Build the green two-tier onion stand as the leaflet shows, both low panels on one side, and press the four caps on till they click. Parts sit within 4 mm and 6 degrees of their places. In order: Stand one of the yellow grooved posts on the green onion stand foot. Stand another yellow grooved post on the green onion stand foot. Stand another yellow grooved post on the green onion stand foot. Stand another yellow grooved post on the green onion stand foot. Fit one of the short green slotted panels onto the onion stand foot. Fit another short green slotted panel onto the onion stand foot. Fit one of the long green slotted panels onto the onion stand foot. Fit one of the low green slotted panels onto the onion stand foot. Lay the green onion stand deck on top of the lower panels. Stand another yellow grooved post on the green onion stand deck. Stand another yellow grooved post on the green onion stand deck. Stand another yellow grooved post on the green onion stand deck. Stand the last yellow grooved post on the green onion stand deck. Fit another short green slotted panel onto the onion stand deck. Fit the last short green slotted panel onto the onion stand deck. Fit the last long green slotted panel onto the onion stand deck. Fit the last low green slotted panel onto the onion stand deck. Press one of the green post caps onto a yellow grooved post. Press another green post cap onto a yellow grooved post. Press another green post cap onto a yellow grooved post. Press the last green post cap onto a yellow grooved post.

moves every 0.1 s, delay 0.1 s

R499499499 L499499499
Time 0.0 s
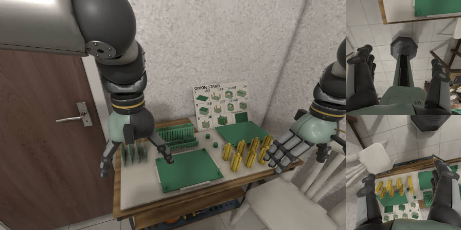C531 R587577325500600500401500488126t500425645i523574647m500574647r477574647e620496257 L481567313500600500599500512126t500576645i523426647m500426647r477426647e417486270 E493531

R499497499 L499498499
R499493498e499493501 L499493499e500494501
R499486498e500487501 L499487498e500487501
R499480498e500481502 L499481498e500481501
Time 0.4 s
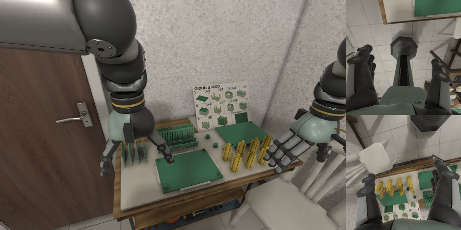C531 R587577325500600500401500488126t500425645i523574647m500574647r477574647e620496257 L481567313500600500599500512126t500576645i523426647m500426647r477426647e417486270 E493531

R499476499e498478502 L499477498e501479500
R499473499e497476501 L499473499e502477499
R499474499e498477501 L499474499e502478499
R499476499e499478501 L499477499e501479500
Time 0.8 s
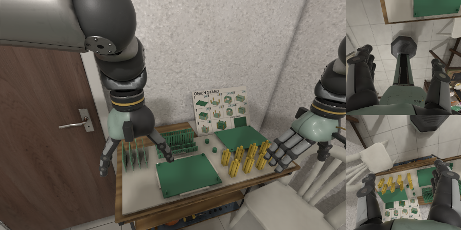C531 R587575325500600500401500487126t500425645i523574647m500574647r477574647e619495257 L481565313500600500599500512126t500576645i523426647m500426647r477426647e417486269 E493531

R499479499e499479502 L499479498e500480501
R499481498e500480502 L499481498e500481502
R499480498e500480502 L499480499e500480501
R499479499e499479502 L499480499e501480501
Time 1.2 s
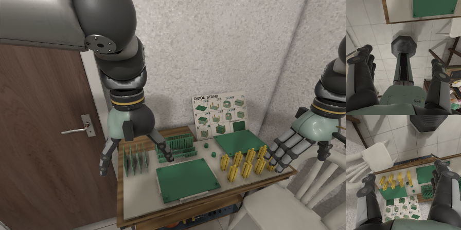C531 R587575325500600500401500488126t500425645i523574647m500574647r477574647e620495257 L481566313500600500599500512126t500576645i523426647m500426647r477426647e417486269 E493531

R499478499e499478502 L499479498e500479501
R499478498e499478502 L498478498e500479501
R499478498e499479502 L498478499e500479501
R499477499e499479502 L499478499e501479501
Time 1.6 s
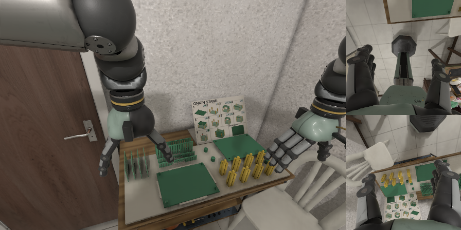C531 R587575325500600500401500488126t500425645i523574647m500574647r477574647e619495257 L481566313500600500599500512126t500576645i523426647m500426647r477426647e417486269 E493531

R499478499e499479502 L499478498e501479501
R499480499e499479502 L499480498e501480502
R499484498e501481503 L499484498e500482503
R499489498e501487503 L499490499e500487504
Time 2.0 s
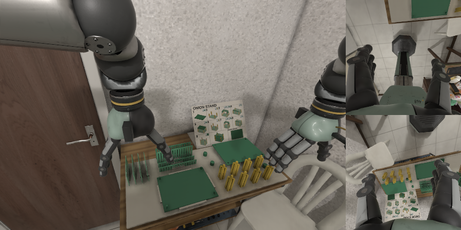C531 R587576325500600500401500488126t500425645i523574647m500574647r477574647e620496257 L481566313500600500599500512126t500576645i523426647m500426647r477426647e417486269 E493531

hold
hold
hold
hold
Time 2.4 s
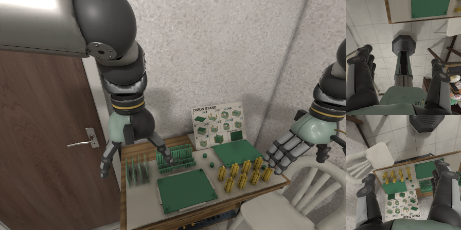C531 R587577325500600500401500488126t500425645i523574647m500574647r477574647e620496257 L481567313500600500599500512126t500576645i523426647m500426647r477426647e417486270 E493531

hold
B501499500
B508495502
B519489504
B531483506
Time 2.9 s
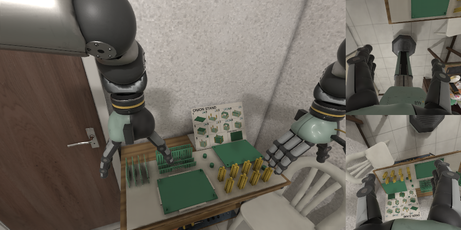C531 R588577325500600501401500487126t500425645i523574647m500574647r477574647e621496261 L481567313500600500599500512126t500576645i523426647m500426647r477426647e418487273 E493531

B541477507
B547473508
B551471509
B549472510
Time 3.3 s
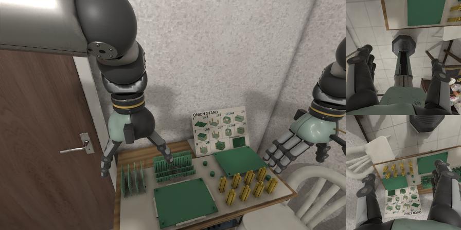C531 R588577325500600500401500487126t500425645i523574647m500574647r477574647e621496261 L481567313500600500599500512126t500576645i523426647m500426647r477426647e418487273 E493531

B546474509
B541477508
B531482506
B519488504
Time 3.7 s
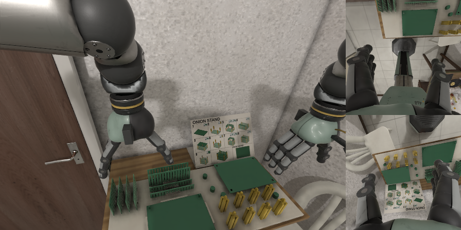C531 R587577324500600500401500487126t500425645i523574647m500574647r477574647e620496257 L481567312500600500599500512126t500576645i523426647m500426647r477426647e416486269 E493531

R498498496 B508495502
hold
hold
hold
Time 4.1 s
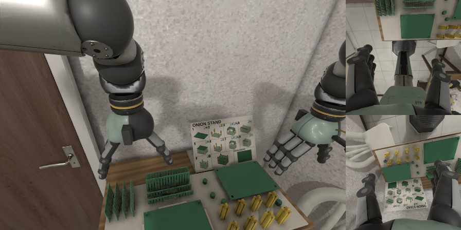C531 R587577324500600500401500487126t500425645i523574647m500574647r477574647e620496256 L481567312500600500599500512126t500576645i523426647m500426647r477426647e415486269 E493531

hold
hold
hold
hold
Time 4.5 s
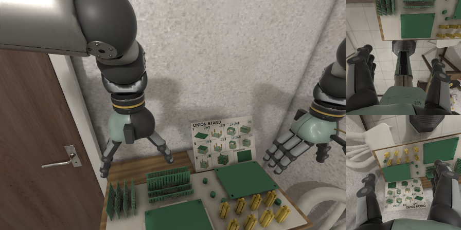C531 R588577325500600500401500488126t500425645i523574647m500574647r477574647e620496257 L481567313500600500599500512126t500576645i523426647m500426647r477426647e417486270 E493531

hold
hold
E500502
E502519
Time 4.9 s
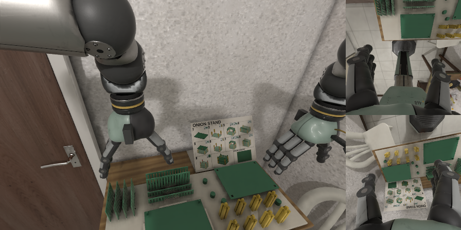C531 R587577325500600500401500487126t500425645i523574647m500574647r477574647e620496257 L481567313500600500599500512126t500576645i523426647m500426647r477426647e417486270 E493531

E504546
E507573
E508585
E507575
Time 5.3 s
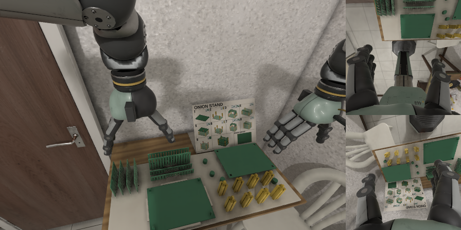C542 R589573326500600500401500489126t500425645i523574647m500574647r477574647e620492257 L483563316500600500599500510126t500576645i523426647m500426647r477426647e417482274 E494542

hold
hold
hold
hold
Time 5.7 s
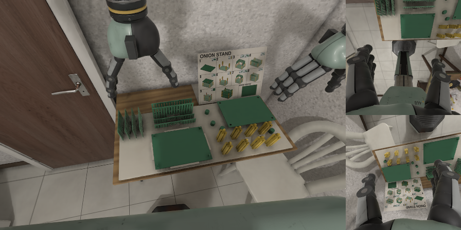C554 R591568327500600500400500491126t500425645i523574647m500574647r477574647e621488259 L484559319500600500600500508126t500576645i523426647m500426647r477426647e418478279 E495554

L499500499
hold
R499499498
Ri500501500r500501500
Ri500507497r500507497
Ri500516492r500516492
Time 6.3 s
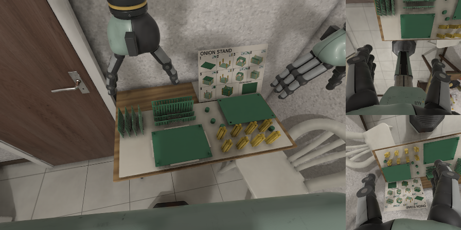C555 R591568327500600500400500491126t500425645i523575647m500574647r477575647e621487258 L484559320500600500600500508126t500576645i523426647m500426647r477426647e418478279 E495554

Ri500518490r500518490
Ri500520487r500520487
Ri500514490r500514490
Ri500510492r500510492
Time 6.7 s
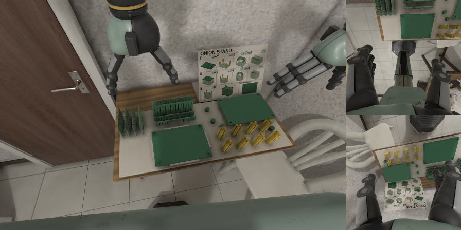C555 R591568327500600500400500491126t500424645i523596635m500574647r477596635e621487258 L484559320500600500600500508126t500576645i523426647m500426647r477426647e418478279 E495554

hold
hold
Rt500503500m500498500 L490505498500498500500t500497500i500503500m500503500r500503500
R499500499t500506500m500494500e495495500 L480512498500495500500t500494500i500506500m500506500r500506500
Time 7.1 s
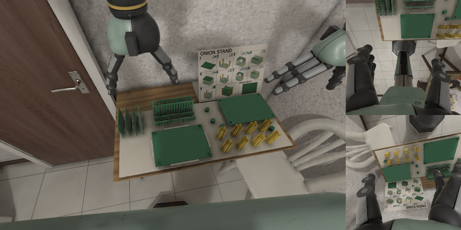C555 R591568327500600500400500491126t500424645i523603629m500574647r477603629e621487258 L484559320500600500600500508126t500576645i523426647m500426647r477426647e417478279 E495554

Rt500509500m500491500 L468520499500491500500t500491500i500509500m500509500r500509500
Rt500510500m500490500 L460525499500489500500t500490500i500510500m500510500r500510500
Rt500510500m500490500 L455529498500488500500t500490500i500510500m500510500r500510500
Rt500508500m500490500 L455529498500488500500t500492500i500510500m500510500r500510500
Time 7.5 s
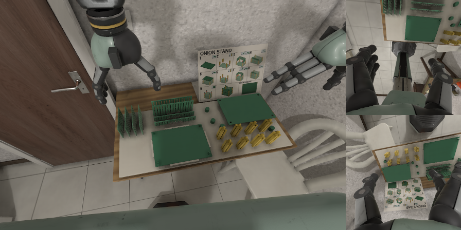C555 R591569327500600500400500491110t500435645i523603629m500562647r477603629e620486258 L470568320500600500598500522110t500565645i523438647m500438647r477438647e403485279 E495554

Rt500506499m500490499 L455529498500487500500t500494500i500510500m500510500r500510500e467519494
Rt500506499m500489499 L456529498500487500500t500494500i500511500m500511500r500511500e469519492
Rt500506500m500489500 L455530498500487501500t500493500i500511500m500511500r500511500e469521492
Rt500507500m500489500 L455530498500488501500t500492500i500511500m500511500r500511500e471522491
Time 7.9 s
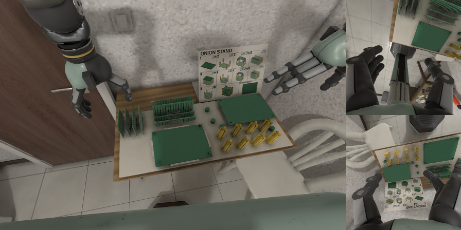C555 R591569327500600500400500491089t500443645i523603629m500550646r477603629e620486258 L451581319500600499591500541090t500557646i523450647m500450647r477450647e389494275 E495554

Rt500508500m500489500 L456528499501488500500t500492499i500511500m500511500r500511500
Rt500509500m500489500 L460526499501489500500t500491499i500512500m500512500r500512500
Rt500509499m500490500 L469520498500492501500t500491500i500512500m500512500r500512500
Rt500509500m500495500 L480513498500494501500t500490500i500512500m500512500r500512500
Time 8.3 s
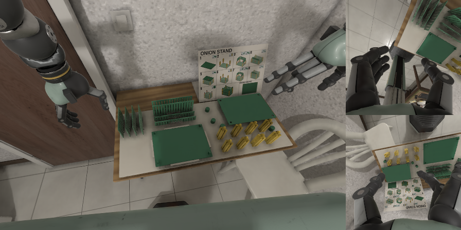C555 R591568327500600500400500491068t500451645i523603629m500537646r477603629e621486258 L433593319501600500583500556067t500549645i523464647m500464647r477464647e378503271 E495554

Rt500509500m500496500 L491505499t500490500i500512500m500512500r500512500
Rt500509500 Lt500490500i500512500m500512500r500512500
Rt500510500 Lt500489500i500512500m500512500r500512500
Rt500503499i500499501m500493499r500499501 Lt500489500i500506500m500506500r500506500
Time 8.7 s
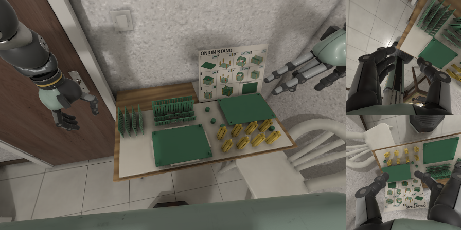C555 R591568327500600500400500491053t500461645i523603629m500532647r477603629e620486258 L429596319500600500581500559042t500538645i523478647m500478647r477478647e376505270 E495554

Rt500511498i500495504m500481495r500495504 Lt500488500i500506500m500506500r500506500
Rt500502500i500499500m500501500r500499500 Lt500488500
R499499498t500502500i500501499r500501499 Lt500487500
R499498497 L499499498t500496499i500503499m500503499r500503499
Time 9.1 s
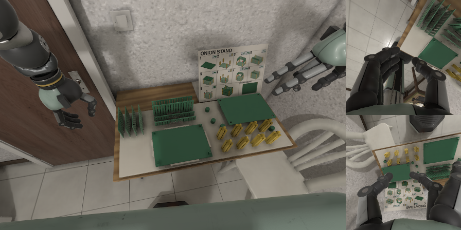C555 R591568327500600500400500491039t500468644i523600631m500524645r477600631e620486258 L429595320500600500581500559023t500525645i523485647m500485647r477485647e377505270 E495554

Rm500504501 Lt500490496i500506498m500506498r500506498
L500499498t500497500i500500499m500500499r500500499
Lt500498500i500499500m500499500r500499500
Lt500494498i500502499m500502499r500502499
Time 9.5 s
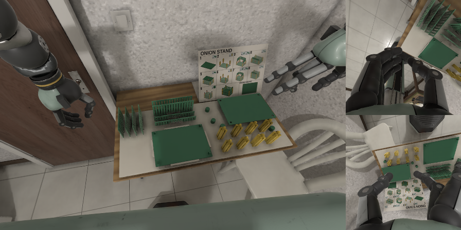C555 R591568327500600500400500491046t500467644i523603629m500531647r477603629e620486258 L429595319500600500581500559012t500517644i523487646m500487646r477487646e376505270 E495554

Lt500500501i500498501m500498501r500498501
R503500499 Lt500500501i500499500m500499500r500499500
R507500499501500501500 Lt500497500i500501500m500501500r500501500
R512499500502499501500 Lt500500501i500499501m500499501r500499501
R516500500503498501500
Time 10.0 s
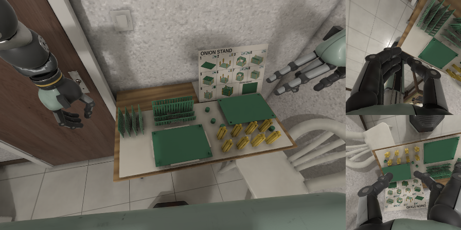C555 R594568327499600502400499491046t500467644i523603629m500531647r477603629e622487256 L429595319500600500581500559010t500515644i523487646m500487646r477487646e377505270 E495554

R521502499504498502500e509507489
R525503499504498502500 Li500499500m500499500r500499500
R529504498504497502500
R531508497505496502500
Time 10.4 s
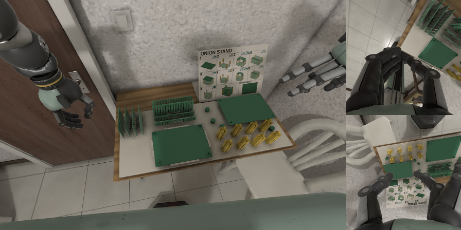C555 R605570328496600507401497487046t500467644i523603629m500531647r477603629e627492250 L429595319500600500581500559013t500516645i523486647m500486647r477486647e376505270 E495554

R532511496505496502500
R533515495505495502500
R532519495505493502500
R530524494505492502500e516528487
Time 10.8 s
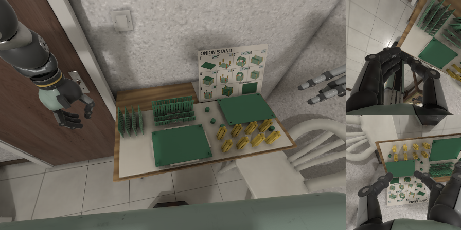C555 R619577327490599514403494478046t500467644i523603629m500531647r477603629e635502243 L429595319500600500581500559013t500516645i523486647m500486647r477486647e376505270 E495554

R528529494504491502500e516531490
R524535494504489501500e516535493
R519538495503487501500e515536497
R513541497503485501500e513537501
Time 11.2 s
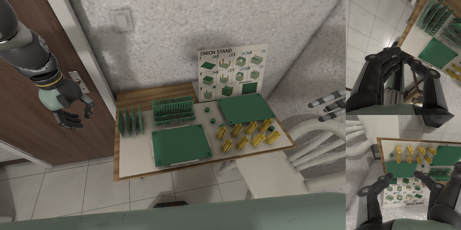C555 R630592325484597517408492462046t500467644i523603629m500531647r477603629e641517239 L429596319500600500581500559013t500516645i523486647m500486647r477486647e376505270 E495554

R508543499502483500500e511537505
R502543501502482499500e509537510
R497543502502480498500e507536514
R494541504502479498500e505533516
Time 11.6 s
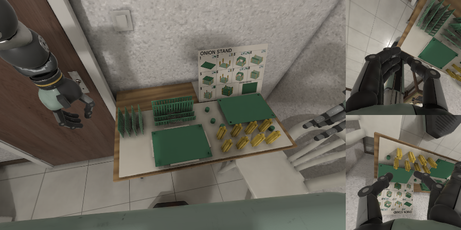C555 R631611326480597515422494438046t500467644i523603629m500531647r477603629e645533242 L429595319500600500581500559013t500516645i523486647m500486647r477486647e376505270 E495554

R491540506501478497500e503529521
R489538507501477496500e502526523
R488534508501476496500e499523525
R488528509501476495500e498518526
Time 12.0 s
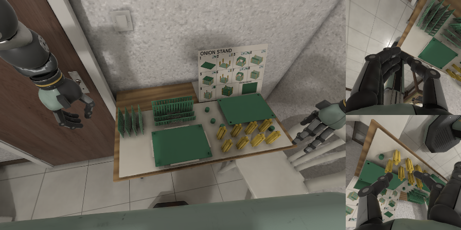C555 R627628329480597510447497415046t500467644i523603629m500531647r477603629e646544251 L429595319500600500581500559013t500516645i523486647m500486647r477486647e376505270 E495554

R489526509501476494500
R491521509501477494500
R494517509500479493500e496511524
R495513509500480493500e494503524 Le501498501
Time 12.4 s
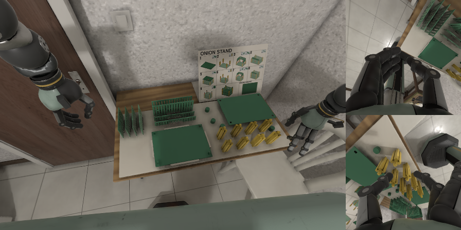C555 R624639333486599504480501402046t500467644i523603629m500531647r477603629e644550261 L429596319500600500581500559013t500516645i523486647m500486647r477486647e376505270 E495554

R497509508500481493500e495501521
R499507508500481493500e495500521
R500505507500484493500e495499519
R501504505499488495500e496497515
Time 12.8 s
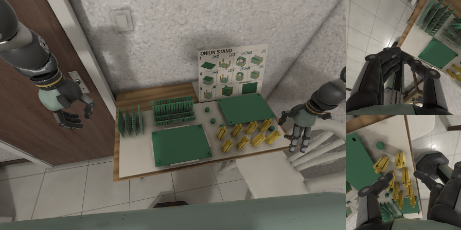C555 R624642337495600501506501400046t500467644i523603629m500531647r477603629e642550268 L429596319500600500581500559013t500516645i523486647m500486647r477486647e376504270 E495554

R501502504499491496500
R501499503500493497500
R500499501500496498500
R500499500500498498500
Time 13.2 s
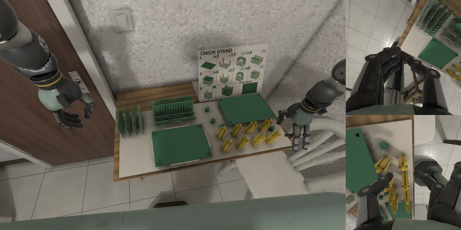C555 R625643339499600500517500401046t500467644i523603629m500531647r477603629e641549272 L429595319500600500581500559013t500516645i523486647m500486647r477486647e376504269 E495554

hold
hold
hold
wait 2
R498507499501500501500t500503501m500496500
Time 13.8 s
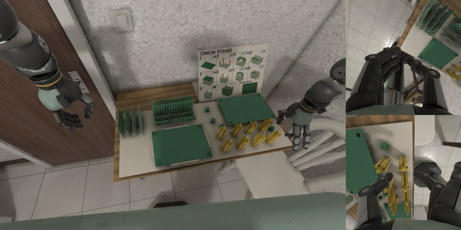C555 R625643339501600500518500402046t500467644i523603629m500531647r477603629e641549272 L429595319500600500581500559013t500516645i523486647m500486647r477486647e376504269 E495554

R497516498t500506501m500493500
R498525497t500509500m500490500
R498529499t500511500m500489500
R499526499t500511500m500495500
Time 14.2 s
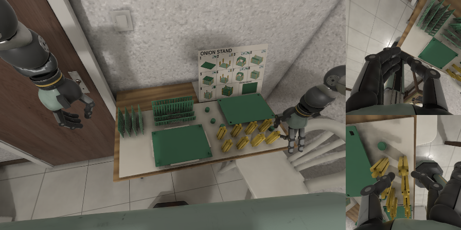C555 R624653339500600500518500402029t500475645i523603629m500521647r477603629e640552274 L429595319500600500581500559013t500516645i523486647m500486647r477486647e376504270 E495554

R499517499t500505500m500495500
R499508498t500501500m500498500
Rt500507497i500497502m500484494r500497502
Rt500516493i500494505m500472487r500494505
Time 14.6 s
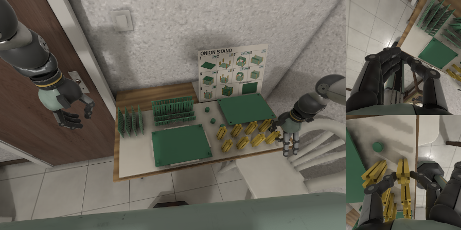C555 R624658339500600500518500402022t500479645i523602630m500519647r477602630e640553275 L429595319500600500581500559013t500516645i523486647m500486647r477486647e376504269 E495554

Rt500520492i500494505m500470485r500494505
Rt500518492i500494505m500472487r500494505
Ri500494505r500494505
R499497499t500518493i500493505m500473488r500493505
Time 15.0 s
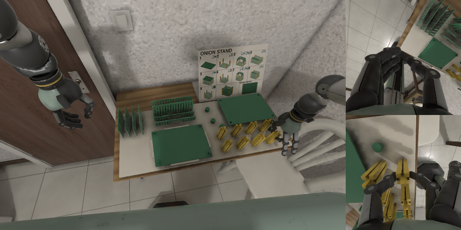C555 R624658339500600500518500402020t500480644i523595636m500518646r477595636e640553275 L429595319500600500581500559013t500516645i523486647m500486647r477486647e376504269 E495554

R499488499t500517493i500493504r500493504
R499477499i500493504m500473487r500493504
R498464500i500493504r500493504
R496455499i500493504r500493504
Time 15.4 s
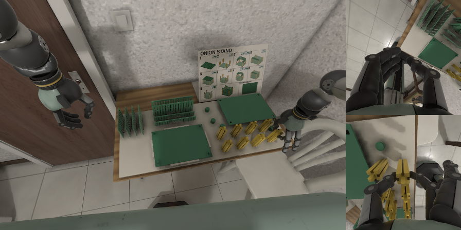C555 R624649339500600501518501402020t500480644i523586641m500518646r477586641e641551272 L429595319500600500581500559013t500516645i523486647m500486647r477486647e376504269 E495554

R492454500i500493504r500493504
R489459500e500489502
R486464500i500496502r500496502e498484506 Le501498502
R482470501e497480508 Le501499500
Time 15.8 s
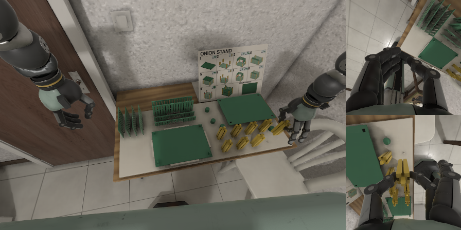C555 R620632339500600501518501402020t500480644i523579645m500518646r477579645e641546271 L429596319500600500581500559013t500516645i523486647m500486647r477486647e376504270 E495554

R480475501e494480511
R479475500e495479509
R470478500e493481513
R457481502e489483521
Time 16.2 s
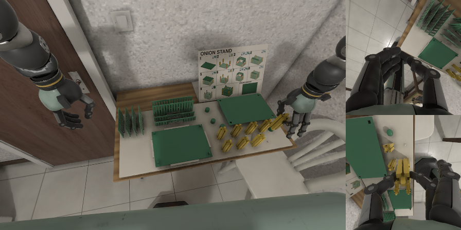C555 R610622340500600501518501402020t500480644i523578645m500518646r477578645e639537275 L429595319500600500581500559013t500516645i523486647m500486647r477486647e376504269 E495554

R449489502e485486528
R446498503e481483531
R446505503e477481533
R446508502
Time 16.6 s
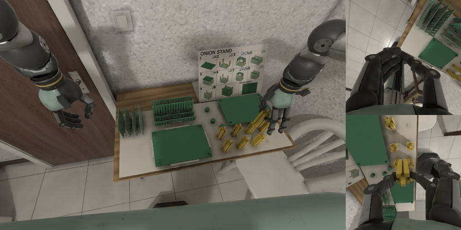C555 R587620341500600500518500402020t500480644i523578645m500518646r477578645e632530287 L429595319500600500581500559013t500516645i523486647m500486647r477486647e377504269 E495554

R447511501
R448512502
R447513502
R448513502
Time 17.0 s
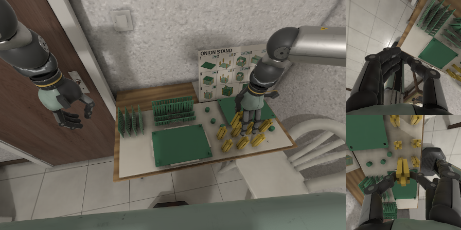C555 R565625343500600500517500402020t500480644i523578645m500518646r477578645e619528302 L429595319500600500581500559013t500516645i523486647m500486647r477486647e377504269 E495554

R447513502e461501534
R448512502e460502531
R449512502e457506529
R448513502e455509527
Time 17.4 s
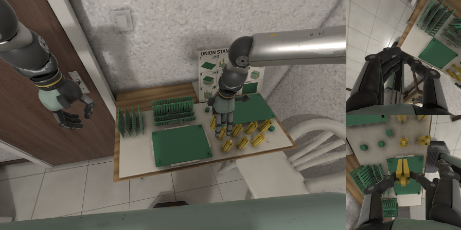C555 R542631344500600500518500402020t500480644i523578645m500518646r477578645e602530315 L429596319500600500581500559013t500516645i523486647m500486647r477486647e377504269 E495554

R448512502e454508524
R448513502e452509521
R449512503
R448512502
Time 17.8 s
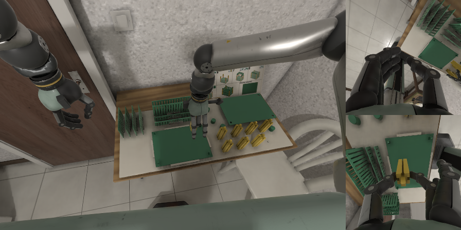C555 R519637345500600500518500402020t500480644i523578645m500518646r477578645e582533324 L429595319500600500581500559013t500516645i523486647m500486647r477486647e377504269 E495554

R449512502
R449513502
R449513502
R450512502500499501500
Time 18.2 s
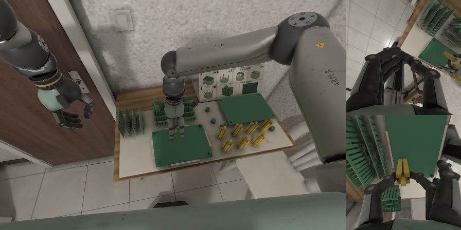C555 R497643347501600500518500402020t500480644i523578645m500518646r477578645e560540328 L429595319500600500581500559013t500516645i523486647m500486647r477486647e377504269 E495554

R451512502
R453511502500500500500e448510495
R463509501
R474506500
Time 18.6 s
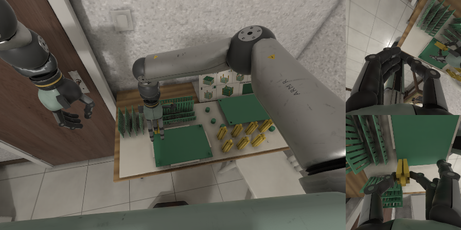C555 R477648348501600499518499402020t500480644i523578645m500518646r477578645e539545325 L429596319500600500581500559013t500516645i523486647m500486647r477486647e378504269 E495554

R488503500
R497500500
R501499500501500501500
hold
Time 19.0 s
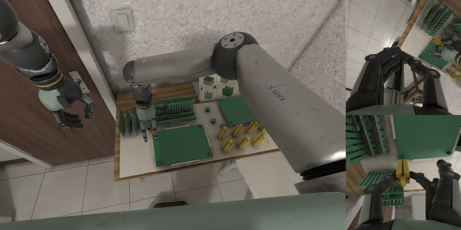C555 R473650348500600500518500402020t500480644i523578645m500518646r477578645e536546325 L430596319500600500581500559013t500516645i523486647m500486647r477486647e378504269 E495554

hold
hold
hold
hold
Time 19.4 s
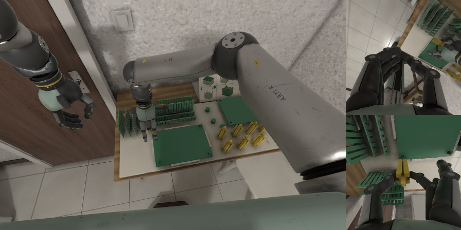C555 R473649348500600500518500402020t500480644i523578645m500518646r477578645e536546325 L429596319500600500581500559013t500516645i523486647m500486647r477486647e378504269 E495554

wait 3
R503499499
R504499499
hold
hold
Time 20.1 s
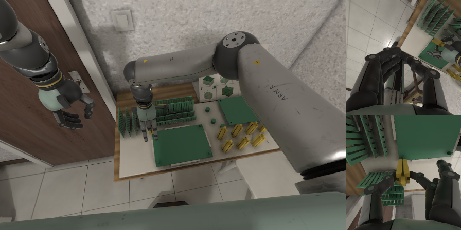C555 R474650348500600500518500402020t500480644i523578645m500518646r477578645e537546325 L429596319500600500581500559013t500516645i523486647m500486647r477486647e378504269 E495554

hold
R502499499
R505500500499500500500
R507500500
R507500500
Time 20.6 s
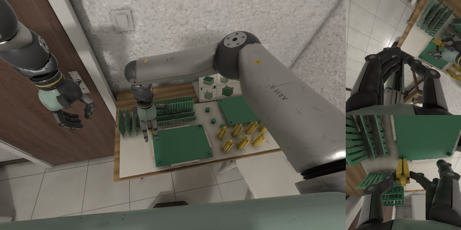C555 R475650349500600499518499402020t500480644i523578645m500518646r477578645e538546325 L429596319500600500581500559013t500516645i523486647m500486647r477486647e378504269 E495554

R506500500500500499500
R507500500
R505501499
R503503499
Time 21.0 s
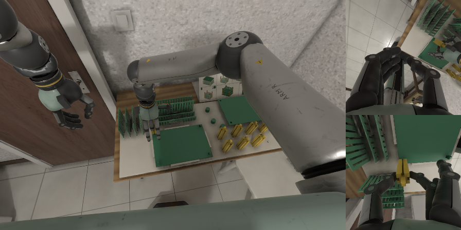C555 R477650349501600499518499402020t500480644i523578645m500518646r477578645e539546325 L429596319500600500581500559013t500516645i523486647m500486647r477486647e377504269 E495554

R501505499499500500500
R501505499
R501505499500500500500
R501505499
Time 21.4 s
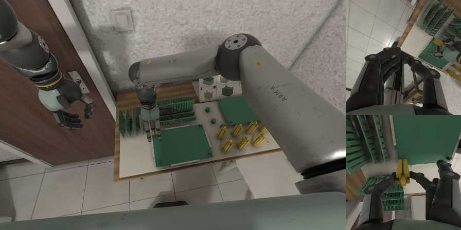C555 R477653349501600498518498402020t500480644i523578645m500518646r477578645e538548325 L429596319500600500581500559013t500516645i523486647m500486647r477486647e377504269 E495554

R501505499
R501504499
R501504499
R501504498
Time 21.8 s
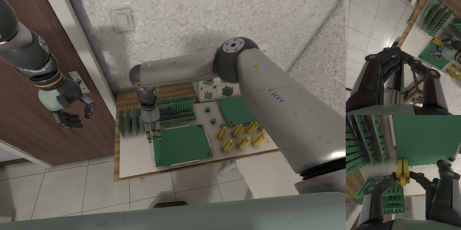C555 R477655349501600499518498402020t500480644i523578645m500518646r477578645e537549325 L429596319500600500581500559013t500516645i523486647m500486647r477486647e377504269 E495554

R501502498
hold
R502500499
hold
Rt500513495m500479491
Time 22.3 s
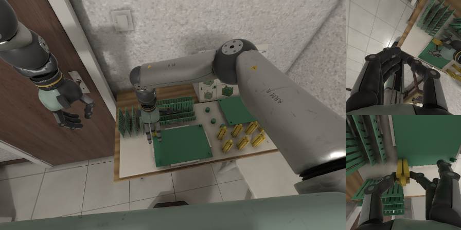C555 R477656349501600499518498402021t500480644i523578645m500518647r477578645e537550325 L429596319500600500581500559013t500516645i523486647m500486647r477486647e378504269 E495554

Rt500504499m500492498
Rt500499500m500500501
Rm500501500
Rt500499500
Rt500499500m500500499
Rt500497500m500502500
Rt500493500i500508496m500507500r500508496
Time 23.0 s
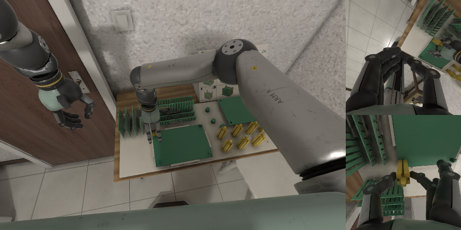C555 R477656349501600499518498402025t500477645i523578645m500521647r477578645e537550325 L429596319500600500581500559013t500516645i523486647m500486647r477486647e378504269 E495554

Rt500493500i500514492m500508500r500514492
Rt500496500i500515491m500505500r500515491
Ri500513491r500513491
Ri500512491r500512491
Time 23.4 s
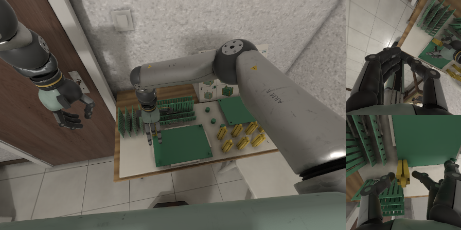C555 R477656349501600499518498402037t500472645i523593636m500527647r477593636e537550325 L429596319500600500581500559013t500516645i523486647m500486647r477486647e377504269 E495554

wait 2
Ri500502498r500502498
hold
Ri500501499r500501499
hold
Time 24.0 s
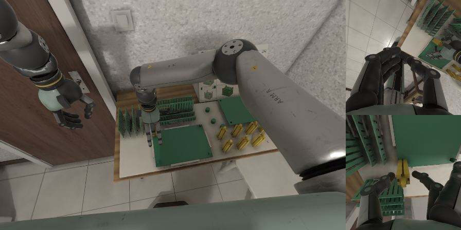C555 R477656349501600499518498402037t500472645i523602629m500527647r477602629e537550325 L429596319500600500581500559013t500516645i523486647m500486647r477486647e377504269 E495554

hold
R502489499t500496500m500503500
R506479499m500504500
R519475500t500496500
R534476501
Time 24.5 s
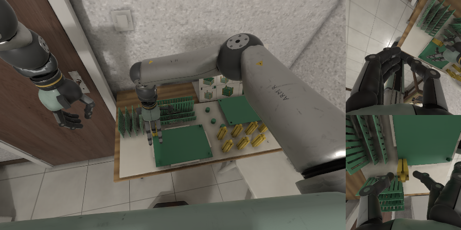C555 R481649349501600499518499402044t500469645i523602629m500530647r477602629e542545326 L429596319500600500581500559013t500516645i523486647m500486647r477486647e378504269 E495554

R546484502
R552493501
R554497501500500500500
R553497501e546492498
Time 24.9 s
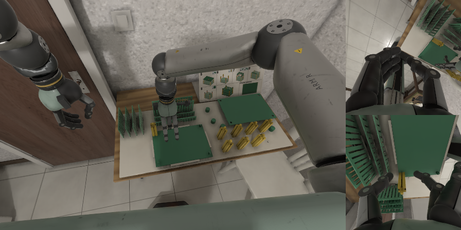C555 R501645350501600499518499402045t500468645i523602629m500531647r477602629e563541328 L429596319500600500581500559013t500516645i523486647m500486647r477486647e377504269 E495554

R552497501e544491495
R553497502e545492492
R554497501e543496490
R554496501500500500500e541496488
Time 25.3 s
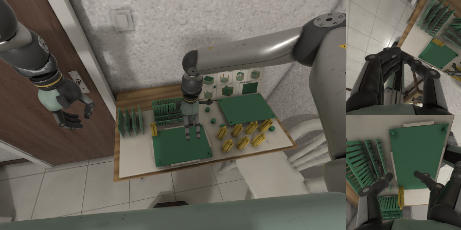C555 R524644351501600499518499402045t500468645i523602629m500531647r477602629e583537325 L429595319500600500581500559013t500516645i523486647m500486647r477486647e377504269 E495554

R554497501e542494485
R554498501
R553497502
R552497502
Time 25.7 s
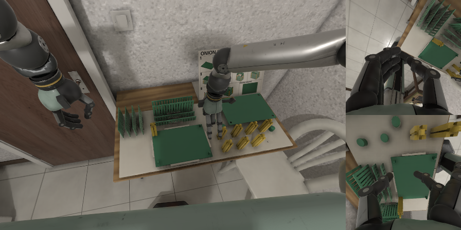C555 R547643352500600499518499402045t500468645i523602629m500531647r477602629e601535317 L429595319500600500581500559013t500516645i523486647m500486647r477486647e377504269 E495554

R552497502
R554497501
R553497501501501500500
R552497502
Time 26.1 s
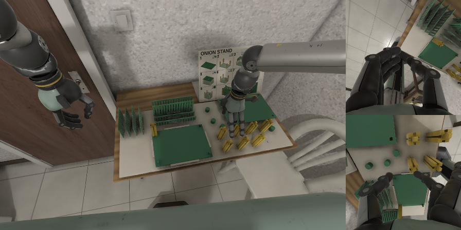C555 R570642353500600500518500402045t500468645i523602629m500531647r477602629e615535307 L429595319500600500581500559013t500516645i523486647m500486647r477486647e377504269 E495554

R552497501
R553497501
R553497501
R553497501
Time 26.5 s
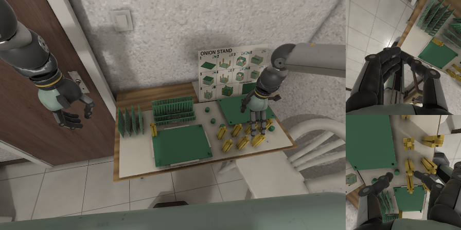C555 R593641354500600500517500402045t500468645i523602629m500531647r477602629e626536297 L429595319500600500581500559013t500516645i523486647m500486647r477486647e377504269 E495554

R551496502
R551497502
R549501501e509510489
R543506500
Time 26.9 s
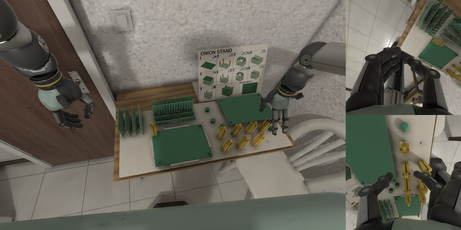C555 R615641356500600500517500402045t500468645i523602629m500531647r477602629e631539290 L429595319500600500581500559013t500516645i523486647m500486647r477486647e377504269 E495554

R526512500
R509514500
R501509499
R499502499
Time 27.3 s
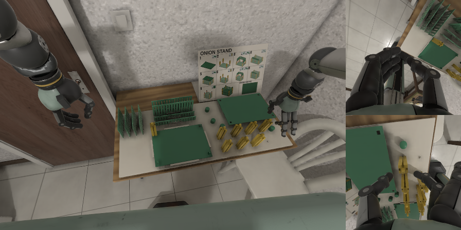C555 R622646356500600500517500402045t500468645i523602629m500531647r477602629e631541290 L429595319500600500581500559013t500516645i523486647m500486647r477486647e376504269 E495554

hold
hold
hold
hold
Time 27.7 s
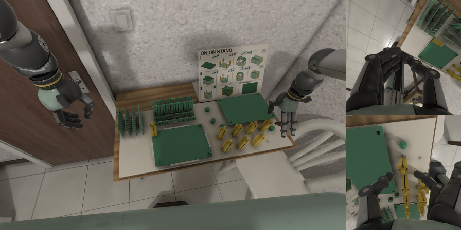C555 R622646356500600500517500402045t500468645i523602629m500531647r477602629e631541290 L429595319500600500581500559013t500516645i523486647m500486647r477486647e377504269 E495554

R498499499
R497498499
hold
hold
hold
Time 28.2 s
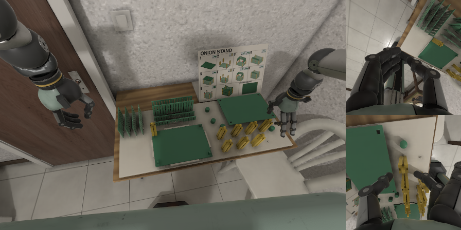C555 R621646356500600500517500402045t500468645i523602629m500531647r477602629e631541290 L429595319500600500581500559013t500516645i523486647m500486647r477486647e377504269 E495554

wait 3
R499506499501499500500t500503500m500496500
R498513499t500507500m500493500
R499520498t500510500m500490500e498514505
R499522499t500511500m500489500
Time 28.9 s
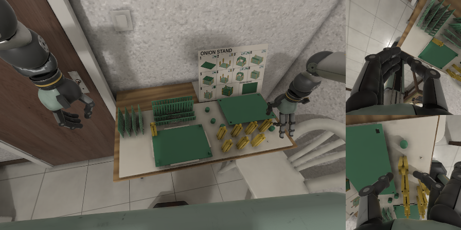C555 R621650356500600501518501402037t500471645i523602629m500526647r477602629e631544291 L429595319500600500581500559013t500516645i523486647m500486647r477486647e377504269 E495554

R499520498t500503500m500495499
R499512500t500512496i500496503m500482493r500496503
R500506498t500502500i500501500m500497499r500501500
R499501498t500512496i500497502m500484494r500497502
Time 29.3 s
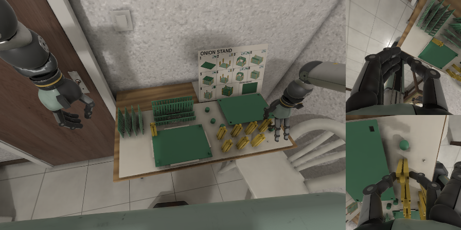C555 R621657356500600500518500402021t500479644i523601631m500518645r477601631e630548292 L429595319500600500581500559013t500516645i523486647m500486647r477486647e377504269 E495554

Rt500521492i500495504m500470486r500495504
Rt500526488i500494505m500462479r500494505
Ri500494505r500494505
Ri500493505r500493505
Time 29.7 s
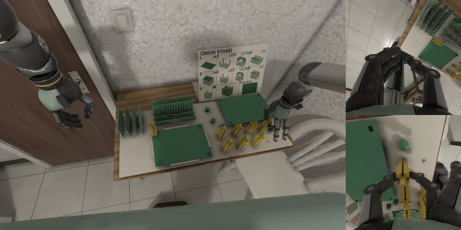C555 R621658356500600501518501402019t500480644i523596634m500517645r477596634e630548292 L429595319500600500581500559013t500516645i523486647m500486647r477486647e377504269 E495554

R499498499t500523489i500493504m500465481r500493504
R499490499i500493504r500493504
R499479499t500521491i500493504m500468484r500493504
R498465499t500515494i500493504m500476490r500493504
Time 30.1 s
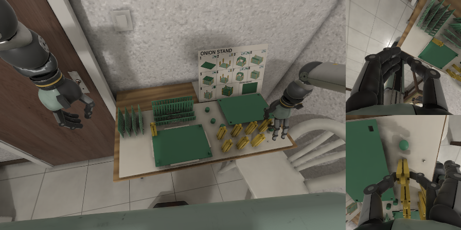C555 R621655356500600501518501402019t500480644i523588639m500517645r477588639e631546291 L429595319500600500581500559013t500516645i523486647m500486647r477486647e377504269 E495554

R495455497t500509497i500493504m500484495r500493504 L499499498
R489450496t500510497i500494503m500482494r500494503
R482452493i500494503m500481493r500495503
R472458491t500513495i500496502m500478491r500496502
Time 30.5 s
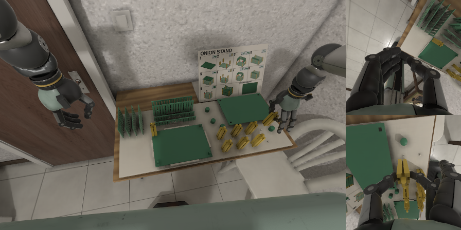C555 R618636355500600501518501402020t500480644i523580644m500518646r477580644e634540286 L429595319500600500581500559013t500516645i523486647m500486647r477486647e376504269 E495554

R464466488t500515494m500476489e498482500
R457477485t500517493m500474488e494482506
R453486484t500518493m500472487e493489509
R451497483t500516493m500475488e492496512
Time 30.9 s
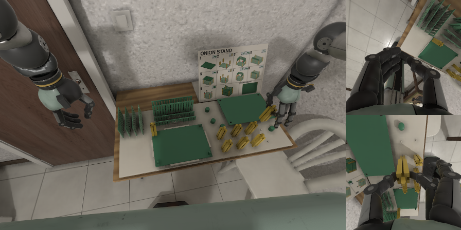C555 R602624350500600501518501402020t500480644i523577645m500517646r477577645e633534287 L429596319500600500581500559013t500516645i523486647m500486647r477486647e377504269 E495554

R450503482t500514495m500478491e489496515
R451506483m500477490
R450508482t500516493m500474488
R451509483t500518492m500472486
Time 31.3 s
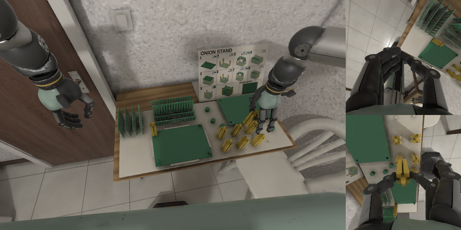C555 R581625343501600501518501402020t500480644i523577645m500517646r477577645e628533294 L429595319500600500581500559013t500516645i523486647m500486647r477486647e377504269 E495554

R451510482t500516494m500475489
R452509483t500517493m500473487
R451509483t500511496m500481492e473498528
R452509483t500509497m500484494
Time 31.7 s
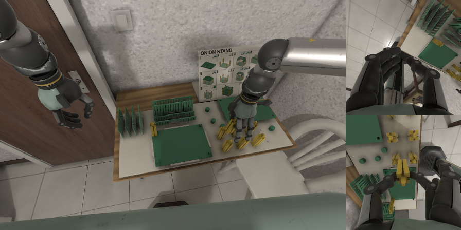C555 R559630335501600501518501402019t500480644i523577645m500517646r477577645e618533305 L429595319500600500581500559013t500516645i523486647m500486647r477486647e377504269 E495554

R452509482t500508498m500486495
R451509482m500487495
R451509483t500508497
R452509483e456505525
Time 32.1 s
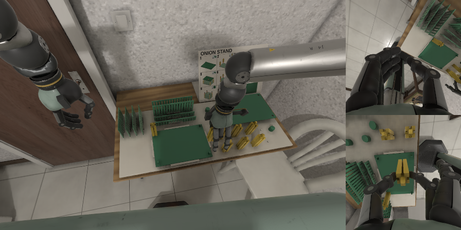C555 R538634328501600501518501402021t500479645i523577645m500517646r477577645e601535317 L429596319500600500581500559013t500516645i523486647m500486647r477486647e377504269 E495554

R452509483m500488496e454505522
R452509483e453508519
R453509483e451510516
R452509482
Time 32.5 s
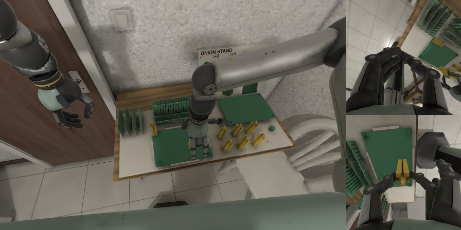C555 R517638321501600501518501402021t500479644i523577645m500518646r477577645e580537325 L429595319500600500581500559013t500516645i523486647m500486647r477486647e377503269 E495554

R452509483
R453509483
R454509483
R455509483499500501500
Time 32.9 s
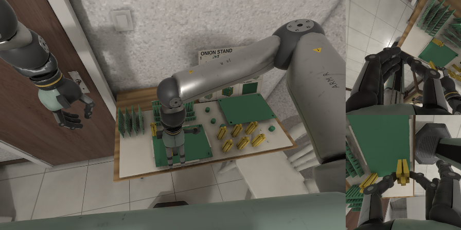C555 R497643314501600501518500402021t500479644i523577645m500518646r477577645e558543328 L429596319500600500581500559013t500516645i523486647m500486647r477486647e377504269 E495554

R460508485
R474510490
R487512494e482507498
R497508498
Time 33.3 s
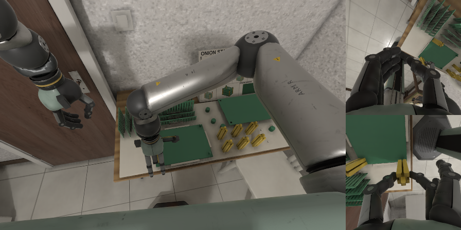C555 R482648309501600500518499402021t500479644i523577645m500518646r477577645e545548327 L429596319500600500581500559013t500516645i523486647m500486647r477486647e378504269 E495554

hold
hold
hold
hold
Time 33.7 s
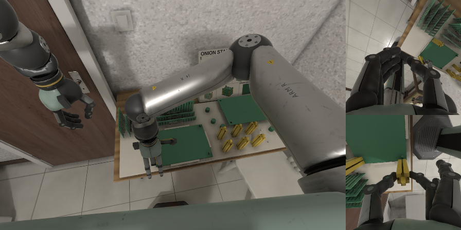C555 R481650309500600500518500402021t500479644i523577645m500518646r477577645e544548327 L429596319500600500581500559013t500516645i523486647m500486647r477486647e377504269 E495554

hold
R502499499
hold
hold
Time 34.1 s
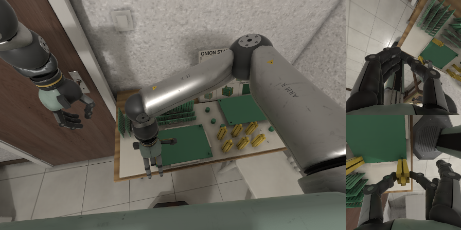C555 R481650309500600500518500402021t500479644i523577645m500518646r477577645e545548327 L429596319500600500581500559013t500516645i523486647m500486647r477486647e378504269 E495554

hold
hold
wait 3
R503500499
R505500500
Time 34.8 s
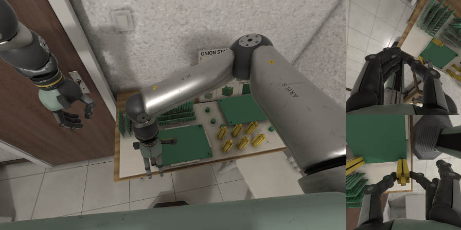C555 R481650309500600500518500402021t500479644i523577645m500518646r477577645e545548327 L429596319500600500581500559013t500516645i523486647m500486647r477486647e377504269 E495554

R506499500499500499500
R507499500498499499500
R507499501
R506500500499500500500
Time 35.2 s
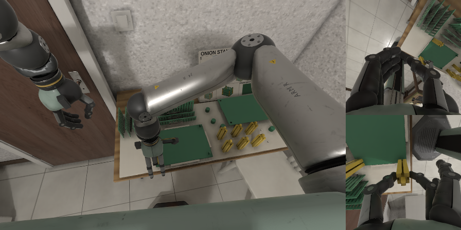C555 R484650310501600498519498402021t500479644i523577645m500518646r477577645e547548327 L429596319500600500581500559013t500516645i523486647m500486647r477486647e377504269 E495554

R503502500
R502505499
R501505499
R501505499
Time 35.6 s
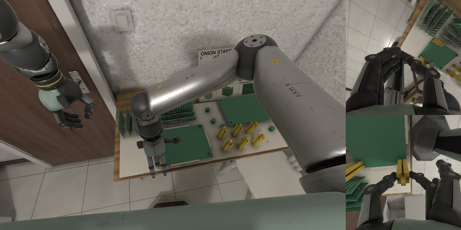C555 R485651310501600497519497402021t500479644i523577645m500518646r477577645e547549327 L429596319500600500581500559013t500516645i523486647m500486647r477486647e377504269 E495554

R501505499
R501505499
R501505499
R501504499
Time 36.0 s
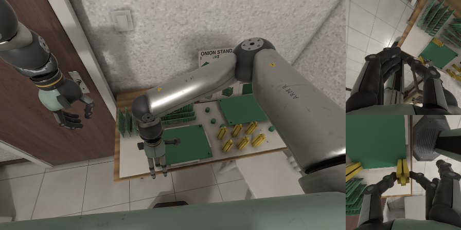C555 R485654310501600497519497402021t500479644i523577645m500518646r477577645e547551327 L429596319500600500581500559013t500516645i523486647m500486647r477486647e377504269 E495554

R501504499
R501503499
hold
R501500499
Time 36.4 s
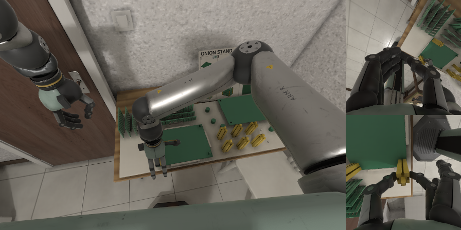C555 R485656310501600497519497402021t500479644i523577645m500518646r477577645e547552327 L429596319500600500581500559013t500516645i523486647m500486647r477486647e377504269 E495554

hold
Rt500508498
Rt500504499m500494498
Rt500499500m500500501
Rm500501500
Rt500499500
Rt500499500m500501499
Rt500498500m500501500
Rt500494500i500503499m500506500r500503499
Rt500493500i500513493m500507500r500513493
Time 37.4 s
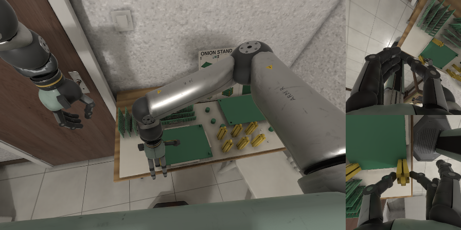C555 R485656310501600497519497402028t500476645i523578645m500521647r477578645e547552327 L429596319500600500581500559013t500516645i523486647m500486647r477486647e377504269 E495554

Rt500495500i500517491r500517491
Rt500498500i500518488r500518488
Ri500512491r500512491
Ri500505496r500507494
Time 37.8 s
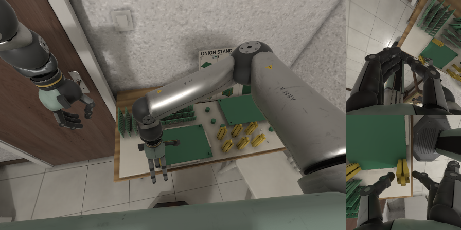C555 R485656310501600497519497402038t500471645i523596635m500527647r477596635e547552327 L429596319500600500581500559013t500516645i523486647m500486647r477486647e377504269 E495554

Ri500506495r500508493
Rr500507494
Rr500504496
Ri500502498
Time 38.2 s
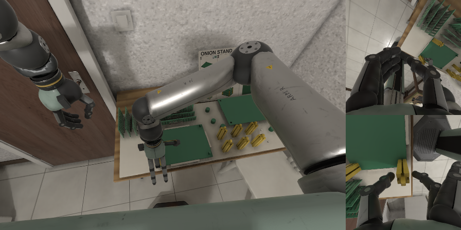C555 R485656310501600497519497402038t500471645i523601630m500527647r477602629e547552327 L429596319500600500581500559013t500516645i523486647m500486647r477486647e377504269 E495554

R501499499
hold
Ri500503498
hold
Ri500502498m500501500
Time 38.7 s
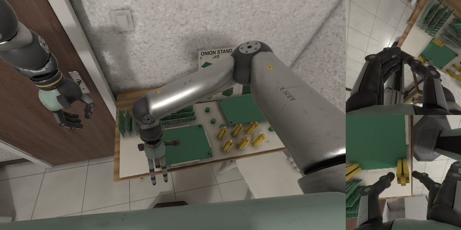C555 R485656310501600497519497402038t500471645i523601630m500527647r477603629e547552327 L429596319500600500581500559013t500516645i523486647m500486647r477486647e377504269 E495554

R502493499t500496500m500504500
R503484500r500500501
R513478502
R526476504
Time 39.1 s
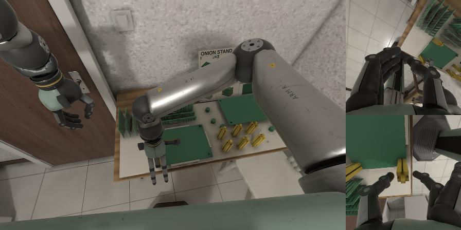C555 R486651310501600498519497402044t500468645i523603629m500530647r477604628e550548328 L429596319500600500581500559013t500516645i523486647m500486647r477486647e378504269 E495554

R539483507
R548492509r500501499
R552498509e550493497
R552500510e550491494
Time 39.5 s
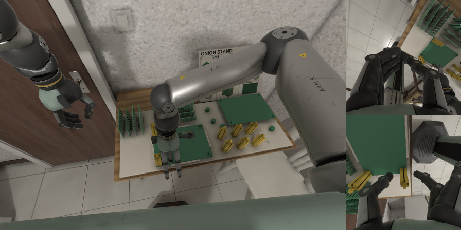C555 R503646314501600498519497402045t500467645i523603629m500531647r477601631e570544328 L429596319500600500581500559013t500516645i523486647m500486647r477486647e377504269 E495554

R551500510501500500500e550494490
R550500509
R551500508
R551499509
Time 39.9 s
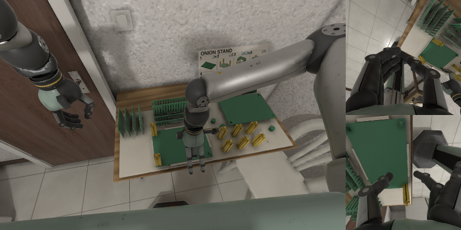C555 R525645318501600498519498402045t500467645i523603629m500531647r477601631e592541322 L429595319500600500581500559013t500516645i523486647m500486647r477486647e377504269 E495554

R551500510
R551500510e545497474
R551500510501501500500e543496471
R550499509e538498470
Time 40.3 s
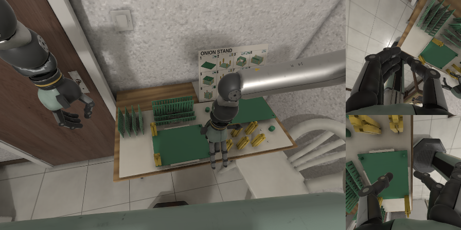C555 R546645323500600498519498402045t500467645i523603629m500531647r477601631e612540311 L429595319500600500581500559013t500516645i523486647m500486647r477486647e377504269 E495554

R551499509e535498469
R551500509
R551500510
R550500509501500500500
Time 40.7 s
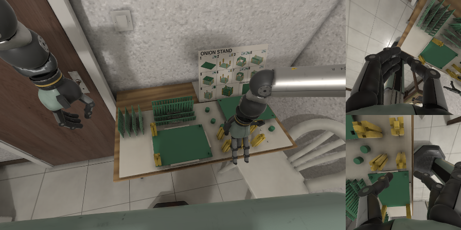C555 R568646327500600499518499402045t500467645i523603629m500531647r477601631e627541296 L429595319500600500581500559013t500516645i523486647m500486647r477486647e377504269 E495554

R550499510
R550499510
R549499509
R545499508e510501481
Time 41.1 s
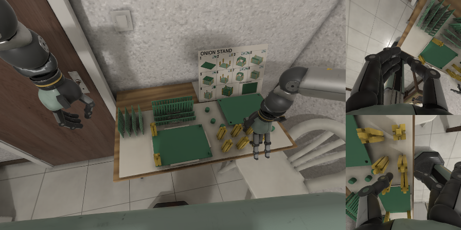C555 R590646332499600499518499402045t500467645i523603629m500531647r477601631e636543283 L429595319500600500581500559013t500516645i523486647m500486647r477486647e377504269 E495554

R537499507501500499500e507498487
R525499505e504501492
R514500502e501500498
R505499500
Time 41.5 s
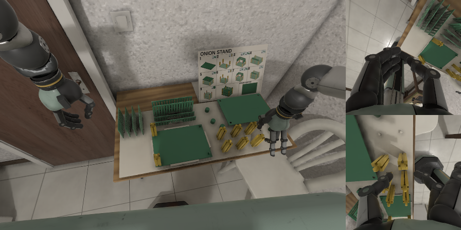C555 R604646335500600500518500402045t500467645i523603629m500531647r477601631e638543278 L429595319500600500581500559013t500516645i523486647m500486647r477486647e376504269 E495554

R500498499
hold
hold
hold
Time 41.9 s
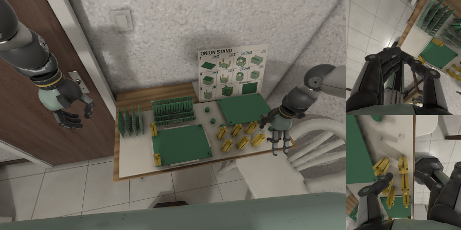C555 R605646335500600500518500402045t500467645i523603629m500531647r477601631e638543278 L429595319500600500581500559013t500516645i523486647m500486647r477486647e377504269 E495554

hold
R498499499
hold
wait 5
R499506499t500503500m500496500
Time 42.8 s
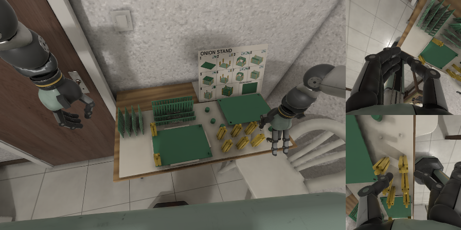C555 R605646335500600500518500402045t500467645i523603629m500531647r477601631e638543278 L429595319500600500581500559013t500516645i523486647m500486647r477486647e377504269 E495554

R499513499t500506500m500493500e499509505
R499519498t500510500m500490500
R500523498t500511500m500489500
R499520499t500510500m500495500
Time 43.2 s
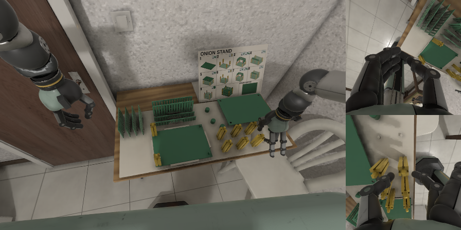C555 R605653335500600500518500402031t500474645i523603629m500523647r477601631e637547280 L429596319500600500581500559013t500516645i523486647m500486647r477486647e377504269 E495554

R499513499t500504500m500495500
R499505499t500499500m500498499
Rt500508497i500497503m500483494r500499500
R500500499t500517493i500494505m500472487r500497503
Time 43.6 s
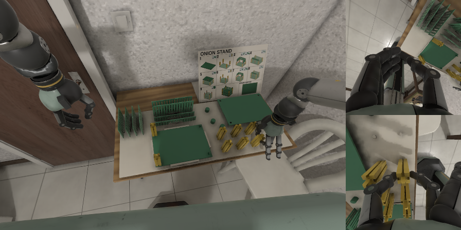C555 R605658335500600500518500402023t500478645i523603629m500519647r477601631e637548281 L429596319500600500581500559013t500516645i523486647m500486647r477486647e377504269 E495554

Rt500522490i500494505m500467483r500494505
Ri500494505m500470485r500494505
Rt500521491i500494505r500494505
R499497499i500494505r500495504
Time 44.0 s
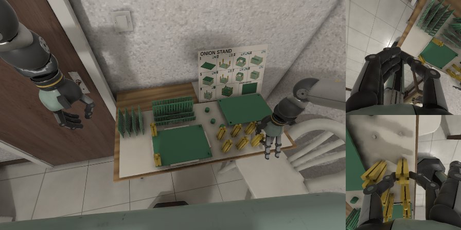C555 R605659335500600500518500402019t500480644i523596635m500517646r477594636e637548281 L429596319500600500581500559013t500516645i523486647m500486647r477486647e377504269 E495554

R499489499i500493505m500469485r500496503
R499478499
R497465500
R493455502
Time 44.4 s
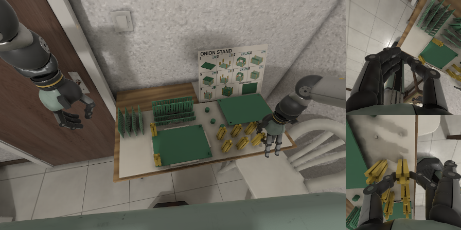C555 R604652335500600500518500402019t500480644i523589640m500517646r477590640e638546278 L429596319500600500581500559013t500516645i523486647m500486647r477486647e377504269 E495554

R485452504
R477454507t500520492i500498501m500470485
R467462511e487481523
R460471514e481478531
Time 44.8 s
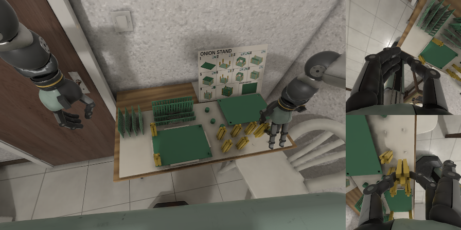C555 R597633338500600501518501402019t500480644i523587641m500517646r477590640e636540283 L429596319500600500581500559013t500516645i523486647m500486647r477486647e377504270 E495554

R455482515i500497501e475477536
R451490516e468477540
R450496516i500496502e465484540
R449500516i500495502e463492539
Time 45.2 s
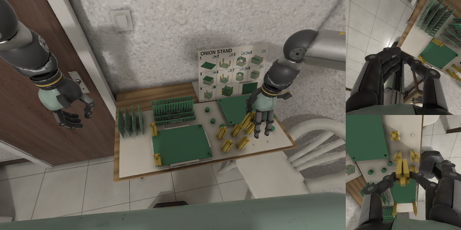C555 R577625345501600500518500402019t500480644i523584642m500517646r477590640e624530298 L429595319500600500581500559013t500516645i523486647m500486647r477486647e377504269 E495554

R449503516e463496536
R450503517i500496502r500499500
R451504516
R452507516
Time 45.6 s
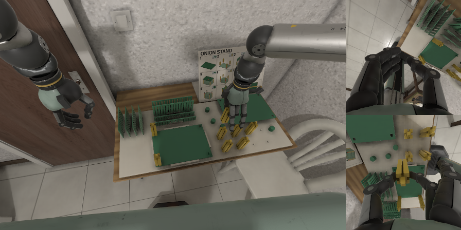C555 R556627352501600500518500402019t500480644i523579644m500517646r477588640e607529312 L429596319500600500581500559013t500516645i523486647m500486647r477486647e377504269 E495554

R456517514r500496502
R462528512i500499500r500494503
R473537508
R485539504r500495503
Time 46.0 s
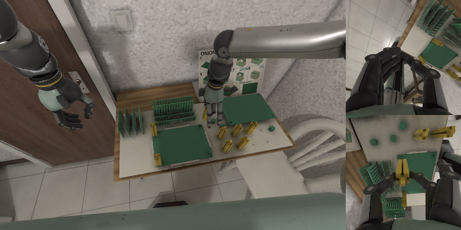C555 R538636359501600500518500402019t500480644i523578645m500517646r477584642e592536322 L429596319500600500581500559013t500516645i523486647m500486647r477486647e377504269 E495554

R495532501r500495502
R499522499
R501510499
hold
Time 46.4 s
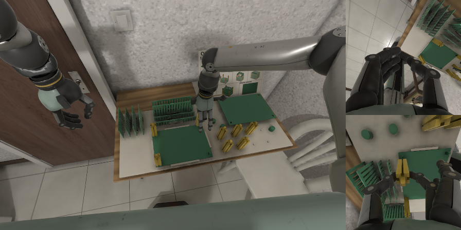C555 R535649359501600500518500402019t500480644i523577645m500517646r477578645e588543323 L429596319500600500581500559013t500516645i523486647m500486647r477486647e377504269 E495554

R501499499
hold
hold
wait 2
R502499499
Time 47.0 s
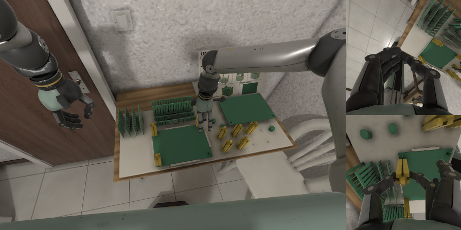C555 R535649359501600500518500402019t500480644i523577645m500517646r477578645e589543323 L429596319500600500581500559013t500516645i523486647m500486647r477486647e377504269 E495554

hold
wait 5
R502499499
R504500499499500500500
R506500500
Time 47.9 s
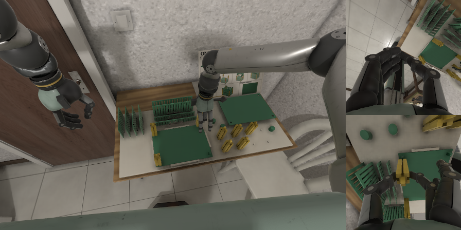C555 R536649360501600500518500402019t500480644i523577645m500517646r477578645e589543323 L429596319500600500581500559013t500516645i523486647m500486647r477486647e377504269 E495554

R506501501499500500500
R506501501
R504502500
R502504499
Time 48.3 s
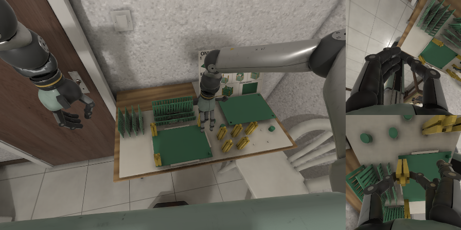C555 R538650360501600499518499402019t500480644i523577645m500517646r477578645e590543323 L429596319500600500581500559013t500516645i523486647m500486647r477486647e377504269 E495554

R500505498
R500505499
R500504499
R500505499
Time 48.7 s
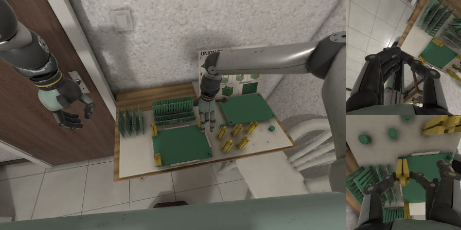C555 R538653360501600499518499402019t500480644i523577645m500517646r477578645e589545323 L429596319500600500581500559013t500516645i523486647m500486647r477486647e377504269 E495554

R500505499
R501505499
R501504499
R500504499
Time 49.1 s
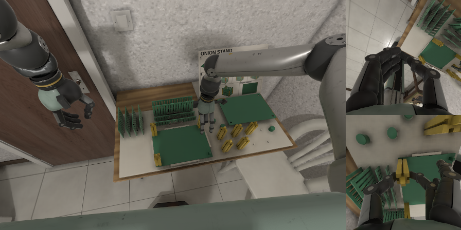C555 R538655360501600499518499402019t500480644i523577645m500517646r477578645e589546323 L429596319500600500581500559013t500516645i523486647m500486647r477486647e377504269 E495554

hold
hold
R501500498
hold
Rt500513496m500480492
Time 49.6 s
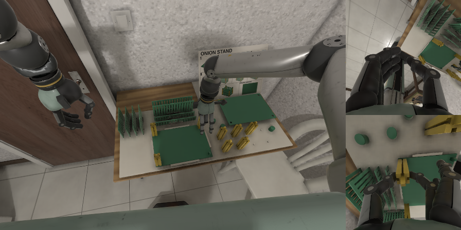C555 R538656360501600499518499402020t500479644i523577645m500517646r477578645e589547323 L429596319500600500581500559013t500516645i523486647m500486647r477486647e377504269 E495554

Rt500503499m500495499
Rt500499500m500501500
hold
Rt500499500
Rm500500499
Rt500497500m500503500
R500499499t500493500i500510495m500509500r500510495
Rt500492500i500514492r500514492
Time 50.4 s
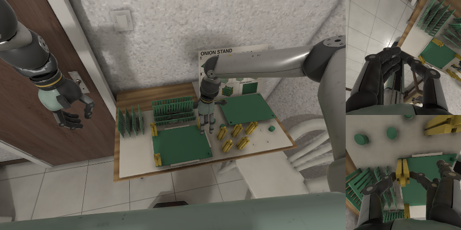C555 R538656360501600499518499402027t500476644i523578645m500521646r477578645e589547323 L429596319500600500581500559013t500516645i523486647m500486647r477486647e377504269 E495554

Rt500495500i500514492m500505500r500514492
Rt500499500i500513492r500512492
Ri500510493r500510493
Ri500508493r500508494
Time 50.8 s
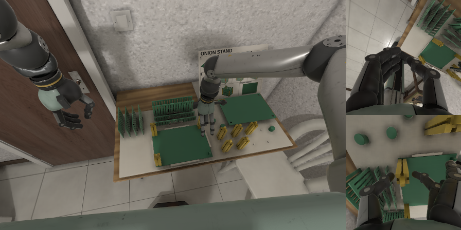C555 R538656360501600499518499402039t500471644i523596635m500527646r477595635e589547323 L429596319500600500581500559013t500516645i523486647m500486647r477486647e377504269 E495554

Ri500505495r500506495
Ri500504497
hold
hold
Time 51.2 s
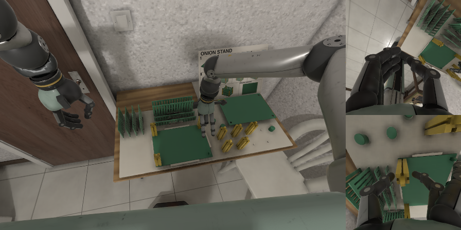C555 R538656360501600499518499402038t500471644i523603629m500527646r477602629e589547323 L429596319500600500581500559013t500516645i523486647m500486647r477486647e377504269 E495554

R501489499t500497500m500503500
R504478499t500496500m500504500
R513468498
R525467495
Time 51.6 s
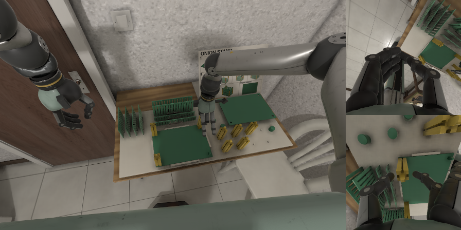C555 R539650360500600499518499402043t500469644i523603629m500530646r477602629e593542322 L429596319500600500581500559013t500516645i523486647m500486647r477486647e377504269 E495554

R539476494
R548489493
R553497493
R553500493e532497478
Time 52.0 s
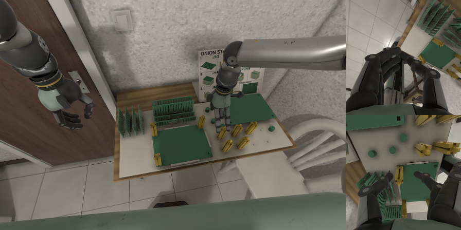C555 R556641358500600499518499402046t500467644i523603629m500531646r477602629e608538313 L429595319500600500581500559013t500516645i523486647m500486647r477486647e377504269 E495554

R553501492e530497477
R553501492501500500500
R552501492
R551501492
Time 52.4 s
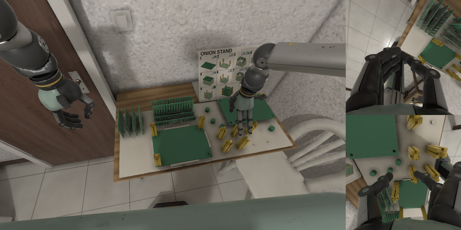C555 R579642355500600500518500402046t500467644i523603629m500531646r477602629e622538302 L429596319500600500581500559013t500516645i523486647m500486647r477486647e377504269 E495554

R550501492
R545502493
R531506495
R516509497
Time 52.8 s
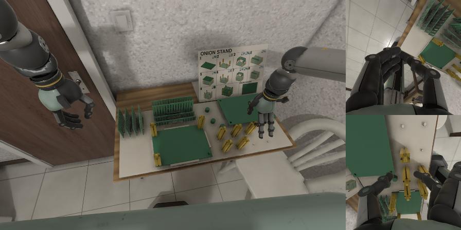C555 R599644352500600500518500402046t500467644i523603629m500531646r477602629e629540293 L429596319500600500581500559013t500516645i523486647m500486647r477486647e376504269 E495554

R506507498
hold
hold
R499498499501500500500
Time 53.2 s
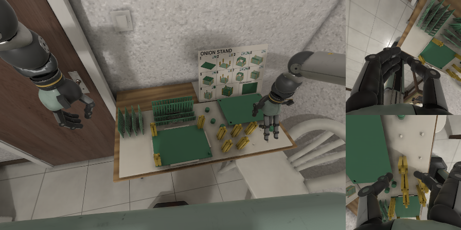C555 R602646352500600499518499402046t500467644i523603629m500531646r477602629e630541293 L429596319500600500581500559013t500516645i523486647m500486647r477486647e377504269 E495554

hold
R499499499
hold
hold
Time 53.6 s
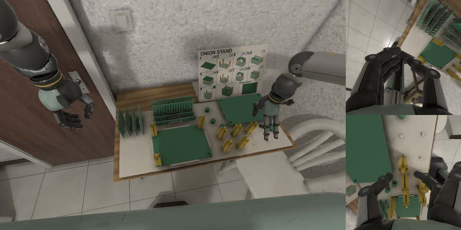C555 R602646352500600500518500402046t500467644i523603629m500531646r477602629e630541292 L429596319500600500581500559013t500516645i523486647m500486647r477486647e377504269 E495554

R499499499
R498499499
hold
hold
hold
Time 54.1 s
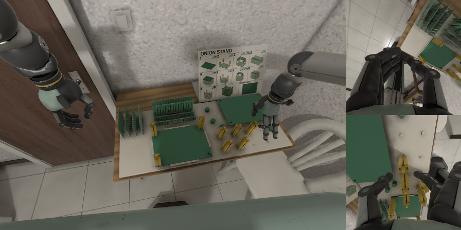C555 R602646352500600500518500402046t500467644i523603629m500531646r477602629e630541293 L429596319500600500581500559013t500516645i523486647m500486647r477486647e377504269 E495554

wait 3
R499506499t500503500m500497500
R499513499t500506500m500494500
R500520498t500509500m500490500
R500522498t500511500m500489500
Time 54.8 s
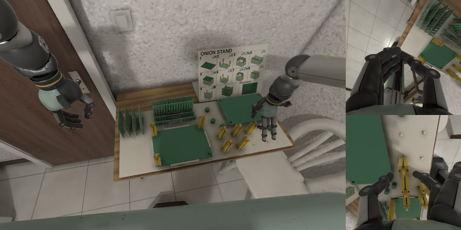C555 R601652352500600500518500402036t500472644i523603629m500526646r477602629e629543294 L429596319500600500581500559013t500516645i523486647m500486647r477486647e377504269 E495554

R500519498t500505500m500496500
R500513499t500507499i500499501m500489497r500498502
R499507499t500500501i500500499m500499500r500501500
R499501499t500501500m500499500
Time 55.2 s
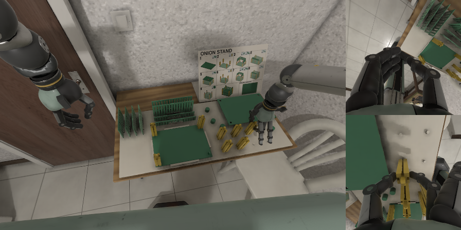C555 R602658352500600500518500402023t500478644i523602630m500519646r477602629e628546295 L429596319500600500581500559013t500516645i523486647m500486647r477486647e377504269 E495554

Rt500511496i500499501m500484494r500497502
Rt500522491i500497502m500469485r500495505
Rt500526487i500495504m500463478r500493506
Rt500525488i500493505m500464480r500494505
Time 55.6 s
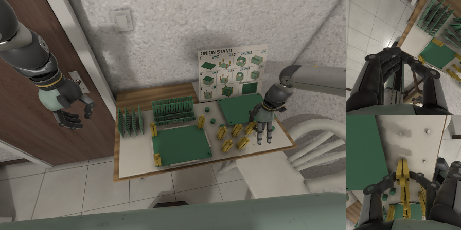C555 R602658352500600500518500402019t500480644i523597634m500517645r477597634e628546295 L429596319500600500581500559013t500516645i523486647m500486647r477486647e377504269 E495554

Ri500494505r500494505
Rt500524489i500493505m500465481r500495504
R500498499i500493504
Ri500496502r500498501
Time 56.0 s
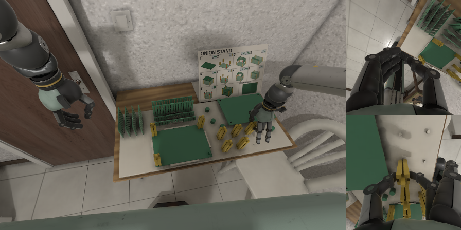C555 R602658352500600500518500402019t500480644i523589640m500517645r477590639e628546295 L429596319500600500581500559013t500516645i523486647m500486647r477486647e377504269 E495554

Ri500496502r500499501
Rt500523490i500494503r500498501
Rm500466482r500497502
Ri500495503
R500493499i500496502r500498501
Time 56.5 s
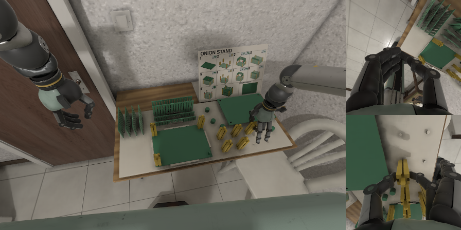C555 R602658352500600500518500402019t500480644i523582643m500517645r477587641e628546295 L429596319500600500581500559013t500516645i523486647m500486647r477486647e377504269 E495554

R500484499
R498472499
R496461497i500499500r500498501
R491453495i500499500
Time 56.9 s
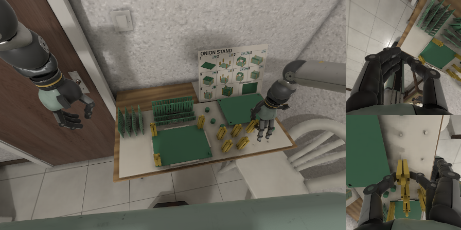C555 R601649352500600500518500402019t500480644i523578645m500517645r477585642e630542292 L429596319500600500581500559013t500516645i523486647m500486647r477486647e377504269 E495554

R484452491r500497501
R476456487
R469463483r500497501
R463472479r500496502e492481506
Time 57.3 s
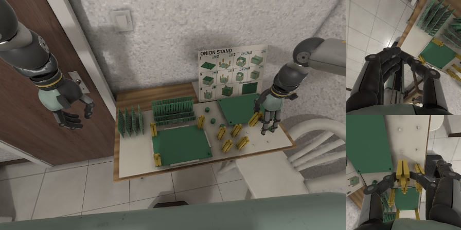C555 R593630348500600501518501402019t500480644i523578645m500517645r477582643e632536289 L429596319500600500581500559013t500516645i523486647m500486647r477486647e377504269 E495554

R458480477e489481510
R455487476
R454494475e484487517
R454498474e480485520
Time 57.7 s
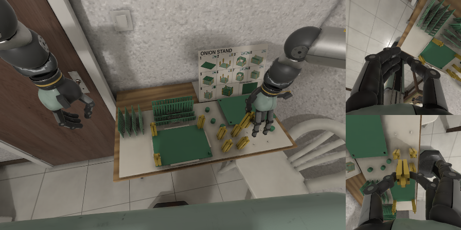C555 R575623338500600501518501402019t500480644i523578645m500517645r477578645e627529294 L429595319500600500581500559013t500516645i523486647m500486647r477486647e377504269 E495554

R454499474e478488522
R455503475e475493524
R456510476e472499527
R460521477
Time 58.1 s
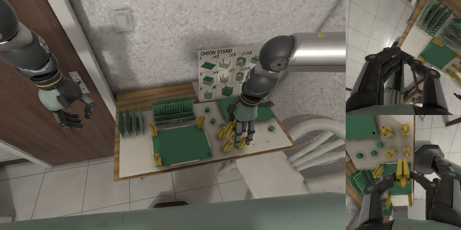C555 R556624328501600501518501402019t500480644i523578645m500517645r477578645e616526304 L429596319500600500581500559013t500516645i523486647m500486647r477486647e377504269 E495554

R467532482
R477539487
R487542492
R494538495
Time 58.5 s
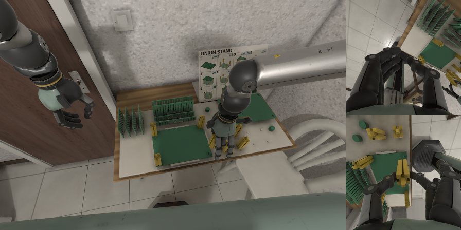C555 R543638321501600500518500402019t500480644i523578645m500517645r477578645e606535314 L429596319500600500581500559013t500516645i523486647m500486647r477486647e377504269 E495554

R499528497
R501515498
hold
R500500499
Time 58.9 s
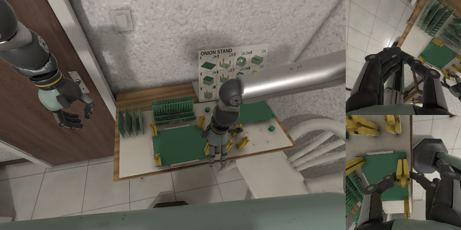C555 R542649320500600500518500402019t500480644i523578645m500517645r477578645e605540316 L429595319500600500581500559013t500516645i523486647m500486647r477486647e377504269 E495554

hold
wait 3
R501499499
hold
R501500499
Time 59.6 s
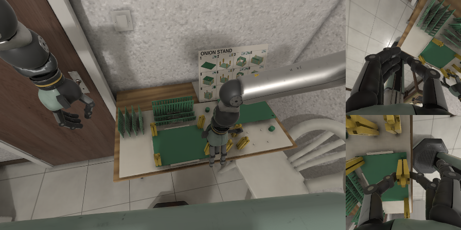C555 R542649320500600500518500402019t500480644i523578645m500517645r477578645e605541316 L429595319500600500581500559013t500516645i523486647m500486647r477486647e377504269 E495554

hold
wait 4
R502499499
R504500500499500500500
R505500501
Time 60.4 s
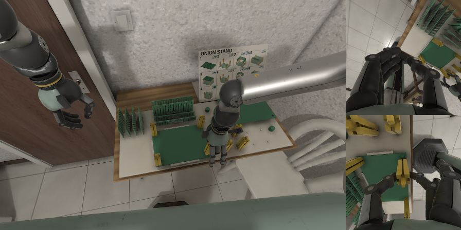C555 R543649320500600500518500402019t500480644i523578645m500517645r477578645e606541315 L429595319500600500581500559013t500516645i523486647m500486647r477486647e377504269 E495554

R506501501499499500500
R506501501499499500500
R505501501499500500500
R504502500499500500500
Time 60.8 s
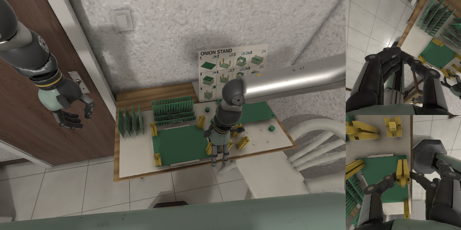C555 R545650321500600498519498402019t500480644i523578645m500517645r477578645e607541314 L429595319500600500581500559013t500516645i523486647m500486647r477486647e377504269 E495554

R502504499
R500505499
R500505499
R500505499
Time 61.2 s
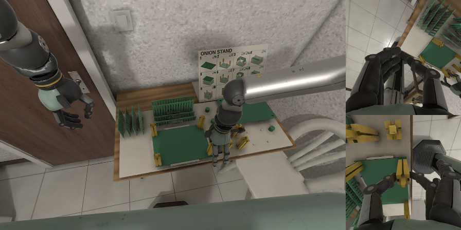C555 R546652322500600498519498402019t500480644i523578645m500517645r477578645e607542314 L429595319500600500581500559013t500516645i523486647m500486647r477486647e377504269 E495554

R500505499
R500505499
R500504499
R500505499
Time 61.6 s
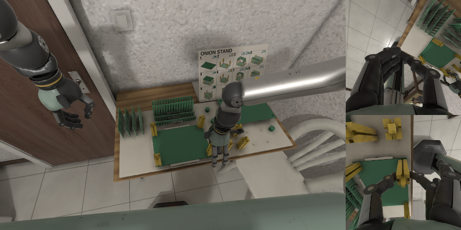C555 R546655322500600497519497402019t500480644i523578645m500517645r477578645e607544315 L429595319500600500581500559013t500516645i523486647m500486647r477486647e377504269 E495554

R501504499
R501502499
R500500499
hold
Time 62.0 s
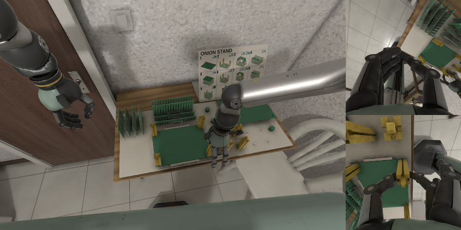C555 R546656321500600498519498402019t500480644i523578645m500517645r477578645e607545315 L429595319500600500581500559013t500516645i523486647m500486647r477486647e377504269 E495554

hold
Rt500516494m500475489
Rt500505499m500492498
Rt500499500m500500501
Rm500501500
Rt500499499
Rm500500499
Rt500497500m500502499
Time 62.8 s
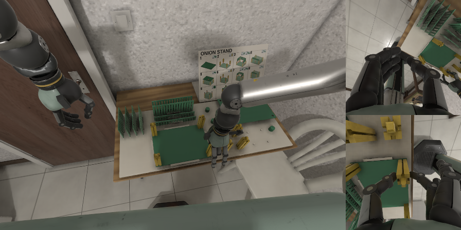C555 R546656321500600498519498402024t500478644i523578645m500520646r477578645e607545315 L429595319500600500581500559013t500516645i523486647m500486647r477486647e377504269 E495554

Rt500493501i500509495m500507500r500509495
Rt500493501i500514492m500508500r500514492
Rt500496501i500514492m500505501r500516491
Ri500515490r500515490
Ri500512492r500511492
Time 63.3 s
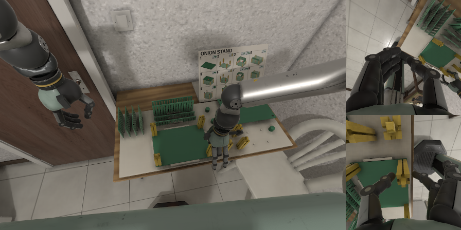C555 R546656321500600498519498402037t500472645i523591638m500527646r477593637e607545315 L429595319500600500581500559013t500516645i523486647m500486647r477486647e377504269 E495554

Ri500509493r500507494
hold
hold
Ri500504496r500503497
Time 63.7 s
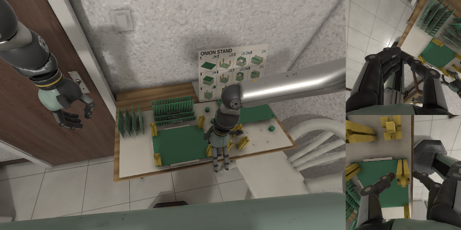C555 R546656321500600498519498402037t500472645i523599632m500527647r477600631e607545315 L429595319500600500581500559013t500516645i523486647m500486647r477486647e377504269 E495554

Ri500504496
hold
Rr500503497
R501497499
R502490499
R505481500i500504496
R514473501501500500500
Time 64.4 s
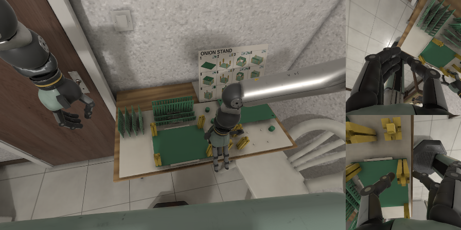C555 R546653322500600498519498402037t500472645i523599633m500527647r477600631e608542313 L429595319500600500581500559013t500516645i523486647m500486647r477486647e377504269 E495554

R523468503
R528470504501500500500i500504496
R529474504501501500500
R523480503501501500500
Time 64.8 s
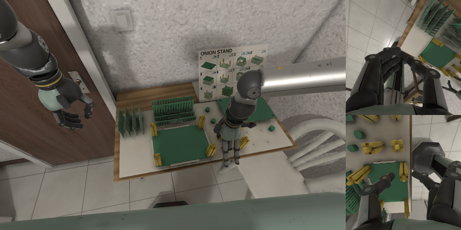C555 R556641323500600499519499402037t500472645i523598633m500527647r477600631e620536303 L429595319500600500581500559013t500516645i523486647m500486647r477486647e377504269 E495554

R514487502i500504496
R506494501
hold
R500499499i500506494
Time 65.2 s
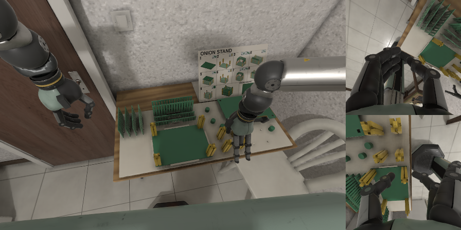C555 R561636325500600500518500402037t500472645i523598633m500527647r477600631e623535300 L429595319500600500581500559013t500516645i523486647m500486647r477486647e377504269 E495554

hold
Ri500504496 B500500499
Ri500504496 B500500490
B500500476
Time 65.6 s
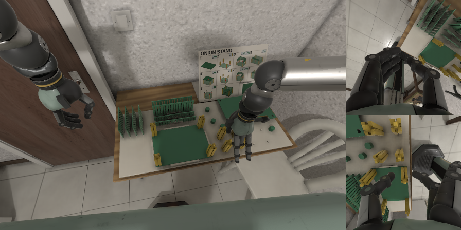C555 R561636324500600500518500402037t500472645i523599633m500527647r477600631e624535299 L429595319500600500581500559013t500516645i523486647m500486647r477486647e377504270 E495554

Ri500504496 B500500460
B500500447
B500500438
R501500499 B500500431
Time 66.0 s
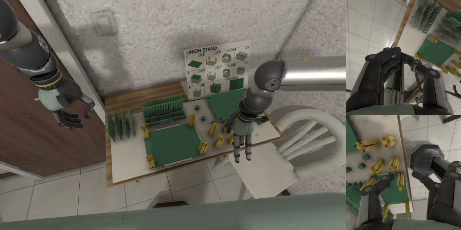C555 R562636324500600500518500402037t500472645i523598633m500527647r477600631e625535297 L429596319500600500581500559013t500516645i523486647m500486647r477486647e378504272 E495554

Ri500504496 B500500429
B500500431
B500500439
Ri500506494 B500500450
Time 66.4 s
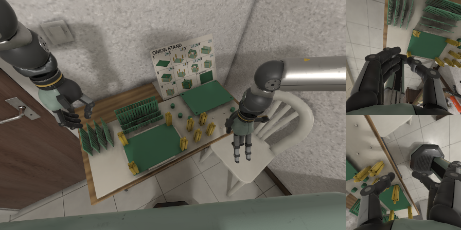C555 R561636324500600500518500402037t500472645i523598633m500527647r477600631e625535297 L429595319500600500581500559013t500516645i523486647m500486647r477486647e378504272 E495554

B500500462
Ri500504496 B500500476
Ri500504496
hold
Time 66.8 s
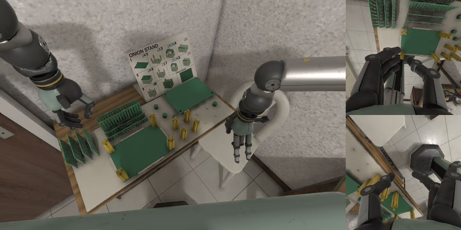C555 R561636324500600500518500402037t500472645i523599633m500527647r477600631e623535300 L429595319500600500581500559013t500516645i523486647m500486647r477486647e376504269 E495554

Ri500504496
hold
hold
hold
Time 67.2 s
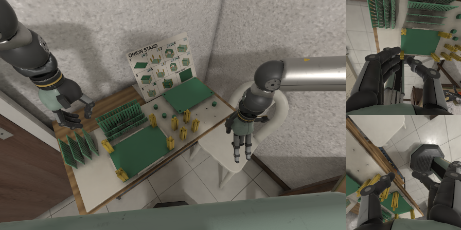C555 R561636324500600500518500402037t500472645i523598633m500527647r477600631e623535300 L429595319500600500581500559013t500516645i523486647m500486647r477486647e377504269 E495554

Ri500504496 L496508501
L490518503499500501500
L484529506
L480537508499500502500
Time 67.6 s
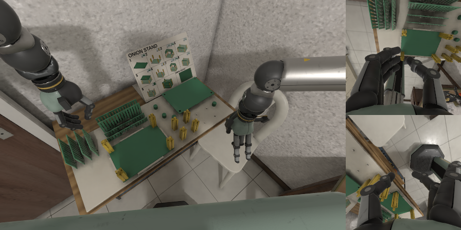C555 R561636325500600500518500402037t500472645i523598633m500527647r477600631e623535300 L426601321499600499581501558013t500516645i523486647m500486647r477486647e376508272 E495554

Ri500506494 L477542509499500502500
L477542509499501502500e496526513
Ri500504496 L477543509499501502500e496528513
Ri500504496 L477543509499500502500e497529513
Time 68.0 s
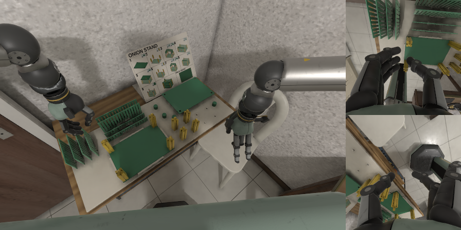C555 R561636324500600500518500402037t500472645i523599632m500527647r477600631e623535300 L417619325497600496581505558013t500516645i523486647m500486647r477486647e374518277 E495554

L476544509499500503500e497533513
Ri500504496 L476543509e497537511
L477542509500500502500e499533510
L479538509500500502500e501530509
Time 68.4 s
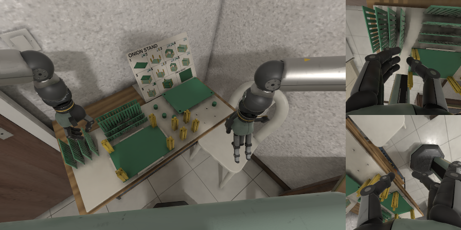C555 R561637324500600500518500402037t500472645i523598633m500527647r477600631e623535300 L406639329494600494581508558013t500516645i523486647m500486647r477486647e373533281 E495554

L484529506500500502500e502522507
Ri500504496 L491518503e502513505
L496507501
hold
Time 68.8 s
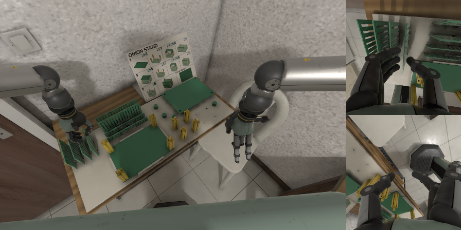C555 R561637324500600500518500402037t500472645i523598633m500527647r477600631e623535300 L400651332492599494581510558013t500516645i523486647m500486647r477486647e373539283 E495554

hold
Ri500506494
hold
Ri500504496
Ri500504496
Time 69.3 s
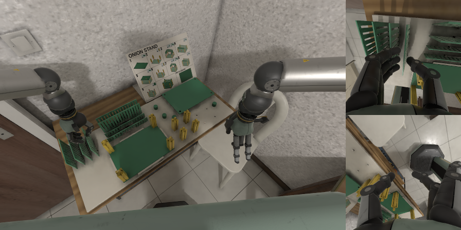C555 R561637324500600500518500402037t500472645i523598633m500527647r477600631e623535300 L400651332492599494581510558013t500516645i523486647m500486647r477486647e373539283 E495554

L501499499
Ri500504496
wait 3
Ri500504496
hold
hold
L499506499
Ri500506494 L498512498
L499514498
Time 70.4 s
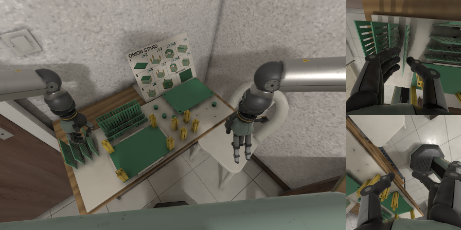C555 R561637324500600500518500402037t500472645i523598633m500527647r477600631e623535300 L400653332492599494581510558013t500516645i523486647m500486647r477486647e373541283 E495554

Ri500504496 L500512499e503511504
Ri500504496 L500507499e501509502
hold
Ri500504496
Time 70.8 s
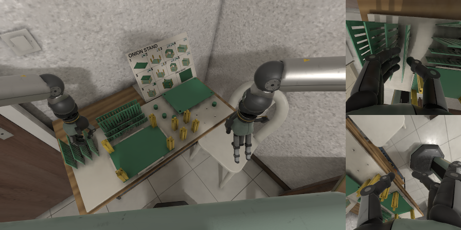C555 R561637324500600500518500402037t500472645i523598633m500527647r477600631e623535300 L400657332492599494581510558013t500516645i523486647m500486647r477486647e373544284 E495554

hold
Lt500498500i500502500m500502500r500502500
L500499499t500494500i500506500m500506500r500506500
Ri500504496
Lt500494500i500506500m500506500r500506500
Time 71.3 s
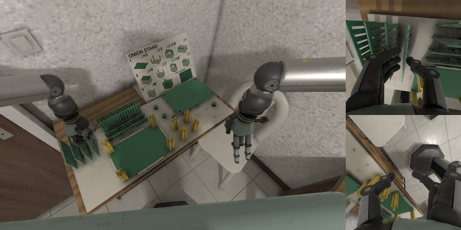C555 R561637324500600500518500402037t500472645i523598633m500527647r477600631e623535300 L400657332492599494581510558007t500513645i523489647m500489647r477489647e373544284 E495554

Lt500494500i500506500m500506500r500506500
Lt500495498i500503499m500503499r500503499
Ri500504496 Lt500485492i500507496m500507496r500507496
Lt500476485i500512493m500512493r500512493
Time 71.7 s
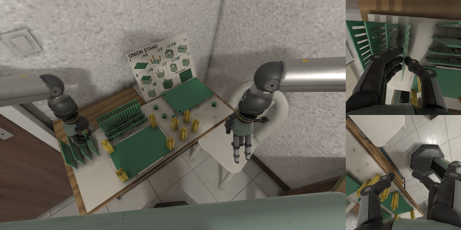C555 R561637324500600500518500402037t500472645i523598633m500527647r477600631e623535300 L400657332492599494581510558000t500510646i523492647m500493647r477493647e373544284 E495554

L500498499t500474484i500514493m500514493r500514493
L501489499i500514493
Ri500504496 L503479497
L512470491500500501500
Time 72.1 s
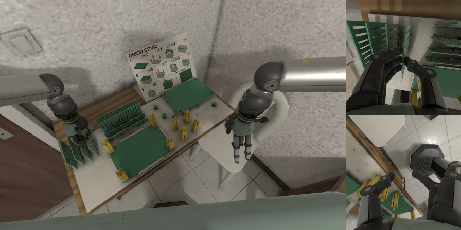C555 R561637324500600500518500402037t500472645i523598633m500527647r477600631e623535300 L400654332492599494581510558000t500508644i523493646m500493646r477493646e373542282 E495554

L522465485499500501500
L530464481
Ri500504496 L535465478e506481503
L537467477499500501500e510475507
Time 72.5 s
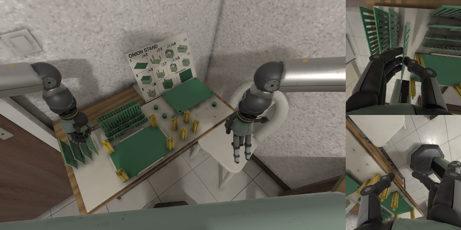C555 R561637324500600500518500402037t500472645i523597634m500527647r477600631e623535300 L410640326491599494581511558000t500508644i523493646m500493646r477493646e372535281 E495554

L536467476e514472509
L536467477e517468509
Ri500504497 L536469476499499501500e519470510
L535480477e519481513
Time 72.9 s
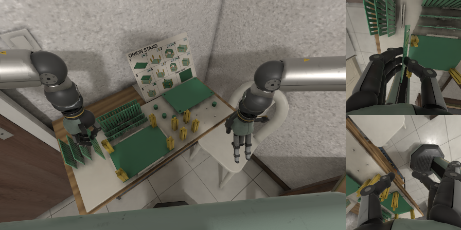C555 R561636324500600500518500402037t500472645i523597634m500527647r477600631e623535300 L425625316489599493581512558000t500508644i523493646m500493646r477493646e378521284 E495554

L531492480499500500500e521486515
Ri500504496 L519505488e517491513
L507513495499500500500e510499510
Ri500504497 L501511498
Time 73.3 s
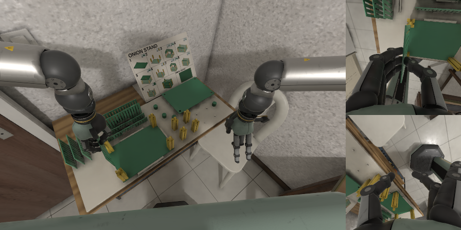C555 R561636324500600500518500402037t500472645i523600632m500527647r477600631e623535300 L436623309488599492580514558000t500508644i523493646m500493646r477493646e385517290 E495554

Ri500502498
Ri500503497
L499499498
hold
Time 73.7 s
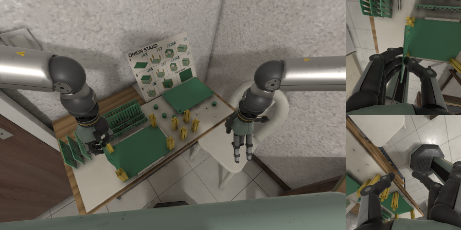C555 R561636324500600500518500402037t500472645i523602630m500527647r477600631e623535300 L436625309489599492580514558000t500508644i523493646m500493646r477493646e385518290 E495554

hold
hold
hold
hold
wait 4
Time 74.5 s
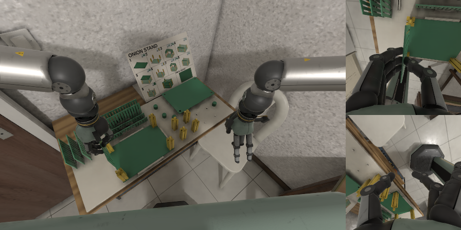C555 R561636324500600500518500402037t500472645i523603629m500527647r477600631e623535300 L436625309489599492580514558000t500508644i523493646m500493646r477493646e385518290 E495554

L500507499500500501500
L500515499499501502500
L500515499
L501512499
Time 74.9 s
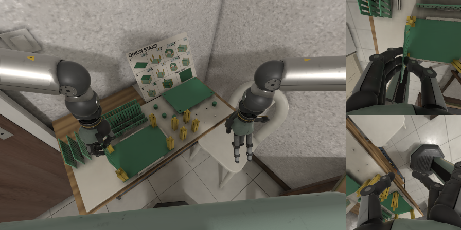C555 R561636324500600500518500402037t500472645i523603629m500527647r477600631e623535300 L436630309487599491580516557000t500508644i523493646m500493646r477493646e387521293 E495554

L500510499
L500509498
L500506498
hold
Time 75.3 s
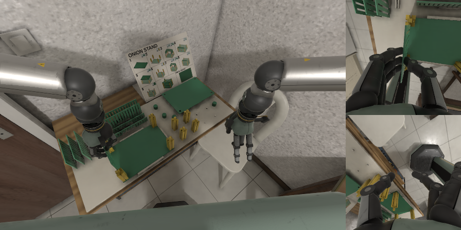C555 R561636324500600500518500402037t500472645i523603629m500527647r477600631e623535300 L436634309487599491580516557000t500508644i523493646m500493646r477493646e388523294 E495554

hold
hold
L500507499
L499516499
L499524499
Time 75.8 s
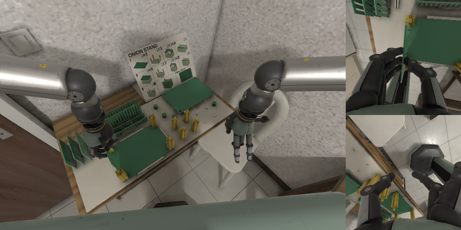C555 R561636324500600500518500402037t500472645i523603629m500527647r477600631e623535300 L437637309487599491580516557000t500508644i523493646m500493646r477493646e388526296 E495554

L500528499
L500529499e503526508
L499528499e502529506
L499524498
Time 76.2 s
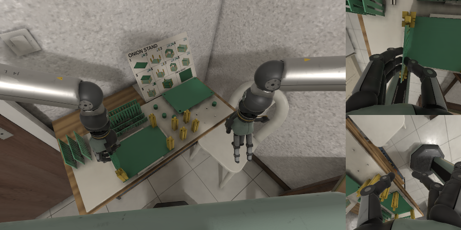C555 R561636324500600500518500402037t500472645i523603629m500527647r477600631e623535300 L436649309487599490580516557000t500508644i523493646m500493646r477493646e389536299 E495554

L500517498
L500508499
hold
hold
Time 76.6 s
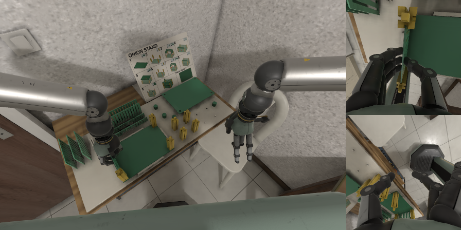C555 R561636324500600500518500402037t500472645i523603629m500527647r477600631e623535300 L437655309487599491580516557000t500508644i523493646m500493646r477493646e389539299 E495554

L500500499500500501500
hold
L500500499500500500500
Lt500482490i500511495m500511495r500511495
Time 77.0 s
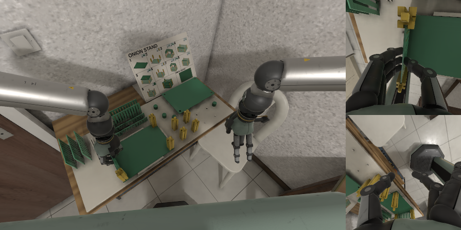C555 R561636324500600500518500402037t500472645i523603629m500527647r477600631e623535300 L437655309486599491580517557000t500508644i523493646m500493646r477493646e390539300 E495554

Lt500494497i500504498m500504498r500504498
Lt500501500i500499500m500499500r500499500
hold
Li500499500m500499500r500499500
Lt500501500i500499500m500499500r500499500
Lt500503500i500497500m500497500r500497500
Lt500506500i500495500m500494500r500494500
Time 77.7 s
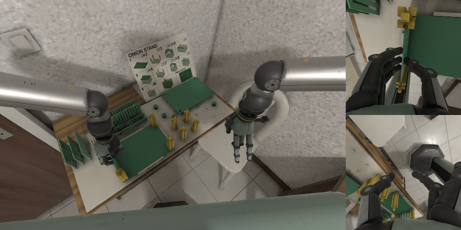C555 R561636324500600500518500402037t500472645i523603629m500527647r477600631e623535300 L437655309486599491580517557002t500510644i523491646m500491646r477491646e390539300 E495554

Lt500506500m500495500r500495500
Lm500497500r500497500
hold
hold
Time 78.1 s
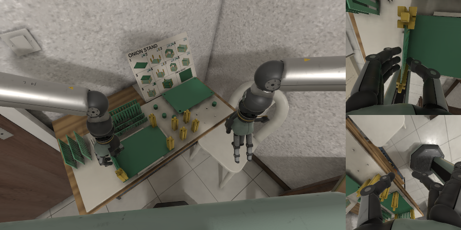C555 R561636324500600500518500402037t500472645i523603629m500527647r477600631e623535300 L437655309486599491580517557012t500516644i523486646m500486646r477486646e390539300 E495554

hold
hold
L498489499
L494479501
L481476507501500499500
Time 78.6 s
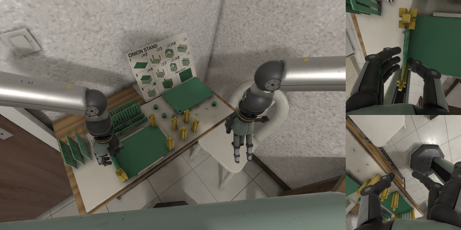C555 R561636324500600500518500402037t500472645i523603629m500527647r477600631e623535300 L435651309486599491580516557013t500516644i523486646m500486646r477486646e388536298 E495554

L466481512
L455490516501500498500
L450498519501500498500
L449502519501499498500e475509472
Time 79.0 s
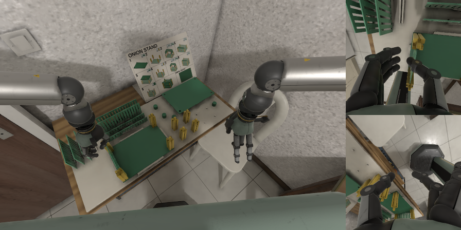C555 R561636324500600500518500402037t500472645i523603629m500527647r477600631e623535300 L418646317489599492581513558013t500516644i523486646m500486646r477486646e376534286 E495554

L450502519
L452502518501500499500
L455501517502500499500
L469506511
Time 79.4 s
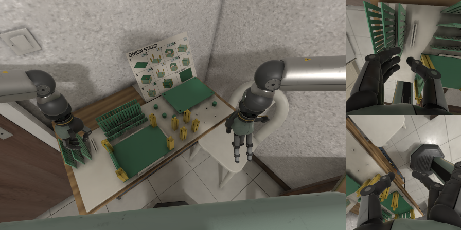C555 R561636324500600500518500402037t500472645i523603629m500527647r477600631e623535300 L397647325491599494581511558013t500516644i523486646m500486646r477486646e369536276 E495554

L484510506e497513498
L495507502500500500500
hold
L501499499
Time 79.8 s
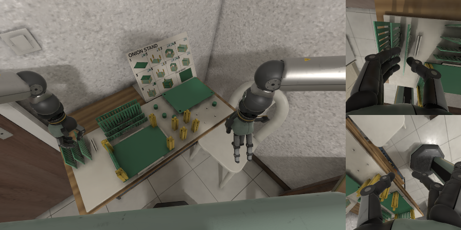C555 R562636324500600500518500402037t500472645i523603629m500527647r477600631e623535300 L393650327492599494581510558013t500516644i523486646m500486646r477486646e368540275 E495554

hold
hold
hold
L501499500
hold
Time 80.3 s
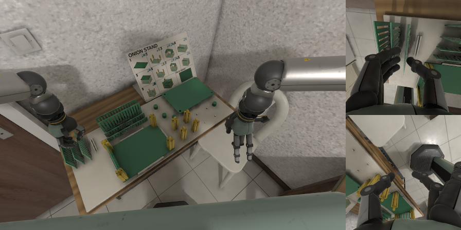C555 R561636324500600500518500402037t500472645i523603629m500527647r477600631e623535300 L393650327492599494581510558013t500516644i523486646m500486646r477486646e368540275 E495554

hold
hold
hold
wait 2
L500506499
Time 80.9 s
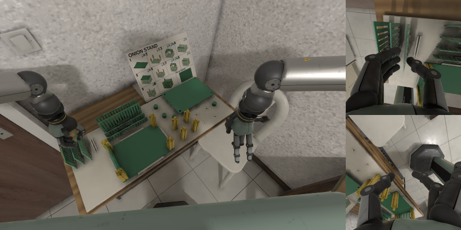C555 R561636324500600500518500402037t500472645i523603629m500527647r477600631e623535300 L393650327492599494581510558013t500516644i523486646m500486646r477486646e368540276 E495554

L500513499
L500515498501501500500e501514502
L500512498e499513500
L500506499e500507501
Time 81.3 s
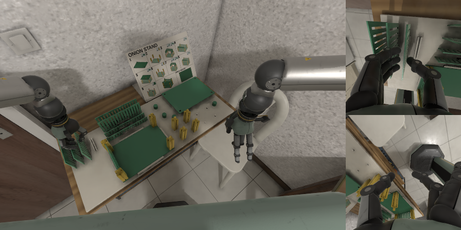C555 R561636324500600500518500402037t500472645i523603629m500527647r477600631e623535300 L393655327492600494581510558013t500516644i523486646m500486646r477486646e368544276 E495554

Le502501503
hold
L501499499
Lt500499500i500501500m500501500r500501500
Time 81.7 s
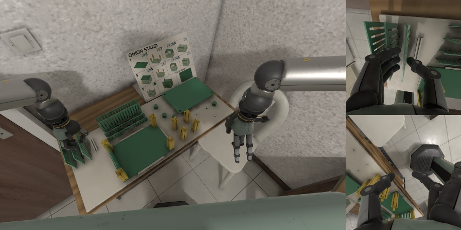C555 R561636324500600500518500402037t500472645i523603629m500527647r477600631e623535300 L393656327492600495581510558013t500516644i523486646m500486646r477486646e368545276 E495554

Lt500496500i500505500m500505500r500504500
hold
Lt500496500i500505500m500505500r500505500
Lt500496500i500505500m500505500r500505500
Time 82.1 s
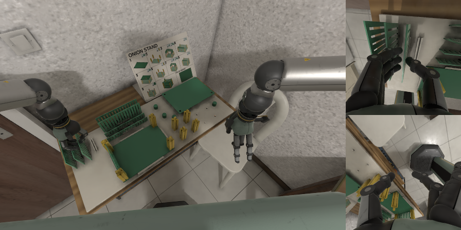C555 R561636324500600500518500402037t500472645i523603629m500527647r477600631e623535300 L393656327492600495581510558005t500513644i523490647m500490646r477490646e368545276 E495554

Lt500496500i500505500m500505500r500505500
Lt500496500i500504500m500505500r500505500
Lt500496498i500502499m500502499r500502499
Lt500486493i500507496m500507496r500506497
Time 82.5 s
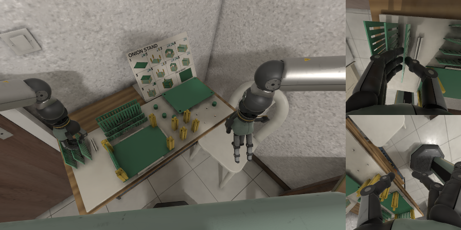C555 R561636324500600500518500402037t500472645i523603629m500527647r477600631e623535300 L393656327492600495581510558000t500511645i523493647m500494647r477494647e368545276 E495554

L500499499t500477487i500512494m500512494r500511494
L500497499t500475485i500513493m500513493r500513493
L501489499i500514493m500514493
L501478499r500513494
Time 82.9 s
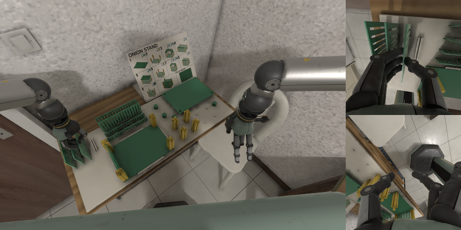C555 R561636324500600500518500402037t500472645i523603629m500527647r477600631e623535300 L393655327492600495581510558000t500509644i523494646m500494646r477494646e368544275 E495554

L503465500
L507456500
L514452502
L521453504e509473509
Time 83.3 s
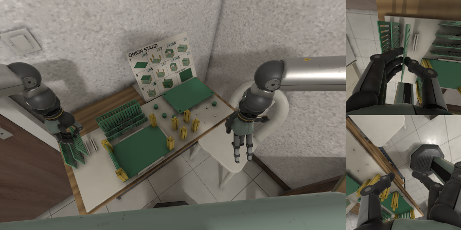C555 R561636324500600500518500402037t500472645i523603629m500527647r477600631e623535300 L396637328492600495581509558000t500509644i523494646m500494646r477494646e367538273 E495554

L531459506e517466518
L539467507499499501500e523467524
L546476508e530469529
L549484509e533476531
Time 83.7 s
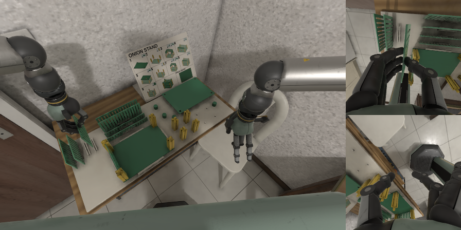C555 R561636324500600500518500402037t500472645i523603629m500527647r477600631e623535300 L412623331491599495580510559000t500509644i523494646m500494646r477494646e376523281 E495554

L549492508499500500500
L551497509499500500500
L551500509
L551501509e540497530
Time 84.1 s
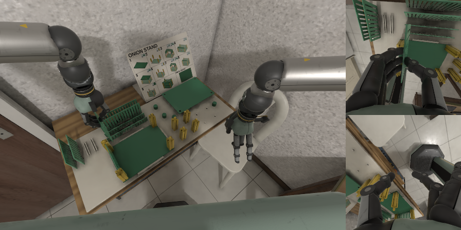C555 R561636324500600500518500402037t500472645i523603629m500527647r477600631e623535300 L434621335490599493580512558000t500509644i523494646m500494646r477494646e390520295 E495554

L551500509500500500500e545490527
L551500509e546492524
L550500509500500500500
L550501509500500500500
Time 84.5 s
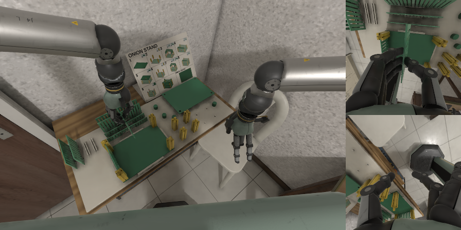C555 R561636324500600500518500402037t500472645i523603629m500527647r477600631e623535300 L456622339490599492580513558000t500509644i523494646m500494646r477494646e409517306 E495554

L550500509
L550500509500500500500
L548501508
L543501507
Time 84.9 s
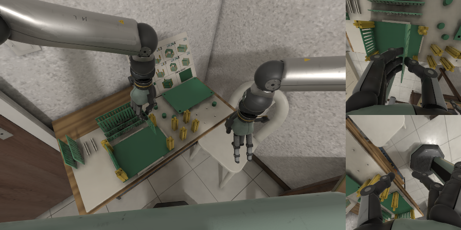C555 R561636324500600500518500402037t500472645i523603629m500527647r477600631e623535300 L478622344489599492580514558000t500509644i523494646m500494646r477494646e428520312 E495554

L528506504500500500500
L514510502
L503507500
L499502499501500500500
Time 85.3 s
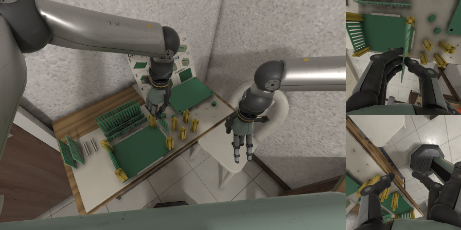C555 R561636324500600500518500402037t500472645i523603629m500527647r477600631e622535300 L487626345489599491580514558000t500509644i523494646m500494646r477494646e437523314 E495554

L498499499
hold
hold
hold
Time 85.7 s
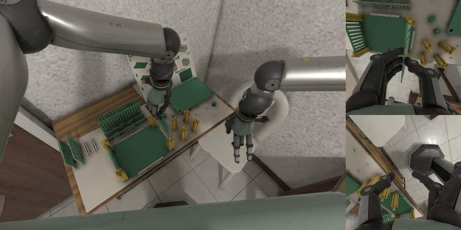C555 R561636324500600500518500402037t500472645i523603629m500527647r477600631e623535300 L487626345489599492580514558000t500509644i523494646m500494646r477494646e437523314 E495554

hold
L497499498
hold
hold
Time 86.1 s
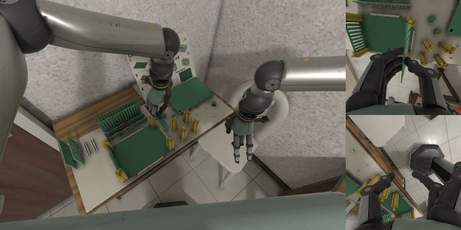C555 R561636324500600500518500402037t500472645i523603629m500527647r477600631e623535300 L486626345489599492580514558000t500509644i523494646m500494646r477494646e437523314 E495554

hold
hold
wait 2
L500507498499500501500
L501514498498500502500
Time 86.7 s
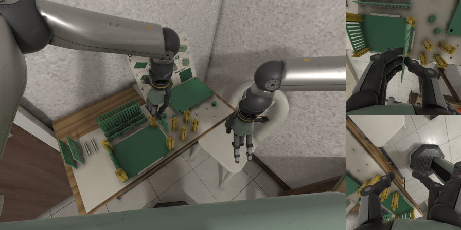C555 R561636324500600500518500402037t500472645i523603629m500527647r477600631e623535300 L487627345488599491580515558000t500509644i523494646m500494646r477494646e438524315 E495554

L501515498498500501500
L500512498
L498511498
L498509499
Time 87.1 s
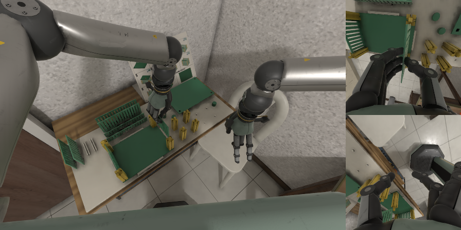C555 R561636324500600500518500402037t500472645i523603629m500527647r477600631e622535299 L487633345487599489580517558000t500509644i523494646m500494646r477494646e439528315 E495554

L499505499
hold
hold
L499499498
L499501498
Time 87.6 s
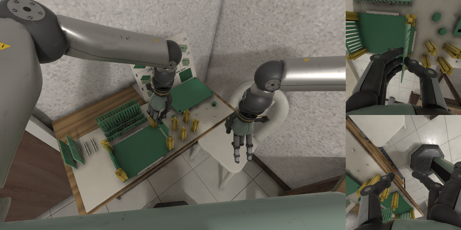C555 R561636324500600500518500402037t500472645i523603629m500527647r477600631e623535300 L487634345487599489580516558000t500509644i523494646m500494646r477494646e440529316 E495554

L499507499
L499515499
L499523499
L499528498e508518503
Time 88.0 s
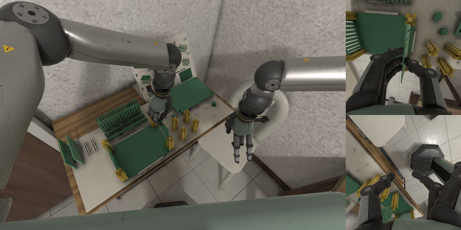C555 R561636324500600500518500402037t500472645i523603629m500527647r477600631e623535300 L487639345487599489580516558000t500509644i523494646m500494646r477494646e441533317 E495554

L499530498e510518502
L499529498
L499523498
L499516499
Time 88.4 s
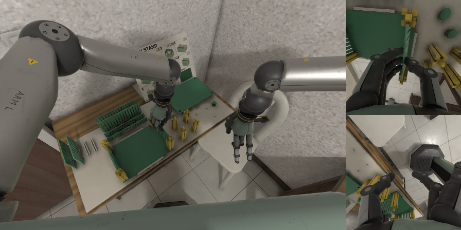C555 R561636324500600500518500402037t500472645i523603629m500527647r477600631e623535299 L487652345487599489580517558000t500509644i523494646m500494646r477494646e443540317 E495554

L499508499
hold
hold
Lt500482491i500511495m500511495r500510495
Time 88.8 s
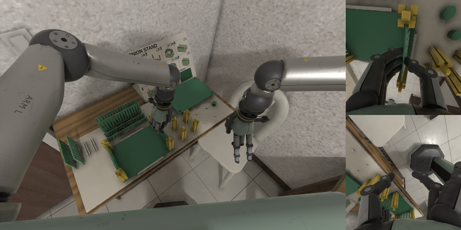C555 R561636324500600500518500402037t500472645i523603629m500527647r477600631e623535300 L487655345487599490580516558000t500510644i523493646m500493647r477493646e444542318 E495554

Lt500494498i500504499m500504499r500504499
Lt500501500i500499500m500499500r500499500
hold
Lt500500499
Lt500500499i500499500m500499500r500499500
Lt500503500i500497500m500497500r500497500
Lt500504500i500495500m500495500r500495500
Lt500504500i500497500m500497500r500497500
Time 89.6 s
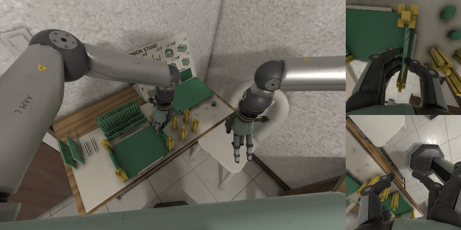C555 R561636324500600500518500402037t500472645i523603629m500527647r477600631e623535300 L487655345487599489580516558005t500513644i523490646m500490646r477490646e444542317 E495554

Lt500503500i500496500m500496500r500496500
Lt500501501
Lt500501501
hold
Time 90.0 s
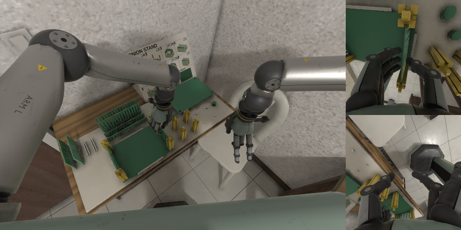C555 R561636324500600500518500402037t500472645i523603629m500527647r477600631e623535300 L487655345487599490580516558012t500516645i523486646m500486646r477486646e444542317 E495554

Li500499500m500499500
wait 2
L498489499
L496478500500498500500
L490475503500492500500
L482479505500486500500
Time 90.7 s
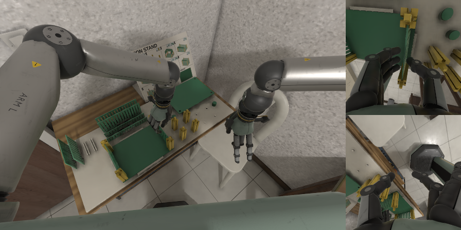C555 R561636324500600500518500402037t500472645i523603629m500527647r477600631e623535299 L486649345488599489578516560012t500516645i523486646m500486646r477486646e441538317 E495554

L477486508501483500500
L476495509501482500500
L475499509501481500500
L476499509501481500500
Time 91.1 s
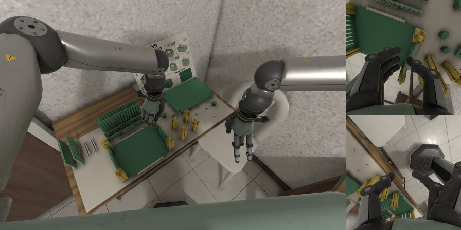C555 R561636324500600500518500402037t500472645i523603629m500527647r477600631e623535300 L477645349491599487560516578012t500516645i523486646m500486646r477486646e431537316 E495554

L476499508501481500500
L476499508501481500500
L475499509501481500500
L475498509501481500500
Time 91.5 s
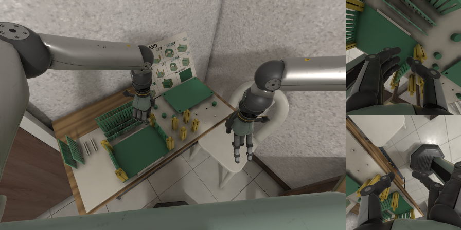C555 R561636324500600500518500402037t500472645i523603629m500527647r477600631e623535299 L467644353494599487535514592012t500516645i523486646m500486646r477486646e423539315 E495554

L476499508501481500500
L475499509501481500500
L475499509501481500500
L475498508501481500500
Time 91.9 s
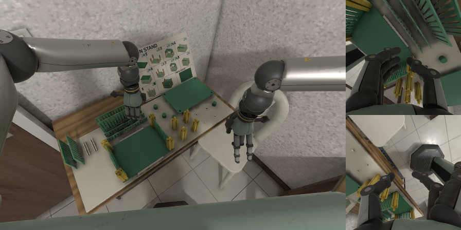C555 R561636324500600500518500402037t500472645i523603629m500527647r477600631e623535299 L457644358499599487508513599012t500516645i523486646m500486646r477486646e416540313 E495554

L476498508501481500500
L476499508501482500500
L476499508501482500500
L476499509501481500500
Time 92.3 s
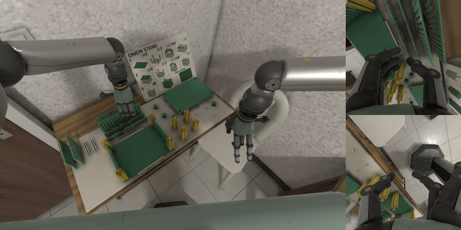C555 R561636324500600500518500402037t500472645i523603629m500527647r477600631e623535299 L446644362502599488480512597012t500516645i523486646m500486646r477486646e410542311 E495554

L476499509501481500500
L476499508501481500500
L477502508501482500500
L480506507501484501500
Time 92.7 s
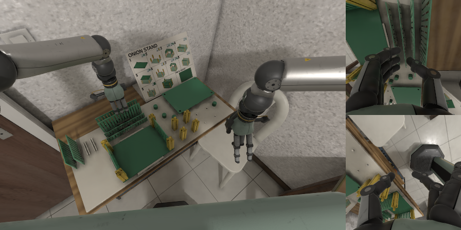C555 R561636324500600500518500402037t500472645i523603629m500527647r477600631e623535299 L436644367506599490453511588012t500516645i523486646m500486646r477486646e405544309 E495554

L486512504501489501500
L494515501
L499511499
L500503498500500500500
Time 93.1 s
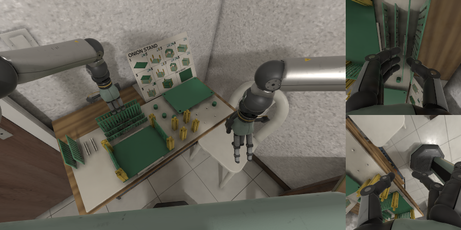C555 R561636324500600500518500402037t500472645i523603629m500527647r477600631e623535299 L431649369506599491442511581012t500516645i523486646m500486646r477486646e405548309 E495554

L500499498
hold
hold
hold
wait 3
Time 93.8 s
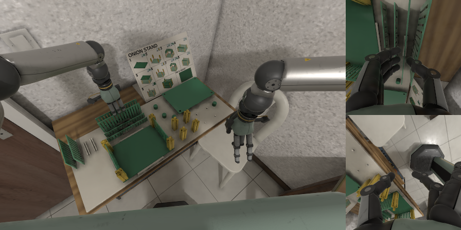C555 R561636324500600500518500402037t500472645i523603629m500527647r477600631e623535299 L432650369506599491442511581012t500516645i523486646m500486646r477486646e405548309 E495554

L500506499
L501513500501500499500
L501515499
L499512499
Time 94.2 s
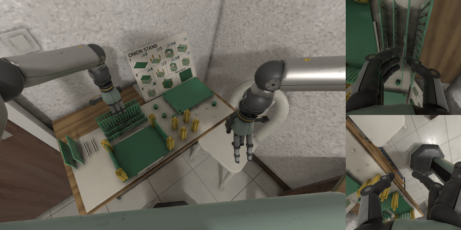C555 R561636324500600500518500402037t500472645i523603629m500527647r477600631e623535299 L432654369507599492442511581012t500516645i523486646m500486646r477486646e406551309 E495554

L499506499
hold
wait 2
Lt500497500i500503500m500503500r500503500
Lt500496500i500504500m500504500r500504500
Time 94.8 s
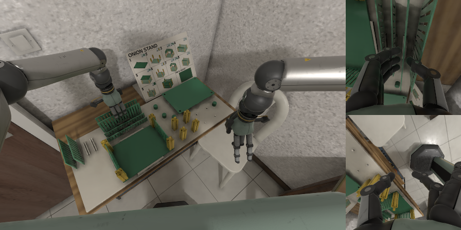C555 R561636324500600500518500402037t500472645i523603629m500527647r477600631e623535299 L432656369507599492442511581012t500515645i523486646m500486646r477487646e406552310 E495554

Lt500496500i500504500m500504500r500504500
Lt500496500i500504500m500505500r500504500
Lt500496500i500504500m500505500r500504500
Lt500496500i500505500m500505500r500504500
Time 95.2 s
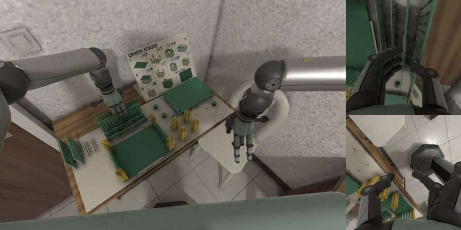C555 R561636324500600500518500402037t500472645i523603629m500527647r477600631e623535299 L432656369507599492442511581002t500511645i523491646m500491647r477491646e406552310 E495554

Lt500498500i500505500m500505500r500505500
Lt500495498i500502499m500502499r500502499
Lt500485492i500506496m500507496r500507496
Lt500475485i500511494m500512493r500511494
L500495498t500474484i500513494m500513493r500513494
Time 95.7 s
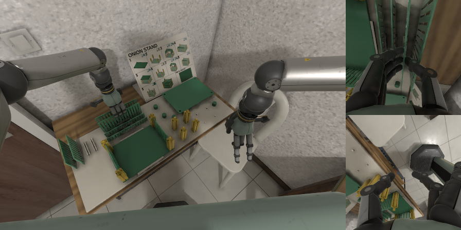C555 R561636324500600500518500402037t500472645i523603629m500527647r477600631e623535299 L432656369507599492442511581000t500509644i523493646m500493646r477493646e406552310 E495554

L500486498m500514494r500513494
L502474495i500513494e496482498
L506464489
L513460481499500500500t500476486m500514493
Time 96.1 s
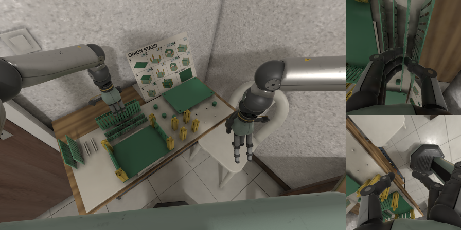C555 R561636324500600500518500402037t500472645i523603629m500527647r477600631e623535299 L433649368507599492442510581000t500508644i523493646m500494646r477494646e403545308 E495554

L518465473e487475492
L522469468499500499500e488474491
L523470465498500499500e492474492
L523471466498500499500e495477493
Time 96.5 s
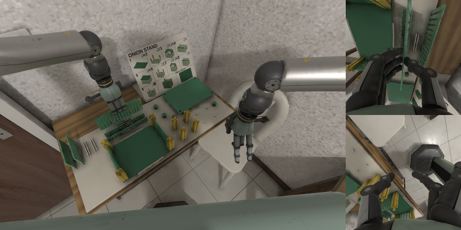C555 R561636324500600500518500402037t500472645i523603629m500527647r477600631e623535299 L441634356507599491442511581000t500508644i523493646m500494646r477494646e396534303 E495554

L522473468498500499500e495481493
L517482474e500484496
L511494483e502491499
L505502491e503497501
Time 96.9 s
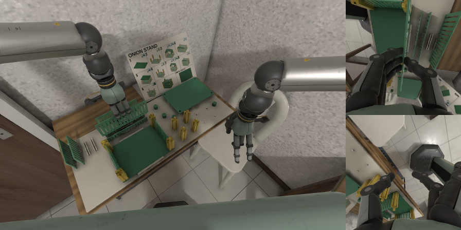C555 R561636324500600500518500402037t500472645i523603629m500527647r477600631e623535300 L449625344508599490442513581000t500508644i523493646m500494646r477494646e395527301 E495554

hold
L500500499
hold
hold
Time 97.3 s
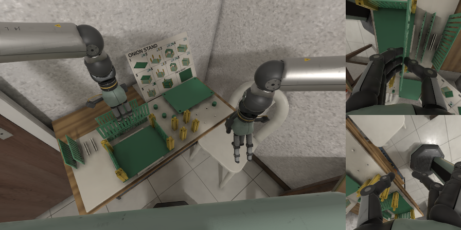C555 R561636324500600500518500402037t500472645i523603629m500527647r477600631e623535299 L450625343508599489442514580000t500508644i523493646m500494646r477494646e395527301 E495554

hold
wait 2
L500506499
L500513499501500500500
L500514499
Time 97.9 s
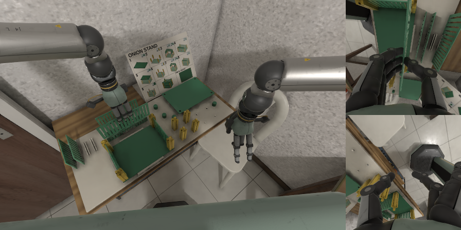C555 R561636324500600500518500402037t500472645i523603629m500527647r477600631e623535300 L450627343508599489442514580000t500508644i523493646m500494646r477494646e395528302 E495554

L500511498
L500509499
L499508499
L499505499
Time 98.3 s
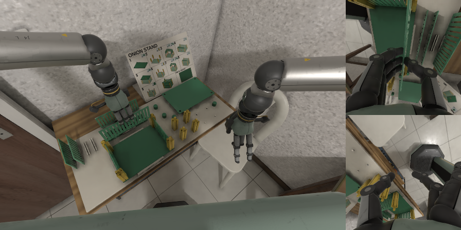C555 R561636324500600500518500402037t500472645i523603629m500527647r477600631e623535300 L450633343508599490442513581000t500508644i523493646m500494646r477494646e395531302 E495554

hold
hold
hold
L500507498
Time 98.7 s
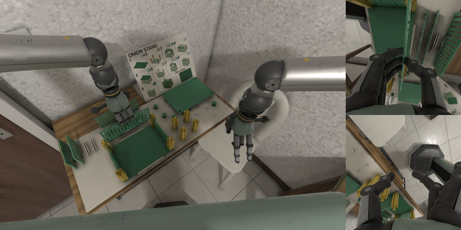C555 R561636324500600500518500402037t500472645i523603629m500527647r477600631e623535300 L450634343508599490442513581000t500508644i523493646m500494646r477494646e395531302 E495554

L500516498
L500524499
L499528499
L499530498
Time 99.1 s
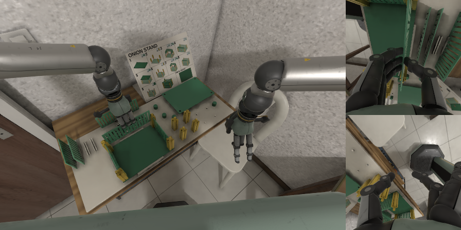C555 R561636324500600500518500402037t500472645i523603629m500527647r477600631e623535300 L450643343508599490442513581000t500508644i523493646m500494646r477494646e396537304 E495554

L500528499e508515506
L500522498
L500516498
L500508499
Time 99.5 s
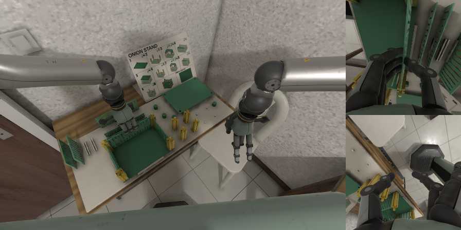C555 R561637324500600500518500402037t500472645i523603629m500527647r477600631e623535300 L450654343508599490442513581000t500508644i523493646m500494646r477494646e398543306 E495554

L500502499
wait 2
Lt500488494i500507497m500507497r500507497
Lt500499500i500501500m500501500r500501500
Lt500501500i500499500m500499500r500499500
hold
Lt500500499i500499499m500499499r500499499
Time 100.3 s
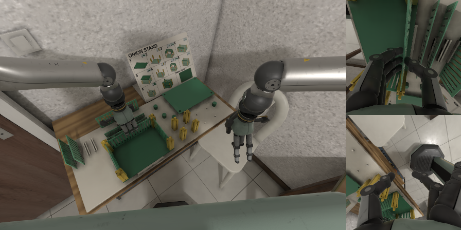C555 R561637324500600500518500402037t500472645i523603629m500527647r477600631e623535300 L451654343508599490442513580001t500510644i523491646m500492646r477492646e398543306 E495554

Lt500501500i500499500r500499500
Lt500504500i500495500m500495500r500495500
Lt500505500i500496500m500496500r500496500
Lt500504500
Lt500502500i500498500m500497500r500498500
Lr500498500
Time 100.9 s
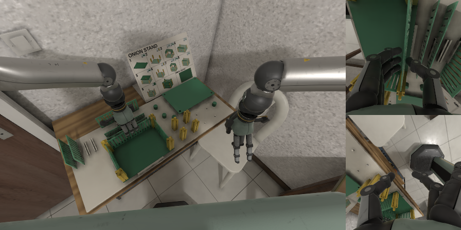C555 R561637324500600500518500402037t500472645i523603629m500527647r477600631e623535300 L451655343508599490442513580009t500515644i523488646m500488646r477488646e398543306 E495554

Lt500501501i500498501
L499499499
hold
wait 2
L500491499
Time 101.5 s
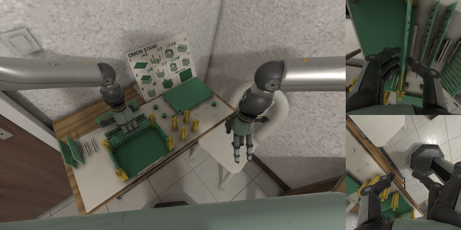C555 R561637324500600500518500402037t500472645i523603629m500527647r477600631e623535300 L450655343508599490442513581013t500516645i523486647m500486646r477486646e398543306 E495554

L499483500
L493479508
L487480516
L482496523499500500500r500500501
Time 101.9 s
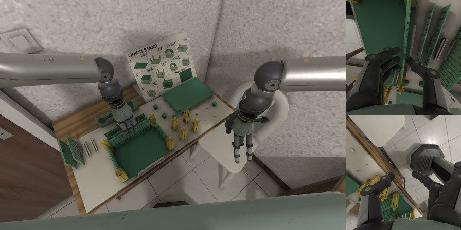C555 R561636324500600500518500402037t500472645i523603629m500527647r477600631e623535300 L448648346508599490442513581013t500516645i523486647m500486646r477486646e397539305 E495554

L482515524
L487528516
L495532506500500500500
L498527499
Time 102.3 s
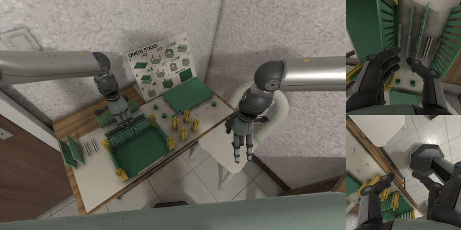C555 R561637324500600500518500402037t500472645i523603629m500527647r477600631e623535299 L442655354509599488442514580013t500516645i523486647m500486646r477486647e402546307 E495554

L500517498
L499507498
L500502498
hold
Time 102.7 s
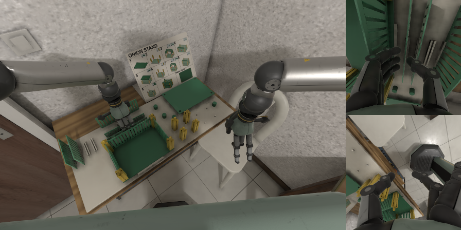C555 R561636324500600500518500402037t500472645i523603629m500527647r477600631e623535300 L442662354508599489442514580013t500516645i523486647m500486646r477486647e403549308 E495554

hold
hold
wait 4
L499507500
L499515500e509508504
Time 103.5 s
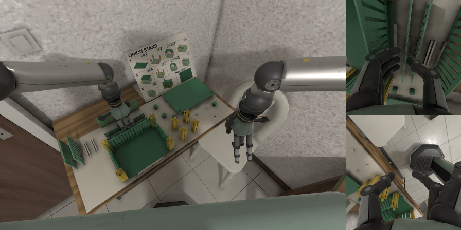C555 R561636324500600500518500402037t500472645i523603629m500527647r477600631e623535300 L442662354508599489442514580013t500516645i523486647m500486646r477486647e403550308 E495554

L499517499
L500514499
L500508499
hold
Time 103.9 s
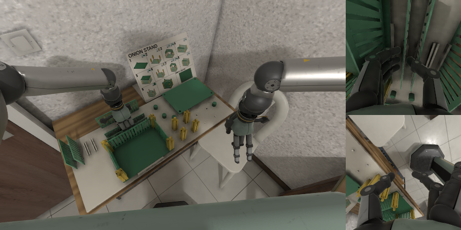C555 R561637324500600500518500402037t500472645i523603629m500527647r477600631e623535300 L442669354508599489442514580013t500516645i523486647m500486646r477486647e405553309 E495554

hold
Lt500498500i500502500m500501501r500503500
Lt500495500i500506500m500504501r500506500
Lt500495500m500505500
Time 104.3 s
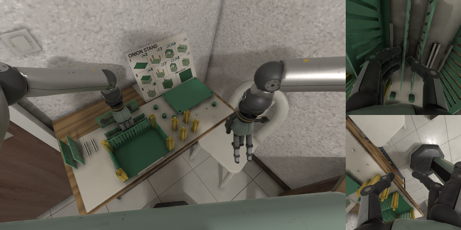C555 R561637324500600500518500402037t500472645i523603629m500527647r477600631e623535300 L442669355508599489442514580012t500515645i523486647m500486647r477487647e405553309 E495554

Lt500495500i500506500m500506500r500506500
Lt500495500i500506500m500506500r500506500
Lt500495500m500506500
Lt500494497i500503498m500502498r500504498
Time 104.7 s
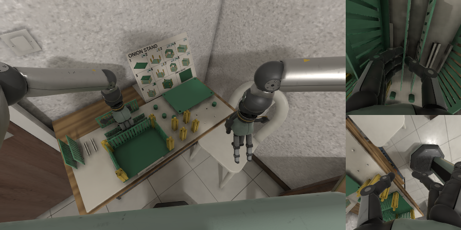C555 R561637324500600500518500402037t500472645i523603629m500527647r477600631e623535300 L442669355508599489442514580001t500511646i523493647m500492647r477493648e405553309 E495554

Lt500484491i500508495m500507496r500508495
Lt500475484i500513493m500511493r500513492
Lt500474484i500514493m500513494r500515493
L499498499i500515493m500513494r500515493
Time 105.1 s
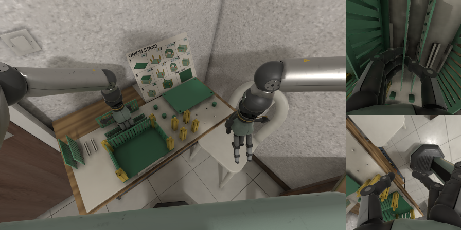C555 R561637324500600500518500402037t500472645i523603629m500527647r477600631e623535300 L442669354508599489442514580000t500508644i523493646m500493646r477494646e405553309 E495554

L499490499
L500480499
L500468498
L501458497
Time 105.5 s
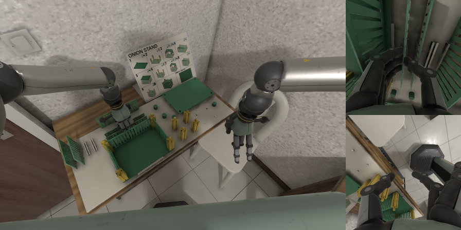C555 R561637324500600500518500402037t500472645i523603629m500527647r477600631e623535299 L442663354508599489442514580000t500508644i523493646m500493646r477494647e403548308 E495554

L504454493
L508453489
L512458480e490476492
L518463473e492477492
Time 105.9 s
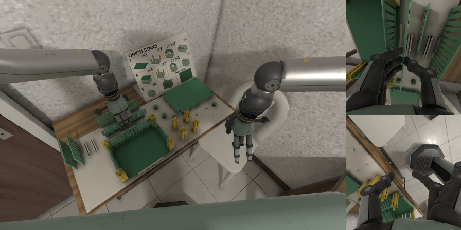C555 R561637324500600500518500402037t500472645i523603629m500527647r477600631e623535300 L445644351508599490442513580000t500508644i523493646m500493646r477494647e397537305 E495554

L523474466
L527484462
L528493460
L527498460
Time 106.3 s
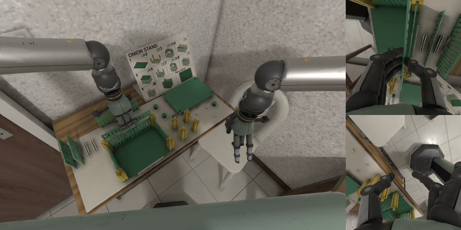C555 R561636324500600500518500402037t500472645i523603629m500527647r477600631e623535300 L455634337508599489442513580000t500508644i523493646m500493646r477494647e395532302 E495554

L528501459
L528502459e508502506
L526502461e511501507
L523502465
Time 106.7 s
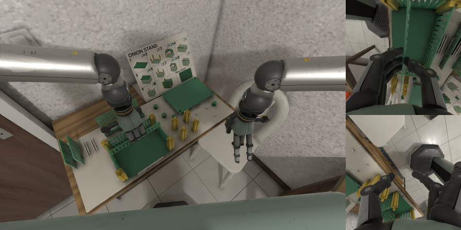C555 R561636324500600500518500402037t500472645i523603629m500527647r477600631e623535300 L467635319508599489442514580000t500508644i523493646m500493646r477494647e398533305 E495554

L516506477
L508510488
L502508495
hold
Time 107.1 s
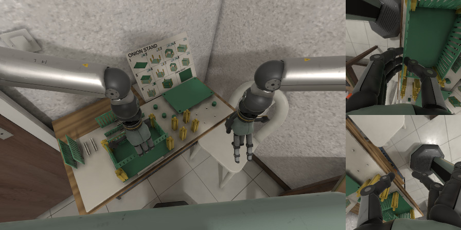C555 R561636324500600500518500402037t500472645i523603629m500527647r477600631e623535300 L474638311508599489442514580000t500508644i523493646m500493646r477494647e401536307 E495554

hold
hold
hold
hold
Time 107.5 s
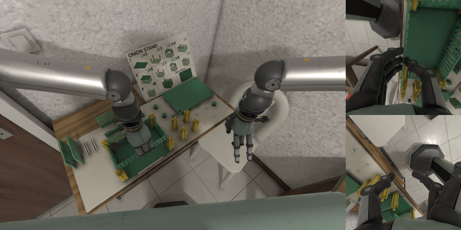C555 R561636324500600500518500402037t500472645i523603629m500527647r477600631e623535300 L474638311508599489442514580000t500508644i523493646m500493646r477494647e401536307 E495554

hold
L499506499r500516492
L499513499
L500514499500501500500
L500511499
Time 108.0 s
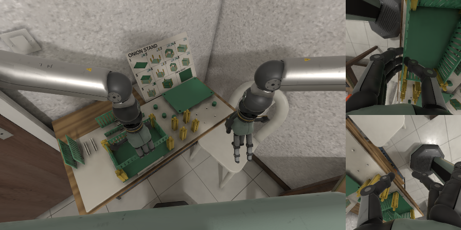C555 R561636324500600500518500402037t500472645i523603629m500527647r477600631e623535300 L473642311508599488442514580000t500508644i523493646m500493646r477494646e402539307 E495554

L500510499
L500509498
L499505498
L499501499
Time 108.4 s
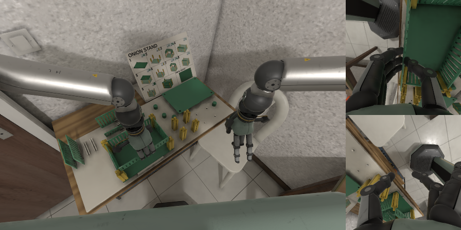C555 R561636324500600500518500402037t500472645i523603629m500527647r477600631e623535300 L474646311508599488443514581000t500508644i523493646m500493646r477494646e402541308 E495554

hold
hold
L499507499
L499516499
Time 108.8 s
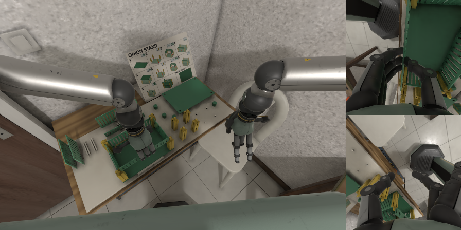C555 R561636324500600500518500402037t500472645i523603629m500527647r477600631e623535300 L474647311508599488443514581000t500508644i523493646m500493646r477494646e402542308 E495554

L500524498
L500528499e506518503
L499530499e507517503
L499529499
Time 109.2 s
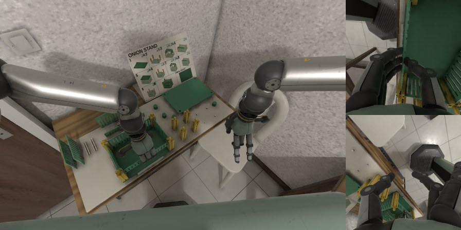C555 R561636324500600500518500402037t500472645i523603629m500527647r477600631e623535300 L474659311508599488443514581000t500508644i523493646m500493646r477494646e405549309 E495554

L499523498
L500516499
L499508499
L499502499
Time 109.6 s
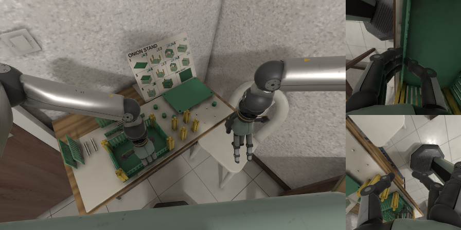C555 R561636324500600500518500402037t500472645i523603629m500527647r477600631e623535300 L474667311508599488443514581000t500508644i523493646m500493646r477494646e406555309 E495554

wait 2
Lt500481489i500512494m500509496r500512494
Lt500493497i500504498m500503499r500504498
Lt500501500i500499500m500499500r500499500
hold
Lt500501500i500499500m500499500
Lr500499500
Lt500502500i500497500m500497500r500497500
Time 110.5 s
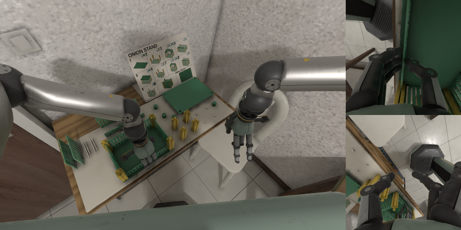C555 R561636324500600500518500402037t500472645i523603629m500527647r477600631e623535300 L474667311508599489443514581002t500511645i523491647m500491646r477492647e406555309 E495554

Lt500506500i500495500m500495500r500493500
Lt500507500i500495500r500494500
Lt500504500r500496500
Lm500498500
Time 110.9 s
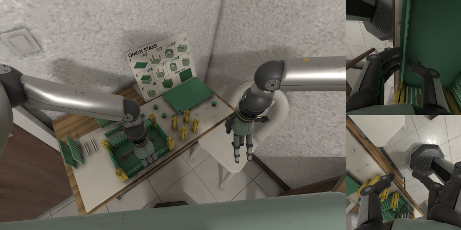C555 R561636324500600500518500402037t500472645i523603629m500527647r477600631e623535300 L474667311508599489443514581012t500516645i523486647m500487646r477486647e406555309 E495554

hold
hold
hold
L500499499
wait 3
Rt500490500i500489508m500493502r500497502
Ri500485511m500485495r500490508
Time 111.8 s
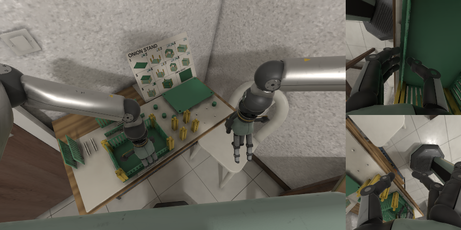C555 R561636324500600500518500402037t500472645i523602629m500527647r477600631e623535300 L474667311508599488443514581013t500516645i523486647m500486646r477485647e406555309 E495554

Rt500492500i500485510m500484495r500493505
Ri500484509m500485495r500488508
Ri500484508m500486493r500484509
Ri500484507m500486493r500484509
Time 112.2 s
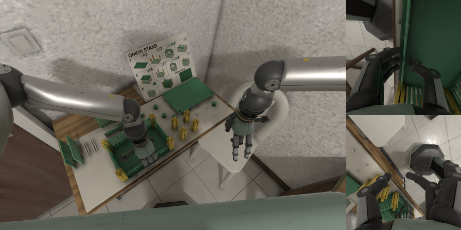C555 R561636324500600500518500402028t500463645i523583642m500509642r477585642e623535300 L474667311508599489443514581013t500516645i523486647m500486646r477485647e406555309 E495554

Ri500483506m500486492r500484507
Ri500483505m500487491r500488505
Ri500483504m500488491r500488504
Ri500483503m500490491r500490503
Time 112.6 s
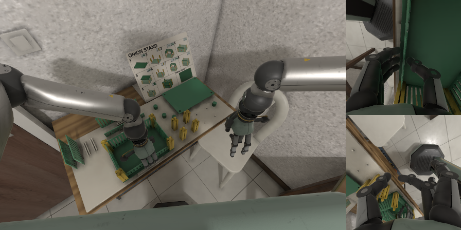C555 R561636324500600500518500402011t500463645i523562650m500492632r477566652e623535300 L474667311508599489443514581013t500516645i523486647m500486646r477485647e406555309 E495554

Ri500483502m500493492r500494502
Ri500483501m500496493r500495501
Ri500483500m500497494
Ri500486499m500498494r500499500
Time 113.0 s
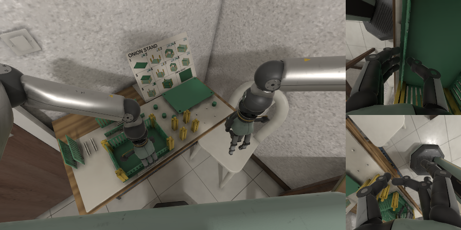C555 R561636324500600500518500402003t500463645i523542652m500484622r477557654e623535300 L474667311508599489443514581013t500516645i523486647m500486646r477485647e406555309 E495554

R499499498i500490499m500498494r500497500
R498499498i500492498m500499496r500496500
Ri500494498r500496500
Ri500495498r500495500
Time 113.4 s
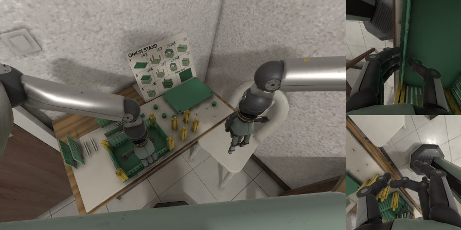C555 R561636324500600500518500402001t500463645i523529650m500482616r477553654e623535300 L474667311508599489443514581013t500516645i523486647m500486646r477485647e406555310 E495554

Ri500495498r500494500
Ri500495497r500494500
Rr500507497
Rr500494500
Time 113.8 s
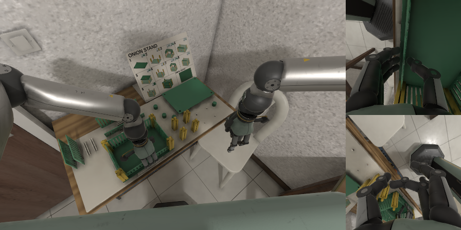C555 R561636324500600500518500402001t500463645i523522647m500482616r477546654e623535300 L474667311508599489443514581013t500516645i523486647m500486646r477485647e406555309 E495554

Rr500492500
Rr500488500
Rr500492499
Rr500494499
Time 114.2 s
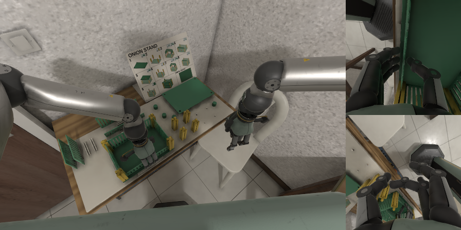C555 R561636324500600500518500402001t500463645i523521647m500482616r477539654e623535300 L474667311508599489443514581013t500516645i523486647m500486646r477485647e406555309 E495554

Rr500494499
Rr500494498
Rr500495498
Rr500495498
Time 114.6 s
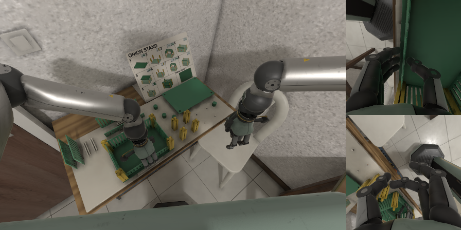C555 R561636324500600500518500402001t500463645i523521647m500482616r477532652e623535300 L474667311508599489443514581013t500516645i523486647m500486646r477485647e406555309 E495554

Rr500495498
Rr500495498
Rr500495498
R498501503502499501500r500495497 L499494499
R496504510504498502500 L498484499500501500500
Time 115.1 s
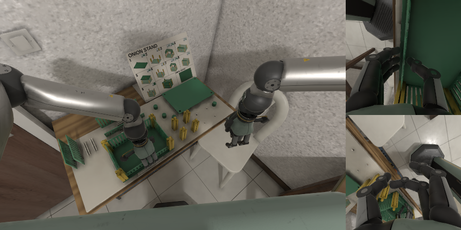C555 R561637325499600501519501402001t500463645i523521647m500482616r477523648e623535300 L474666311508599488443514581013t500516645i523486647m500486646r477485647e406554309 E495554

R493508520508496503500 L494475500501505500500
R490512530512495505500 L489470501501511499500
R488514537514494506500 L485470503501516499500
R487515540516493506500 L482471503501518500500e489473494
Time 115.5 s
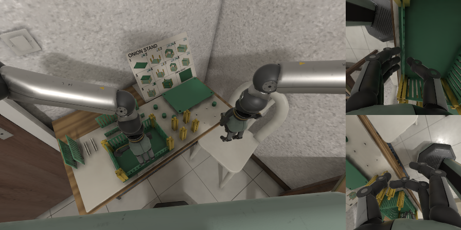C555 R557642337492599515525517405001t500463645i523521647m500482616r477521647e623539300 L470655312508599489455513588013t500516645i523486647m500486646r477485647e401546308 E495554

R487516541517493507500e501514500 L482472503502518500500e490473493
R488516540516493507500 L482473502502518500500
R488516540516493507500 L483473502501518500500
R487516541517493507500 L482473503501518500500
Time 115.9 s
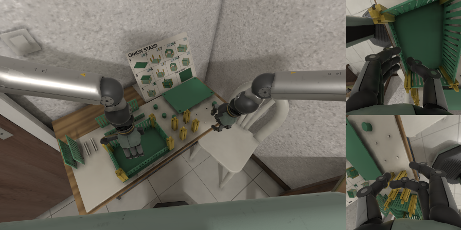C555 R551649356480591536532540414001t500463645i523521647m500482616r477521647e623546300 L462643313505599490481511598013t500516645i523486647m500486646r477485647e396534304 E495554

R487517542517492507500 L482473503502519499500
R487516542517492507500e493520506 L482473502502519499500
R487516541517493507500 L482473502502518500500
R487517541517493507500 L482472502501518500500
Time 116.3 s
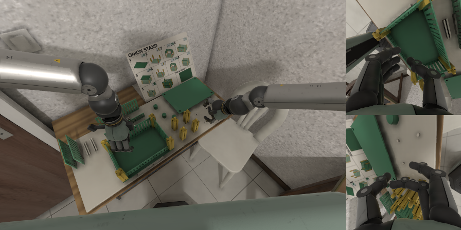C555 R545656375467578553536562430001t500463645i523521647m500482616r477521647e621554303 L454631315503600492509507599013t500516645i523486647m500486646r477485647e390526297 E495554

R488516540516493507500 L482473502501518500500e490480485
R488515539515493507500 L482473503502518500500
R490515530513494506500 L482473503502518500500
R494515516508497504500 L482473502501518500500
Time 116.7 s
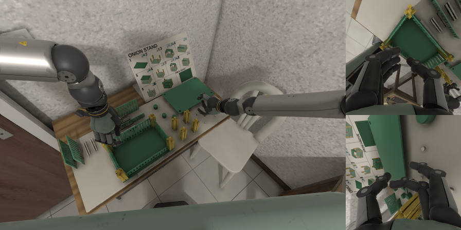C555 R541663391455563563536578448001t500463645i523521647m500482616r477521647e614566307 L447620316501600494535505594013t500516645i523486647m500486646r477485647e385518289 E495554

R497512507504498502500 L482472502502519500500
L482473502502519500500
L482474502502518500500
L482473503502518500500e491487481
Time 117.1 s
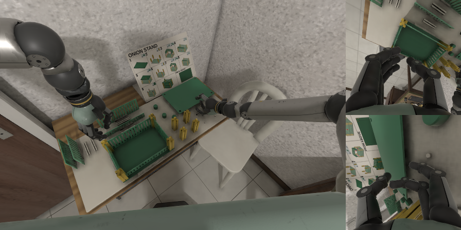C555 R540666393453560565535580451001t500463645i523521647m500482616r477521647e611569307 L439608318500600497560502580013t500516645i523486647m500486646r477485647e379513281 E495554

L483474502501517500500
L484475502501517500500e495488484
L487479501501514500500e497487485
L491485501501510500500e500488489
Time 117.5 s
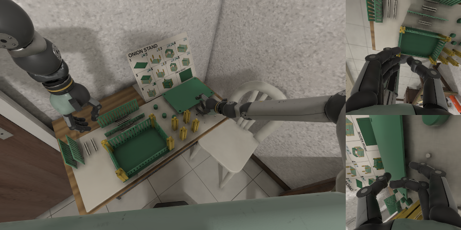C555 R540666393453560565535580451001t500463645i523521647m500482616r477521647e612569307 L432598319500600499578500563013t500516645i523486647m500486646r477485647e377508272 E495554

L494491500501506500500e501492494
hold
L500499499
hold
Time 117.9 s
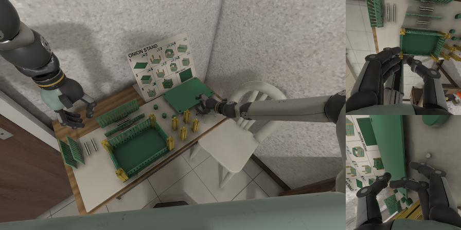C555 R540667393453560565535580451001t500463645i523521647m500482616r477521647e611569307 L430596320500600500581500559013t500516645i523486647m500486646r477485647e376506270 E495554

L500499499
hold
hold
R501499499
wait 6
R496503504
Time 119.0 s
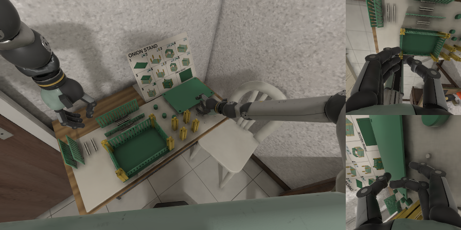C555 R540667393453560565535580451001t500463645i523521647m500482616r477521647e611569307 L430596320500600500581500559013t500516645i523486647m500486646r477485647e376506270 E495554

R493508510
R490508513
R490505513
R489501513501501500500
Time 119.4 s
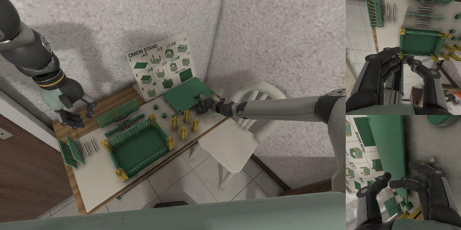C555 R537669398453560565535580451001t500463645i523521646m500482616r477521646e606573310 L430596320500600500581500559013t500516645i523486647m500486646r477485647e377506270 E495554

R489501513
R490501513i500502501r500501501
R492501511500500500500i500503501r500502501
R495500506i500504502
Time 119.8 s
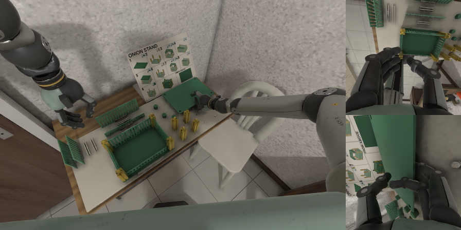C555 R533669404454560565535580451001t500463645i523520646m500482616r477521647e600574313 L430596320500600500581500559013t500516645i523486647m500486646r477485647e377506271 E495554

R498498502r500503501
Ri500504501
R500499499i500498499r500499499
Ri500497497r500497498
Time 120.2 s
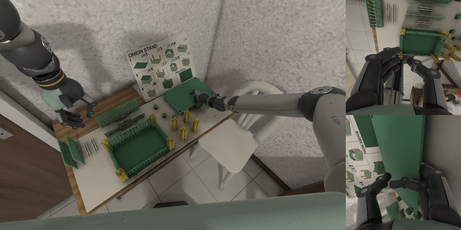C555 R532669405454560565535580451001t500463645i523523648m500482616r477523648e600574313 L430596320500600500581500559013t500516645i523486647m500486646r477485647e377506270 E495554

Ri500496497r500496497
Ri500497497r500497498
Ri500497498m500504507
Ri500498499m500510510
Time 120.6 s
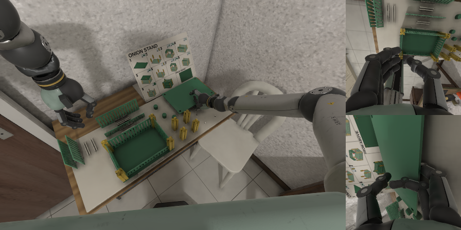C555 R532669405454560565535580451001t500463645i523520645m500482616r477520645e600574313 L430596320500600500581500559013t500516645i523486647m500486646r477485647e377506270 E495554

Ri500499501m500510510r500499501
Rm500511510r500499501
Ri500497502m500511509r500498501
Ri500495501m500512509r500496500
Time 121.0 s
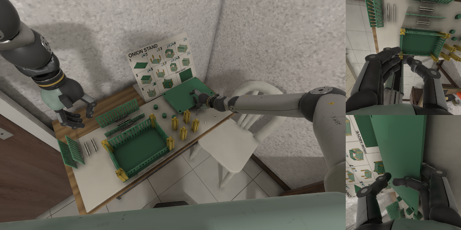C555 R532669405454560565535580451007t500463645i523522646m500487624r477523647e600574313 L430596320500600500581500559013t500516645i523486647m500486646r477485647e377506270 E495554

Ri500493499m500512509r500493499
hold
hold
hold
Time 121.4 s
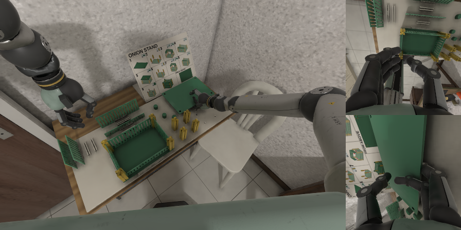C555 R532669405454560565535580451009t500463645i523523647m500489627r477523647e600574313 L430596320500600500581500559013t500516645i523486647m500486646r477485647e377506270 E495554

Ri500497497m500506506r500496498
R500497499m500508507r500495497
R500489499m500511508
R500478499501500501500i500493497m500513508r500493497e506486502
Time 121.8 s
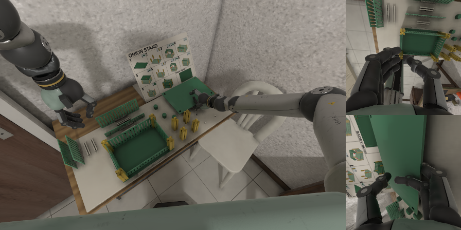C555 R532668405454560565535580451009t500463645i523524646m500490630r477524646e601573313 L430596320500600500581500559013t500516645i523486647m500486646r477485647e377506270 E495554

R500465500i500489496m500513508r500489496
R500458499502500501500i500485496m500513508r500485495
R500455498502499501500
R500461498502499501500
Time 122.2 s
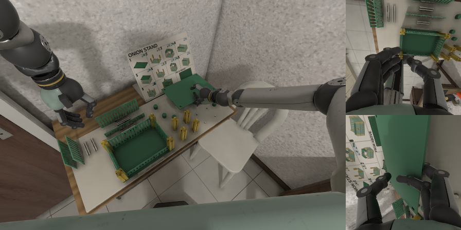C555 R532654404453559566534581452012t500463645i523526646m500492633r477524646e608562312 L430595319500600500581500559013t500516645i523486647m500486646r477485647e377505270 E495554

R500471500
R499482500501500501500
R500491500i500493499m500507506r500495500
Ri500489499m500509506r500492500
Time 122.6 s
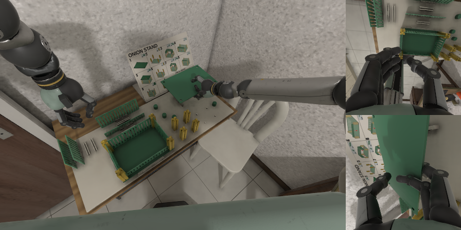C555 R532643405452557567534582453011t500463645i523525646m500492633r477524646e610558311 L430595320500600500581500559013t500516645i523486647m500486646r477485647e376506270 E495554

Ri500488498m500512507r500490500
Ri500485497m500514508r500487498
Ri500484496r500484496
Rm500514508
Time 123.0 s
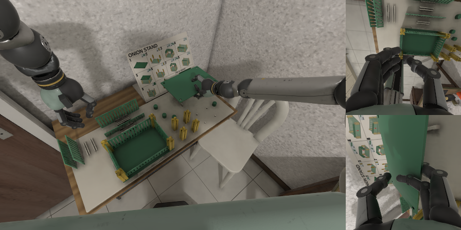C555 R532643404452557566534582454012t500463645i523526648m500493635r477525648e610558311 L430595319500600500581500559013t500516645i523486647m500486646r477485647e376505270 E495554

hold
hold
R498489497
R495481492
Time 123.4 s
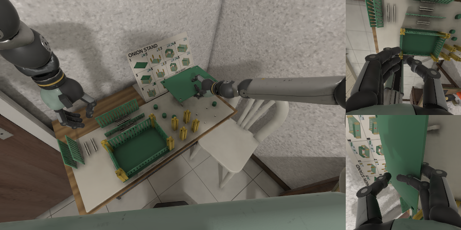C555 R532643404452558566534582453012t500463645i523525648m500492636r477524648e611558311 L430595320500600500581500559013t500516645i523486647m500486646r477485647e376506270 E495554

R488482481
R479489468e502494499
R473494460
R471497458
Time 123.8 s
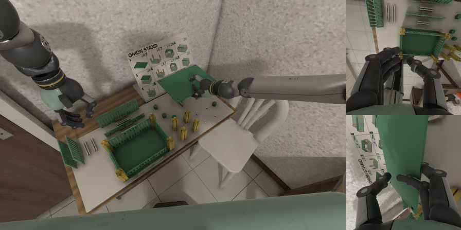C555 R525638395452557566534582454012t500463645i523524648m500492636r477523648e613555309 L430596320500600500581500559013t500516645i523486647m500486646r477485647e376506270 E495554

R471499457501500500500
R470498457
R471499458e491507506
R470499457e488507508
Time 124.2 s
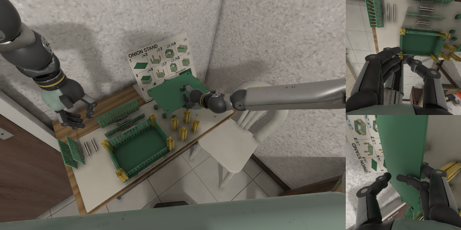C555 R513638377453557567534582454012t500463645i523524648m500492636r477523648e612558310 L430596320500600500581500559013t500516645i523486647m500486646r477485647e377506270 E495554

R470499457e487510508
R470498457e485513508
R471500457501500500500e482515509
R471498457e477514511
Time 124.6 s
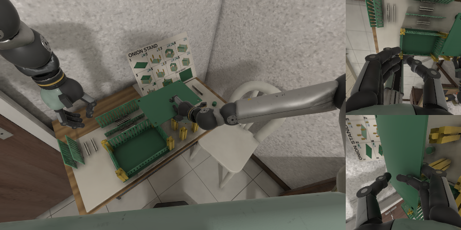C555 R500637358453557567534582454012t500463645i523524648m500492636r477523648e605562314 L430595320500600500581500559013t500516645i523486647m500486646r477485647e377505270 E495554

R472499457
R471499457
R471499457
R471499458502499501500
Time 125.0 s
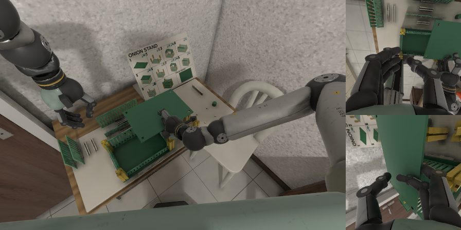C555 R487638340453557567534582454012t500463645i523524648m500492636r477523648e593569319 L430595320500600500581500559013t500516645i523486647m500486646r477485647e377506270 E495554

R470499457
R472499459501500500500
R473500460
R476500464
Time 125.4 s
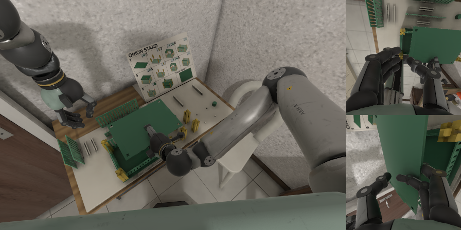C555 R475638322452556567535583456012t500463645i523524648m500492636r477523648e563565326 L430596320500600500581500559013t500516645i523486647m500486646r477485647e377506270 E495554

R484504474
R493509486
R499507495
hold
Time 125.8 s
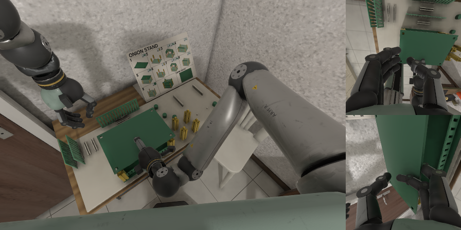C555 R469641313452556568534583456012t500463645i523524648m500492636r477523648e550565326 L431596320500600500581500559013t500516645i523486647m500486646r477485647e378505271 E495554

R502499499
hold
R501499498501500500500
hold
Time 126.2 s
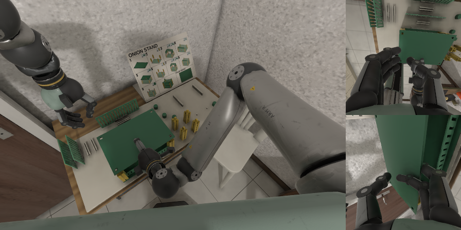C555 R469641313452556567534583456012t500463645i523524648m500492636r477523648e549565326 L430596320500600500581500559013t500516645i523486647m500486646r477485647e377506270 E495554

hold
hold
hold
R501498499
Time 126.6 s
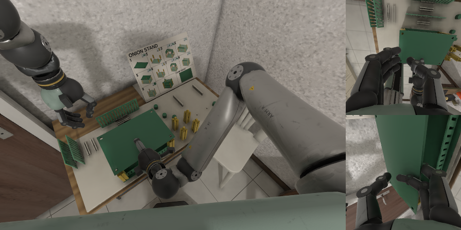C555 R469641313452556568535583456012t500463645i523524648m500492636r477523648e549565326 L430596320500600500581500559013t500516645i523486647m500486646r477485647e377506271 E495554

hold
hold
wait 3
R502500499
hold
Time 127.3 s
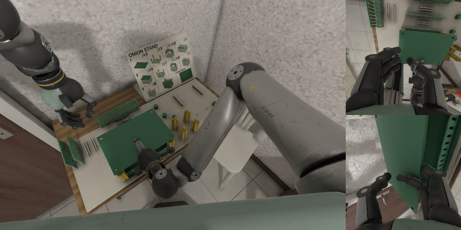C555 R469641313452556568535583456012t500463645i523524648m500492636r477523648e549565326 L430596320500600500581500559013t500516645i523486647m500486646r477485647e377506271 E495554

hold
hold
R501500499500500500500
R501502500
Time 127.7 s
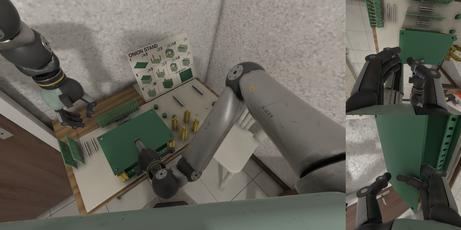C555 R469641313452556568535583456012t500463645i523524648m500492636r477523648e550565326 L430596320500600500581500559013t500516645i523486647m500486646r477485647e377506271 E495554

R501504500500500499500
R500504499499500499500
R501504499
R502504499
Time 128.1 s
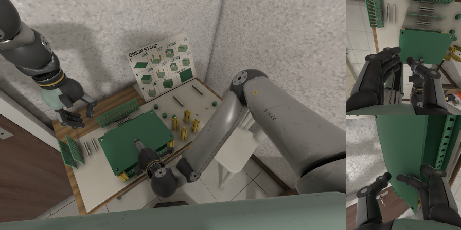C555 R469644314453558567536581454012t500463645i523524648m500492636r477523648e554570325 L430596320500600500581500559013t500516645i523486647m500486646r477485647e377506271 E495554

R501504499
R500504499
R501505499
R502505499
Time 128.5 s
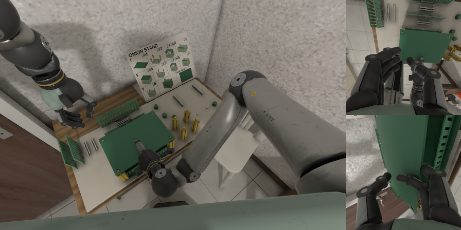C555 R469646314453558567536582454012t500463645i523524648m500492636r477523648e552570325 L430596320500600500581500559013t500516645i523486647m500486646r477485647e377506271 E495554

R501504499
R501504499
R501504499
R501503499
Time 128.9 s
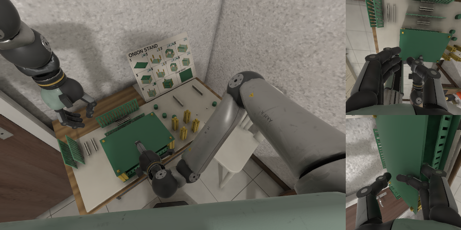C555 R468648314453558567536582455012t500463645i523524648m500492636r477523648e551571324 L430596320500600500581500559013t500516645i523486647m500486646r477485647e377506271 E495554

hold
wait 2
Ri500512500m500495494r500512500
Rm500494493
Ri500512500r500512500
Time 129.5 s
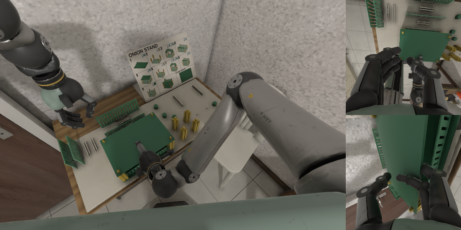C555 R468649314453558567536582454010t500463645i523528648m500491634r477527648e550571324 L430596320500600500581500559013t500516645i523486647m500486646r477485647e377506271 E495554

Ri500510500r500511499
Ri500503499r500504499
Ri500500499r500500499
Ri500498499
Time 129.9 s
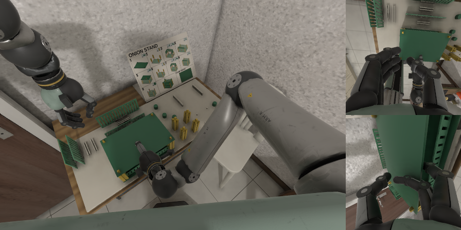C555 R468649314453558567536582455006t500463645i523536647m500486630r477536647e550570324 L430596320500600500581500559013t500516645i523486647m500486646r477485647e377506271 E495554

hold
Ri500499500
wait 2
R507499489
R515499482499500499500
R527496485497499497500e506483505
R536494491495498496500e537487506
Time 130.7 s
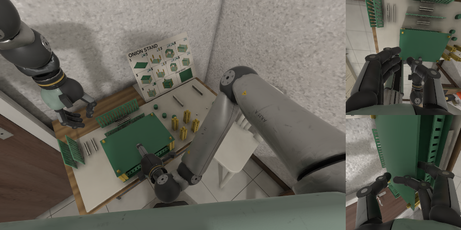C555 R472649309453559566537581454006t500463645i523536647m500486630r477536647e546564325 L430596320500600500581500559013t500516645i523486647m500486646r477485647e377506271 E495554

R531494498495498496500e551500504
R520496503496499497500e556516498
R512498504497499498500e558525491
R510498505497499498500e561531487
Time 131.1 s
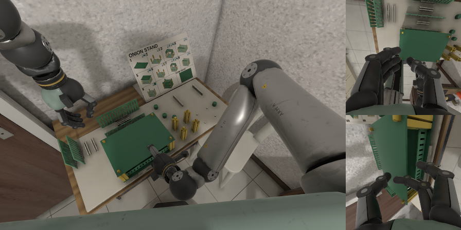C555 R483647310455566561542575449006t500463645i523536647m500486630r477536647e567568326 L430596320500600500581500559013t500516645i523486647m500486646r477485647e377506271 E495554

R509496504497499499500e562537476
R509496504497499499500e561541467
R509496504498499499500e556545457
R509496506498499499500e550548448
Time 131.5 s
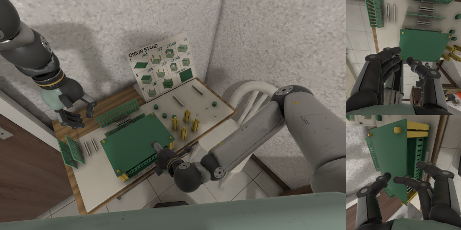C555 R487646312457570557545572446006t500463645i523536647m500486630r477536647e593586312 L430596320500600500581500559013t500516645i523486647m500486646r477485647e377506270 E495554

R511497507498499499500e540546443
R508495506498499499500e525542447
R508496506499499499500e513537449
R510497507499499498500e504535452
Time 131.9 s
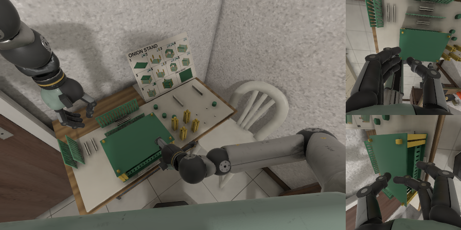C555 R490644314457573553547568445006t500463645i523536647m500486630r477536647e605604289 L430595320500600500581500559013t500516645i523486647m500486646r477485647e376506271 E495554

R507497506499499499500e492534457
R508496506499500499500e482533460
R511499506498500498500e475532465
R510498505498500498500e468527474
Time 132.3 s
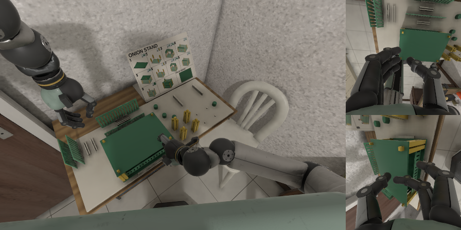C555 R494644317458575551550566444006t500463645i523536647m500486630r477536647e600618271 L430595320500600500581500559013t500516645i523486647m500486646r477485647e377506271 E495554

R510498505498500498500e462524480
R506497505499499498500e477508507
R501496504499498499500e504478548
R507499505498499498500e526451571
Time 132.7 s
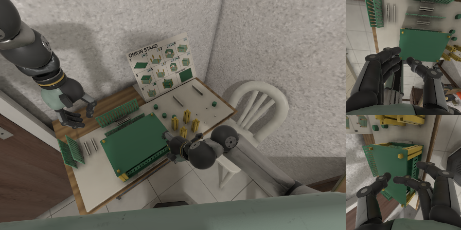C555 R497643319459577548552563443006t500463645i523536647m500486630r477536647e593620275 L430596320500600500581500559013t500516645i523486647m500486646r477485647e377506271 E495554

R527501512494500495500e532437569
R543498519490499492500e532432554
R550493522487499491500e533433538
R551491520487501491500e533437523
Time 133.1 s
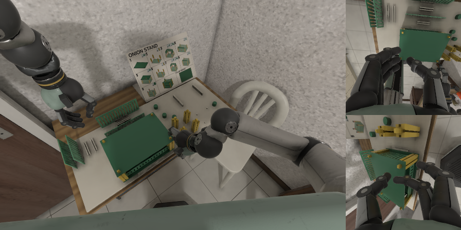C555 R510642324466585540557553437006t500463645i523536647m500486630r477536647e607594297 L430596320500600500581500559013t500516645i523486647m500486646r477485647e377506270 E495554

R553492516487504492500e532441511
R554493512488507493500e531446502
R555495508489509494500e529452494
R555496504489511494500e526457490
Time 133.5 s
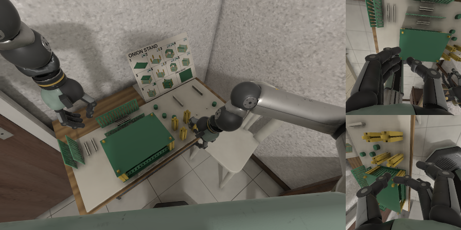C555 R532640331478594526556534425006t500463645i523536647m500486629r477536647e621570299 L430596320500600500581500559013t500516645i523486647m500486646r477485647e377506271 E495554

R554496501490513495500e522461487
R554497500491514495500e521465484
R554497500491513495500e518469483
R554497501490513495500e514471485
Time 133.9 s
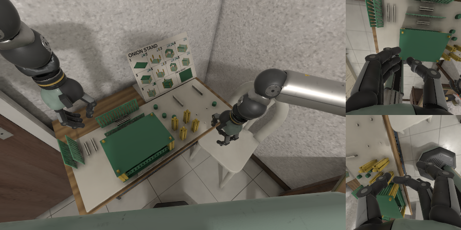C555 R556638332489598515542519411006t500463645i523536647m500486629r477536647e631555291 L430595320500600500581500559013t500516645i523486647m500486646r477485647e377506271 E495554

R552498501491513494500e510477488
R550497501492513494500e508480490
R541498499493511496500e505483493 Le501500502
R529498499495507497500e502487496
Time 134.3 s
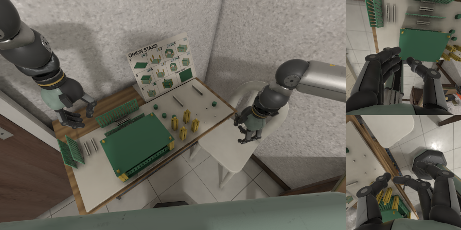C555 R579638332498600504525504403006t500463645i523536647m500486629r477536647e635546286 L430596320500600500581500559013t500516645i523486647m500486646r477485647e376506271 E495554

R517498499497504498500e499492500
Re498499502
R500500499
hold
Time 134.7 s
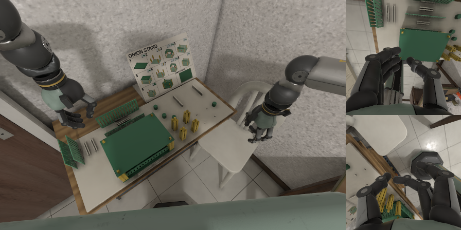C555 R585637332500600500520500402006t500463645i523536647m500486629r477536647e635544285 L430596320500600500581500559013t500516645i523486647m500486646r477485647e376506271 E495554

hold
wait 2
R498499499
hold
hold
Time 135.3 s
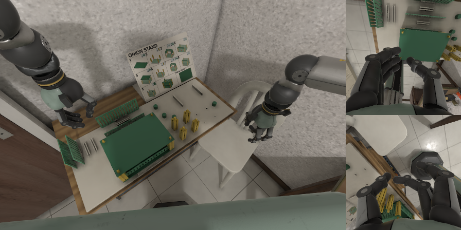C555 R584637332500600500520500402006t500463645i523536647m500486629r477536647e635544285 L430595320500600500581500559013t500516645i523486647m500486646r477485647e376506271 E495554

hold
B500500504
B500500516
B500500532
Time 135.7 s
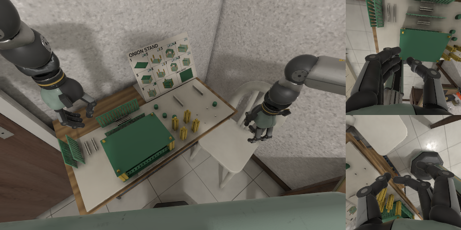C555 R584637332500600500520500402006t500463645i523536647m500486629r477536647e634544285 L430595320500600500581500559013t500516645i523486647m500486646r477485647e376506271 E495554

B500500547
B500500558
B500500566
B500500570
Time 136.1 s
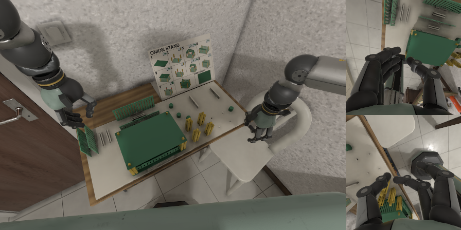C555 R584637332500600500520500402006t500463645i523536647m500486629r477536647e635544285 L430595320500600500581500559013t500516645i523486647m500486646r477485647e376506270 E495554

B500500569
B500500563
B500500556
B500500543
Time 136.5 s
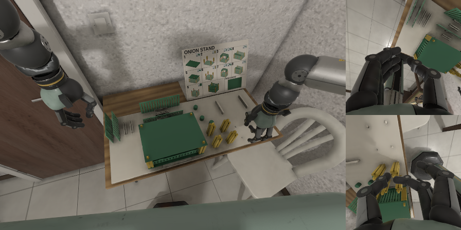C555 R585637332500600500520500402006t500463645i523536647m500486629r477536647e635544285 L430595320500600500581500559013t500516645i523486647m500486646r477485647e377506270 E495554

B500500529
B500500513
hold
hold
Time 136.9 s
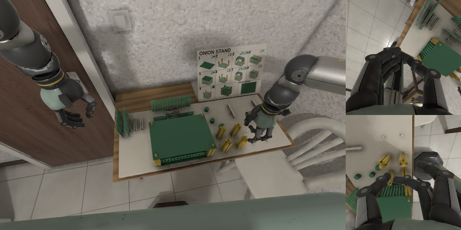C555 R585637332500600500520500402006t500463645i523536647m500486629r477536647e635544285 L430595320500600500581500559013t500516645i523486647m500486646r477485647e377506271 E495554

R500508499t500509500i500549494m500540517r500549494
R499517500t500506500i500564484m500543517r500564484
R499519500t500504500i500553483m500538512r500553483
R499516500i500522489r500521489
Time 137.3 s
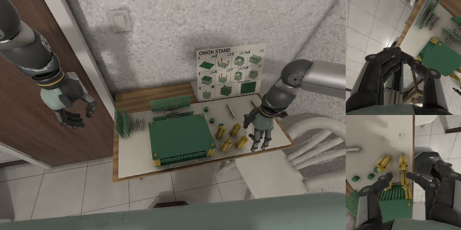C555 R584643333500600500520500402038t500468645i523592637m500524646r477593637e634546287 L430595320500600500581500559013t500516645i523486647m500486646r477485647e376506271 E495554

R500509499i500508494r500509493
Ri500505496r500505495
hold
hold
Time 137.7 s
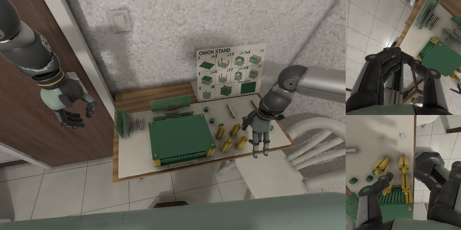C555 R584646332500600500520500402045t500468645i523602630m500531646r477601630e634547287 L430595320500600500581500559013t500516645i523486647m500486646r477485647e376506271 E495554

Rr500501499
Rr500500501
R499499500
R499499500r500500501
hold
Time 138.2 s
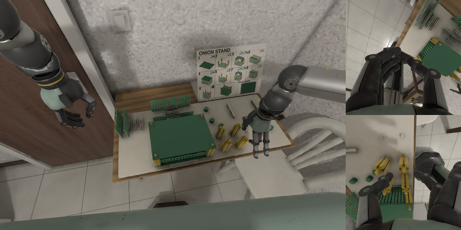C555 R584646333500600500520500402045t500468645i523603629m500531646r477603629e634547287 L430595320500600500581500559013t500516645i523486647m500486646r477485647e376506271 E495554

hold
Rr500501499
Rr500502498
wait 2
R499506498t500504500m500497500r500502498
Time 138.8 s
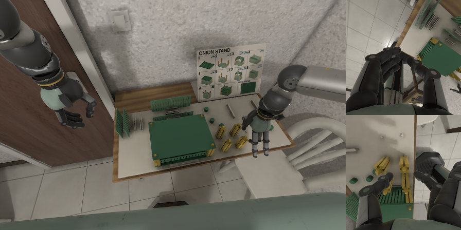C555 R584646333500600500520500402045t500468645i523603629m500531646r477601631e634547287 L430595320500600500581500559013t500516645i523486647m500486646r477485647e376506271 E495554

R499513497t500507500m500493500
R500519497t500510500m500490500
R500523497t500511500m500489500
R500520498t500504499m500496499r500502498
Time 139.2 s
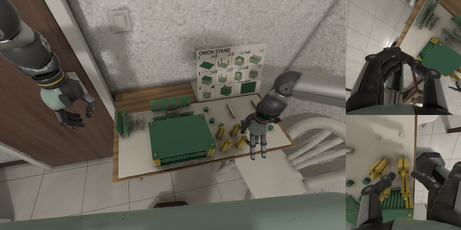C555 R584654332500600500520500402028t500476645i523603629m500522647r477600631e633550288 L430595320500600500581500559013t500516645i523486647m500486646r477485647e376506271 E495554

R500513499501500500500t500512496i500498502m500483494r500500499
R500506499t500503499i500499500m500496499r500502498
Rt500513496i500498502m500482494r500501499
Rt500522491i500496503m500469485r500499501
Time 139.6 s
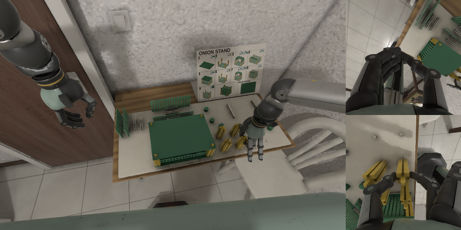C555 R584657332500600501520501402021t500479644i523600632m500518645r477598633e633551289 L430595320500600500581500559013t500516645i523486647m500486646r477485647e377506271 E495554

Rt500527488i500494504m500462479r500496503
Rt500526488i500493505r500495504
Rt500525488i500493505m500464480r500494504
R499499499t500523489i500493504m500466482r500494504
R499490499i500493504
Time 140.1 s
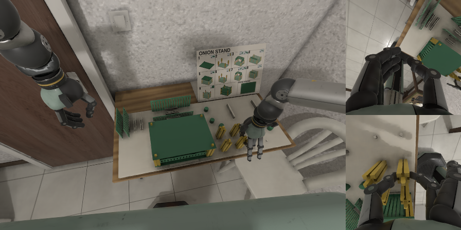C555 R584657332500600501520501402019t500481644i523591638m500518645r477591638e633551289 L430595320500600500581500559013t500516645i523486647m500486646r477485647e376506271 E495554

R499478499t500522490i500493504m500466483r500495503
R497463500i500493504r500495503e502485499
R492454500i500493504r500495503
R484451501i500494503m500467483r500496502e495477507
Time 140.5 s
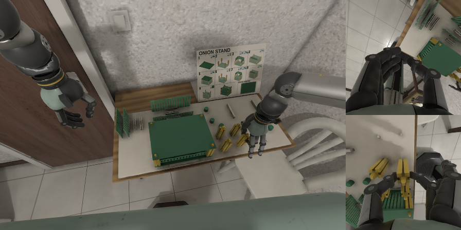C555 R583646332500600501520501402019t500481644i523583643m500518646r477586642e634546287 L430595320500600500581500559013t500516645i523486647m500486646r477485647e376506271 E495554

R475453503e488472516
R465460505e479465525
R457470505t500521491m500468484r500498501e469464532
R451479506e463467535
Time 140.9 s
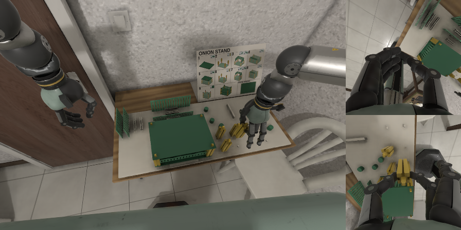C555 R571628334500600501520501402019t500481644i523578645m500518646r477582643e626532296 L430595320500600500581500559013t500516645i523486647m500486646r477485647e376506271 E495554

R448488507e459476536
R447494507e457487535
R447498506t500520491m500469484r500498501e455494533
R447500506
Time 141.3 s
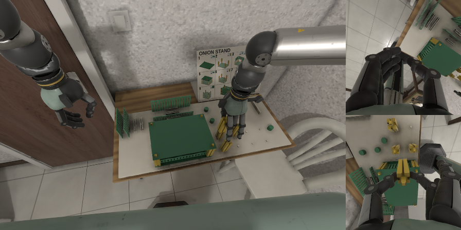C555 R549623337501600501519501402019t500481644i523578645m500518646r477581644e608524310 L430595320500600500581500559013t500516645i523486647m500486646r477485647e377506271 E495554

R446499507
R446499507
R446500506
R447500506e449500517
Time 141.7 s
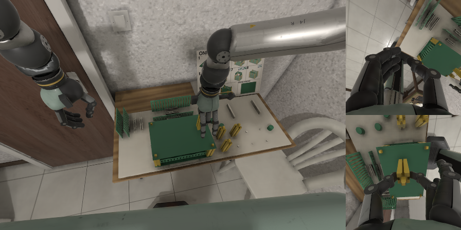C555 R525623341500600501519500402019t500481644i523578645m500518646r477580645e587525321 L430595320500600500581500559013t500516645i523486647m500486646r477485647e377506270 E495554

R447499507
R447498507
R446499507
R448500507
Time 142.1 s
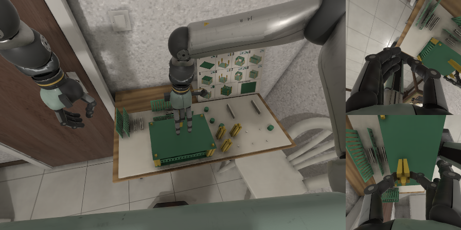C555 R502623344501600500520500402019t500481644i523578645m500518646r477580645e565525325 L430595320500600500581500559013t500516645i523486647m500486646r477485647e377505270 E495554

R448500506
R450499506
R454500506
R469505504
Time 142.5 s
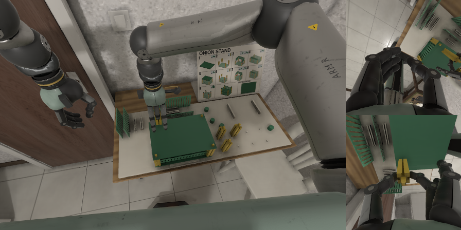C555 R480623347501600500519500402019t500481644i523578645m500518646r477580645e543528324 L430595320500600500581500559013t500516645i523486647m500486646r477485647e377505270 E495554

R485509501
R496506500
hold
hold
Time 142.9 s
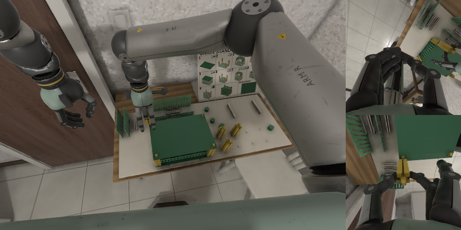C555 R473626348500600501519501402019t500481644i523578645m500518646r477580645e538530324 L431595320500600500581500559013t500516645i523486647m500486646r477485647e377505270 E495554

R501499499500501500500
hold
hold
hold
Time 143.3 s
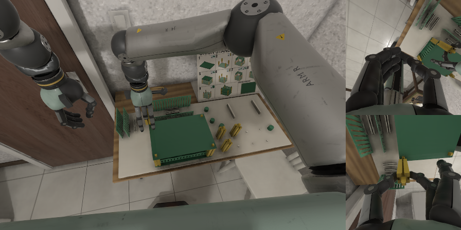C555 R473626348500600501519500402019t500481644i523578645m500518646r477580645e538530324 L430595320500600500581500559013t500516645i523486647m500486646r477485647e377506270 E495554

hold
R503499498
R504499498
R503499498
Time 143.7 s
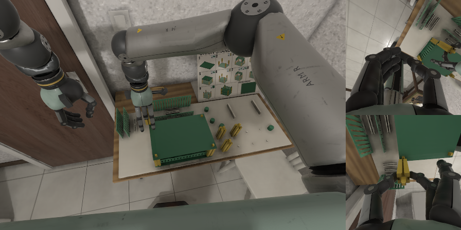C555 R473626348500600501519500402019t500481644i523578645m500518646r477580645e539530324 L431595320500600500581500559013t500516645i523486647m500486646r477485647e377505270 E495554

hold
hold
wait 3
R503499499
R505499500499499500500e500496499
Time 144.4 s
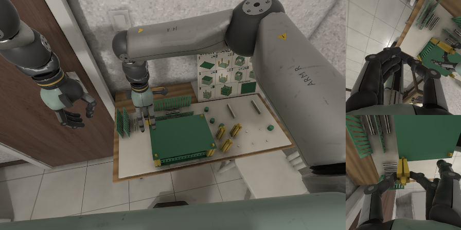C555 R473626348500600501519500402019t500481644i523578645m500518646r477580645e539530324 L431595320500600500581500559013t500516645i523486647m500486646r477485647e377505270 E495554

R506499500e502498500
R507499500499499500500e503501501
R506500500498499500500e503502501
R504502500499499500500e500501500
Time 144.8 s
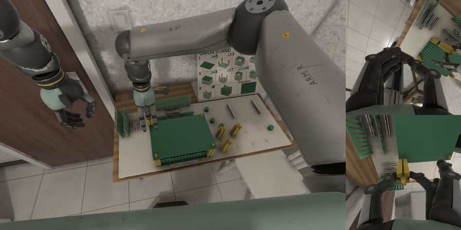C555 R476626349500600499520499402019t500481644i523578645m500518646r477580645e540530324 L431595320500600500581500559013t500516645i523486647m500486646r477485647e377505270 E495554

R502504499
R501505498
R501505499
R501505499
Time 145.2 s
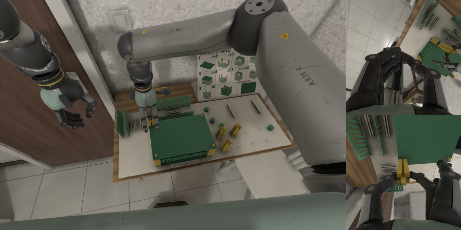C555 R476628349501600498521498402019t500481644i523578645m500518646r477580645e540531324 L430595320500600500581500559013t500516645i523486647m500486646r477485647e377506270 E495554

R501504499
R501504498
R501503498
hold
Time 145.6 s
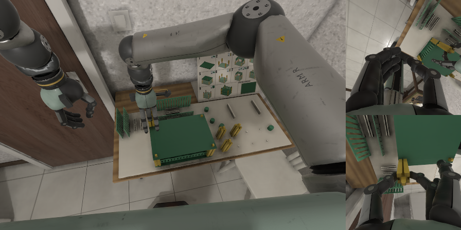C555 R476631348501600498521498402019t500481644i523578645m500518646r477580645e540532324 L431595320500600500581500559013t500516645i523486647m500486646r477485647e377506270 E495554

hold
R502500499t500515494m500475489
Rt500505498m500491497
Rt500499500m500500501
Rm500501500
hold
Rt500499500m500500499
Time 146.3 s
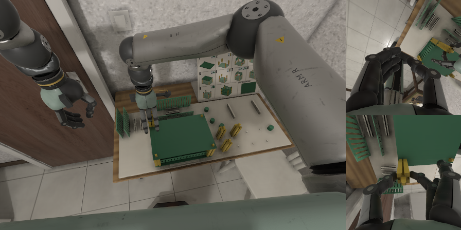C555 R476631349501600498521498402023t500479644i523578645m500520646r477580645e540532325 L431595320500600500581500559013t500516645i523486647m500486646r477485647e377506270 E495554

R501499499t500497500m500502500
R501499499t500493500i500508496m500506500r500508496
Rt500493500i500515491m500507500r500513492
Ri500518489m500505500r500513492
Rt500498501i500515490r500511492
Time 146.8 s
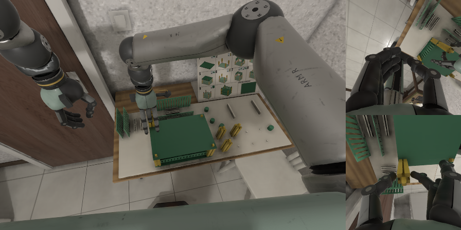C555 R476631349501600498521498402035t500473644i523588640m500526646r477588640e540532325 L431595320500600500581500559013t500516645i523486647m500486646r477485647e377505270 E495554

Ri500509493r500511491
Ri500506495r500509493
hold
Rm500500501
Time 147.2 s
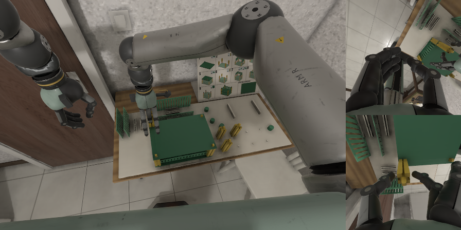C555 R476631349501600498521498402037t500472645i523601631m500527646r477601630e540532325 L431595320500600500581500559013t500516645i523486647m500486646r477485647e377506270 E495554

hold
Ri500501499
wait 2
R502489499t500497500m500503500
R504479499t500496500m500504500
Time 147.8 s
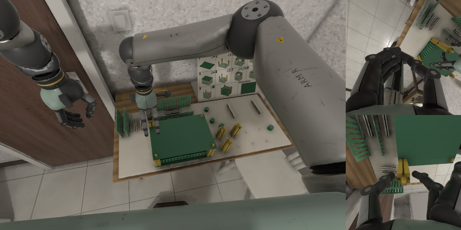C555 R476629349501600498521498402038t500472645i523603629m500527647r477602629e540531324 L431595320500600500581500559013t500516645i523486647m500486646r477485647e377506270 E495554

R514472499t500496500
R527472499e524473498
R540484499e534477499
R548500499e541493502
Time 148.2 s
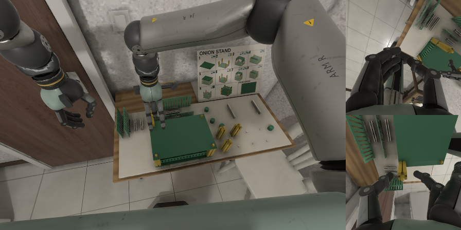C555 R486620349500600499521499402045t500468645i523603629m500531647r477602629e551522324 L431595320500600500581500559013t500516645i523486647m500486646r477485647e377506271 E495554

R551510499e544501502
R551513499500500500500
R551513499
R549512499500501500500
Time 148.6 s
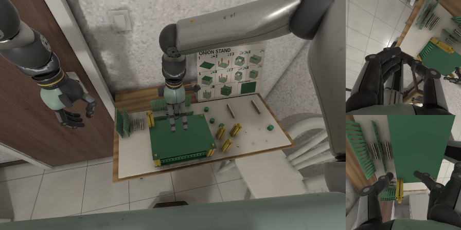C555 R507625349500600499521499402045t500468645i523603629m500531647r477602629e570523324 L430595320500600500581500559013t500516645i523486647m500486646r477485647e377506270 E495554

R550513498e543512495
R550513498
R550513499501500500500
R550512500
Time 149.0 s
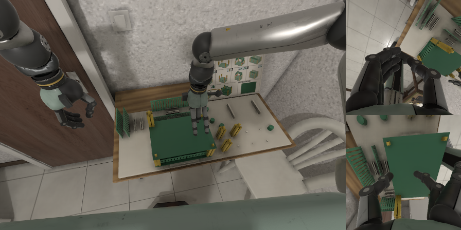C555 R529631349500600499520499402045t500468645i523603629m500531647r477602629e589527321 L430595320500600500581500559013t500516645i523486647m500486646r477485647e377506270 E495554

R550513499
R549513499e533505485
R550513499
R550512499
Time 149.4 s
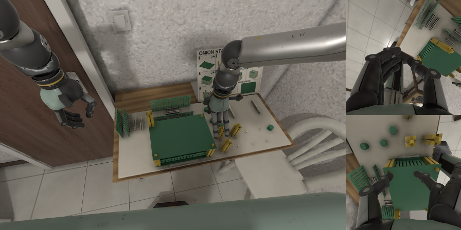C555 R550637349500600500520500402045t500468645i523603629m500531647r477602629e605530314 L430595320500600500581500559013t500516645i523486647m500486646r477485647e377506270 E495554

R550513499501501499500
R549513499e530518480
R547513499e529521479
R543511499
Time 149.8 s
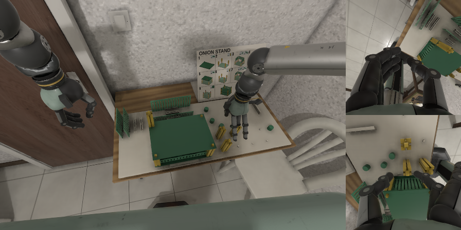C555 R571643349500600500519500402045t500468645i523603629m500531647r477602629e618536305 L430595320500600500581500559013t500516645i523486647m500486646r477485647e376506270 E495554

R533508499
R521505499
R509502499
R502500499
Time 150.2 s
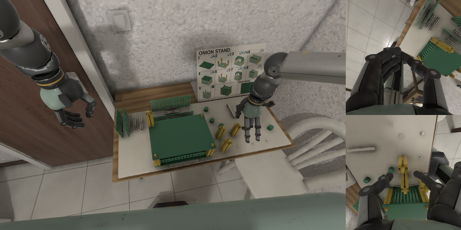C555 R581645349500600500519500402045t500468645i523603629m500531647r477602629e623538300 L430595320500600500581500559013t500516645i523486647m500486646r477485647e376506270 E495554

hold
hold
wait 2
R499498499
R497498500
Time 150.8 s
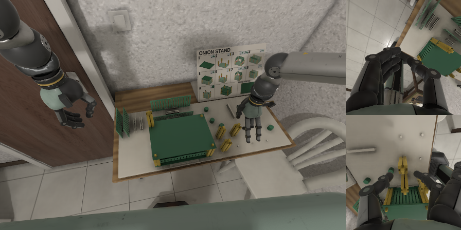C555 R582646349500600500519500402045t500468645i523603629m500531647r477602629e623538300 L430595320500600500581500559013t500516645i523486647m500486646r477485647e376506270 E495554

hold
hold
hold
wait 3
R500506498t500504500m500496500
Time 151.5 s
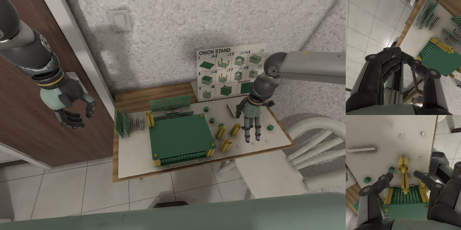C555 R581645349500600500519500402045t500468645i523603629m500531647r477602629e623538300 L430595320500600500581500559013t500516645i523486647m500486646r477485647e376506270 E495554

R499513498t500507500m500492500
R499520498500500501500t500510500m500489500e499516503
R500523498t500512500m500489500e497518504
R500520499t500505499i500499501m500493498e498513504
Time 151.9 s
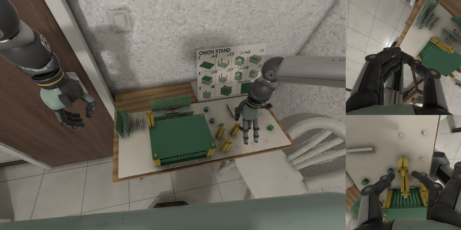C555 R581652349500600500519500402030t500475645i523603629m500522647r477602629e623543301 L430595320500600500581500559013t500516645i523486647m500486646r477485647e377506270 E495554

R499513499t500514495i500495504m500480492r500498502
R500506499t500520491i500494505m500470485r500494505
R500502499t500522491i500494505m500469485r500492506
Rt500524490i500494505m500466483r500493506
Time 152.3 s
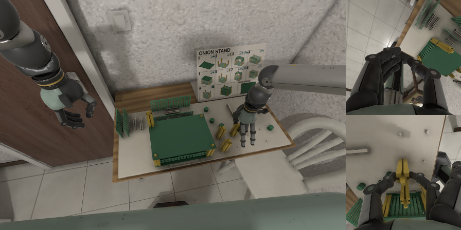C555 R581657349500600500519500402019t500480644i523598633m500517645r477599633e622545302 L430595320500600500581500559013t500516645i523486647m500486646r477485647e376506271 E495554

Rt500524489i500494505m500466482r500494505
Ri500493505r500493504
Rt500523490i500493504
R500499498i500494504m500466483r500497502
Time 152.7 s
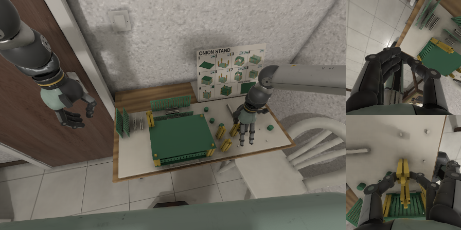C555 R581657349500600500519500402019t500481644i523591639m500517645r477589640e622545302 L430595320500600500581500559013t500516645i523486647m500486646r477485647e376506271 E495554

R500491498i500494504
R499480499i500494503
R497465499t500522491i500497501m500467483
R494454496
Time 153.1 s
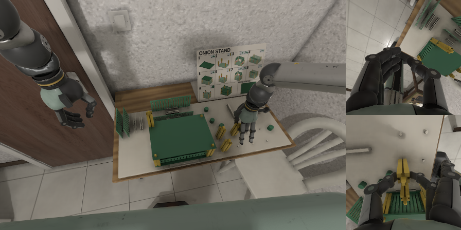C555 R580651349499600500519500402019t500481644i523583643m500518646r477586642e623542300 L430595320500600500581500559013t500516645i523486647m500486646r477485647e376506270 E495554

R486450493t500521491i500497501m500468484
R479454491t500520491i500495502m500469484
R469461488m500469485e489480508
R461468485m500470485e483476513
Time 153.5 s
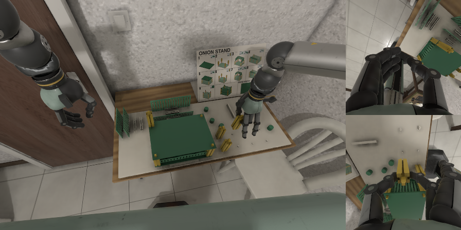C555 R574631346499600501519501402019t500481644i523579644m500518646r477586642e623534299 L430595320500600500581500559013t500516645i523486647m500486646r477485647e376506271 E495554

R456478482t500519492e477477517
R453486480e474484520
R451493479e470492523
R451497479500500500500e468495524
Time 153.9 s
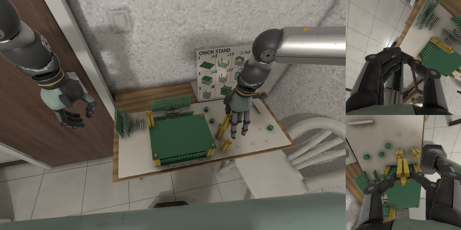C555 R554623339500600501519501402019t500481644i523578645m500518646r477586642e613526307 L430595320500600500581500559013t500516645i523486647m500486646r477485647e377506271 E495554

R452500479e465497524
R451499480e461498524
R451500479e457490521
R451500480e453486518
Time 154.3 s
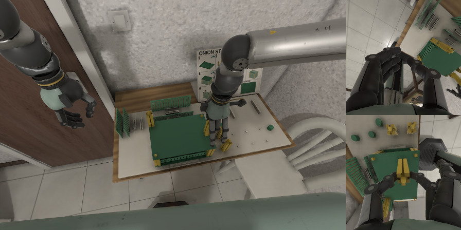C555 R533623330500600501519501402019t500481644i523578645m500518646r477586642e596524317 L430595320500600500581500559013t500516645i523486647m500486646r477485647e377506270 E495554

R452499480e452490516
R452498479
R451499479
R451500480
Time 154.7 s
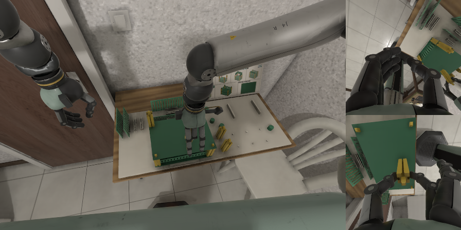C555 R512623322501600501519501402019t500481644i523578645m500518646r477586642e575521323 L430595320500600500581500559013t500516645i523486647m500486646r477485647e377506270 E495554

R451500479
R453499480
R455499480
R459500482e455502497
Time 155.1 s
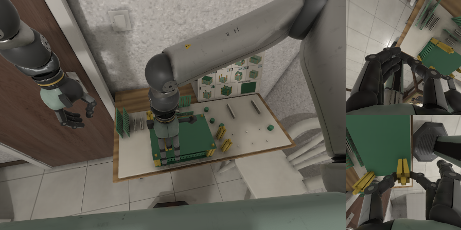C555 R491623313501600501519501402019t500481644i523578645m500518646r477587642e554523325 L430595320500600500581500559013t500516645i523486647m500486646r477485647e377505270 E495554

R472505487
R486509493
R497507497
hold
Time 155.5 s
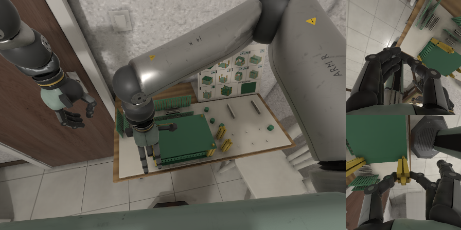C555 R480626309501600501519501402019t500481644i523578645m500518646r477587642e545525324 L431595320500600500581500559013t500516645i523486647m500486646r477485647e378505271 E495554

hold
hold
hold
hold
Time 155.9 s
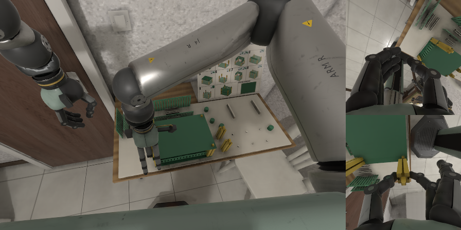C555 R480626309500600501519501402019t500481644i523578645m500518646r477587642e545525324 L430595320500600500581500559013t500516645i523486647m500486646r477485647e377506270 E495554

hold
R502500499
hold
hold
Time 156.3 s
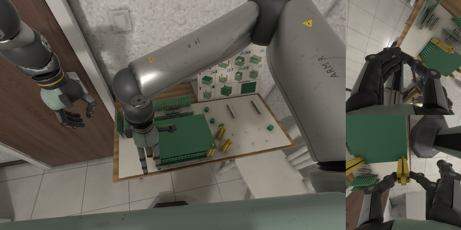C555 R480626309500600501519501402019t500481644i523578645m500518646r477587642e545525324 L430595320500600500581500559013t500516645i523486647m500486646r477485647e377506271 E495554

hold
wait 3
R503499499
R505499500499500500500
R507498501498499500500
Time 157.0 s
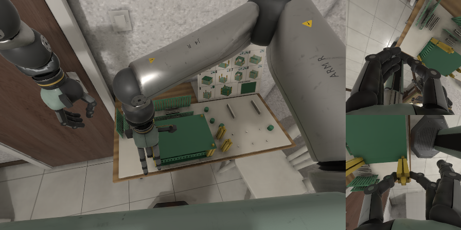C555 R481626309500600501519501402019t500481644i523578645m500518646r477587642e546525324 L430595320500600500581500559013t500516645i523486647m500486646r477485647e377506271 E495554

R507499501498499501500
R507499500
R506499500499500500500
R504501500499500500500
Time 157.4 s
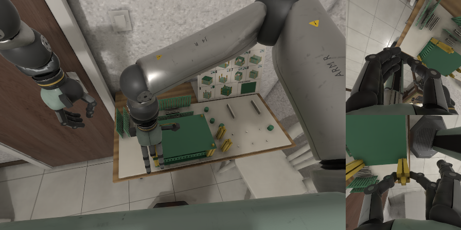C555 R483626309499600498520498402019t500481644i523578645m500518646r477587642e549525325 L430595320500600500581500559013t500516645i523486647m500486646r477485647e377506270 E495554

R502504499
R501505499
R501505499
R501505499m500471486
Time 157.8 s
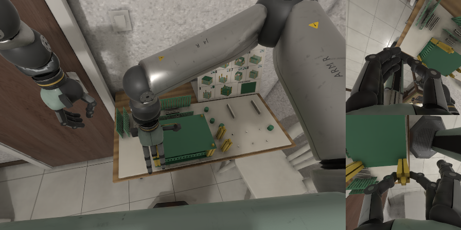C555 R484628310500600497520498402019t500481644i523578645m500518646r477587642e549527325 L430595320500600500581500559013t500516645i523486647m500486646r477485647e377506271 E495554

R501505498
R502505499
R502504499
R501501499
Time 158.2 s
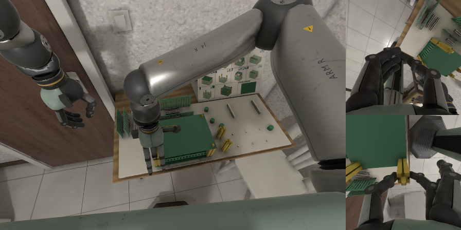C555 R484631310500600497520498402019t500481644i523578645m500518646r477587642e549528326 L430595320500600500581500559013t500516645i523486647m500486646r477485647e377506271 E495554

hold
hold
Rt500516494m500476490
Rt500506498m500490497r500501500
Rt500499500m500499500
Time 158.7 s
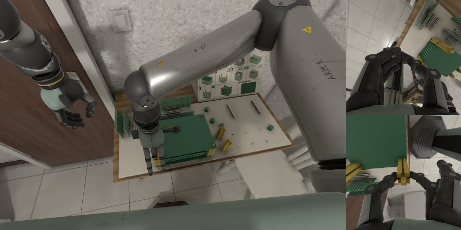C555 R484631310500600498520498402020t500480644i523578645m500518646r477587641e549528326 L430595320500600500581500559013t500516645i523486647m500486646r477485647e377506271 E495554

Rm500500499
Rm500500499r500500501
Rt500499500m500501500r500498501
Rt500498500i500502499m500502500r500501500
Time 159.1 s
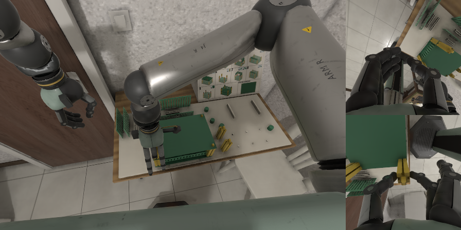C555 R484631310500600498520498402024t500478644i523578645m500520646r477586642e549528326 L430595320500600500581500559013t500516645i523486647m500486646r477485647e377506271 E495554

Rt500493500i500508496m500507500r500506496
Rt500493500i500513493m500507500r500510494
Rt500495500i500514492m500505500r500513490
Ri500513492r500508494
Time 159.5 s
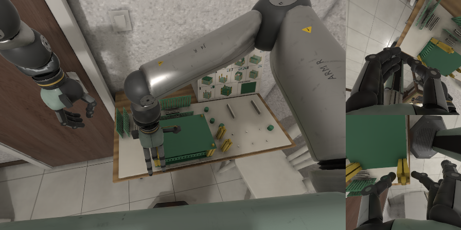C555 R484631310500600498520498402036t500472645i523590639m500527646r477592638e549528326 L430595320500600500581500559013t500516645i523486647m500486646r477485647e377506271 E495554

Ri500511492r500508493
Ri500508494r500506495
Ri500504496r500505496
Ri500504496
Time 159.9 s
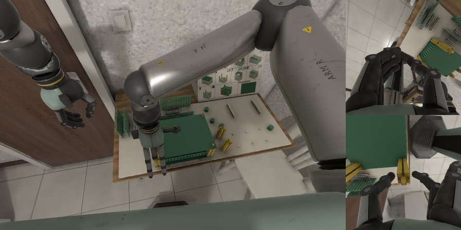C555 R484631310500600497520498402038t500472645i523599632m500527646r477602629e549528326 L430595320500600500581500559013t500516645i523486647m500486646r477485647e377506271 E495554

hold
hold
R502490499t500496500m500504500
R506481500
R520480503
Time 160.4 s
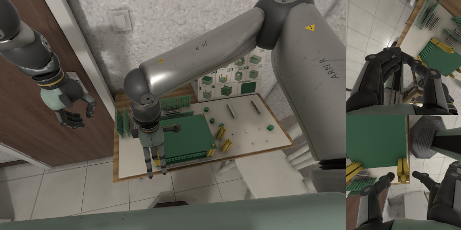C555 R485627310500600498520498402042t500469645i523599632m500530646r477602629e550526325 L430595320500600500581500559013t500516645i523486647m500486646r477485647e377506270 E495554

R534485506
R544496509e541492498
R549506510501500500500e543498497
R550510510
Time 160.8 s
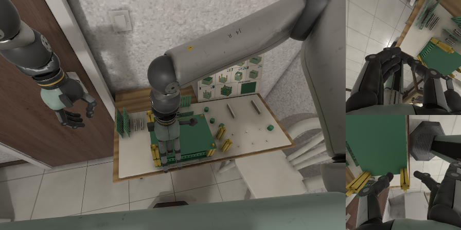C555 R502625314499600498520498402045t500468645i523599632m500531646r477602629e568523325 L431595320500600500581500559013t500516645i523486647m500486646r477485647e377506271 E495554

R549510509
R550510509
R551511510
R549511510501500499500
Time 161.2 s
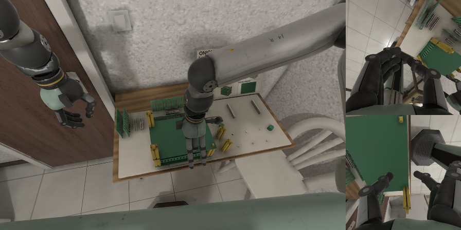C555 R523630318499600498520499402045t500468645i523599632m500531646r477602629e589526321 L430595320500600500581500559013t500516645i523486647m500486646r477485647e377506270 E495554

R550511510e542506483
R550510510e542504479
R549510510501500500500e542505476
R550510510
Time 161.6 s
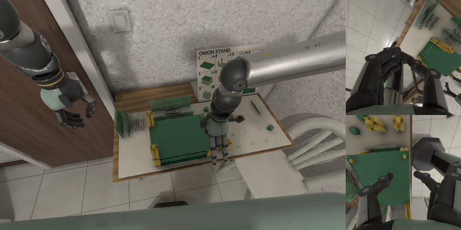C555 R544634323499600499520499402045t500468645i523599632m500531646r477602629e608528312 L430595320500600500581500559013t500516645i523486647m500486646r477485647e377506270 E495554

R549511510501501499500
R544514509
R537517507e524520481
R523518504e515520489
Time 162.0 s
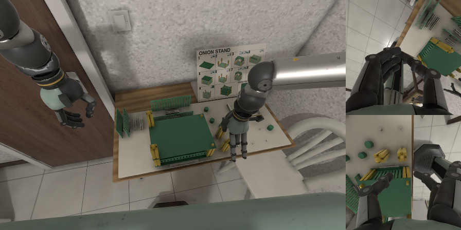C555 R563641328500600500519500402045t500468645i523599632m500531646r477602629e622535301 L430595320500600500581500559013t500516645i523486647m500486646r477485647e376506271 E495554

R509517501
R501510500
hold
R499499499501500500500
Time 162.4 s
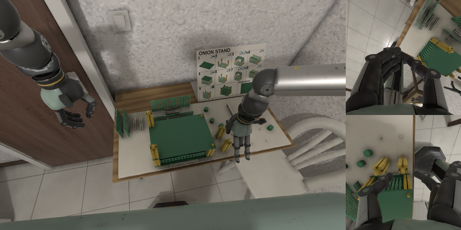C555 R565646328500600500519500402045t500468645i523599632m500531646r477602629e623539301 L430596320500600500581500559013t500516645i523486647m500486646r477485647e377506270 E495554

hold
hold
hold
R500499499
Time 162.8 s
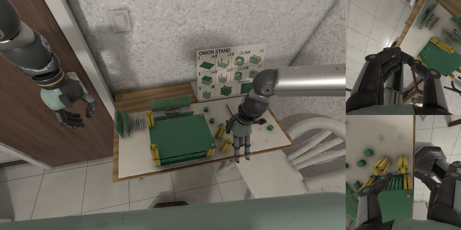C555 R565646328500600500519500402045t500468645i523599632m500531646r477602629e623539301 L430595320500600500581500559013t500516645i523486647m500486646r477485647e376506271 E495554

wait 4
R499499499
hold
hold
hold
R499506499t500503500m500497500
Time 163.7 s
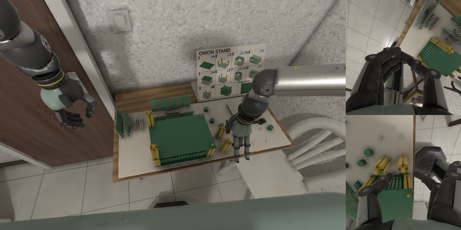C555 R565646328500600500519500402045t500468645i523599632m500531646r477602629e623539301 L430595320500600500581500559013t500516645i523486647m500486646r477485647e376506271 E495554

R499513499t500506500m500494500e497512504
R499520499t500510500m500491500e498517504
R499523499t500511500m500489500e496519505
R499519499500500500500t500502500i500503497m500497500e496513505
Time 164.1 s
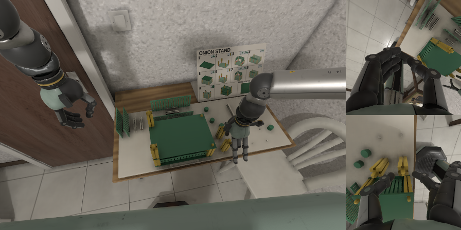C555 R565652328500600500519500402032t500474645i523599632m500524646r477602629e622545302 L430595320500600500581500559013t500516645i523486647m500486646r477485647e377506271 E495554

R501513499t500510497i500501499m500484495r500498502e497508503
R500505499t500501500i500504497m500499500r500500499
Rm500500501
R500500499t500511497i500502498m500484495r500499500
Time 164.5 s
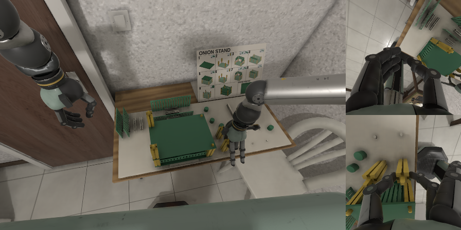C555 R565657328500600500519500402023t500478644i523600632m500519646r477601631e621546303 L430595320500600500581500559013t500516645i523486647m500486646r477485647e377506271 E495554

Rt500521491i500497503m500469484r500498502
Rt500526488i500494505m500463478r500496503
Rt500524489i500494505m500465480r500495504
R500498499t500525489i500494505m500465481r500494504
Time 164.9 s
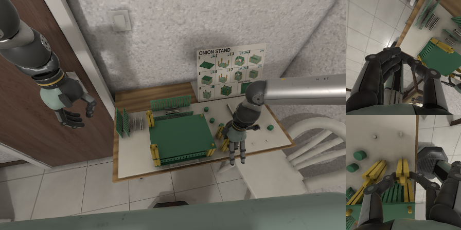C555 R564657328500600500519500402019t500480644i523597634m500517645r477595635e621546303 L430595320500600500581500559013t500516645i523486647m500486646r477485647e376505270 E495554

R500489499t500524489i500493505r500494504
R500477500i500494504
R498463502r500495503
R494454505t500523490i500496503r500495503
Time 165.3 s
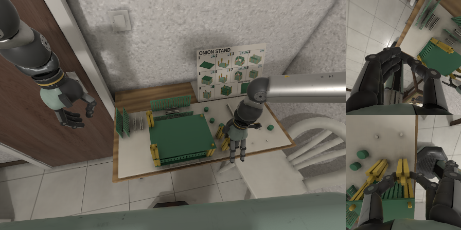C555 R565651328500600500519500402019t500480644i523590639m500517645r477589640e623542301 L430595320500600500581500559013t500516645i523486647m500486646r477485647e376505270 E495554

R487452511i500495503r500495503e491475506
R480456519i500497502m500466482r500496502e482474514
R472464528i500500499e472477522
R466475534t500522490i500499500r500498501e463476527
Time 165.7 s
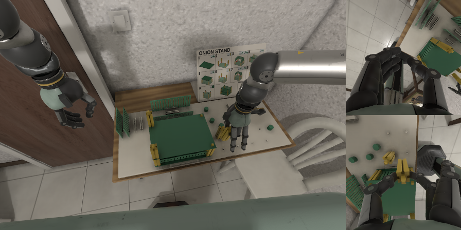C555 R558631335500600500519501402000t500489641i523585642m500502639r477583643e616532306 L430595320500600500581500559013t500516645i523486647m500486646r477485647e376506271 E495554

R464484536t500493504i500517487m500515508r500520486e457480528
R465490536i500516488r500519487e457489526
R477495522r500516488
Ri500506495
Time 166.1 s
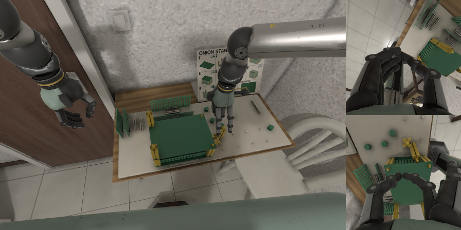C555 R543625350500600500519500402009t500485644i523599632m500512645r477599632e601526315 L430595320500600500581500559013t500516645i523486647m500486646r477485647e377505270 E495554

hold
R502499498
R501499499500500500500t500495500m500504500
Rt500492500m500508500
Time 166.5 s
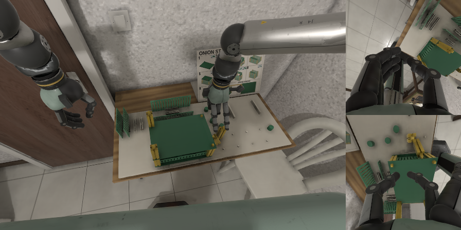C555 R542625351500600500519500402015t500483645i523603629m500516647r477603629e600526316 L430595320500600500581500559013t500516645i523486647m500486646r477485647e376506270 E495554

Rt500489500m500510500
Rt500488500m500511500
Rm500509500
Rt500494500
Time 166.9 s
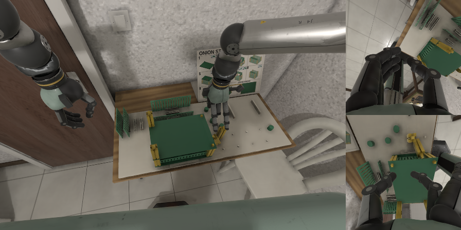C555 R543625351500600500519500402038t500472645i523603629m500527647r477603629e601526315 L430595320500600500581500559013t500516645i523486647m500486646r477485647e377506270 E495554

hold
hold
hold
hold
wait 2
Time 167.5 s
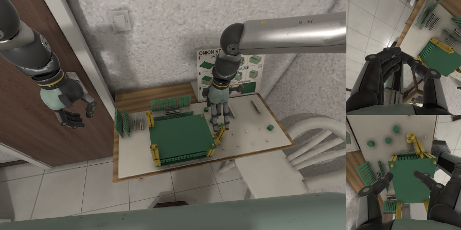C555 R543625351500600500519500402046t500467645i523603629m500531647r477603629e601526315 L430595320500600500581500559013t500516645i523486647m500486646r477485647e377506270 E495554

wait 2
R504506493500499500500
R507514487500497501500
R511524480500495502500
R514530475500494502500
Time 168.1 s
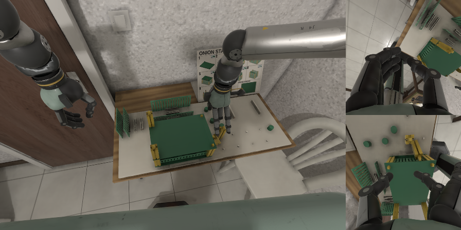C555 R545631346499600500523500403046t500467645i523603629m500531647r477603629e605530314 L430595320500600500581500559013t500516645i523486647m500486646r477485647e377506270 E495554

R516533472500494502500
R514530474500494502500
R510524479500495502500
R506515487500497501500
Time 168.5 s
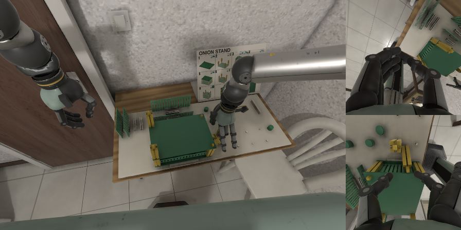C555 R551644336497600499532500405046t500467645i523603629m500531647r477603629e612537310 L430595320500600500581500559013t500516645i523486647m500486646r477485647e376506270 E495554

R503507493
hold
R500499499
hold
hold
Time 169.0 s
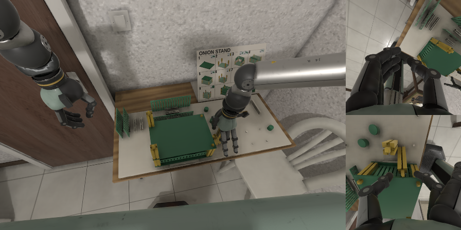C555 R552646334497600499533500405046t500467645i523603629m500531647r477603629e613539310 L430595320500600500581500559013t500516645i523486647m500486646r477485647e377506270 E495554

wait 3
R499506500501499500500t500503500m500496500e497500503
R499514500i500499501m500495499
R499522500t500511498i500496504m500483496r500497502
R499526500t500502500i500500501m500498500r500499500
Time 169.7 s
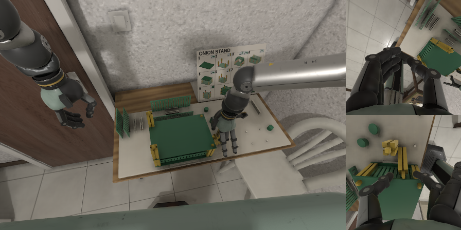C555 R551651335497600500534501406040t500470645i523602629m500527646r477603629e611541311 L430596320500600500581500559013t500516645i523486647m500486646r477485647e377506271 E495554

R500522499t500506499i500499501m500493499r500499500
R500515498t500498501i500501499m500506502r500502498
R500507498i500502498m500505501
Rr500501500
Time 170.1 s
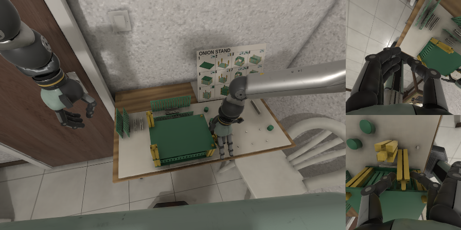C555 R551659335497600500534501406031t500474644i523601631m500523646r477601630e610546312 L430596320500600500581500559013t500516645i523486647m500486646r477485647e376506270 E495554

Rr500501500
hold
Rt500499500
hold
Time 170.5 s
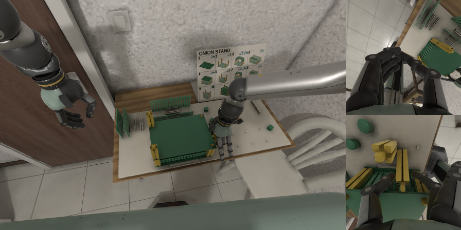C555 R551659335497600500534501406037t500472645i523601631m500527646r477603629e610546312 L430596320500600500581500559013t500516645i523486647m500486646r477485647e377506270 E495554

Rt500504500i500502498m500497500
Rt500508500m500493500
Rt500511500m500490500
Rt500505500m500495500
Rt500505500m500495500
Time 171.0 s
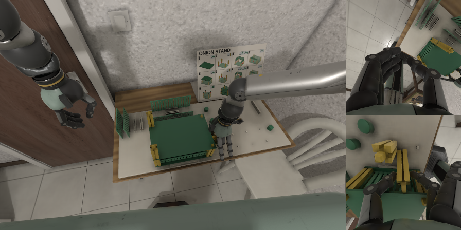C555 R551659335497600500534501406023t500479645i523600631m500520647r477603629e610546312 L430596320500600500581500559013t500516645i523486647m500486646r477485647e377506271 E495554

Rt500505498i500502498m500492497
Rt500515494i500499501m500477490r500497503
Rt500523489i500496503m500467482r500493506
Rt500521490i500494505m500469484r500492506
Ri500493505m500469485r500493506
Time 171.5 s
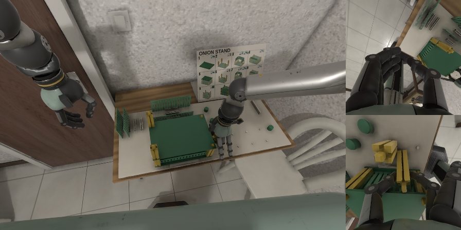C555 R551659335497600500534501406019t500481644i523597634m500518646r477598633e610546312 L430596320500600500581500559013t500516645i523486647m500486646r477485647e377506270 E495554

Ri500493505m500468484r500494505
Rt500521491i500494504r500493504
Ri500494504m500467484r500495503
R503496499
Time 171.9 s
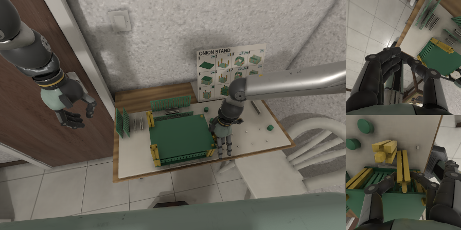C555 R551659335497600500534501406019t500481644i523590639m500518646r477589640e610546312 L430596320500600500581500559013t500516645i523486647m500486646r477485647e377506270 E495554

R507489498i500496502
R508477498
R505464498i500498501m500468484
R501454499t500520491i500496502e505474493
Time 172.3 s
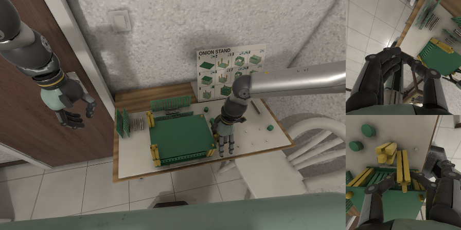C555 R553652334496600500534501406019t500481644i523585642m500518646r477584643e614541309 L430596320500600500581500559013t500516645i523486647m500486646r477485647e376506270 E495554

R500451499e502471493
R498452503499500502500e504475491
R496456510498501506500i500497501r500505497e508485489
R493468518496503510500e508495492
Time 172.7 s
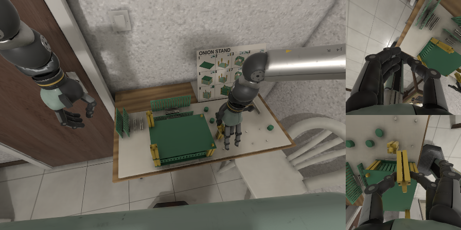C555 R553632336494600499533502406019t500481644i523581644m500518646r477584643e618530304 L430595320500600500581500559013t500516645i523486647m500486646r477485647e377506271 E495554

R491486523496505513500e505504496
R490498525496505515500i500498501e503510499
R489502526496505517500e502512500
R489503525496505516500e501513502
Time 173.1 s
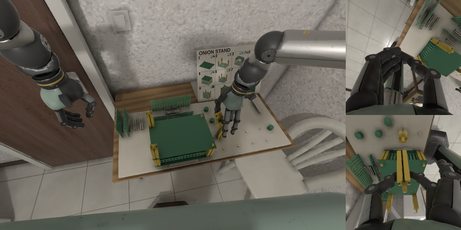C555 R548626346474596494527502404019t500481644i523578645m500518646r477588640e620533303 L430595320500600500581500559013t500516645i523486647m500486646r477485647e376506270 E495554

R490503523496505515500
R492501518497504512500
R494501513498503509500
R496500507499501506500
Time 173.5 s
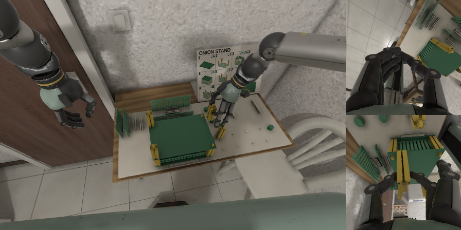C555 R544627355455589491520501402019t500481644i523577645m500518646r477589640e619538304 L430595320500600500581500559013t500516645i523486647m500486646r477485647e376505270 E495554

hold
hold
R500499499501501500500
R500499499
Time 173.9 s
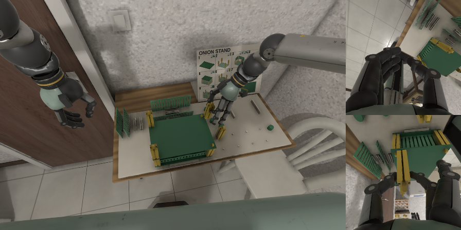C555 R543627356452587491520501402019t500481644i523577645m500518646r477589640e620538304 L430595320500600500581500559013t500516645i523486647m500486646r477485647e376505270 E495554

hold
hold
hold
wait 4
R498499500
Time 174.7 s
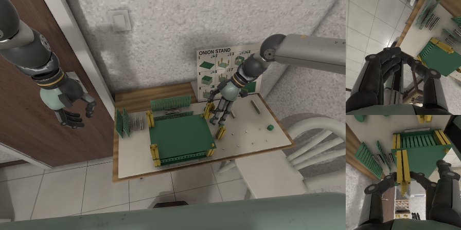C555 R543627356451587492519501402019t500481644i523577645m500518646r477589640e620538304 L430595320500600500581500559013t500516645i523486647m500486646r477485647e376505270 E495554

R496500502499500499500
R495500502
R495500502499500499500
R495500502
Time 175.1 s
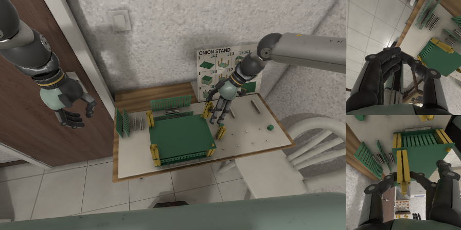C555 R541627358452587490519500402019t500481644i523577645m500518646r477589640e617538306 L430595320500600500581500559013t500516645i523486647m500486646r477485647e377505270 E495554

R495499502500500499500
R495499502500500499500
R495499503
R496500503499500499500
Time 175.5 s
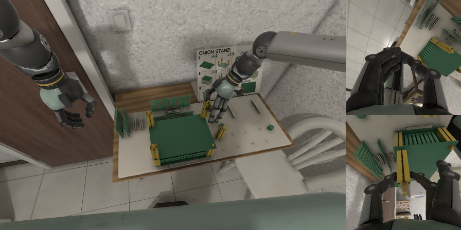C555 R539627359453588490519499402019t500481644i523577645m500518646r477589640e615538308 L430595320500600500581500559013t500516645i523486647m500486646r477485647e376505270 E495554

R496500502
R495500502500501499500
R495500502
R497501501
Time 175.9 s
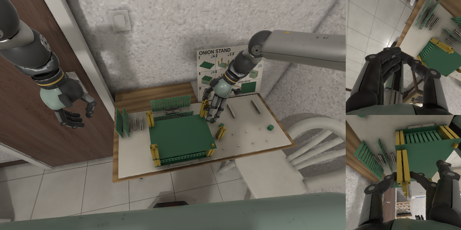C555 R537628361455588490518498402019t500481644i523577645m500518646r477589640e612538310 L430595320500600500581500559013t500516645i523486647m500486646r477485647e377505270 E495554

R500502500
R501504499
R500505499
R500505498
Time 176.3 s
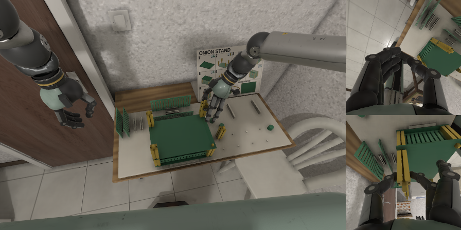C555 R537630361455588490518498402019t500481644i523577645m500518646r477589640e612539310 L430595320500600500581500559013t500516645i523486647m500486646r477485647e376505270 E495554

R500505498
R500505498
R500504499
R500503499
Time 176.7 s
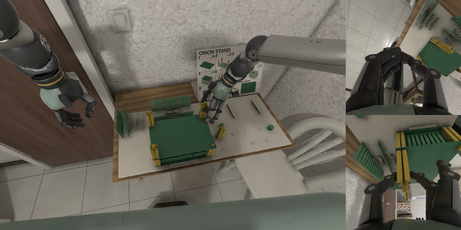C555 R537632361455589490518498402019t500481644i523577645m500518646r477589640e612540311 L430595320500600500581500559013t500516645i523486647m500486646r477485647e377505270 E495554

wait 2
Rt500515494m500475489
Rt500505498m500491497
Rt500499500m500500501
Rm500501500
hold
Rt500499500m500500499
Rt500497500m500502500
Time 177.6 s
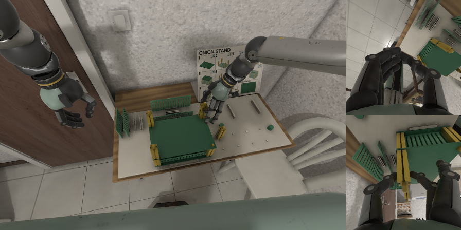C555 R537633361455589490518498402024t500479644i523577645m500521646r477589640e612541311 L430595320500600500581500559013t500516645i523486647m500486646r477485647e377505270 E495554

Rt500492500i500508496m500507500r500505497
Rt500492500i500514492m500507500r500506496
Rt500495500i500514492m500504500
Ri500513491r500509493
Ri500511492r500508493
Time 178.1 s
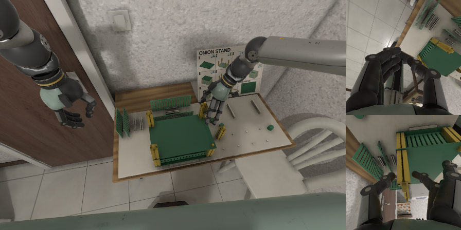C555 R537633361455589490518498402037t500472645i523591638m500527646r477594637e612541311 L430595320500600500581500559013t500516645i523486647m500486646r477485647e377505270 E495554

Ri500509493r500505495
Ri500506495r500504496
Ri500504497r500504496
Rr500504497
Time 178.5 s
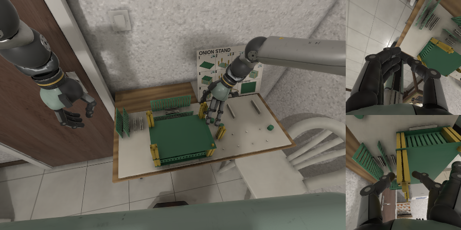C555 R537633361455589490518498402037t500472645i523601630m500527646r477597634e612541311 L430595320500600500581500559013t500516645i523486647m500486646r477485647e377505270 E495554

hold
Rr500504496
Rr500504496
hold
hold
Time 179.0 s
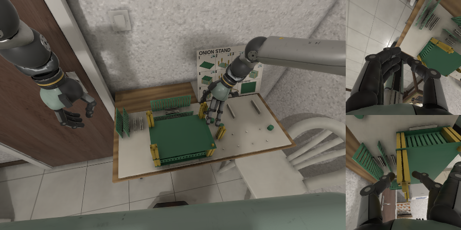C555 R537633361455589490518498402037t500472645i523603629m500527646r477598633e612541311 L430595320500600500581500559013t500516645i523486647m500486646r477485647e377505270 E495554

R509498501t500496500m500504500
R519497502500500499500
R527500498500500496500
R531504492502499492500
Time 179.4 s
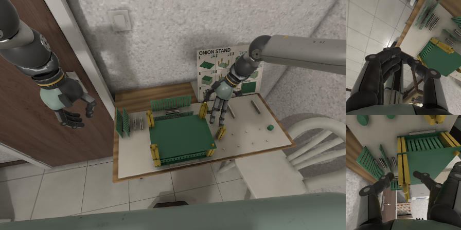C555 R544633361457590490518498402044t500469645i523603629m500530646r477598633e614540309 L430595320500600500581500559013t500516645i523486647m500486646r477485647e377505270 E495554

R527509485503499488500e505492495
R520513480504499485500e501492498
R516515478504500483500
R515515478505500483500
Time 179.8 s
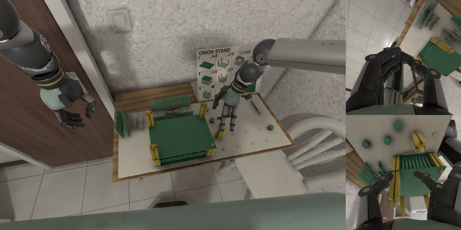C555 R554638354476597495519499402045t500468645i523603629m500531646r477598633e616537307 L430595320500600500581500559013t500516645i523486647m500486646r477485647e376505270 E495554

R514515478504499484500
R514513480504499486500
R511510485503500489500
R507506490502500493500
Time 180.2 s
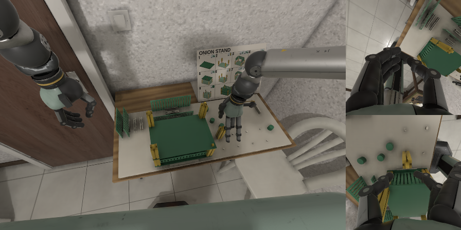C555 R561644347496600500519501402045t500468645i523603629m500531646r477598633e615536308 L430595320500600500581500559013t500516645i523486647m500486646r477485647e377505270 E495554

hold
R501500498500500498500
hold
R500499499500500500500
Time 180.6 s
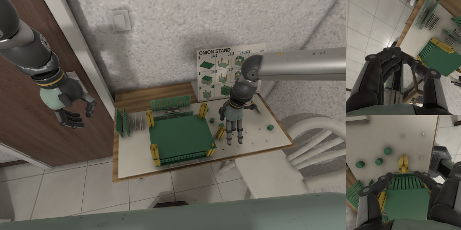C555 R562645346500600501520501402045t500468645i523603629m500531646r477598633e614536309 L430595320500600500581500559013t500516645i523486647m500486646r477485647e377505270 E495554

hold
hold
hold
hold
R500506498t500503500m500497500
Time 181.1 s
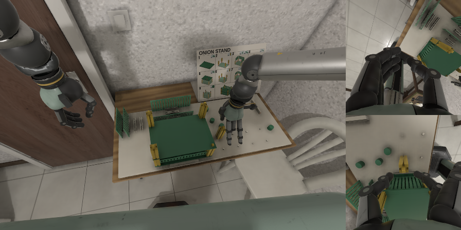C555 R562645346500600501520501402045t500468645i523603629m500531646r477598633e614536309 L430595320500600500581500559013t500516645i523486647m500486646r477485647e377505270 E495554

R500514498499500500500t500506500m500493500
R500520498t500510500m500490500e498518504
R499523498t500511500m500489500e497522504
R500520499t500502500m500496499e496514504
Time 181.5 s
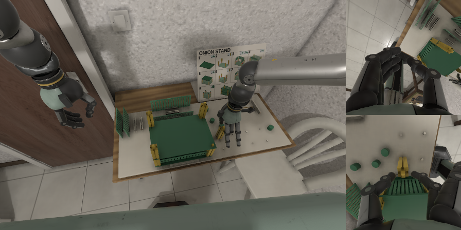C555 R562654345500600500520500402028t500476645i523603629m500522646r477598633e613543310 L430595320500600500581500559013t500516645i523486647m500486646r477485647e377506270 E495554

R500513499t500511497i500498502m500483494r500502498
R500506499t500520492i500495504m500470486r500499501
Rt500527487i500492506m500463479r500497503
Rt500526488i500494505m500464480r500495504
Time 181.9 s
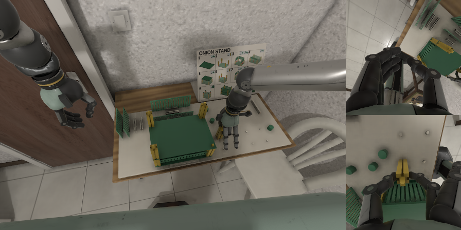C555 R562657345500600500520500402019t500480644i523597633m500517644r477596635e613545311 L430595320500600500581500559013t500516645i523486647m500486646r477485647e377506271 E495554

Ri500494505r500495504
Ri500493505r500495503
Rr500496502
R500499498r500497502
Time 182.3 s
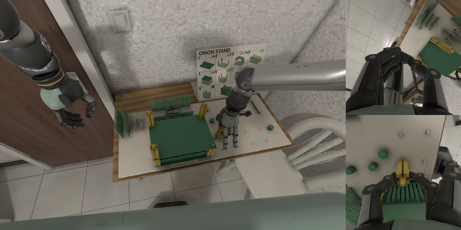C555 R562657345500600500520500402019t500480644i523590639m500517644r477589639e612545311 L430595320500600500581500559013t500516645i523486647m500486646r477485647e377506270 E495554

R500492498i500495503r500494504
R500482499
R499469498i500495503r500497502
R497460496
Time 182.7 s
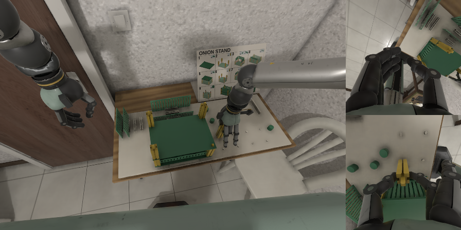C555 R561650345500600500520500402019t500480644i523585642m500517645r477585643e614542309 L430595320500600500581500559013t500516645i523486647m500486646r477485647e376506270 E495554

R492456490
R488458484
R483462478i500499500r500501499
R478468473e493483502
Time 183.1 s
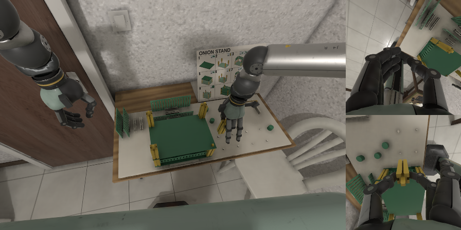C555 R556632339500600501520501402019t500480644i523583643m500517645r477585642e616534306 L430595320500600500581500559013t500516645i523486647m500486646r477485647e376506270 E495554

R474474468500500500500i500498501e489477504
R473478466i500497501r500498501e484475506
R475486467e483483508
R478494472
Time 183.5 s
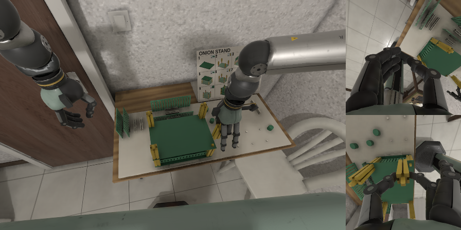C555 R545624325500600501520501402019t500480644i523580644m500517645r477584642e611525309 L430596320500600500581500559013t500516645i523486647m500486646r477485647e377506271 E495554

R486504482500500500500i500498501r500497501
R494510492
R499508497
Rr500496501
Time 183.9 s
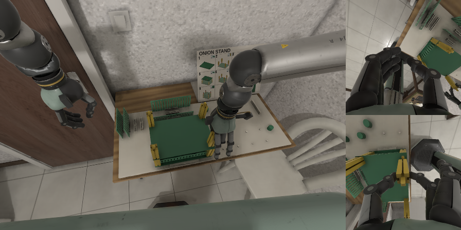C555 R541626321500600501520501402019t500480644i523578645m500517645r477581644e607526311 L430596320500600500581500559013t500516645i523486647m500486646r477485647e377506271 E495554

R501500499
hold
hold
hold
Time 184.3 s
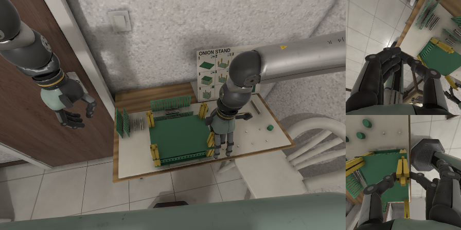C555 R541627321500600501520501402019t500480644i523578645m500517645r477577645e608526311 L430596320500600500581500559013t500516645i523486647m500486646r477485647e377506271 E495554

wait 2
R501499499
R503499499499500500500
R505499500
R506500501
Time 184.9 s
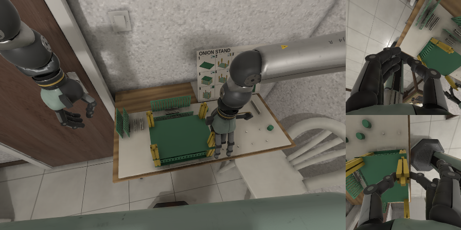C555 R543627321500600500519500402019t500480644i523578645m500517645r477577645e609526311 L430596320500600500581500559013t500516645i523486647m500486646r477485647e377506271 E495554

R506500500499500500500
R506500500
R504501500
R502503499
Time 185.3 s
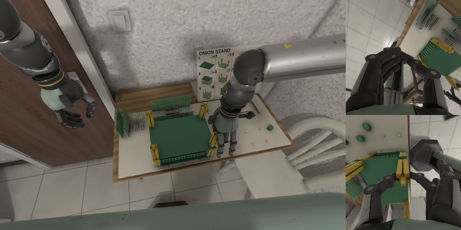C555 R545627322500600499519499402019t500480644i523578645m500517645r477577645e610527310 L430596320500600500581500559013t500516645i523486647m500486646r477485647e377506271 E495554

R501505498
R500505499
R500505499
R500505499
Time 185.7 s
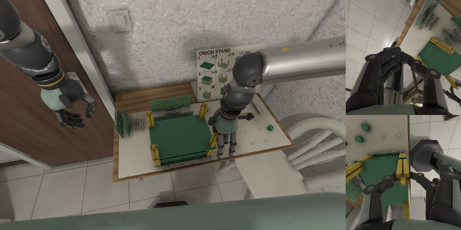C555 R545629321500600499520499402019t500480644i523578645m500517645r477577645e610529310 L430596320500600500581500559013t500516645i523486647m500486646r477485647e377506271 E495554

R500505499
R500505499
hold
hold
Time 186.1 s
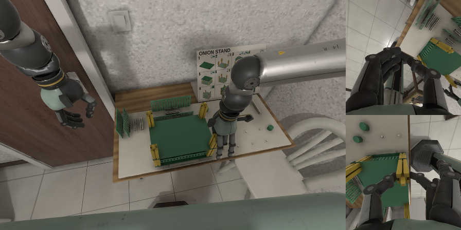C555 R545632322500600499519499402019t500480644i523578645m500517645r477577645e610530311 L430596320500600500581500559013t500516645i523486647m500486646r477485647e377506271 E495554

hold
Rt500519492m500472487
Rt500507498m500490497
Rt500499500m500499500
Rm500500499
Rt500499500m500500499
Rm500500499
Rt500497500i500503499m500503500r500503499
Rt500494500i500510495m500507501r500510495
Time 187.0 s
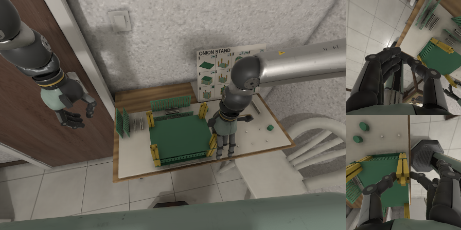C555 R545632322500600499519499402025t500477644i523579645m500520645r477578644e610530311 L430596320500600500581500559013t500516645i523486647m500486646r477485647e377506271 E495554

Rt500493501i500514492m500508502r500513493
Rt500496500i500514492m500505501r500514492
Rt500498501i500513491m500502501r500511493
Ri500511492r500510493
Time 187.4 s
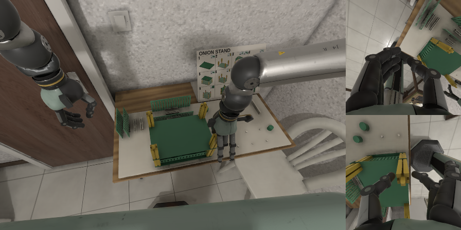C555 R545632322500600499520499402037t500472645i523595636m500526646r477593636e610530311 L430596320500600500581500559013t500516645i523486647m500486646r477485647e377506271 E495554

Rr500508494
Ri500504496r500506495
Ri500502498
Ri500503497
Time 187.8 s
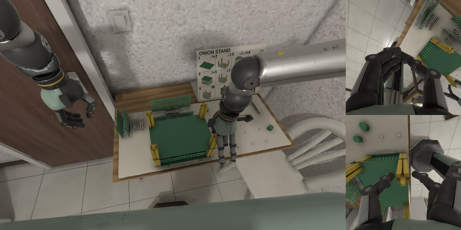C555 R545632322500600499520499402037t500471645i523599632m500527647r477602630e610530311 L430596320500600500581500559013t500516645i523486647m500486646r477485647e377506271 E495554

Ri500503498r500501499
hold
Ri500503497
R500498499i500502498
R501491499
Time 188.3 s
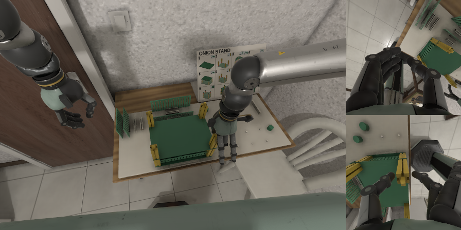C555 R545632322500600499520499402037t500471645i523602630m500527647r477602629e610530311 L430596320500600500581500559013t500516645i523486647m500486646r477485647e377506271 E495554

R504482500
R513474502
R523470503e520485478
R529470504501500500500e523483473
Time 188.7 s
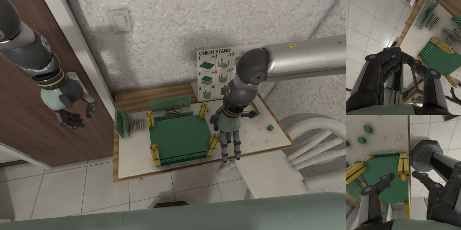C555 R549623322500600499520499402037t500471645i523603629m500527647r477602629e616525304 L430596320500600500581500559013t500516645i523486647m500486646r477485647e377506270 E495554

R529474504e521483473
R523480504501500500500e514488479
R516487503e509494487
R507494501
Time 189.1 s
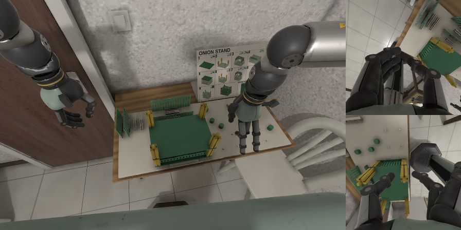C555 R559613325499600501520501402037t500471645i523603629m500527647r477602629e623519295 L430595320500600500581500559013t500516645i523486647m500486646r477485647e376505271 E495554

hold
R500499499
R500499499
B500500499
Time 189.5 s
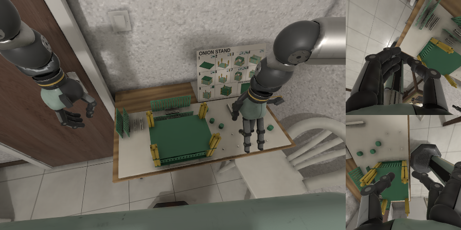C555 R560612325500600501519501402037t500471645i523603629m500527647r477602629e624519294 L430596320500600500581500559013t500516645i523486647m500486646r477485647e377506271 E495554

B500500491
B500500478
B500500462
B500500449
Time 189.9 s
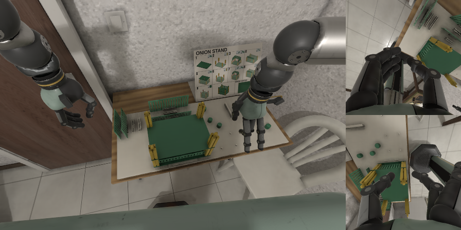C555 R560612325500600501519501402037t500471645i523603629m500527647r477602629e625519292 L430596320500600500581500559013t500516645i523486647m500486646r477485647e378506273 E495554

B500500439
B500500433
B500500431
B500500432
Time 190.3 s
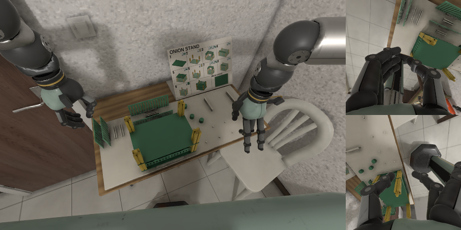C555 R560612325500600501519501402037t500471645i523603629m500527647r477602629e625519291 L430596320500600500581500559013t500516645i523486647m500486646r477485647e378506274 E495554

B500500437
B500500446
B500500459
B500500475
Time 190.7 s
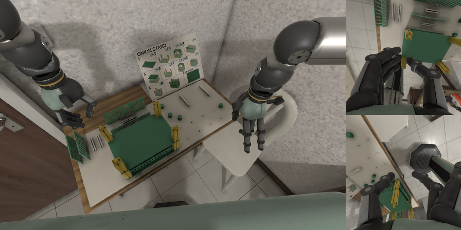C555 R560612325500600501520501402037t500471645i523603629m500527647r477602629e624520293 L430595320500600500581500559013t500516645i523486647m500486646r477485647e377506272 E495554

hold
hold
L497501499 B500500500
L494506499500500500500
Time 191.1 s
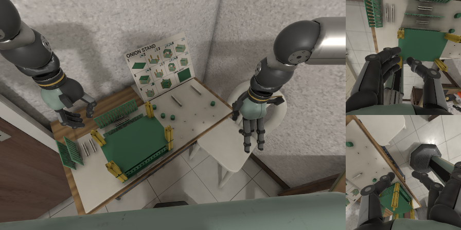C555 R560612325500600501520501402037t500471645i523603629m500527647r477602629e623520294 L430596320500600500581500559013t500516645i523486647m500486646r477485647e376506271 E495554

L489514499
L481523499499500501500
L473531499499500502500
L469535500499500502500
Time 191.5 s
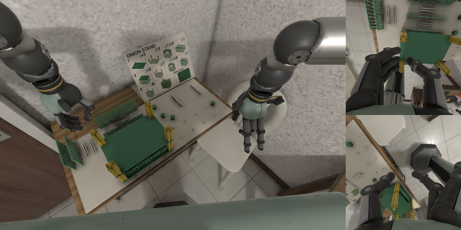C555 R560612325500600501519501402037t500471645i523603629m500527647r477602629e623520294 L424603320499600499581501559013t500516645i523486647m500486646r477485647e373512270 E495554

L468537499499500502500e491518499
L469537499e493517499
L470537499500500502500e492520499
L469537499499500502500e490528499
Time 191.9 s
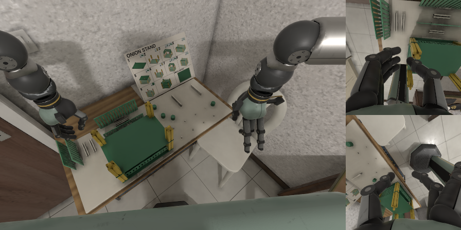C555 R560612325500600501519501402037t500471645i523603629m500527647r477602629e624520294 L410620320497600497581504559013t500516645i523486647m500486646r477485647e369520269 E495554

L468537500499500502500e490530499
L467537500500500502500e491529497
L468537500500500502500e493529498
L471535499499500502500e494529498
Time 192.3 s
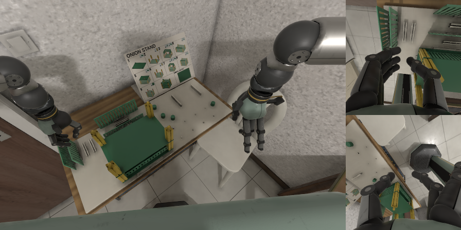C555 R560612325500600501520501402037t500471645i523603629m500527647r477602629e624519294 L396637321494600496580507559013t500516645i523486647m500486646r477485647e365533268 E495554

L474530499e496525498
L479523499500500502500e497517498
L487515499
L495507500
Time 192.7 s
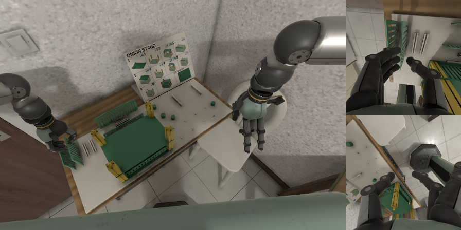C555 R560612325500600501519501402037t500471645i523603629m500527647r477602629e624519294 L386649321492600494580510559013t500516645i523486647m500486646r477485647e364541267 E495554

L499501499
hold
hold
hold
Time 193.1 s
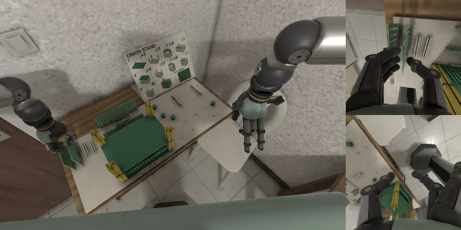C555 R560612325500600501519501402037t500471645i523603629m500527647r477602629e624519294 L385650321492600495580510559013t500516645i523486647m500486646r477485647e363541267 E495554

hold
L501499499
L502499500
hold
L501499499
hold
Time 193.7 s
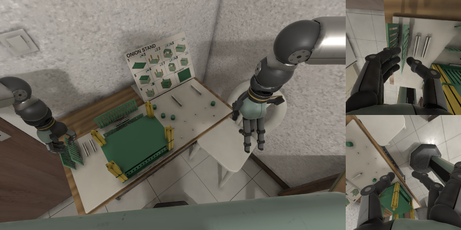C555 R560612325500600501519501402037t500471645i523603629m500527647r477602629e623519294 L385650321492600495580510559013t500516645i523486647m500486646r477485647e363541267 E495554

hold
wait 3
L499505497
L497512496e500511501
L498515497e500512502
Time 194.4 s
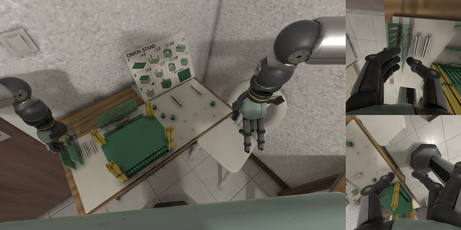C555 R560612325500600501519501402037t500471645i523603629m500527647r477602629e623519294 L384652321492600494580510559013t500516645i523486647m500486646r477485647e363543267 E495554

L499513498e501508503
L500506499e503505504
hold
L501498499
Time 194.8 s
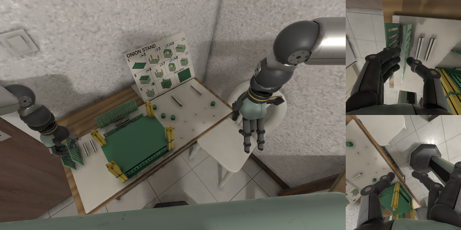C555 R560612325500600501519501402037t500471645i523603629m500527647r477602629e624519294 L384656320492600494580510559013t500516645i523486647m500486646r477485647e363545267 E495554

hold
Lt500499500i500502500m500501500r500502500
Lt500496500i500505500m500505500r500505500
Li500505500r500505500
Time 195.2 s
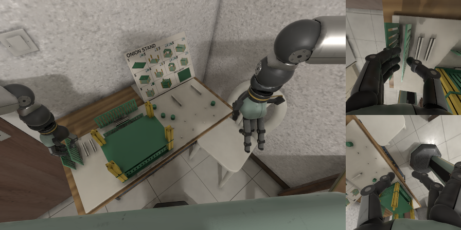C555 R560612325500600501519501402037t500471645i523603629m500527647r477602629e624519294 L384656320492600495580510559011t500515645i523487647m500487646r477487647e363545267 E495554

Lt500496500i500506500m500505500r500506500
Lt500496500i500506500m500505500r500506500
Lt500496500i500505500m500505500r500506500
L501498499t500498500m500505500
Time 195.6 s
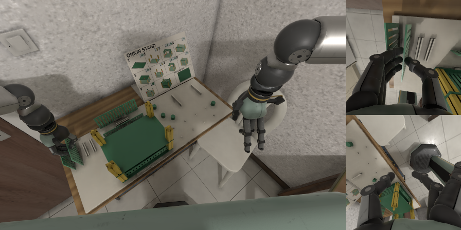C555 R560612325500600501519501402037t500471645i523603629m500527647r477602629e624519294 L384656320492600495580510559001t500511645i523493647m500493647r477493647e363545267 E495554

L501490499t500491496i500505497m500504498r500505497
L504479498t500481489i500510494m500508495r500509494
L515470496t500473483i500514492m500512493r500513492
L526464493t500475485r500513494
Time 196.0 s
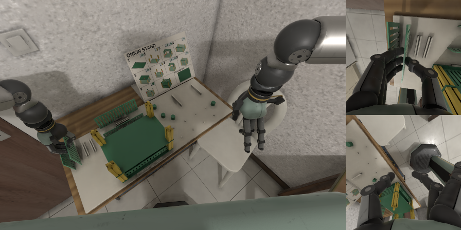C555 R560612325500600501520501402037t500471645i523603629m500527647r477602629e624519294 L387648320492600495580509559000t500509644i523495646m500494646r477494646e363542265 E495554

L532462492499500501500
L534461492e506483510
L535461492r500514493e509473512
L536460492499500500500e514462515
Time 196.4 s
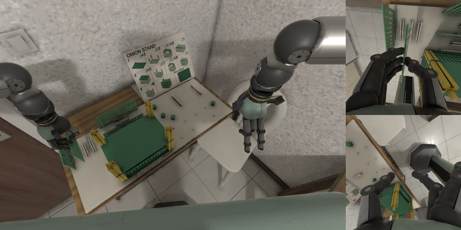C555 R560612325500600501520501402037t500471645i523603629m500527647r477602629e623519294 L401632316491599495580510559000t500509644i523495646m500494646r477494646e364535267 E495554

L535459491e516460514
L534460491499500501500e518460513
L534460491e520461512
L535459491e522461509
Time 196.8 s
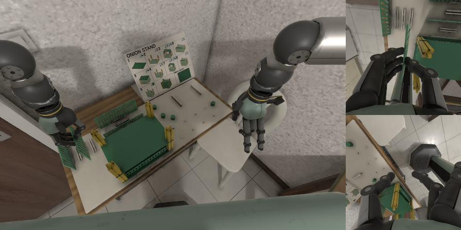C555 R560612325500600501519501402037t500471645i523603629m500527647r477602629e623520294 L416615313490599494580512559000t500509644i523495646m500495646r477495646e371518272 E495554

L534460491499499500500e524462507
L534462491e526461505
L534471492499500500500e527466506
L530485492e523479509
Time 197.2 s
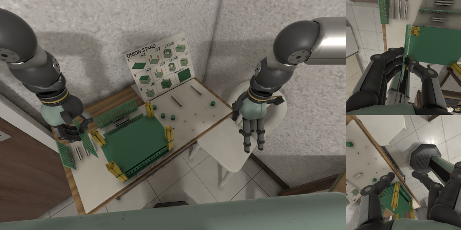C555 R560612325500600501519501402037t500471645i523603629m500527647r477602629e623519294 L430599309489599493580513559000t500509644i523495646m500495646r477495646e381501274 E495554

L519500495
L507511498
L501511499
hold
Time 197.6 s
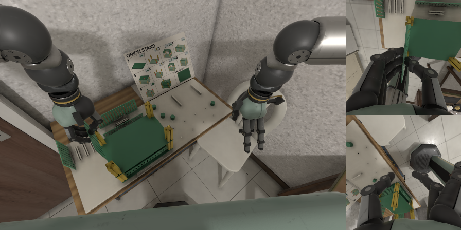C555 R560612325500600501520501402037t500471645i523603629m500527647r477602629e623519294 L435602308489599492580514559000t500509644i523495646m500495646r477495646e385500277 E495554

hold
hold
hold
hold
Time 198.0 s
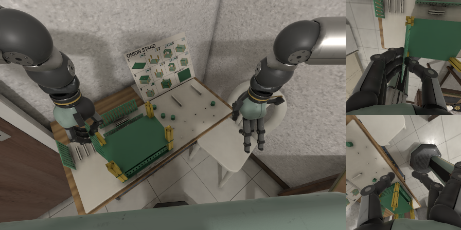C555 R560612325500600501519501402037t500471645i523603629m500527647r477602629e623519294 L435602308489599492580513559000t500509644i523495646m500495646r477495646e385501277 E495554

hold
hold
hold
hold
hold
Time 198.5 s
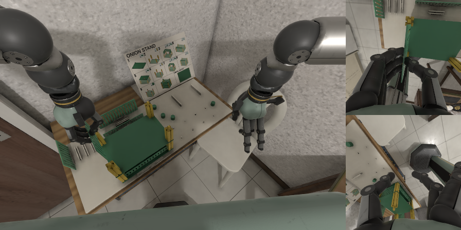C555 R560612325500600501519501402037t500471645i523603629m500527647r477602629e623519294 L435602308489599492580513559000t500509644i523495646m500495646r477495646e385501277 E495554

hold
L499500499
hold
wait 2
L499506498499500501500
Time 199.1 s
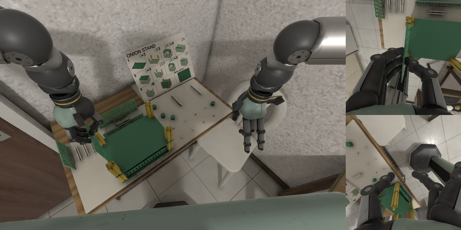C555 R560612325500600501519501402037t500471645i523603629m500527647r477602629e623519294 L435602308489599492580513559000t500509644i523495646m500495646r477495646e385501277 E495554

L499513497498499502500
L499515498
L500512499500500501500
L500510498
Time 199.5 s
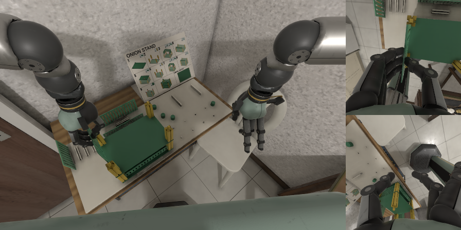C555 R560612325500600501519501402037t500471645i523603629m500527647r477602629e623519294 L435608308487599490579516559000t500509644i523495646m500495646r477495646e386503281 E495554

L499509497
L499505498
hold
hold
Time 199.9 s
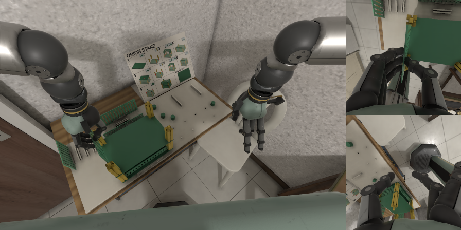C555 R560612325500600501519501402037t500471645i523603629m500527647r477602629e623519294 L435610308487599491579516559000t500509644i523495646m500495646r477495646e386505283 E495554

L500508499
L500516499
L500524499e505511513
L500528499
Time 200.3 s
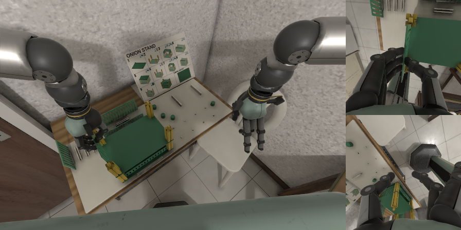C555 R560612325500600501519501402037t500471645i523603629m500527647r477602629e623519294 L435617308487599490579516559000t500509644i523495646m500495646r477495646e387508286 E495554

L499530499
L499528499e500523513
L499523498e498525511
L499516498e498519507
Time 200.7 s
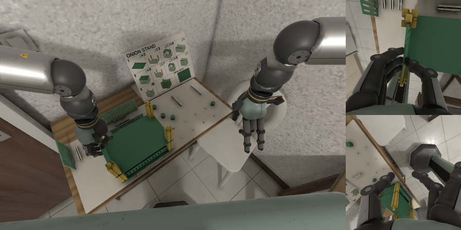C555 R560612325500600501520501402037t500471645i523603629m500527647r477602629e623520294 L435629308487599490579516559000t500509644i523495646m500495646r477495646e387517291 E495554

L500509498e500510504
L500502498500500500500e501503502
hold
hold
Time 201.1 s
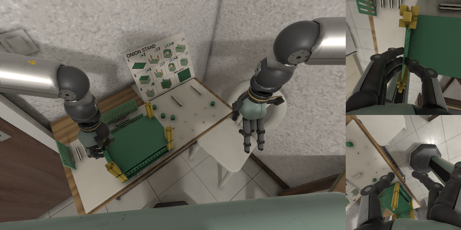C555 R560612325500600501519501402037t500471645i523603629m500527647r477602629e623520294 L435631308487599490579516559000t500509643i523495646m500495646r477495646e387519292 E495554

Lt500482491i500510496m500509496r500510496
Lt500494498i500503499m500503499r500504499
L500500499t500501500i500499500m500499500r500499500
hold
Lt500501499
Li500499500m500499500r500499500
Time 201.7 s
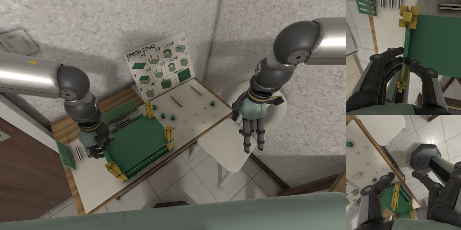C555 R560612325500600501519501402037t500471645i523603629m500527647r477602629e623520294 L435631308487599490579516559001t500511644i523493646m500493646r477493646e387519292 E495554

Lt500503500i500497500m500497500r500497500
Lt500504500i500496500m500496500r500496500
hold
Lt500502500
Lt500501501i500497500m500497500r500497500
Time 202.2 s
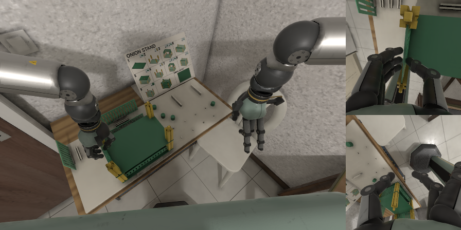C555 R560612325500600501520501402037t500471645i523603629m500527647r477602629e623520294 L435631308487599490579516559008t500515644i523489646m500489646r477489646e387519292 E495554

Li500497500r500497500
Li500497500
Lm500498500r500498500
hold
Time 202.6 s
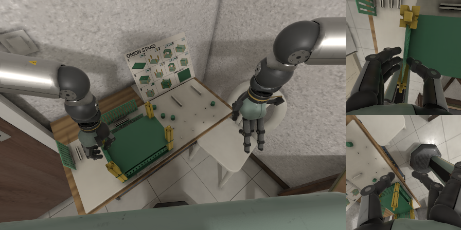C555 R560612325500600501519501402037t500471645i523603629m500527647r477602629e623520294 L435631308487599490579516559012t500516644i523486646m500486646r477486646e387519292 E495554

Lt500501500
hold
L500498499
L499490499m500500501
L497481499
L485476500
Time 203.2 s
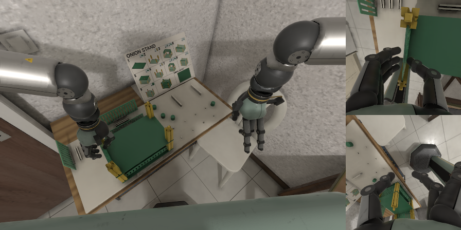C555 R560612325500600501519501402037t500471645i523603629m500527647r477602629e623520294 L434627307487599490579516559013t500516644i523486646m500485647r477486646e386517290 E495554

L472478502501500499500
L461494504
L456514504501500499500
L453523505e477518478
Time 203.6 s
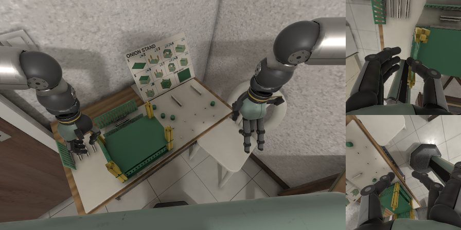C555 R560612325500600501520501402037t500471645i523603629m500527647r477602629e623520295 L419625310489599492579514559013t500516644i523486646m500486647r477486646e374519278 E495554

L454524506501500499500
L455524506e478526477
L456524504501500499500e479532477
L455524504e482530478
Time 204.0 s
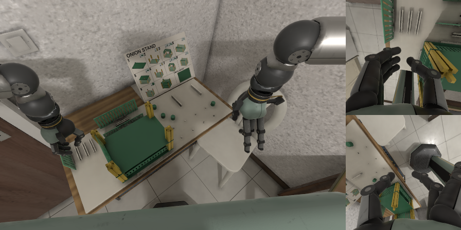C555 R560612325500600501519501402037t500471645i523603629m500527647r477602629e623519294 L399635313491599492580512559013t500516644i523486646m500486647r477486646e365529267 E495554

L454524504501500499500e487528481
L457522505e490522484
L462521505502500500500e492520486
L475518503
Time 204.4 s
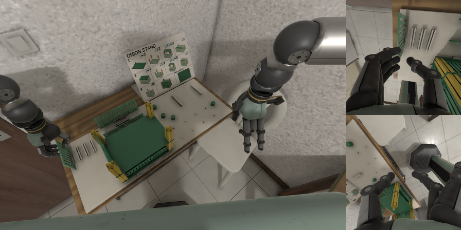C555 R560612325500600501520501402037t500471645i523603629m500527647r477602629e624520294 L381646315492599494580510560013t500516644i523486646m500486647r477486646e361540259 E495554

L488515500
L497508500
hold
hold
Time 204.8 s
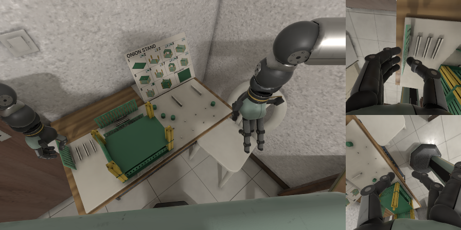C555 R560613325500600501519501402037t500471645i523603629m500527647r477602629e624520294 L377650316492599494580510560013t500516644i523486646m500486647r477486646e360542259 E495554

hold
hold
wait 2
L502499499
hold
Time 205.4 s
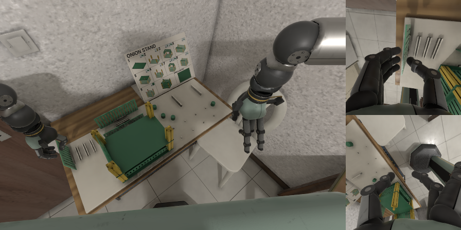C555 R560612325500600501520501402037t500471645i523603629m500527647r477602629e624520294 L377650316492600494580510560013t500516644i523486646m500486647r477486646e360542259 E495554

hold
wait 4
L499506499500501500500e499506500
L498512498e500509502
L499514498e500510503
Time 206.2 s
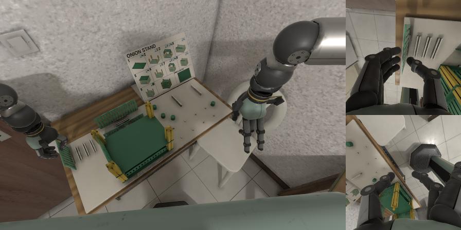C555 R560612325500600501519501402037t500471645i523603629m500527647r477602629e623519294 L377652316492600494580510559013t500516644i523486646m500486647r477486646e360544259 E495554

L500511499e501508504
L500507498
hold
L501499499
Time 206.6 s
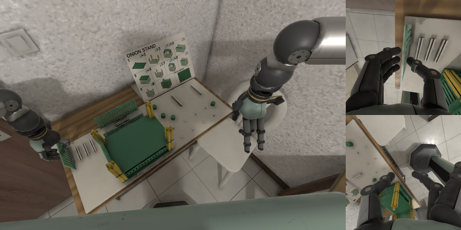C555 R560612325500600501519501402037t500471645i523603629m500527647r477602629e624519294 L377656315492600494580510559013t500516644i523486646m500486647r477486646e361546260 E495554

hold
Lt500499500i500501500m500502499r500501500
Lt500496500i500504500m500506499r500504500
Lm500505500
Lt500496500i500504500m500504500r500505500
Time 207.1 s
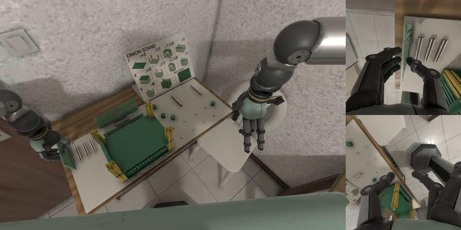C555 R560612325500600501519501402037t500471645i523603629m500527647r477602629e624519294 L377656315492600494580510559007t500514644i523488646m500490646r477488646e360546260 E495554

Lt500496500i500504500m500504500r500505500
Lt500496500i500504500m500505500r500505500
Lt500496500i500505500r500505500
Lt500501500i500499500m500501500r500501500
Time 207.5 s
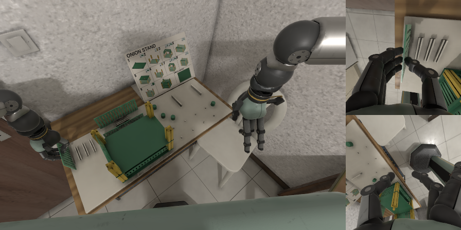C555 R560612325500600501519501402037t500471645i523603629m500527647r477602629e624519294 L377656315492600494580510559000t500511645i523492647m500493647r477493647e360546260 E495554

Lt500490496i500504498m500505498r500504498
Lt500480489i500509495m500510495r500509495
L501498499t500474484i500513494m500514493r500513493
L501489499t500476485i500513494
L501478499t500476486i500513494m500514493r500514494
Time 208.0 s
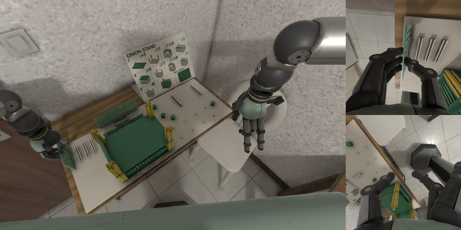C555 R560612325500600501519501402037t500471645i523603629m500527647r477602629e624519294 L377656315492600494580510559000t500508644i523493646m500494646r477494646e360546259 E495554

L501466499
L503456500
L506450501
L510449502e500483498
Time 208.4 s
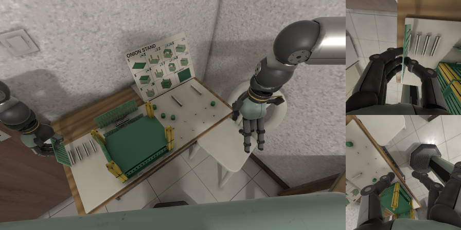C555 R560612325500600501520501402037t500471645i523603629m500527647r477602629e624519294 L378640316492600495580510559000t500508644i523493646m500494646r477494646e359542255 E495554

L513452503e504473505
L516456504e508464510
L521457505e511461512
L527457507e514461515
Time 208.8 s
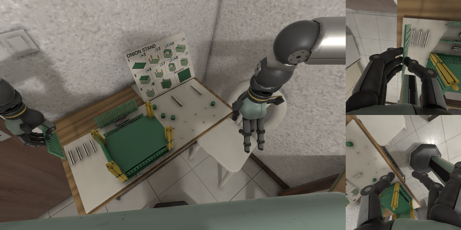C555 R560612325500600501519501402037t500471645i523603629m500527647r477602629e624520294 L383620317492600495580510559000t500508644i523493646m500494646r477494646e362528257 E495554

L533461508e517465519
L539465510e521466523
L543472511e525465525
L546477512e528469528
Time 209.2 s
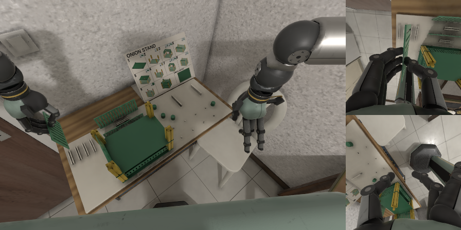C555 R560612325500600501519501402037t500471645i523603629m500527647r477602629e623519295 L398604321491599495580510559000t500508644i523493646m500494646r477494646e370513265 E495554

L547484512499500500500e532471529
L549489512e535474529
L550492512e535481530
L550495513500500500500
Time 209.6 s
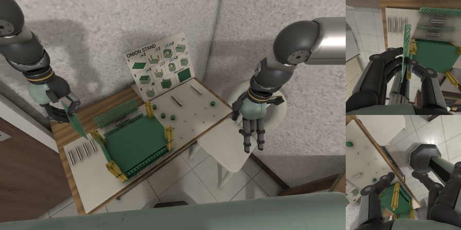C555 R560612325500600501519501402037t500471645i523603629m500527647r477602629e623519294 L419598327491599493580512559000t500508644i523493646m500494646r477494646e384502277 E495554

L549498513
L549500513
L549501512500499500500
L549501512e541498527
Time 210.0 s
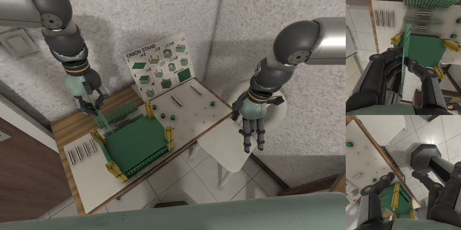C555 R560612325500600501519501402037t500471645i523603629m500527647r477602629e623519294 L440598333490599493580512559000t500508644i523493646m500494646r477494646e398501290 E495554

L551500513500500500500
L550500512m500515492r500514493
L550500512
L549500513500500500500
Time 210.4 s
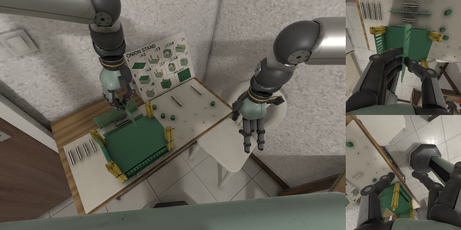C555 R560612325500600501519501402037t500471645i523603629m500527647r477602629e623519294 L463599338490599492580513559000t500508644i523493646m500494646r477494646e417501300 E495554

L546500512
L543501510e548499508
L532504508e539497503
L517508504
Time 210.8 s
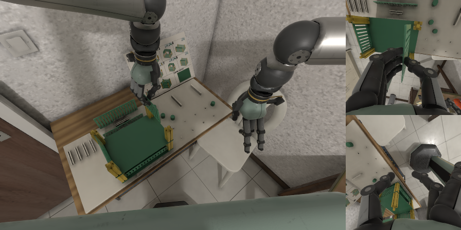C555 R560612325500600501519501402037t500471645i523603629m500527647r477602629e623519294 L482599344489599492580514559000t500508644i523493646m500494646r477494646e436501304 E495554

L505508501
L499504500
hold
hold
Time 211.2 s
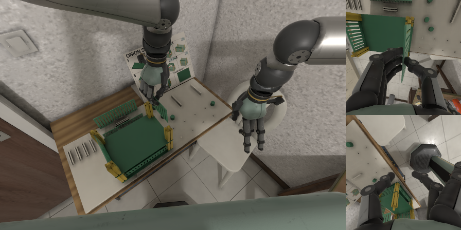C555 R560612325500600501520501402037t500471645i523603629m500527647r477602629e623519294 L485602345489599492580513559000t500508644i523493646m500494646r477494646e438502305 E495554

hold
hold
L499499498
L498499498
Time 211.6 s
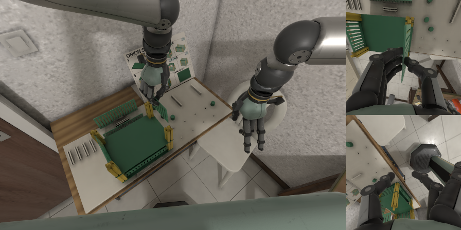C555 R560612325500600501519501402037t500471645i523603629m500527647r477602629e623519294 L485602345489599492580513559000t500508644i523493646m500494646r477494646e437502305 E495554

L497499498
hold
hold
hold
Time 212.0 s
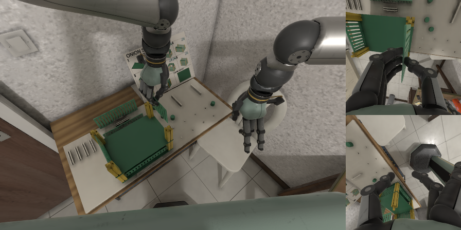C555 R560612325500600501520501402037t500471645i523603629m500527647r477602629e623519294 L485602345490599492580513559000t500508644i523493646m500494646r477494646e437502305 E495554

hold
hold
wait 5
L499504499498500502500
L500509499497501503500t500477487
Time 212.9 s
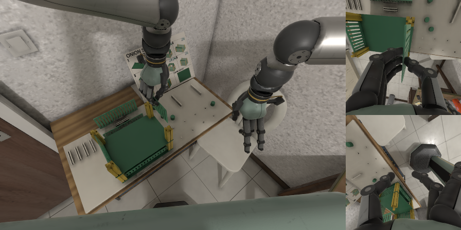C555 R560612325500600501520501402037t500471645i523603629m500527647r477602629e623519294 L485603345488599491580515559000t500508644i523493646m500494646r477494646e439503306 E495554

L500511499497501503500
L499510499498501502500
L499509498499500501500
L499508498
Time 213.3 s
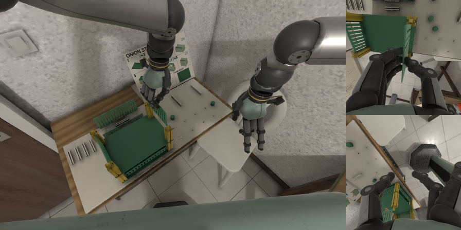C555 R560612325500600501519501402037t500471645i523603629m500527647r477602629e623519294 L485607345485598487580519557000t500509644i523493646m500494646r477494646e442506307 E495554

L498508498500500500500
L498507499
L499504499
hold
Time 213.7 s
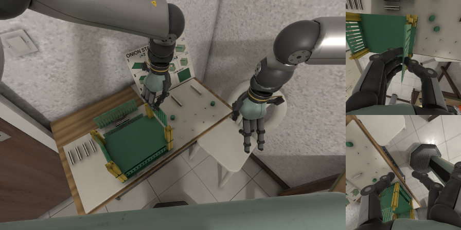C555 R560612325500600501520501402037t500471645i523603629m500527647r477602629e623519294 L485610345485598487580520557000t500509644i523493646m500494646r477494646e443507308 E495554

hold
hold
L499507499
L499516499
L499524498
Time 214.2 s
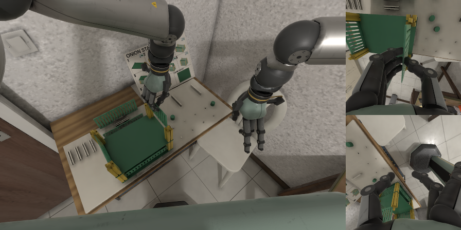C555 R560612325500600501519501402037t500471645i523603629m500527647r477602629e623519294 L485613345485598487580519557000t500509644i523493646m500494646r477494646e443510310 E495554

L498527499
L498530498
L499529498
L499523498
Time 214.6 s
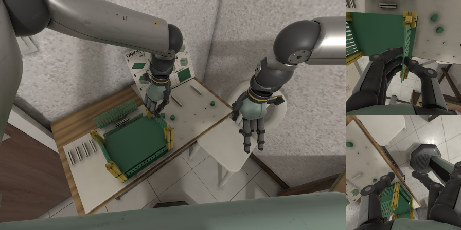C555 R560612325500600501519501402037t500471645i523603629m500527647r477602629e623519294 L485625344485598487580520557000t500509644i523494646m500494646r477494646e444518313 E495554

L499516498
L499508498
L499502499
hold
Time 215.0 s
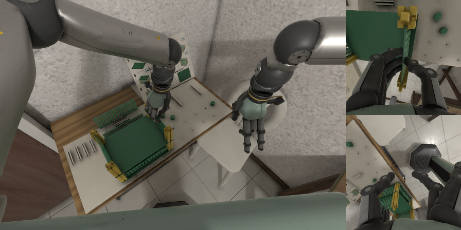C555 R560612325500600501519501402037t500471645i523603629m500527647r477602629e623519294 L485631345485598487580519557000t500509644i523494646m500494646r477494646e444520314 E495554

hold
Lt500483491i500509496m500512494r500511495
Lt500494497i500503499m500504498r500504498
Lt500501500i500499500m500499500r500499500
hold
Li500499500r500499500
Lt500501500m500499500
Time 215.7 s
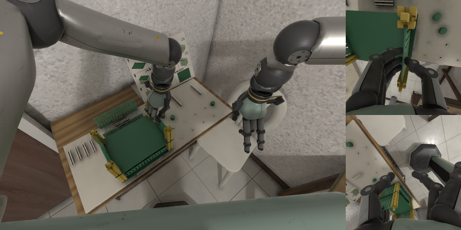C555 R560612325500600501519501402037t500471645i523603629m500527647r477602629e623519294 L485631345485598488580519557001t500510644i523491646m500492646r477492646e444521314 E495554

Lt500503500i500497500m500497500r500497500
Lt500505500i500496500m500496500r500496500
hold
Lm500496500r500496500
Lt500501501i500498500r500497500
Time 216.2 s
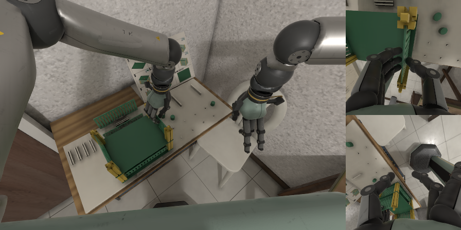C555 R560612325500600501519501402037t500471645i523603629m500527647r477602629e623519294 L485631345485598487580519557008t500515644i523488646m500488646r477489646e444521314 E495554

Lt500501501
hold
Li500499500m500499500r500499500
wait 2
L499489499
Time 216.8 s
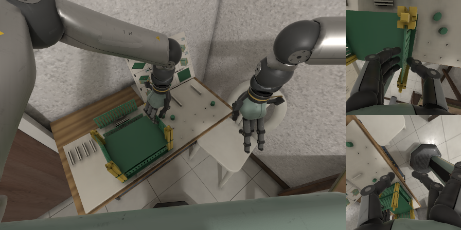C555 R560612325500600501519501402037t500471645i523603629m500527647r477602629e623519294 L485631345485598487580519557013t500516645i523486646m500486646r477486646e444521314 E495554

L498477499
L496465500500498500500
L492458501500495500500
L485465505501489500500
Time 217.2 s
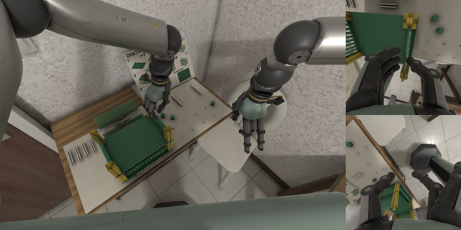C555 R560612325500600501519501402037t500471645i523603629m500527647r477602629e623519294 L484618345486598487578519560013t500516645i523486646m500486646r477486646e441512311 E495554

L478479509501484500500
L474495511501482500500e486501500
L474509511501482500500
L475515511501482500500
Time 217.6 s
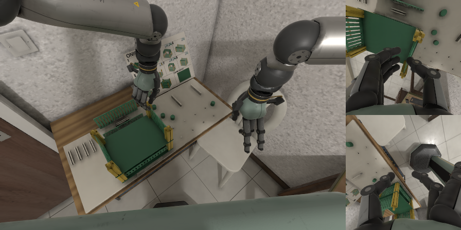C555 R560612325500600501520501402037t500471645i523603629m500527647r477602629e623519294 L474614350489598486560518578013t500516645i523486646m500486646r477486646e434512310 E495554

L474517511501482500500
L474517510501482500500
L474517510502482500500
L474517511502482500500
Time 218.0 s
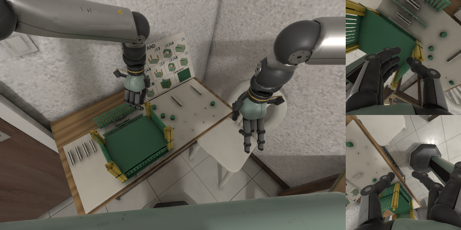C555 R560612325500600501519501402037t500471645i523603629m500527647r477602629e623519294 L463622355493599485536517592013t500516645i523486646m500486646r477486646e426519311 E495554

L475516510501482500500
L475517511501482500500
L475517510502482500500
L474517510502482500500
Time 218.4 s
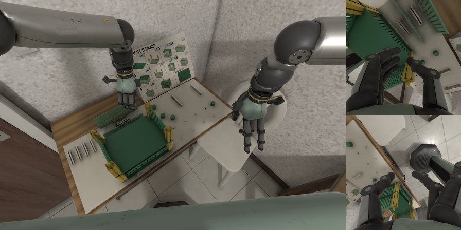C555 R560612325500600501520501402037t500471645i523603629m500527647r477602629e623519294 L453630361498599485510515598013t500516645i523486646m500486646r477486646e419526312 E495554

L475516510502482500500
L475517510502482500500
L475516510502483500500
L475516510501482500500
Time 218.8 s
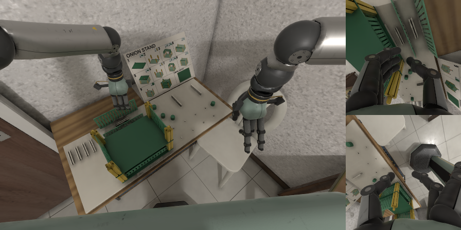C555 R560612325500600501519501402037t500471645i523603629m500527647r477602629e623519294 L443637366502599487484513598013t500516645i523486646m500486646r477486646e414533312 E495554

L475517510501482500500
L475517511502482500500
L475516511502482501500
L477515509501483501500
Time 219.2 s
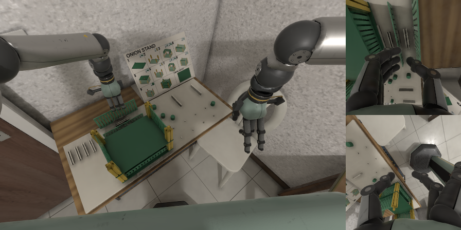C555 R560612325500600501519501402037t500471645i523603629m500527647r477602629e623519294 L432645371505599489458512590013t500516645i523486646m500486646r477486646e411541312 E495554

L479514508501485500500
L484510506502488500500
L489507503501492500500
L495503501501496500500
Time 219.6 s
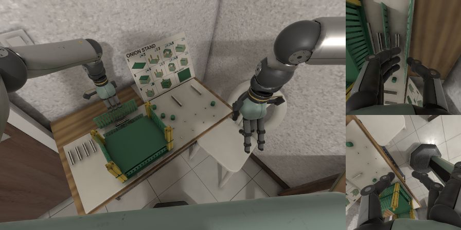C555 R560612324500600501519501402037t500471645i523603629m500527647r477602629e623519294 L425650374507599491442511581013t500516645i523486646m500486646r477486646e411546311 E495554

hold
hold
hold
hold
hold
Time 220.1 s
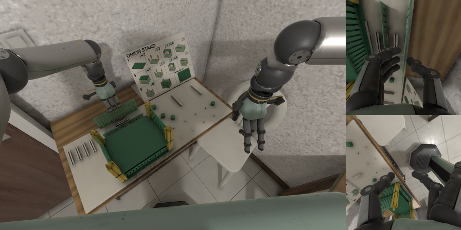C555 R560612325500600501519501402037t500471645i523603629m500527647r477602629e623519294 L425650375507599492441510580013t500516645i523486646m500486646r477486646e410546311 E495554

L500499498
L501499498
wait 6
L500506501
L500512503
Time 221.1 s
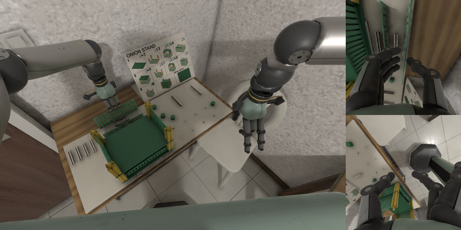C555 R560612325500600501520501402037t500471645i523603629m500527647r477602629e623519294 L425651375507599492441510580013t500516645i523486646m500486646r477486646e411547312 E495554

L500515501499501500500
L500513499
L500507498
hold
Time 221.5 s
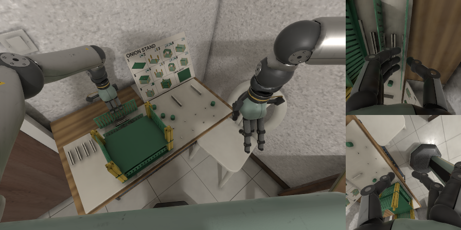C555 R560612324500600501520501402037t500471645i523603629m500527647r477602629e623519294 L425657376507599491442511580013t500516645i523486646m500486646r477486646e415552313 E495554

hold
hold
Lt500498500i500501500m500501500r500501500
Lt500495500i500504500m500505500r500505500
hold
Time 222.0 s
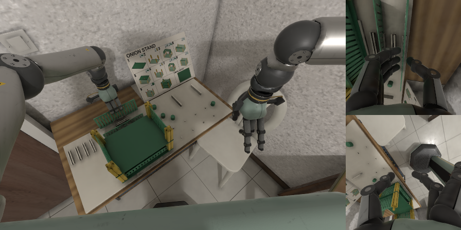C555 R560612325500600501519501402037t500471645i523603629m500527647r477602629e623519294 L425656376507599491442511580012t500515645i523486646m500486646r477486646e415552313 E495554

Lt500495500i500504500m500505500r500505500
Lt500495500i500504500m500505500r500505500
Lt500495500i500504500m500505500r500505500
L500498498t500499500i500504500m500505500r500502500
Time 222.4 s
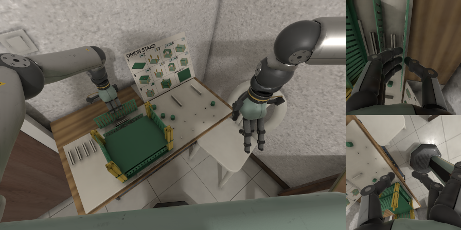C555 R560612325500600501519501402037t500471645i523603629m500527647r477602629e623519294 L425656376507599491442511580001t500510645i523491646m500491647r477492647e415552313 E495554

L500490498t500498499i500499500m500501499
L501479497t500488494i500504498m500506497r500506497
L505467490t500478488i500509496m500510495r500511495
L510460482500500499500t500473483i500514493m500515493r500515493
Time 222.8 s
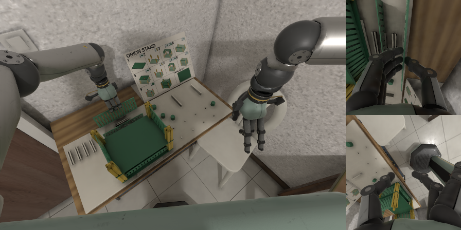C555 R560612324500600501520501402037t500471645i523603629m500527647r477602629e623519294 L425651375506599491441511580000t500509645i523492646m500493647r477493647e410545311 E495554

L515457476t500475484i500515493
L517457473
L518457472t500476485
L519457472498500499500e488472488
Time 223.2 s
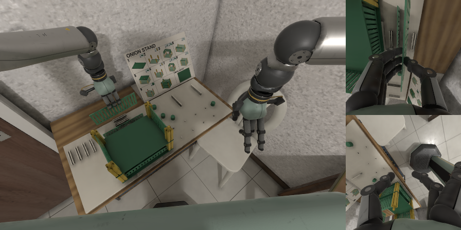C555 R560612325500600501519501402037t500471645i523603629m500527647r477602629e624519294 L432632366507599492442511580000t500507644i523492646m500493647r477493646e399533305 E495554

L519458473e496467490
L518458473e498466489
L518458472e499466487
L518459472498500499500e501468487
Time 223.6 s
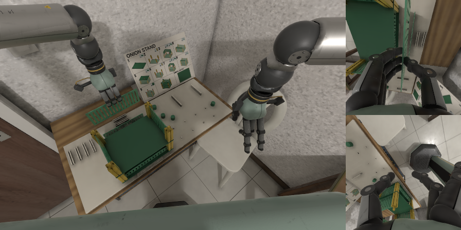C555 R560612325500600501520501402037t500471645i523603629m500527647r477602629e623520294 L440614354507599491442512580000t500507644i523492646m500493647r477493646e396518299 E495554

L518460473e502472488
L517468475e503474488
L511488483e503486494
L505505491e502500501
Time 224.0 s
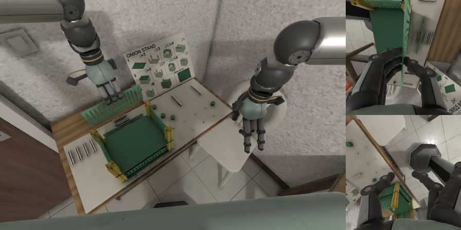C555 R560612325500600501519501402037t500471645i523603629m500527647r477602629e623519294 L447599344508599490442513580000t500507644i523492646m500493647r477493646e396508293 E495554

L501509497e501505504
hold
hold
L500499498t500476486m500516492
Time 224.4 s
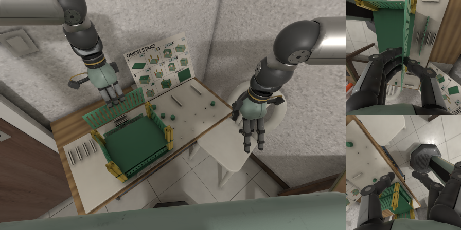C555 R560612325500600501519501402037t500471645i523603629m500527647r477602629e623519294 L448602342508599489442514580000t500507644i523492646m500493647r477493646e396509294 E495554

hold
hold
hold
hold
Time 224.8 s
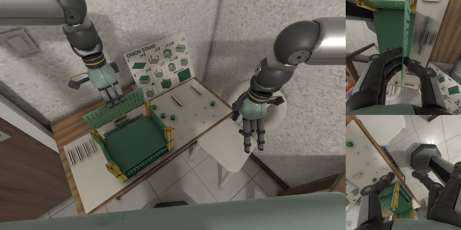C555 R560612325500600501519501402037t500471645i523603629m500527647r477602629e623519294 L448602342508599489442514580000t500507644i523492646m500493646r477493646e396509294 E495554

hold
hold
L500506499500501500500
L501513500499502500500
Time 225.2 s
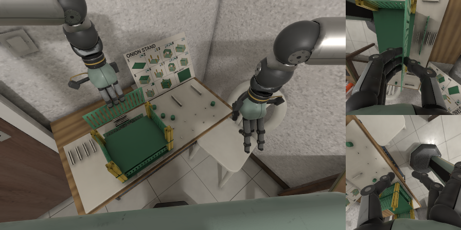C555 R560612325500600501519501402037t500471645i523603629m500527647r477602629e623519294 L448602342508599489442514580000t500507644i523492646m500493646r477493646e396509294 E495554

L501514500
L500511499
L499510498
L499508498
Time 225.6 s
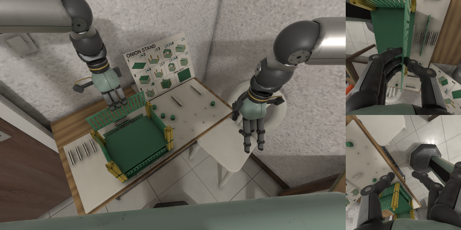C555 R560612325500600501519501402037t500471645i523603629m500527647r477602629e623519294 L449608343508599488443515581000t500507644i523492646m500493646r477493646e397512296 E495554

L499505498
hold
hold
hold
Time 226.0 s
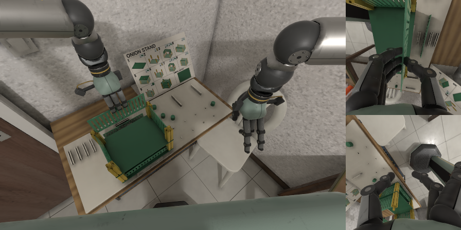C555 R560612325500600501519501402037t500471645i523603629m500527647r477602629e623519294 L449610343508599488443515581000t500507644i523492646m500493646r477493646e396513297 E495554

L500507499
L500516499
L499524499
L499528499
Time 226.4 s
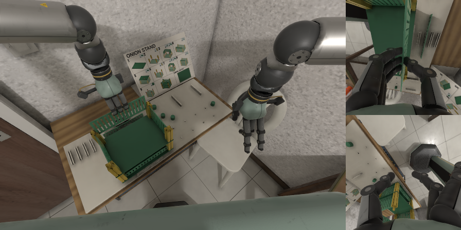C555 R560612325500600501519501402037t500471645i523603629m500527647r477602629e623520294 L449617343508599488443515581000t500507644i523492646m500493646r477493646e396517299 E495554

L500530499e503515508
L500528499e504512507
L500522498e503512506
L500515498
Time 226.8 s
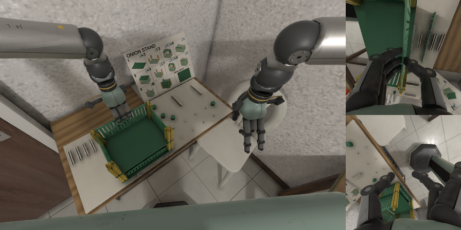C555 R560612325500600501519501402037t500471645i523603629m500527647r477602629e623519294 L449629343508599488443515581000t500507644i523492646m500493646r477493646e397522301 E495554

L499508498
hold
hold
L500500499t500482491i500512495m500512495r500511495
Lt500494497i500504498m500504498r500504498
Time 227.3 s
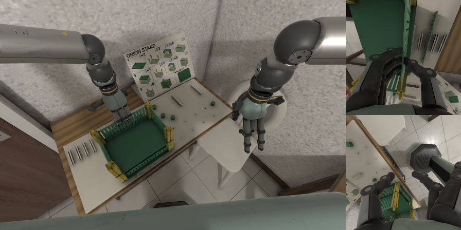C555 R560612325500600501519501402037t500471645i523603629m500527647r477602629e623519294 L449631343508599488443515581000t500507644i523492646m500493647r477493646e397524302 E495554

Lt500501500i500499500m500499500r500499500
hold
Li500499500m500499500r500499500
Lt500500499i500499500
Lt500503500i500497500m500497500r500497500
Lt500506500i500494500m500494500r500493500
Lt500508501i500495500r500494500
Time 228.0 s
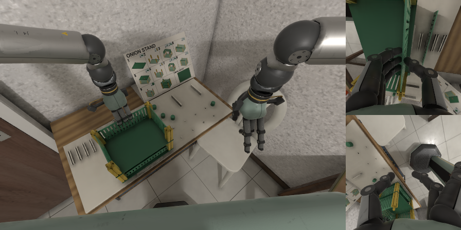C555 R560612325500600501519501402037t500471645i523603629m500527647r477602629e623519294 L449631343508599488443515581005t500512644i523488646m500488647r477489647e398524302 E495554

Lt500505501i500498500m500497500r500497500
hold
hold
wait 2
L499490499
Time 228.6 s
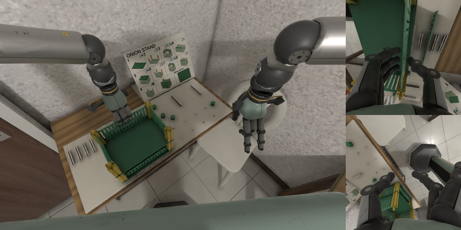C555 R560612325500600501520501402037t500471645i523603629m500527647r477602629e623519294 L449631343508599488443515581013t500516645i523486646m500485647r477486647e398524302 E495554

L498482500
L493480507501500500500
L487486516501499500500
L483505522501499501500
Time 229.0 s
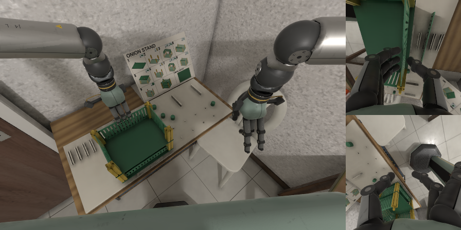C555 R560612325500600501519501402037t500471645i523603629m500527647r477602629e623519294 L447624345508599489443514581013t500516645i523486646m500485647r477486647e397521300 E495554

L481525525502499501500e506522511
L481537522e505531512
L483540519502499501500e506531511
L487542514e506534510
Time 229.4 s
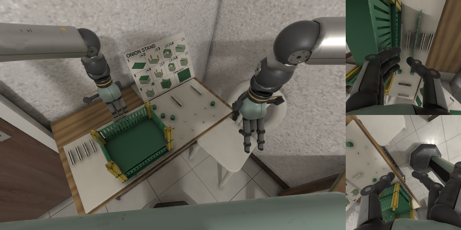C555 R560612325500600501519501402037t500471645i523603629m500527647r477602629e623519294 L439636356507599490442512580013t500516645i523486646m500486647r477486647e399531305 E495554

L491543510e509536510
L494542505
L497538502
L499529500
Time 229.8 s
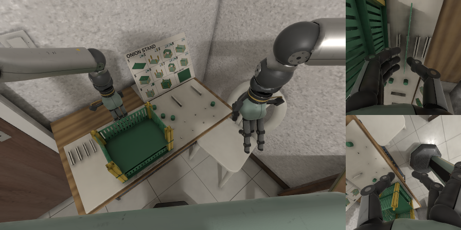C555 R560613325500600501519501402037t500471645i523603629m500527647r477602629e623520294 L436655360507599491441512580013t500516645i523486646m500486647r477486647e403545308 E495554

L499518499
L500508499
L500503498
hold
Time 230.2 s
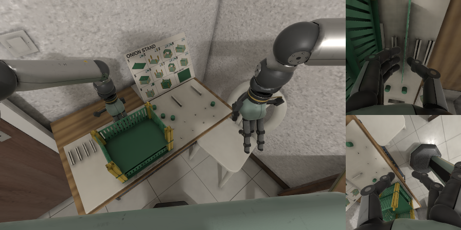C555 R560613325500600501519501402037t500471645i523603629m500527647r477602629e623520294 L436662360507599491441511580013t500516645i523486646m500486647r477486647e404549308 E495554

hold
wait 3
L500506500
L501514501501499500500
L501517500
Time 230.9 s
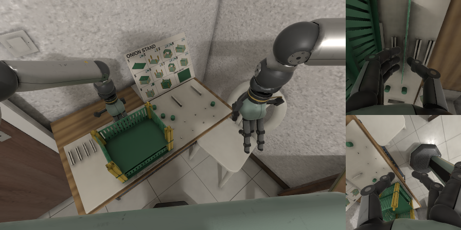C555 R560613325500600501519501402037t500471645i523603629m500527647r477602629e623520294 L436664361507599492441511580013t500516645i523486646m500486647r477486647e405551309 E495554

L500514499
L499507499
hold
hold
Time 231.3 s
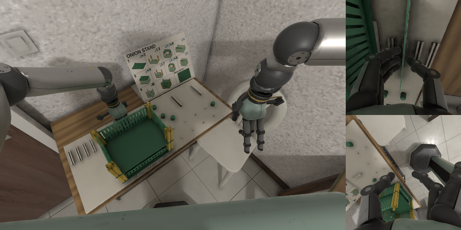C555 R560613325500600501520501402037t500471645i523603629m500527647r477602629e623520294 L436669361507599492441510580013t500516645i523486646m500486647r477486647e406554309 E495554

Lt500498500i500501500m500502500r500502500
Lt500494500i500504500m500506500r500505500
Li500504500r500505500
Lt500494500i500505500m500506500r500506500
Lt500494500i500505500m500506500r500506500
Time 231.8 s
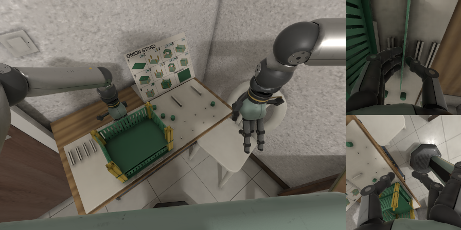C555 R560613325500600501519501402037t500471645i523603629m500527647r477602629e623520294 L436669361507599492441510580004t500512645i523489646m500490647r477490647e405554309 E495554

Lt500495500i500505500r500505500
Lt500500499i500505500m500501499r500501499
Lt500493497i500502499m500505498r500504498
Lt500482490i500506496m500510495r500510495
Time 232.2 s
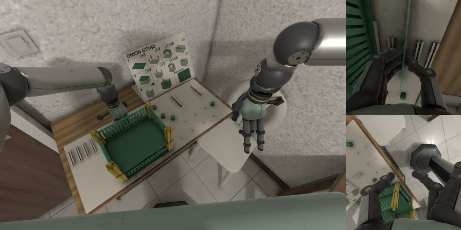C555 R560613325500600501519501402037t500471645i523603629m500527647r477602629e623520294 L436669361507599492441510580000t500511646i523493647m500493647r477492647e405554309 E495554

L500500499t500473484i500511494m500515493r500514493
L500498499t500472483i500513494m500516493r500515493
L500489499t500474484i500513494m500516492
L499478499r500515493
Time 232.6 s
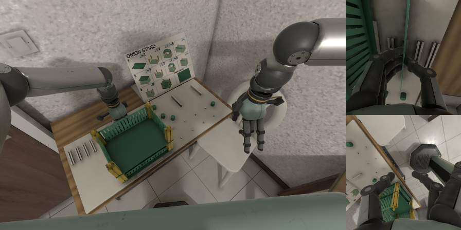C555 R560613325500600501519501402037t500471645i523603629m500527647r477602629e623520294 L436669361507599492441510580000t500508645i523493646m500493647r477493646e405553309 E495554

L499464499
L500454499
L501447499
L500446498
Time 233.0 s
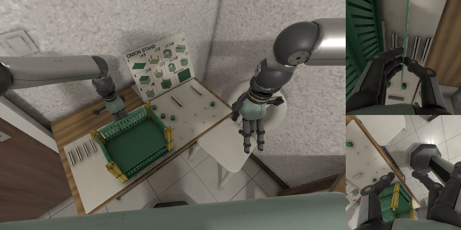C555 R560613325500600501520501402037t500471645i523603629m500527647r477602629e623520294 L436653361507600493440510580000t500508645i523493646m500494647r477494646e400542307 E495554

L501446497
L503446495
L507448489
L512452482
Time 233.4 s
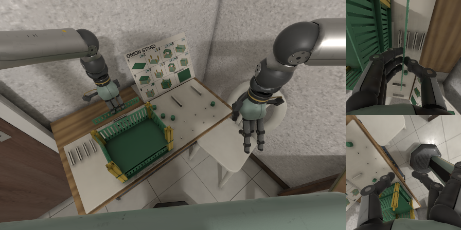C555 R560613325500600501519501402037t500471645i523603629m500527647r477602629e623520294 L437630360507600493440510580000t500508645i523493646m500494647r477494646e397529303 E495554

L518458474499501500500e498472490
L523466467e499471489
L527477461498500499500e497481490
L529486457e496491493
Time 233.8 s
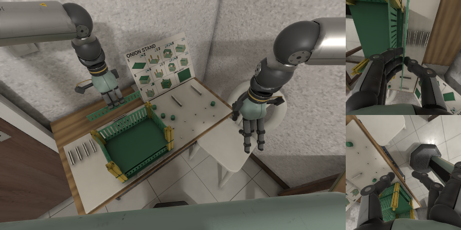C555 R560612325500600501520501402037t500471645i523603629m500527647r477602629e623520294 L445612348507599492441510580000t500508645i523493646m500494647r477494646e394518297 E495554

L530495456
L530499457
L530502456498500499500
L531502456
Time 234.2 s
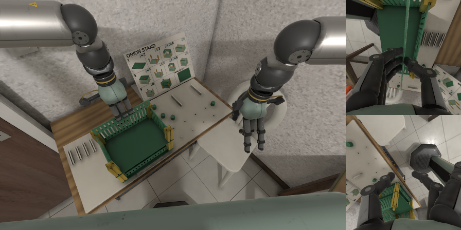C555 R560612325500600501519501402037t500471645i523603629m500527647r477602629e623519294 L458610329507599491441512580000t500508645i523493646m500494647r477494646e393518297 E495554

L530501458e509499506
L527502461499501499500
L518506473
L509510485
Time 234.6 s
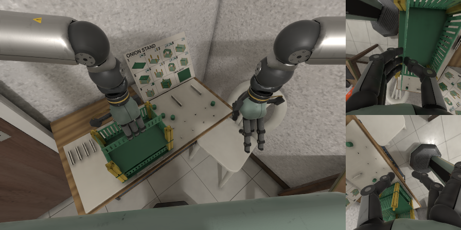C555 R560612325500600501519501402037t500471645i523603629m500527647r477602629e623519294 L470612312508599489442513580000t500508644i523493646m500494647r477494646e397518299 E495554

L502508494
hold
hold
hold
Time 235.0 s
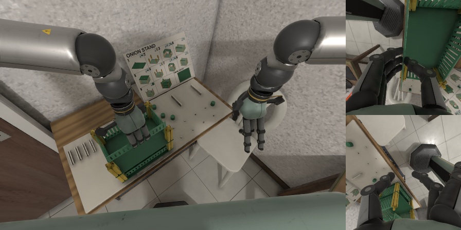C555 R560612325500600501519501402037t500471645i523603629m500527647r477602629e623519294 L472614310508599489442514580000t500508644i523493646m500494647r477494646e397519300 E495554

hold
hold
hold
hold
hold
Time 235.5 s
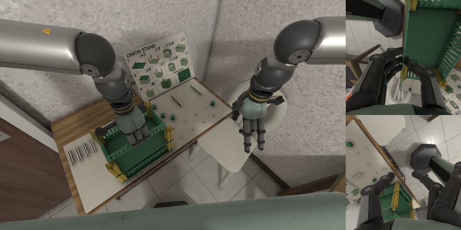C555 R560612325500600501519501402037t500471645i523603629m500527647r477602629e623519294 L472614310508599489442514580000t500508644i523493646m500494647r477494646e397519300 E495554

L501506498502500501500
L502513498503500502500
L501514498
L500511499501501500500
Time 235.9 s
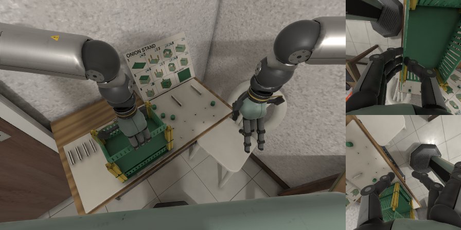C555 R560612325500600501519501402037t500471645i523603629m500527647r477602629e623519294 L472619310507599491441511580000t500508644i523493646m500494647r477494646e399521302 E495554

L499510499501501500500
L499509499
L499505499
hold
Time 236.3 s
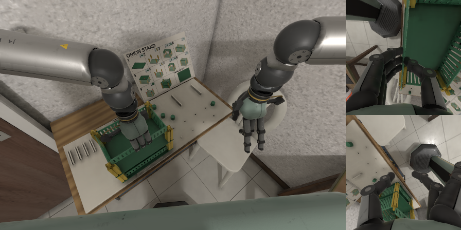C555 R560612325500600501520501402037t500471645i523603629m500527647r477602629e623519294 L473623310506599492442510581000t500508644i523493646m500494647r477494646e400524303 E495554

hold
L500507499
L500516499
L499524499e504512506
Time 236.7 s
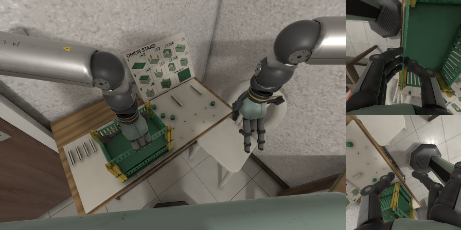C555 R560612325500600501520501402037t500471645i523603629m500527647r477602629e623519294 L473626311506599492442510581000t500508644i523493646m500494647r477494646e400526304 E495554

L499528499
L499530498
L499528498
L500523498
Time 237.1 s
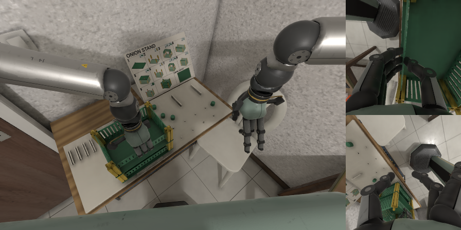C555 R560612325500600501519501402037t500471645i523603629m500527647r477602629e623519294 L473639310506599491442511581000t500508644i523493646m500494647r477494646e402534307 E495554

L500516499t500475485i500514493
L499508499
L499502499
hold
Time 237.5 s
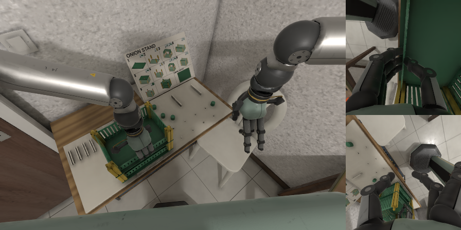C555 R560612325500600501519501402037t500471645i523603629m500527647r477602629e623519294 L473643310507599492442510581000t500508645i523493646m500494647r477494646e403537308 E495554

hold
Lt500487493i500507497m500508496r500507497
Lt500499500i500501500m500501500r500501500
Lt500501500i500499500m500499500r500499500
hold
Lt500500499i500499499m500499499r500499499
Lt500501500i500499500m500499500r500499500
Lt500504500i500495500m500495500r500495500
Lt500507500i500494500m500493500r500494500
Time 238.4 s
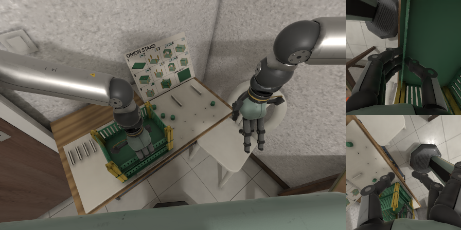C555 R560612325500600501519501402037t500471645i523603629m500527647r477602629e623519294 L473643310507599492442510581003t500511645i523490646m500490647r477490647e403537308 E495554

Lt500506500m500495500
Lt500503500i500498501
hold
hold
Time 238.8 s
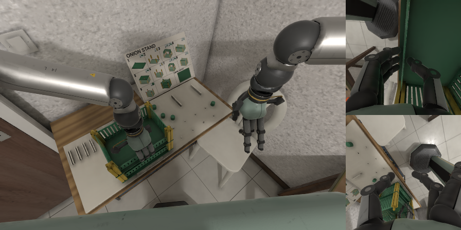C555 R560612325500600501519501402037t500471645i523603629m500527647r477602629e623519294 L473643310507599492442510581013t500516645i523486647m500486647r477486647e403537308 E495554

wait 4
L499489499
L497479499500502500500
L491476501501509500500
L486477502501514500500
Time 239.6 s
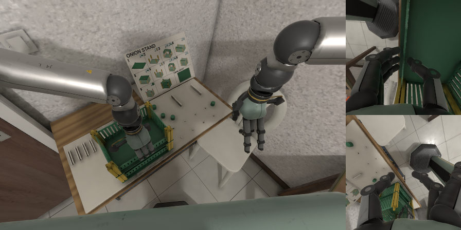C555 R560612325500600501519501402037t500471645i523603629m500527647r477602629e623519294 L472638310506599492444510582013t500516645i523486647m500486647r477486647e401532306 E495554

L483479502501517500500e490481490
L482482502501518500500e489481489
L482483503501519500500
L483483503501519500500
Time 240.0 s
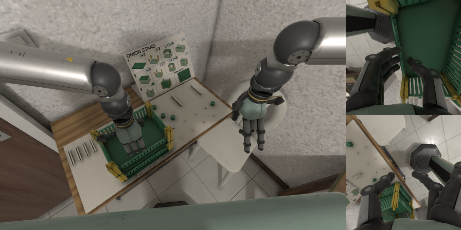C555 R560612325500600501519501402037t500471645i523603629m500527647r477602629e623520294 L465629312505600493467508594013t500516645i523486647m500486647r477486647e396524301 E495554

L483482503501518500500
L482482503501518500500
L482483502502518500500
L482483502501518500500
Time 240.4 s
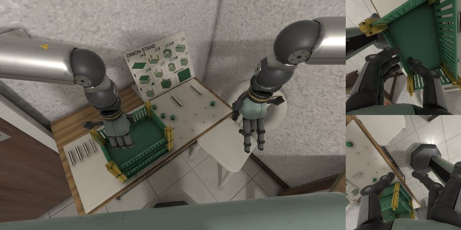C555 R560612325500600501520501402037t500471645i523603629m500527647r477602629e623519294 L457622314503600493495507600013t500516645i523486647m500486647r477486647e390519295 E495554

L483483502501518500500
L483483503501518500500
L482483503501518500500
L483483503501518500500e491489486
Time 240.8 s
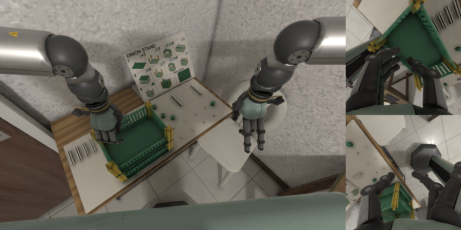C555 R560612325500600501519501402037t500471645i523603629m500527647r477602629e623519294 L449615315501600495522505597013t500516645i523486647m500486647r477486647e385515289 E495554

L483483502502518500500e491489485
L483482502502519500500e491491485
L482483502501518500500e491493485
L482483503501518500500
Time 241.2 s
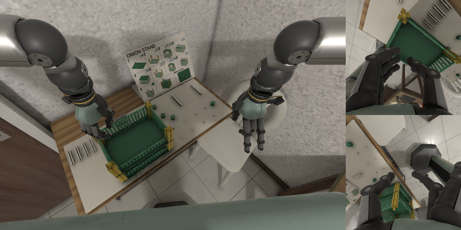C555 R560612325500600501519501402037t500471645i523603629m500527647r477602629e623520294 L442607317500600497548502588013t500516645i523486647m500486647r477486647e381511281 E495554

L482482503501519500500
L483483503501518500500e494489485
L484484502501517500500e497485484
L485485502501516500500e496488485
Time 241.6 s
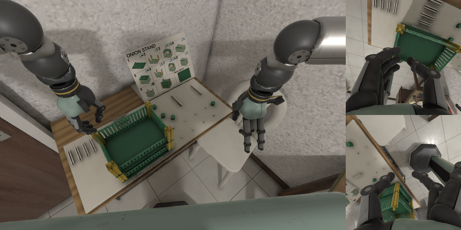C555 R560612325500600501520501402037t500471645i523603629m500527647r477602629e623519294 L434600319500600499570501572013t500516645i523486647m500486647r477486647e378507274 E495554

L489488501501513500500
L492491501501508500500
L496496500500504500500
hold
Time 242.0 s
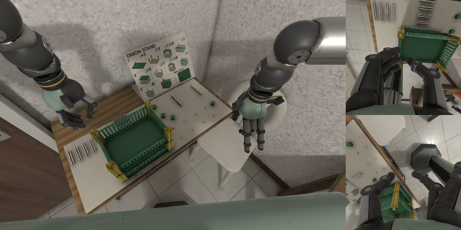C555 R560612325500600501519501402037t500471645i523603629m500527647r477602629e623520294 L430596320500600500581500559013t500516645i523486647m500486647r477486647e376506271 E495554

hold
hold
B500500501
B500500509
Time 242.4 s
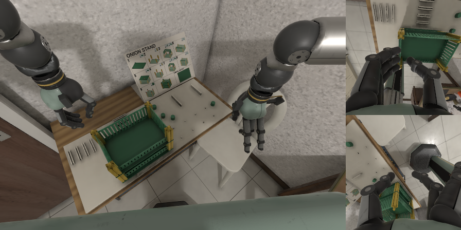C555 R560612325500600501520501402037t500471645i523603629m500527647r477602629e623519294 L430596320500600500581500559013t500516645i523486647m500486647r477486647e376506271 E495554

B500500524
B500500541
B500500555
B500500563
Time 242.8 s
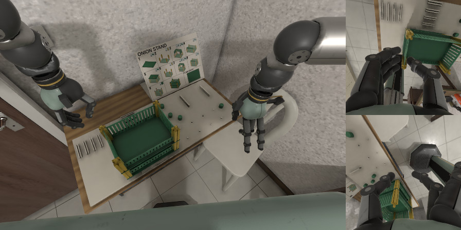C555 R560612325500600501520501402037t500471645i523603629m500527647r477602629e623520294 L430596320500600500581500559013t500516645i523486647m500486647r477486647e376506271 E495554

B500500567
B500500566
B500500561
B500500550
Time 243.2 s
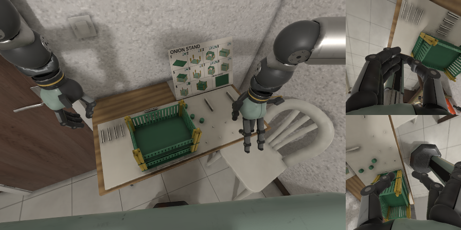C555 R560612325500600501519501402037t500471645i523603629m500527647r477602629e624519294 L430596320500600500581500559013t500516645i523486647m500486647r477486647e377506270 E495554

B500500537
B500500518
hold
hold
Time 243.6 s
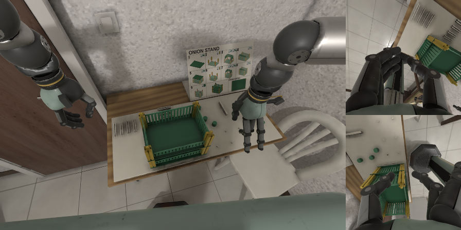C555 R560612325500600501519501402037t500471645i523603629m500527647r477602629e624519294 L430596320500600500581500559013t500516645i523486647m500486647r477486647e377506271 E495554

hold
hold
hold
R500500499
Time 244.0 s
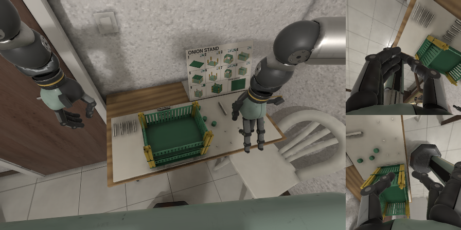C555 R560612325500600501520501402037t500471645i523603629m500527647r477602629e623519294 L430596320500600500581500559013t500516645i523486647m500486647r477486647e376506271 E495554

R506504503t500497500m500504500
R514510508t500496500
R522518513500499500500
R529523517
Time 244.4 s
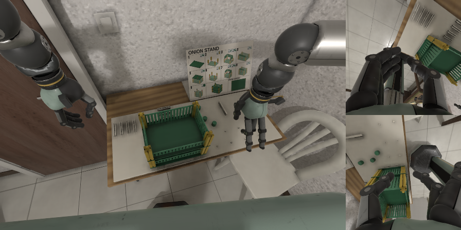C555 R566617329500600500520501402044t500469645i523603629m500530647r477602629e626523293 L430596320500600500581500559013t500516645i523486647m500486647r477486647e377506271 E495554

R533527520
R534527520500499500500
R534527521e505513498
R534527521501499499500e503511500
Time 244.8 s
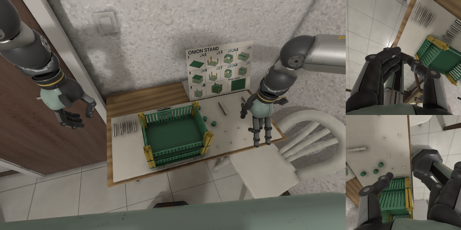C555 R580629338499600500521500402045t500468645i523603629m500531647r477602629e629530291 L430596320500600500581500559013t500516645i523486647m500486647r477486647e376506271 E495554

R534528521e503517501
R534528521501499500500e502520502
R534527521e501520503
R534527521501499500500e498518506
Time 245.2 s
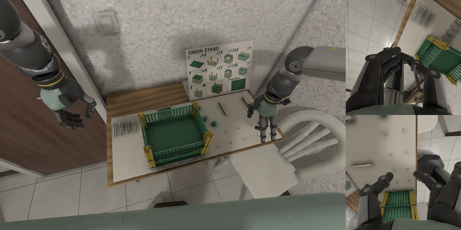C555 R595641348499600500523500403045t500468645i523603629m500531647r477602629e630538291 L430596320500600500581500559013t500516645i523486647m500486647r477486647e376506271 E495554

R533528521e495517509
R533528522501499499500e494519511
R533527521
R533527521501499500500
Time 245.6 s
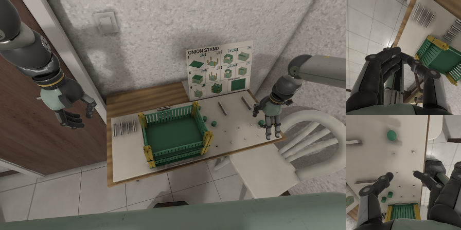C555 R610654358500600500524500403045t500468645i523603629m500531647r477602629e628545296 L430596320500600500581500559013t500516645i523486647m500486647r477486647e376506270 E495554

R531525520
R529523518501499499500
R521517513e487517514
R513511508e490514509
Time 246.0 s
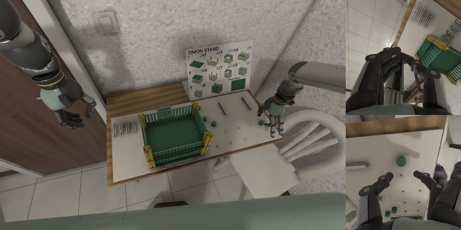C555 R622664366500600500526500403045t500468645i523603629m500531647r477602629e622552302 L430596320500600500581500559013t500516645i523486647m500486647r477486647e376506270 E495554

R506504503500500500500e493509506
Re496504503
hold
hold
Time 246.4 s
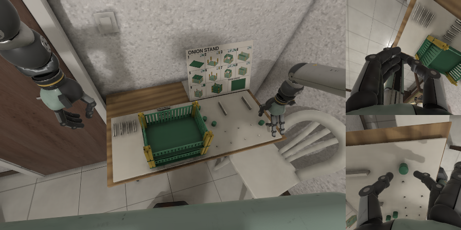C555 R624665367500600500526500403045t500468645i523603629m500531647r477602629e621554303 L430596320500600500581500559013t500516645i523486647m500486647r477486647e376506270 E495554

hold
hold
R498499499
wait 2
R499498499
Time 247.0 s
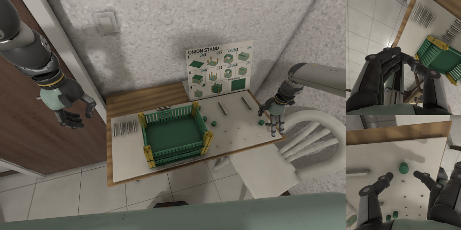C555 R624665367500600500526500403045t500468645i523603629m500531647r477602629e621554303 L430596320500600500581500559013t500516645i523486647m500486647r477486647e376506270 E495554

hold
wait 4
R501507498t500504500m500496500
R503515498501500500500t500508500m500493500
R502518498t500511500m500490500
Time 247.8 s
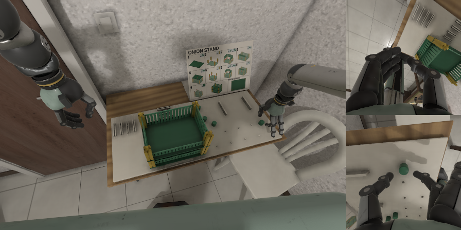C555 R624669367500600500526500403039t500471645i523603629m500528647r477602629e620556303 L430596320500600500581500559013t500516645i523486647m500486647r477486647e376506270 E495554

R501514499t500512500m500489500
R499508499t500504499m500495499
Rt500512496i500496503m500482494r500497503
Rt500504498i500499501m500494498r500500501
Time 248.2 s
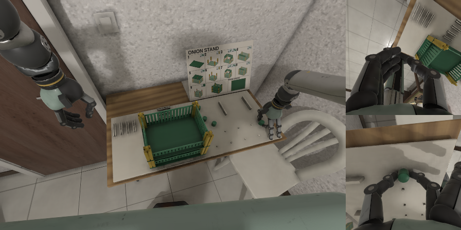C555 R625673367500600501526501403021t500480645i523602630m500518646r477602630e619559304 L430596320500600500581500559013t500516645i523486647m500486647r477486647e376506270 E495554

Rt500513495i500496503m500482493r500496503
Rt500522491i500494504m500469485r500495504
Rt500526488i500494505m500463479r500493506
Ri500494505r500495504
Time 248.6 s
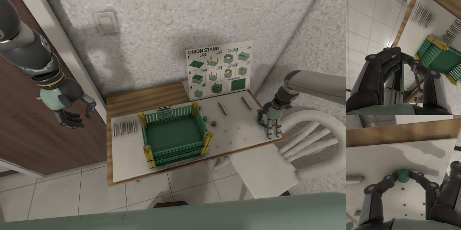C555 R625673367500600501526501403017t500482644i523596634m500517646r477594636e619559304 L430596320500600500581500559013t500516645i523486647m500486647r477486647e376506270 E495554

Rt500524489i500493504m500465481r500497502
R500497499t500522490i500493504m500467482r500497502
R500488499i500493504m500467483
R499477499i500494503m500468483r500497502
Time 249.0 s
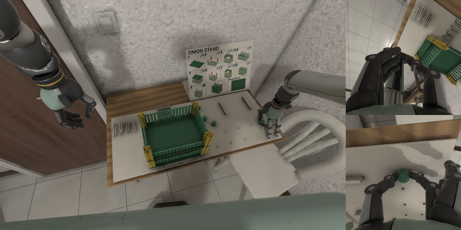C555 R625671367500600501526501403017t500482644i523588639m500517646r477590639e619558303 L430596320500600500581500559013t500516645i523486647m500486647r477486647e376506270 E495554

R497463498t500521491i500495503r500496502
R494452498i500495503m500469484
R489448498r500497502
R483449497i500496503r500495502
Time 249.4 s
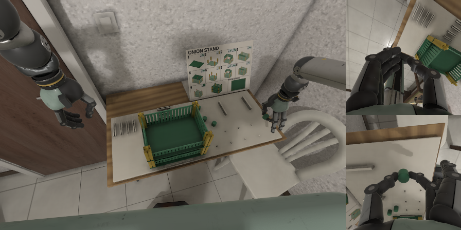C555 R622653366500600501526501403017t500482644i523582643m500517646r477586641e625548299 L430596320500600500581500559013t500516645i523486647m500486647r477486647e376506270 E495554

R474452496i500495502r500496502e503476496
R468456495
R460463495r500496502
R454469494499500500500
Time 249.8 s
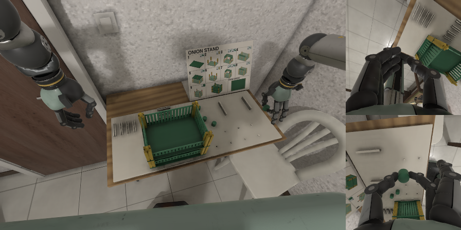C555 R609635365500600501526501403017t500482644i523577645m500517646r477582644e626539297 L430596320500600500581500559013t500516645i523486647m500486647r477486647e376506271 E495554

R451477493e487482512
R449483493
R448487492499500500500
R447490492e479486518
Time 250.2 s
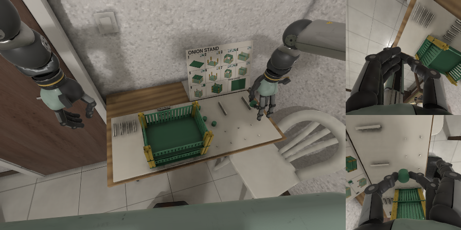C555 R588627362501600500526500403017t500482644i523577645m500517646r477579645e622534301 L430596320500600500581500559013t500516645i523486647m500486647r477486647e376506271 E495554

R445491492e475484520
R446491492
R446491492
R447491492499500500500e467487521
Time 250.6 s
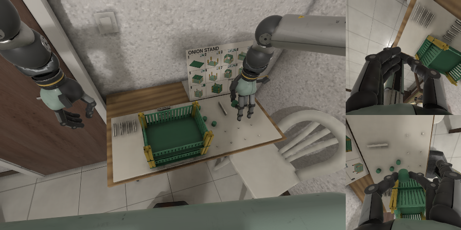C555 R564623359501600500526500403017t500482644i523577645m500517646r477579645e612529309 L430596320500600500581500559013t500516645i523486647m500486647r477486647e377506270 E495554

R447491492e464484520
R447491493e464490519
R447491492e464495518
R447491492e463494516
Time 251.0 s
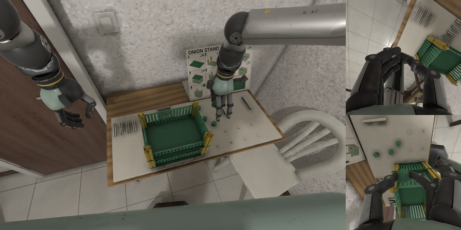C555 R541620356501600499526499403017t500482644i523577645m500517646r477579645e596523317 L430596320500600500581500559013t500516645i523486647m500486647r477486647e377506270 E495554

R448492492e458489514
R448491493499500501500e457487511
R447491493
R447492492
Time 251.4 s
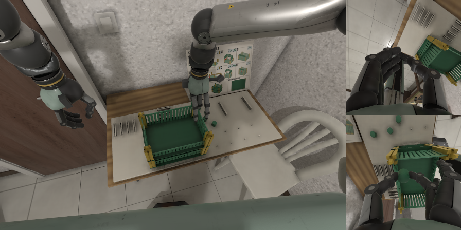C555 R518616353501600499525498403017t500482644i523577645m500517646r477579645e578519322 L430596320500600500581500559013t500516645i523486647m500486647r477486647e377506270 E495554

R448492492
R449491492e452497504
R449491492e449489498
R448491493500500500500e448491495
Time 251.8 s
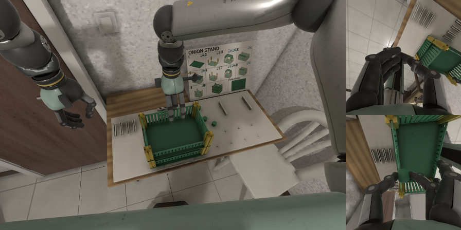C555 R495613350501600498525498403017t500482644i523577645m500517646r477579645e558516323 L430596320500600500581500559013t500516645i523486647m500486647r477486647e377506270 E495554

R448491492e448498494
R449493492
R455503494
R463514494
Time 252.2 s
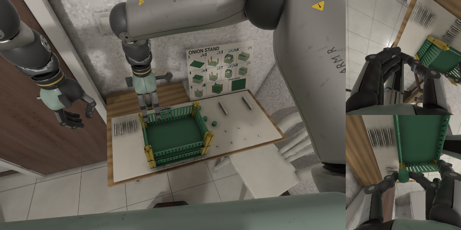C555 R473611347502600498525498403017t500482644i523577645m500517646r477579645e537517320 L430596320500600500581500559013t500516645i523486647m500486647r477486647e377506271 E495554

R479519496
R493518498
R501510499500500501500
hold
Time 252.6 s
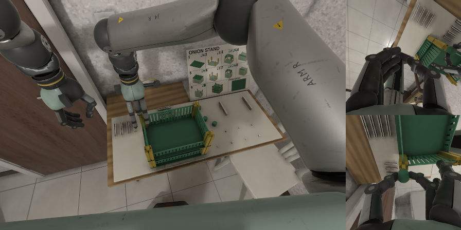C555 R467618347501600498525497403017t500482644i523577645m500517646r477579645e531522319 L430596320500600500581500559013t500516645i523486647m500486647r477486647e378505270 E495554

hold
hold
hold
hold
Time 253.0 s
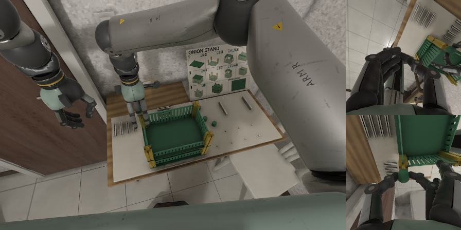C555 R467618347501600498525498403017t500482644i523577645m500517646r477579645e531522320 L430596320500600500581500559013t500516645i523486647m500486647r477486647e377506270 E495554

R503500499
R504500499
hold
hold
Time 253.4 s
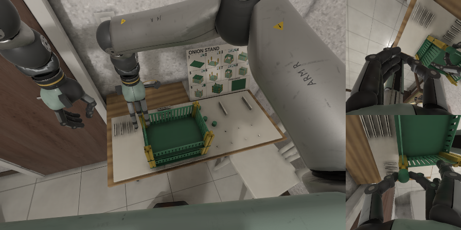C555 R467618347501600498525498403017t500482644i523577645m500517646r477579645e531522320 L430596320500600500581500559013t500516645i523486647m500486647r477486647e377506270 E495554

hold
hold
hold
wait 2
R503500498
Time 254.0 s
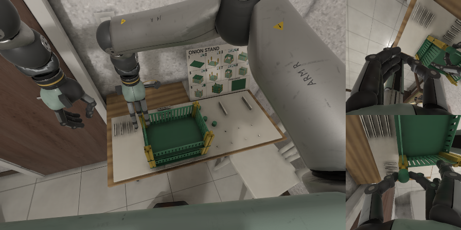C555 R467618347501600498525498403017t500482644i523577645m500517646r477579645e531522320 L430596320500600500581500559013t500516645i523486647m500486647r477486647e377506270 E495554

R503501498500500499500
R502503498
R501505499
R501505499
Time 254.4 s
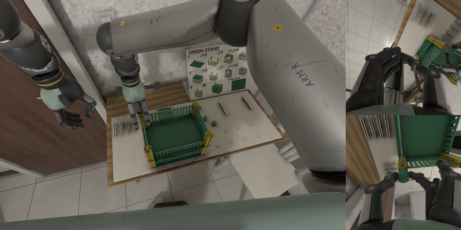C555 R467620347502600498525497403017t500482644i523577645m500517646r477579645e531523320 L430596320500600500581500559013t500516645i523486647m500486647r477486647e377506270 E495554

R501505499
R502505499
R502505498
R502505498
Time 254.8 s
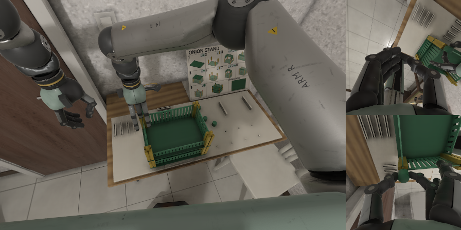C555 R468623346502600498525497403017t500482644i523577645m500517646r477579645e531525320 L430596320500600500581500559013t500516645i523486647m500486647r477486647e377506270 E495554

R501505499
R501505499
R501504499
hold
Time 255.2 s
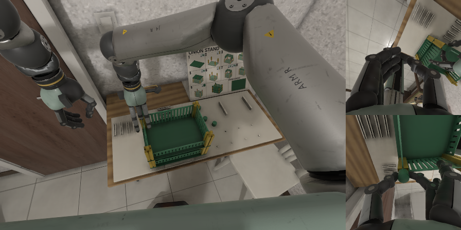C555 R467625347502600498525497403017t500482644i523577645m500517646r477579645e530526320 L430596320500600500581500559013t500516645i523486647m500486647r477486647e377506270 E495554

R502501498
hold
hold
R501504499
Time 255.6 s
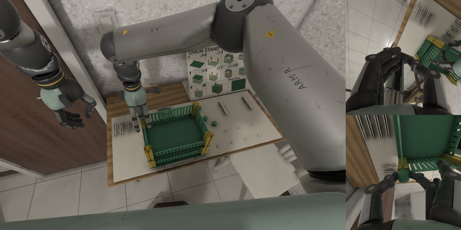C555 R468625347502600498525497403017t500482644i523577645m500517646r477579645e530526321 L430596320500600500581500559013t500516645i523486647m500486647r477486647e377506271 E495554

R501507498
R501509498
R501510498
hold
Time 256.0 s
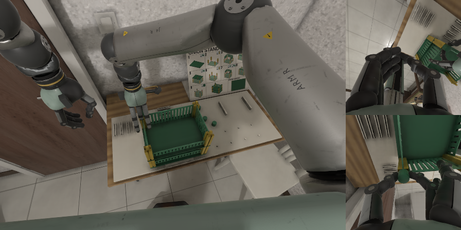C555 R467626347502600498525498403017t500482644i523577645m500517645r477579645e530527321 L430596320500600500581500559013t500516645i523486647m500486647r477486647e377506271 E495554

R501509498t500522490m500467483r500499500
Rm500466482
Rt500523489m500465481
R501507498t500518493m500472487
R501503498t500506498m500490497
R501498497t500499500m500499500
R501497497m500499500
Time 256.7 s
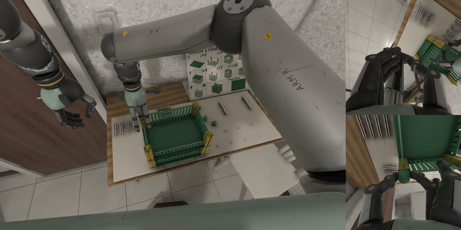C555 R467625347502600498525497403019t500482644i523577645m500519646r477578645e530527321 L430596320500600500581500559013t500516645i523486647m500486647r477486647e377506271 E495554

Rt500499500m500499500
Rm500500499
Rt500497500i500503499m500502500r500503499
Rt500492500i500510495m500507500r500510495
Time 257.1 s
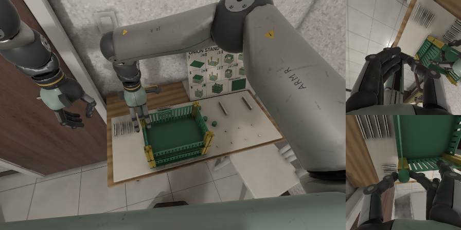C555 R468625346502600498525497403022t500480644i523577645m500520646r477578645e531526320 L430596320500600500581500559013t500516645i523486647m500486647r477486647e377506270 E495554

Rt500490501i500514493m500507501r500514492
Rt500494501i500517490r500514492
Ri500514490r500513491
Ri500511492r500510492
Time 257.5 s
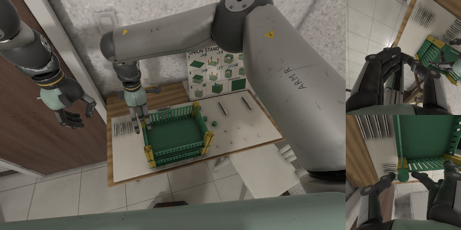C555 R468625346502600498525497403037t500472645i523593636m500527646r477594637e531526320 L430596320500600500581500559013t500516645i523486647m500486647r477486647e377506270 E495554

Rr500505496
R502498499t500498500i500504497m500502500
R503490499t500496500m500504500
R506481500r500504496
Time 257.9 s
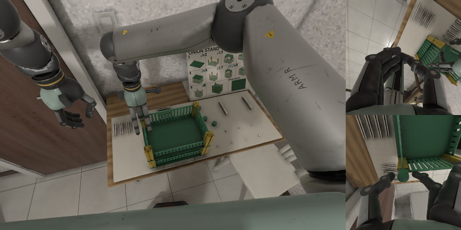C555 R468624346502600498525497403039t500471645i523602629m500528647r477599632e531525320 L430596320500600500581500559013t500516645i523486647m500486647r477486647e377506270 E495554

R519476503
R533477506501500501500
R545486507e540485505
R552495508r500502498
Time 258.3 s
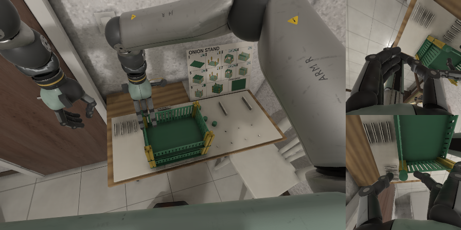C555 R477615349501600499525499403045t500468645i523603629m500531647r477599632e544518322 L430596320500600500581500559013t500516645i523486647m500486647r477486647e378506271 E495554

R554499509
R552500509
R551500509r500503498
R552500509501500500500
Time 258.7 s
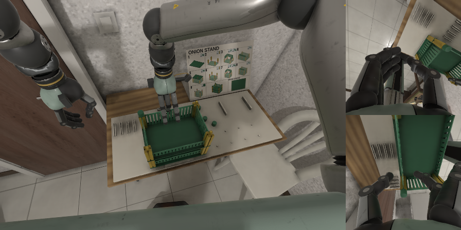C555 R499615353501600498525498403045t500468645i523603629m500531647r477598633e563516323 L430596320500600500581500559013t500516645i523486647m500486647r477486647e377506270 E495554

R553500509r500504496
R553501508r500503497e536497493
R552504509e533498492
R551508509
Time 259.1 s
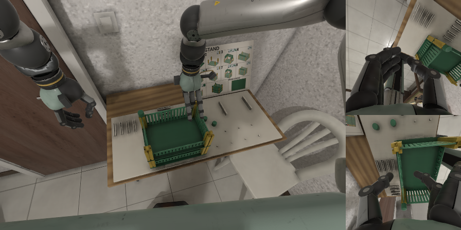C555 R522616357500600499526499403045t500468645i523603629m500531647r477602630e581515320 L430596320500600500581500559013t500516645i523486647m500486647r477486647e377506270 E495554

R549514508
R546520508501500500500
R542526507
R538532506e522528499
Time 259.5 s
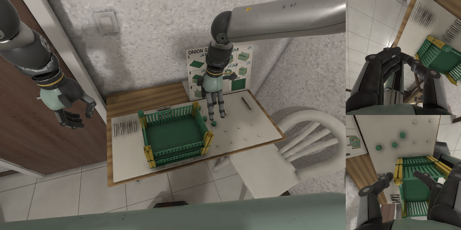C555 R542623361500600500526500403045t500468645i523603629m500531647r477602629e594520317 L430596320500600500581500559013t500516645i523486647m500486647r477486647e377506270 E495554

R532539505e519536501
R526545504e514539502
R518548502e504533504
R513549500
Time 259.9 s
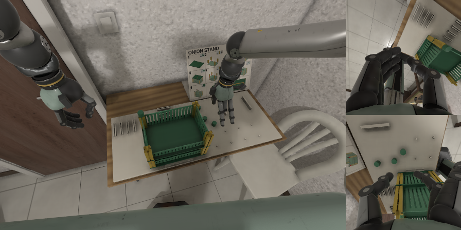C555 R555641364500600500526500403045t500468645i523603629m500531647r477602629e600535317 L430596320500600500581500559013t500516645i523486647m500486647r477486647e376506270 E495554

R507548500
R503543499
R501534498
R500521499
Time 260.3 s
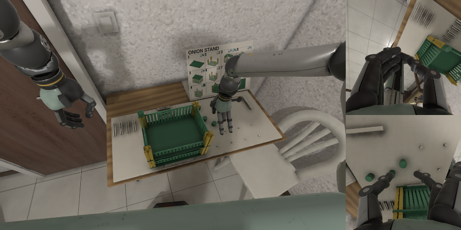C555 R558661364501600500526499403045t500468645i523603629m500531647r477602629e598546320 L430596320500600500581500559013t500516645i523486647m500486647r477486647e377506270 E495554

R500510499
hold
hold
hold
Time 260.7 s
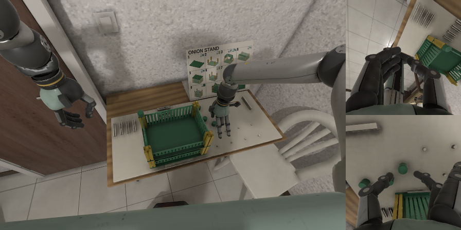C555 R558665364501600500526500403045t500468645i523603629m500531647r477602629e597548320 L430596320500600500581500559013t500516645i523486647m500486647r477486647e376506270 E495554

hold
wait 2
R499499500
hold
hold
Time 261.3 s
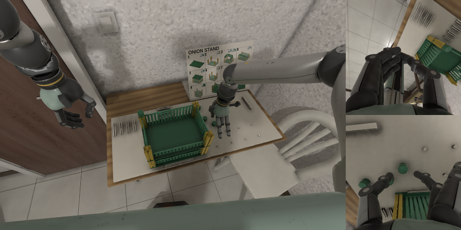C555 R558665365500600500526500403045t500468645i523603629m500531647r477602629e597548320 L430596320500600500581500559013t500516645i523486647m500486647r477486647e376506270 E495554

hold
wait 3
R502507499t500503500m500497500
R504515499501500501500t500507500m500493500
R503518499t500510500m500490500e500518499
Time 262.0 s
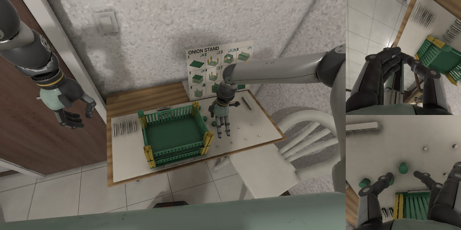C555 R558668365500600500526500403043t500469645i523603629m500530647r477602629e597550320 L430596320500600500581500559013t500516645i523486647m500486647r477486647e377506270 E495554

R501515499t500512500m500489500e498517500
R501509499t500503500m500498500e497512501
Rt500508498i500499501m500488496r500498502
Rt500501500i500500499m500498500r500501500
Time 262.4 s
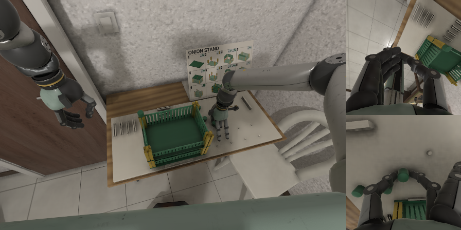C555 R559673365500600501526501403024t500478645i523603629m500521646r477602629e597555319 L430596320500600500581500559013t500516645i523486647m500486647r477486647e376506270 E495554

Rm500500501
Rt500510497i500499501m500487496r500498502
Rt500520492i500498502m500471486r500495504
Rt500526487i500495504m500463478r500493506
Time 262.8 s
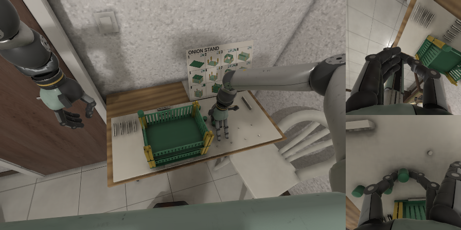C555 R559673365500600501526501403019t500480644i523599632m500517646r477601631e597555319 L430596320500600500581500559013t500516645i523486647m500486647r477486647e377506270 E495554

Rt500523488i500493505m500466480r500493505
R500497499t500523490i500493505m500466482r500494505
R500489499t500522490i500493505r500493505
R500479499i500493504r500493504
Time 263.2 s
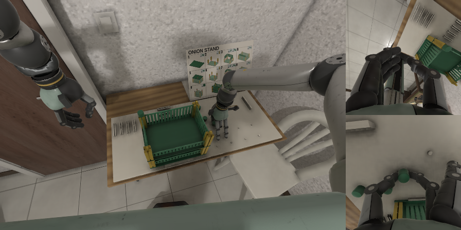C555 R559672365500600501526501403017t500482644i523592638m500517646r477593637e598554319 L430596320500600500581500559013t500516645i523486647m500486647r477486647e377506270 E495554

R500466499i500494504r500495503
R500455498i500495503m500466482r500496503
R497449497i500495502r500494503
R494448494i500497501r500497502
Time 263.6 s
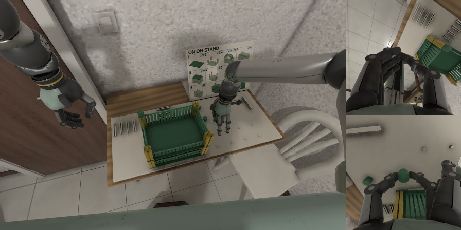C555 R558656364500600501526501403017t500482644i523585642m500517646r477587641e602544317 L430596320500600500581500559013t500516645i523486647m500486647r477486647e376506270 E495554

R490450492499500499500t500521491i500497501m500467482r500499500e500472498
R485451490i500496502r500499500e496472499
R479453486e495475499
R476458482r500497501e493479500
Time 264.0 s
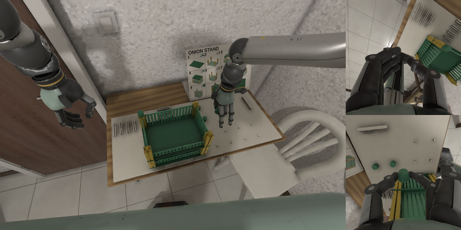C555 R553635361500600501526501403017t500482644i523580644m500517646r477583643e603532315 L430596320500600500581500559013t500516645i523486647m500486647r477486647e376506270 E495554

R471462479i500498501r500496502e486475502
R467468476499500500500e482473503
R463474473e478479505
R460479472499500500500e475481506
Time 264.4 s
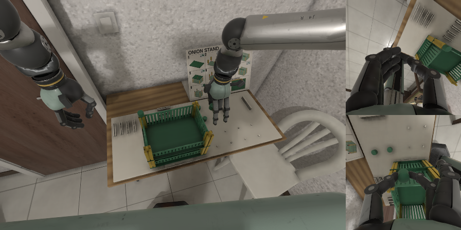C555 R540620352500600501526501403017t500482644i523578645m500517646r477579645e597522316 L430596320500600500581500559013t500516645i523486647m500486647r477486647e376506270 E495554

R459485471e471481506
R459489471499500500500e469485507
R458494469
R457496469
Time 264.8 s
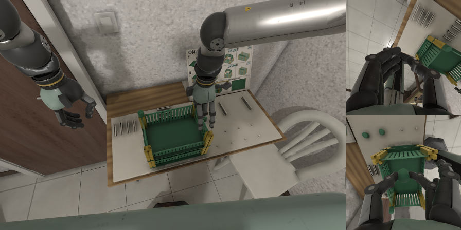C555 R522614340501600500525500403017t500482644i523578645m500517646r477579645e585515319 L430596320500600500581500559013t500516645i523486647m500486647r477486647e377506270 E495554

R457498469
R458498470499500500500
R457498469
R458498469e460499504
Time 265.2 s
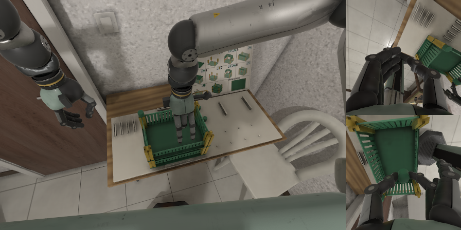C555 R503613326501600499525499403017t500482644i523578645m500517646r477579645e568515322 L430596320500600500581500559013t500516645i523486647m500486647r477486647e377506270 E495554

R458497469499500501500e458498501
R459498469
R462502472
R467507476
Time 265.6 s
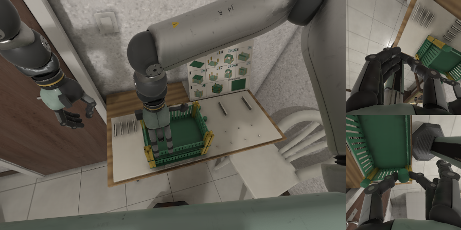C555 R485613313501600498525498403017t500482644i523578645m500517646r477579645e550516322 L430596320500600500581500559013t500516645i523486647m500486647r477486647e377506271 E495554

R480512484499499500500
R493515493
R500510498
hold
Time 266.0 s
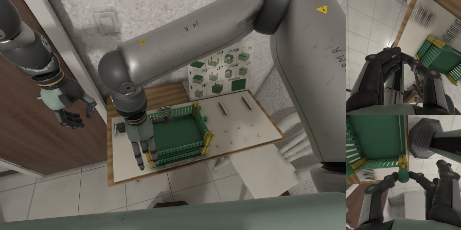C555 R477618308502600497526497403017t500482644i523578645m500517646r477579645e543520322 L430596320500600500581500559013t500516645i523486647m500486647r477486647e378506271 E495554

hold
hold
hold
hold
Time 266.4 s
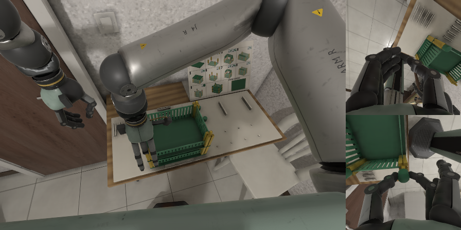C555 R477619308501600497526497404017t500482644i523578645m500517646r477579645e543520322 L430596320500600500581500559013t500516645i523486647m500486647r477486647e377506271 E495554

hold
hold
hold
hold
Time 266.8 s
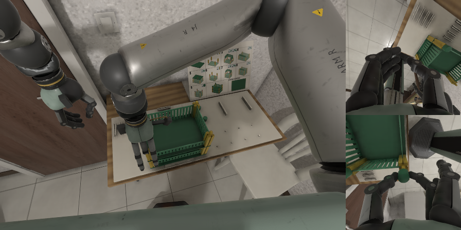C555 R477619308501600498526497404017t500482644i523578645m500517646r477579645e543519322 L430596320500600500581500559013t500516645i523486647m500486647r477486647e377506271 E495554

R502500499
hold
hold
R502499499
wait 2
R502500498
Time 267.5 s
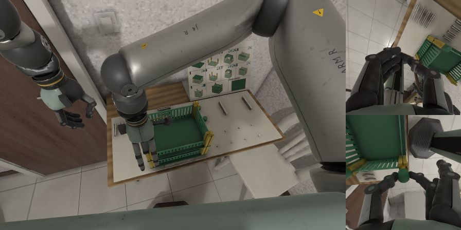C555 R477619308501600497526497404017t500482644i523578645m500517646r477579645e543520322 L430596320500600500581500559013t500516645i523486647m500486647r477486647e377506271 E495554

R503501498
R503503499
R502505499
R501505499
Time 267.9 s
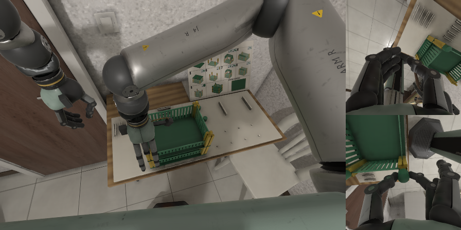C555 R478620308501600498526497404017t500482644i523578645m500517646r477579645e544521323 L430596320500600500581500559013t500516645i523486647m500486647r477486647e377506271 E495554

R501505499
R501505499
R501505498500500501500
R501505498
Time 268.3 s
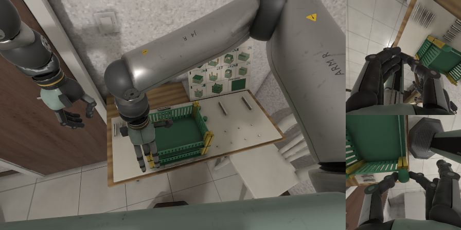C555 R478623308501600497526497404017t500482644i523578645m500517646r477579645e543522323 L430596320500600500581500559013t500516645i523486647m500486647r477486647e377506271 E495554

R501505499
R501505499
R501505499
R501503499
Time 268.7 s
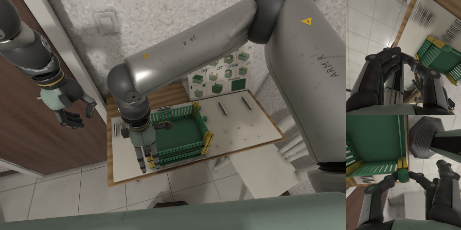C555 R478625308501600497526497403017t500482644i523578645m500517646r477579645e543524324 L430596320500600500581500559013t500516645i523486647m500486647r477486647e377506271 E495554

hold
hold
R502505499
R501508499
R501509499
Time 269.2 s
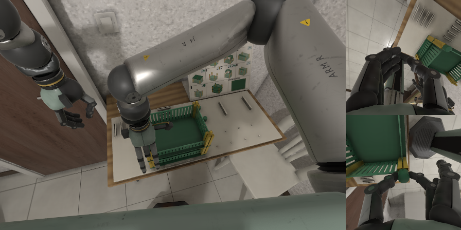C555 R478626308500600498526498403017t500482644i523578645m500517645r477579645e543524324 L430596320500600500581500559013t500516645i523486647m500486647r477486647e377506271 E495554

R502510499t500522490m500466482r500499500
hold
R502509498t500524489m500463480
Rm500462479
Rt500524488
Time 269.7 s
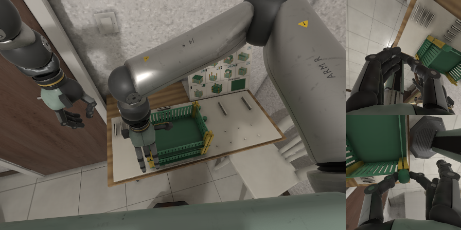C555 R477626309500600498526498403017t500483643i523578645m500518645r477577645e543525324 L430596320500600500581500559013t500516645i523486647m500486647r477486647e377506271 E495554

Rm500462478
R502508498t500519492m500470485
R502503498t500506498m500489497
R502498498t500499500m500499500
R502498498m500500501
Rt500499500
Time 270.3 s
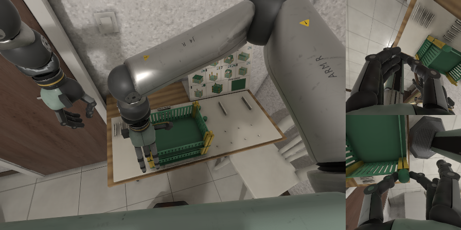C555 R478626308501600497526497403021t500481643i523578645m500519646r477577645e543524324 L430596320500600500581500559013t500516645i523486647m500486647r477486647e377506271 E495554

Rm500500499
Rt500498500m500502499
Rt500493501i500508496m500506500r500508496
R501499499t500491501i500514492m500507501r500516491
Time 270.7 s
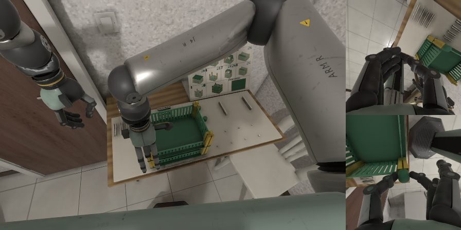C555 R478626308501600497526497404026t500478644i523579645m500522646r477579644e543524324 L430596320500600500581500559013t500516645i523486647m500486647r477486647e377506271 E495554

Ri500517489m500505501r500517490
Rt500496501i500513491r500515490
Ri500511492r500510492
Rr500507494
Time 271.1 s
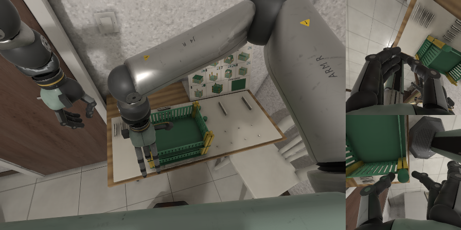C555 R478625308501600497526497404037t500472645i523597633m500526646r477598633e543524324 L430596320500600500581500559013t500516645i523486647m500486647r477486647e377506271 E495554

R501498499t500498500i500505496m500502500
R502490499t500496500m500505500r500503498
R503480501i500502498m500504500e504485496
R509470507
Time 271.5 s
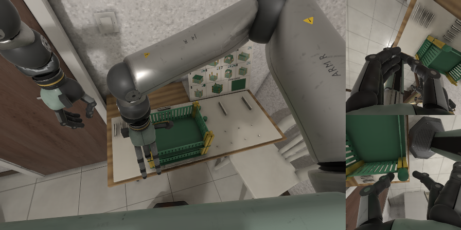C555 R478621308501600497526497404043t500469645i523602630m500530647r477603629e544521323 L430596320500600500581500559013t500516645i523486647m500486647r477486647e377506270 E495554

R518465514
R528473524
R535486531501500500500
R539494535
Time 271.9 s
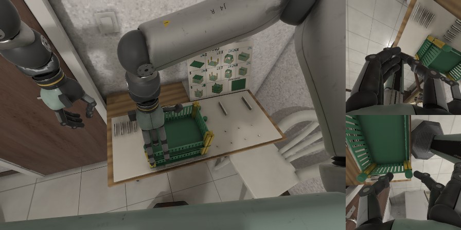C555 R489610319500600498526498403045t500468645i523602629m500531647r477603629e558514322 L430596320500600500581500559013t500516645i523486647m500486647r477486647e377506271 E495554

R539497535
R540498535
R539498534e530498495
R538498534e526497494
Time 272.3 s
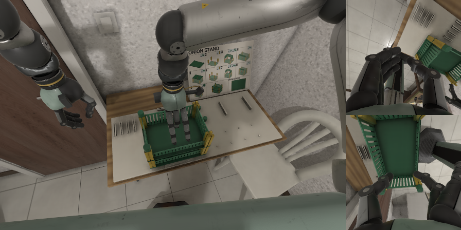C555 R505609334500600498526498404045t500468645i523602629m500531647r477603629e573513321 L430596320500600500581500559013t500516645i523486647m500486647r477486647e377506270 E495554

R539499535501501500500
R540501534
R539504534501500499500
R538509534502500499500
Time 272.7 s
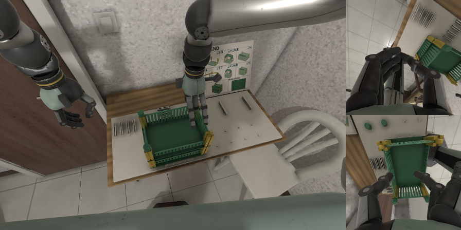C555 R521610349500600498526498403045t500468645i523602629m500531647r477603629e583514318 L430596320500600500581500559013t500516645i523486647m500486647r477486647e377506270 E495554

R537515533
R535521531
R533527529
R529534525501500500500e502519506
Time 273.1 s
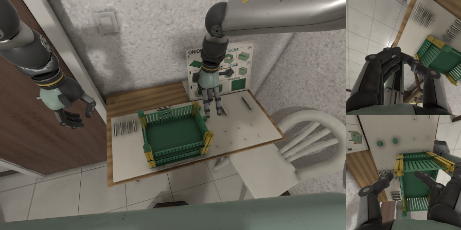C555 R537619363501600499526499403045t500468645i523602629m500531647r477603629e589520319 L430596320500600500581500559013t500516645i523486647m500486647r477486647e377506270 E495554

R524540520e499521507
R518544515
R513547511e499535508
R509549507e497539508
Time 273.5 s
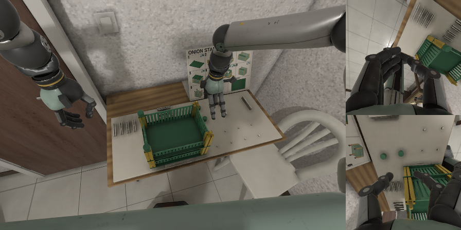C555 R545638371501600500526499403045t500468645i523602629m500531647r477603629e588532322 L430596320500600500581500559013t500516645i523486647m500486647r477486647e377506270 E495554

R506550503
R503548500
R501544499501500501500
R499533499
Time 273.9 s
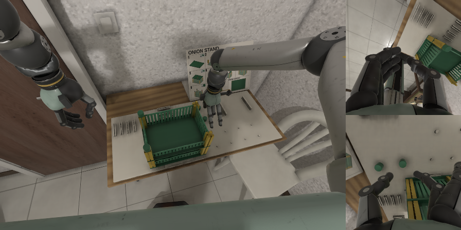C555 R547660373500600500526500403045t500468645i523602629m500531647r477603629e585546324 L430596320500600500581500559013t500516645i523486647m500486647r477486647e377506270 E495554

R500521499
R500510498
hold
R500499499
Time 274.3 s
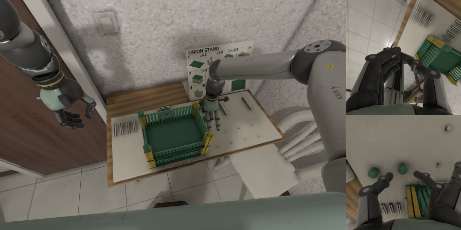C555 R546666372500600500526500403045t500468645i523602629m500531647r477603629e584550325 L430596320500600500581500559013t500516645i523486647m500486647r477486647e377506270 E495554

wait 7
R500499499
hold
hold
R501507499t500503500m500497500
R502515500t500507500m500493500
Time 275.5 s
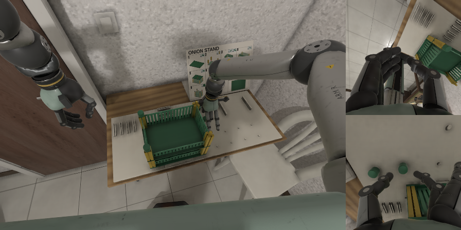C555 R546666373500600500526500403045t500468645i523602629m500531647r477603629e584551325 L430596320500600500581500559013t500516645i523486647m500486647r477486647e377506270 E495554

R502517500t500510500m500490500
R501514500t500512500m500489500
R501508499t500502499m500496499
R500502498t500511496i500497503m500483494r500498502
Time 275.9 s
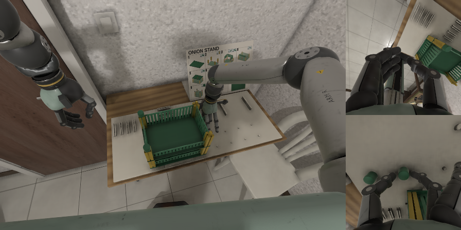C555 R547673373500600500526500403025t500478645i523602629m500520647r477603629e582555325 L430596320500600500581500559013t500516645i523486647m500486647r477486647e377506270 E495554

Rt500503499i500500501m500495499r500499500
Rt500514496i500496503m500482493r500498502
R501499499t500523491i500495505m500469484r500496503
Rt500527488i500493506m500462478r500494505
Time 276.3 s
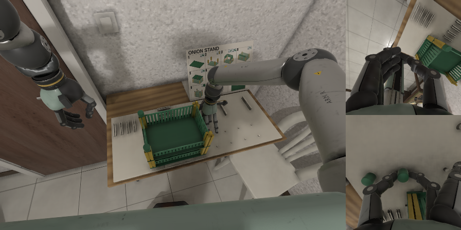C555 R547673373500600500526500403020t500480644i523599632m500518646r477599632e582555325 L430596320500600500581500559013t500516645i523486647m500486647r477486647e377506270 E495554

Rt500525488i500494504r500493505
Rt500525488i500494504m500462478r500494505
R500497499i500495504m500463479r500494504
R500489499i500493504r500494504
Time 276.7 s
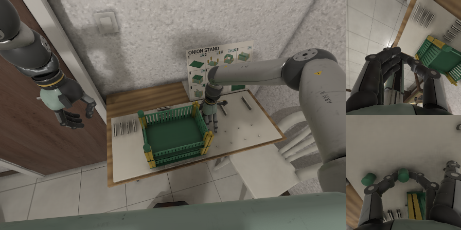C555 R547673373500600500526500403018t500481644i523591638m500517645r477592638e582555325 L430596320500600500581500559013t500516645i523486647m500486647r477486647e377506270 E495554

R501479499
R501466500r500495503
R501457499500500499500i500495502
R501450499i500495502
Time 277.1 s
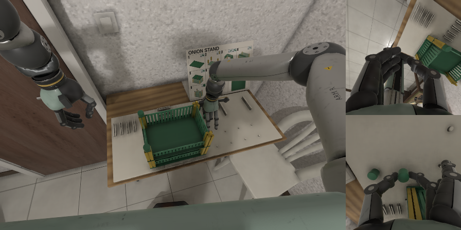C555 R547662373500600501526501403018t500481644i523584642m500517645r477586642e586546324 L430596319500600500581500559013t500516645i523486647m500486647r477486647e377506270 E495554

R500449497i500495502r500498501e507467496
R499449494
R499449489
R497454480i500498501r500498501
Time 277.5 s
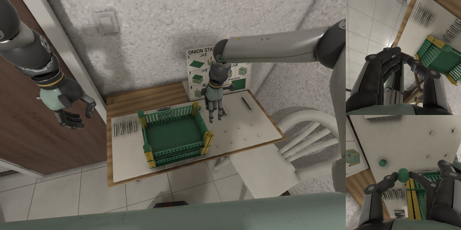C555 R546640371501600501526501403018t500481644i523579644m500517645r477584643e591532321 L430596320500600500581500559013t500516645i523486647m500486647r477486647e377506270 E495554

R496457473499500500500
R495463465
R493470459
R492478454498500500500r500498501e511486490
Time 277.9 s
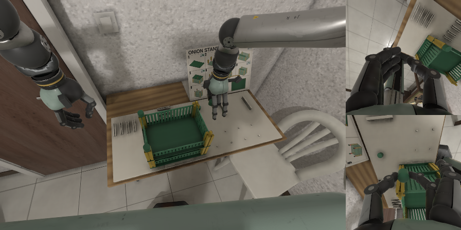C555 R544623359501600501526500403018t500481644i523578645m500517645r477582643e599524316 L430596320500600500581500559013t500516645i523486647m500486647r477486647e377506270 E495554

R491483452
R491486451
R491488451498500500500e503484492
R492492453e499483493
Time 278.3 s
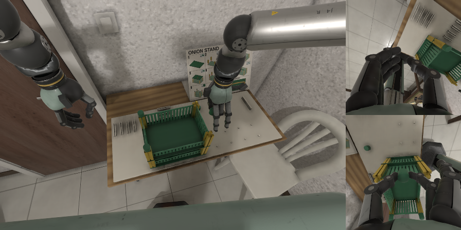C555 R540616338501600499526499403018t500481644i523578645m500517645r477581644e603518311 L430596320500600500581500559013t500516645i523486647m500486647r477486647e377506270 E495554

R493498459e499492497
R495507474
R498513489
R500510497
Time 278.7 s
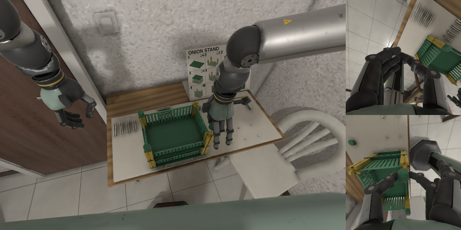C555 R538617325501600498526498403018t500481644i523578645m500517645r477581644e603517312 L430596320500600500581500559013t500516645i523486647m500486647r477486647e377506271 E495554

R500503499499500500500
hold
hold
R501499498
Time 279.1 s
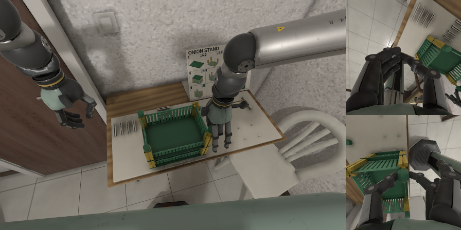C555 R538619324501600497526497403018t500481644i523578645m500517645r477581644e602518311 L430596320500600500581500559013t500516645i523486647m500486647r477486647e377506270 E495554

hold
hold
hold
hold
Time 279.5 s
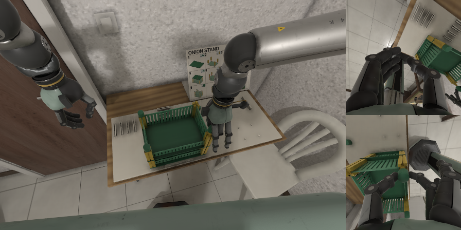C555 R538619324501600497526497403018t500481644i523578645m500517645r477581644e602518312 L430596320500600500581500559013t500516645i523486647m500486647r477486647e377506271 E495554

hold
R501500499501500500500
R501501499502500501500
R501503499
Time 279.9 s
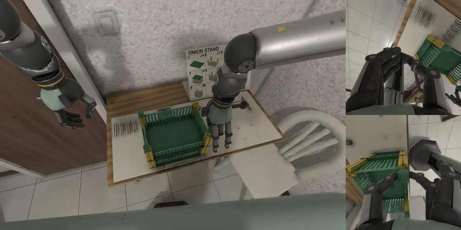C555 R538619324501600499526499403018t500481644i523578645m500517645r477581644e603518311 L430596320500600500581500559013t500516645i523486647m500486647r477486647e377506271 E495554

R501504499
R500505499
R500505498
R500505498
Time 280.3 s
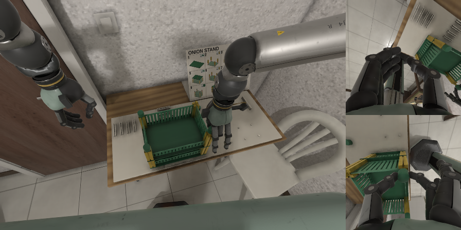C555 R538621324500600499526499403018t500481644i523578645m500517645r477581644e603519312 L430596320500600500581500559013t500516645i523486647m500486647r477486647e377506271 E495554

R500505499
R500505499
R501505499
R501505499
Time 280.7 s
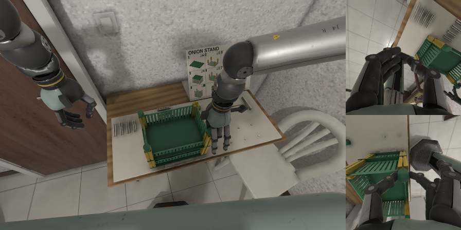C555 R538624324500600499526499403018t500481644i523578645m500517645r477581644e603521313 L430596320500600500581500559013t500516645i523486647m500486647r477486647e377506271 E495554

R500505499
R500504499
hold
hold
R501504499
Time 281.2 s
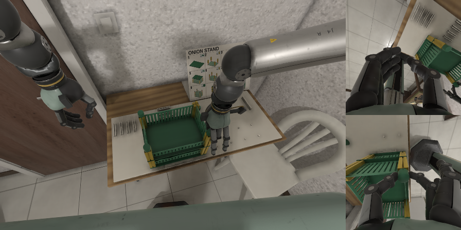C555 R538625324500600499526499403018t500481644i523578645m500517645r477581644e602522313 L430596320500600500581500559013t500516645i523486647m500486647r477486647e377506271 E495554

R501507499
R501508499
R501509499
hold
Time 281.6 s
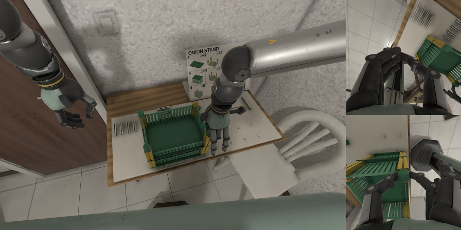C555 R538626325500600499526499403018t500482643i523578645m500518645r477581644e602523314 L430596320500600500581500559013t500516645i523486647m500486647r477486647e377506271 E495554

R501508499
hold
hold
R501502498t500512495m500479492
R501497498t500499500m500499500
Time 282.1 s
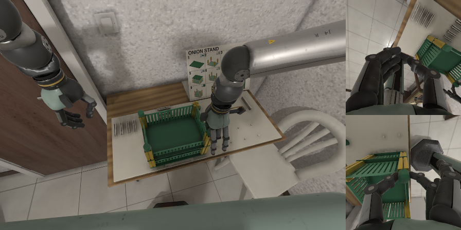C555 R538626325500600499526499403018t500482643i523578645m500518645r477581644e603522314 L430596320500600500581500559013t500516645i523486647m500486647r477486647e377506271 E495554

R501497499m500500501
Rm500500499
Rt500500499m500500499
R500499498
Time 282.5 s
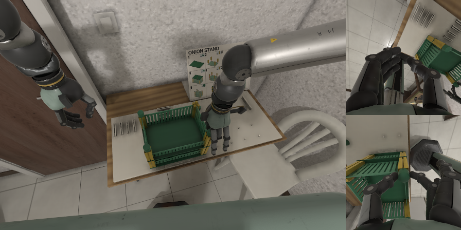C555 R538625324500600499526499403023t500480643i523578645m500520646r477581644e603522313 L430596320500600500581500559013t500516645i523486647m500486647r477486647e377506270 E495554

Rt500496500i500502499m500504500r500501499
Rt500492501i500512494m500506501r500511493
Ri500517491m500506501r500516490
Ri500516490r500515490
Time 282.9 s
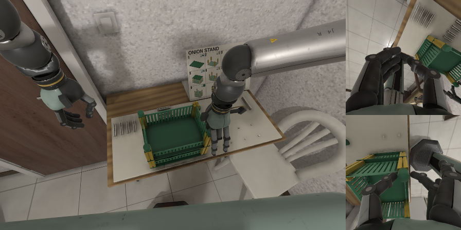C555 R538625324500600499526499403033t500474644i523588640m500525646r477590639e603522313 L430596320500600500581500559013t500516645i523486647m500486647r477486647e377506271 E495554

Rt500497501i500512491r500511492
Ri500509493r500507494
R501498499t500497501m500503500r500505496
R501490499t500496500i500503497m500504500
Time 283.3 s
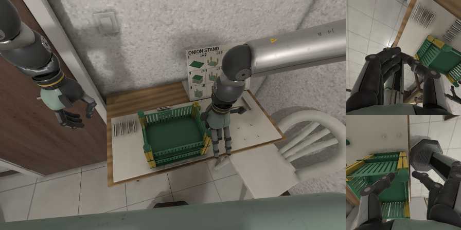C555 R538625324500600499526499403038t500471645i523601630m500527646r477601630e603522313 L430596320500600500581500559013t500516645i523486647m500486647r477486647e377506271 E495554

R500479500t500496500i500501499e500486494
R500467505i500501499
R500461513i500504497
R501472527i500503497
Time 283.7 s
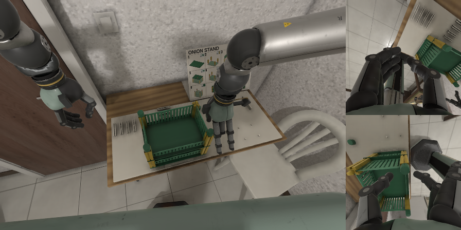C555 R538612327500600499526499403045t500468645i523601630m500530646r477602629e604514309 L430596320500600500581500559013t500516645i523486647m500486647r477486647e377506271 E495554

R501491540i500501499
R502510546e483505513
R502522546e481511516
R501527543e480515517
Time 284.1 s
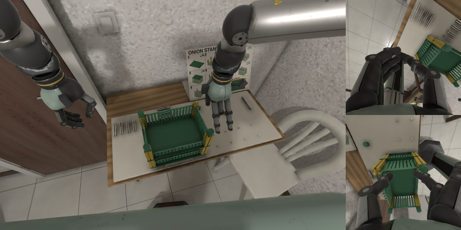C555 R538614346500600498526498403045t500467645i523603629m500531646r477602629e598516313 L430596320500600500581500559013t500516645i523486647m500486647r477486647e377506271 E495554

R501528542502500500500
R502528542
R502528542
R502529543
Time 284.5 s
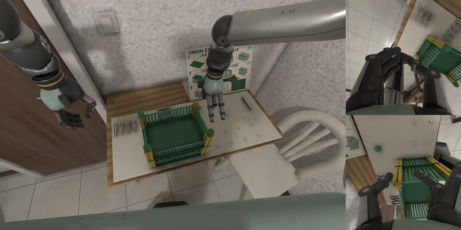C555 R539626365500600499526499403045t500467645i523602629m500531646r477602630e589524320 L430596320500600500581500559013t500516645i523486647m500486647r477486647e377506270 E495554

R501530543
R500531540
R501534538e467536513
R501539531
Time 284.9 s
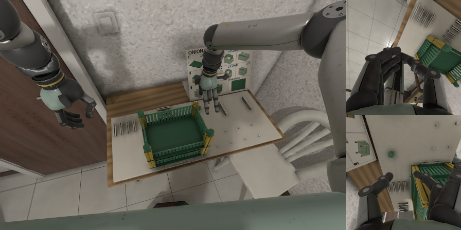C555 R539640383500600499526499403045t500467645i523602629m500531646r477602630e575536326 L430596320500600500581500559013t500516645i523486647m500486647r477486647e377506270 E495554

R501543524
R501545516e469547503
R501543509502500500500
R501536502
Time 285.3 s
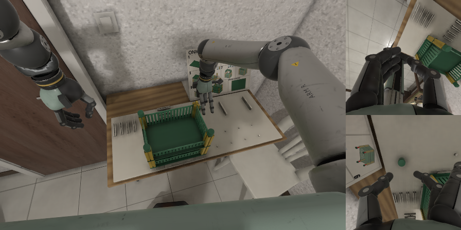C555 R540659392500600499526499403045t500467645i523602629m500531646r477602630e563554328 L430596319500600500581500559013t500516645i523486647m500486647r477486647e377506270 E495554

R500523500
R500510498
R501502498
hold
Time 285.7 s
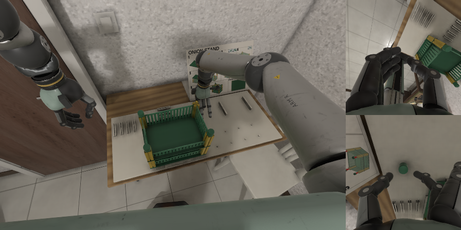C555 R539665392500600501526500403045t500467645i523602629m500531646r477602630e560559327 L430596319500600500581500559013t500516645i523486647m500486647r477486647e377506270 E495554

hold
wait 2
R501499497
hold
hold
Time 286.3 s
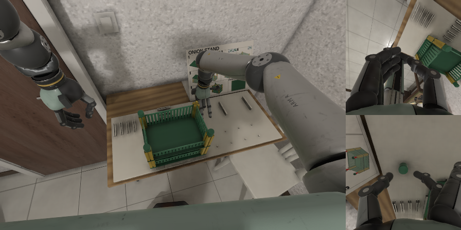C555 R539665392500600501526501403045t500467645i523602629m500531646r477602630e561559327 L430596319500600500581500559013t500516645i523486647m500486647r477486647e377506270 E495554

hold
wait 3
R503507498t500503500m500497500
R503515499t500507500m500494500
R502518499t500510500m500490500
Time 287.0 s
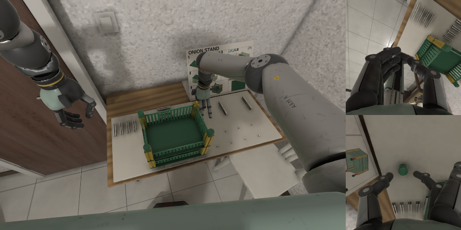C555 R540669392500600500526500403041t500470645i523602629m500528646r477602630e559562327 L430596320500600500581500559013t500516645i523486647m500486647r477486647e377506270 E495554

R501514499t500511500m500489500
R501507498500500500500t500506500m500495500
Rt500507498i500498502m500489497r500499501
R501499498t500516494i500495504m500476490r500497503
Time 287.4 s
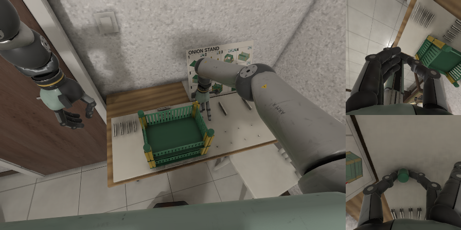C555 R540673392500600500526500403023t500478645i523602630m500519646r477602630e556566326 L430596319500600500581500559013t500516645i523486647m500486647r477486647e377506270 E495554

Rt500523490i500494505m500466482r500493505
Rt500523490i500494505r500492506
Rt500523490i500494505m500468483r500494505
Rt500518493i500494505m500475488r500493504
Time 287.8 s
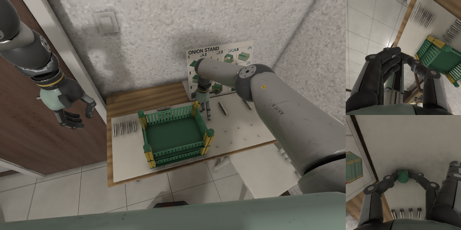C555 R540673393500600500526500403018t500480644i523595635m500517645r477595636e555566326 L430596319500600500581500559013t500516645i523486647m500486647r477486647e377506270 E495554

Rt500511497i500493505m500483494r500493504
R501497497r500493504
R501488497t500512496r500493504
R502477498t500512496i500498501r500493504
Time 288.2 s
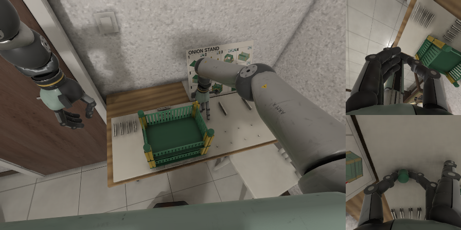C555 R540671392500600500526500403020t500480644i523589640m500517646r477586641e557564326 L430596319500600500581500559013t500516645i523486647m500486647r477486647e377506270 E495554

R502463498t500511496m500483493r500493504
R501453497i500498501r500494503
R501445498t500512496i500497502m500482493
R501445497i500497502
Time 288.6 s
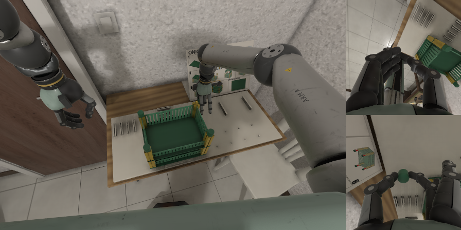C555 R540652392500600501526501403020t500480644i523586641m500517646r477579645e566550328 L430596319500600500581500559013t500516645i523486647m500486647r477486647e377506270 E495554

R500445496t500514495m500479491
R499446492t500517493i500499500m500475488
R494451482t500519492i500501499m500472486
R489456472499500500500t500521491i500500499m500469484
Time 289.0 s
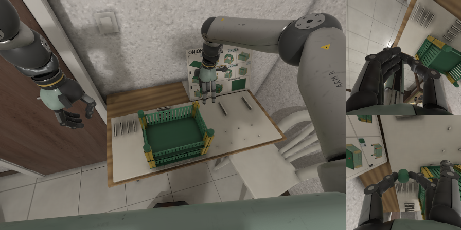C555 R538630389500600501526501403019t500481644i523584643m500517646r477578645e573535326 L430596319500600500581500559013t500516645i523486647m500486647r477486647e377506270 E495554

R486466462498500500500t500523490i500498501m500467482e514474493
R483475455498500499500i500496502e513473491
R482482453t500522490i500495502e509479493
R482487457498500500500e506487495
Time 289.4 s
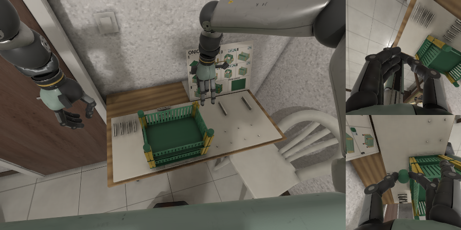C555 R531618371501600500526499403018t500481644i523581644m500517646r477578645e581523322 L430596320500600500581500559013t500516645i523486647m500486647r477486647e377506270 E495554

R487497469
R494505483t500521490i500498501m500468483
R498506492t500518492m500471486
Rt500512495i500497501m500479491r500498501
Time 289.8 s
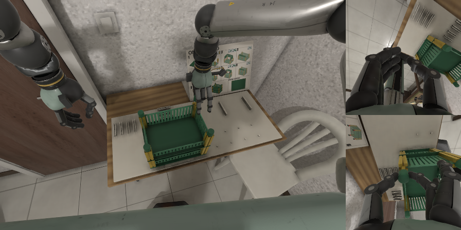C555 R527618362501600498526498403018t500481644i523578645m500517646r477578645e583523322 L430596320500600500581500559013t500516645i523486647m500486647r477486647e377506270 E495554

R500500499499500500500t500508497m500485495
Ri500499500r500499500
R501499498t500510497i500501500m500485494
Rm500484494
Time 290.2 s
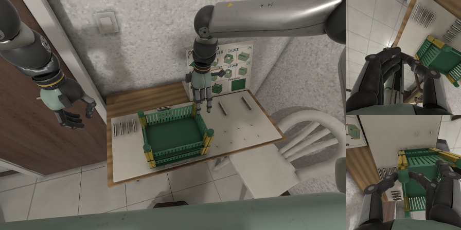C555 R527619362501600497526497403019t500480644i523576645m500518646r477576646e582523322 L430596320500600500581500559013t500516645i523486647m500486647r477486647e377506270 E495554

hold
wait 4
R500499499
R500499500
hold
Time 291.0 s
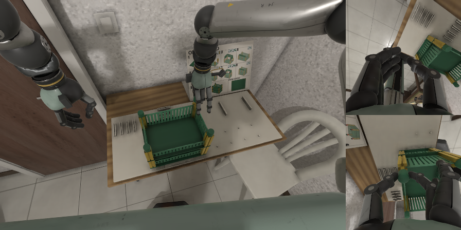C555 R527618362501600497526497403020t500480644i523577646m500518646r477576645e582523322 L430596320500600500581500559013t500516645i523486647m500486647r477486647e377506270 E495554

hold
hold
R502499499501500500500
R503500499
R503501499501500500500
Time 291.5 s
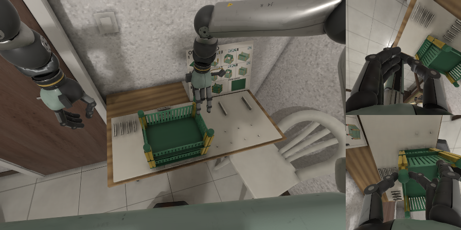C555 R528618363501600498526498403020t500480644i523577646m500518646r477576645e582523322 L430596320500600500581500559013t500516645i523486647m500486647r477486647e377506270 E495554

R502503499
R501505499
R500505499
R500505499
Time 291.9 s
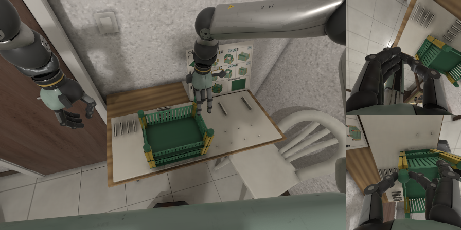C555 R528620363501600498526498403020t500480644i523577646m500518646r477576645e582524322 L430596320500600500581500559013t500516645i523486647m500486647r477486647e377506270 E495554

R501505499t500509497i500501500m500485495r500501500
R501505499
R501505499
R501505498
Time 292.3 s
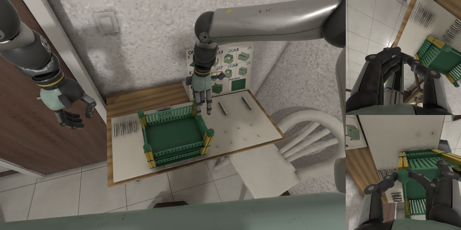C555 R528623363501600498526498403020t500480644i523578645m500518646r477578645e582525323 L430596320500600500581500559013t500516645i523486647m500486647r477486647e377506270 E495554

R501505498
R501504499
R501502499
hold
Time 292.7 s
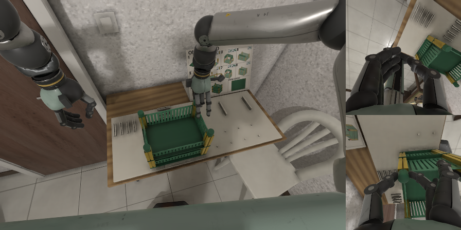C555 R528625363501600498526498403020t500480644i523578645m500518646r477578645e582526323 L430596320500600500581500559013t500516645i523486647m500486647r477486647e377506270 E495554

Rt500511496m500482493
Rt500513495m500479491
R500502499t500516493m500475488
R500505499t500518492m500472486
R501508499t500521491m500469484
R501509498t500521490m500467482
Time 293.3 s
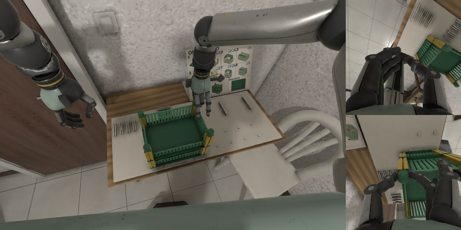C555 R528625363501600499526498403018t500481644i523578645m500517645r477578645e582527323 L430596320500600500581500559013t500516645i523486647m500486647r477486647e377506271 E495554

R501510498t500522490m500466481
Rt500523490m500465481
Rt500523489m500464480
Rt500524489
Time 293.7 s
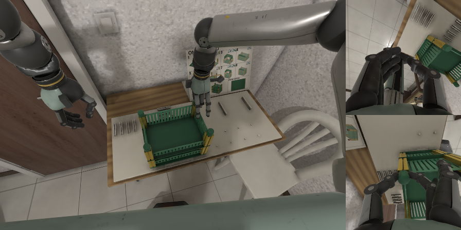C555 R528626364501600499525499403017t500482643i523578645m500517645r477578645e582527324 L430596320500600500581500559013t500516645i523486647m500486647r477486647e377506271 E495554

hold
R500507498t500517493m500473487
R500502498t500505498m500491497
R501497498t500499500m500499500
Rm500499500
Rt500499500m500499500
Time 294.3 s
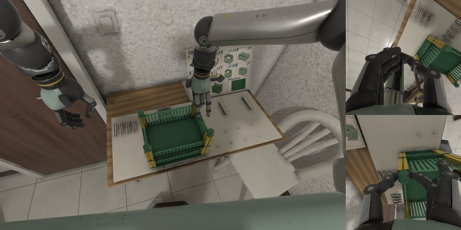C555 R528625363501600498526498403021t500480644i523578645m500519646r477578645e582527323 L430596320500600500581500559013t500516645i523486647m500486647r477486647e377506270 E495554

R500498498m500500499
Rt500497500m500502500
Rt500493500i500509495m500506500r500509495
Rt500492501i500514492m500508501r500514492
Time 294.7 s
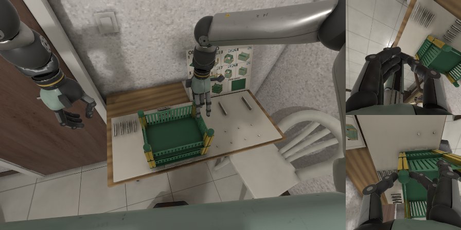C555 R528625363501600498526498403027t500477644i523580645m500521646r477579644e582527323 L430596320500600500581500559013t500516645i523486647m500486647r477486647e377506270 E495554

Rt500494501i500514492m500505501r500514492
Rt500497501i500513491r500513492
Ri500511491r500511493
Ri500509493r500509493
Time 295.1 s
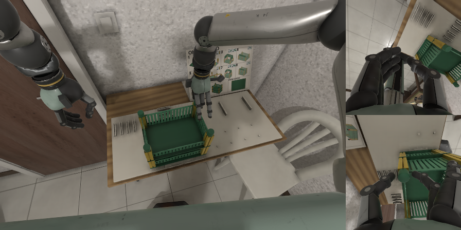C555 R528625363501600498526498403037t500472645i523596634m500527646r477597634e582527323 L430596320500600500581500559013t500516645i523486647m500486647r477486647e377506270 E495554

R501498499t500498500m500503500
R502490499t500494500m500506500r500503497
R505482497m500506500r500503497
R514474493501500500500r500504497e511481491
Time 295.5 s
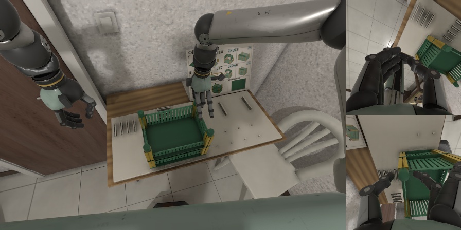C555 R529621362501600498526498403045t500468645i523602629m500531647r477600632e584525322 L430596320500600500581500559013t500516645i523486647m500486647r477486647e377506270 E495554

R524473488e519474485
R535478483r500502498e529480482
R541487480e537491480
R544491480500500501500e540496478
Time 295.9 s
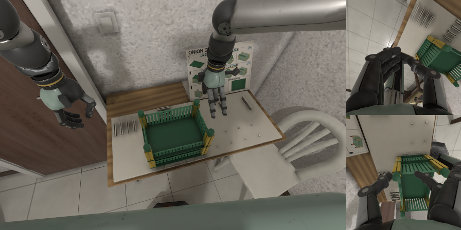C555 R542612356501600500526499403049t500466645i523602630m500533646r477602629e597516314 L430596320500600500581500559013t500516645i523486647m500486647r477486647e377506270 E495554

R544492480
R541492481500500500500
R535493483
R526494487
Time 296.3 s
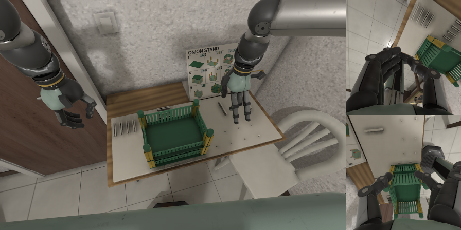C555 R559609349500600500526500403049t500466645i523602630m500533646r477602629e613516303 L430596320500600500581500559013t500516645i523486647m500486647r477486647e376506270 E495554

R516496491500500500500
R508498495
hold
hold
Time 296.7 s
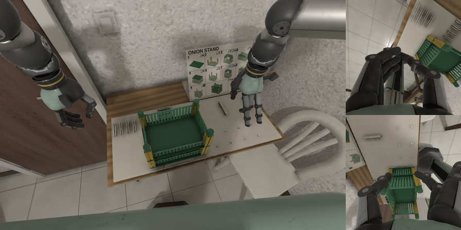C555 R564609347500600500526500403049t500466645i523602630m500533646r477602629e617517300 L430596320500600500581500559013t500516645i523486647m500486647r477486647e376506271 E495554

hold
hold
hold
hold
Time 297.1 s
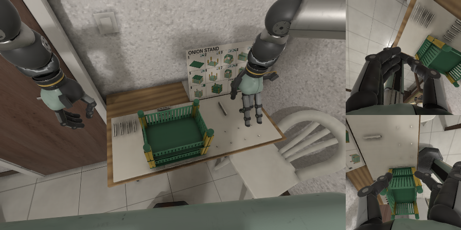C555 R564609347500600500526500403049t500466645i523602630m500533646r477602629e617517300 L430596320500600500581500559013t500516645i523486647m500486647r477486647e376506271 E495554

hold
hold
hold
hold
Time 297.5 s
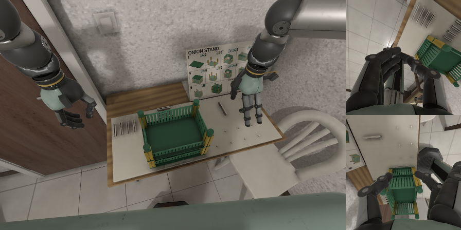C555 R564609347500600500526500403049t500466645i523602630m500533646r477602629e617517300 L430596320500600500581500559013t500516645i523486647m500486647r477486647e376506271 E495554

hold
hold
hold
hold
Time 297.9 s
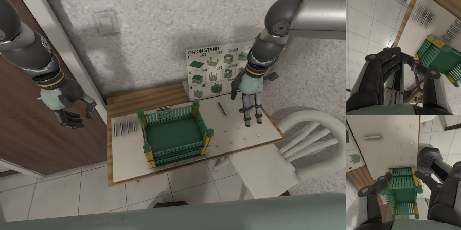C555 R564609347500600500526500403049t500466645i523602630m500533646r477602629e617517300 L430596320500600500581500559013t500516645i523486647m500486647r477486647e376506271 E495554

done
